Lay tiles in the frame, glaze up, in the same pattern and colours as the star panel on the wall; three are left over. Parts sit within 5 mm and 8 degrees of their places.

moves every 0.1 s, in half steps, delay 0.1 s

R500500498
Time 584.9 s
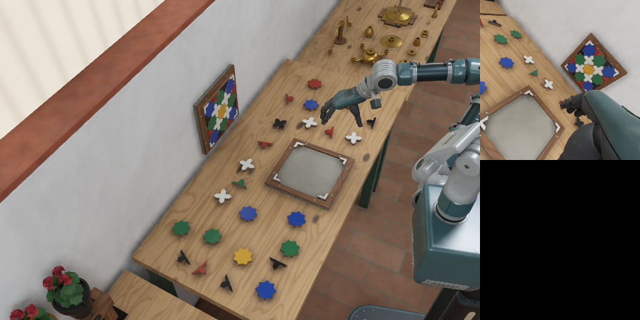C549 R569775519499600499402500521096t515488623i521606624m504606625r487607622l472604602e674720500

Rm500498500
Ri498500500m500481499r500489501l500498501
Ri496500500m500456485r500458494l502476507
Ri495500500m502445462r502437467l506446496
Rm502460457r503451448l507440468
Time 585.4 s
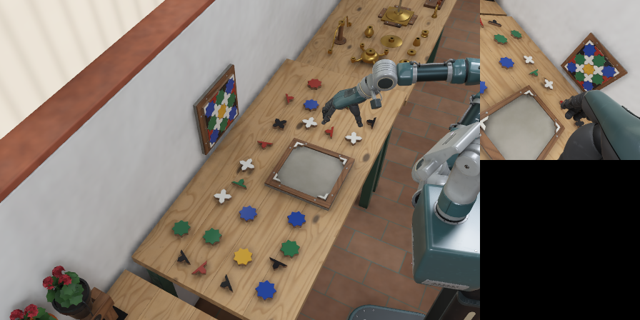C549 R569776519499600499402500521085t515488623i518605624m504571617r487575620l473588608e674720500

Ri498500500m502484470l505463455
Rl501490466
Rm500499494l500500486
Rm500500495r500500495l500501494
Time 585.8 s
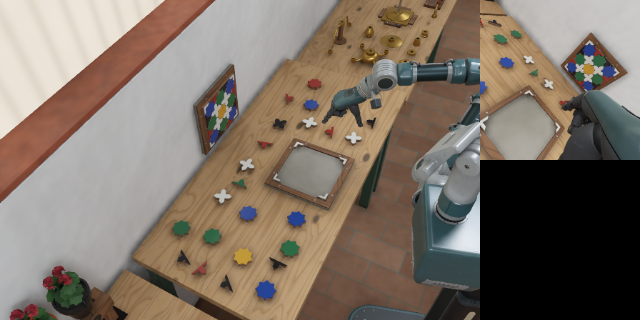C549 R569776519499600499402500521071t515488623i515605624m506544578r490540571l478538564e674720500

B499497500
B497490500
B493479500
R502500502 B490469500
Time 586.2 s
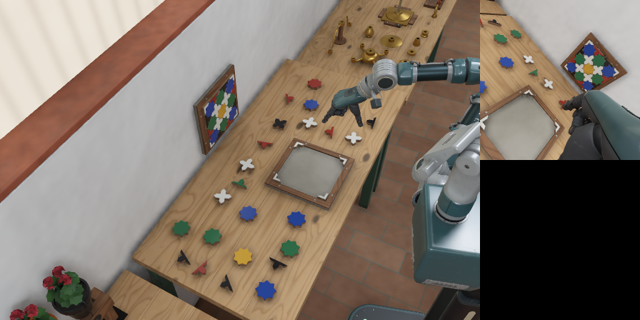C549 R570775521500600500402500521072t515488623i515606624m506544574r490540566l479539560e676720504

B488462501
B487458501
B486457501
B486459500
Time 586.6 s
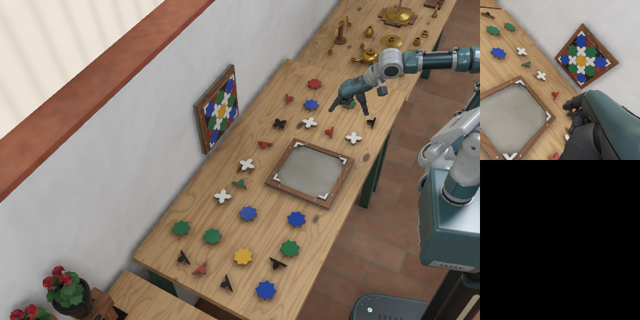C549 R579776537499600499402500521072t515488623i515606624m506544574r490540566l479539560e685720520

B488463500
B491470500
B494479500
B497490500
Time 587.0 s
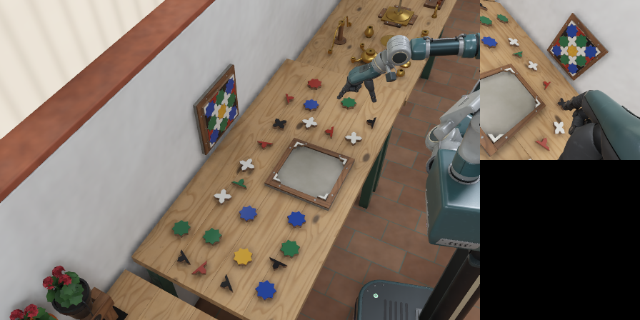C549 R587776550499600499402499521072t515488623i515606624m506544574r490540566l479539560e692719532

hold
hold
hold
hold
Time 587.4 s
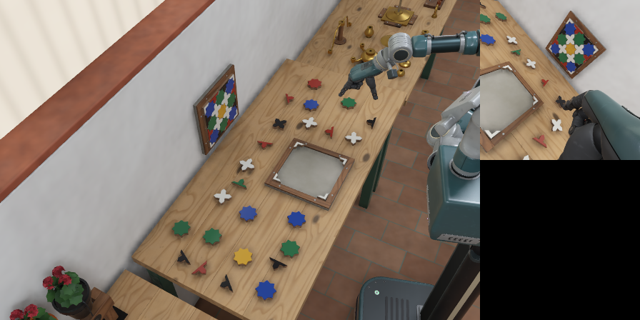C549 R587775550500600500402500521072t515488623i515606624m506544574r490540566l479539560e692719532

hold
hold
hold
hold
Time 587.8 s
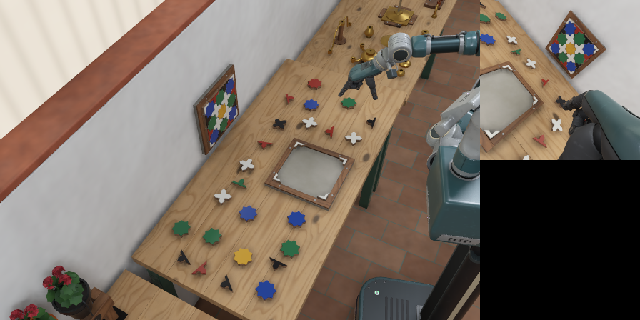C549 R587776551499600499402500521072t515488623i515606624m506544574r490540566l479539560e692720532

hold
R498502500
R492510505500496500500t500506502i500495502
R483520515502492498500t500511502i500489502
R470536528502488498500t500511501i500489501
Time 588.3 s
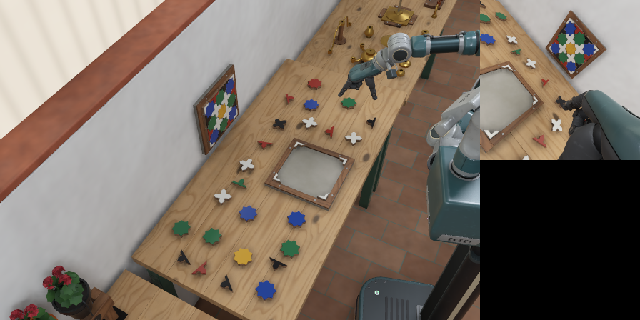C549 R586777552500600499402500519067t515491624i515602625m506544574r490540566l479539560e690721535

R461550537500484500500t500511500i500488500
R454560546500480500500t500509499i500490499
R450566550500478500500t500510500i500489500
R448570550500478500500t500510500i500495500
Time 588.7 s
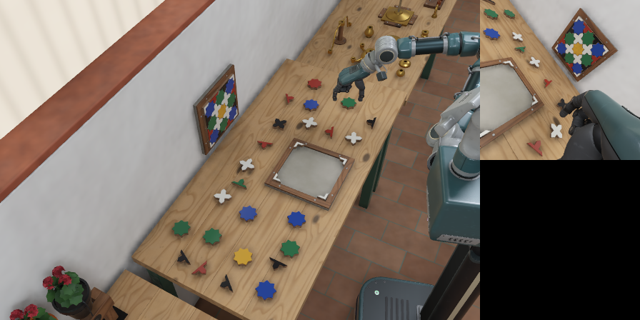C549 R578788561500600500400500506044t515505624i515586625m506544574r490540566l479539560e680731547

R450572548502478500500t500505500i500495500
R452572546502478502500t500503500
R454572546502478502500t500499500i500499500
R454574546502480500500t500508499i500491499m500500499r500500499l500500499
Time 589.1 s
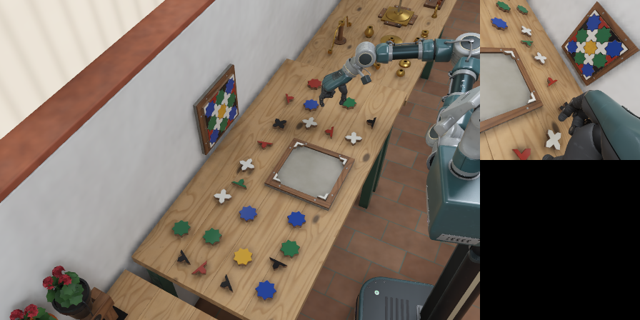C549 R567804572500600499401500490035t515512625i516580625m506544574r490540566l479539560e668745557

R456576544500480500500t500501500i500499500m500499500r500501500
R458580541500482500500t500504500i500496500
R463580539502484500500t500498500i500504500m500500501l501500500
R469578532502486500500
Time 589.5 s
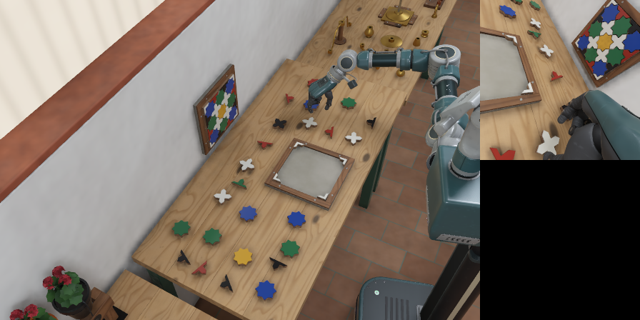C549 R557821582500600499403500476029t515516624i515576625m506543574r490541566l478539559e654760562

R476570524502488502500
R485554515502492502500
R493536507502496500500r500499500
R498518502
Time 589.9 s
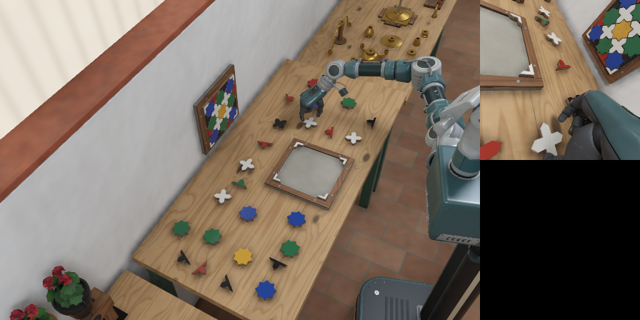C549 R552835587500600500405500468032t515514624i515579625m506544575r490541566l479539559e646768563

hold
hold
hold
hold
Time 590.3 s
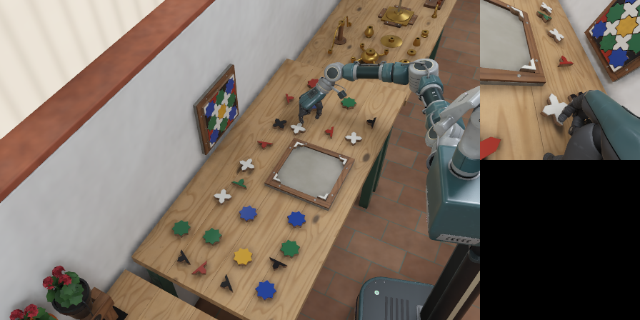C549 R552837587500600500405500468032t515514624i515579625m506544575r490540566l479539559e646768563

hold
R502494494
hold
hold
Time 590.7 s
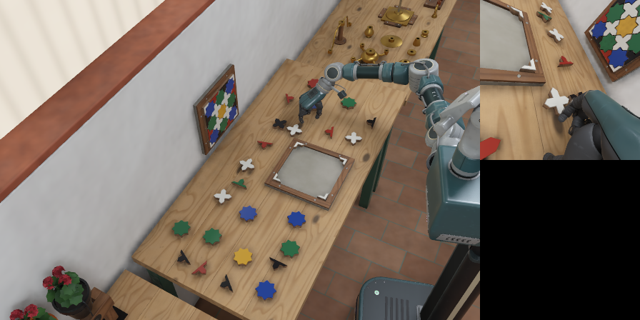C549 R552836587500600500405500468032t515514624i515579625m506544575r490540566l479539559e646768563

hold
R491496493
R479494486500498500500
R466496479
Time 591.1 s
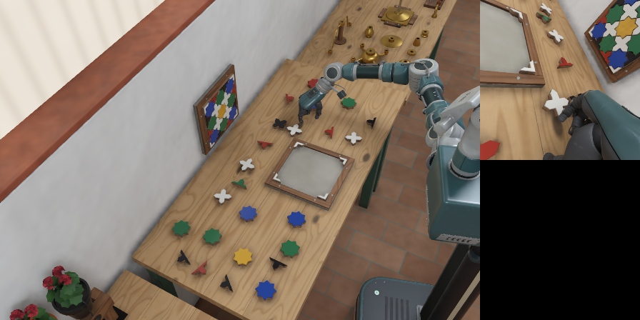C549 R550836586500600500405500468032t515514624i515579625m506544575r490540566l479539559e644769563

R454498474500498500500
R448498470
R450500470500498500500
R462500477
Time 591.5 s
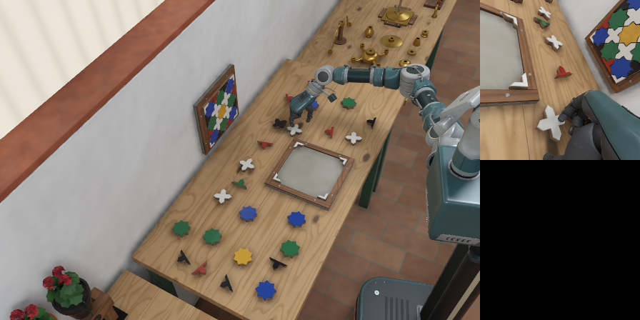C549 R540836581500600500406500466032t515514624i515579625m506544575r490540566l479539559e637774562

R473502484500498500500
R489502491
hold
hold
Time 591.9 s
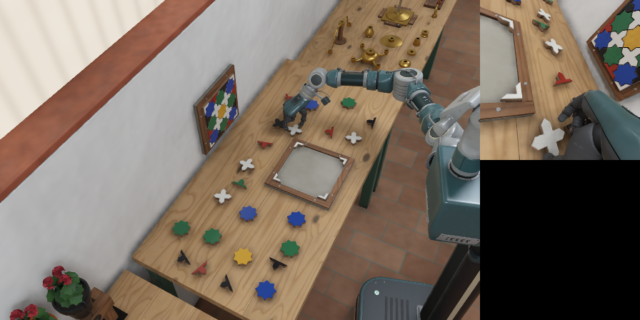C549 R536837579501600500406500465032t515514624i515580625m506544575r490540566l479539559e633776561

hold
hold
hold
R502518496
R502536496
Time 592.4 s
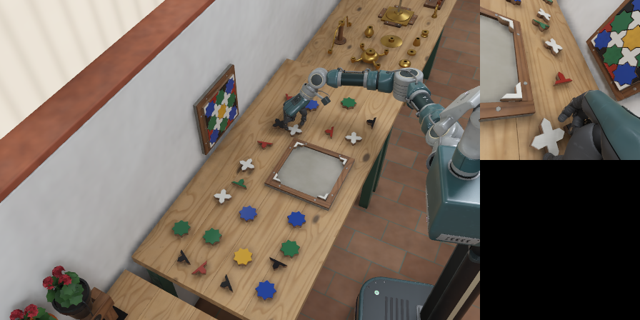C549 R536838579500600500406500466032t515514624i515580625m506544575r490540566l479539559e633776561

R502536498
R500522498
R502510496
hold
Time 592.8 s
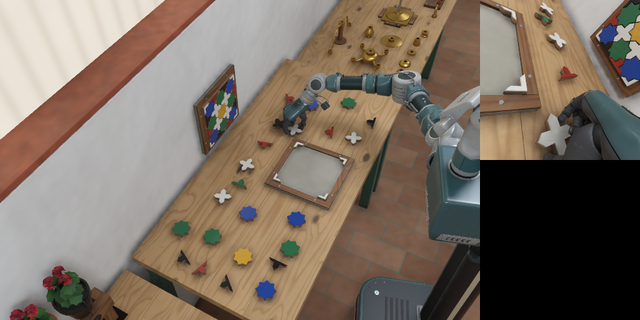C549 R536843579500600500406500466032t515514624i515579625m506544575r490540566l479539559e633778561

Ri500501501
hold
R502506496t500503501i500498501
R502500496t500505500i500495500
R502496496
R502494496t500505500i500495500
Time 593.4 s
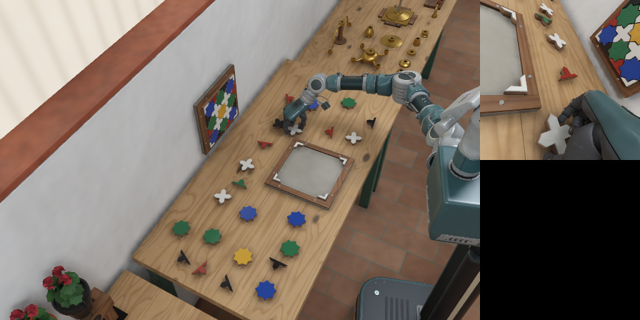C549 R536842579500600500406500466028t515517624i515577625m506544575r490540566l479539559e633778561

Rt500504500i500495500
Rt500504500i500495500
Rt500504500i500495500
Rt500504500i500495500
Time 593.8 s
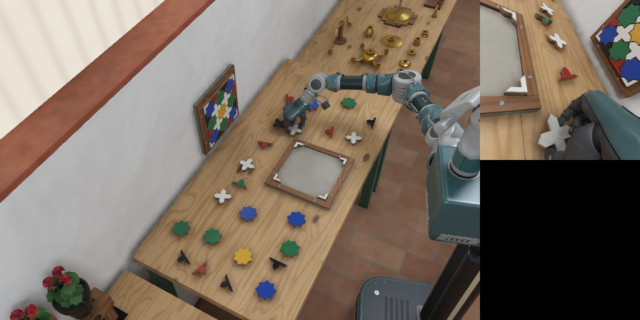C549 R536842578500600500406500466020t515522624i515571625m506544574r490540566l479539559e633778561

R502498498t500504500i500495500
Rt500502499i500497499
Rt500506498i501493498m500500498r500501498l500500499
Rt500508498i501492498m500500497r500500497l500500497
Rt500507499i500494499m500500497r500500497
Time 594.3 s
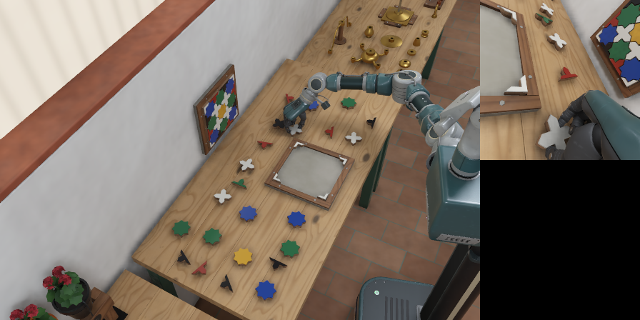C549 R536842579501600500406500466016t515524624i516568625m506544573r490540565l479539558e633778561

Rm500500497r500500497l500500497
R500496496m500500497r500500497
R502488498m500500497r500500497l500501498
R502476496
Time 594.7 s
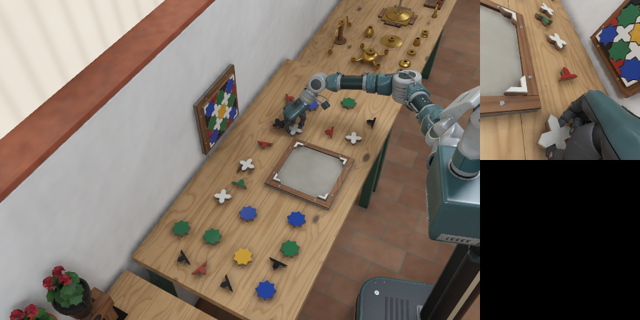C549 R536841579501600500406500465016t515524624i515568625m506544569r491540561l479539555e633778561

R503458488m500500497r500501498l500501498
R504446474
R509450447502504502500
R513466421500506500500i501493499m500501499r499501499
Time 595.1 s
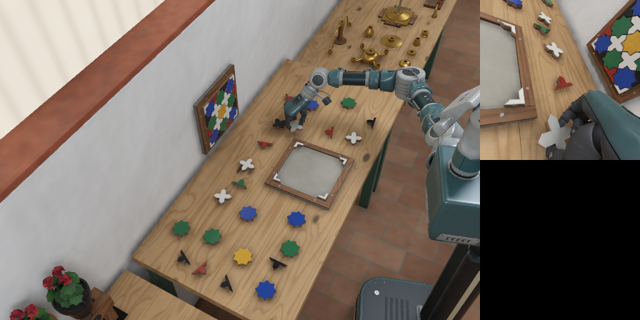C549 R537832573500600500406500467016t515524624i515568625m506544566r491541559l478540553e637773562

R518482407500506500500t501508498i502492498m500501498r499501498l500501499
R516490403500506500500t501509498i502490498
R516498401500506500500t501511498i502489497m500500498r500501498l500501499
R514502403500506500500t501512498i501488497
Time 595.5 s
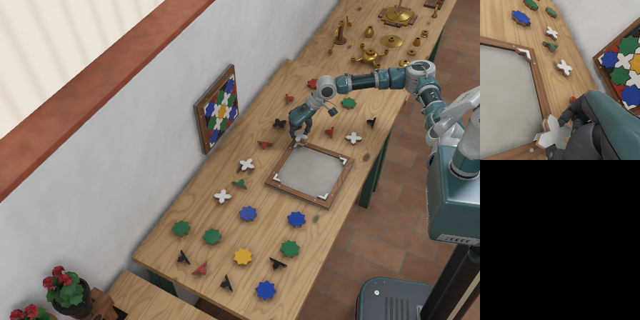C549 R540830553500600501404500471016t515525624i516568625m506545564r490542557l478542552e644769563

R514506411t501514497i501487496r500501499l500500499
R513510423498504500500
R511514443498504500500t501515496i502486496r500501499
R507516462t500510498i501490498
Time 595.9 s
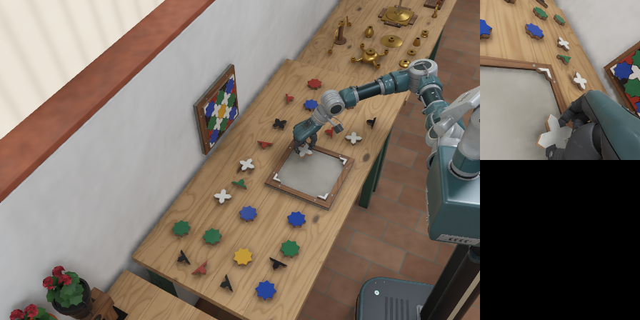C549 R543832537500600500404500474015t515525624i515567625m506545563r490543556l478542551e645769563

R504510480t500506499i501494499
Rm500500501r500500501l501500501
Rr500499501
Rr500499501
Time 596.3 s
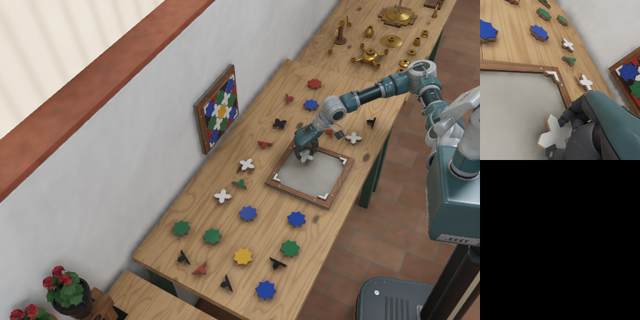C549 R543833535500600500404500474016t515525624i515568625m506545564r490542557l478542552e644770563

hold
R502506498
R504516496
R504520496
R502518498
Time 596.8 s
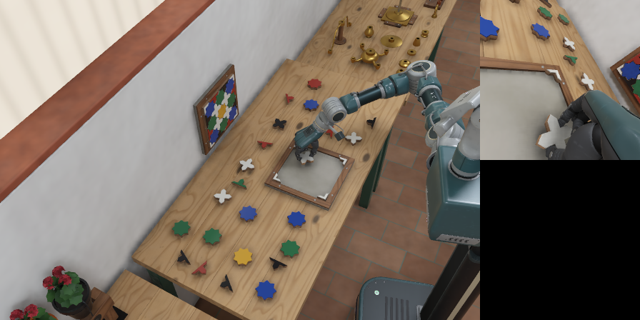C549 R543836535500600500404500474016t515525624i515568625m506545564r490542557l478542552e644770562

R500514498
R500510498
hold
R502500496
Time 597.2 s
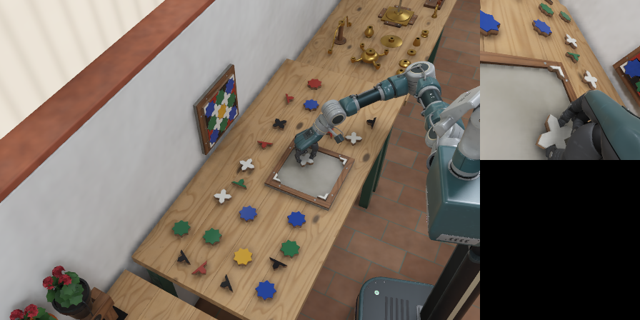C549 R543839535500600500403500474016t515525624i515568625m506545564r490542557l478542552e644771562

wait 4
Rt500503499i500497499
R502500498t499500500i500499500
Rt500499500i500501500
Rt500498500i500502500
Rt500498500i500503500
R500498496t500497500i500503500
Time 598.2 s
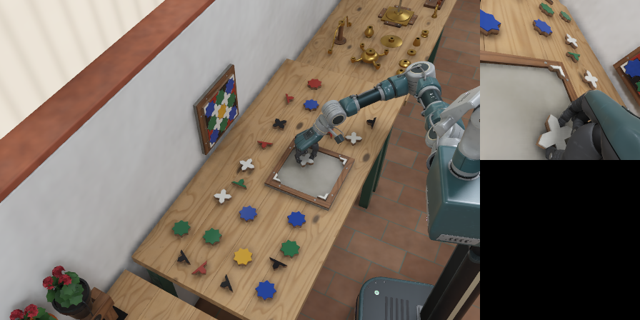C549 R543839535500600500404500474020t515522624i515570625m506545564r490542557l478542552e644771562

R500486496t500495500i500506500m500499504r500499502l500499501
R498470498m500500506r500499504l500500503
R483460509500508500500i500503500m500500506l500499504e492492501
R464456521500516500500m500500505e476502500
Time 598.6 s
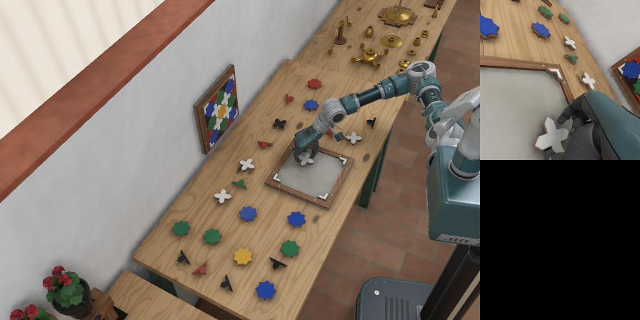C549 R542834536500600500403500476027t515518624i515576625m506544570r490541561l478541555e643770563

R441466535500524500500m500499504r500500502e460516499
R428482544502530500500r500500502l500500502
R422492548502534500500r500500502
R422496548502534502500m500500501r500500502l500500502
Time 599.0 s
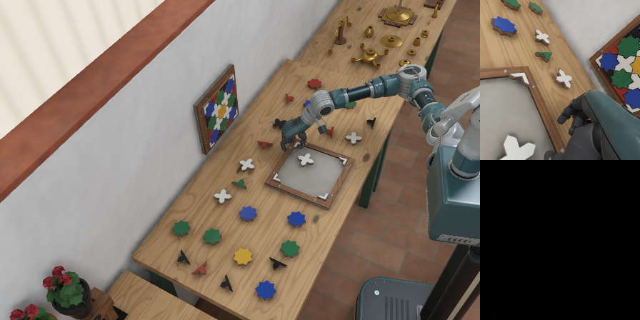C549 R527830545501600500400501496027t515517624i515576625m506543574r490541563l478540557e632775562

R422502548502534502500r500500502
R422508546502532502500r500500502
R430518540500530500500l501499501
R443526535502526500500r500499501
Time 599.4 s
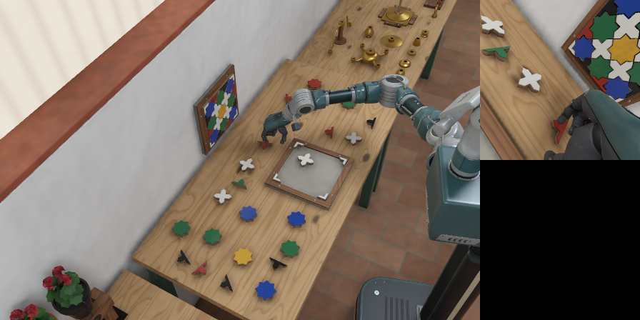C549 R511832555501600499402501519027t515517624i515576625m506543574r490541565l478540559e618781557

R460528525502518502500
R477526514502510502500
R494516505
R500506500502502500500
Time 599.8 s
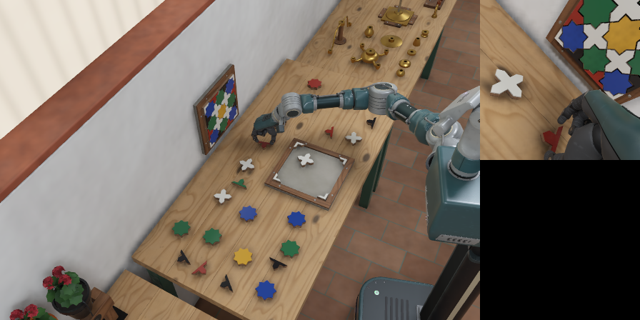C549 R505837559500600500404500528027t515517624i515576625m506543574r490540566l479539559e612785554

hold
hold
R502514496t501503500i500497500
R502530494500498500500t501505500i500495500
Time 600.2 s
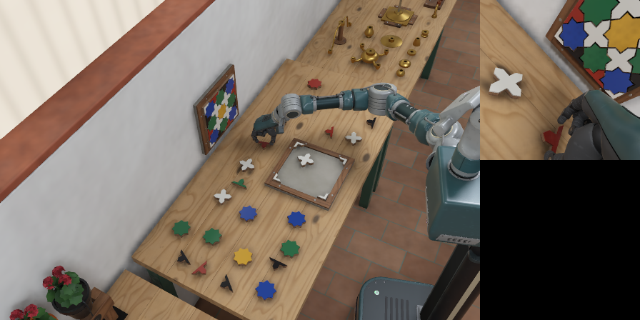C549 R505838559500600500404500528026t515518624i515575625m506543574r490540566l479539559e611785554

R502526494t500505500i500495500
R500510496t500505500i500495500
Rt500504500i500495500
Rt500504500i500495500
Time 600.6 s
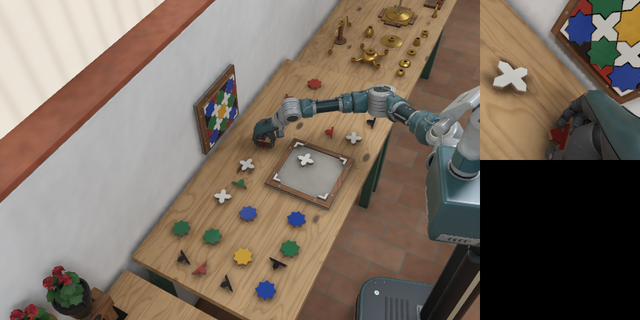C549 R505842558500600500404500528017t515524624i515569625m506543574r490540566l479539559e611786554

Rt500504500i500495500
Rt500504500i500495500
Rt500505500i500495500
Rt500505500i500494500
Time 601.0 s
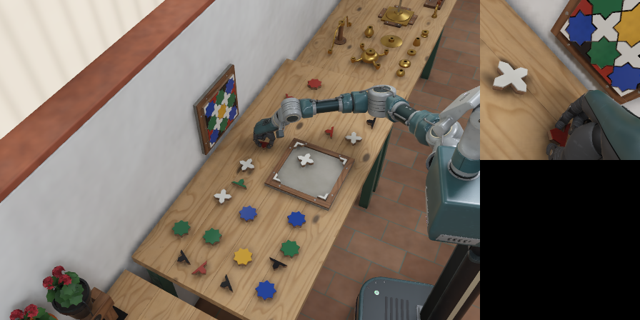C549 R505842558500600500404500528009t515529625i515563626m506543574r490540566l479539559e611786554

Rt500505500i501494500
Rt500502499i500497499
Rt500507498i501492497m500500498r500500499l500500499
Rt501513496i502488495m500500497r500500497l500500497
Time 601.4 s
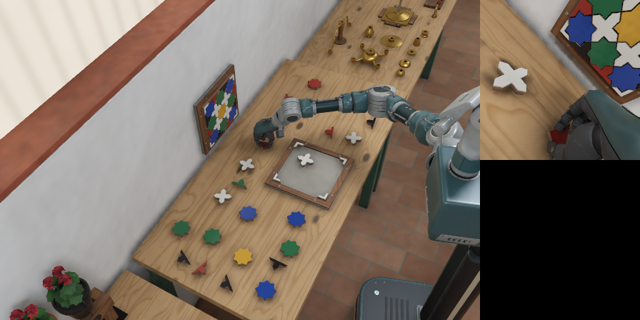C549 R505842558500600500404500528006t515530625i515560626m506543574r490540566l479539559e611786554

Rt501515495i502487495m500500497
Rt501516495m500500497r500500497l501501497
Rt501515496i502487496m500500497r500500497
Rm500500497r500500497l501501498
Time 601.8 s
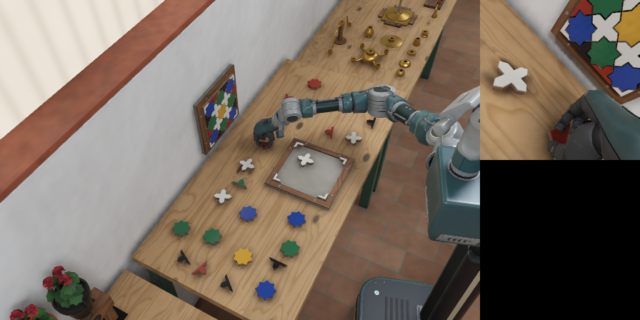C549 R505842558500600500404500528005t515532624i516560625m506544570r490540562l479540555e611786554

R502488498m500500497r500500497l500500498
R504476496
R513458493500502500500i502485495m500500497r500501497l500500498e511476511
R527446490500504500500e525472516
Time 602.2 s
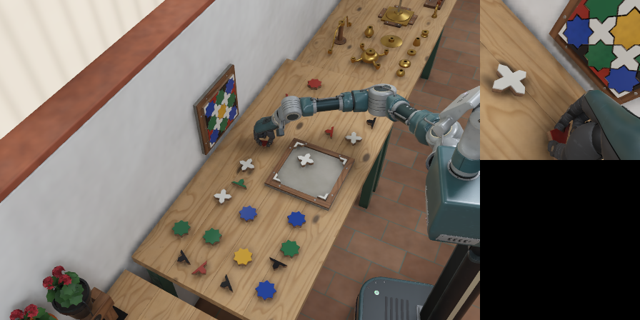C549 R506838558500600500404500528005t515532624i515560625m507544567r490540559l479540553e612784555

R555450485500508500500m500500497l500501498
R582468477500512500500r499501499
R597482472500514500500
R599490470500514500500m500501498r499501499
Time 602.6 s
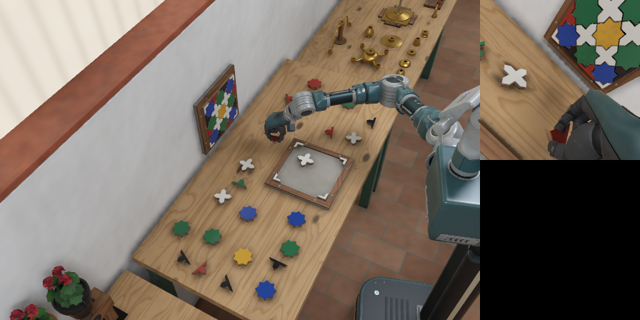C549 R521830554500600500407500536005t515532624i515560625m507544564r490542557l478541551e626778560

R599498470500516500500
R597504472500516500500
R591508474500514498500
R578512477498512498500
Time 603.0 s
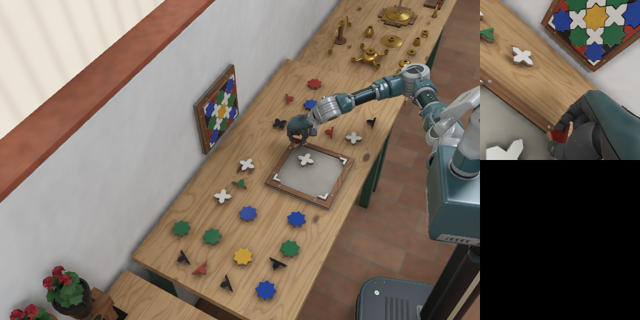C549 R541830549499600501411499546006t515532624i515560625m507545562r490542556l478541551e642770563

R558516481498508498500
R537518487500504498500
R519510494500502500500
hold
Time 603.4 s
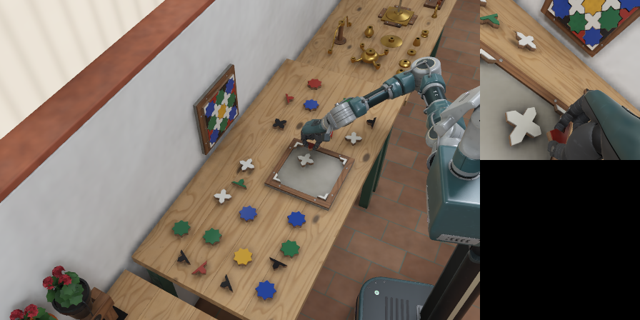C549 R550834546500600500413500550006t515532624i515560625m507545562r490542556l478541551e648766563

hold
hold
R500508496
R501518494500498500500
R500522496
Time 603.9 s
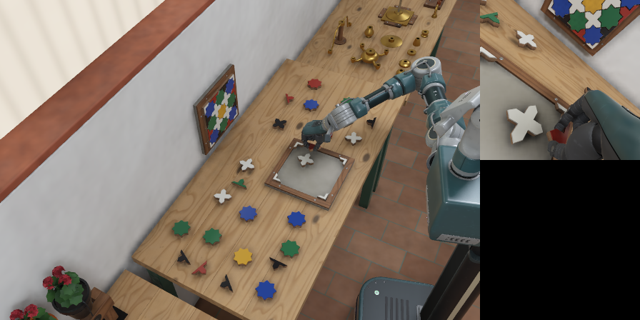C549 R550835546500600500413500549006t515532624i515560625m507545562r490542556l478541551e647767563

R500520498
R500514498
R502510498
R502504498
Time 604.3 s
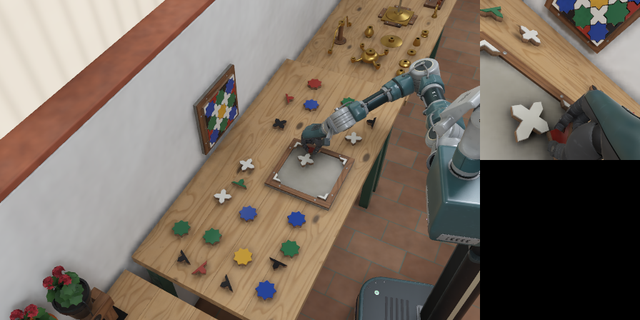C549 R549839546500600500413500549005t515532624i515560625m507545562r490542556l478541551e647768563

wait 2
Rt501507498i501493498
R502502498t500501500i500500501
Rt500499500i500501500
Rt500498500i500501500
Rt500498500i500502499
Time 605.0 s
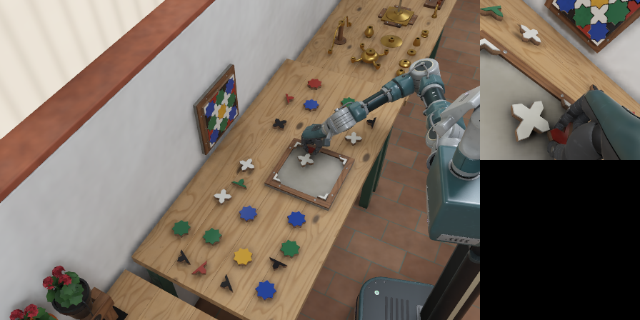C549 R550839546500600500413500549008t515530625i515562626m507545562r490542556l478541551e647768563

R500498496t500497500
R500486496t500493500i499509500m500499504r500499504l500500502
R500470502t500494500i499509500l500499503
R498458522502508500500t500497500i500505500m500499508r501497504l501498506
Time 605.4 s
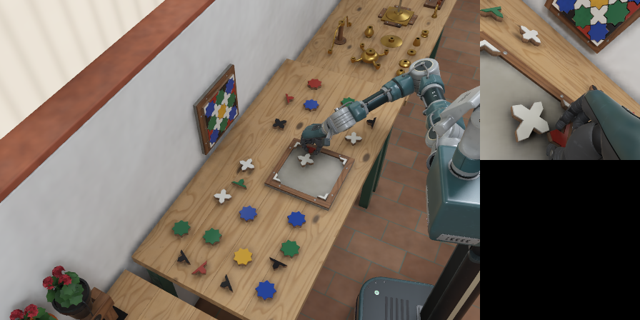C549 R549837546500600500413500549018t515524625i515570626m507544565r490541559l478541553e647767563

R494456546500516500500r500499505
R488468573500526500500m500500506l500500503
R486482591500532500500m500500502r500501503l500500502
R486492597500534500500m499500502r500500502l500500502
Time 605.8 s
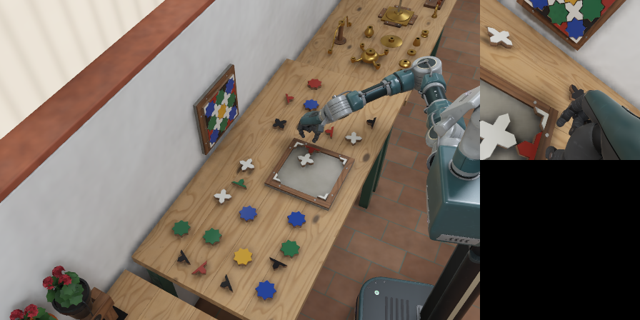C549 R547830561500600500422500563018t515523625i515571625m507543572r490540564l478540558e647766563

R486496597500534500500m499500502r500500502
R486498597502534500500
R484498597502534500500
R486498597502536500500e460518499
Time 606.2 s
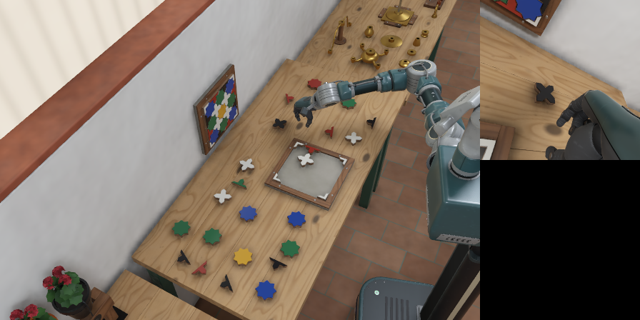C549 R543830582500600499441501580018t515523625i515571625m506543574r490540566l478539559e642771562

R486498597502536500500
R486496599502534502500
R486498597502534500500
R486502597502534500500
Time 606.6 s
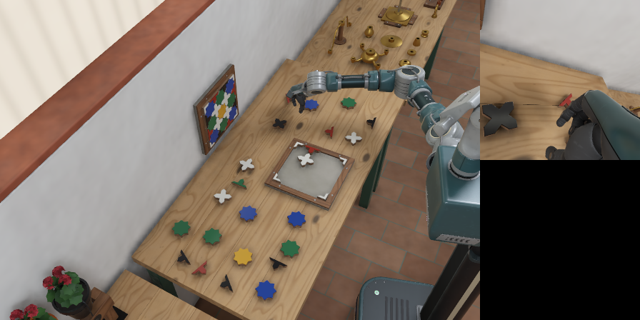C549 R540830604500600499463501593018t515523625i515571625m506543574r490540566l478539559e631775561

R484508595502534500500
R487518587502532500500
R490526571502526500500
R494528546504518500500
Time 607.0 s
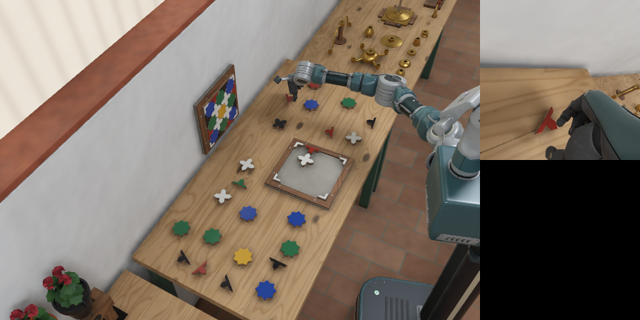C549 R537834623500600498485502599018t515523625i515571625m506543574r490540566l478539559e614779557

R498524526504510500500
R501514510
hold
hold
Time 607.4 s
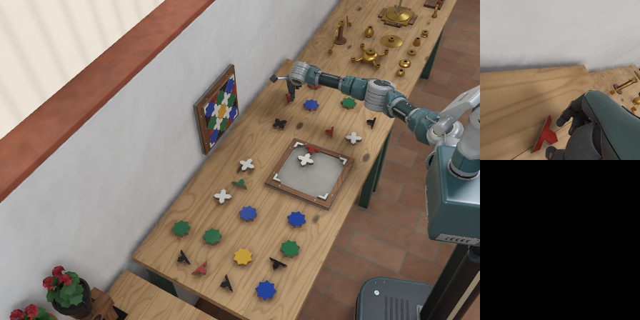C549 R536838627500600500490500599018t515523625i515571625m506543574r490540566l478539559e609781555

hold
R500512496t500506500i500495500
R500526496
R500522496t500505500i500495500
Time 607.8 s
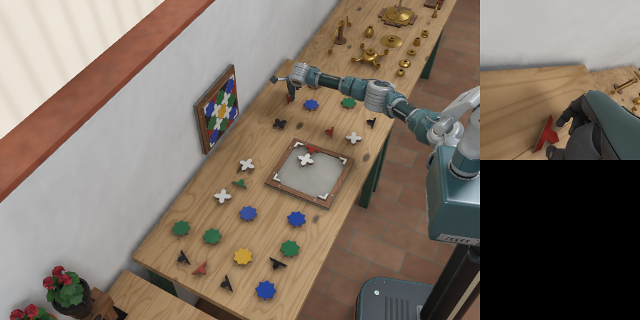C549 R536841627500600500490500599012t515528625i515568626m506543574r490540566l478539559e608782554

R502508496500502500500t500505500i500495500
Rt500504500i500495500
Rt500505500i500494500
Rt500501499i500498499
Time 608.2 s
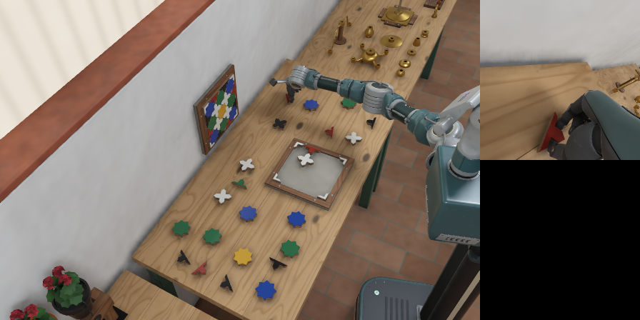C549 R536842627500600500491500600006t515532625i515563626m506543574r490540566l478539559e607782553

R502498496t501506498i501493498m500500499r500500499
Rt501512496i502489496m500500497r500500497l501500497
Rt501515495i502486495
Rm500500497r500500497
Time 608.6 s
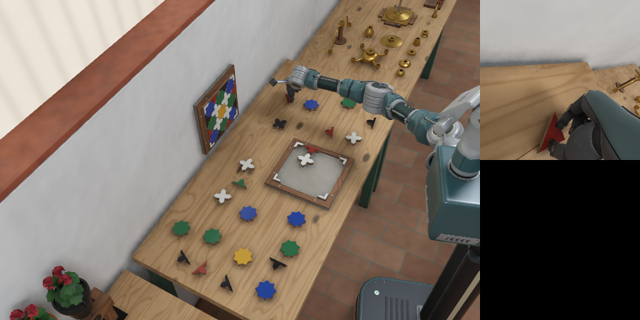C549 R536842627500600500491500600004t515533624i516561625m506543572r490540563l479539557e607782553

Rm500500497r500500497l501500498
Ri502487496m500500497l500500498
R502496496m500500497r500500497l500500498
R502486496t502514496m500500497l500500498
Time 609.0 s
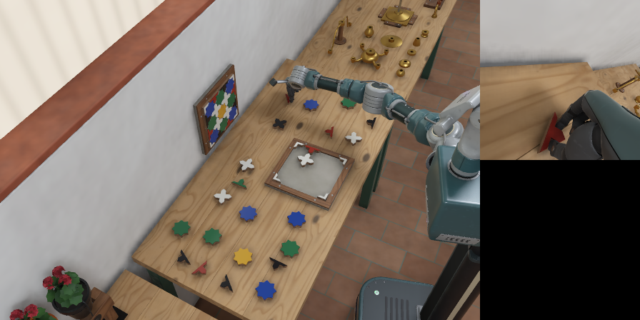C549 R536842627500600500491500600004t515533624i516562625m506544568r490540560l479540555e607782553

R502472494m500500497r500501497l500501498
R504454480500496500500
R505442462500492500500m500500497l500501498
R508450430500486500500e564480526
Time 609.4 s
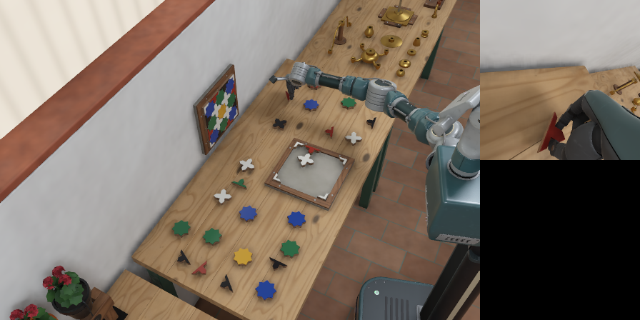C549 R536834623500600500488500599004t515533624i516562625m506544565r490540558l478541552e613780556

R508468400500480500500m500501498r500501499l500501499
R510486384500476500500
R508494382498474500500
R506498382498474500500r499501499
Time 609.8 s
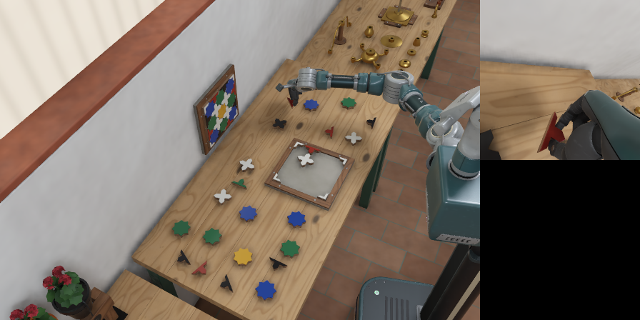C549 R538830601500600501472499596005t515533624i516562625m506545563r490541557l478542551e628777561

R506500382498474500500
R508500382498476500500
R508500384498476500500
R506500384498474500500
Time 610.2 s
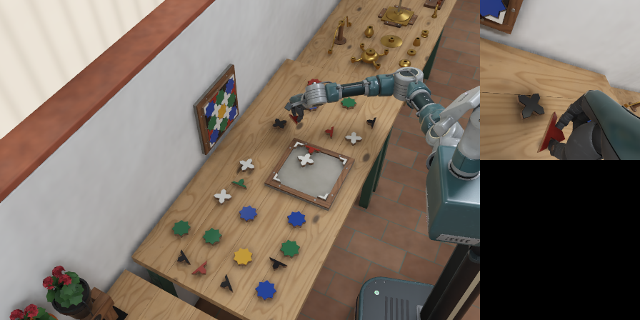C549 R539830576500600501455499589005t515533624i516562625m506545563r490542556l478542551e634775562

R506500384498474500500e506498501
R506498384500476500500e496498500
R508498384500476500500
R506500384498474500500
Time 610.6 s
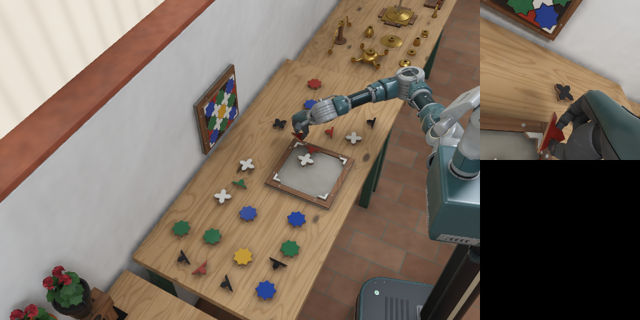C549 R540829552499600501439499579005t515533624i516562625m506545563r490542556l478542551e634775562

R508500384498474498500
R508500384498476500500
R508500384500476500500
R508500384500476500500
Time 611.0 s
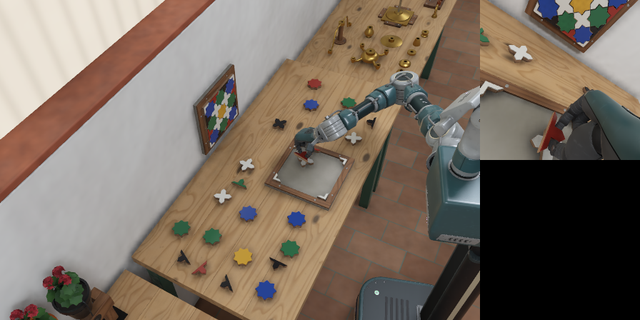C549 R542830528500600500426500567005t515533624i516562625m506545563r490542556l478542551e629780560

R506502386500476500500e455530484
R507508394500476500500e455528482
R506512408500480498500
R506514430498486498500
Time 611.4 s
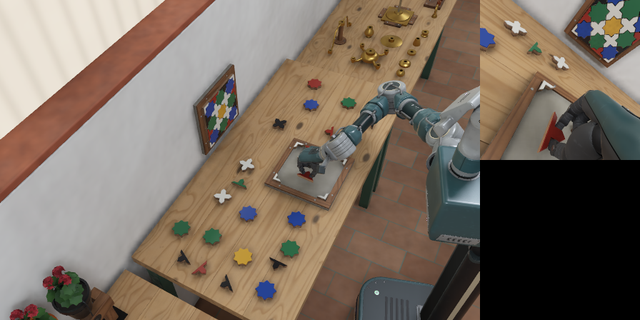C549 R543831506500600501416500554005t515533624i516562625m506545563r490542556l478542551e619787556

R504516454498490500500
R504510478
hold
R500498498
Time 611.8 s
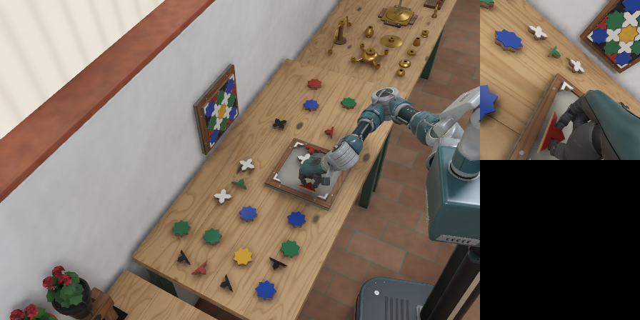C549 R544833500500600500413500550005t515533624i516562625m506545563r490542556l478542551e616790554

hold
hold
hold
R502500498
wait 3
R502502496
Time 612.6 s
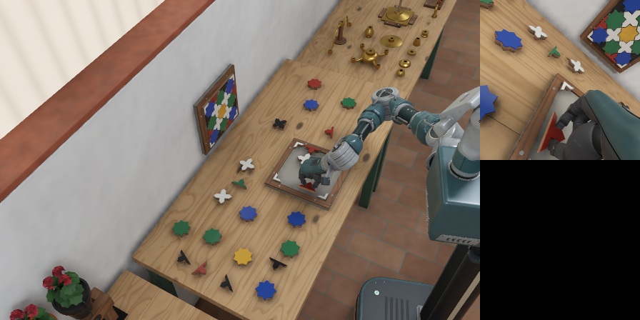C549 R544834500500600500413500550005t515533624i516562625m506545563r490542556l478542551e616790554

R504508494500502500500
R504518494
R502524498502502500500
R502522498
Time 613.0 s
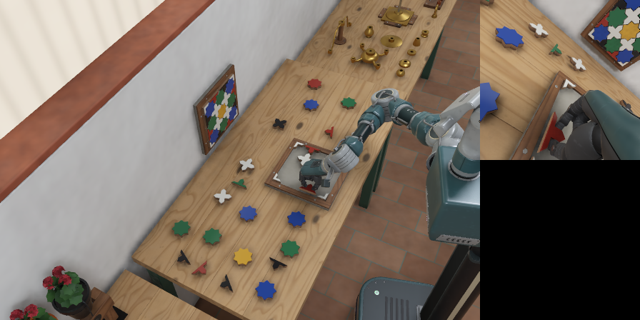C549 R544837499500600500414500551005t515533624i516562625m506545563r490542556l478542551e616792553

R502512498
R502506498
hold
hold
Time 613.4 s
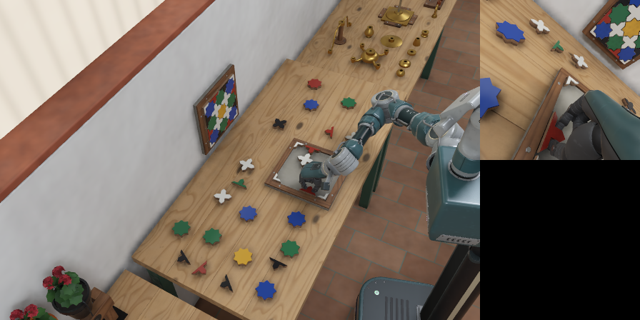C549 R544839500500600500414500551005t515533624i516562625m506545563r490542556l478542551e617793553

hold
Rt501507498i501493498
R500500498t500501500i500499500
Rt500499500i500501500
Rt500499500i500502500
Rt500498500i500502500
R502498498t500498500i500503500
R502486496t500493500i499506500m500500502r500500503l500499501
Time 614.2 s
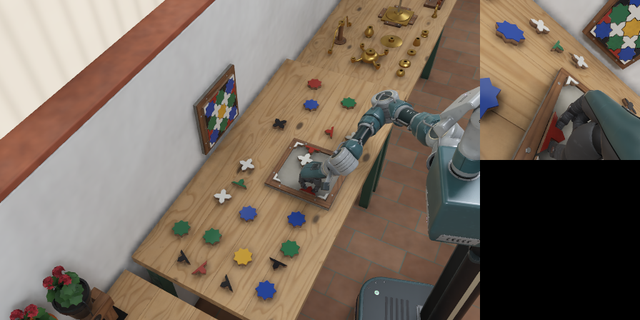C549 R544839500500600500414500551009t515530624i516564626m506545563r490542556l478542551e617793553

R501470494m500499507r500499504l501497503
R492458477m500498508r500498507l501498505
R482456456i500501500m500499506l501499503e448502479
R470466429m500501504r500500504l500500502e423514461
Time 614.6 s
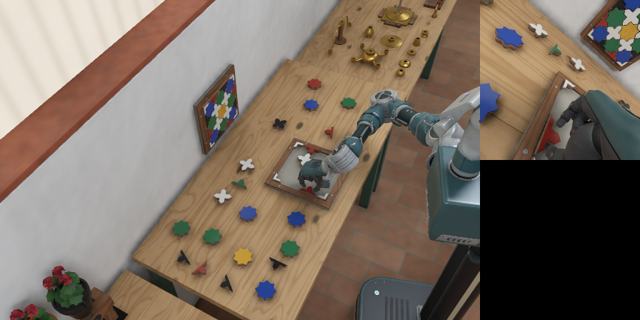C549 R543833497500600500414500551017t515524624i515570626m506543570r490540562l479539555e611793551

R461480412500500500500m500500502r500500502l500500502e411524442
R458492406m500500502r500500502e411528432
R458496406m500500502r500500502l501500502e418524427
R460498406l501500502e424520423
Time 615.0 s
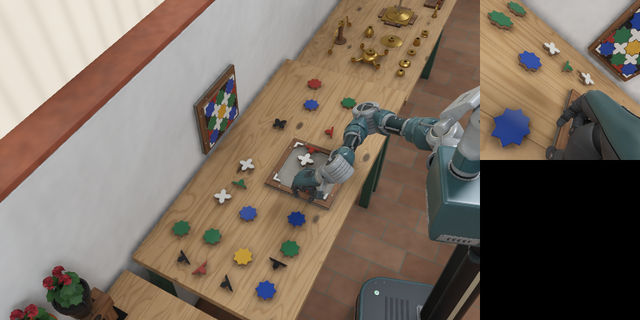C549 R534829479500600500414500551018t515524624i515571626m506543573r490540565l478539558e591798537

R460500406e429514420
R458500406e435510418
R458498406e441504417
R460498404e447500415
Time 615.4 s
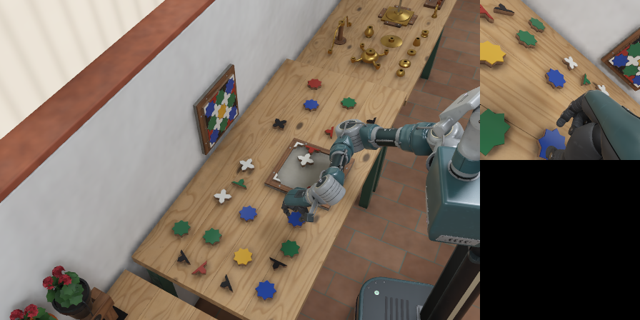C549 R525829459501600500414500551018t515524624i515571626m506543574r490540566l479539559e577800519

R460500406e451494416
R460504406e450472424
R460510408e450452430
R463518419e462464433
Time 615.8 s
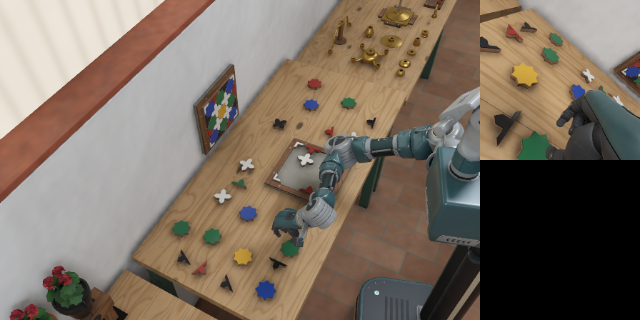C549 R516830439501600500414500551018t515524624i515571626m506543574r490540566l479539559e566794501

R470526431e479492436
R480530452e494508453
R490528471e500510474
R497516488
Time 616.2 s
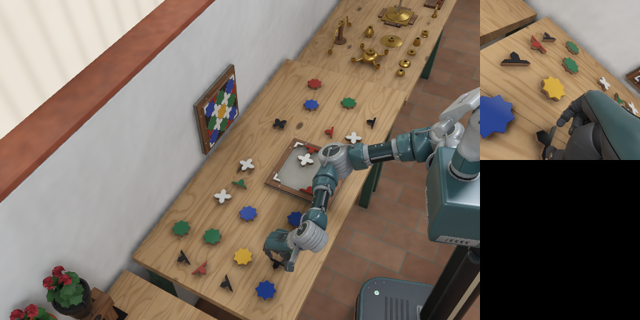C549 R510835426501600500414500551018t515524624i515571626m506543574r490540566l479539559e563794491

hold
hold
hold
hold
R502518500t500503500i500496500
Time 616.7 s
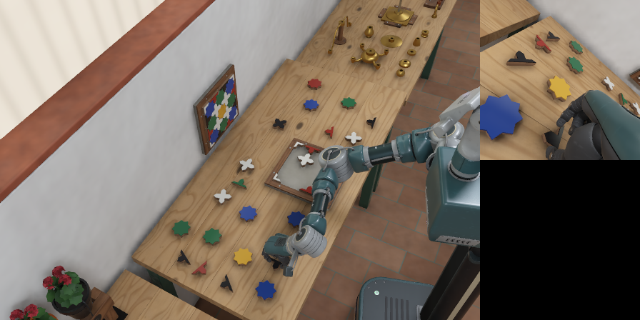C549 R510837426500600500414500551018t515524624i515571626m506543574r490540566l479539559e563794490

R502532500500502500500t500505500i500494500
R502528500i500494500
R502512500t500504500i500494500
Rt500504500i500494500
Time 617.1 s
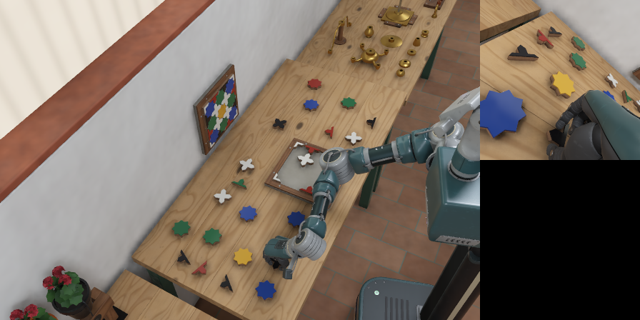C549 R510842426500600500414500552010t515528624i515565626m506543574r490540566l479539559e564797490

Rt500504500i501494500
Rt500502500i500497500
Rt501505499i501493498m500500499r500500499
R502500498t501510497i502488496m500500497r500500497l500500498
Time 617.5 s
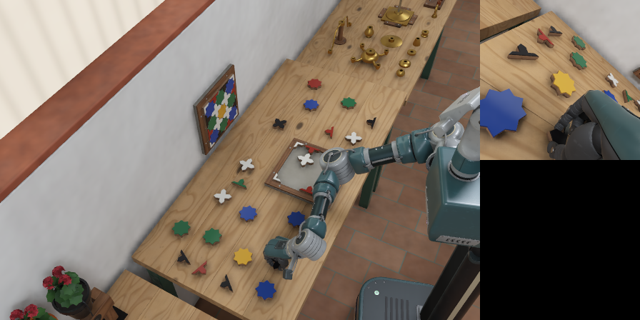C549 R510842426500600500414500552007t515530625i515561626m506543574r490540566l479539559e564797490

Rt502514495i503485494l501500497
Rt501514495m500500497r500500497
R502498498t501516495i502485495m500500497r500500497l501501497
R502488498m500500497r500500497
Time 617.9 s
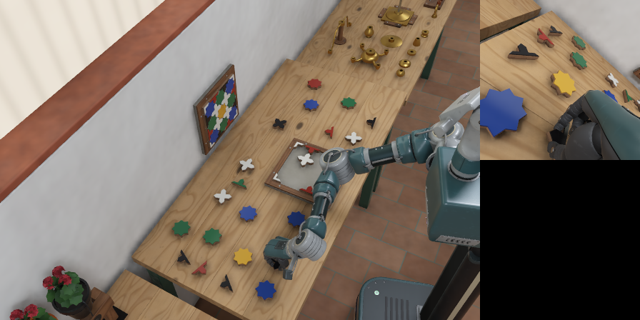C549 R510842426500600500414500552005t515531624i516559625m506543570r490540562l479539556e564797490

R502474500m500500497r500500497l500500498
R505456512500494500500t502515496m500500497r500501497l500500498
R507446531500488500500
R511454559500478500500m500500497r500501497l500501498e507474579
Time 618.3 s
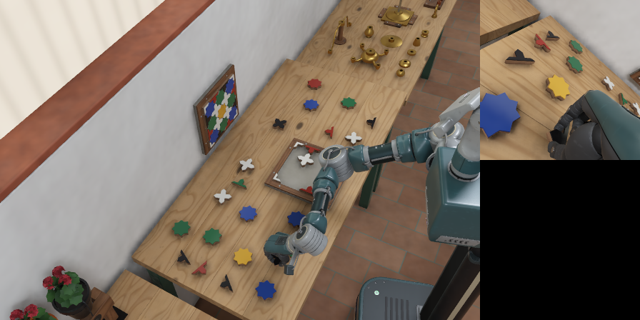C549 R511834429500600500412500548005t515531624i516559626m506544567r490541559l479540553e564794495

R517470582500468500500e523476608
R520484592500462500500e540482620
R520492592500462500500m500501498r500501499l500501499e552486617
R520496592500462500500e561484612
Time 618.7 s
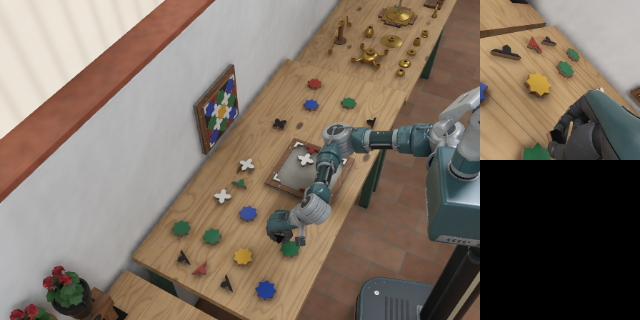C549 R514830448500600500403500524005t515531624i516559626m507544564r490541557l478541552e571790519

R520498592500464500500e569482606
R518500590500464498500r500501499e576478599
R518500590500462498500e581476589
R520500590500462500500e585472584
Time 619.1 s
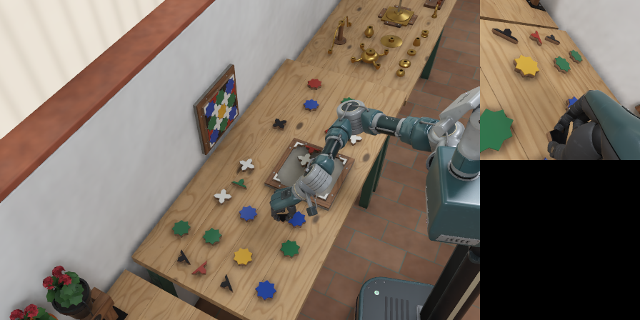C549 R518830468500600500400500497006t515531624i516559626m507545563r490542556l478541551e587785540

R520500592500462500500
R520498592500462500500
R518498592500464500500
R518498590500464500500
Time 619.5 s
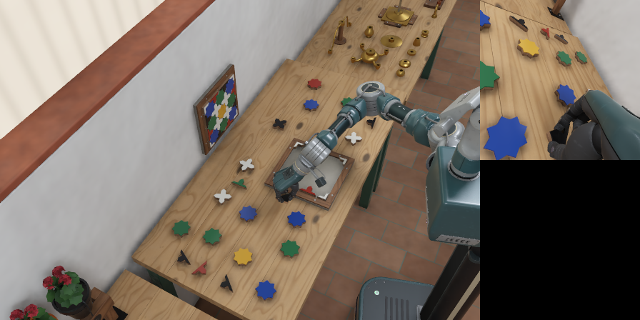C549 R522830488500600500405500470006t515531624i516559626m507545563r490543556l478541551e605779553

R518498590500462498500
R520500590500462498500
R520500590500462500500
R520500590500460500500
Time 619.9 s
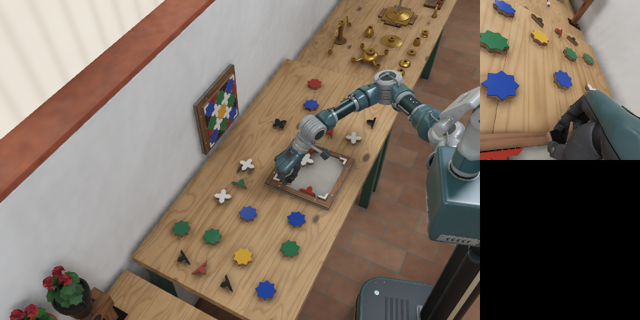C549 R526830508500600500416500445006t515531624i516559626m507545563r490543556l478541551e618774559

R520498592500460500500
R520500590500462500500
R521502588500462500500
R519508582500464500500e500498500
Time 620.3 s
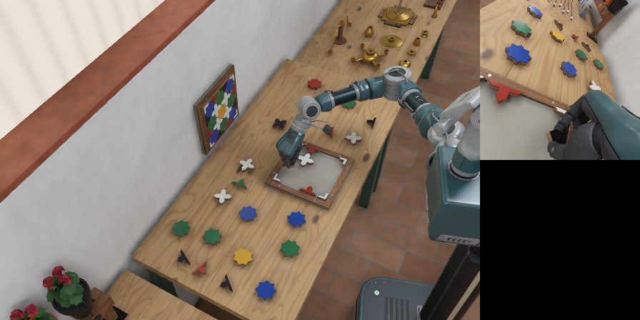C549 R530830528500600500435500424006t515531624i516559626m507545563r490543556l478541551e624773561

R516512572500468500500
R512514551500476500500
R509516533500484500500
R505510516502492500500
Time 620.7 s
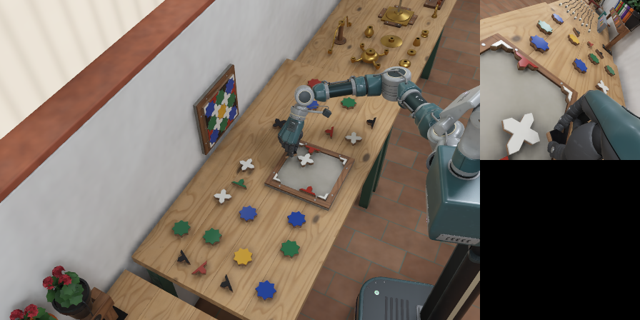C549 R532833540500600499449499414006t515531624i516559626m507545563r490543556l478541551e623774560

hold
hold
R502498496
R502500498
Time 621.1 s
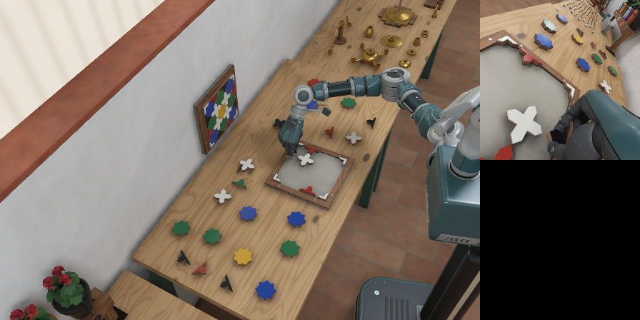C549 R532834541500600500450500413006t515531624i516559626m507545563r490543556l478541551e622774560

R502508498500502498500
R500516496500504500500
R501518494500504500500
R502516496
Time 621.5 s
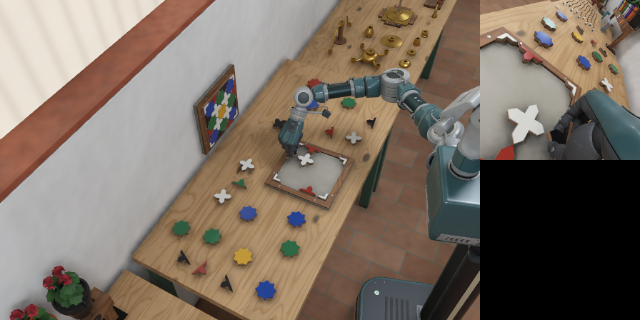C549 R532837541500600500449500414006t515531624i516559626m507545563r490543556l478541551e622775560

R502514498
R500510498
hold
hold
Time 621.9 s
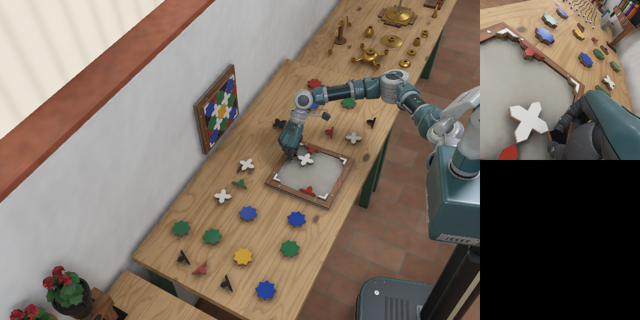C549 R532839541500600500448500414006t515531624i516559626m507545563r490543556l478541551e622776560

hold
R502500496t501508498i501493498
Rt499500500i500499500
R502500498t500499500i500501500
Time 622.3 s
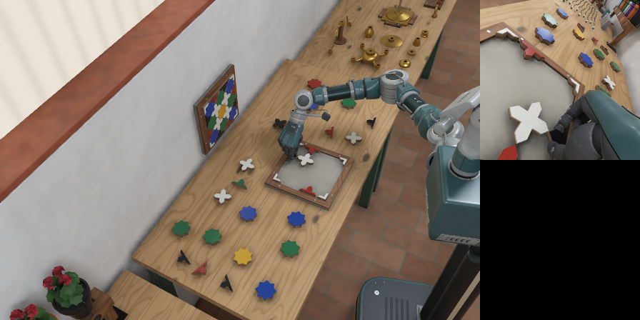C549 R532839541500600500448500414008t515529625i515560626m507545563r490543556l478541551e622776560

Rt500499500i500502500
Rt501498500i500502500
R502498498t500497500i499502500
R502484496t500492500i499509500m500500502r500500503l500500502
R504468500t500495500i500509499m500499507r500499504l500499503
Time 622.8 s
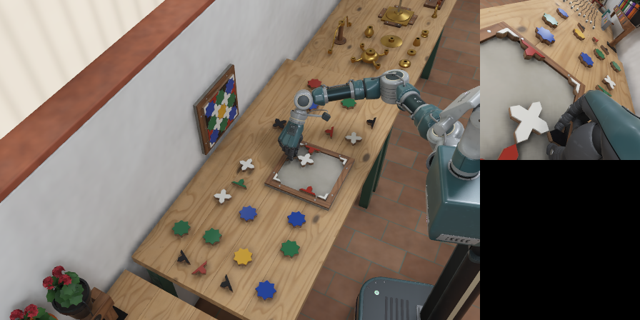C549 R532838541500600500448500414014t515525625i515565626m507545564r490542557l478541551e622775560

R521458514500496500500t500498500i500506499m500500505r500498507l501498506
R539458531500492500500m500500503
R560468549500486500500m500500505r500500503l500500503
R573482560500484500500m500498504r500500502l500500502
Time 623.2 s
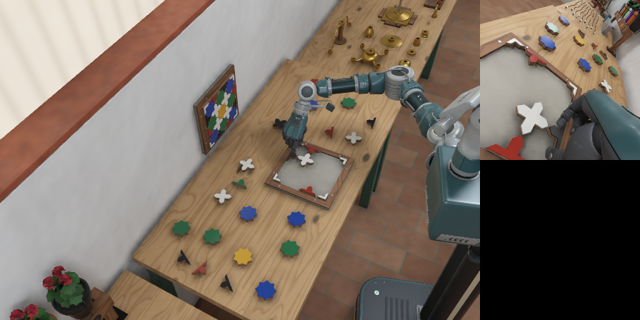C549 R540830547500600500454500411019t515523625i515571625m507544570r490541563l479540557e628772562

R579492567500482500500m500499504r500500502l500500502
R581498567500482500500
R579502565500482500500r500500502
R577508563500482498500
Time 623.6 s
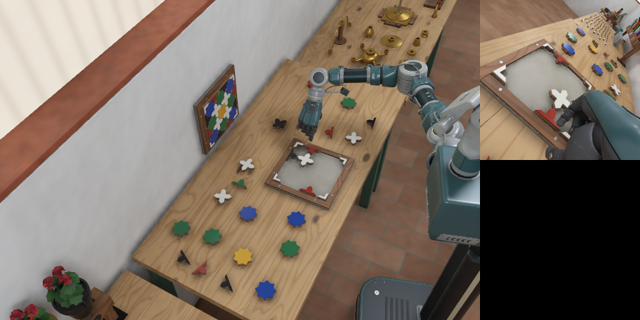C549 R556830562499600500465500406018t515523625i515571625m507543574r490541565l478540559e638768563

R571518558500484498500
R560526549500486500500
R541530532500490500500
R523526516
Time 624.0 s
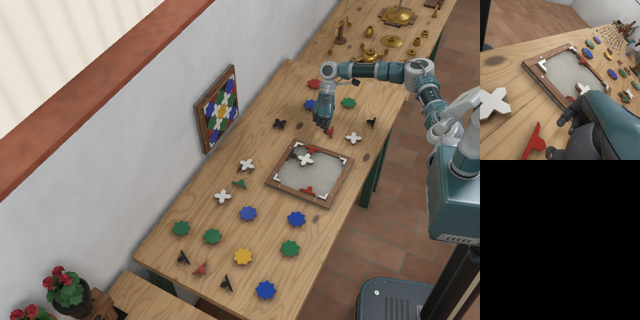C549 R569835573499600499475499403018t515523625i515571625m507543574r490541566l478540559e642768563

R510516505502498498500
R504504500
hold
hold
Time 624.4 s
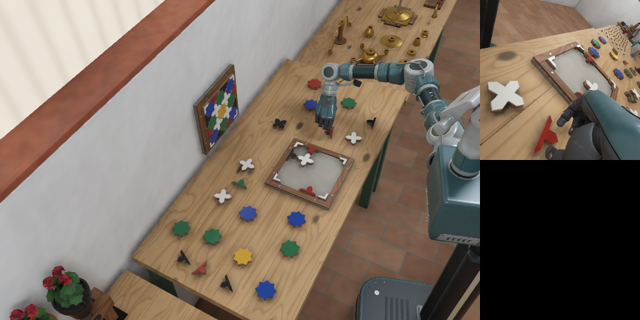C549 R570837574500600500476500403018t515523625i515571625m507543574r490541566l478540559e642768563

R500516498t500506500i500496500
R500530498
R500526496t500505500i500496500
Rt500505500i500496500
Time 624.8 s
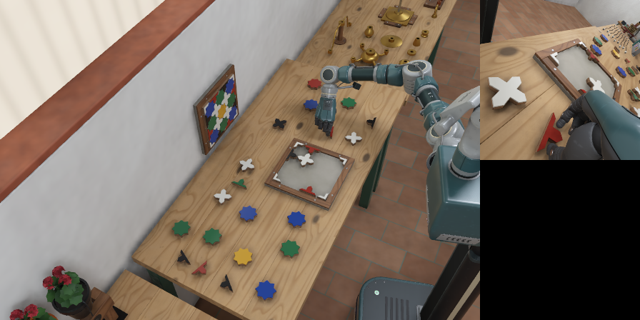C549 R570842574500600500476500403011t515529625i515567625m507543574r490541566l478540559e640770563

R502500496t500504500i500496500
Rt500505500i500496500
Rt500505500i500496500
Rt500502499i500498499
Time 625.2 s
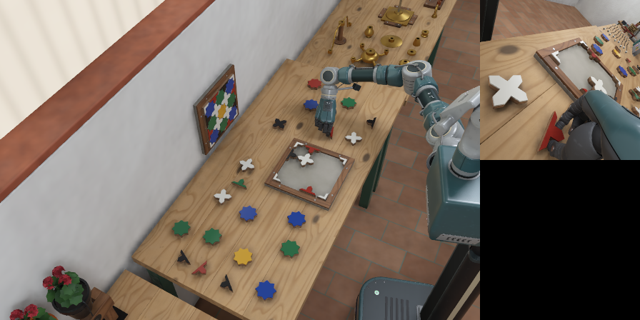C549 R570842574500600500476500403005t515533625i515564626m507543574r490541566l478540559e641770563

Rt501507498i501493498m500501499r500500498l501500499
Rt501512495i502488496m500500497r500500497l500500497
Rt501514495i502487496l501500497
Ri502486496m500500497r500500497
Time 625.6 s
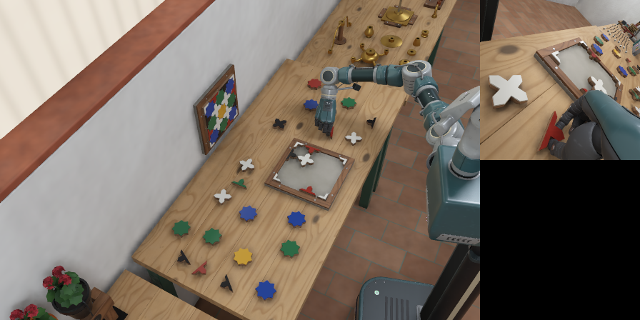C549 R570842574500600500476500403004t515534624i515563625m507543571r490541564l479540557e641770563

Rm500500497r500500497l501501498
R502496498m500500497l500500498
R502488498m500500497r499500497l500500498
R502476496500502500500
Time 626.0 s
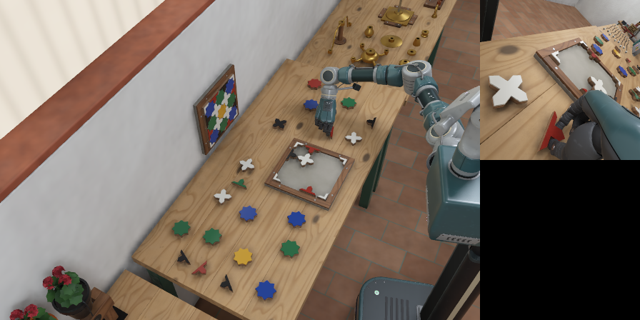C549 R570841574500600500476500403004t515534624i515563625m507543568r490540561l479540554e641770563

R501460488m500500497r500501497l500501498
R500448474500504500500
R501454446500508500500m500500497r500501498l500501498
R503466420500510500500
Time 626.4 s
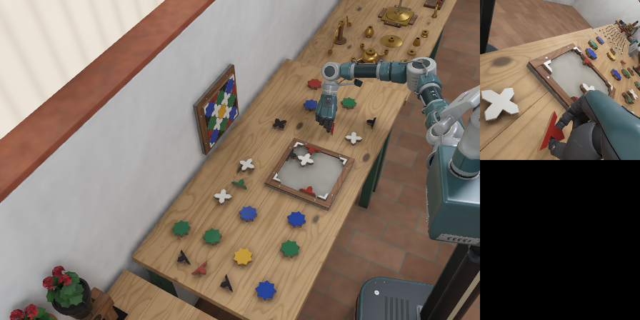C549 R570832568500600500473500404004t515534624i515563625m507543565r490541558l479541552e646765563

R502480406500512502500m500501498r499501498l500501499
R500490402500514502500
R500496402500514500500
R500498402498514500500
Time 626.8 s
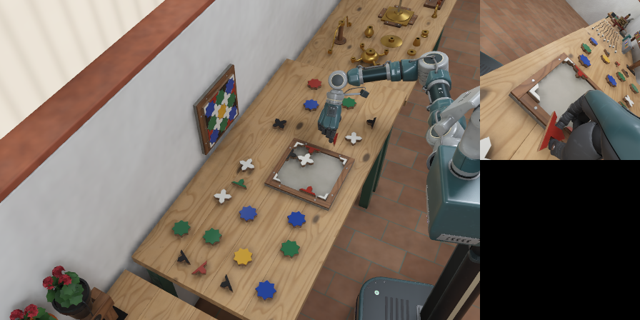C549 R570830548500600501464501407004t515534624i515563625m507544563r490542556l478542551e653760562

R500500402498514500500
R502504404500514500500
R501508412500514500500
R501512422500512502500
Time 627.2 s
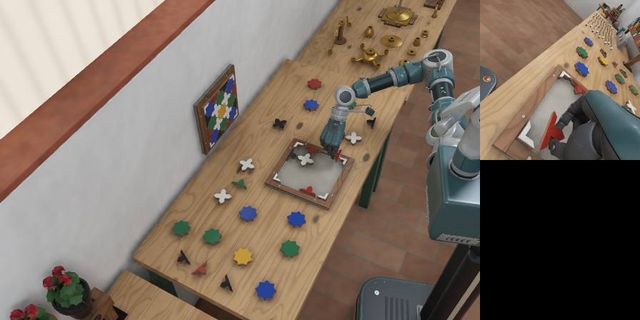C549 R570831529501600500454501411004t515534624i515563625m507544563r490542556l478542551e655759562

R501514442500508502500
R501516462
R502510480498502500500
hold
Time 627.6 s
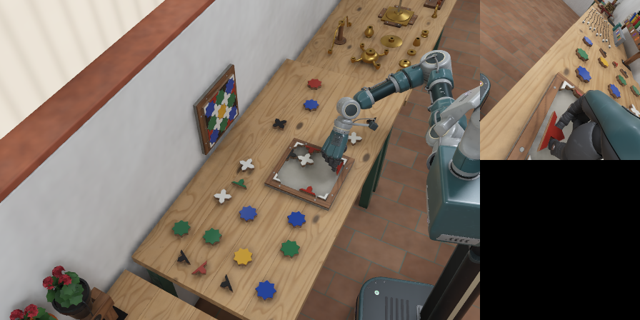C549 R570834520500600500451500413004t515534624i515563625m507544563r490542556l478542551e654760562

hold
hold
R500502500502504500500
R500506502502506500500
R502516502
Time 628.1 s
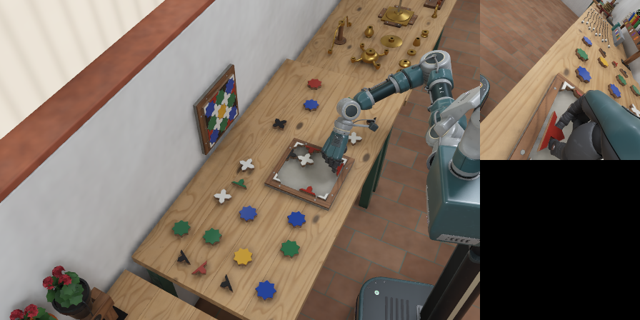C549 R570834520500600500449500414004t515534624i515563625m507544563r490542556l478542551e654760562

R502522500
R502520498
R500512498
hold
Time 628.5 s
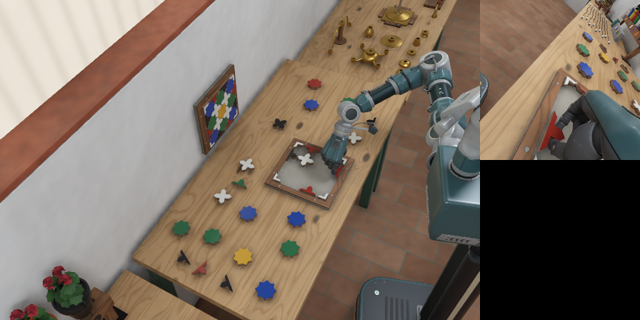C549 R570838521500600500448500415004t515534624i515563625m507544563r490542556l478542551e653761562

hold
hold
R502500496t501506498i501493498
Rt501500500i500499500
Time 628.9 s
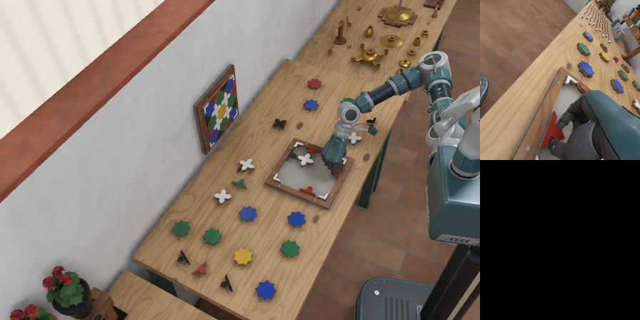C549 R570839520500600500448500414005t515534624i515563625m507544563r490542556l478542551e653761562

Rt500499500i500501500
R500500498t500499500i500502500
Rt500499500i500502500
R500498498t500498500i500503500
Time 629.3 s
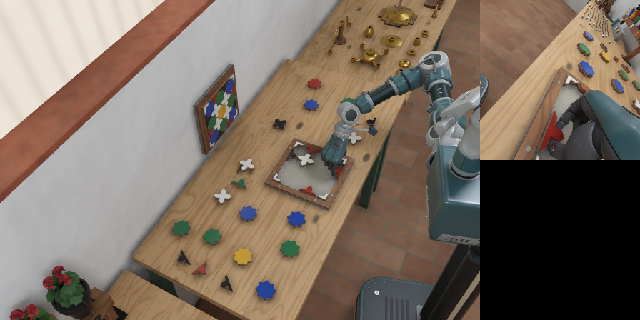C549 R570839520500600500448500414008t515532624i515565625m507544563r490542556l478542551e653761562

R502484498t500493500i500506500m500499504r500500503l501498502
R504468500t500493500i500504500m500498507r500499504l500499503
R518458522t500494500m499499509r501497505l501498505
R534458547500498500500r500499505l500499504
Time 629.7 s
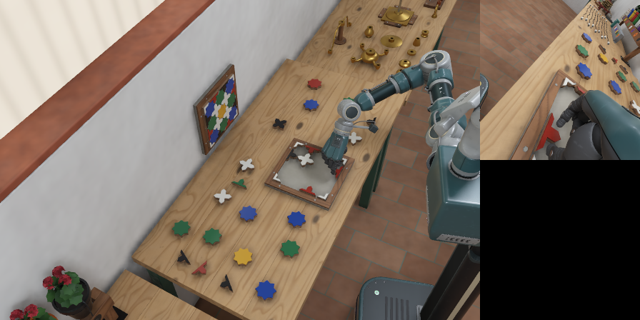C549 R571834522500600500448500414016t515525624i515570625m507543570r490541560l478540554e656758562

R550470569500496500500m499501504r500500504
R559484583500494500500r500501503l500500502
R563494590498494500500m500501502r500500502
R563498590500494500500r500500502l500500502
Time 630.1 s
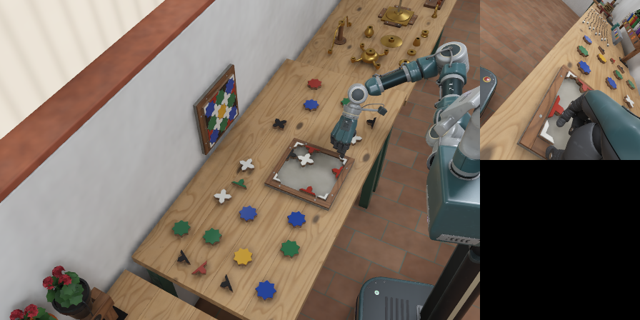C549 R583829540500600500451500413018t515523624i515570625m506543573r490540565l478540558e666749558

R563500588500494500500
R563500590l501500501
R563498590500496500500
R563498590502494498500
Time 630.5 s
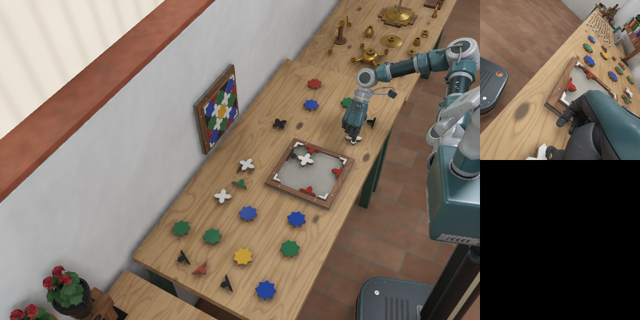C549 R596829559499600499454499411018t515523624i515570625m506544574r490540566l479540559e671744556

R563502590502494498500
R561508585500494500500
R554518577500494500500
R547528566
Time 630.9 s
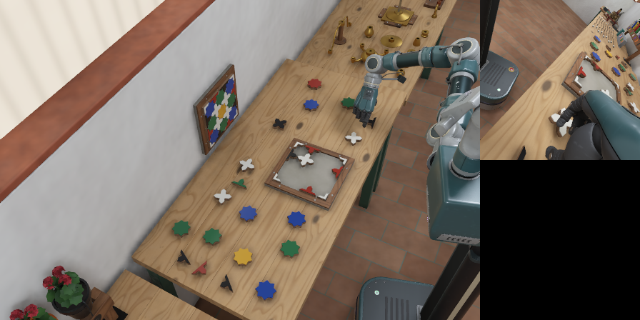C549 R609831578499600499458499409018t515523624i515570625m506544574r490540566l479540559e671746556

R532532545502498498500
R518528526502498498500
R507516509
hold
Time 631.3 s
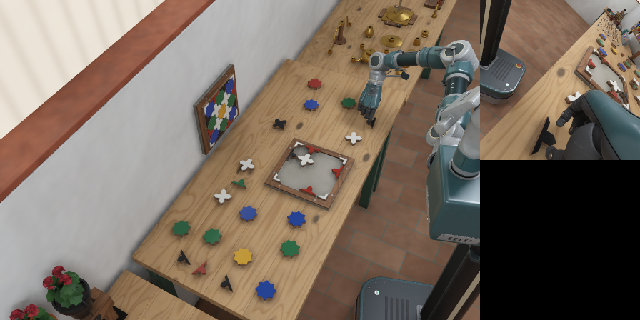C549 R613837585500600500459500409018t515523624i515570625m506544574r490540566l479540559e668749558

hold
hold
R502516500t500502500i500497500
R502530500t500505500i500495500
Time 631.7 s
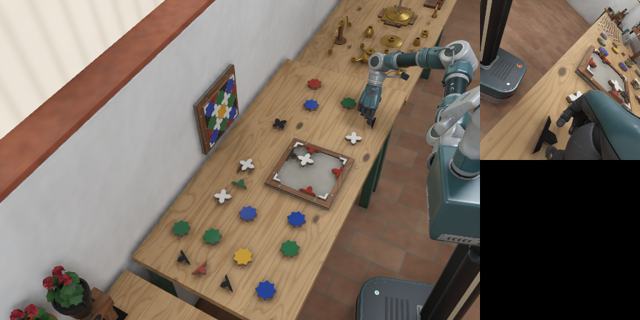C549 R614838585500600500459500409018t515524624i515570625m506544574r490540566l479540559e668749558

R502524498i500495500
R500510498t500504500i500495500
Rt500504500i500495500
Ri500495500
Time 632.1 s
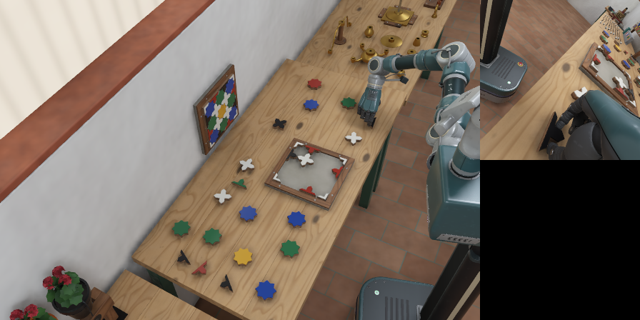C549 R614842586500600500459500409009t515529624i515563626m506544574r490540566l479540559e666750559

Rt500504500i501494500
Rt500501500i500497499
Rt500506498i501493497m500500499r500500499l500500499
Rt501512496i502488495m500500497r500500497l500500497
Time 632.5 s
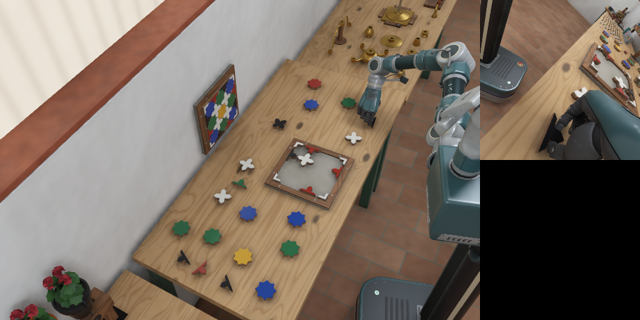C549 R614842586500600500459500409007t515530624i516561625m506544574r490540566l479540559e666750559

Rt501514496i502487496
Rm500500497r500500497l501500498
Rm500500497r500500497l501501498
R500496496m500500497l501501498
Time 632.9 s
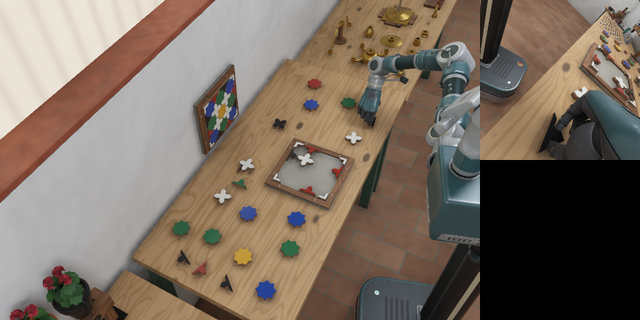C549 R614842586500600500459500409006t515531624i516560625m506544570r490540562l479540556e666750559

R500488496m500500497r500500497l500500498
R500476496t502514496m500500497l500500498
R493458485m500500497r500501497l500500498
R482446470
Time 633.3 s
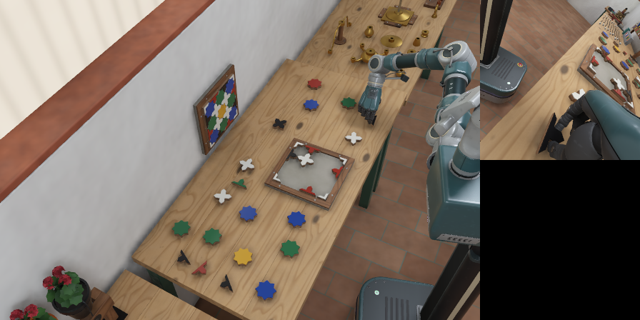C549 R613837585500600500459500409006t515531624i516560625m506544567r490540559l479540553e668748558

R467452445500502500500m500500497r500501498l500501498
R452468424
R443484411500504500500m500501497r499501499
R442492409
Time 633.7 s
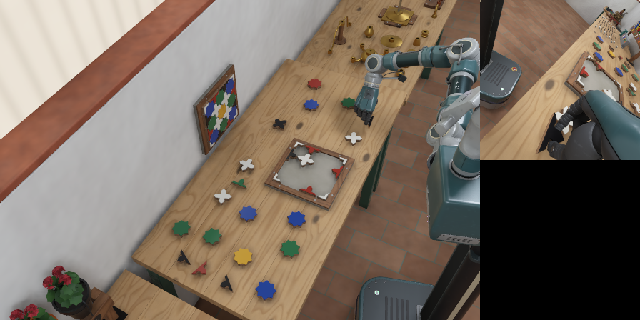C549 R604830570500600501458501409006t515531624i516560625m506545563r490542557l478541551e672744556

R442498407498504500500
R440500409r500501499
R442500409500504502500
R442498409
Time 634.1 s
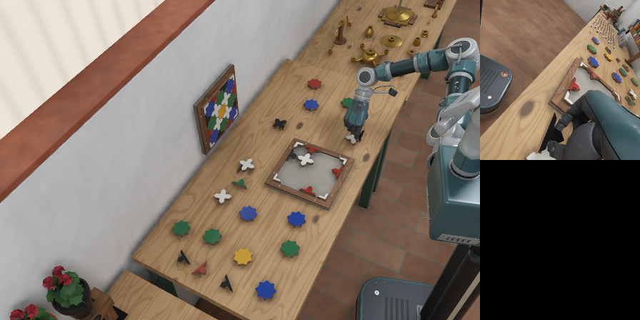C549 R591830551501600500456500410006t515531624i516560625m506545562r490542556l478541551e670746557

R442498407500504502500
R442500407500504500500
R442500409500504500500
R442498409
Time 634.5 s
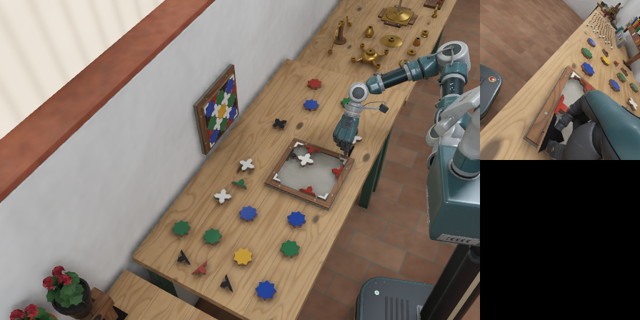C549 R579830532500600500453500412006t515531624i516560625m506545562r490543556l478541551e662752560

R444500407500504500500
R443502409
R447506415500504502500
R454510426
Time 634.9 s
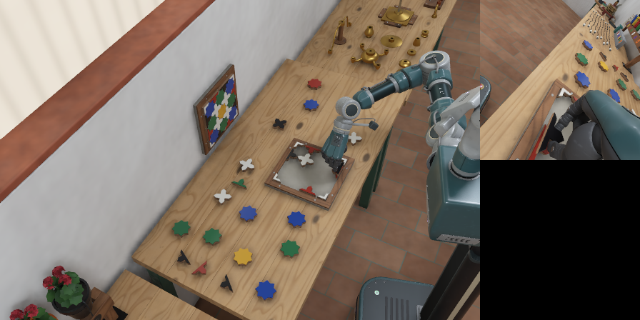C549 R566830513500600500451500413006t515531624i516560625m506545562r490543556l478541551e650764563

R469514445
R479516464500502500500
R492510481
hold
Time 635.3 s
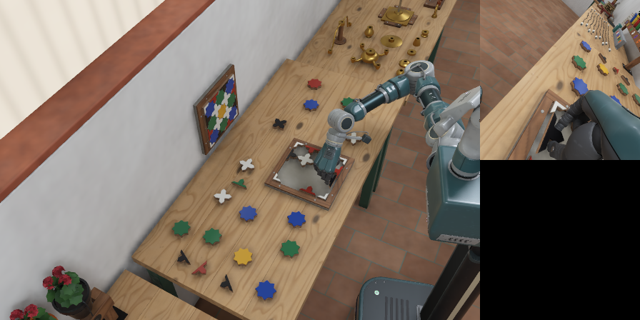C549 R561833504500600500450500413006t515531624i516560625m506545562r490543556l478541551e642771562

hold
R502500498
hold
hold
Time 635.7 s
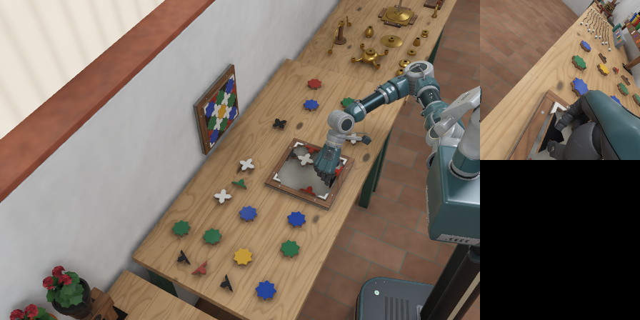C549 R561834505500600500450500413006t515531624i516560625m506545562r490543556l478541551e642771563

R500508498
R498516496500502500500
R498520496
R500516498
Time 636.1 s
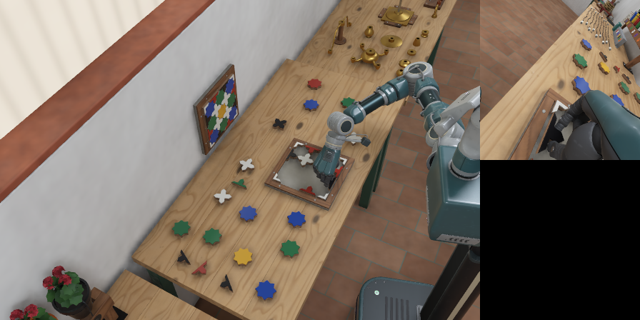C549 R561836504500600500449500414006t515531624i516560625m506545562r490543556l478541551e642772562

R502514498
R502510498
hold
hold
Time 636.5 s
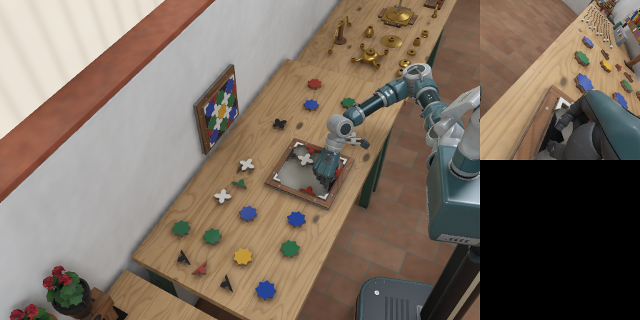C549 R561839505500600500450500414006t515531624i516560625m506545562r490543556l478541551e641772562

R502500496
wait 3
Rt501507498i501494498
R500502498t500499500i500499500
Ri500501500
Rt500499500i500502500
Rt500498500i500502500
R502498498t500497500i500503500
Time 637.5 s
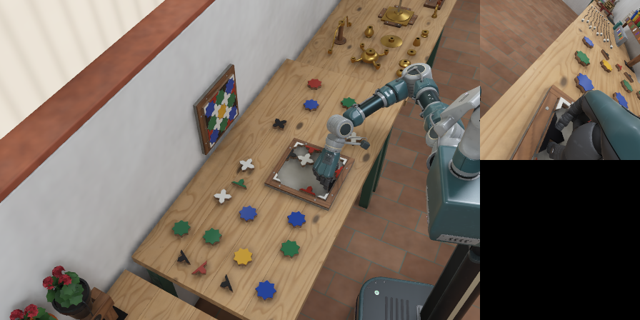C549 R561839504500600500450500414009t515529624i516562626m506545562r490543556l478541551e641773562

R502486496t500493500i499508500m500499504r500500503l500500502
R500470496t500495500m500500505r500499504l500499503
R500448496m500499507r500498507l501498506
R502436498m500500503
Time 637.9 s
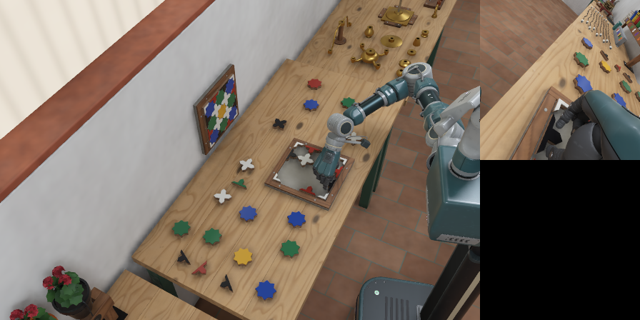C549 R561835504500600500450500414019t515523624i515570626m506545566r490542559l478541554e642771562

R502442498m500498505r500501503l500500503
R500460498r500500502l500500502
R500480498m500499504r500500502l500500502
hold
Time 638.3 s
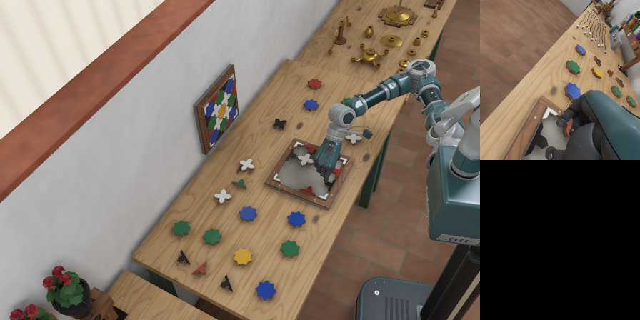C549 R561824504500600500450500414018t515523624i515571626m506543572r490541564l478540558e643768563

Rm500501502r500499501
hold
B500501500
B502506500
B505516500
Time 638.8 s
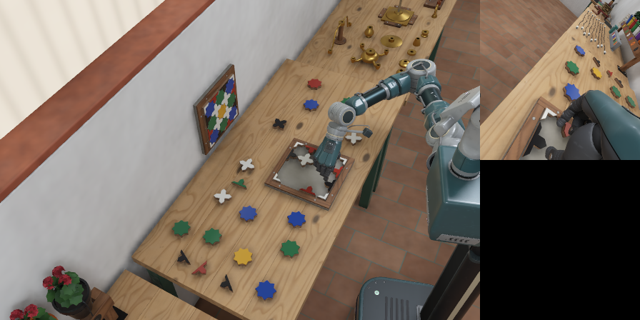C549 R561824504500600500450500414019t515523624i515571626m507543574r490540566l478540559e643768562

B509528500
B512539500
B515548500
R500498496 B517555500
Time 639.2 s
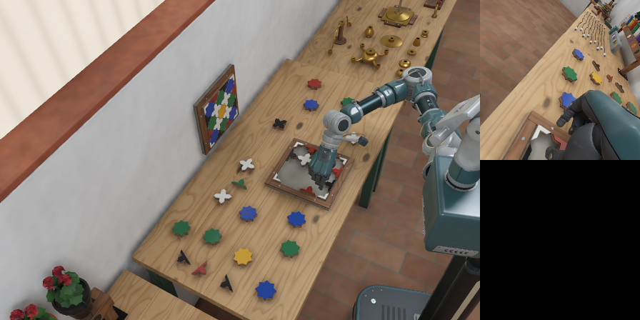C549 R553824490500600500450500414019t515523624i515571626m507543574r490540566l478540559e634769548

B519560500
B520563500
B520563500
B519561500
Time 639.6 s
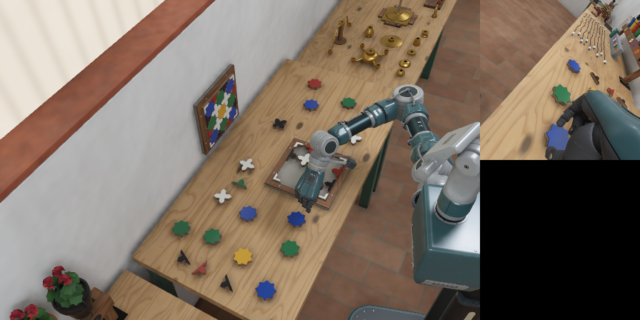C549 R539824466500600500450500414019t515523624i515571626m507543574r490540566l478540559e621769524

B518557500
B516551500
B514543500
B511534500
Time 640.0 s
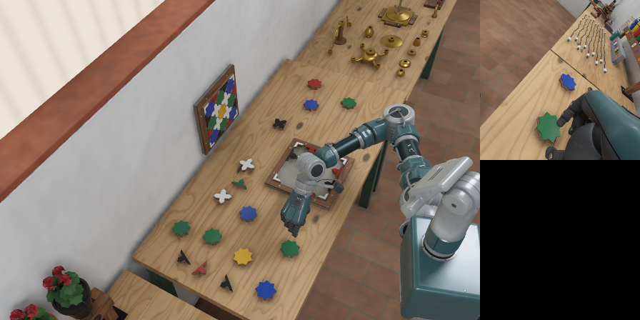C549 R527824445500600500450500414019t515523624i515571626m507543574r490540566l478540559e610768504

B507523500
B503512500
hold
hold
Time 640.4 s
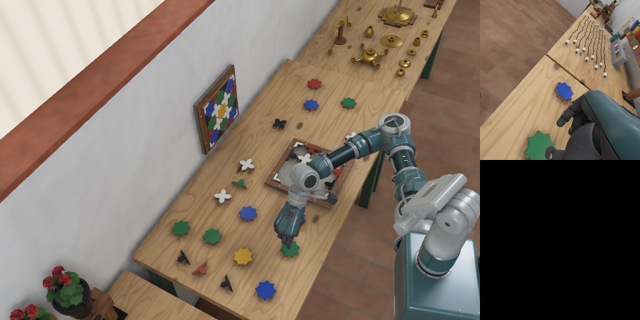C549 R524824439500600500450500414019t515523624i515571626m507543574r490540566l478540559e607768498

hold
hold
hold
hold
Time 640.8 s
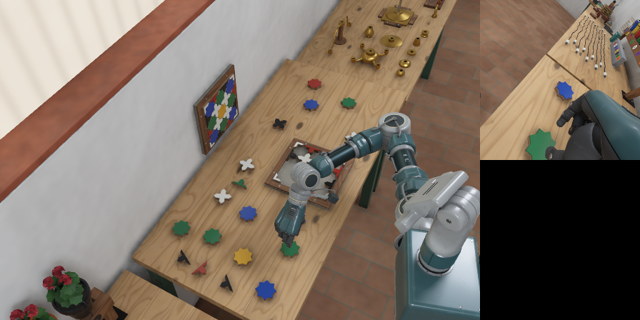C549 R524824440500600500450500414019t515523624i515571626m507543574r490540566l478540559e606769498

hold
hold
R486500495500502500500
R469500491500504500500
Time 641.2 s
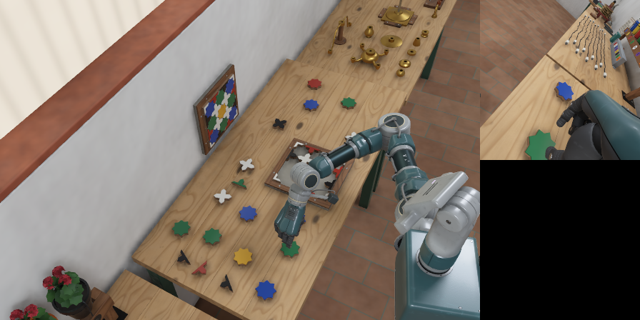C549 R523824439500600500449500414019t515523624i515571626m507543574r490540566l478540559e605769498

R445498485500506500500
R427498482500508500500
R413500479502510500500
R406498478502510500500
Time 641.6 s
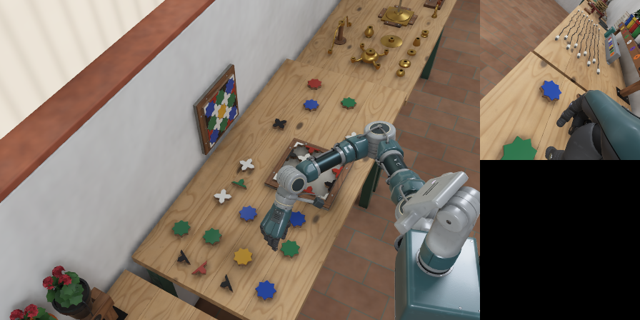C549 R508824436501600500444500417019t515523624i515571626m507543574r490540566l478540559e591778495

R402498476500510502500
R402498476500512502500
R402500476500512502500e415516465
R402498478502512502500
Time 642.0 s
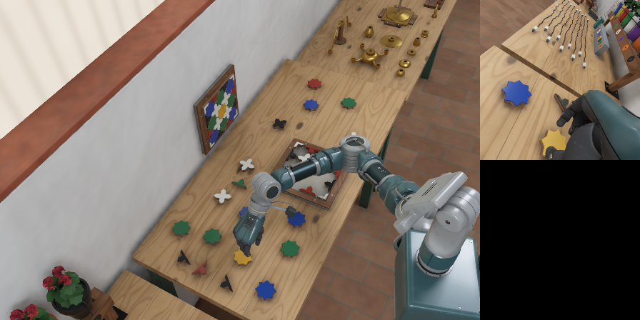C549 R487824431501600499438500422019t515523624i515571626m507543574r490540566l478540559e572784488

R402498478502512502500
R402502478500510502500
R404512478500510502500
R408522478502510502500
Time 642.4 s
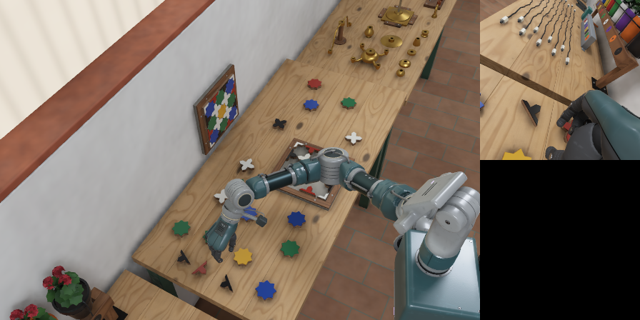C549 R465825427501600499432500427019t515523624i515571626m507543574r490540566l478540559e555786478

R423536481502510502500
R441548485502508502500
R465548491
R482536496500502502500
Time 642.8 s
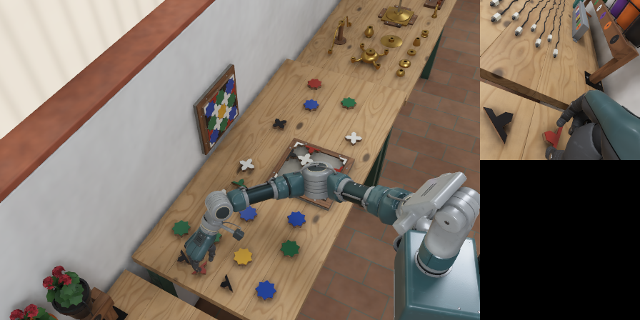C549 R452834424501600500428501430019t515523624i515571626m507543574r490540566l478540559e545789468

R494520498
hold
hold
hold
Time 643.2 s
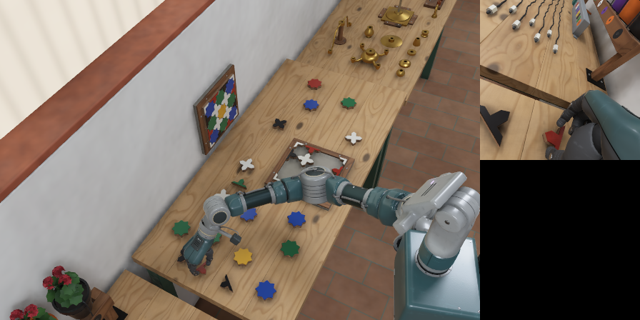C549 R451837424500600500428500431019t515523624i515571626m507543574r490540566l478540559e545790467

hold
hold
R502498498
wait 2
R502514500t500505500i500494500
R500528500
R500524498i500494500
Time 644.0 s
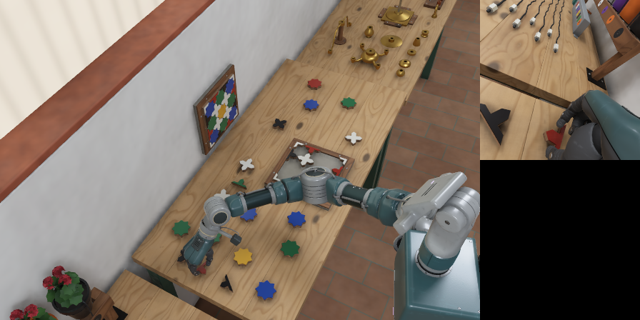C549 R451840424500600500428500431013t515526624i515567626m507543574r490540566l478540559e545791466

R500510498t500504500i501494500
R502502498t500504500i501494500
Rt500504500i501493500
Rt500499500i500498499
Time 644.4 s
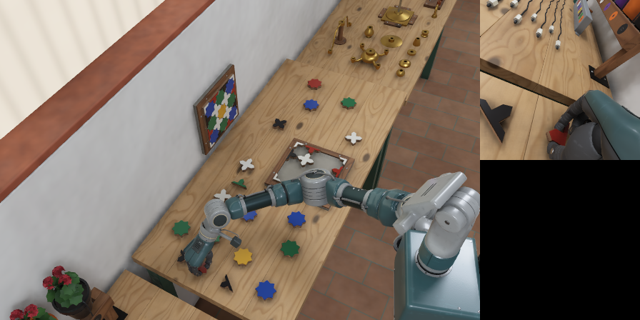C549 R451842424500600500428500431007t515530624i516561626m507543574r490540566l478540559e545792466

Rt501505499i501493498m500500499
Rt501511497i502489496m500500497r500500497l500500498
Rt501515495i502486495l501500497
Rm500500497r500500497
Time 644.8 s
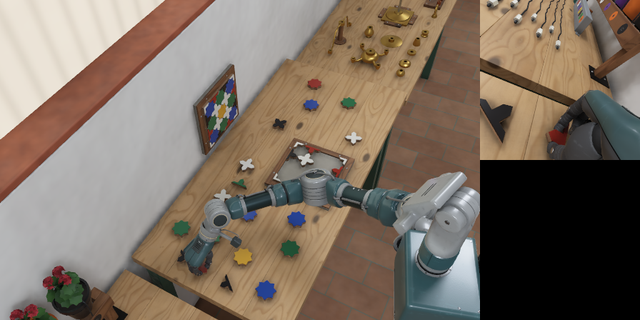C549 R451842424500600500428500431006t515530624i516559625m507544572r490540563l479540557e545792466

Rt501515496i502486495m500500497r500500497l501501498
Rm500500497r500500497l500500498
R502496496m500500497r500500497l500500498
R502486496e496488504
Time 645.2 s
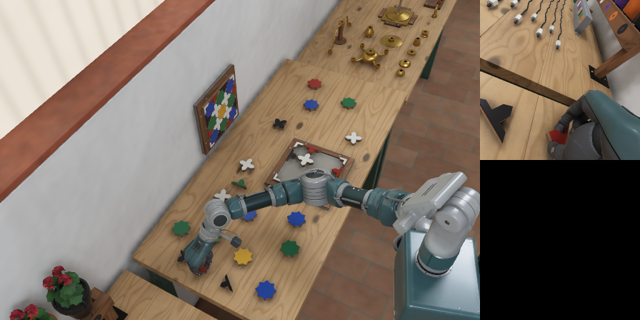C549 R451842424500600500428500431006t515531624i516559625m507544568r490540560l479540555e545792466

R502474500m500500497r500501497l500501498
R511456511
R522446526m500500497l500501498
R542450554500496500500
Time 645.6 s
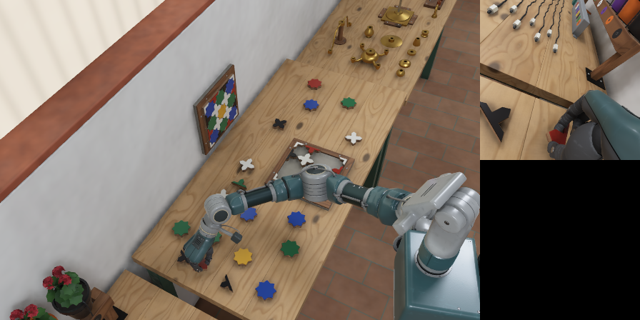C549 R453833427500600500428500431006t515531624i516559625m507544565r490541557l478541552e547788470

R558468575500492498500m500501498r500501499l500501498
R567486588500492498500
R567494590500492500500
R567498588500492500500m500500499r499501499
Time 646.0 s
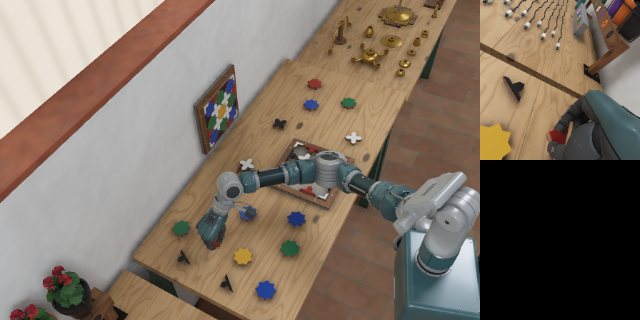C549 R466829445500600500432500427006t515531624i516559625m507545563r490542557l478542551e560786481

R567498588500492500500e565486542
R567498588500492498500
R567498588500494498500
R567500588500494498500
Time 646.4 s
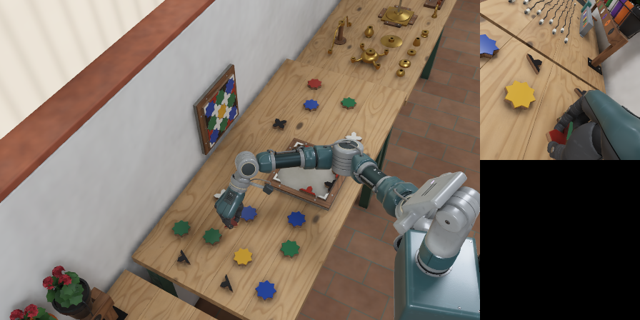C549 R479829464500600500436500423006t515531624i516559625m507545563r490542556l478542550e574783490

R569498590500492500500
R567498590500492500500
R567498588500492500500
R567498588500492498500
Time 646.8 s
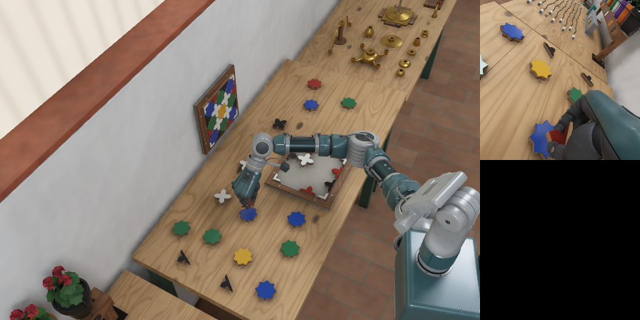C549 R494829484500600500440500420006t515531624i516559625m507545563r490542556l478542550e586780494

R567498588500492498500e535478511
R567498588500492500500
R567498590500492500500
R567500588500494500500
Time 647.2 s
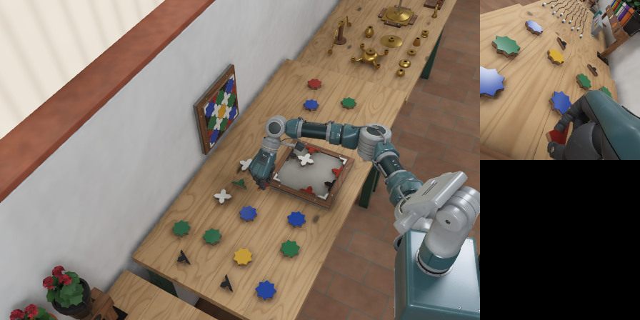C549 R508829504500600499445499416006t515531624i516559625m507545563r490542556l478542550e593776496

R567502586502494498500
R562506579502492498500
R552512569500494500500
R538516549500496500500
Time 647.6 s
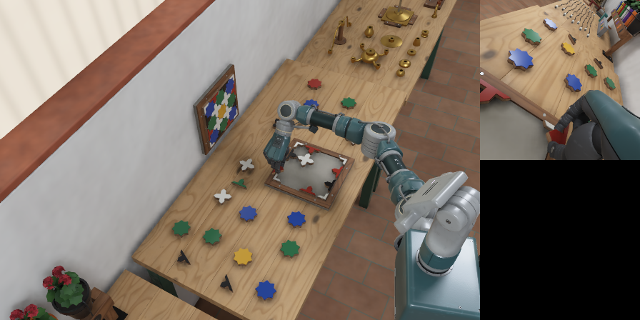C549 R520831522500600500449499414006t515531624i516559625m507545563r490542556l478542550e594776496

R528516530
R513510511
R506502501
hold
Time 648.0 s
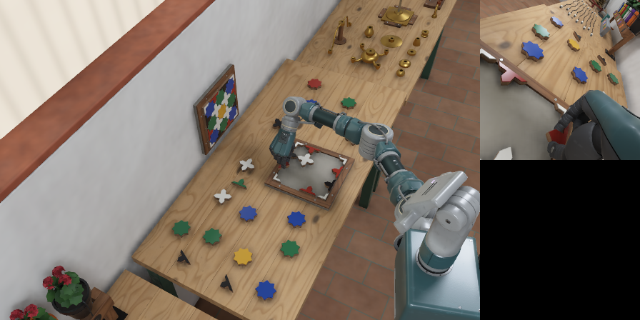C549 R524834526500600500450500414006t515531624i516559625m507545563r490542556l478542550e593777496

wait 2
R500508496500496500500
R500518496500494500500
R499522494
R502518496
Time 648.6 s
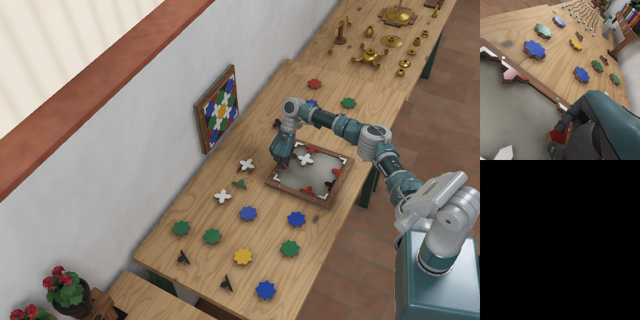C549 R523836526500600500452500412006t515531624i516559625m507545563r490542556l478542550e591778495

R502512496t502515496i502487496r500501500
R502508496
hold
R502500496
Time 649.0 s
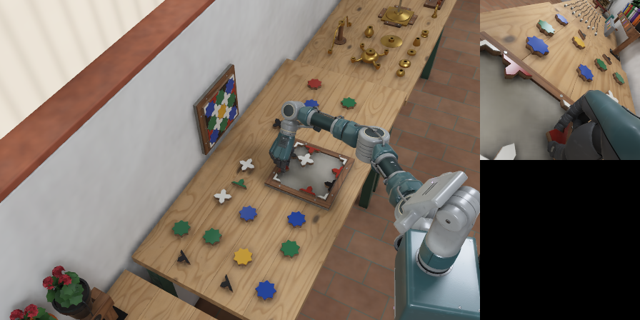C549 R523839526500600500452500412006t515531624i515560626m507545563r490543556l478542550e591779495

hold
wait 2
R502500496t502510497i502489496
R502502496t501504499i501496499
Rt500499500i500501500
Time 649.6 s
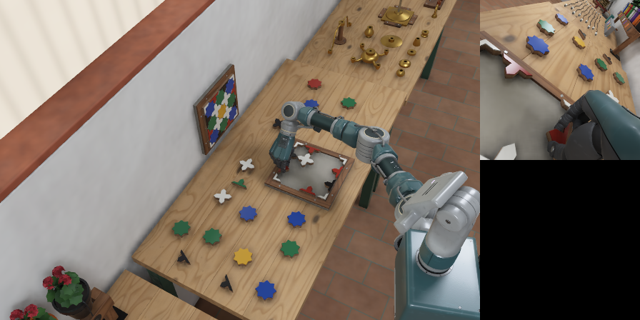C549 R523839526500600500452500412007t515530624i516560626m507545563r490543556l478542550e591779495

Rt500499500i500502500
Rt500499500
R502496496t500498500i499502500
R502482496t500494500i499507500m500500502r500499501l500499501
R501466492t500492500i499509500r500499502l501497503
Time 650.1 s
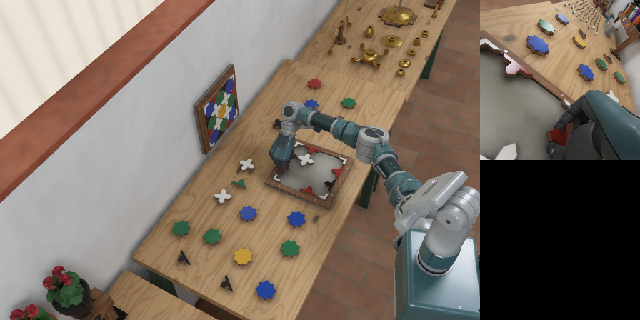C549 R523839526500600500452500412010t515528624i515563626m507545563r490543556l478542551e591779495

R490454473500494500500t500496500m500499507r500498506l500499504
R476454448500488500500i500503500m500499504r500499504l500499503e504482502
R463466421500484500500m499500506l501499505
R456482404500480500500m499500502r500500502l501499504
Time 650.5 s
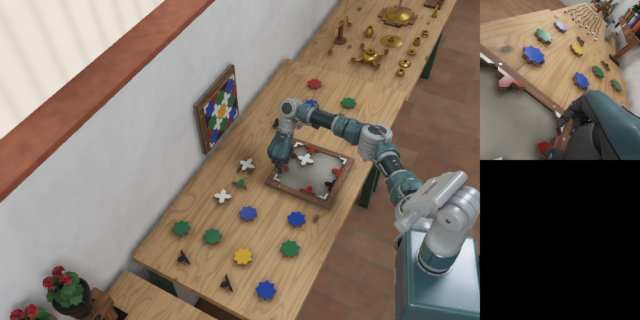C549 R520831519500600500457500410019t515523624i515571626m507544568r490541561l478540555e593775496

R455494396500478500500i500499500m500500502l501500504
R453498396500478500500m500500502r500500502l500500502
R453498396500480502500r500500502
R452498398500480502500m500500502r500500502
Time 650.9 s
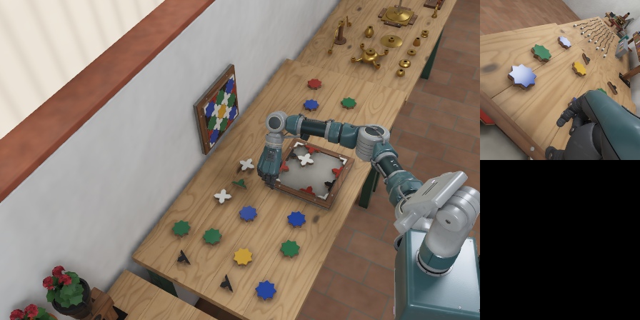C549 R509829497501600500472500404019t515523624i515571626m506544572r490541563l479539559e588779495

R454500398500478500500m500500502r500500502
R453500396500478500500m500500502e443516481
R453498396500478500500e442516477
R452498398500478500500e436516473
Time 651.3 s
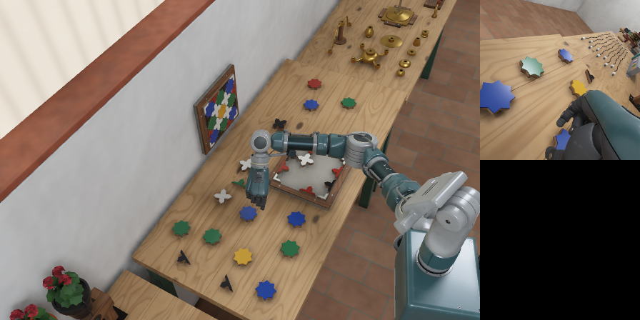C549 R499829475500600501487501401019t515523624i515571626m506543574r490541565l478539559e577782491

R452498398498480500500e432516468
R452498398498480500500
R453500396500478502500
R453500396500478502500
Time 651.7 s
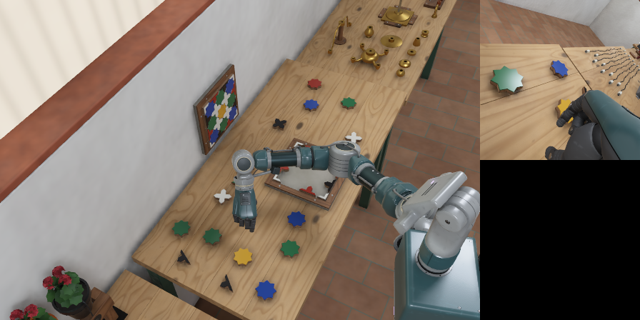C549 R489829454501600500503500400019t515523624i515570626m506543574r490541566l478539559e562786483

R454498398500478500500
R454498398500478500500
R453502396500478500500e425498433
R452506398500480500500e428494428
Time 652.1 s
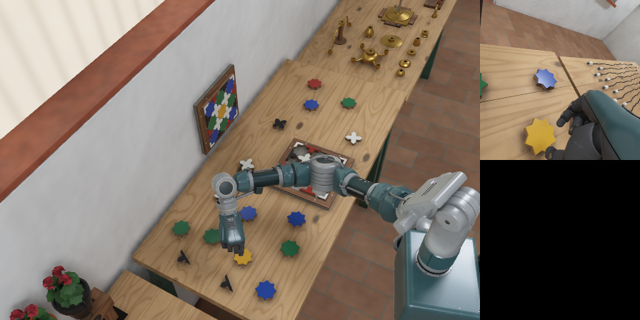C549 R478830432501600500520500402019t515523624i515570626m506543574r490541566l478539559e546787470

R458516408500482502500
R466528423500484502500
R478532446500488502500
R489528469
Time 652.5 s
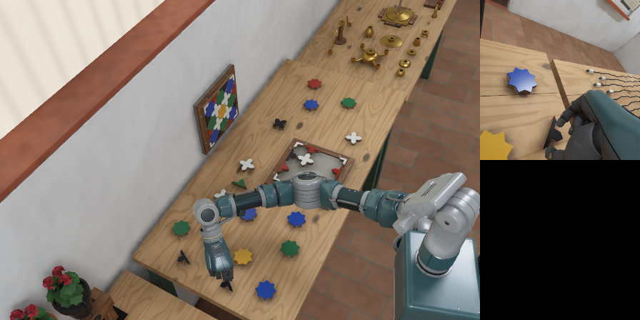C549 R470834414501600500532500405019t515523624i515570626m506543574r490541566l478539559e535788456

R495516488500498500500
R501504494
hold
R502500498
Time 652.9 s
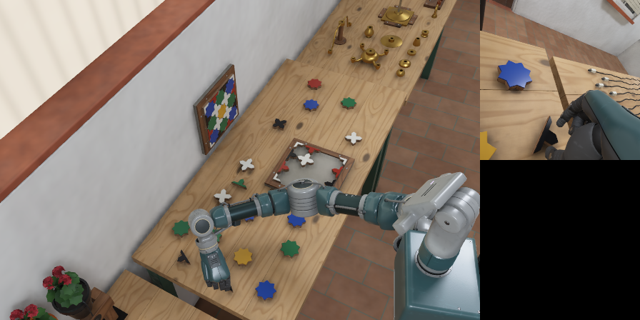C549 R468837411501600500534500406019t515523624i515570626m506543574r490541566l478539559e534788454

hold
R502502498t500503500i500495500
R500516498t500505500i500493500
R500530500t500505500i500493500
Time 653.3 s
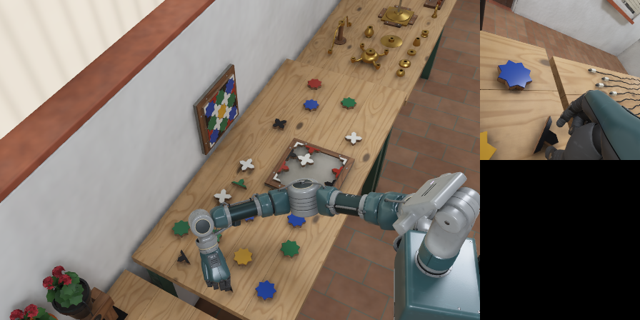C549 R468838411500600500534500406016t515524624i515568626m506543574r490541566l478539559e534789453

R500526498t500505500i501493500
R502510498t500504500i501493500
R502500498t500504500i501493500
Rt500502499i500495498
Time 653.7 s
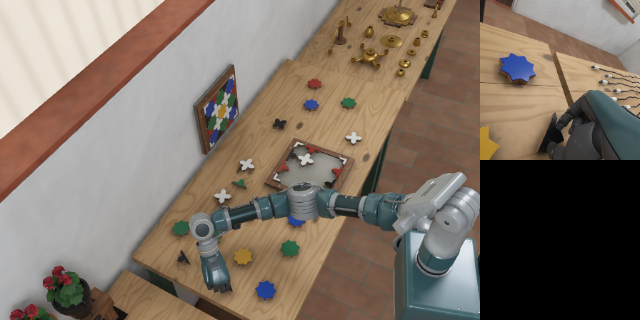C549 R468842411501600500534500406008t515529625i516561626m506544574r490541566l478539559e534790452

Rt500508498i501491497m500500498r500500499l501500499
Rt501514496i502487495m500500497r500500497l501500497
Rt501516495i502486495m500500497
Ri503485495m500500497r500500497l501500497
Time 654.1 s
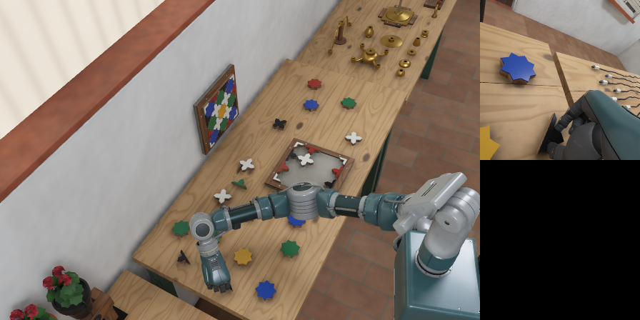C549 R468842411501600500534500406006t515530624i516559626m506544572r490541564l479539557e534790452

Rm500500497r500500497l501501497
Rt502515496m500500497
R502488498m500500497r500500497l500500498
R502474500500502500500m500500497l500500498
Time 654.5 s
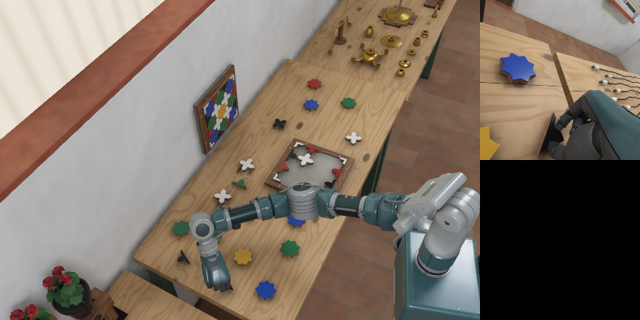C549 R468842411501600500534500406006t515530624i517559626m506544568r490541560l479540554e534790453

R509456509500510500500m500500497r500501497
R518448524500520500500
R532454547500534500500m500500497l500501499e552494575
R545470566500548500500e576498593
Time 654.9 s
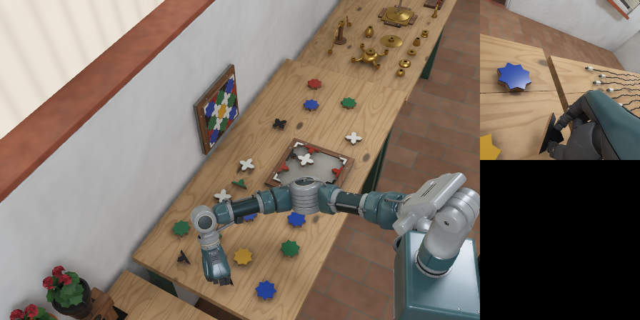C549 R470833415500600500524500403006t515531624i517559626m506544565r490541557l479540552e540788463

R552484577502556500500m500501498r500501499l500501499
R552492577500558500500
R552496577500558500500
R550498576500556500500
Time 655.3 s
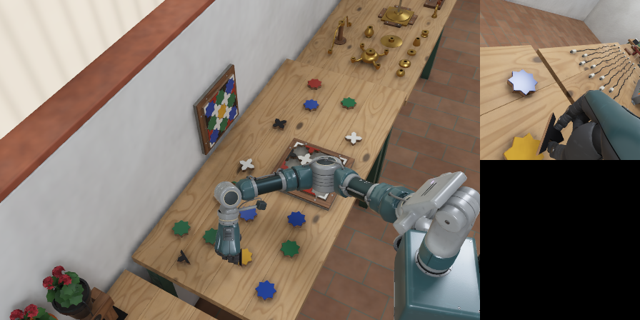C549 R481830432500600500483500401006t515531624i517559626m507545563r490542557l478541551e561789481

R550498576500556500500
R550500576500556500500t503515496r499501499l500501500
R552500577500558500500
R552500577500558500500
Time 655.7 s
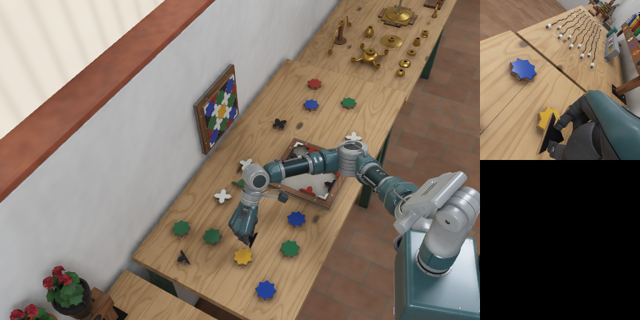C549 R491830449500600500445500417006t515531624i517559626m507545563r490543556l478542551e584784492

R550498576502556500500
R550498574502556500500
R550498576500556500500
R550498576500556500500
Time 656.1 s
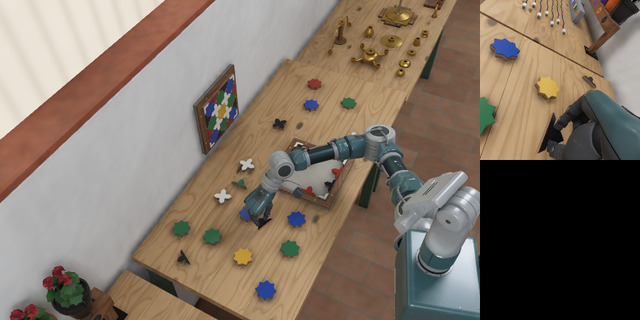C549 R502830466500600500415500447006t516531624i517559626m507545563r490543556l478542551e603774497

R550498576500558500500
R550500576502558500500
R550500576502558500500
R550498576500556500500
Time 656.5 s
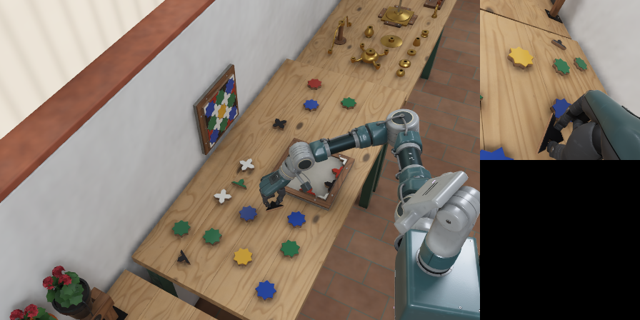C549 R512830483500600500401500486006t516531624i517559626m507545563r490543556l478542551e617760497

R552500577500556500500
R550502574500556500500
R546508568500554500500e525476492
R541512562502548500500t503515495
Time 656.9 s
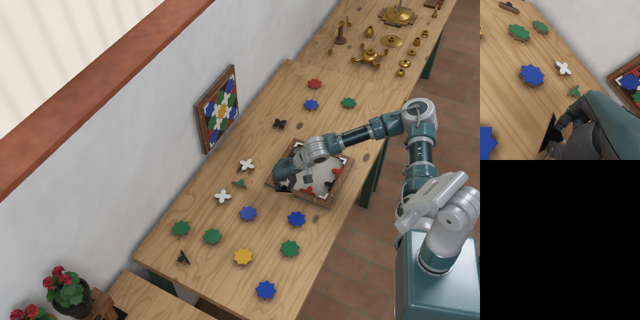C549 R523830499500600500404500527006t516531624i517559626m507545563r490543556l478542551e624751495

R530514547502536500500
R522516530500524500500
R511510513500512500500
hold
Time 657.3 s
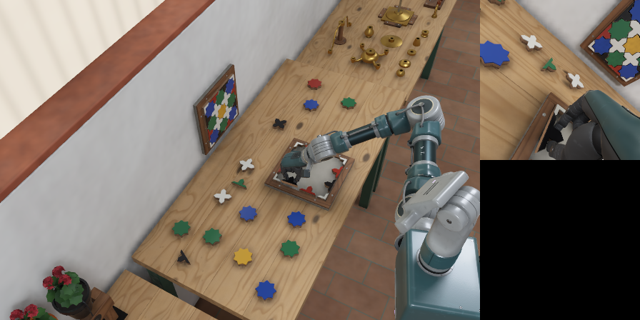C549 R528834509500600500413500549006t517531624i517559626m507545563r490543556l478542551e625750495

hold
hold
hold
R500508498
R500516500
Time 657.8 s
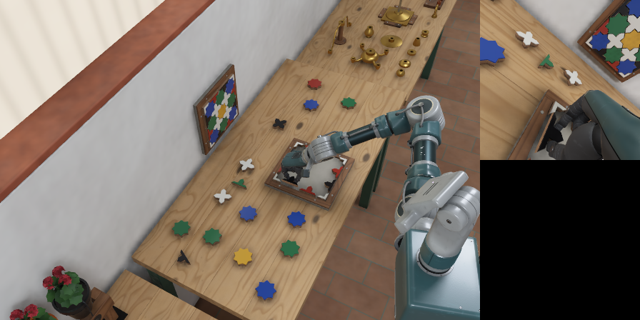C549 R528834509500600500413500549006t517531624i517559626m507545563r490543556l478542551e625750495

R502518500500498500500
R502516498
R502512496
R500508496
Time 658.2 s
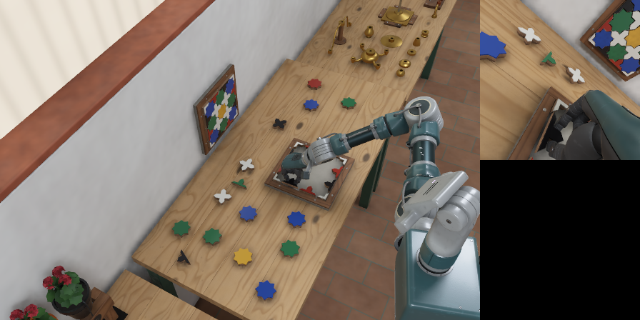C549 R528838509500600500413500548006t517531624i517559626m507545563r490543556l478542551e624752495

hold
hold
hold
R502500498t501507498i500492497
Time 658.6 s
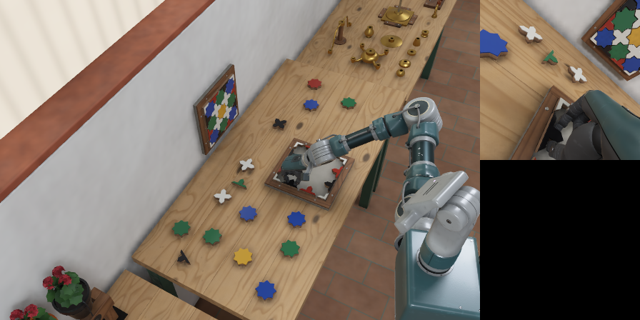C549 R528839509500600500413500549006t517531624i517559626m507545563r490543556l478542551e624752495

Rt500499500i500499500
Ri500501500
Rt500499500i500502500
Rt500499500i500502500
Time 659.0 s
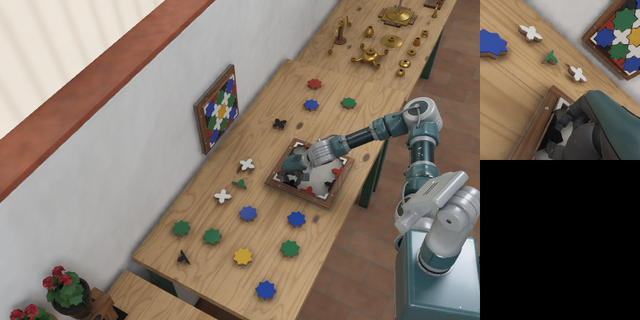C549 R528839509500600500413500549009t517529624i517561626m507545563r490543556l478542551e624752495

Rt500498500i500503500
R500484496t500492500i500510500m500499504r500499504l501498502
R499468494t499494500i499509499r500499503l500499503
R482456480500504500500t499497500i499506499m500500506r500498507l501498506
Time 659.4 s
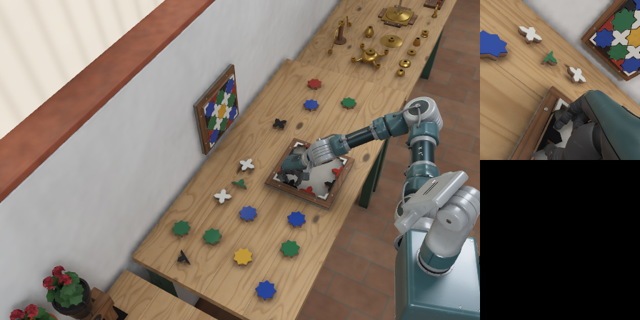C549 R528836509500600500413500549019t516523624i516569626m507544566r490542559l478540553e625751495

R459456464500506500500t499501500m500500506r500500504l500500504
R434470448500510500500i499500500m500500506r500501503l500500502
R421484437500512500500m500499505r500500502l500500502
R413494432500512500500m500500502
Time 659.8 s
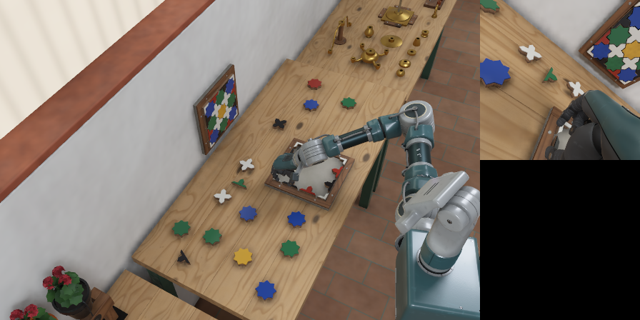C549 R516830499500600500416500554019t515523624i515571625m507544573r490542563l478540557e617760497

R413496432502514500500m500500501
R416498431502514500500r500499501l501500501
R418498431500512500500
R417500433500512500500r500499501
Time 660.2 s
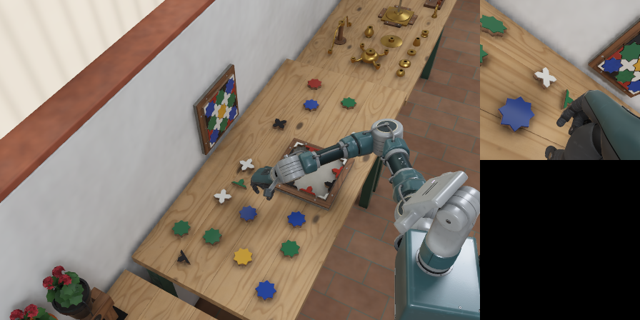C549 R497829485500600500422501562018t515523624i515571625m507543574r490541565l479540559e596778496

R415500433502514500500r500500501l500499501e394552469
R416500431502514500500r500500501
R416498431500512500500
R417498433500512500500
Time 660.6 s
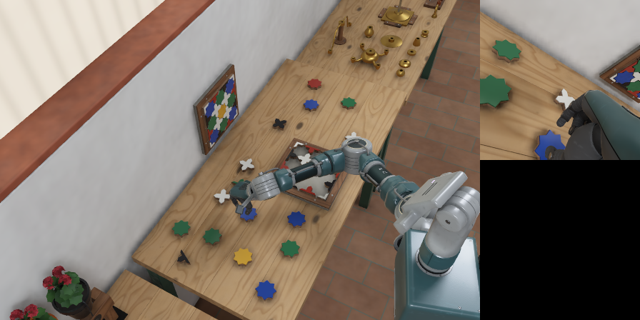C549 R479830471501600500428501570018t515523624i515571625m507543574r490540566l478539560e573788488

R417498433502512502500
R415498433502514502500
R415500433500514502500
R415498433500512502500e410496424
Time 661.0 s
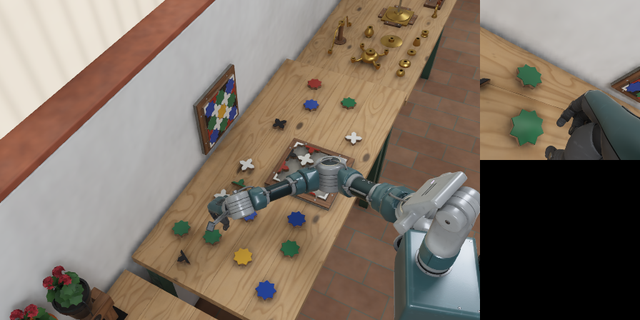C549 R460829457500600500435501576018t515523624i515571625m507543574r490540566l478539560e552792473

R417498433502512500500e415488418
R417502433502512500500e417486409
R419508433500512502500e424486401
R427518440500512502500e434484400
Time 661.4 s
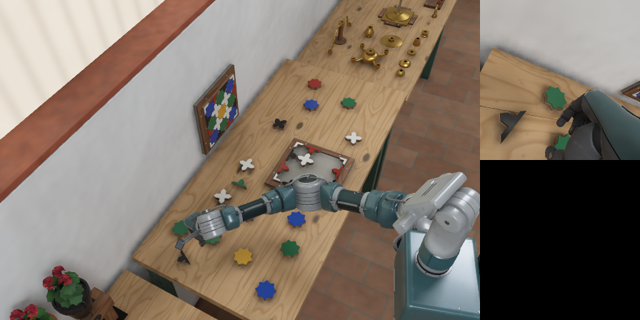C549 R442830443501600500442501582018t515523624i515571625m507543574r490540566l478539560e534789454

R438526449502510502500
R459530466502506502500
R478526480500504502500
R493516493
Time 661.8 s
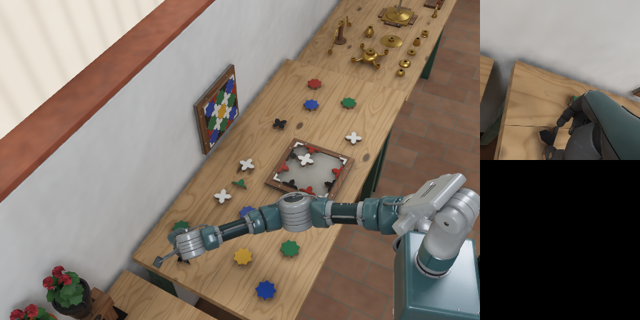C549 R432836435501600500447500585018t515523624i515571625m507543574r490540566l478539560e526787438

hold
R502500498
hold
R502502498t499503500i500497500
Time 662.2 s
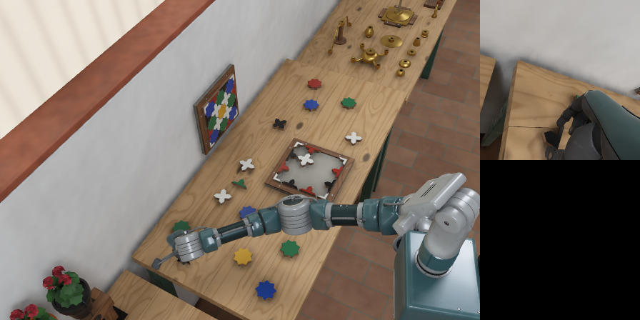C549 R432837435500600500447500585018t515523624i515571625m507543574r490540566l478539560e526787437

R502514498t499505500i500495500
R504528498500498500500t500505500i500495500
R502524498t500505500i500494500
R502510498t500504500i500494500
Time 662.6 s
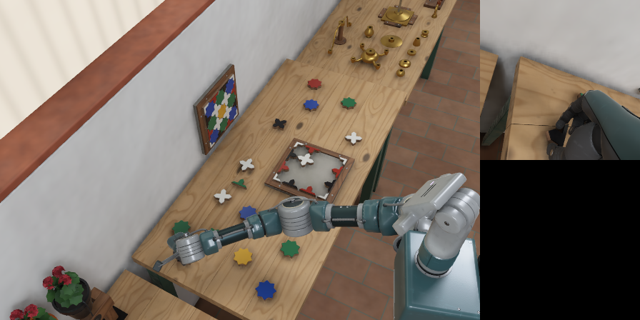C549 R432842435500600500447500585010t515529624i515565626m507543574r490540566l478539560e527788437

Rt500504500i501494500
Rt500504500i501494500
R504500498t501503499i501496499
Rt501508497i501491496m500500498r500500498l501501498
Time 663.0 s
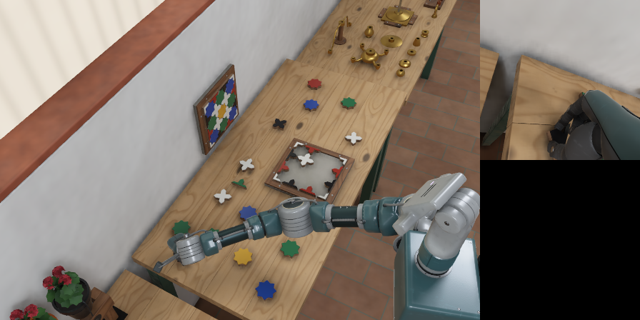C549 R432842435500600500446500584006t515531625i516562626m507544574r490540566l478539560e527789437

R502500498t501514496i502486495m500500497r500500497
Rt501514495m500500497r500500497l501500497
Rt501514496m500500497r500500497l501500497
Rm500500497r500500497
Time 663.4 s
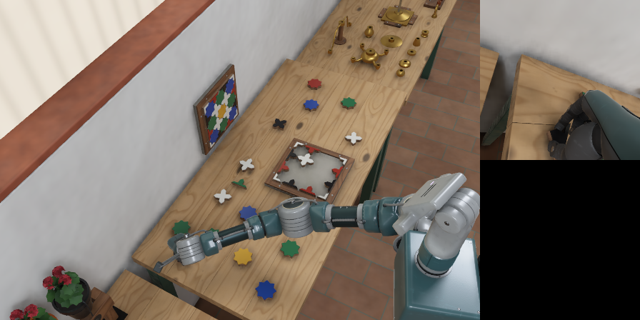C549 R432842435500600500446500584005t515532624i516561625m507544570r490540563l479539557e527789437

Rm500500497r500500497l500500498
R502496498m500500497r500500497l500500498
R502486498
R504474500m500500497r500501497l500501498
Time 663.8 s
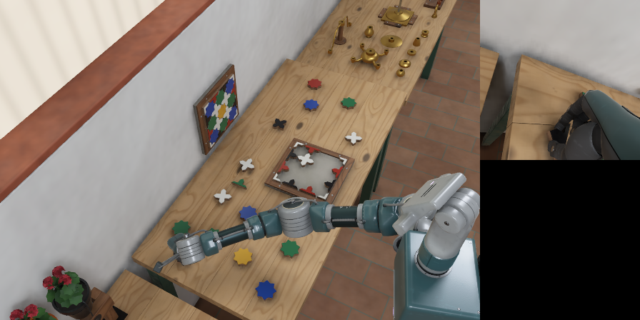C549 R432841435500600500446500584005t515532624i516561625m507544567r490540559l479539554e527788437

R515456507
R529446518500498500500m500500497l500501498
R553452537500494500500
R576470555500492498500m500501498r500501499l500501499e556512599
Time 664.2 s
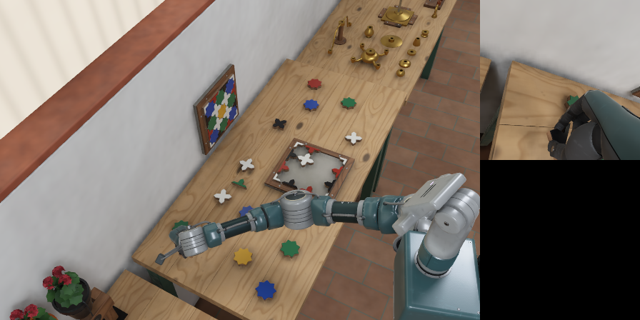C549 R437832439500600500445500583005t515532624i516561625m507544564r490541557l478541552e531788448

R587486564500490498500e569512604
R589492564500490500500
R589498564500492500500r499502499
R589500564500492498500
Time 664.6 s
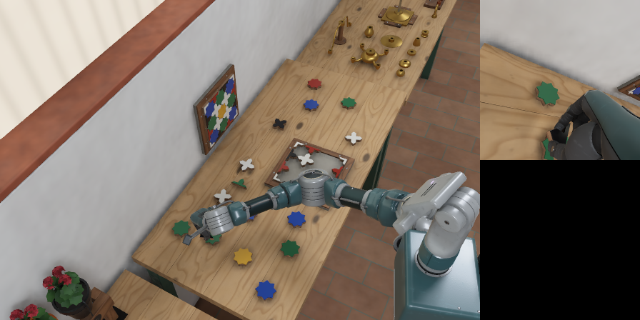C549 R456830453499600500439499580006t515532624i516561625m507545562r490542556l478541551e547791469

R587500564500490498500
R587498564500490498500
R589498566500490500500
R589498566498492500500e599474561
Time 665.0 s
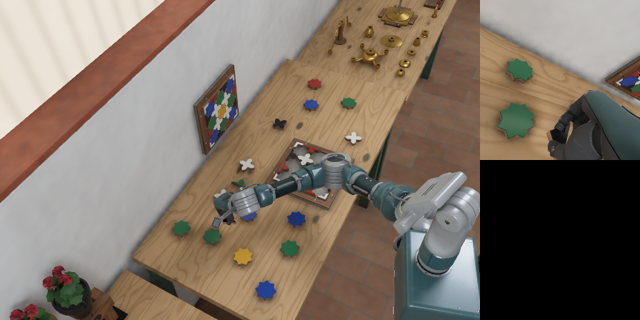C549 R474830468500600500434499575006t515532624i516561625m507545562r490543556l478542551e567790484

R587498564498492498500e602464555
R587500564500490498500
R587498564500490500500
R587498566500492500500
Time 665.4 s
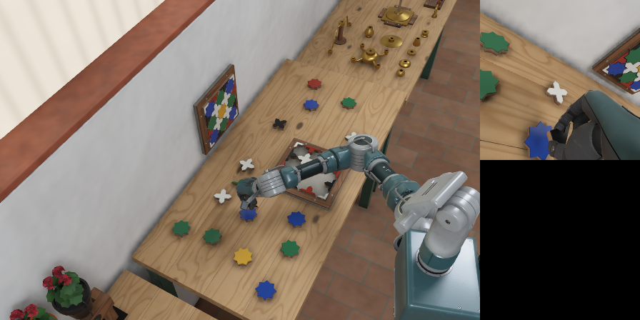C549 R493830482500600500429500570006t515532624i516561625m507545562r490543556l478542551e589782494

R587498566500492500500
R587498564500490500500
R589496564500490500500
R589498564500492498500
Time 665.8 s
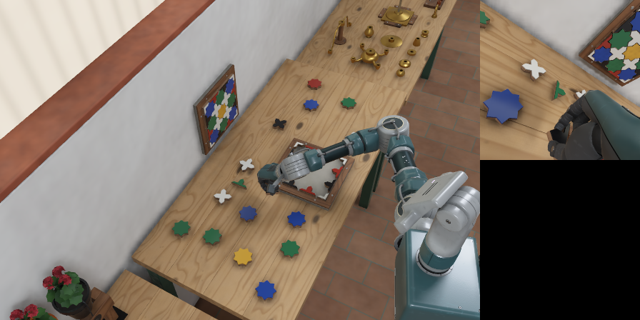C549 R511830496500600500424500565006t515532624i516561625m507545562r490543556l478542551e611766498

R587498566500492498500
R587498564500490500500
R589498564500490500500
R589498564500492500500e552430474
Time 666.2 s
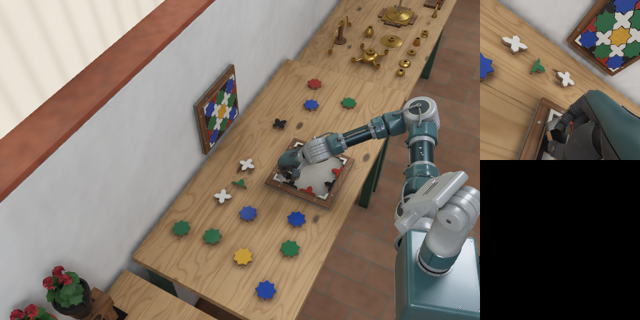C549 R530830510500600500420500560006t515532624i516561625m507545562r490543556l478542551e626747494

R587498566500492500500
R585500563500490500500
R583500561498490500500
R579500557498492500500e511462483
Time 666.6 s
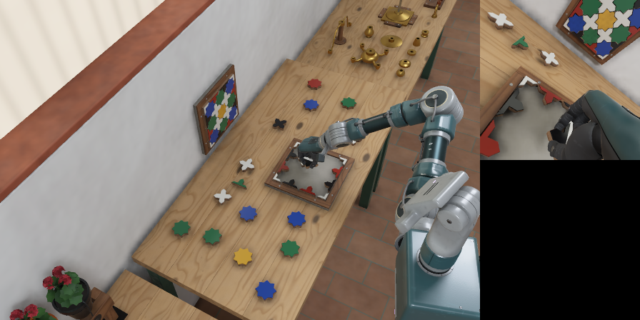C549 R548830525500600499416501554006t515532624i516561625m507545562r490543556l478542551e633734489

R575504557502492500500e525496488
R570512550502492500500
R553518535500494500500
R535522519
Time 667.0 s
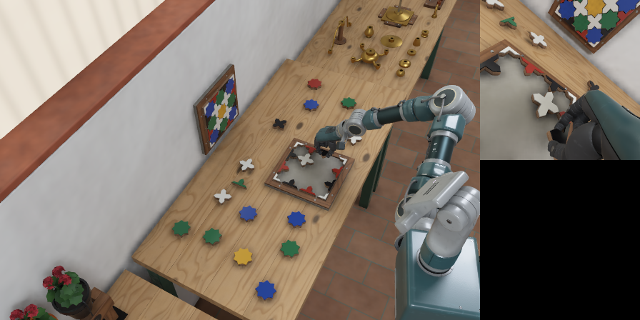C549 R563832536500600500414500551005t515532624i516561625m507545562r490543556l478542551e640736486

R515514507500496500500
R504504500
hold
hold
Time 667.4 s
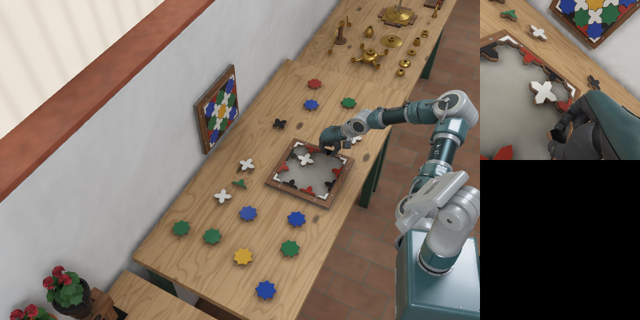C549 R565834538500600500413500549005t515532624i516561625m507545562r490543556l478542551e641738486

hold
hold
R498498498
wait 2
R498508496500502500500
R498516496t502513496
R498520496
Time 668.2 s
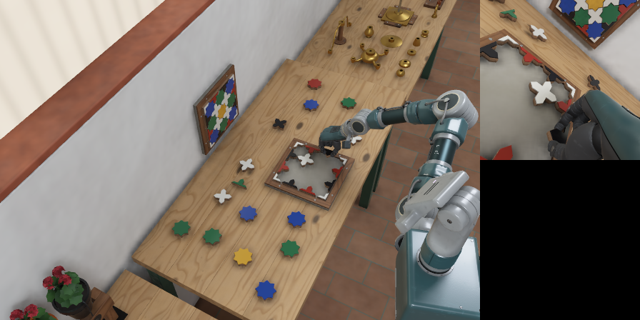C549 R565835537500600500413500550006t515532624i516561625m507545562r490543556l478542551e640739487

R498516496
R498514496
R500510496
hold
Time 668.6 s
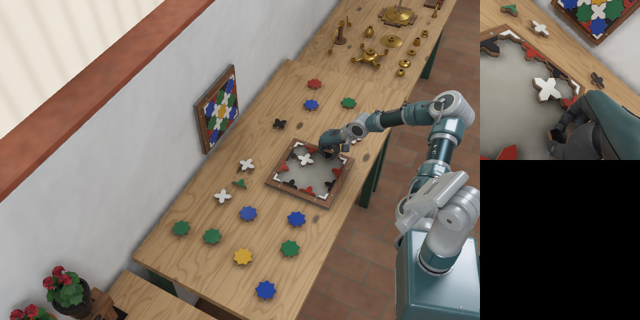C549 R565839537500600500413500550006t515532624i516561625m507545562r490543556l478542551e639740488

hold
R498500498t502510497i502490497
R498502498t500503499i500496499
Rt500499500i500501500
Rt500499500
Rt500499500i500502500
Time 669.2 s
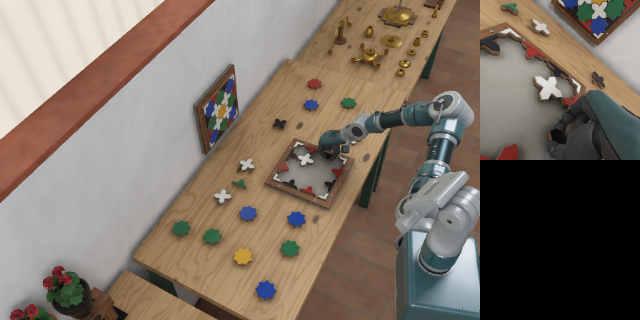C549 R565839538500600500413500550008t515530624i515562626m507545562r490543556l478542551e639741488

R498498496t500498500i500502500
R498484496t500494500i499507500m500500502r500499501l500499501
R502468498500502500500t500489500i500513500r500499502l500499504
R519456512500510500500t500488500i500513500m500498507r500498506l500499503
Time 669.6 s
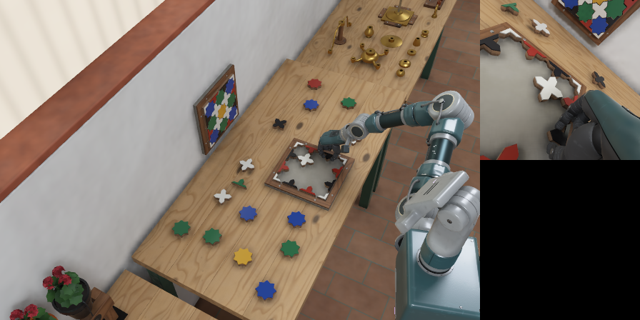C549 R564837538500600500413500550014t515526624i515567626m507545564r490543556l478541552e640739487

R538456529500518500500t500492500i500508500m499498508r500499504l501499505
R558468549500526500500m499499507r500499506l501499504
R571482560500532500500m500501505r500499505l501499504
R577494567500534500500r500499503
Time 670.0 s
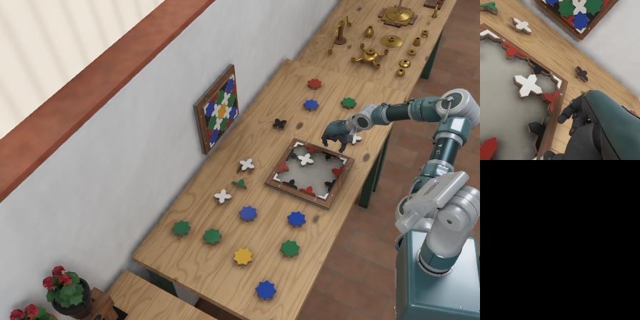C549 R574830546500600500422500562028t515516624i515577626m506543572r490541563l478539557e644735484

R575504567502534500500r500500502
R567518560502530500500
R556528549500526498500
R537532531500518498500
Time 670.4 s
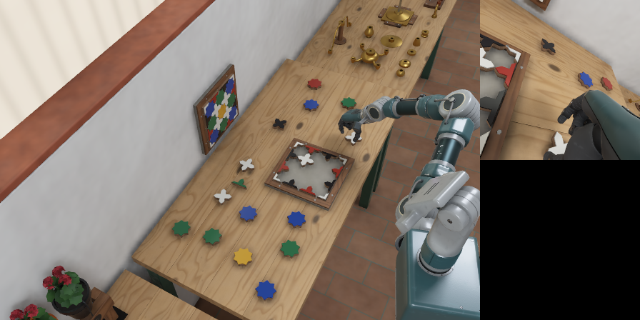C549 R589832560499600500438500579029t515516624i515577626m507544574r490540566l478539559e644738485

R521528516502510498500
R508516505502504500500
hold
hold
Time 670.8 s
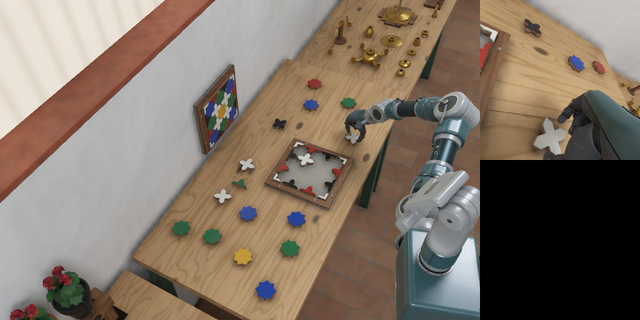C549 R594837563500600500444500583029t515516624i515577626m507544574r490540566l478539559e643740486

hold
hold
hold
Re506516501
R498502498t500503500i500496500e510522499
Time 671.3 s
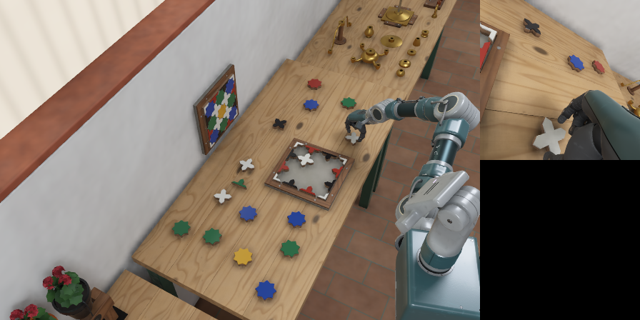C549 R593837563500600500444500583029t515516624i515577626m507544574r490540566l479539559e643741486

R500516498t500505500i500495500e504528504
R500528496i500494500
R498522496t500504500i500494500
R498508496t500504500i500494500
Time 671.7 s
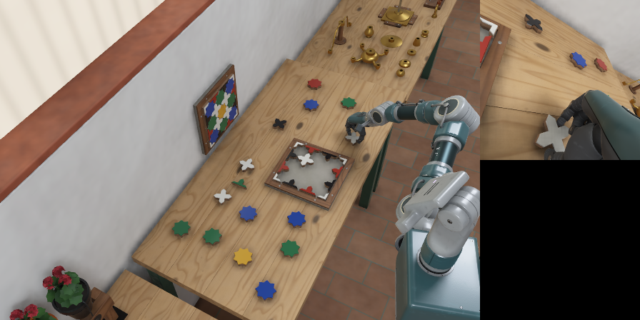C549 R594842563500600500444500583021t515521624i515571626m507544574r490540566l479539559e643744487

Rt500504500i500494500
R498500496t500504500i500499500
R498500498i501495499
Rt500508498i501490497m500500498r500500498l500500498
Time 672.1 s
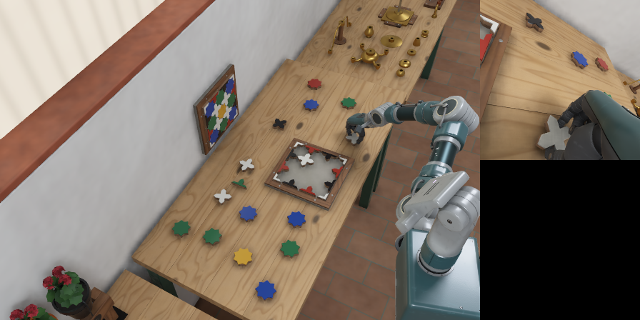C549 R594842563500600500444500583018t515523625i515568626m507544574r490540566l479539559e643744487

Rt501513497i502485496m500500497r500500497l501500497
Rt501514497m500500497
Rt501514497i502486496m500500497r500500497l501501497
Rm500500497r500500497
Rm500500497l500501498
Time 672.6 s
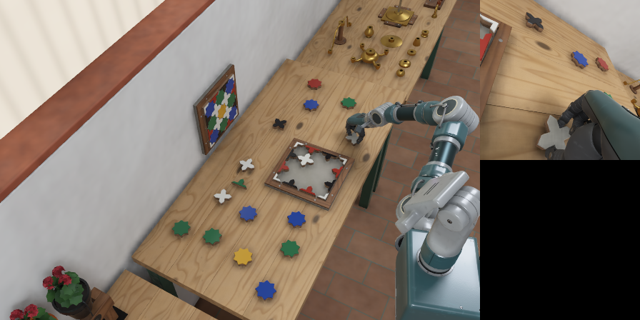C549 R594842564500600500444500583016t515524624i516566625m507544570r490540561l479540555e643745487

R498496496m500500497r500501497l500500498
R498486496
R497472494m500500497r500501497l500501498
R489454485500504500500
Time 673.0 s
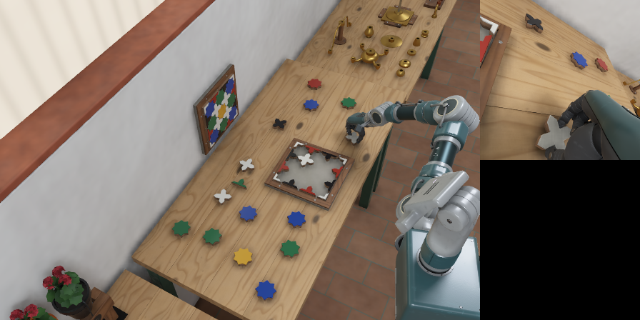C549 R593839563500600500444500583016t515524624i516566625m507544566r490541558l478540553e644743486

R478444474500506500500m500500497r500501498l500501498
R465456463500510498500e476444496
R456474454500512498500e468452499
R450486448500512500500e474466500
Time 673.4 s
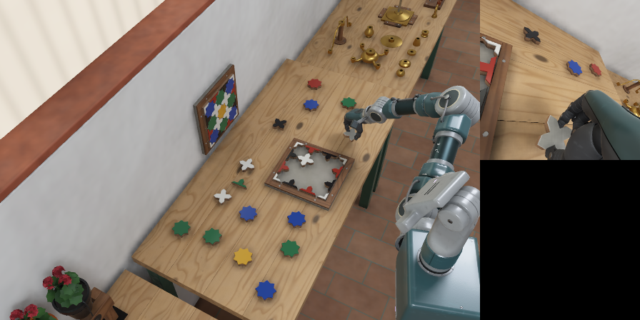C549 R587831557501600500449501586016t515524624i516566625m507544563r490542556l478541551e639730485

R445492439500514502500e496490498
R437496432500518502500
R432498428500520502500
R426500423500520500500
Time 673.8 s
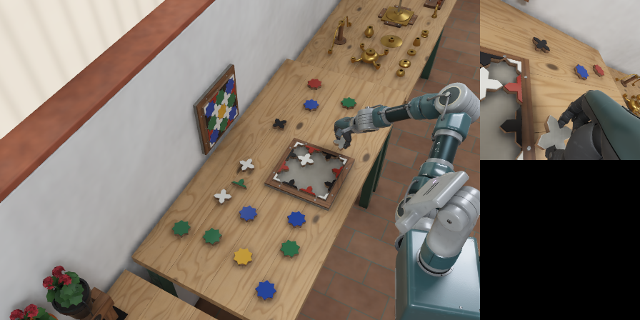C549 R574830543500600500460500592016t515524624i516566625m507544563r490542556l478541551e641731484

R428506424500518500500
R436510430502518500500
R450514446500514500500
R465518461500510500500
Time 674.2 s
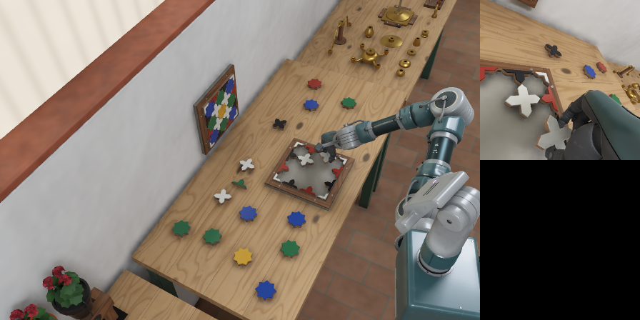C549 R561832529500600500471500596016t515524624i516566625m507544563r490542556l478541551e637738488

R482514478
hold
R500500496
hold
R500498498
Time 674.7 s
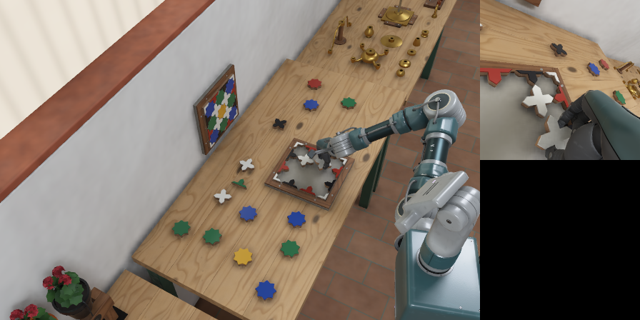C549 R558834526500600500474500596016t515524624i516566625m507544563r490542556l478541551e635741490

R502504500
R502514500
R502520498
R502518498
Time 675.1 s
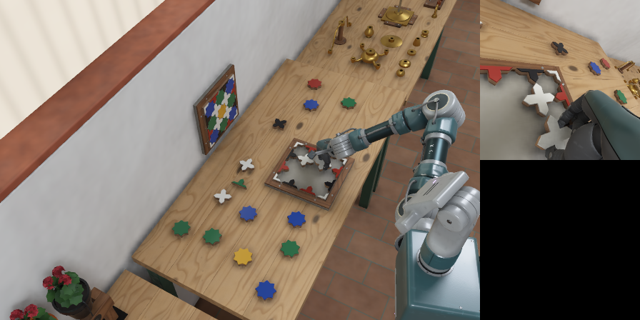C549 R558836527500600500473500596016t515524624i516566625m507544563r490542556l478541551e634742490

R502514498t502515496m500501499r500501499l500501500
R500512498
R500506498
R500502498
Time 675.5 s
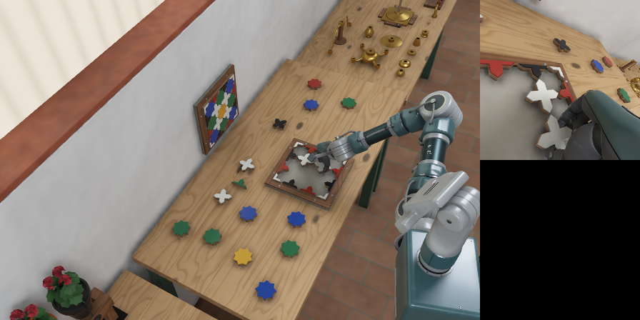C549 R559839527500600500473500596016t516524624i515566625m507545562r490543556l478542551e633743491

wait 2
R500500498t501510498i501490498
Rt500503500i500497500
Rt500499500i500501500
Rt500499500i500501500
Rt500498500i500502500
Rt500498500i500502500
R500486498t500494500i500508500m500499502r500499502l500499501
R496470498t500493500i500509500m500499507r500498504l500499503
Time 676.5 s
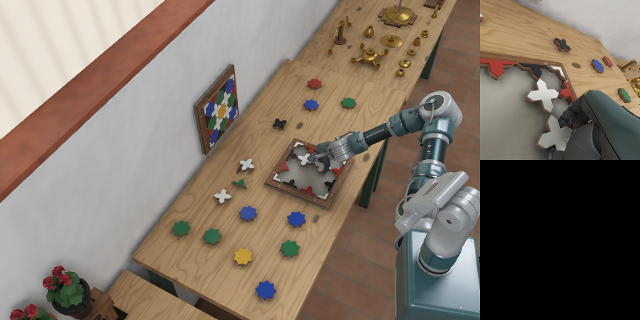C549 R559839527500600500473500596021t516521624i515570626m507545562r490543556l478542551e634743491

R478456500t499496500i500506500m500499508r500499503l500499504
R452456502m499499507r500499506l501498506
R423468506m499500505
R405484508500502500500l500500502
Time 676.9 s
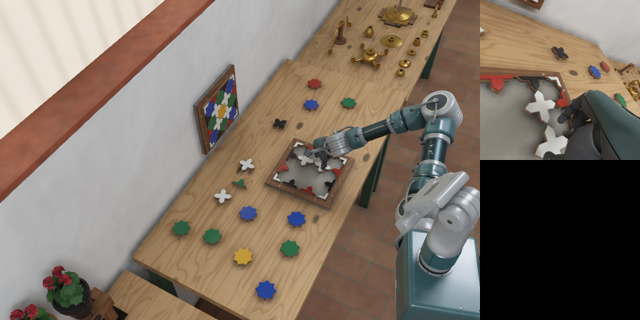C549 R552831527500600500473500596029t515516624i515577626m506543571r490541562l478540556e631745493

R397494509m500500502r500500502l500500502
R397498509500502500500r500500502
R399498507500502500500
R399498507502502500500r500500501
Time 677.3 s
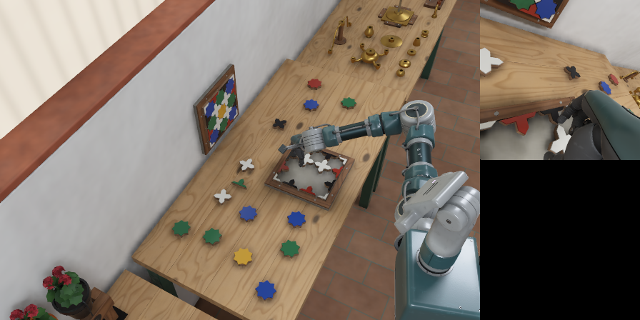C549 R530830530500600499475501597029t515516624i515577626m506543574r490541565l478539559e615762497

R399498507502502500500
R399500507e404558494
R399502509502502500500e395546487
R401506510
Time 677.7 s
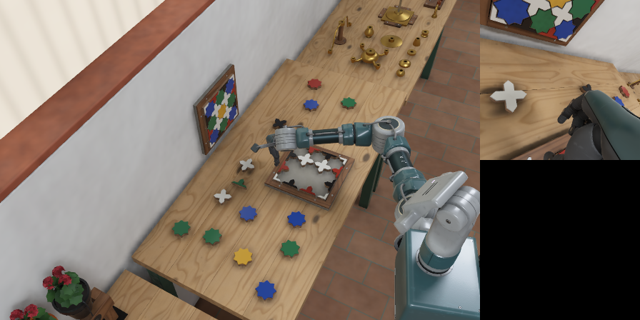C549 R508830532501600499476501597029t515516624i515577626m506543574r490541565l478539559e594775496

R411518507502502502500
R427526506502502502500
R451530504
R472526502
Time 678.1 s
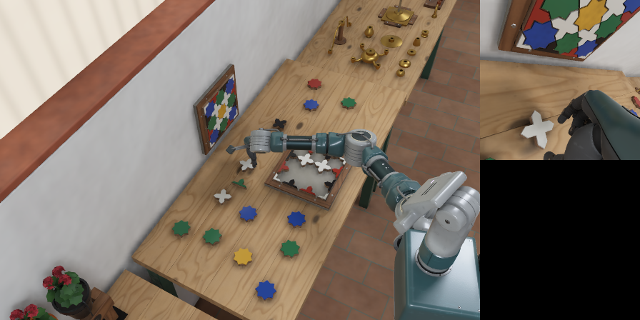C549 R489834534501600500477500597029t515516624i515577626m506543574r490541565l478539559e576781491

R490516501
R500504500
hold
hold
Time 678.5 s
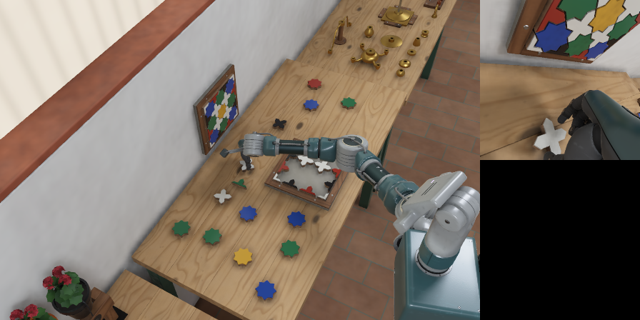C549 R487838534500600500477500597029t515516624i515577626m506543574r490541565l478539559e575782490

hold
hold
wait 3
R504514496500502500500t500505500i500494500
R506528499
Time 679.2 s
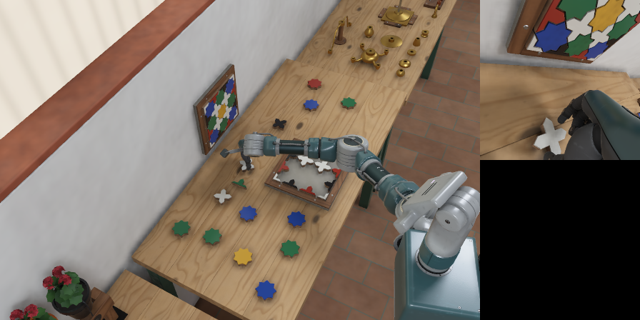C549 R487839534500600500478500598027t515517624i515576626m506543574r490541565l478539559e575783490

R504524498t500505500i500494500
R502508498t500504500i500494500
Rt500504500i500494500
Rt500504500i500493500
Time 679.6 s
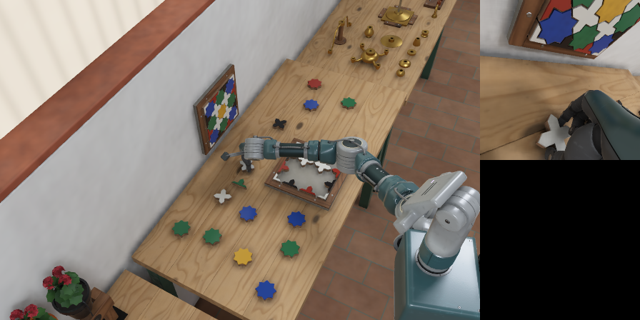C549 R487842534500600500478500598018t515522624i515569626m506543574r490541565l478539559e575784489

Rt500501500i500497499
Rt500505499i500493498m500500499l501500500
Rt501510498i501490497m500500497r500500497l501500498
Rt501514497i502487497
Rm500500497r500500497l501500497
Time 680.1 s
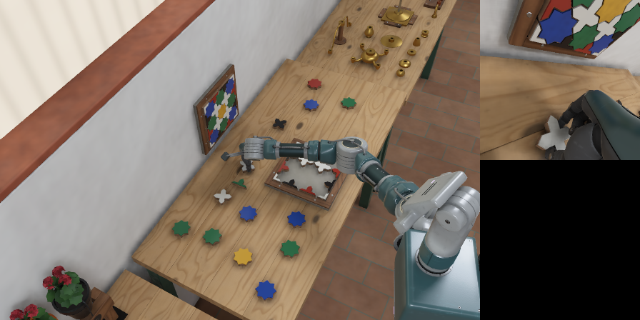C549 R487842534500600500478500598017t515523624i515566625m506543572r490541564l479539558e575784489

Rt501514497i502487497m500500497r500500497
Rt501512498i501489497m500500497l500500498
R502496498t500507499i500493498m500500497r500500497l500500498
R502486498m500500497l500500498
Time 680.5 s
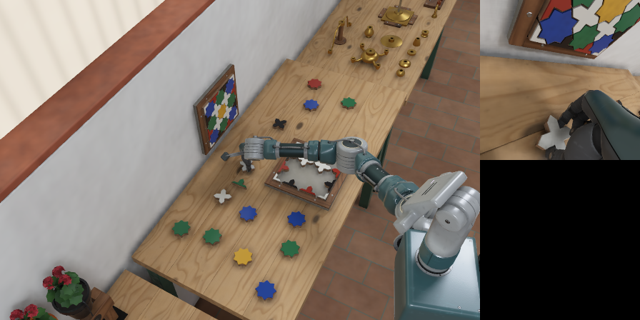C549 R487842534500600500478500598016t515523624i515566626m506543568r490540561l479540555e575784489

R504474496m500500497r499501498l500501498
R515456493m500501498
R531446489
R560450479500498500500
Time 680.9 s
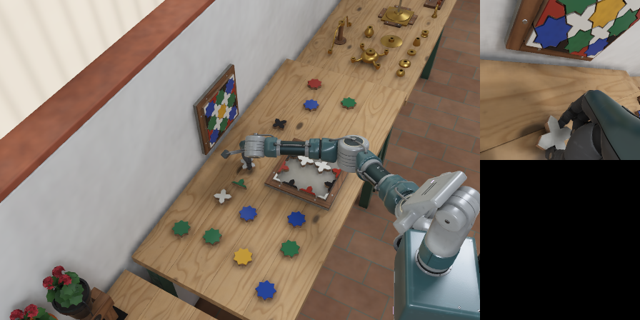C549 R489836534500600500478500598017t515523625i515566625m506544565r490541558l478541553e579781492

R587466471t501508498r500501499
R601482468498496500500t501510498i502491498l500501499e602456527
R603492467t501511498i502490498m500500499r500501498
R603498465498498500500t501513497i502488497l500501499
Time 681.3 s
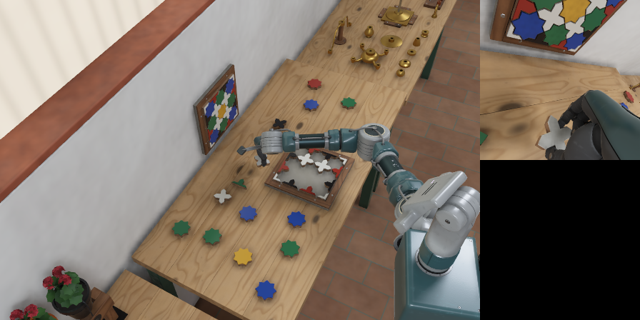C549 R507830529500600500476500597017t515523624i515566626m506544565r490542558l478541552e600772497

R601502464500496500500t501514497i502486496m500501498r500501499l500500499
R595508468t501515497i502485496r500501499
R583512473
R560516479
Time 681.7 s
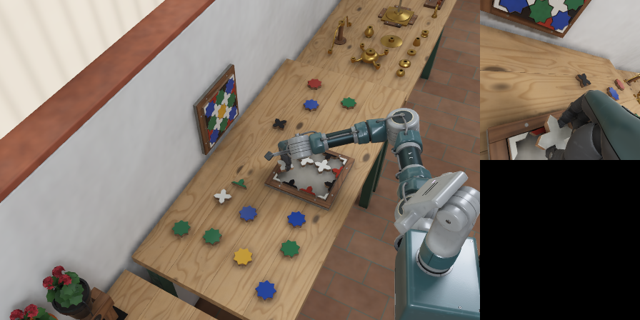C549 R528831522500600501474499597016t515524624i516566626m506545563r490543556l478542551e617760497

R539516485498498500500
R519512492t501510498i501490497
Rt500506498i500493498
Rm500499501r500500501
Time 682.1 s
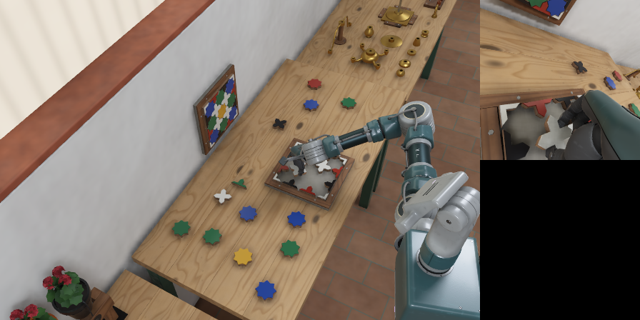C549 R535834520500600500474500596017t515524624i515566626m506545563r490543556l478541551e621756496

Rt501507499m500499502l501500501
R502498498r500499501
R502506500
R502516502
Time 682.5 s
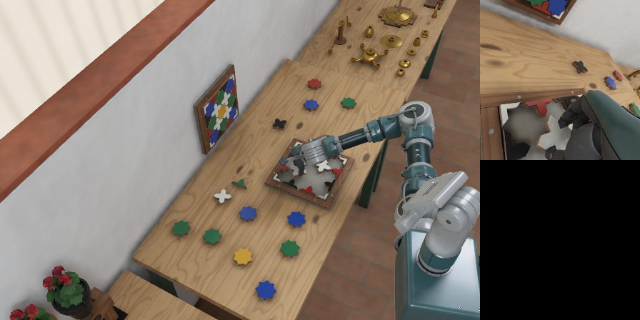C549 R535834520500600500474500596017t515523624i515566625m506544564r490542557l478541552e621757496

R500518500
R500516498
R500512498
R502510498
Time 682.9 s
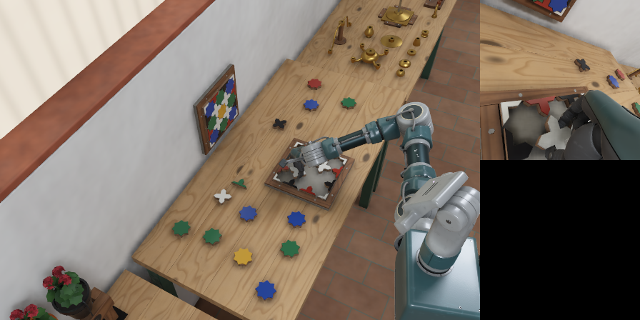C549 R535838520500600500474500596017t515523625i515566625m506544564r490542557l478541552e619758497

hold
hold
hold
R500500498t500504499i501497499
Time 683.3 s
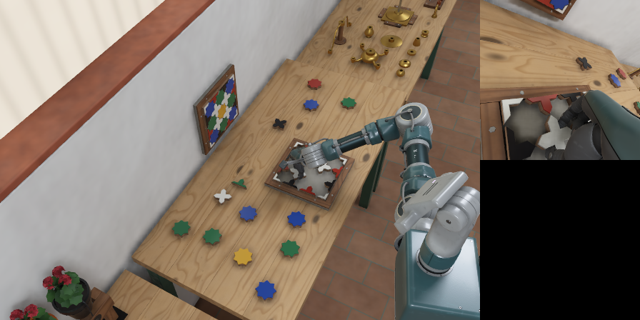C549 R535839520500600500474500596017t515523624i515567625m506544565r490542557l478541552e619758497

Rt500501500i500499500
Rt500499500i500501500
Rt500498500i500501500
Rt500497500i500502500
R502496496t500497500i500503500
R502484496t500492500i500510500m500499503r500499502l500499502
R498468496t500495500i500508500m500500506r500499504
R477458490500496500500t500498500m500500506l501497503
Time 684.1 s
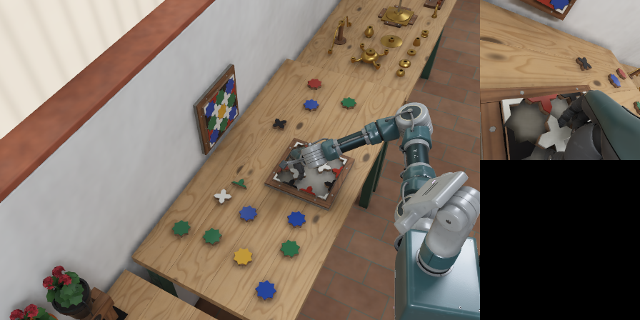C549 R535837520500600500474500596027t515516625i515575626m506544566r490541559l478541553e620757497

R451458482500492500500m500500506l501498503
R424470473500488500500r500500502l501499503
R408482468500486500500r500500502
R401492465500484500500m500500501r500500502l500500502
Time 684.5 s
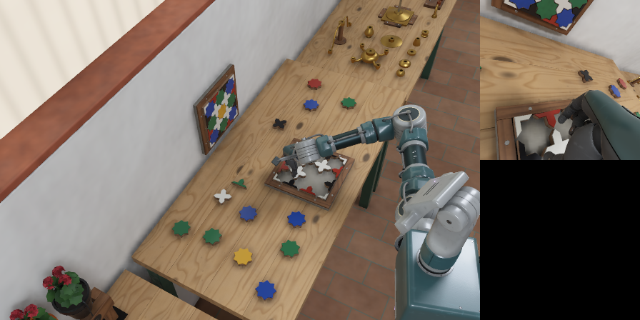C549 R523830516500600499467501594029t515516625i515577626m506544573r490541562l479539557e611765498

R401496465502484500500r500500502
R401498465502484500500r500500502l500500502e416548491
R403498466500484500500e415538487
R403498466500484500500r500499501e413536481
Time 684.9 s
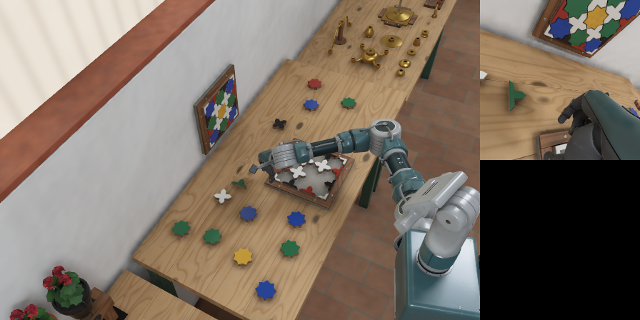C549 R501829509501600500456500590029t515516625i515577626m506544574r490541565l479538559e593776496

R403500466502486502500r500499501e416532477
R401504465502486502500
R405508466500484500500
R414518469500486500500
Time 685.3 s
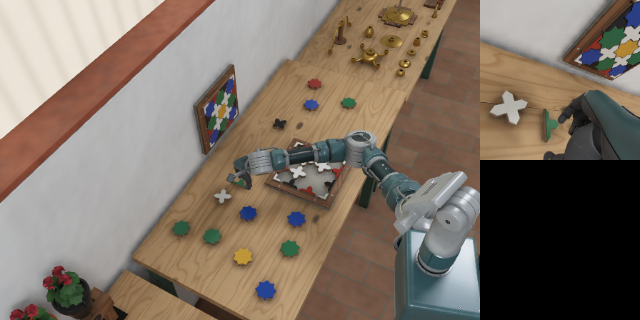C549 R479830502501600500447500585029t515516625i515577626m506544574r490540566l479539559e574782490

R428526474500488502500
R451530482502492502500
R473526488502496502500
R491516493
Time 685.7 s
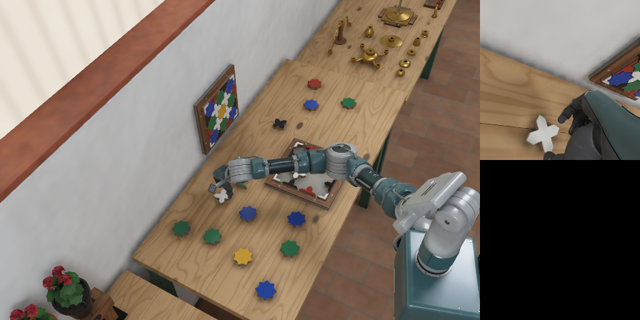C549 R466836498501600500440500580029t515516625i515577626m506544574r490540566l479539559e564786484

hold
hold
hold
R502514498t500505500i500494500
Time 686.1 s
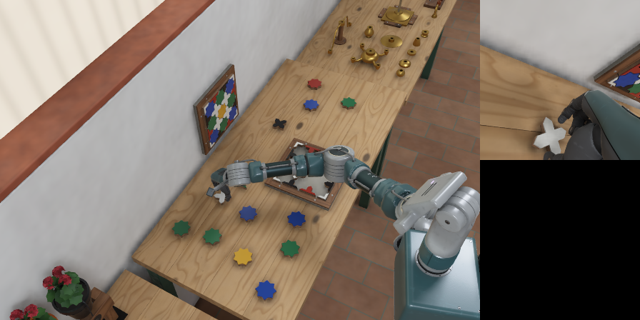C549 R465837498500600500440500580029t515516625i515577626m506544574r490540566l479539559e564787484

R502528500
R502524500t500505500i500494500
R500510498t500505500i500494500
Rt500504500i500494500
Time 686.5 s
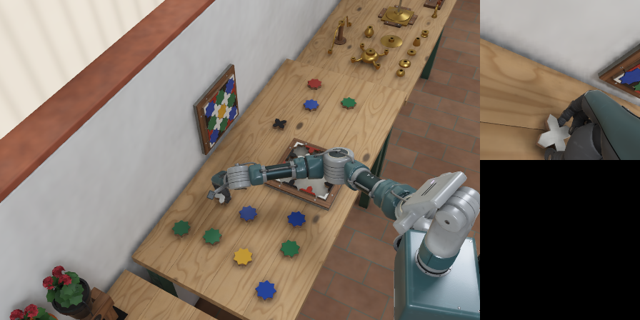C549 R465842498500600500440500580020t515522625i515570626m506544574r490540566l479539559e564788483

Rt500505500i500494500
Rt500502499i500496499
Rt500508498i501492498m500500499r500500499l500501499
Rt501513497i502487496m500500497r500500497l501500497
Rt501515496i502486496l501500497
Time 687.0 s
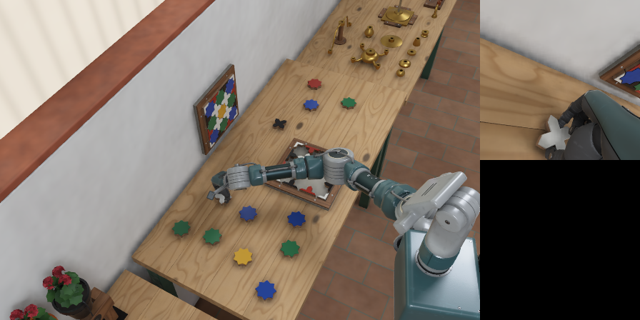C549 R465842498500600500440500580017t515524624i515567626m506544573r490540565l479539559e564788483

Rt501515496i502486496m500500497r500500497l501501497
R502496498m500500497r500500497l501500497
R502486498i502486496m500500497r500500497l500500498
R504472498500498500500m500500497r500500497l500500498
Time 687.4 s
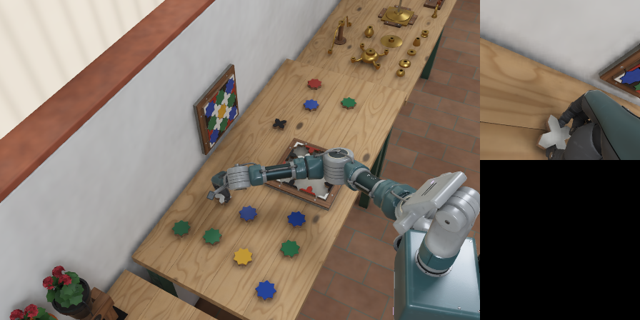C549 R465842498500600500440500580015t515525624i515567625m507544569r490540561l479539555e564788483

R516456499500494500500
R532446501500488500500m500500497r500501497l500501498
R560452507500476500500e569466542
R583468511500466500500m500500497
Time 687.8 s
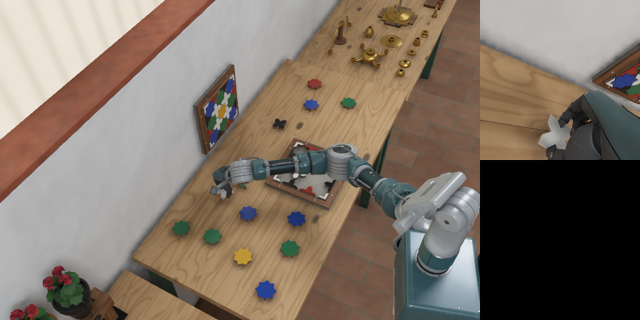C549 R469833498500600500435500576015t515525624i515567625m507544566r491540558l479540553e572783489

R597484512498462500500m500501498r499501499l500501499
R597492512498462500500
R595496512500462498500
R593498510500462498500m500500499r500502499l500501499
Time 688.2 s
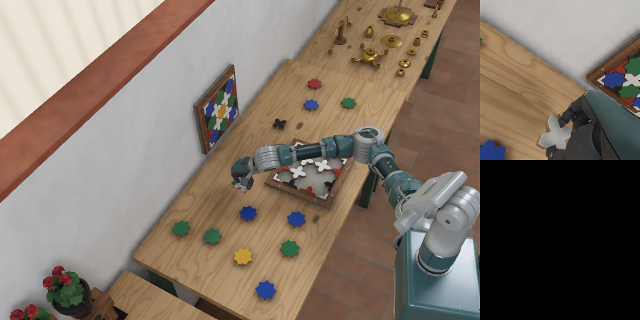C549 R489830502500600500417500556016t515525624i515567625m507545563r490541557l478541551e596775497

R593498512498462500500
R595498512498462500500
R595498512498462500500
R593498512498462500500
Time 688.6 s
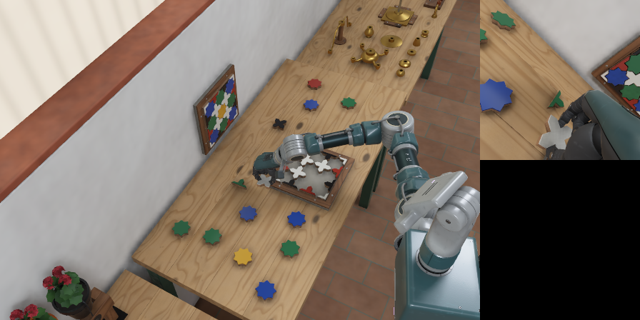C549 R509830505500600500405500530016t515525624i515567625m507545563r490543556l478542551e616761497

R593498512498462500500
R595500512500462500500
R595500512500462500500e558456479
R593502512500462500500
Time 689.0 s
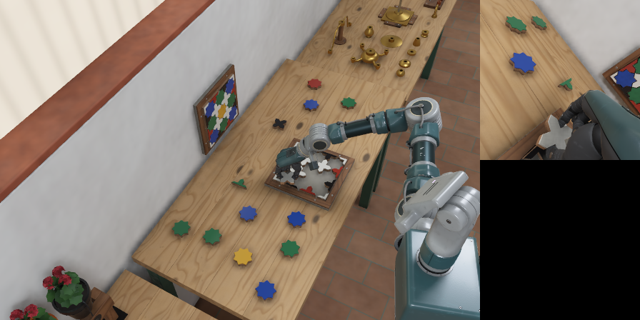C549 R529830508500600500400500503016t515525624i515567625m507545563r490543556l478542551e629748493

R586506509498464500500
R576512506498468500500
R556516505498476500500
R538516503500484500500
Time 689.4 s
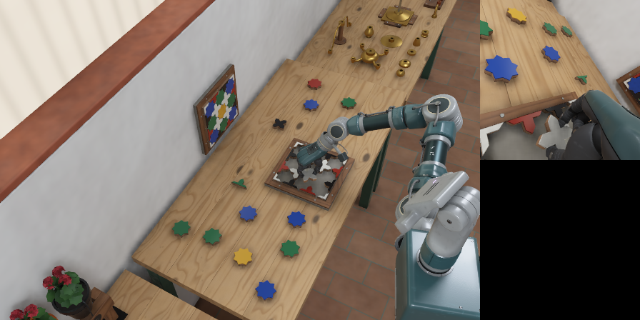C549 R546832511500600500402500479016t515525624i515567625m507545563r490543556l478542551e637746490

R518510500
R506502499500496498500
hold
hold
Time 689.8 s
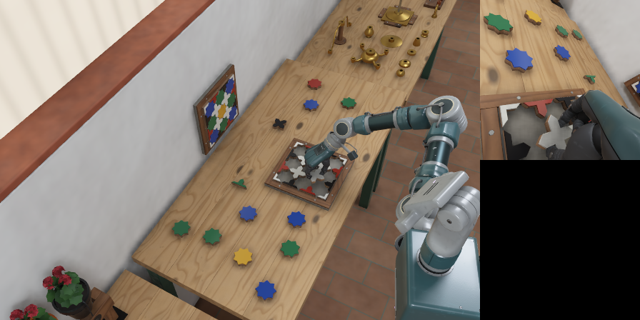C549 R550834511500600500404500474016t515525624i515567625m507545563r490543556l478542551e638746490

hold
hold
R498508496
R498518496
R498520498
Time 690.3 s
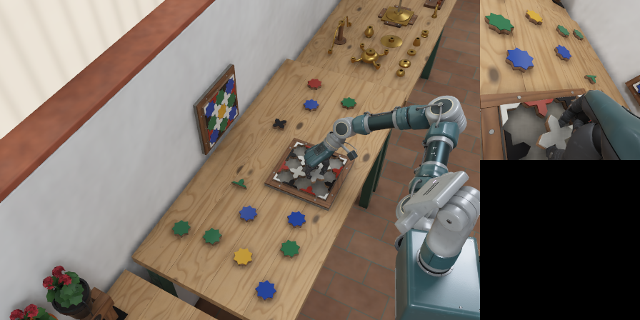C549 R550835511500600500404500474016t515525624i515567625m507545563r490543556l478542551e637747490

R498516498
R500512498
R502510498
hold
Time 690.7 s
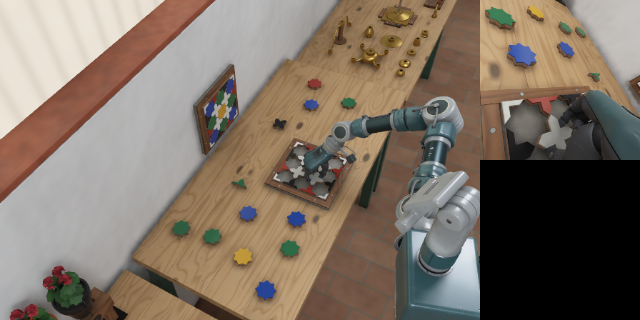C549 R550839511500600500404500474016t515525624i515567625m507545563r490543556l478542551e636748491

R500500498
hold
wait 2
R500500498t501511498i501489497
Rt500504499i500496499
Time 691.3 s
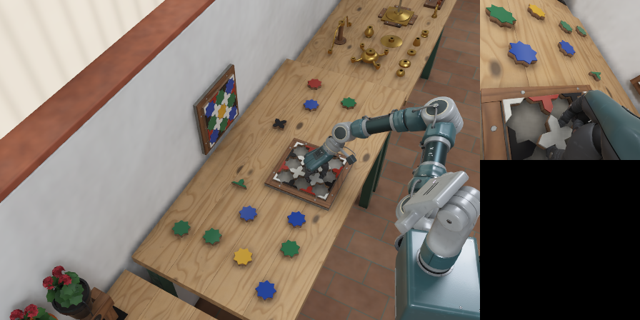C549 R550839511500600500404500474016t515524624i515567625m507545563r490543556l478542551e636748491

Rt500499500i500501500
R500500498t500499500i500501500
Rt500499500i500502500
R500498496t500498500i500502500
R500484496t500494500i500507500m500500502r500499501l500499501
R499468494t500487500i500513500m500499506r500499502
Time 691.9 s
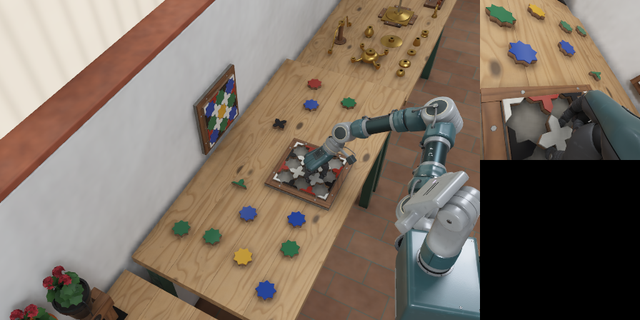C549 R550839511500600500404500474020t515522624i515570625m507545563r490543556l478542551e636748491

R492458475502498500500t500484500i500516500r500498506l501498505
R482456450500494500500t500490500m500500506r500499504l501499504
R470466423500492500500m500500506l501499506
R464482407500490500500r500498503
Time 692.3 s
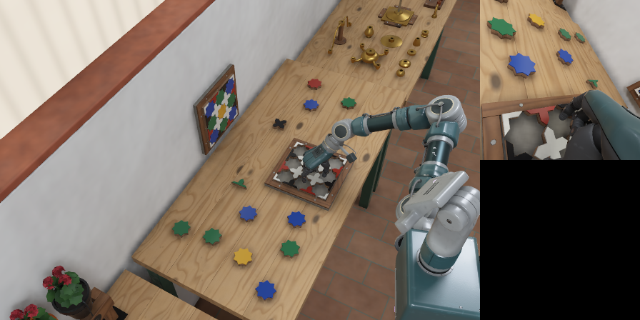C549 R547831504500600500404500471043t515507624i515586625m507544570r490541561l479540555e638745490

R460492400500490500500r500498503l500499503
R460498398500490500500r500499503
R460500398500490500500m499500501l500500501
R460500398500490500500
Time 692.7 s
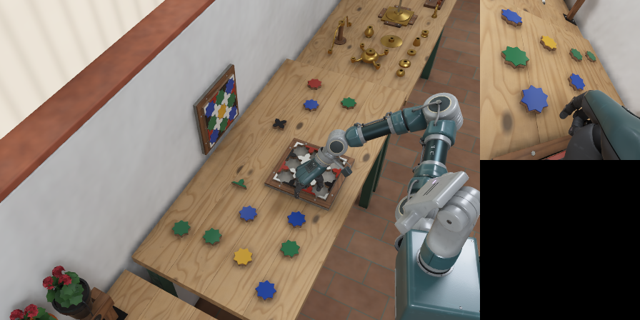C549 R539829483500600500407501464044t515506624i515587625m507544574r490539564l478539559e633745492

R460498398500490500500r500501501
R461500396500490500500r500501501
R460504398500490500500
R462508400500490502500r500500501
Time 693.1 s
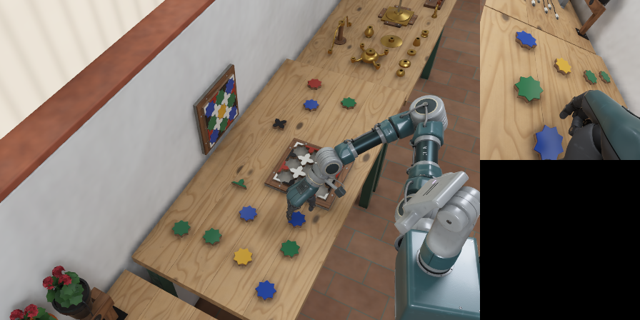C549 R530829462501600500410501457044t515506624i515587625m506544574r490540565l478539559e623754496

R466518409500490502500
R472528423500492500500
R480532446500494500500
R491528467
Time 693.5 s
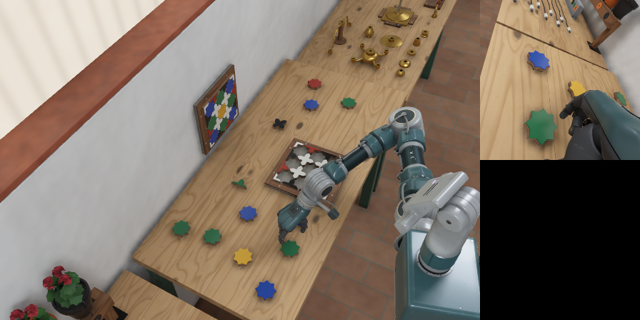C549 R523834444500600500413500451044t515506624i515587625m506544574r490540566l478539559e611767498

R499516484
hold
hold
hold
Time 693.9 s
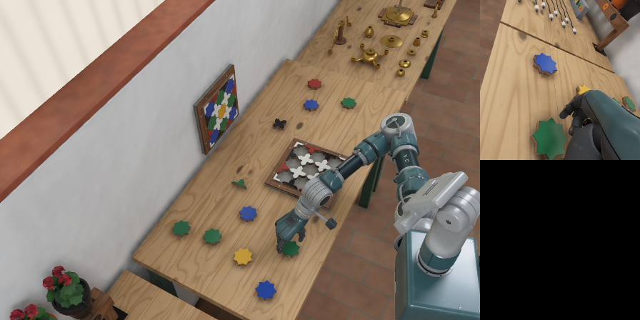C549 R522837442500600500413500450044t515506624i515587625m506544574r490540566l478539559e610769498

R500516498t500503500i500497500
R500530500t500505500i500495500
R502524498t500505500i500495500
R502510498t500505500i500495500
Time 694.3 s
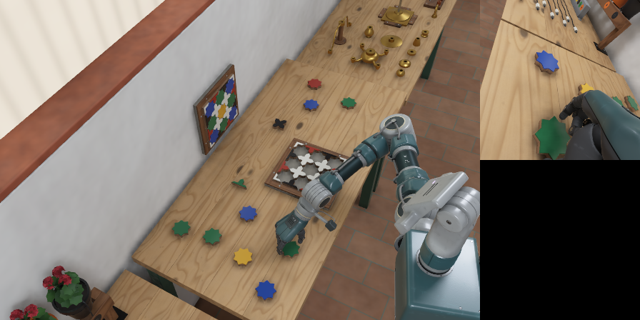C549 R522841442500600500413500450038t515510624i515583625m506544574r490540566l478539559e609770497

Rt500504500i500495500
Rt500504500i500495500
Rt500499500i500499500
Rt501505500i501495500m500500499r500500499
Rt501511499i501489499m501500497r500500497l501500497
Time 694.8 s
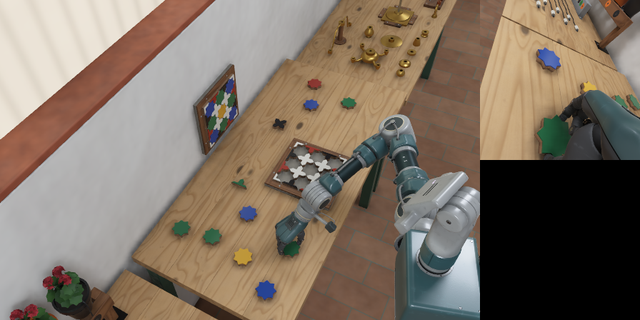C549 R522842442500600500413500450034t515513624i515579625m506544574r490540566l478539559e609770497

Rt501515498i501486498
Ri501487498m500500497r500500497
Rt501516498i502485498m500500497r500500497l501500498
R500488496m500500497r500500497l501500498
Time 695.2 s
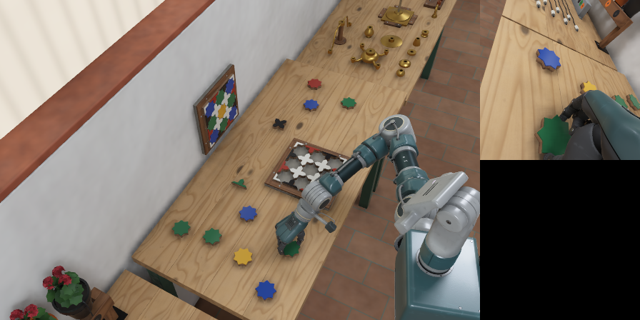C549 R522842442500600500413500450031t515515624i515578625m506544570r490540562l479539556e609770497

R502476498500498500500m500500497r500500497l500500498
R507458509m500500497r500500497l500500498
R514446523
R530452551500498500500m500500497r500501498l500501498
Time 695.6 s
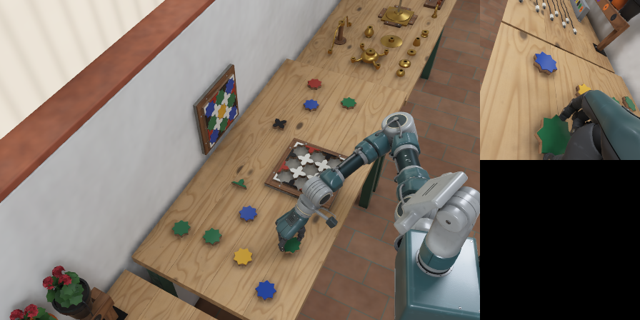C549 R524834444500600500414500450031t515515624i516578625m506544566r491540559l479539554e613765498

R544466574500496500500
R551482587500496500500
R551492589500494500500m500501498r499501499l500501499e560440481
R551496589498494500500
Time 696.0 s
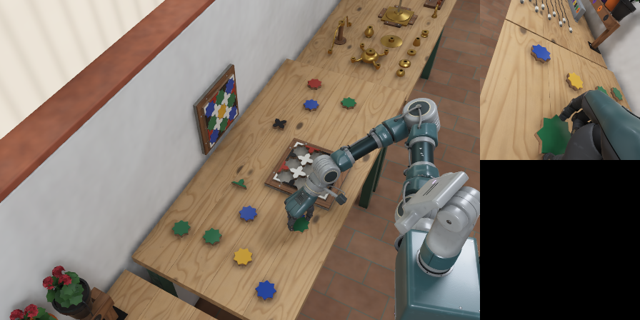C549 R534829462500600500415500447031t515515624i516578625m506544564r490541557l479541552e626750495

R551498589498494500500
R551500589r500501499l500501499
R551498589500494500500
R551498589500494500500
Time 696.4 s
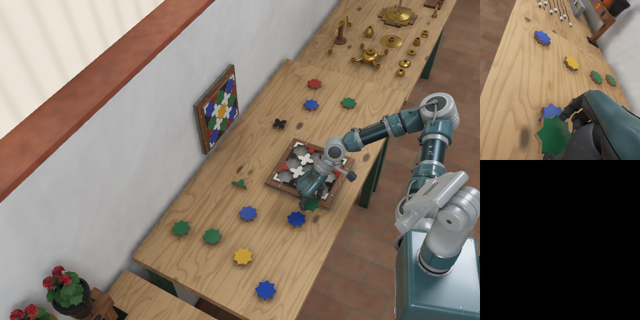C549 R544829482500600499417500444031t515515624i516578625m506545563r490542556l478542551e635744491

R551498589502494500500
R551500589502494500500
R549502586500494498500
R545508580500496498500
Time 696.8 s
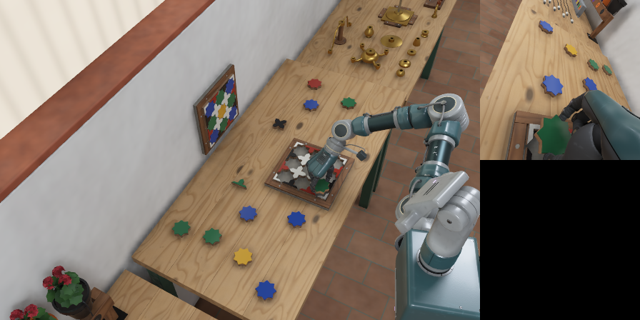C549 R555830502500600500419500441031t515515624i516578625m506545563r490542556l478542551e639744489

R538512569500496500500
R530514551
R519516532
R509510515
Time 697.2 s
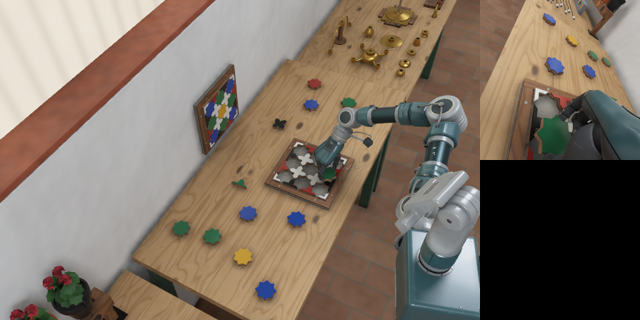C549 R561833514500600499420499439031t515515624i516578625m506545563r490542556l478542551e638747490

hold
hold
hold
R500502498
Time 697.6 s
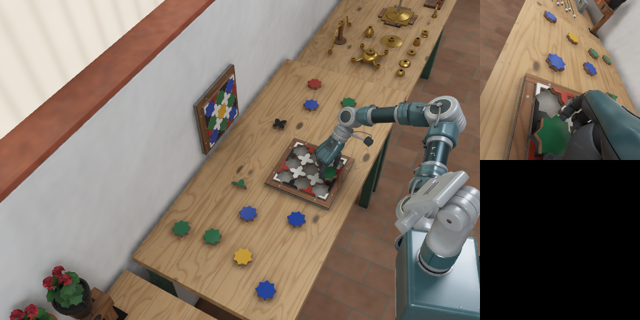C549 R562833515500600500420500439031t515515624i516578625m506545563r490542556l478542551e637747490

R500504498
R500506498
R500504498
R500502498
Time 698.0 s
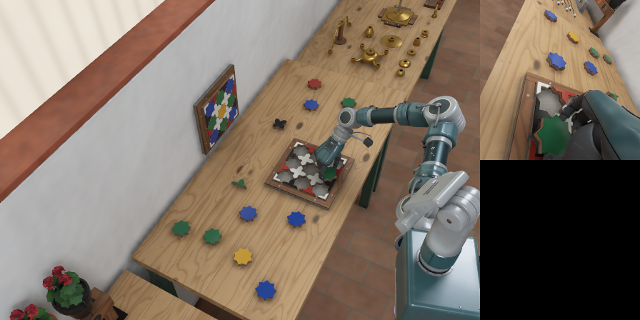C549 R561835515500600500420500439031t515515624i516578625m506545563r490542556l478542551e637747490

hold
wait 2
R502500498t501508499i500492499r500501500
Rt499500500i500499500r500500499
R500500498t500499500i500501500r500499500
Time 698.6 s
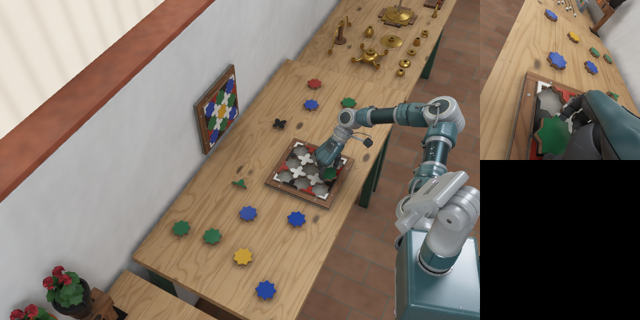C549 R562835515500600500420500439032t515514624i515578625m506545563r490542556l478542551e637747490

Rt500499500i500502500r500499500
Rt500498500i500502500
R500496496t500497500i500502500r500501500
R499486492t500493500i500507500m500499505r500500503l500499501
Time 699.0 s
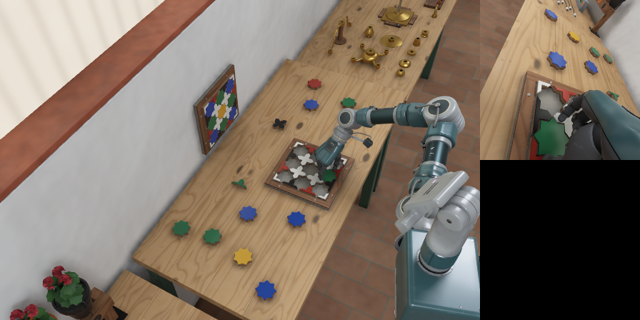C549 R561835515500600500420500439036t515512624i515581626m506545563r490541556l478542551e637747490

R494474481m500499506r500499503l501498505
R479472458500504500500m500500506r500499507l500498504
R465476435500508500500t500499500m500500506l501499506
R455484418502510500500m500500505r500500503l500499504
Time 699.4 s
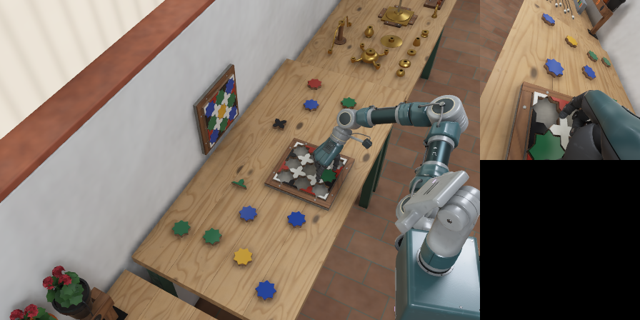C549 R557830507500600500419500442044t515506624i515587626m506544570r490540563l478540556e639745489

R449492409502510500500m500500504r500500502l501499504
R448498405500510500500r500500502l500500502
R448498405500510500500
R446498405500510500500r500500502
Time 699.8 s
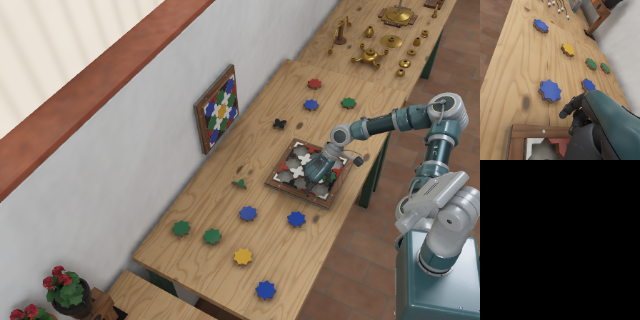C549 R547829487500600501415501448044t515506624i515587626m506544574r490540565l479539560e637743490

R448500403500510500500
R448500403500512500500
R448500405500512502500
R448500405500512502500
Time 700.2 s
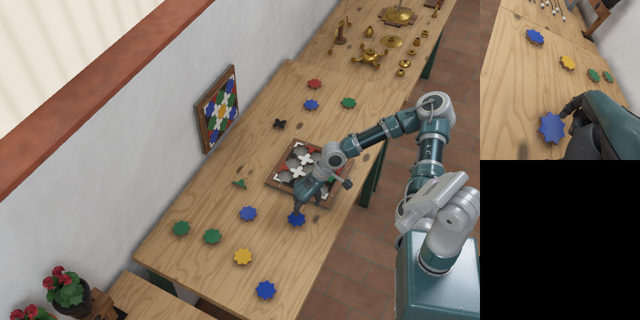C549 R535829467500600501411501454044t515506624i515587626m506544574r490540566l479539560e628746493

R448500403500510500500
R446500403500512500500
R448500405500512500500
R448498405500512502500
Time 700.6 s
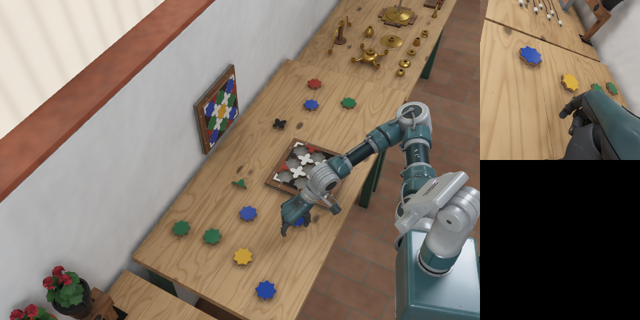C549 R524829447501600500408501461044t515506624i515587626m506544574r490540566l479539560e615762497

R448498405500512502500
R448498405500512502500e403592486
R448500403500510500500
R450504403502510500500
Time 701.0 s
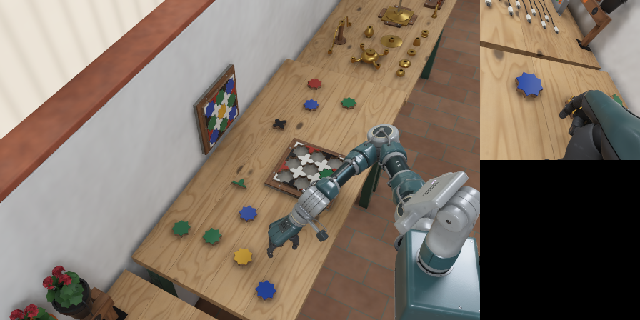C549 R513829427500600500405500469044t515506624i515587626m506544574r490540566l479539560e594783494

R452510406502510500500
R457518416500510500500
R462526429500508502500
R474530450500506502500
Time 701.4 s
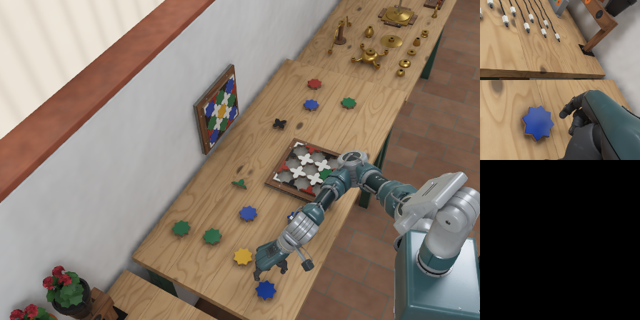C549 R503833409500600500403500476044t515506624i515587626m506544574r490540566l479539560e574799483

R487528469
R497518486
R501506494
hold
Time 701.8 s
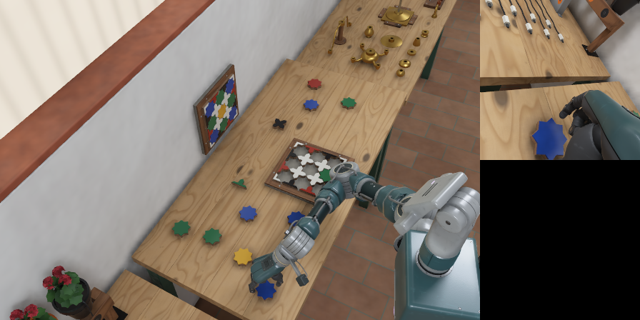C549 R501837406500600500403500477044t515506624i515587626m506544574r490540566l479539560e571802479

hold
hold
R502514498t500503500i500498500
R504528498t500505500i500495500
R504526498
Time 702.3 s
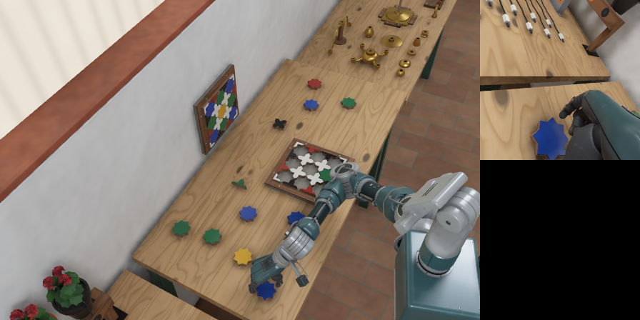C549 R501840406500600500403500477041t515508624i515585626m506544574r490540566l479539560e572803479

R502512498t500504500i500495500
Rt500504500i500495500
Ri500495500
Rt500503500i500495500
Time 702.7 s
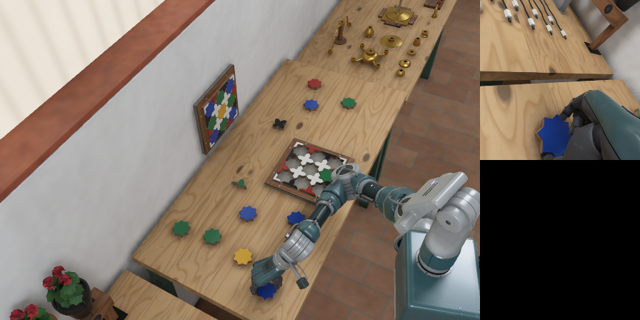C549 R501842406500600500403500477033t515513624i515579626m506544574r490540566l479539560e573804479

Rt500501500i500498500
Rt500507499i500493499m500500499r500500498l500500499
Rt501513499i501488498m500500497r500500497l501500497
Rt501514498i501486498
Rt501516498i501485498m500500497r500500497l501500497
Rm500500497r500500497
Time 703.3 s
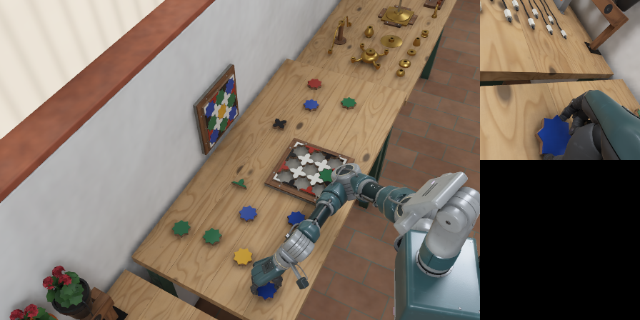C549 R501842406500600500403500477031t515514624i515577625m506544571r490540563l479539557e573804479

R500496498m500500497l500500498
R502488498m500500497r500500497l500500498
R502474500e493484507
R507458511500502500500m500500497r499500497l500501498e497472516
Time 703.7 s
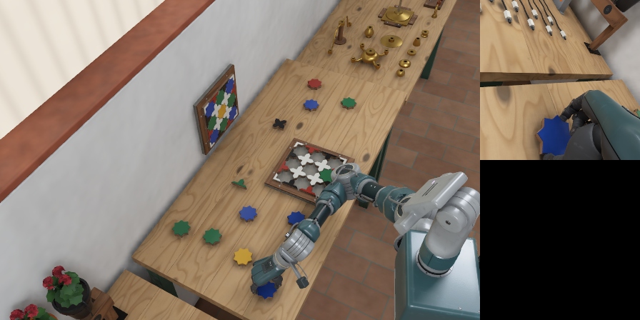C549 R501839406500600500403500477031t515514624i515577625m506544567r491540560l479539554e572803480

R516446525500504500500
R532452551500506500500m500500497r500501498l500501498
R546468574500508500500
R553484589500510500500
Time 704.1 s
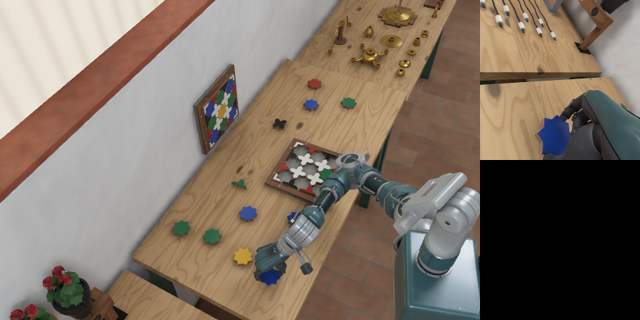C549 R507830416500600500402500481031t515514624i515577625m506544564r490541557l479541552e581794488

R553492591502510500500m500501499r499501499l500501499
R553496591502510498500
R553498591500510498500
R553498591500510500500t500515498r500502499
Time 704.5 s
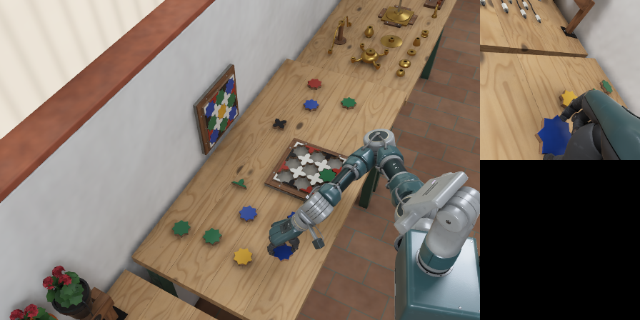C549 R518829437500600500401500489031t515514624i515577625m506545563r490542556l478542551e603777496

R553498591500510500500
R553498591500510500500
R553500591500510500500
R553500591500510500500
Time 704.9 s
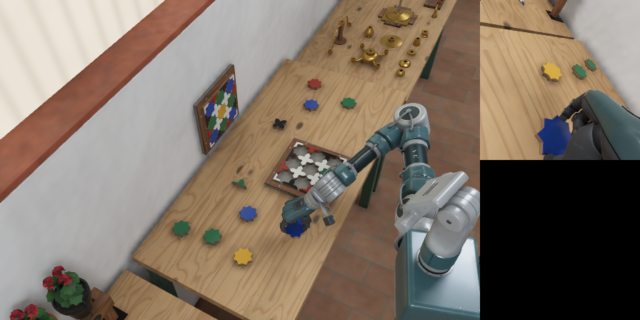C549 R529829456500600500400500496031t514514624i515577625m506545563r490543556l478542551e622753496

R553498591500512500500e557408471
R553498591502512500500
R553498591502510500500
R555500591500510498500
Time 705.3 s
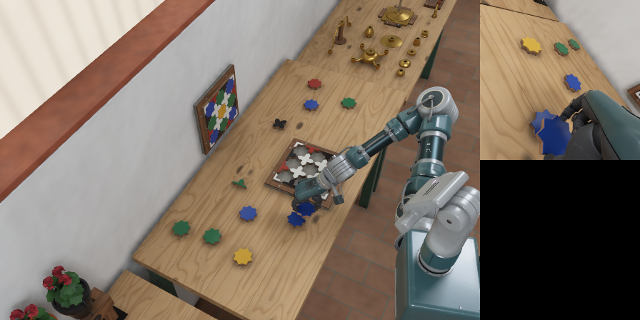C549 R540829476500600500400500504031t514514624i515577625m506545563r490543556l478542551e632735490

R553502589500510498500
R547508580500508500500
R540512572500508500500
R528516553502506500500
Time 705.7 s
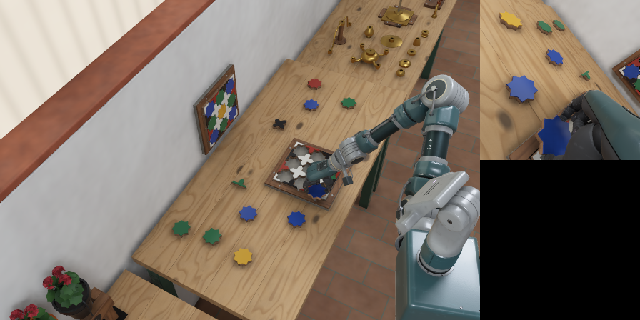C549 R551831495500600500401500511031t514514624i515577625m506545563r490543556l478542551e625718485

R518518530502504500500e472494504
R511512511e492506505
Re494504503
hold
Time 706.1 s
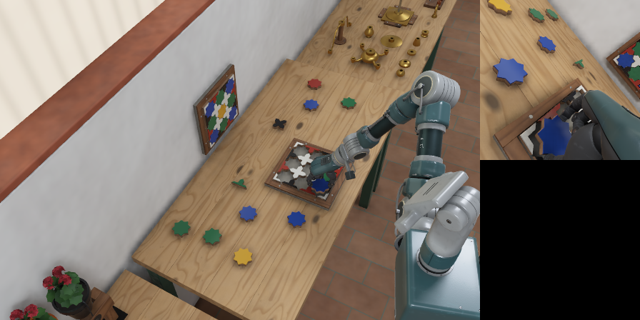C549 R553833500500600500401500513031t514514624i515577625m506545563r490543556l478542551e622717485

hold
hold
hold
R501502494
hold
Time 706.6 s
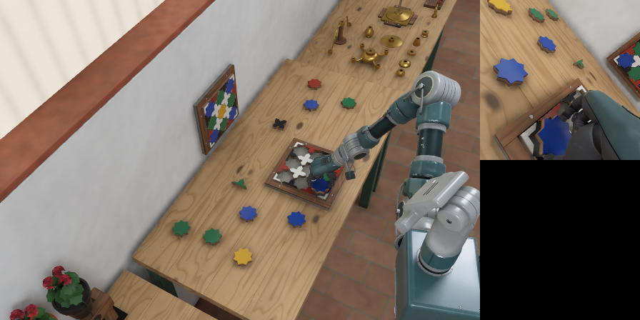C549 R553834499500600500401500513031t514514624i515577625m506545563r490543556l478542551e623718485

hold
R500500496500500500500
hold
hold
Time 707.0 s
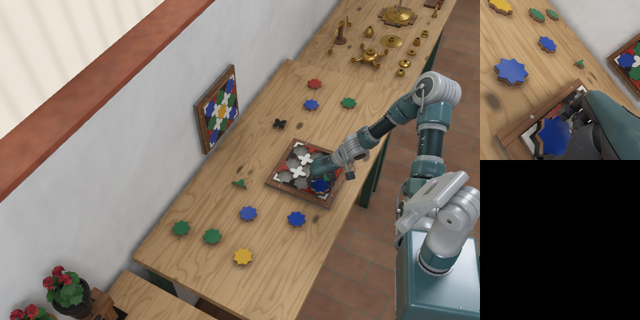C549 R553834499500600500401500513031t514514624i515577625m506545563r490543556l478542551e622718485

R501500494
R502502494500502500500
R502506494
R501506494
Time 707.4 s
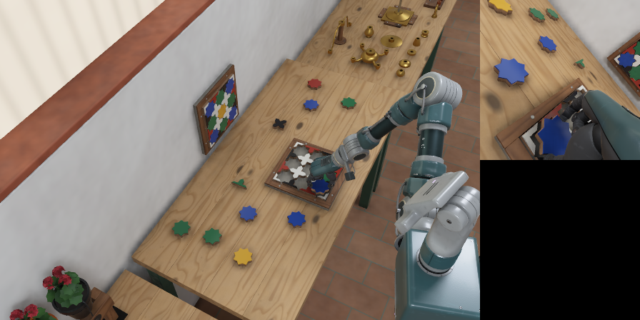C549 R553834499500600500401501514031t514514624i515577625m506545563r490543556l478542551e625720486

R501504494
hold
R500500496
hold
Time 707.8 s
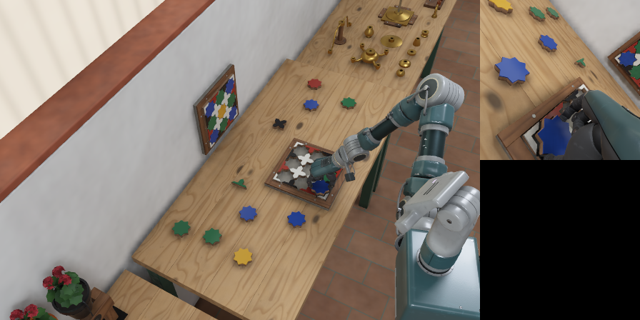C549 R553835499500600500401500513031t514514624i515577625m506545563r490543556l478542551e626721486

hold
Rt501512499i502489499
R502502496t500504500i500496500
Rt500499500i500501500
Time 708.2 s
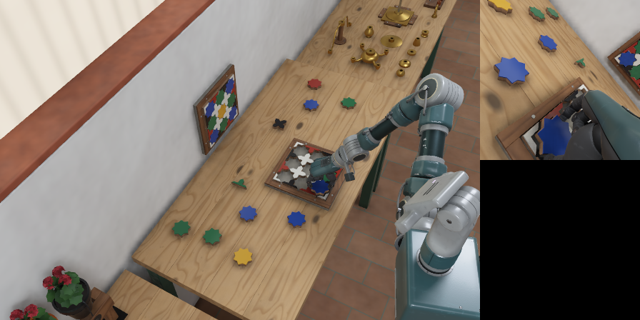C549 R553835499500600500401500513032t514514624i515578626m506545563r490543556l478542551e625721486

Rt500498500
Rt500498500i500502500
R499498494t500498500i500502500
R497488490t500495500i500506500m500500502r500499501l500499501
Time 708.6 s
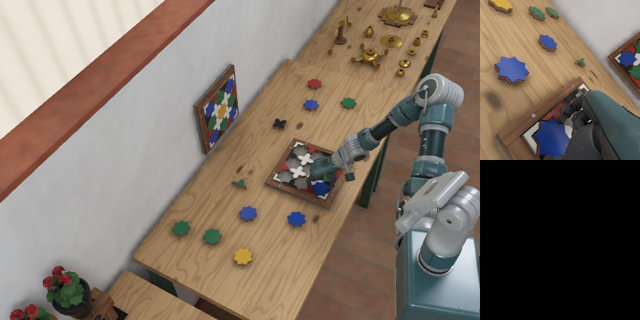C549 R553835499500600500401500513036t514512624i515580626m506545563r490543556l478542551e626721486

R491478483500498500500t501494500i500507500m500499505r500499502
R479476468500494500500t501496500m500498507r500498506l501498505
R464480451500492500500m500499507r500499504l501499504e520524506
R451486436500490502500m500500506r500497504e539558517
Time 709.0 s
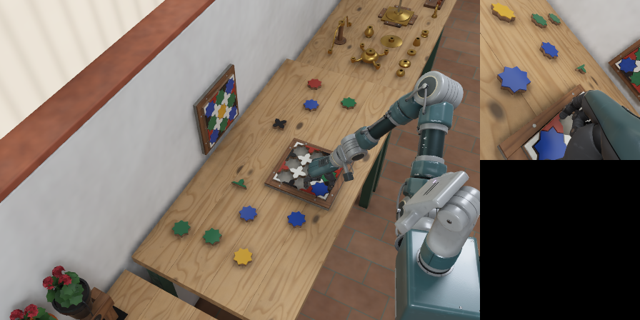C549 R548830493501600500401501510043t515506624i515587626m506543570r490541561l478540555e626720485

R448494427500490502500r500499505l501499503e522568524
R444502425502490500500
R442510427502488500500r500501503l500499502
R449520435500490500500l500500502
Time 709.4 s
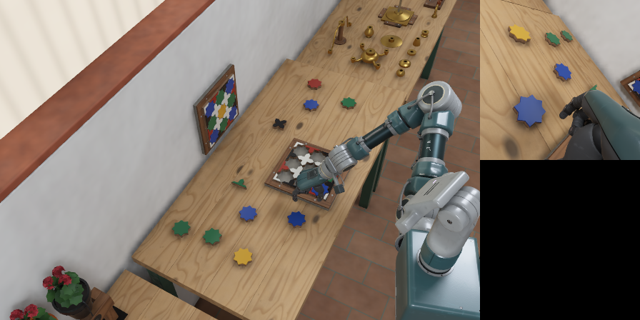C549 R536831478500600500400500502044t515506624i515587626m506544574r490540565l479539558e628736491

R458528446500492500500
R473530464500494500500
R486526479
R497516490
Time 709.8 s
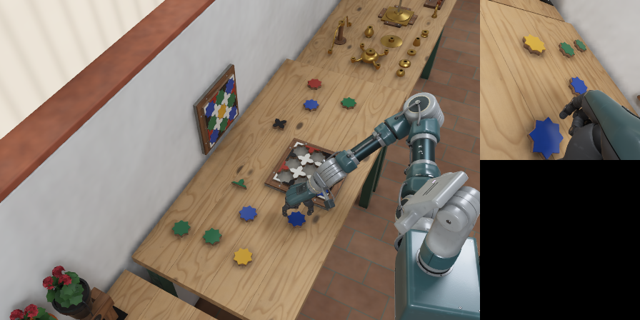C549 R530837470500600500400500498044t515506624i515587626m506544574r490540566l479539559e623748495

hold
hold
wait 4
R502498500
hold
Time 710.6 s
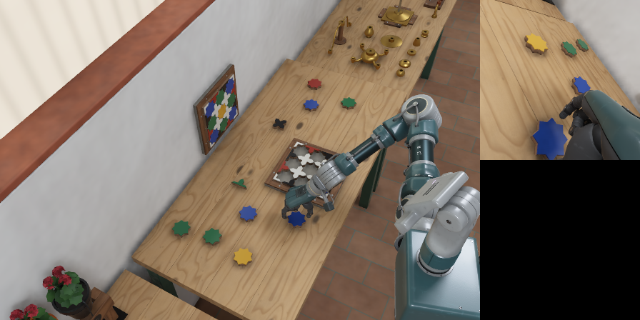C549 R530837470500600500400500498044t515506624i515587626m506544574r490540566l479539559e623749495

hold
hold
R502514496t500505500i500497500
R502528496500498500500
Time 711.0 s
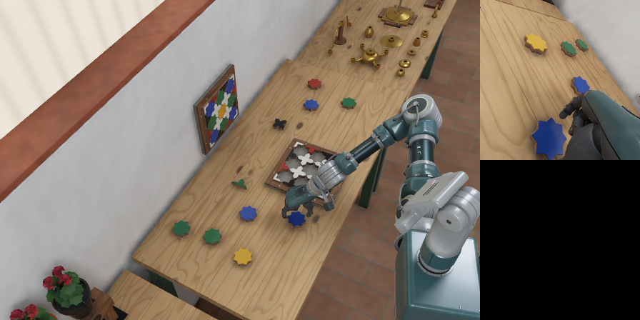C549 R530838470500600500400500498043t515507624i515586626m506544574r490540566l479539559e622749496

R502524496i500496500
R500510496t500504500i500496500
Rt500504500i500496500
Ri500496500
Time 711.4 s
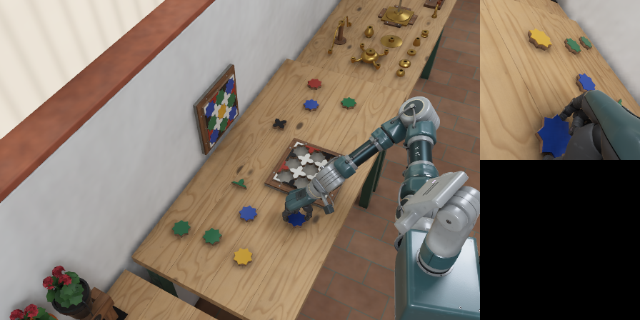C549 R530842470500600500400500497034t515513624i515581626m506544574r490540566l479539559e621752496

Rt500503500i500495500
Rt500499500i500499500
Rt501505499i501495499
Rt501511499i501490499m500500497r500500497l500500498
Rt501515498i502487498l501500497
R502498498i501487498m500500497r500500497
R502488498t500515498i501485498m500500497r500500497l501501497
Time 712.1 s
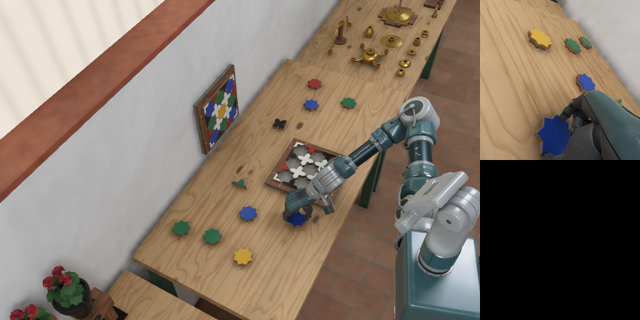C549 R530842470500600500400500497031t515515624i515578625m506544571r490540563l479539557e621752496

R502476500m500500497r500500497
R499458508500502500500m500500497r500500497l500500498
R496448524t501515498m500500497r500500497l500500498
R491452553500506500500
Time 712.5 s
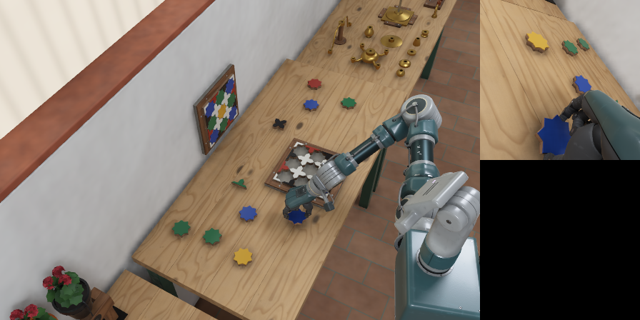C549 R530835472500600500400500498031t515515624i515578625m506544567r490540560l479539554e623746495

R487466579500508500500m500500497r500501498l500501498
R486482595500510500500
R486492597500510500500
R486498597500510500500m500501498r499501499l500501499
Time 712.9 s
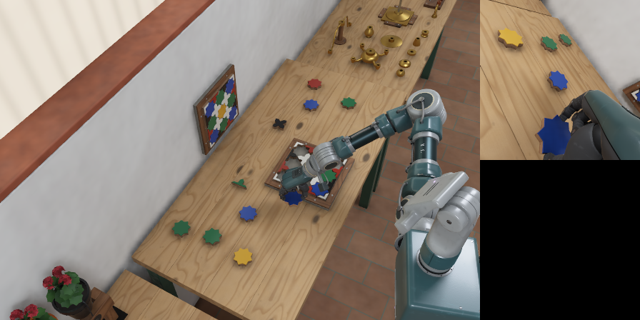C549 R527830490501600500400501504031t515515624i515578625m506544564r490541558l479540552e624743494

R486500595502508502500
R487508587502508502500
R488512575500508500500r500501499l500501499
R491516553500506500500
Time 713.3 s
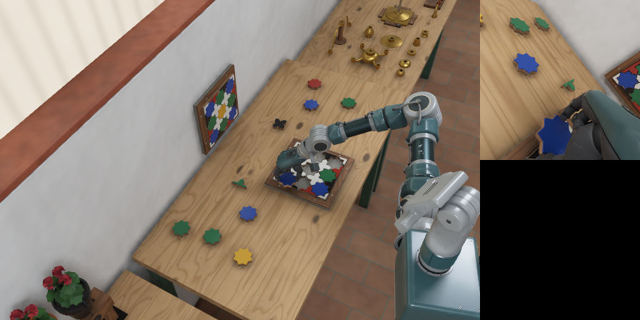C549 R524831510500600500401500510031t515515624i515578625m506545562r490542557l478541551e621750496

R495516534502504500500
R499510514
hold
hold
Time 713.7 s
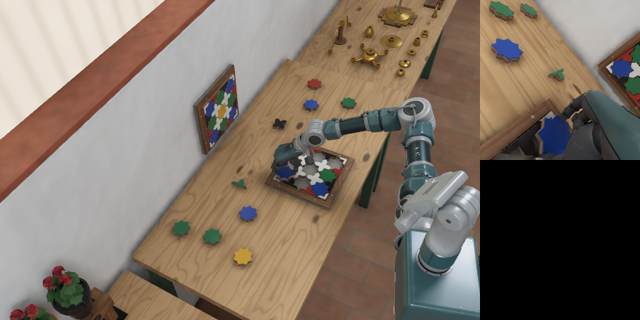C549 R522834517500600500401500512031t515515624i515578625m506545562r490542556l478542551e620753496

hold
hold
R502500496
R504502496
R504502496
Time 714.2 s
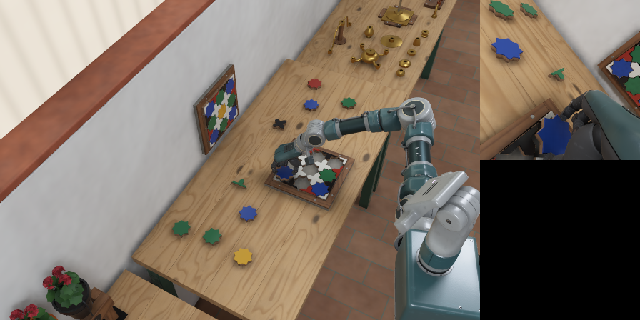C549 R523834517500600500401500513031t515515624i515578625m506545562r490542556l478542551e620753496

R502502498
R500502498
hold
R500498496
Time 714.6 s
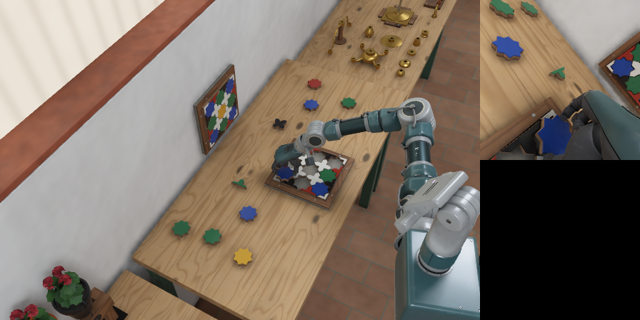C549 R523835517500600500401500513031t515515624i515578625m506545562r490542556l478542551e620753496

hold
Rt501512499i501489499
Rt500504500i500496500
R500500498t500499500i500501500
Rt500498500i500501500
Rt500498500i500501500
R502498496t500498500i500502500
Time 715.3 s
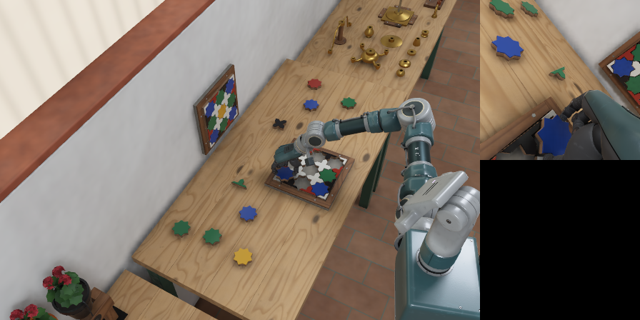C549 R523835517500600500401500513034t515513624i515580626m506545562r490542556l478542551e620753496

R500496496t500495500i500505500m500499502r500499502l500499501
R495486494t500494500i500507500m500499506r500499504l500498504
R483474487500502500500l501497504
R460472473500504500500m500500506r500499506l501499505
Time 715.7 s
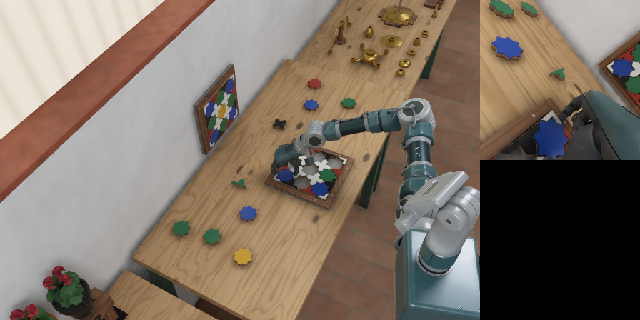C549 R522833516500600500401500513042t515508624i515586626m506544566r490541559l478540553e620753496

R435478460500504500500m500500506
R416486451500504500500m500500505r500499505l500500503
R406492448500506500500r500500502
R402496444502506500500r500500502l500500502
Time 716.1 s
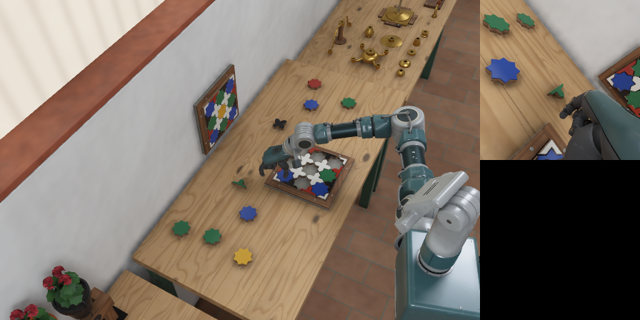C549 R507830508500600500401501516044t515506624i515587626m506544573r490540565l478539558e610770497

R402498444502506500500e409578486
R404498444500506502500l501500501e405564480
R404498444500506502500e402554474
R404500444502506500500
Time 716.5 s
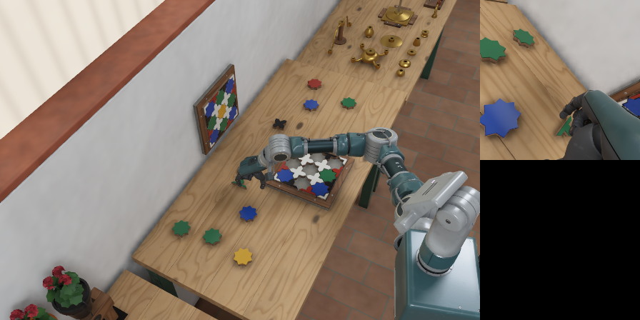C549 R486829496500600499402500520044t515506624i515587626m506544574r490540566l479539559e590785493

R404498444502506500500
R404498444500506500500
R404498444500506502500
R404498444502506502500
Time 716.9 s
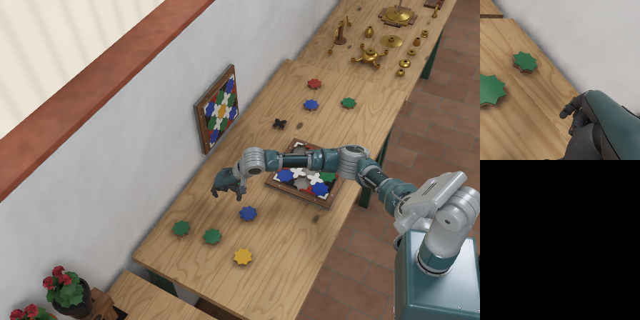C549 R465829485501600499403501525044t515506624i515587626m506544574r490540566l479539559e568792484

R404500444502506500500
R404502446502506500500
R406506446502506502500
R416516451502506502500
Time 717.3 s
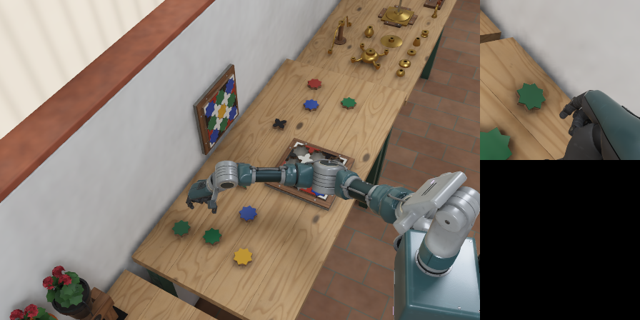C549 R444830473501600500404501529044t515506624i515587626m506544574r490540566l479539559e547791469

R429528458500504502500
R452532472500504502500
R473528484
R491516493
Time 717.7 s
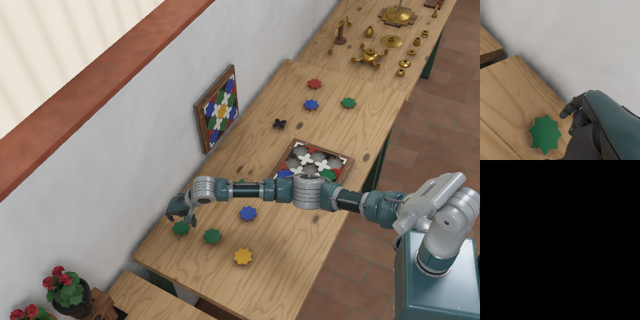C549 R430836466501600500405501532044t515506624i515587626m506544574r490540566l479539559e536789457

hold
hold
R504500498
hold
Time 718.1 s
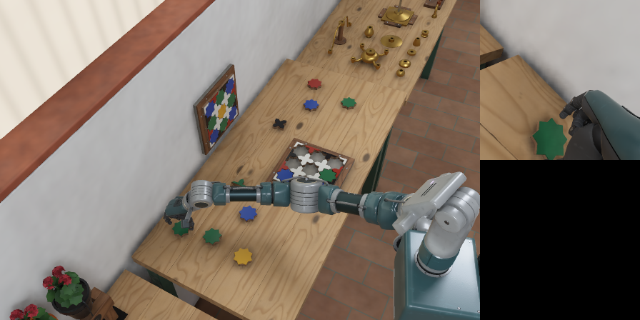C549 R429837465500600500405500532044t515506624i515587626m506544574r490540566l479539559e536789456

hold
R502514498t500504500i500496500
R504528498
R504524496t500504500i500496500
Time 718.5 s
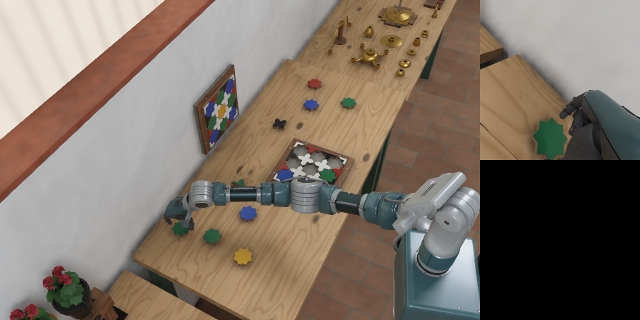C549 R429840465500600500405500532041t515508624i515585626m506544574r490540566l479539559e536790455

R502508496t500504500i500496500
Ri500495500
Rt500503500
Rt500503500i500495500
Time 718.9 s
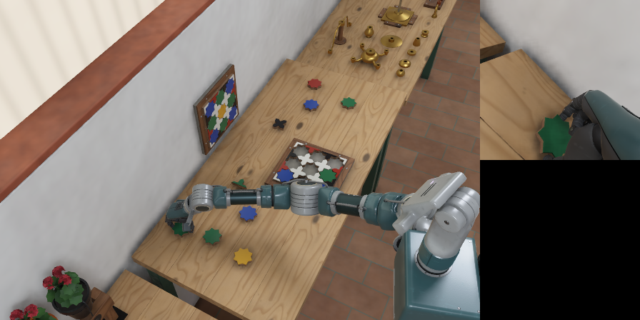C549 R429842465500600500405500532034t515512624i515580626m506544574r490540566l479539559e536790455

Rt500499500i500499500
Rt501504500i501495500r500500499
Rt501510499i501490499m500500497r500500497l500500498
Rt501515498i502486498
Rm500500497r500500497l501500497
R504486498t501516498i502484497m500500497r500500497
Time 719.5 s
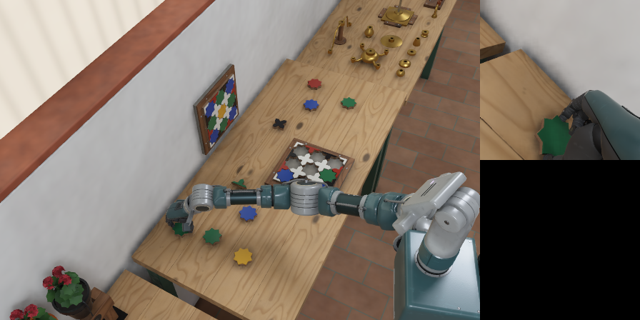C549 R429842465500600500405500532031t515514624i515577626m506544571r490540564l479539557e536790455

R506474499i501484497m500500497r500500497l501501498
R514454505m500500497r500500497l500500498
R529444514500498500500m500500497r500500497l500500498
R557450535e549498564
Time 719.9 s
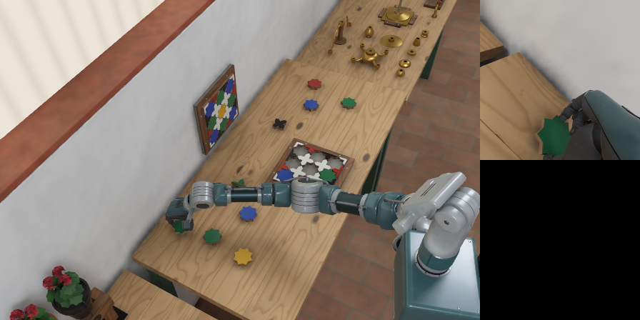C549 R431835466500600500405500532031t515514624i515577625m506544567r490540560l479540555e539790460

R580468549500496500500m500500497r500501497l500501498
R591484558500494500500
R594492556500494500500
R594496556498494498500m500501498r499501499l500501499
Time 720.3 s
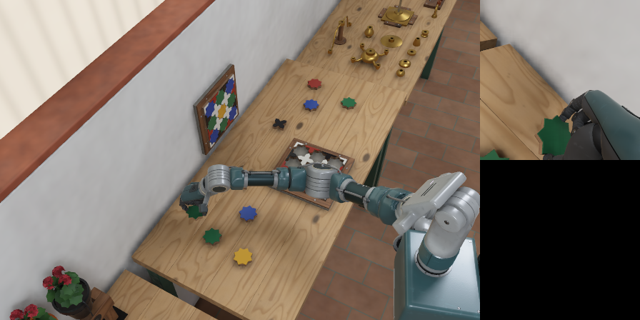C549 R447830477500600500404499529031t515514624i515577625m506544564r490541557l479541552e556792476

R594498556498494498500
R593498558500494500500
R593498558500496500500r500502499
R593498558500496500500
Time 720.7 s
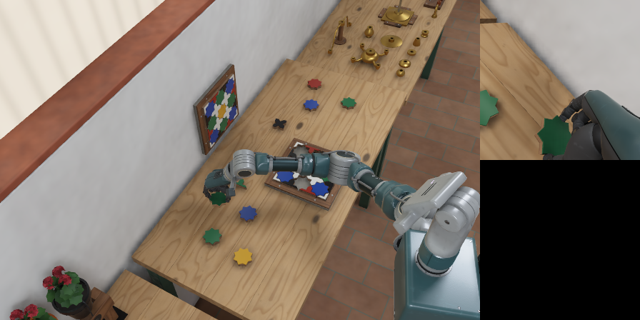C549 R467829490500600500403500525031t515514624i515577625m506545562r490542557l478542552e576791488

R593498558500494498500e591466538
R593498558500494498500
R594498556498494500500
R592498556498494500500
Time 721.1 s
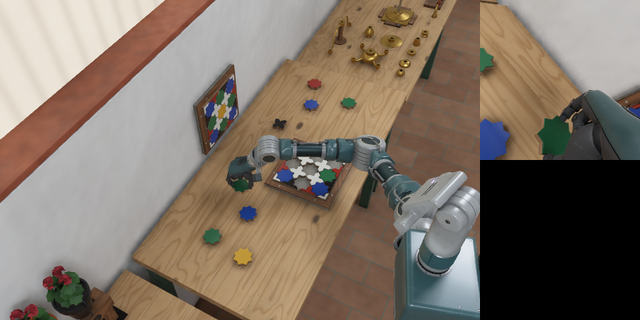C549 R487830503500600500402500521031t515514624i515577625m506545562r490543556l478542551e596782495

R591496558500496500500
R591498558500496500500
R594498556500494500500
R594500556500494498500
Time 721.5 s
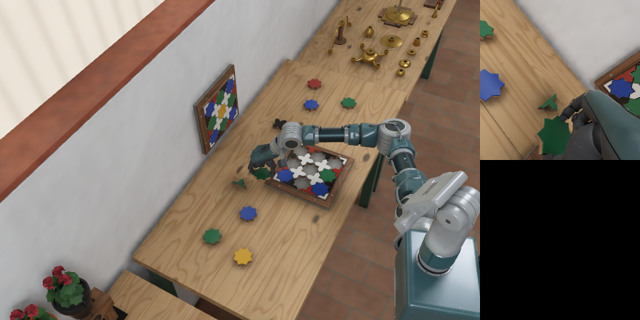C549 R506830516500600500402500518031t515514624i515577625m506545562r490543556l478542551e613767497

R592502556500494498500
R584506551
R573510544500496500500
R553514533
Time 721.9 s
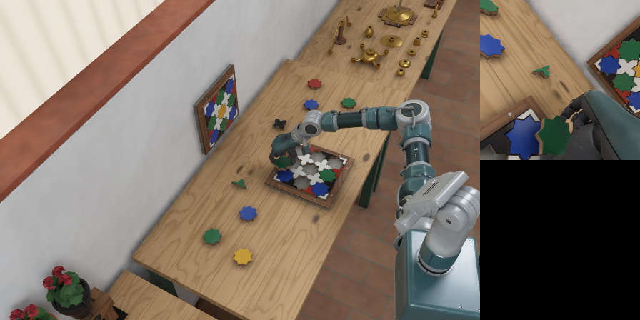C549 R525831528500600500401500514031t515514624i515577625m506545562r490543556l478542551e620751496

R535516519
R517510507
hold
hold
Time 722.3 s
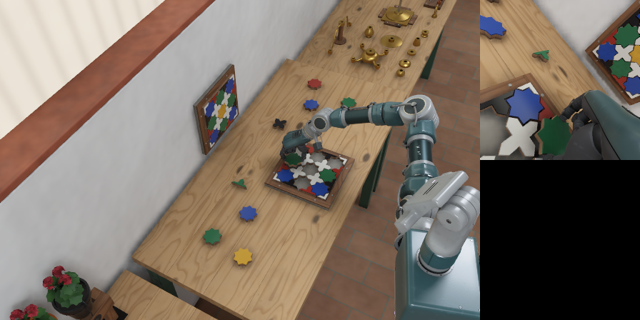C549 R531834532500600500401500513031t515514624i515577625m506545562r490543556l478542551e621750496

R500498496
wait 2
R500500496
R500502496500498500500
R500504496
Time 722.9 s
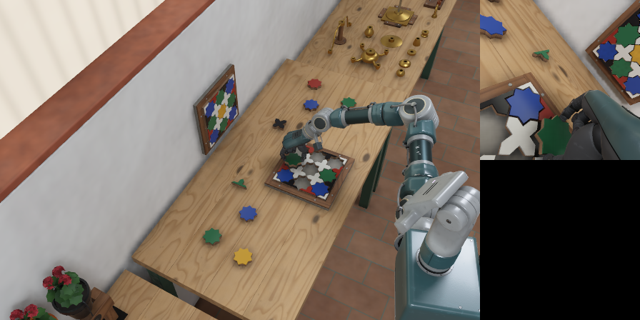C549 R531834532501600500401501513031t515514624i515577625m506545562r490543556l478542551e621750496

R502504498
R502502498
hold
hold
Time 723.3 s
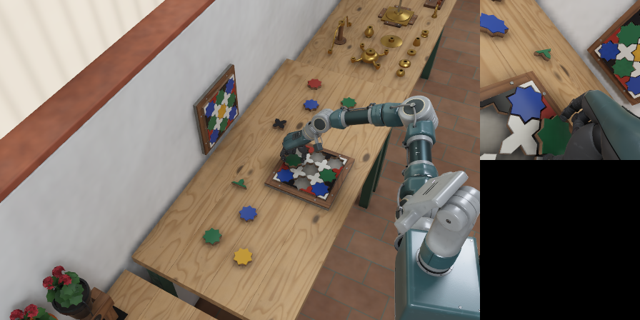C549 R531835532501600500401501512031t515514624i515577625m506545562r490543556l478542551e621751496

Rt500508499i501492499
R500500496t500501500i500499500
Rt500499500i500501500
Rt500499500i500502500
Rt500498500i500502500
R500496498t500497500i500502500
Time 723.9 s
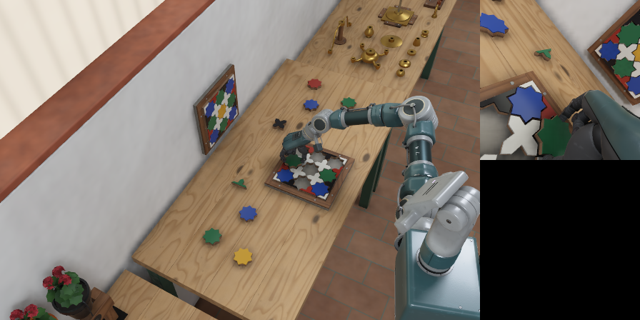C549 R531836532501600500401501512035t515512624i515579625m506545562r490543556l478542551e621751496

R497484494t500493500i500509500m500499504r500498503l500499502
R487474485500502502500t500495500i500508500m500499506r500497504l501497503
R469470463500504502500i500505500m500500507r500498507l501498505
R451476444500504500500m500500506
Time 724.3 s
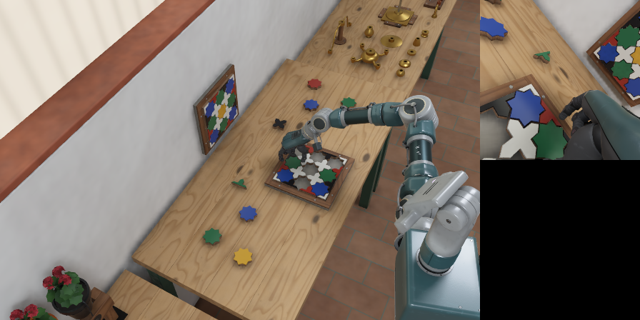C549 R529832530500600500401500513044t515506624i515587626m506544567r490541559l479539554e621750496

R434486428500504498500m500500505r500499503l500500502
R424494421500506500500m500500504r500500502l500500502
R423498417500506500500r500500502
R423498419500506500500r500500502l500500502
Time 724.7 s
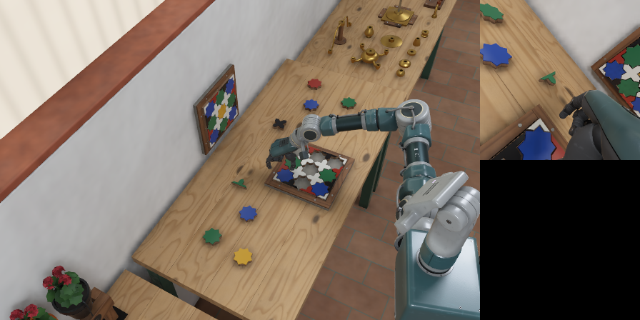C549 R515830515500600500401501516045t515506624i515587626m506544574r490540564l478539558e616762497

R423498419502508500500e444590497
R423498417502508502500r500500501e437586491
R423496417502506502500e427582484
R425500417500506500500e419572479
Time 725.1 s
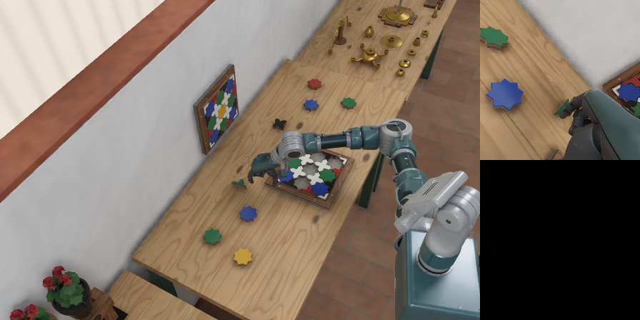C549 R498829498500600500402500521045t515506624i515587626m506544574r490540566l478539559e602781495

R423498419500506500500
R423500419500506500500
R425500419502506500500
R425500417502506500500
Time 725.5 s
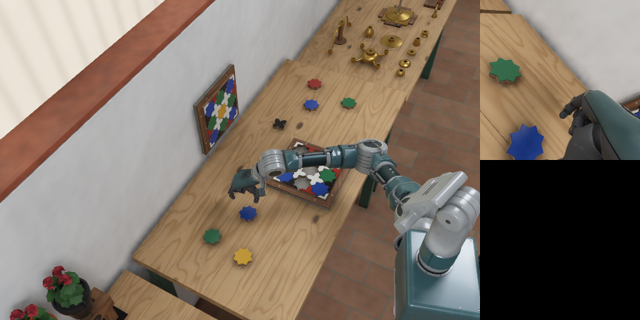C549 R481830481501600499403501526045t515506624i515587626m506544574r490540566l478539559e583793489

R425502417500506502500
R425506419500504502500
R432518428500504500500
R443526439502504500500
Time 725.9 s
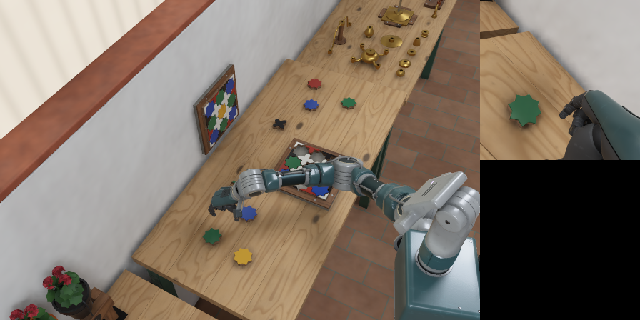C549 R464831464500600500404501529045t515506624i515587626m506544574r490540566l478539559e565799478

R462530457502504502500
R480528474
R493516489
hold
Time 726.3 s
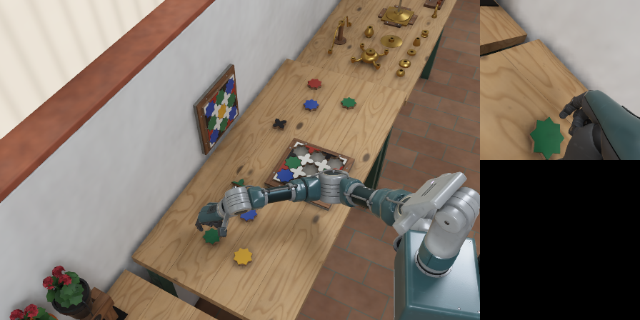C549 R457837456500600500405500531045t515506624i515587626m506544574r490540566l478539559e559802472

R502498498500500500500
hold
R502502498t500502500i500498500
R502514498t500504500i500496500
R502528496t500504500i500496500
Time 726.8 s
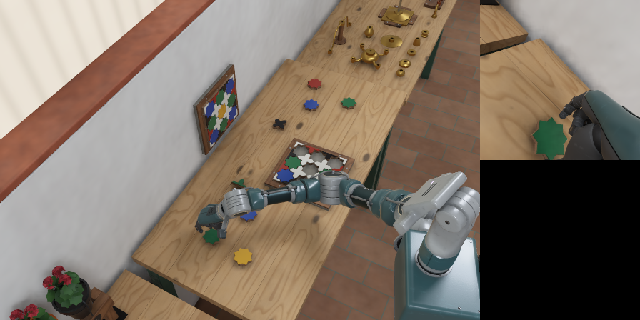C549 R457838456500600500405500531042t515507624i515585626m506544574r490540566l478539559e560803472

R502524496t500504500i500496500
R502510498t500504500i500496500
R502500498t500504500i500495500
Rt500503500i500495500
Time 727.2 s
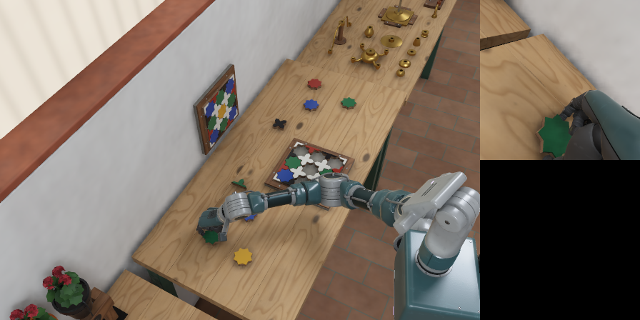C549 R457842456500600500405500531035t515512624i515580626m506544574r490540566l478539559e560804472

Rt500503500i500495500
Rt500502500i500498500
Rt501507499i501493499m500500498r500500499l501500499
Rt501513498i501487498m500500497r500500497l501500497
Rt501514498i502486498m500500497
Rt501516498i502485497m500500497r500500497l501500497
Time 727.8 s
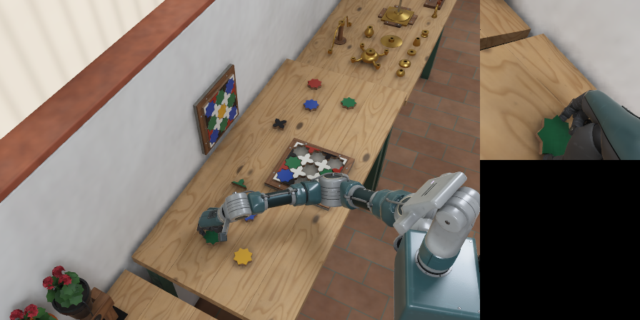C549 R457842456500600500405500531031t515514624i515577625m506544572r490540564l479539557e560804472

Rm500500497r500500497
R500496498m500500497l501501498
R500486498i501485498m500500497r500500497l500500498
R504474498
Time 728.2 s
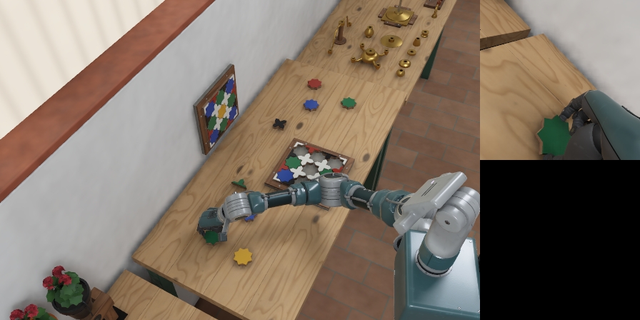C549 R457842456500600500405500531031t515514624i516577625m506544568r490540561l479540554e560804472

R514456505m500500497r500501497l500500498
R527446514500498500500e518476530
R553452533500496500500m500500497l500501499
R578468547500496500500m500501498r499501499l500501499
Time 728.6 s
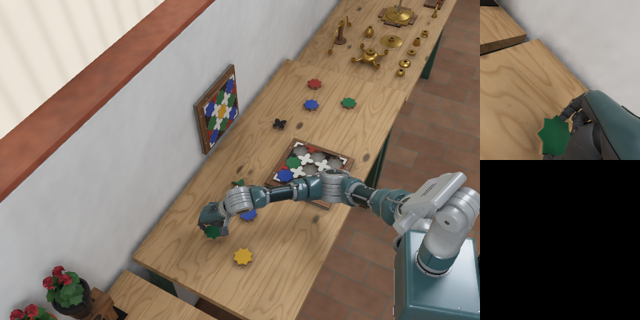C549 R461833458500600500405500530031t515514624i516577625m507544565r490541558l479540552e564799478

R590482556500494500500
R592490556500494500500
R592496556500494500500r500501499l500501499
R592498554500494498500
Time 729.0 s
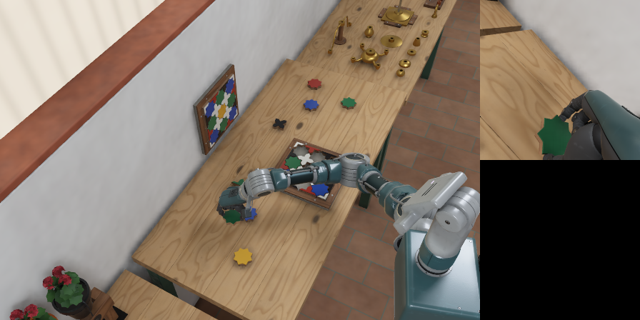C549 R480829471500600500404499527032t515514624i516577625m506545563r490541557l478541551e585794489

R590498554498492498500
R590498556498492500500
R591498558500494500500
R592498556500494500500
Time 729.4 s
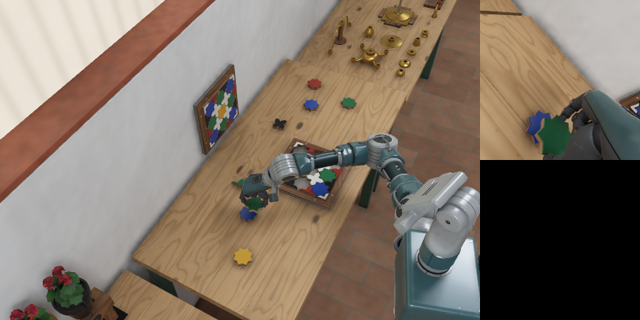C549 R499830483500600500402500522032t515514624i516577625m506545563r490542556l478541551e607778496

R590498554500494500500
R590498554500494498500
R592498556500494498500e546358484
R592500556500494500500
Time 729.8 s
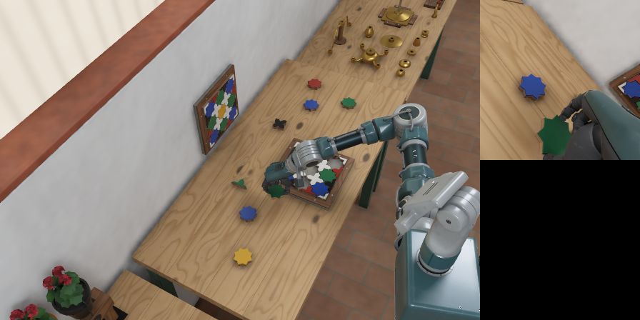C549 R518830495501600500401501517032t515514624i516577625m506545563r490542556l478541551e620748496

R584504553500494500500
R572512546500496500500
R551516532500496500500
R535516517
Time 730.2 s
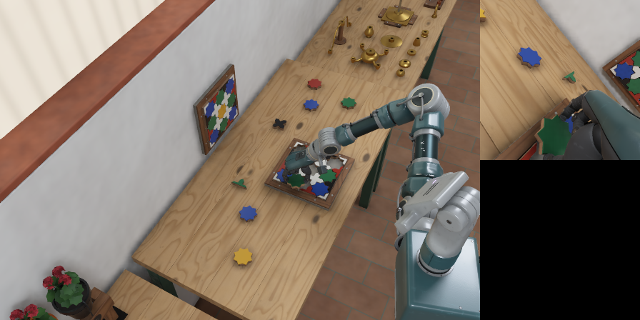C549 R535832506500600500401500514032t515514624i516577625m506545563r490542556l478541551e625735492

R516510505
R504504498
hold
hold
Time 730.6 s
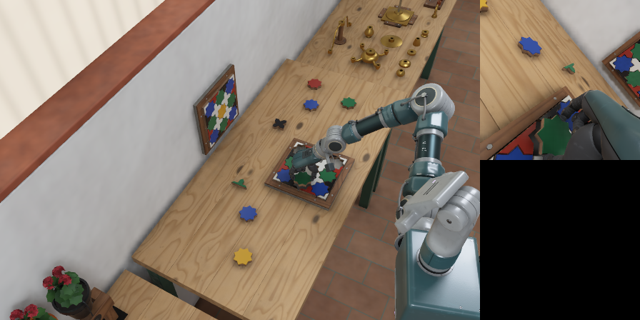C549 R538834508500600500401500513032t515514624i516577625m506545563r490542556l478541551e626736492

hold
hold
R501498494
hold
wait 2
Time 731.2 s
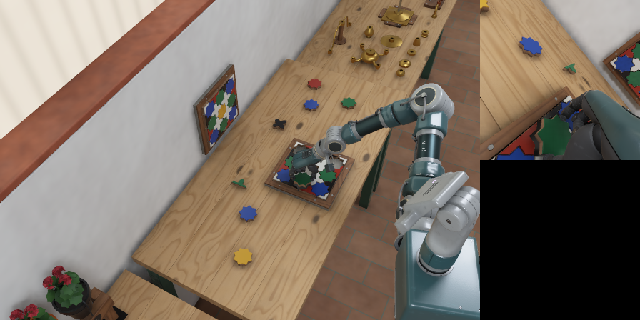C549 R538834508500600500401500513032t515514624i516577625m506545563r490542556l478541551e626735492

R500500496
R500504496
R500506496
R500504496500502500500
hold
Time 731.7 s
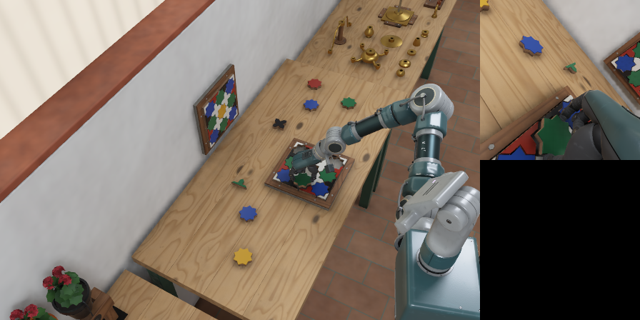C549 R538835508500600500401501513032t515514624i516577625m506545563r490542556l478541551e625736492

hold
R500498496
hold
R500500496t501512499i500489499r500501500
Rt500504500i500496500
R500500496t500499500i501500500r500499500
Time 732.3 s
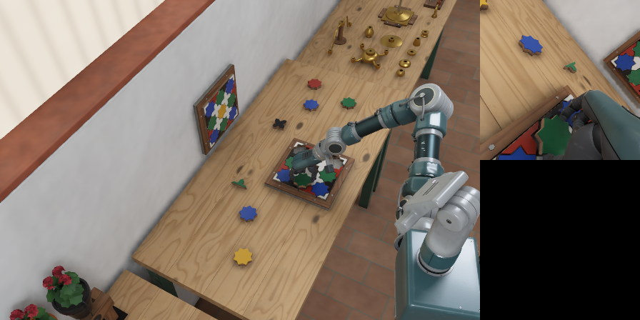C549 R538835508500600500401500513032t515514624i515578626m506545563r490543556l478541551e625736492

Rt500498500i501501500r500499500
Rt500498500i500502500
Rt500498500i500502500
R498498496t500495500i500506500m500499502r500500501l500499501
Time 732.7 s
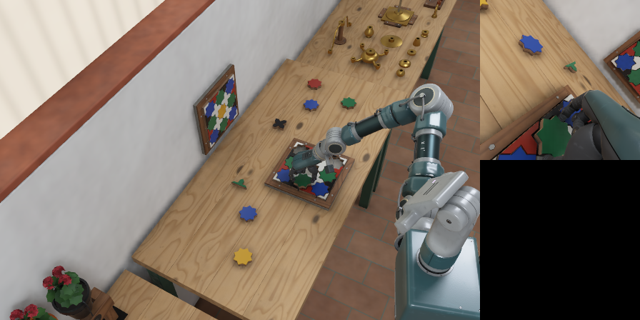C549 R538835508500600500401500513035t515512624i516579626m506545563r490542556l478541551e625736492

R495486490t500494500i500507500m500499505r500498503l500499503
R490476481t500496500m500498507r500499506
R473472460m500499507l501499506
R457478438500498500500m500500506r500500503l501500504
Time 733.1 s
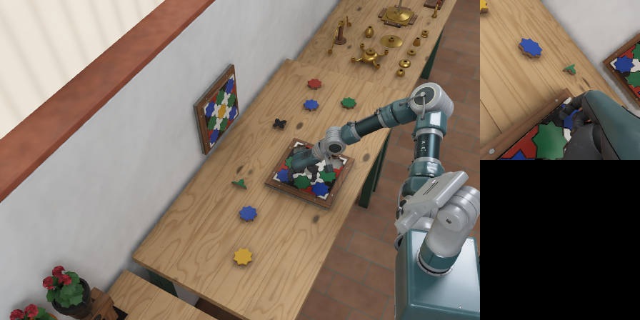C549 R536832506500600500401500513043t515506624i516586626m506543569r490540561l478540554e624733492

R444488421r500500502l500500503
R437494414r500500502l500500502
R435498412r500500502
R435498412500498502500r500500502
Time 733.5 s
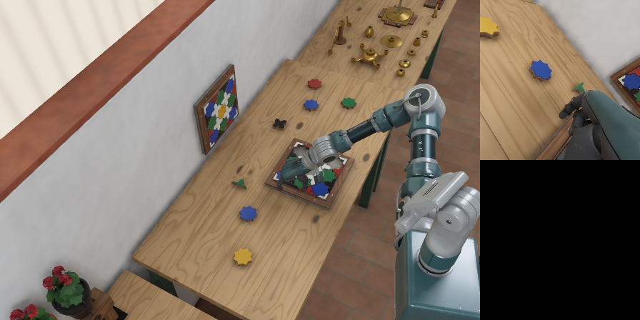C549 R524830489501600500401501512044t515506624i516587626m506543574r490540564l478540558e620745495

R437498410r500500502l500500501
R437498412
R437500412l501499501
R435500412502498500500e420634477
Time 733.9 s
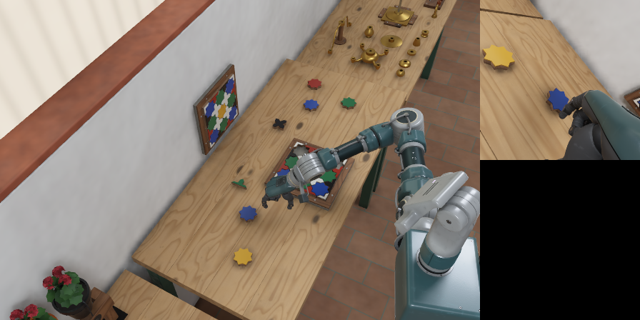C549 R510829471500600499401500512044t515506624i516587626m506544574r490540566l478540559e610777496

R435500410
R437500410500498500500
R439504411
R439508413500498500500
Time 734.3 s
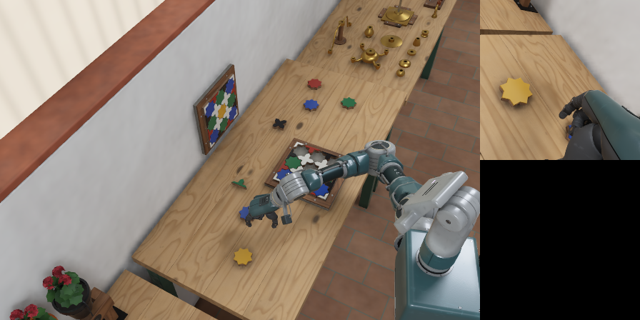C549 R496829453500600500401500510044t515506624i516587626m506544574r490540566l479539560e590797488

R444518421
R453528434
R470532453
R482528472
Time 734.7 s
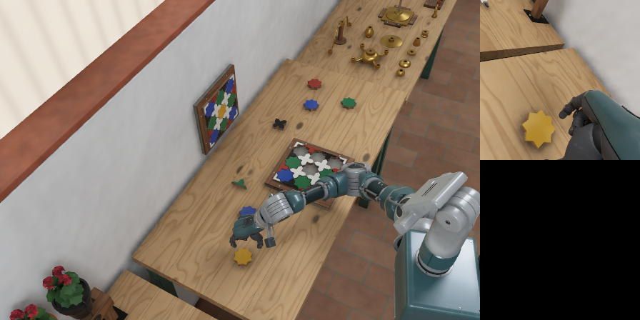C549 R485834437501600500400501509044t515506624i516587626m506544574r490540566l479539560e576806479

R493516487
Ri499501500
hold
hold
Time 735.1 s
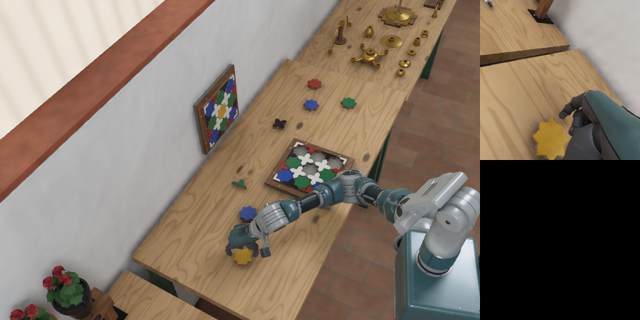C549 R483837435500600500400500509044t515506624i515587626m506544574r490540566l479539560e575808477

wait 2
R502500500
hold
R502498500
R502498498
hold
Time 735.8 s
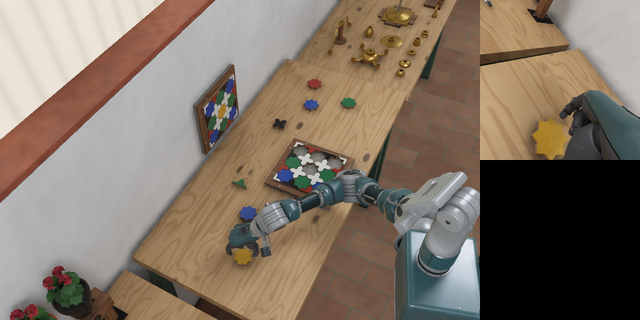C549 R483837436500600500400500509044t515506624i515587626m506544574r490540566l479539560e576808478

hold
R502514496t500505500i500497500
R502528496500498500500
R502526498
Rt500504500i500497500
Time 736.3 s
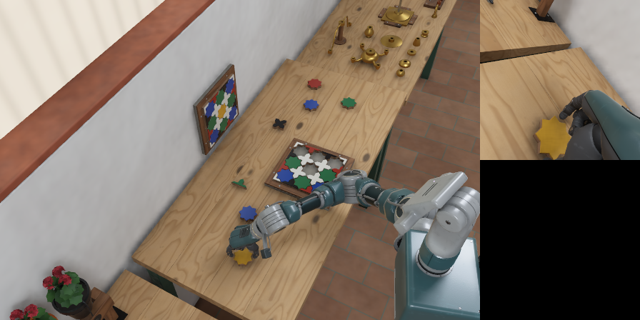C549 R483841435500600500400500508039t515510624i515585626m506544574r490540566l479539560e577809477

R500502498t500504500
Ri500497500
Rt500503500i500496500
Rt500503500i500496500
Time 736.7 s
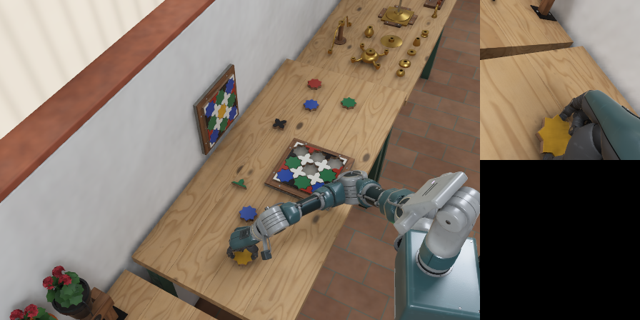C549 R483842435500600500400500508033t515514624i515581626m506544574r490540566l479539560e577809477

Rt500504500i500495500
Ri501496499r500500499l500500499
Rt501509499i501491499m500500497r500500497l500500498
Rt501514498i501486498l500500497
Ri501487498m500500497r500500497l501500497
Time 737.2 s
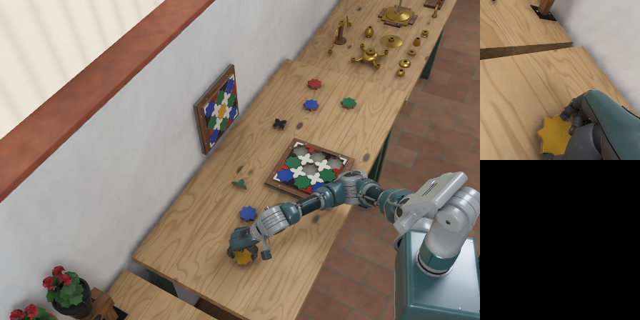C549 R483842435500600500400500509031t515515624i515579625m506544571r490540564l479539558e577809477

R502496498t501516498i501485498m500500497r500500497
R502486498i502485498m500500497r500500497l501501497
R504474500m500500497r500500497
R509458509m500500497r500500497l500500498
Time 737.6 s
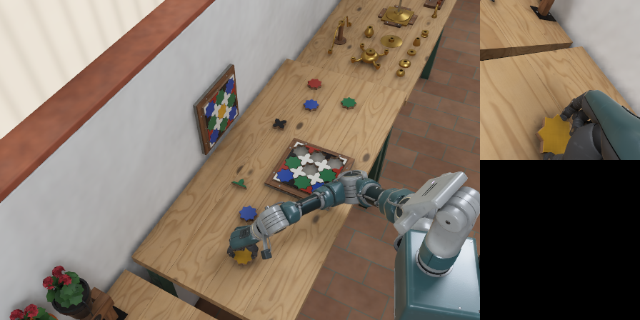C549 R484839436500600500400500509030t515516624i515579625m507544568r490540560l479540554e577808477

R518446522m500500497r500501497l500500498
R538452549
R554466571500502500500m500501497
R563482584r499501499l500501499e588440556
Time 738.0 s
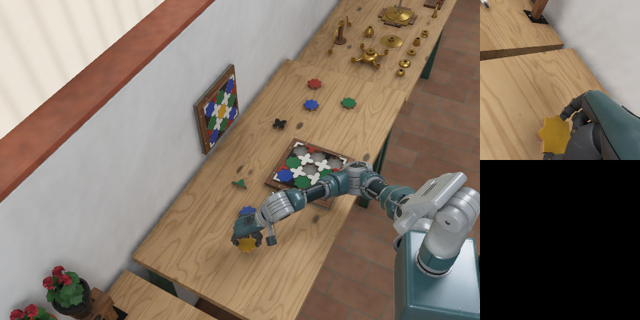C549 R491830446500600500400500509030t515516624i515579625m507544564r491541558l479540552e585801485

R565492586
R565496586
R563498584r500501499l500501499
R563498584500502498500
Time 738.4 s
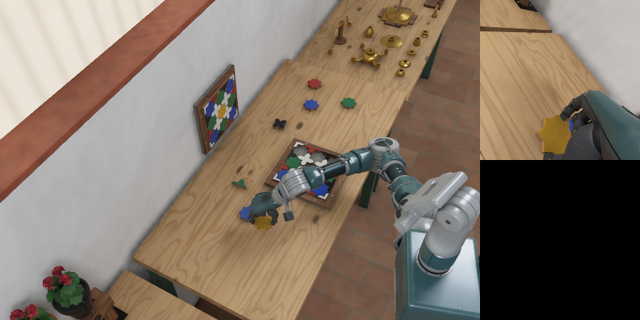C549 R504830464500600500400500509031t515516624i515579625m507545563r490542557l479541551e605784495

R563498586
R563498586
R563498584
R565496584
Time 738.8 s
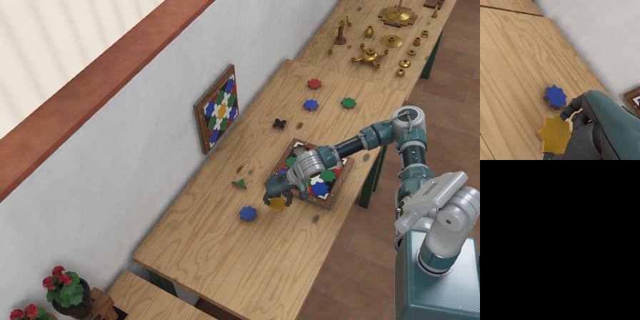C549 R518830483501600499401501510030t515516625i515579625m507545563r490542556l478542551e618753497

R565496586
R565496588500502500500
R563498588
R563498586502502500500
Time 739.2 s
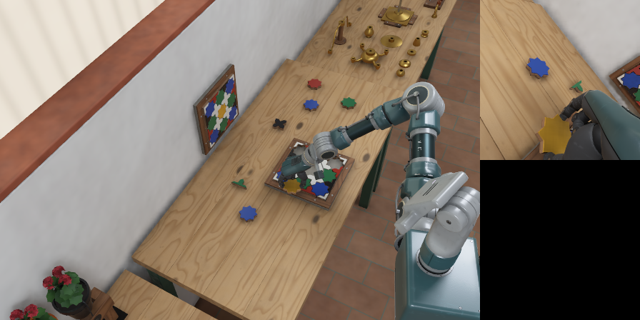C549 R531829502501600500401501511030t515516625i515579625m507545563r490542556l478542551e621733492

R563502582500502500500
R558506573
R549512562500500502500
R536518545
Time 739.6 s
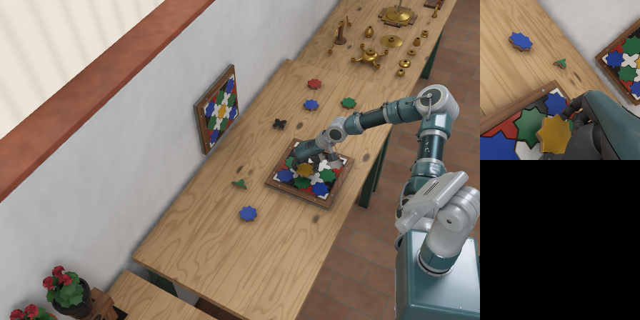C549 R543831519500600500401500513030t515516625i515579625m507545563r490542556l478542551e631738491

R524518528
R511510511
hold
R500498496
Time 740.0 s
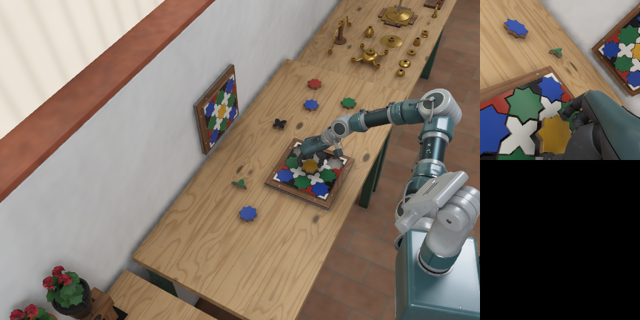C549 R546834523500600500401500513030t515516625i515579625m507545563r490542556l478542551e632740491

Rt502515498i501485498r500501499
hold
R502500498
R502502498
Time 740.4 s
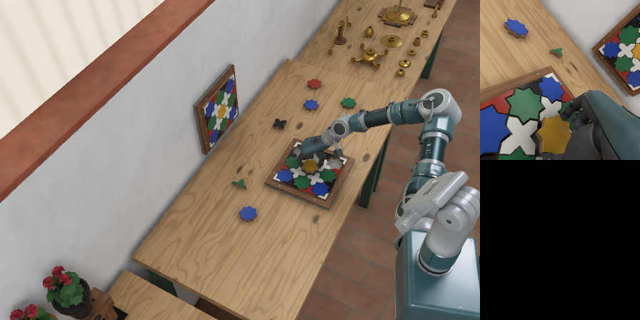C549 R547834523500600500401500513031t516516625i515579625m507545563r490543556l478542551e632740491

R500504496
R500504496
hold
hold
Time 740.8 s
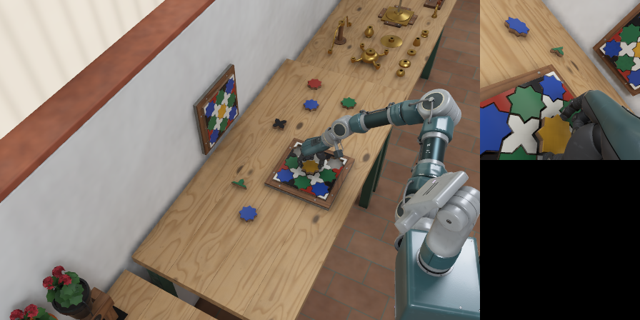C549 R547835523500600500401500513031t516516625i515579625m507545563r490543556l478542551e632741491

hold
hold
hold
R498498496
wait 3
R500500498t500508499i500492499
Rt500499500i500499500
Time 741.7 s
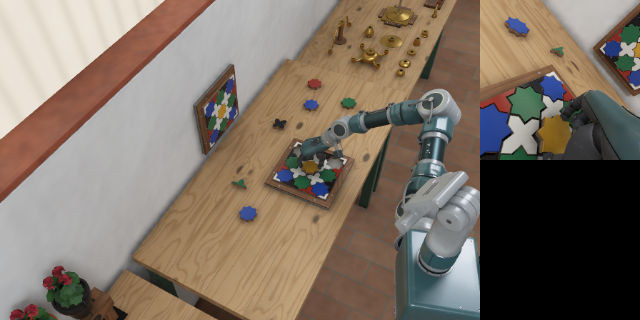C549 R547835523500600500401500513031t516516625i515579625m507545563r490543556l478542551e632741491

Ri500501500
Rt500499500i500502500
Rt500499500i500502500
R500496496t500498500i500503500
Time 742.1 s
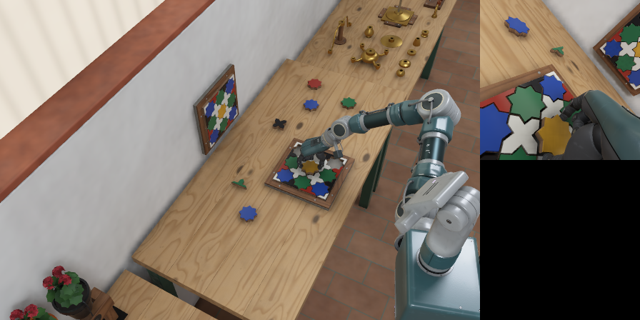C549 R547835523500600500401500513034t516514625i515581625m507545563r490543556l478542551e632741491

R497486494t500492500i501507500m500499504r500498504l500499503
R487476487m500499507r500499503
R468474473500496500500i500503500m500498507r500498506l500498506
R447476457500492500500m500500506r500500504
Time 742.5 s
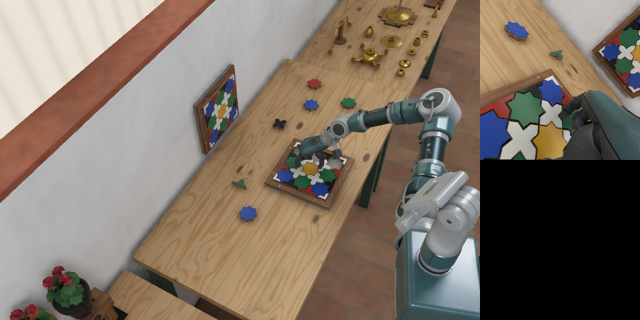C549 R543831521500600500401500512044t516506625i515587625m507543569r490541560l478540554e631739491

R430484444500490498500m500500504r500499503l500500503
R423492439500488500500t499500500m500501503r500500502l501500502
R419496437500488500500r500500502
R419498437500488500500r500500502
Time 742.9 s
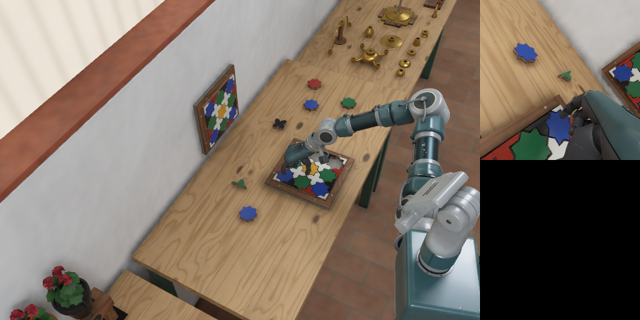C549 R527829509500600500400501503044t515506625i515587625m507544574r490541563l479539558e624744494

R419498435500488500500r500500502l500500501
R421498435500488502500l500500501
R421498435502488502500r500500501
R421500437502488500500
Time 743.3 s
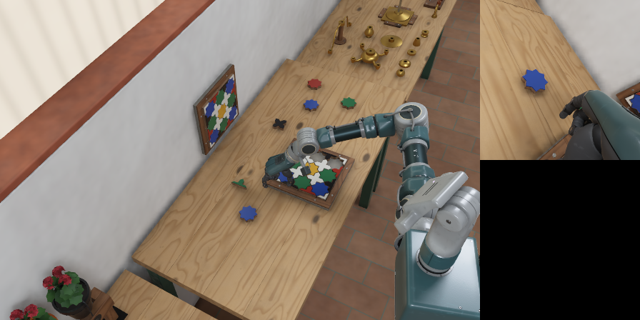C549 R510829496500600500400500494044t515506625i515587625m507544574r490541565l479539559e615764497

R421504437500488500500
R423510437500488500500
R431518442500490502500
R442526451500492502500
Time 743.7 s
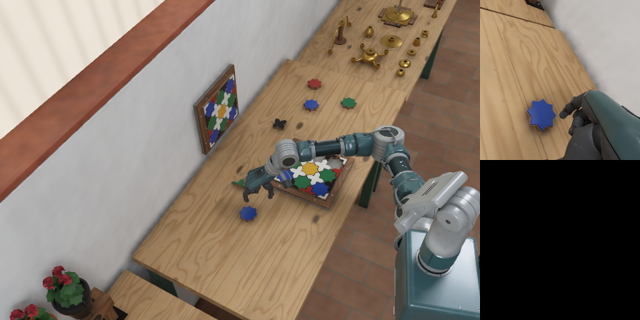C549 R494832483500600500401500486044t515506625i515587625m507544574r490541566l479539559e599783495

R463530467500494500500
R480526480502496500500
R493514491
hold
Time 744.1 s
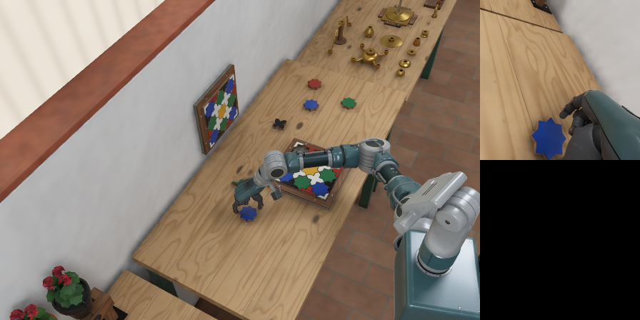C549 R488837478500600500401501483044t515506625i515587625m507544574r490541566l479539559e593789492

hold
hold
hold
R500516498t500501500i500497500
R502530498t500504500i500495500e500504498
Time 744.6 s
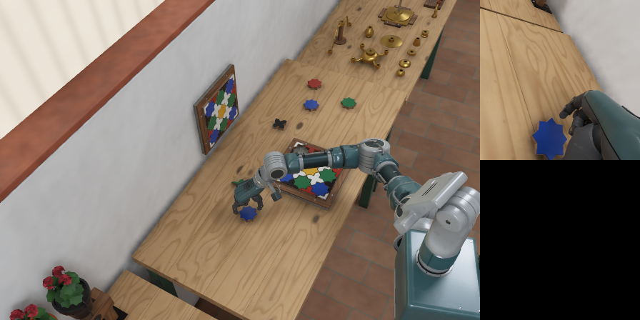C549 R488838478500600500401500483044t515506625i515587625m507544574r490541566l479539559e593790492

R502526498i500495500
R500508498t500503500i500495500
R502502496t500503500i500495500
Rt500503500i500495500
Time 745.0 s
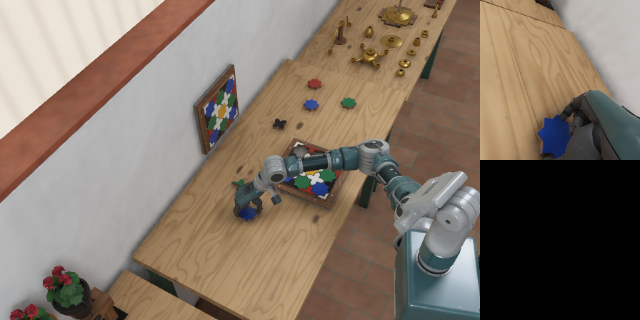C549 R488842478500600500401500483037t515510625i515580625m507544574r490541566l479539559e593790492

Rt500503500i500495500
Rt500504500i500501500
Rt500503500i500497500
Rt501508499i501491499m500500498r500500498l500500498
Rt501512499i502484498m500500497r500500497l501500497
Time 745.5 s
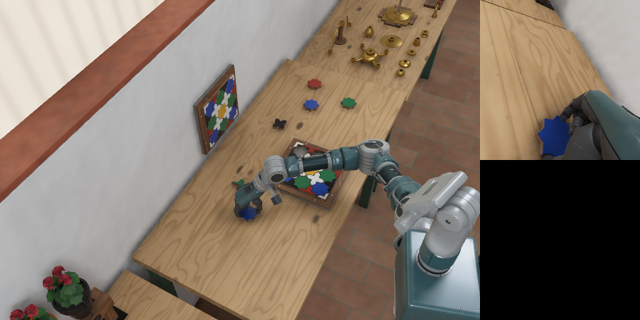C549 R488842478500600500401500483033t515513625i515577625m507544573r490541565l479539559e593790492

R500496498t501513498m500500497
R500486498t501516498i502484497m500500497r500500497l501501497
R504474498i501485497m500500497r500500497
R514456505m500500497l500500498
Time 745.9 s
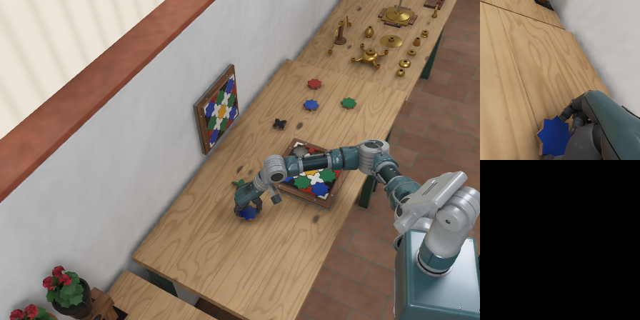C549 R488840478500600500401500483032t515513624i515576625m507544569r490541561l479540555e593789492

R529444514500502500500m500500497r500500497l500500498
R554450531500506500500
R578468545498508500500m500500497r499501497l500501498
R592484554498510500500
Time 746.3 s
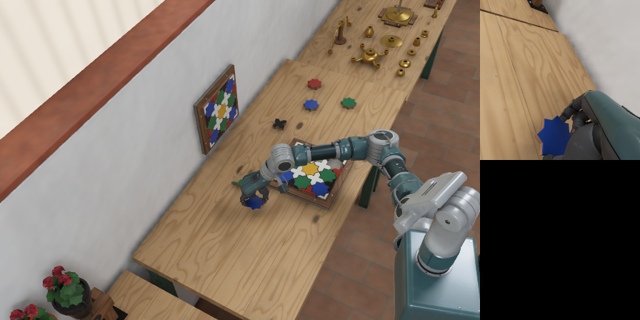C549 R498830485500600500401500486032t515513624i515576625m507544566r490541558l479540553e604778496

R594492554500510500500
R592496554500510500500m500501498r500501499l500501499
R592496554500508500500
R592498554500508500500
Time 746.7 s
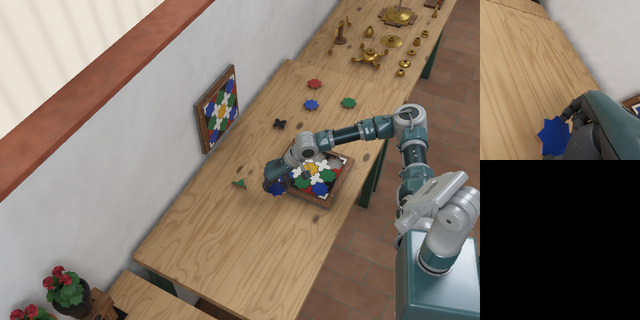C549 R518830497500600500400500493032t515513624i515576625m507545563r490542556l478542551e619753496

R592498554500510500500
R594498556500512500500
R594496556500510500500
R594498554500510498500
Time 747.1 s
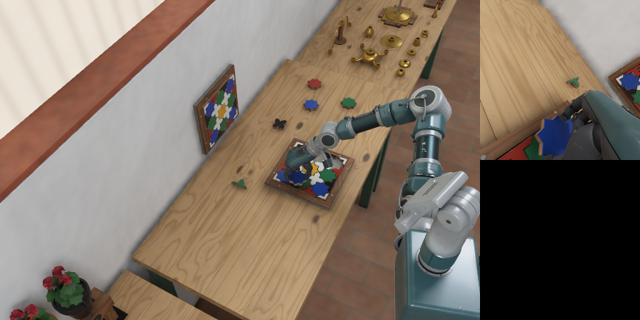C549 R538829510500600500400500501032t515513624i515576625m507545563r490542556l478542551e629737491

R592498554500510498500
R592500552500508500500
R590502552500508500500
R584508547500508500500
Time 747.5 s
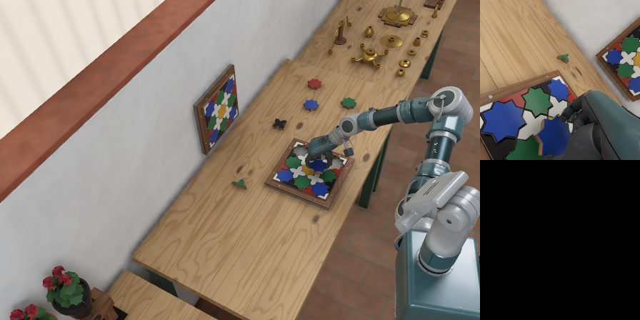C549 R557830522500600500400500508032t515513624i515576625m507545563r490542556l478542551e640736486

R575512542500508498500
R554516531500506498500
R533516519e516526497
R515510507500502500500e512524499
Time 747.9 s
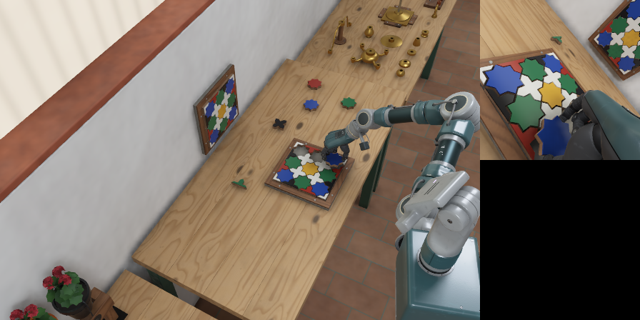C549 R570833529500600500401500512032t515513624i515576625m507545563r490542556l478542551e646740484

hold
hold
hold
hold
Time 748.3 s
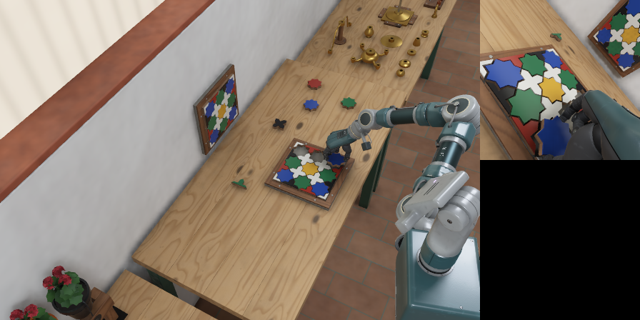C549 R570834530500600500401500513032t515513624i515576625m507545563r490542556l478542551e647741484

hold
R496502500
R496504500500498500500
R496504500
R498502498
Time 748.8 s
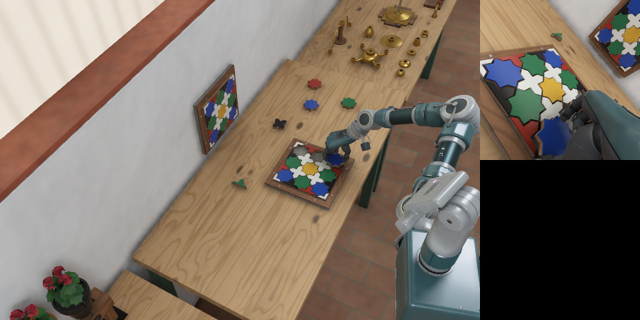C549 R570835530500600500401500512032t515513624i515576625m507545563r490542556l478542551e646742484

R500502498
hold
R500500498
hold
hold
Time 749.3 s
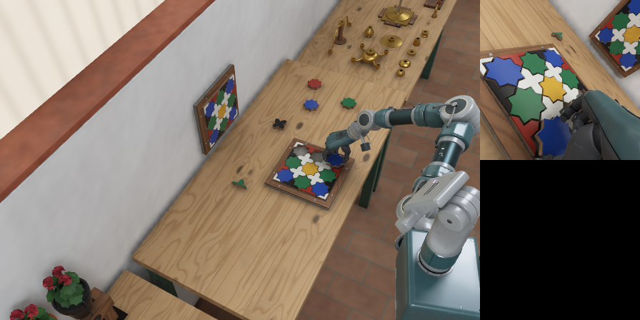C549 R570835530500600500401500512032t515513624i515576625m507545563r490542556l478542551e646742484

hold
R498500498t500508499i501492499
Rt500499500i500499500
Ri500501500
Rt500499500i500502500
Rt500499500i500502500
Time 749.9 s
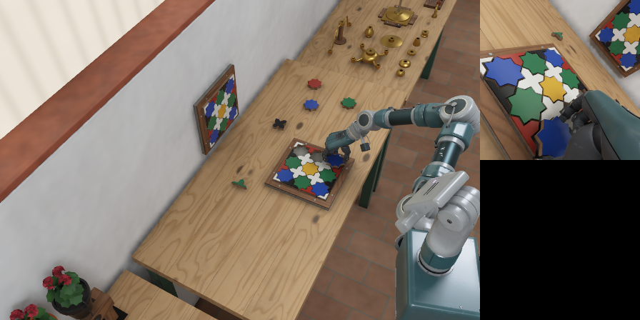C549 R570835530500600500401500512035t515511624i515577625m507545563r490542556l478542551e646742485

Rt500498500i500503500
R500488496t500493500i500509500m500499504r500499503l501498502
R500478496t500495500m500498507l500499503
R500462498t500498500m500498507r500497504l500498506
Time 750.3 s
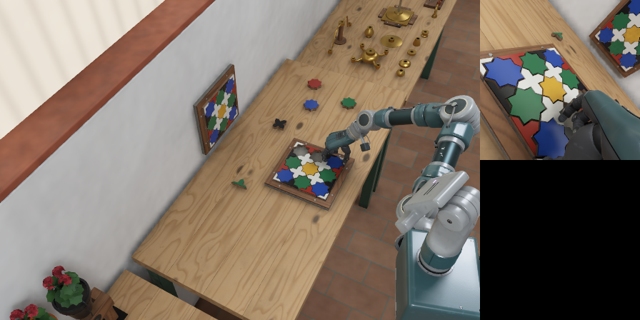C549 R570834530500600500401500512042t515507624i515584626m507544565r490541558l479541553e647741484

R500452498m500500506r500499506
R500456498m500501504l500500503
R500470498m500501503l501500502
R498484498r500500502
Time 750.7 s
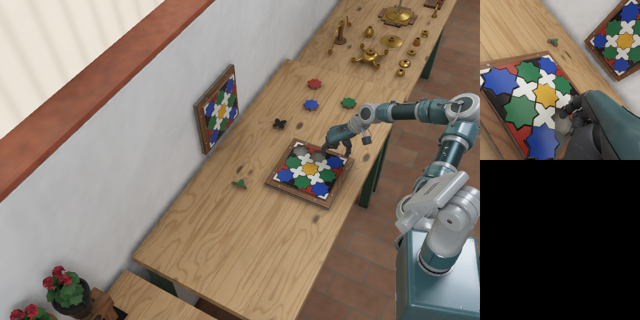C549 R570825530500600500401500512044t515506624i515587625m507544573r490540564l478540558e649738482

Rr500500502
Rl500500501
hold
B500499500
B499496500
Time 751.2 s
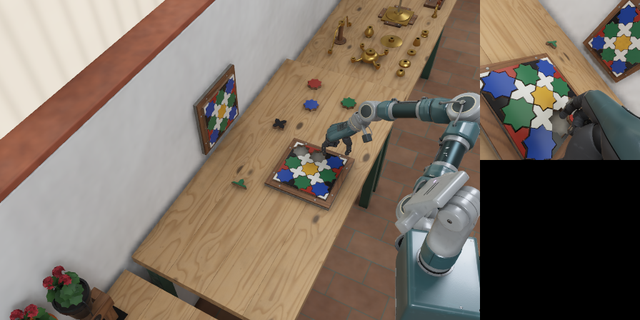C549 R570824530500600500401500512044t515506624i515587625m507544574r490540566l478539559e649737482

B496489500
B493480500
B491472500
B490466500
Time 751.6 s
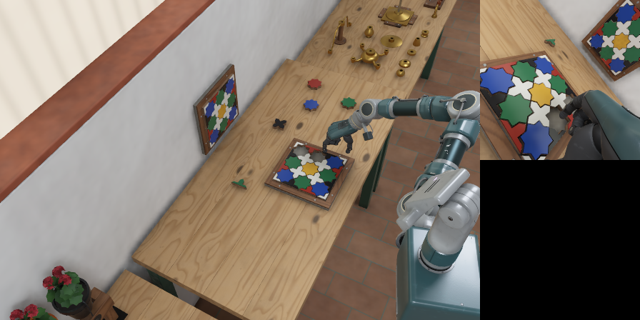C549 R572824535500600500401500512044t515506624i515587625m507544574r490540566l478539560e652738489

B488461500
B487458500
B486457500
B486457500
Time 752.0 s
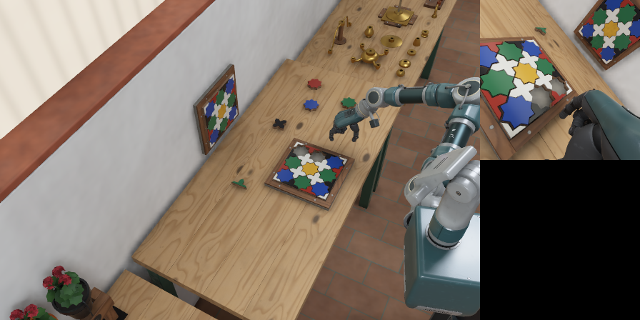C549 R581824551500600500401500512044t515506624i515587625m507544574r490540566l478539560e661738505

B487459500
B488462500
B489466500
B491472500
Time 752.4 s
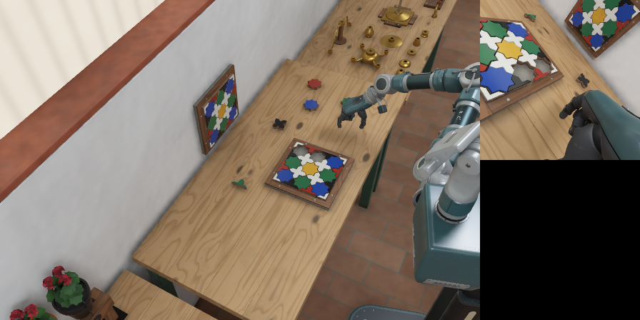C549 R590824566500600500401500512044t515506624i515587625m507544574r490540566l478539560e670737520

B493479500
B496487500
hold
hold
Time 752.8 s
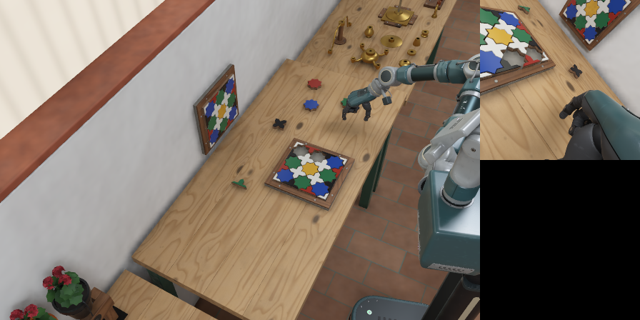C549 R595824574500600500401500512044t515506624i515587625m507544574r490540566l478539560e674737525

hold
R499502512500504500500 B500499500
R501508530500510500500
R502514550500518500500
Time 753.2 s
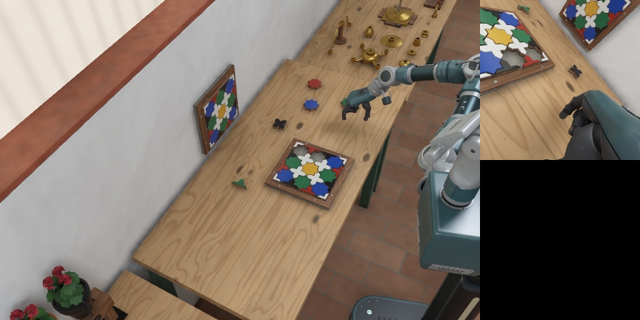C549 R594824575500600500401500514044t515506624i515587625m507544574r490540566l478539560e673738526

R503516564500524500500
R502518576500528500500
R501520584500532500500
R503524589502532500500
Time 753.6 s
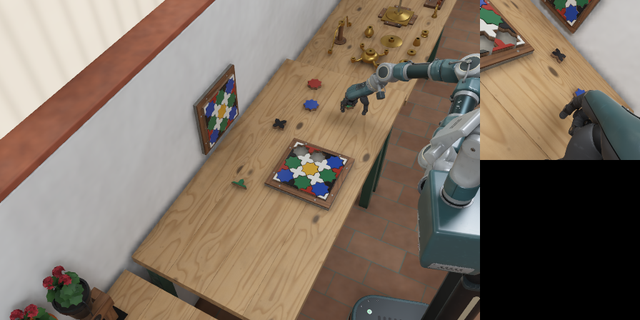C549 R595829590500600499405500532044t515506624i515587625m507544574r490540566l478539560e666743531

R503524587502532500500
R501524578502530500500
R502524568502526498500
R502522550502518498500
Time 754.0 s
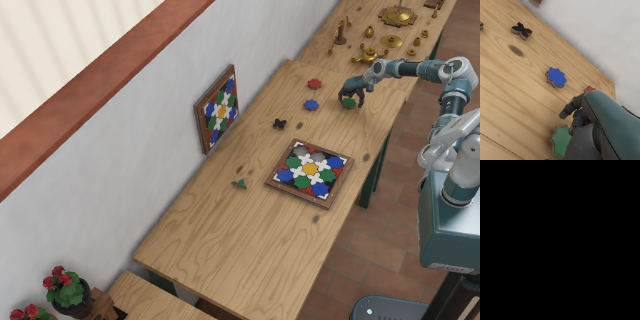C549 R595834609499600499415500552044t515506624i515587625m507544574r490540566l478539560e657750537

R501516532502512500500
R499508514
hold
R500498496
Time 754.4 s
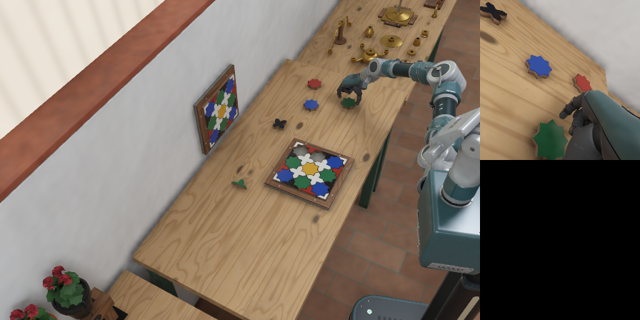C549 R595838615500600500419500558044t515506624i515587625m507544574r490540566l478539560e653753538

hold
hold
hold
R504512496t500504500i500495500
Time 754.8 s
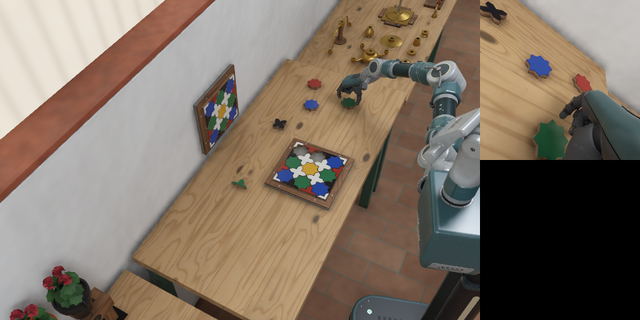C549 R596838615500600500419500558044t515506624i515587625m507544574r490540566l478539560e654753538

R508526497500502500500
R504522498t500504500i500495500
R500508498t500504500i500495500
Rt500504500i500495500
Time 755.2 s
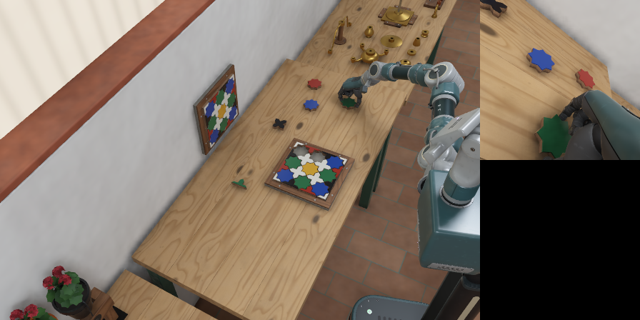C549 R597842615500600500419500559036t515511624i515581625m507544574r490540566l478539560e652755538

Ri500495500
R500498496t500499500i501500500
Rt501504500i501495500r500500499
Rt501511499i501490499m500500497r500500497l501500497
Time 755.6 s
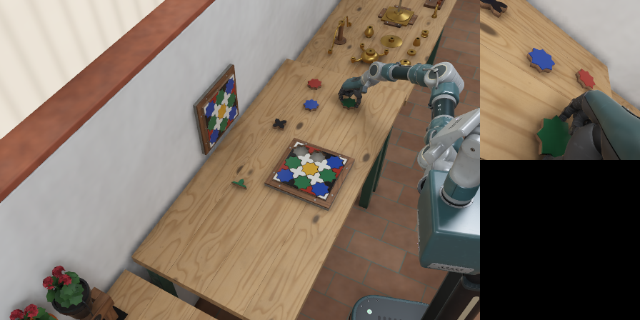C549 R597842615500600500419500559034t515512624i515579626m507544574r490540566l478539560e652755538

Rt501515499i501485498
Rm500500497r500500497
R500496496t500516498i501484497m500500497r500500497l501500498
R500486496m500500497r500500497l500500498
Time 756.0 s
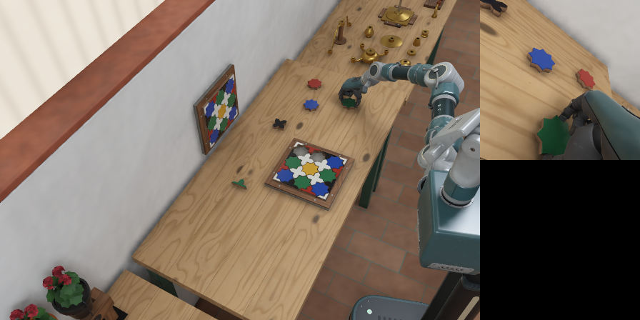C549 R597842615500600500419500559031t515514625i515577626m507544570r490540562l479539556e652755538

R499472494m500500497r500500497l500500498
R493456483m500500497r500500497l500500498
R485444467500504500500
R471450441500508500500m500500497r500501498l500501498
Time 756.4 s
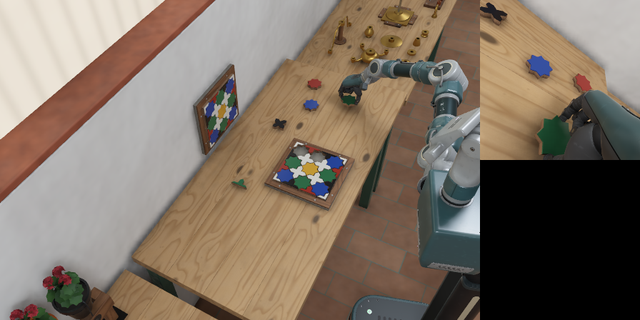C549 R595834612500600500420500560031t515514625i515577625m507544566r490540559l479540554e656749537

R457466418500510498500e507438487
R452482408500510498500e487430489
R450492407500510500500m500501498r499501499l500501499e473434492
R455498418500508502500e470448493
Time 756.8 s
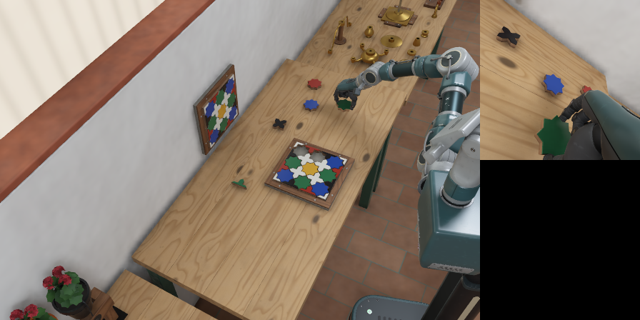C549 R586829594501600501424500565031t515514625i515577625m507544564r490541558l478541552e655733533

R462500429500508502500e472462496
R466500433498508500500r500501499l500501499e484482499
R460500422498508500500e508508501
R454500408500510502500e518530506
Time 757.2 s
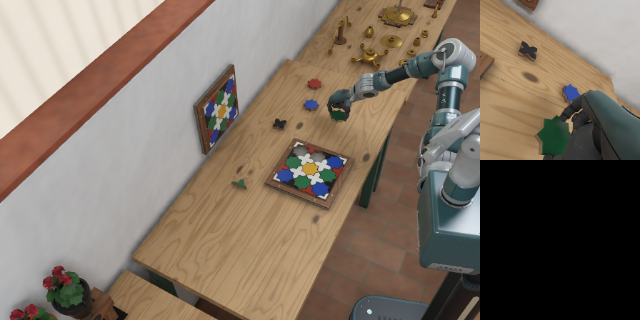C549 R577830579501600499427501569032t515514625i515577625m507545563r490542556l478542551e652729533

R450500401500512502500r500502499
R448498401500512500500
R448500401500510500500
R448502403500510500500
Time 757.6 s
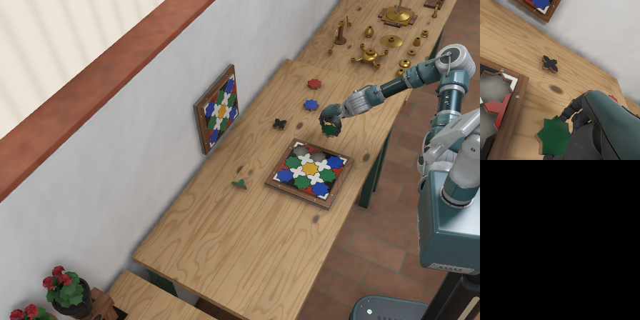C549 R566830558500600500433500574032t515514625i515577625m507545563r490543556l478542551e654737535

R452506408500510500500
R457510416500508500500
R467514435500506500500
R478516456500504500500
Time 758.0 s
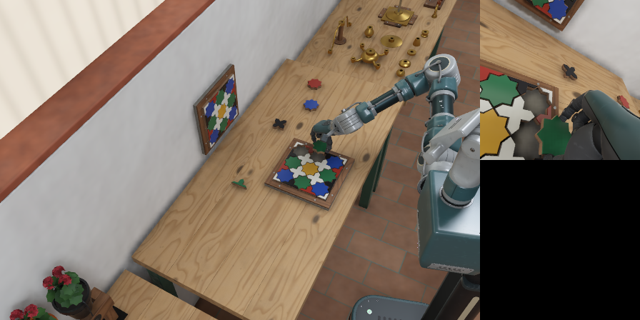C549 R557832541500600500438500578032t515514625i515577625m507545563r490543556l478542551e647750539

R490512475
hold
hold
hold
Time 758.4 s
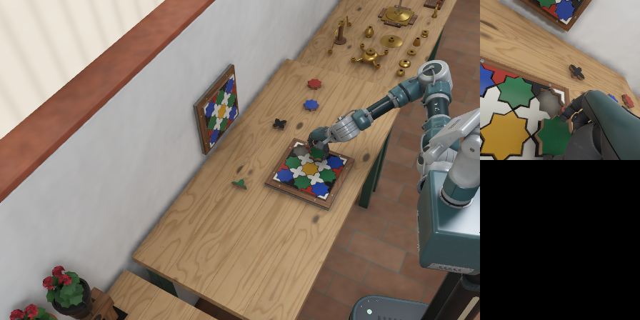C549 R555833538500600500439500579032t515514625i515577625m507545563r490543556l478542551e646753540

R500498498
hold
R500498498
R500502500500502500500
R500506500
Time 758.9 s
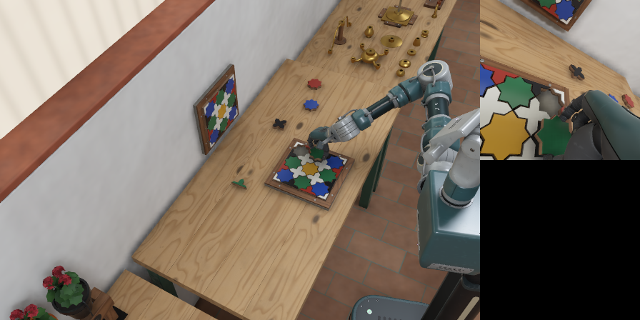C549 R555833538500600500439500579032t515514625i515577625m507545563r490543556l478542551e645754540

R500508498
R502506498
hold
hold
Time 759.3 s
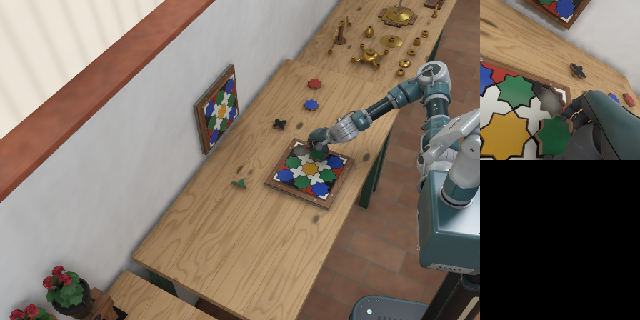C549 R555835539500600499439500579032t515514625i515577625m507545563r490543556l478542551e645754540

hold
R500500496t500510499i501490499
Rt500502500i500498500
Rt500499500i500501500
Rt500499500i500501500
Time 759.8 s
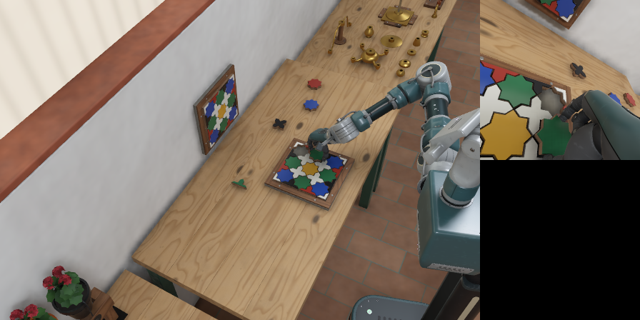C549 R555835538500600499439500579034t515512625i515578626m507545563r490543556l478542551e645755540

Rt500498500i500502500
R502496500t500498500i500502500
R501486506t500494500i500507500m500499503r500499502l500499501
R501476516502502500500i500508500m500499507r500496504l501498505
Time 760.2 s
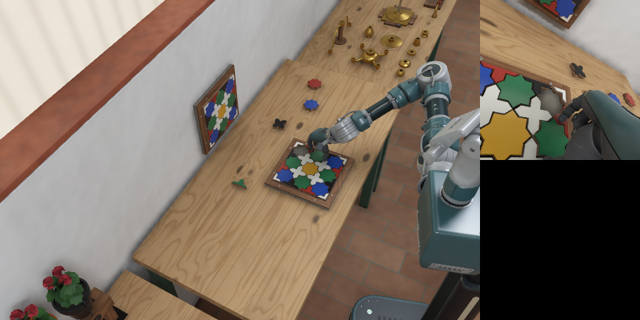C549 R555834539500600499439500579038t515509625i515582626m507545563r490543556l478542551e645754540

R503474540500508500500m500498507r500499505l500499503
R504478567500512500500m500500506r500499503l501499505
R505484587500514500500m500500505r500501504l500500503
R504490595500516500500r500500504
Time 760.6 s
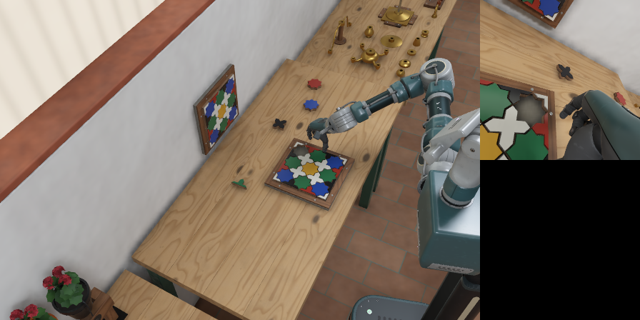C549 R555830552500600500445500584045t515506625i515587626m507543572r490541561l478540557e647751540

R504494601500518500500t500501500l500500502
R504496601502518500500r500500502
R504498601502518500500
R506500599502516500500r500499501l501499501
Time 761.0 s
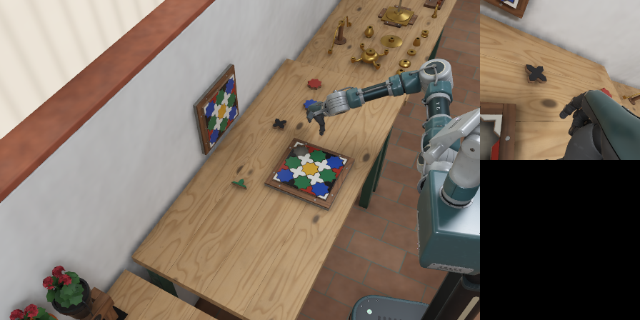C549 R556830575500600499457501590044t515506625i515588626m507543574r490541565l478540558e645754540

R505498601502516500500m500500501r500499501
R505498601500518500500
R504502601500518500500
R504508597502518502500
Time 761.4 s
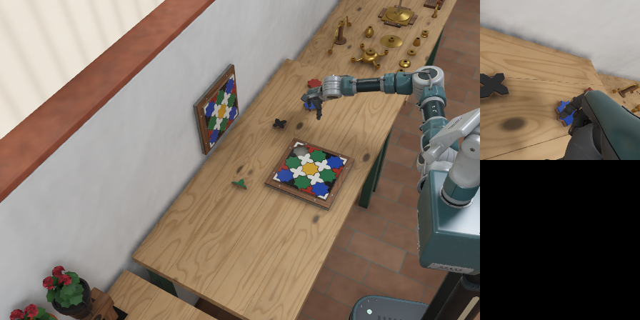C549 R557830597500600499469501595044t515506625i515588626m507543574r490540566l479539559e640762541

R503518587502516500500
R504526575502512500500
R502530548502508500500
R502526526504506500500
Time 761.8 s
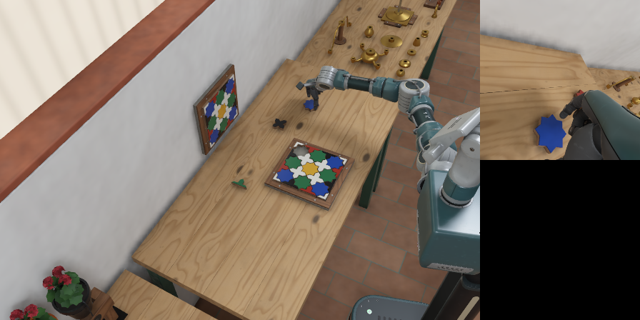C549 R557836613500600499478501597044t515506625i515588626m507543574r490540566l479539559e631773541

R501514510
hold
hold
R502498496500500500500
hold
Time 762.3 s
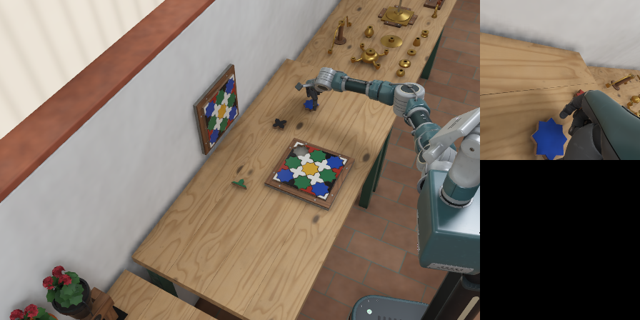C549 R557838615500600500479500598044t515506625i515588626m507543574r490540566l479539559e629775541

hold
hold
hold
R502496496
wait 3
R502514496t500503500i500496500
R500528496500498500500
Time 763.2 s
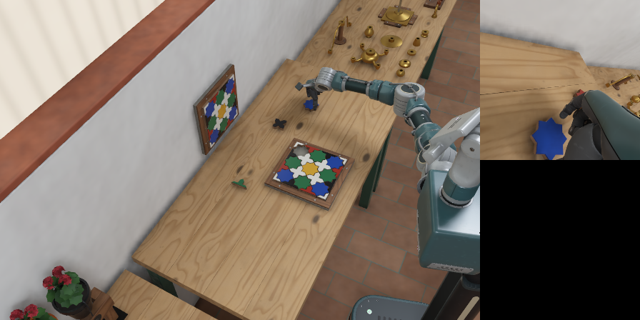C549 R557838615500600500479500598044t515506625i515587626m507543574r490540566l479539559e629775541

R500524496t500503500i500496500
R500508496t500503500i500496500
Rt500503500i500496500
Rt500503500i500495500
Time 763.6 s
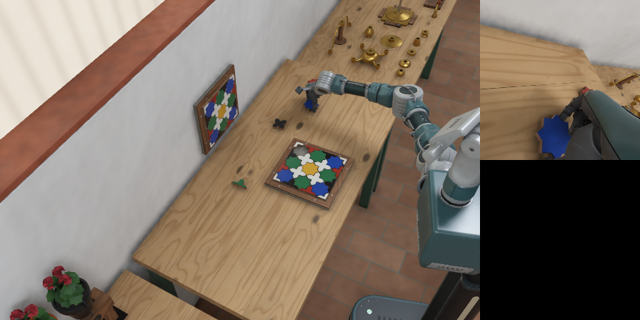C549 R557842615500600500478500598037t515510625i515582626m507543574r490540566l479539559e628777540

R502498496t500503500i500495500
Rt500503500i500495500
Rt501500500i501499500
Rt501506499i501494499m500500499
Rt501512499i501489498m500500497r500500497l500500497
Rt500515498i501486497
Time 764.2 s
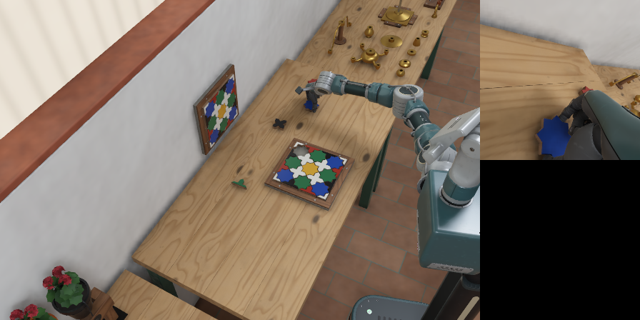C549 R557842614500600500478500598032t515513624i515577625m507543574r490540566l479539559e628777540

Rm500500497r500500497l501500497
Rt501516498i502485498m500500497r500500497l501501498
R502486498m500500497l501501498
R502474496m500500497r500500497l500500498
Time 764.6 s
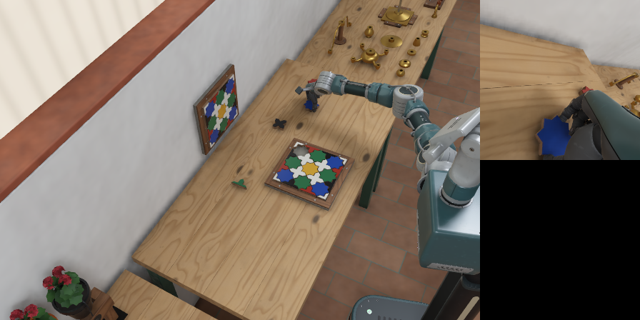C549 R557842614500600500478501598031t515514624i515577625m507543570r490540561l479540555e629777540

R499456486500498500500m500500497l500500498
R495444469500496500500m500500497r500501497l500500498
R487448441502490500500
R481466414502484500500m500500497l500501498
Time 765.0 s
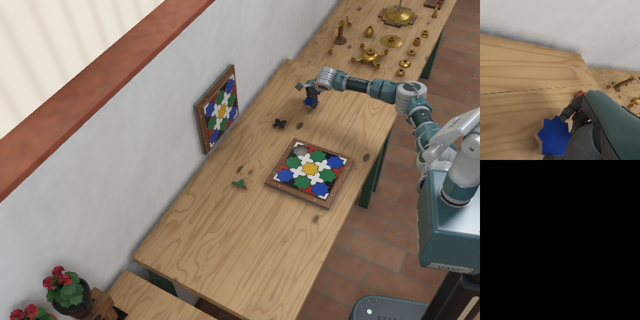C549 R556833611500600500476500597031t515514624i516576625m507543566r490541558l479540553e634770541

R478482402500482500500m500501498r499501498
R476492400498482500500
R477496398498482500500
R477498398498480500500m500501499r500502499l500501500
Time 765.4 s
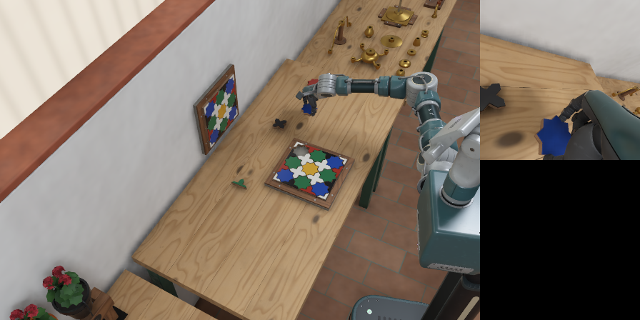C549 R551830590500600500463500593032t515514624i516576625m507544564r490542556l478541551e639764541

R477498398500480500500
R477500398500482500500
R477502398498482500500
R476502400498482500500
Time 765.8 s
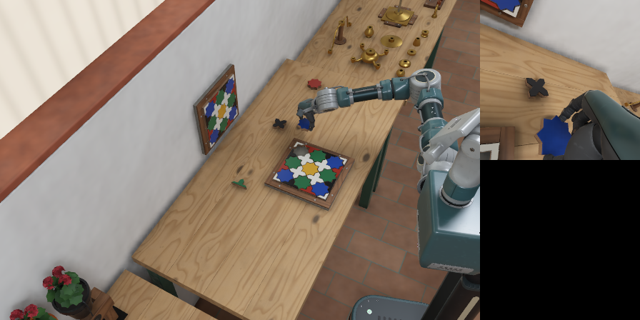C549 R546830569500600501451500587032t515514624i516576625m507545563r490543556l478542551e640763541

R478506408500482500500
R481512420500484500500
R487516439498490500500
R491516459498494500500
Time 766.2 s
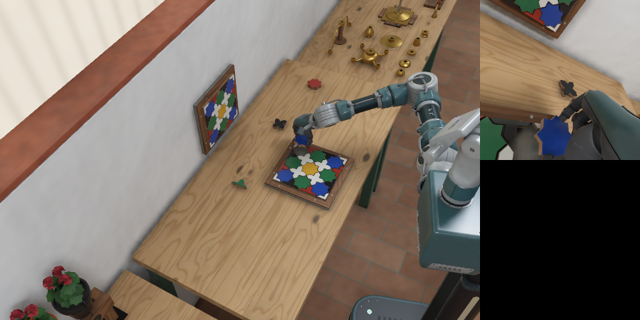C549 R541832550500600500441500581032t515514624i516576625m507545563r490543556l478542551e637767541

R496508480500496500500
hold
hold
Rt503515498i501485497
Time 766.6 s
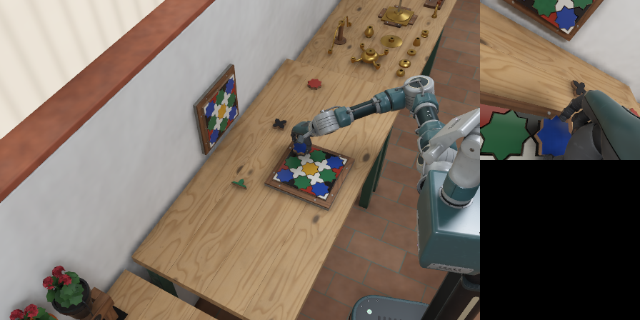C549 R540834547500600500439500579032t515514624i516576625m507545563r490543556l478542551e637769541

hold
R502498500
hold
hold
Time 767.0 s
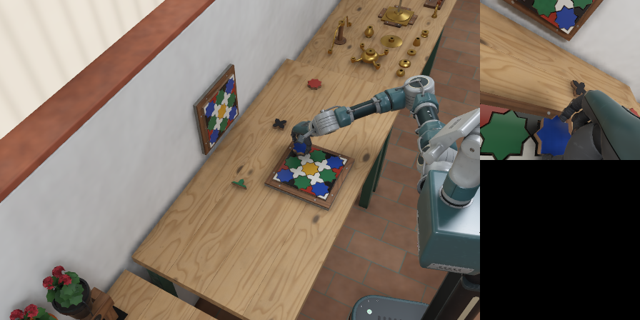C549 R540834547500600500439500579032t517513624i515576625m507545563r490543556l478542551e637769541

Rt500516498
hold
hold
R500502498500496500500
R500504498500492500500
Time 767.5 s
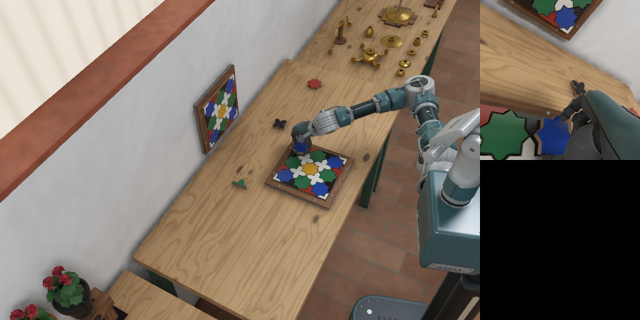C549 R540834547500600500439500579032t516513624i515576625m507545563r490543556l478542551e637768541

R500506498
R502506498
hold
hold
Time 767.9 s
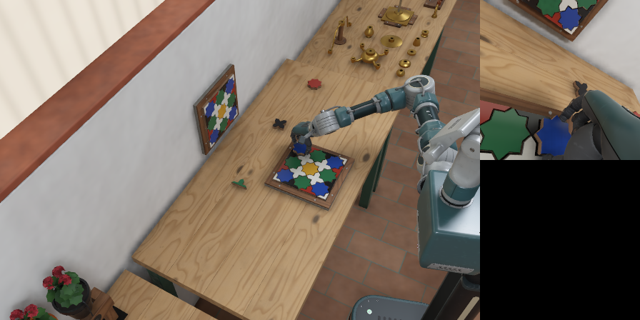C549 R540835547500600500436501577032t516513624i515576625m507545563r490543556l478542551e637768541

hold
R500500498t500508499i501493499
Rt500501500i500499500
Rt500499500i500501500
Rt500499500i500501500
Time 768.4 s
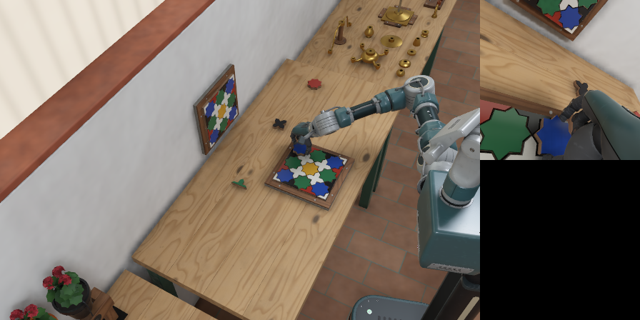C549 R540836547500600500436500577034t516512624i515577625m507545563r490543556l478542551e637769541

Rt500498500i500502500
R502496496t500497500i500502500
R502482496t500492500i500509500m500499504r500498504l501498502
R502466498t499488500i500514500m500498507l500499503
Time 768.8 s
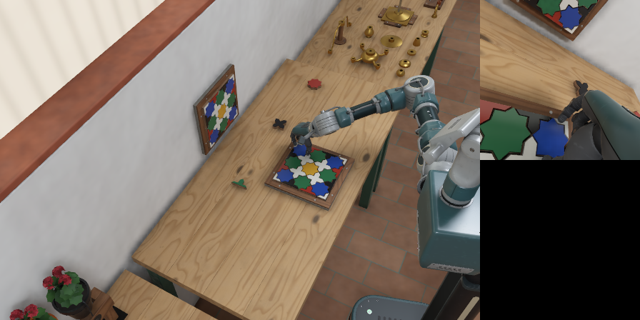C549 R540835547500600500436500577038t516509624i515580625m507545563r490543556l478542551e637768541

R508444501500496500500t499485500i500517500m500498507r500498507l501498506
R520428504500492500500t499484499i500517499m500500506
R539418511500484502500i500512498m500500504r500500504l500500503e551412492
R557420517500474500500m500500503r500500502l500500502e572392480
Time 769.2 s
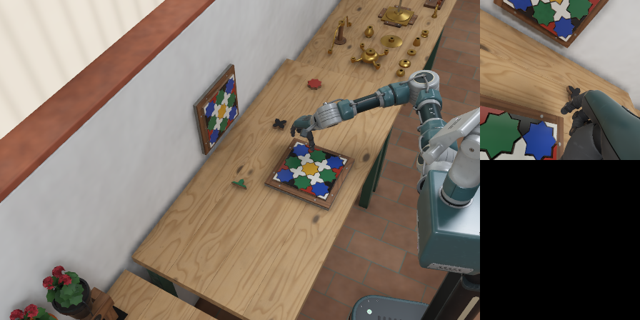C549 R543823548500600500433500574066t515491624i515602625m507543572r490541563l479539557e643756541

R570428522500468500500r500500502l500500502e579386467
R576440523500466500500
R580450523498464500500
R580456525498464500500
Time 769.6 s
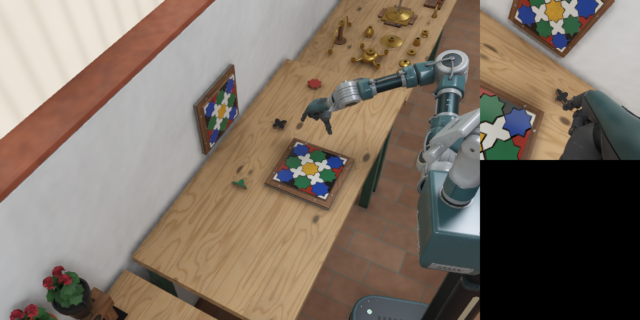C549 R558809553500600500418500557071t515488623i515605624m507543574r490541565l478539559e659733532

R578462527500464500500
R578468525500464500500e565498463
R572474522498466500500r500499501
R565478518498470500500
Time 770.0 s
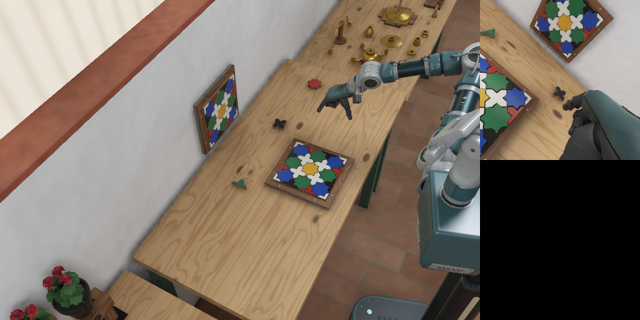C549 R574801560500600500406500534071t515488623i515605624m507543574r490541565l478539559e673730523

R547484510500476500500
R532490507500482500500
R514496501
hold
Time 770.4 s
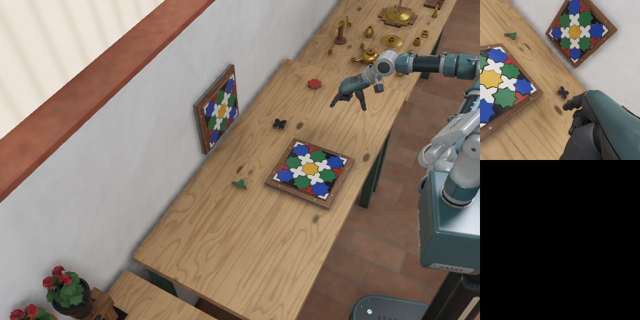C549 R584798563499600500402499519071t515488623i515605624m507543574r490540566l478539559e679734521

hold
hold
hold
hold
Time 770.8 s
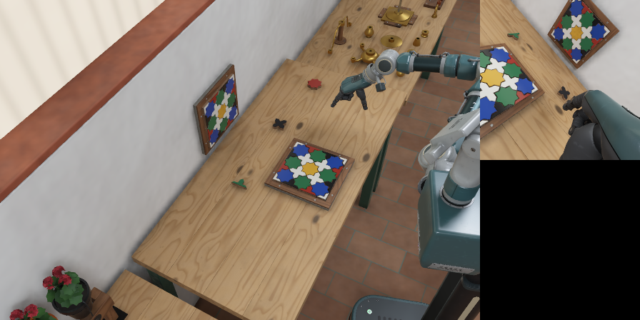C549 R584798562499600500402499519071t515488623i515605624m507543574r490540566l478539559e679734521

hold
R498500498
hold
hold
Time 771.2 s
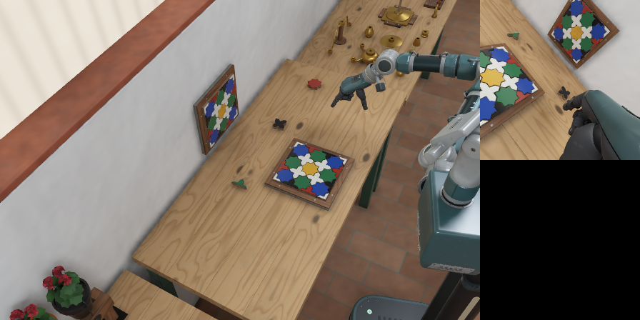C549 R584798562499600500402500519071t515488623i515605624m507543574r490540566l478539559e679734521

hold
hold
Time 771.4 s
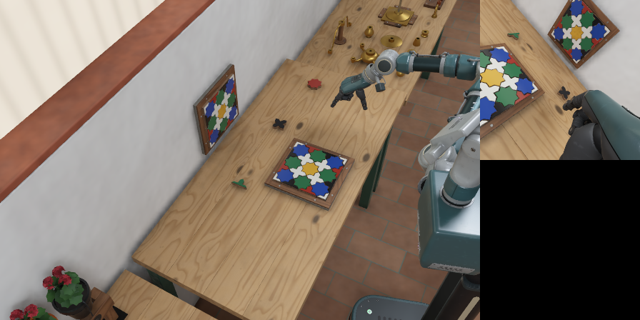C549 R584798562499600500402500519071t515488623i515605624m507543574r490540566l478539559e679734521

hold
hold
hold
hold
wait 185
done
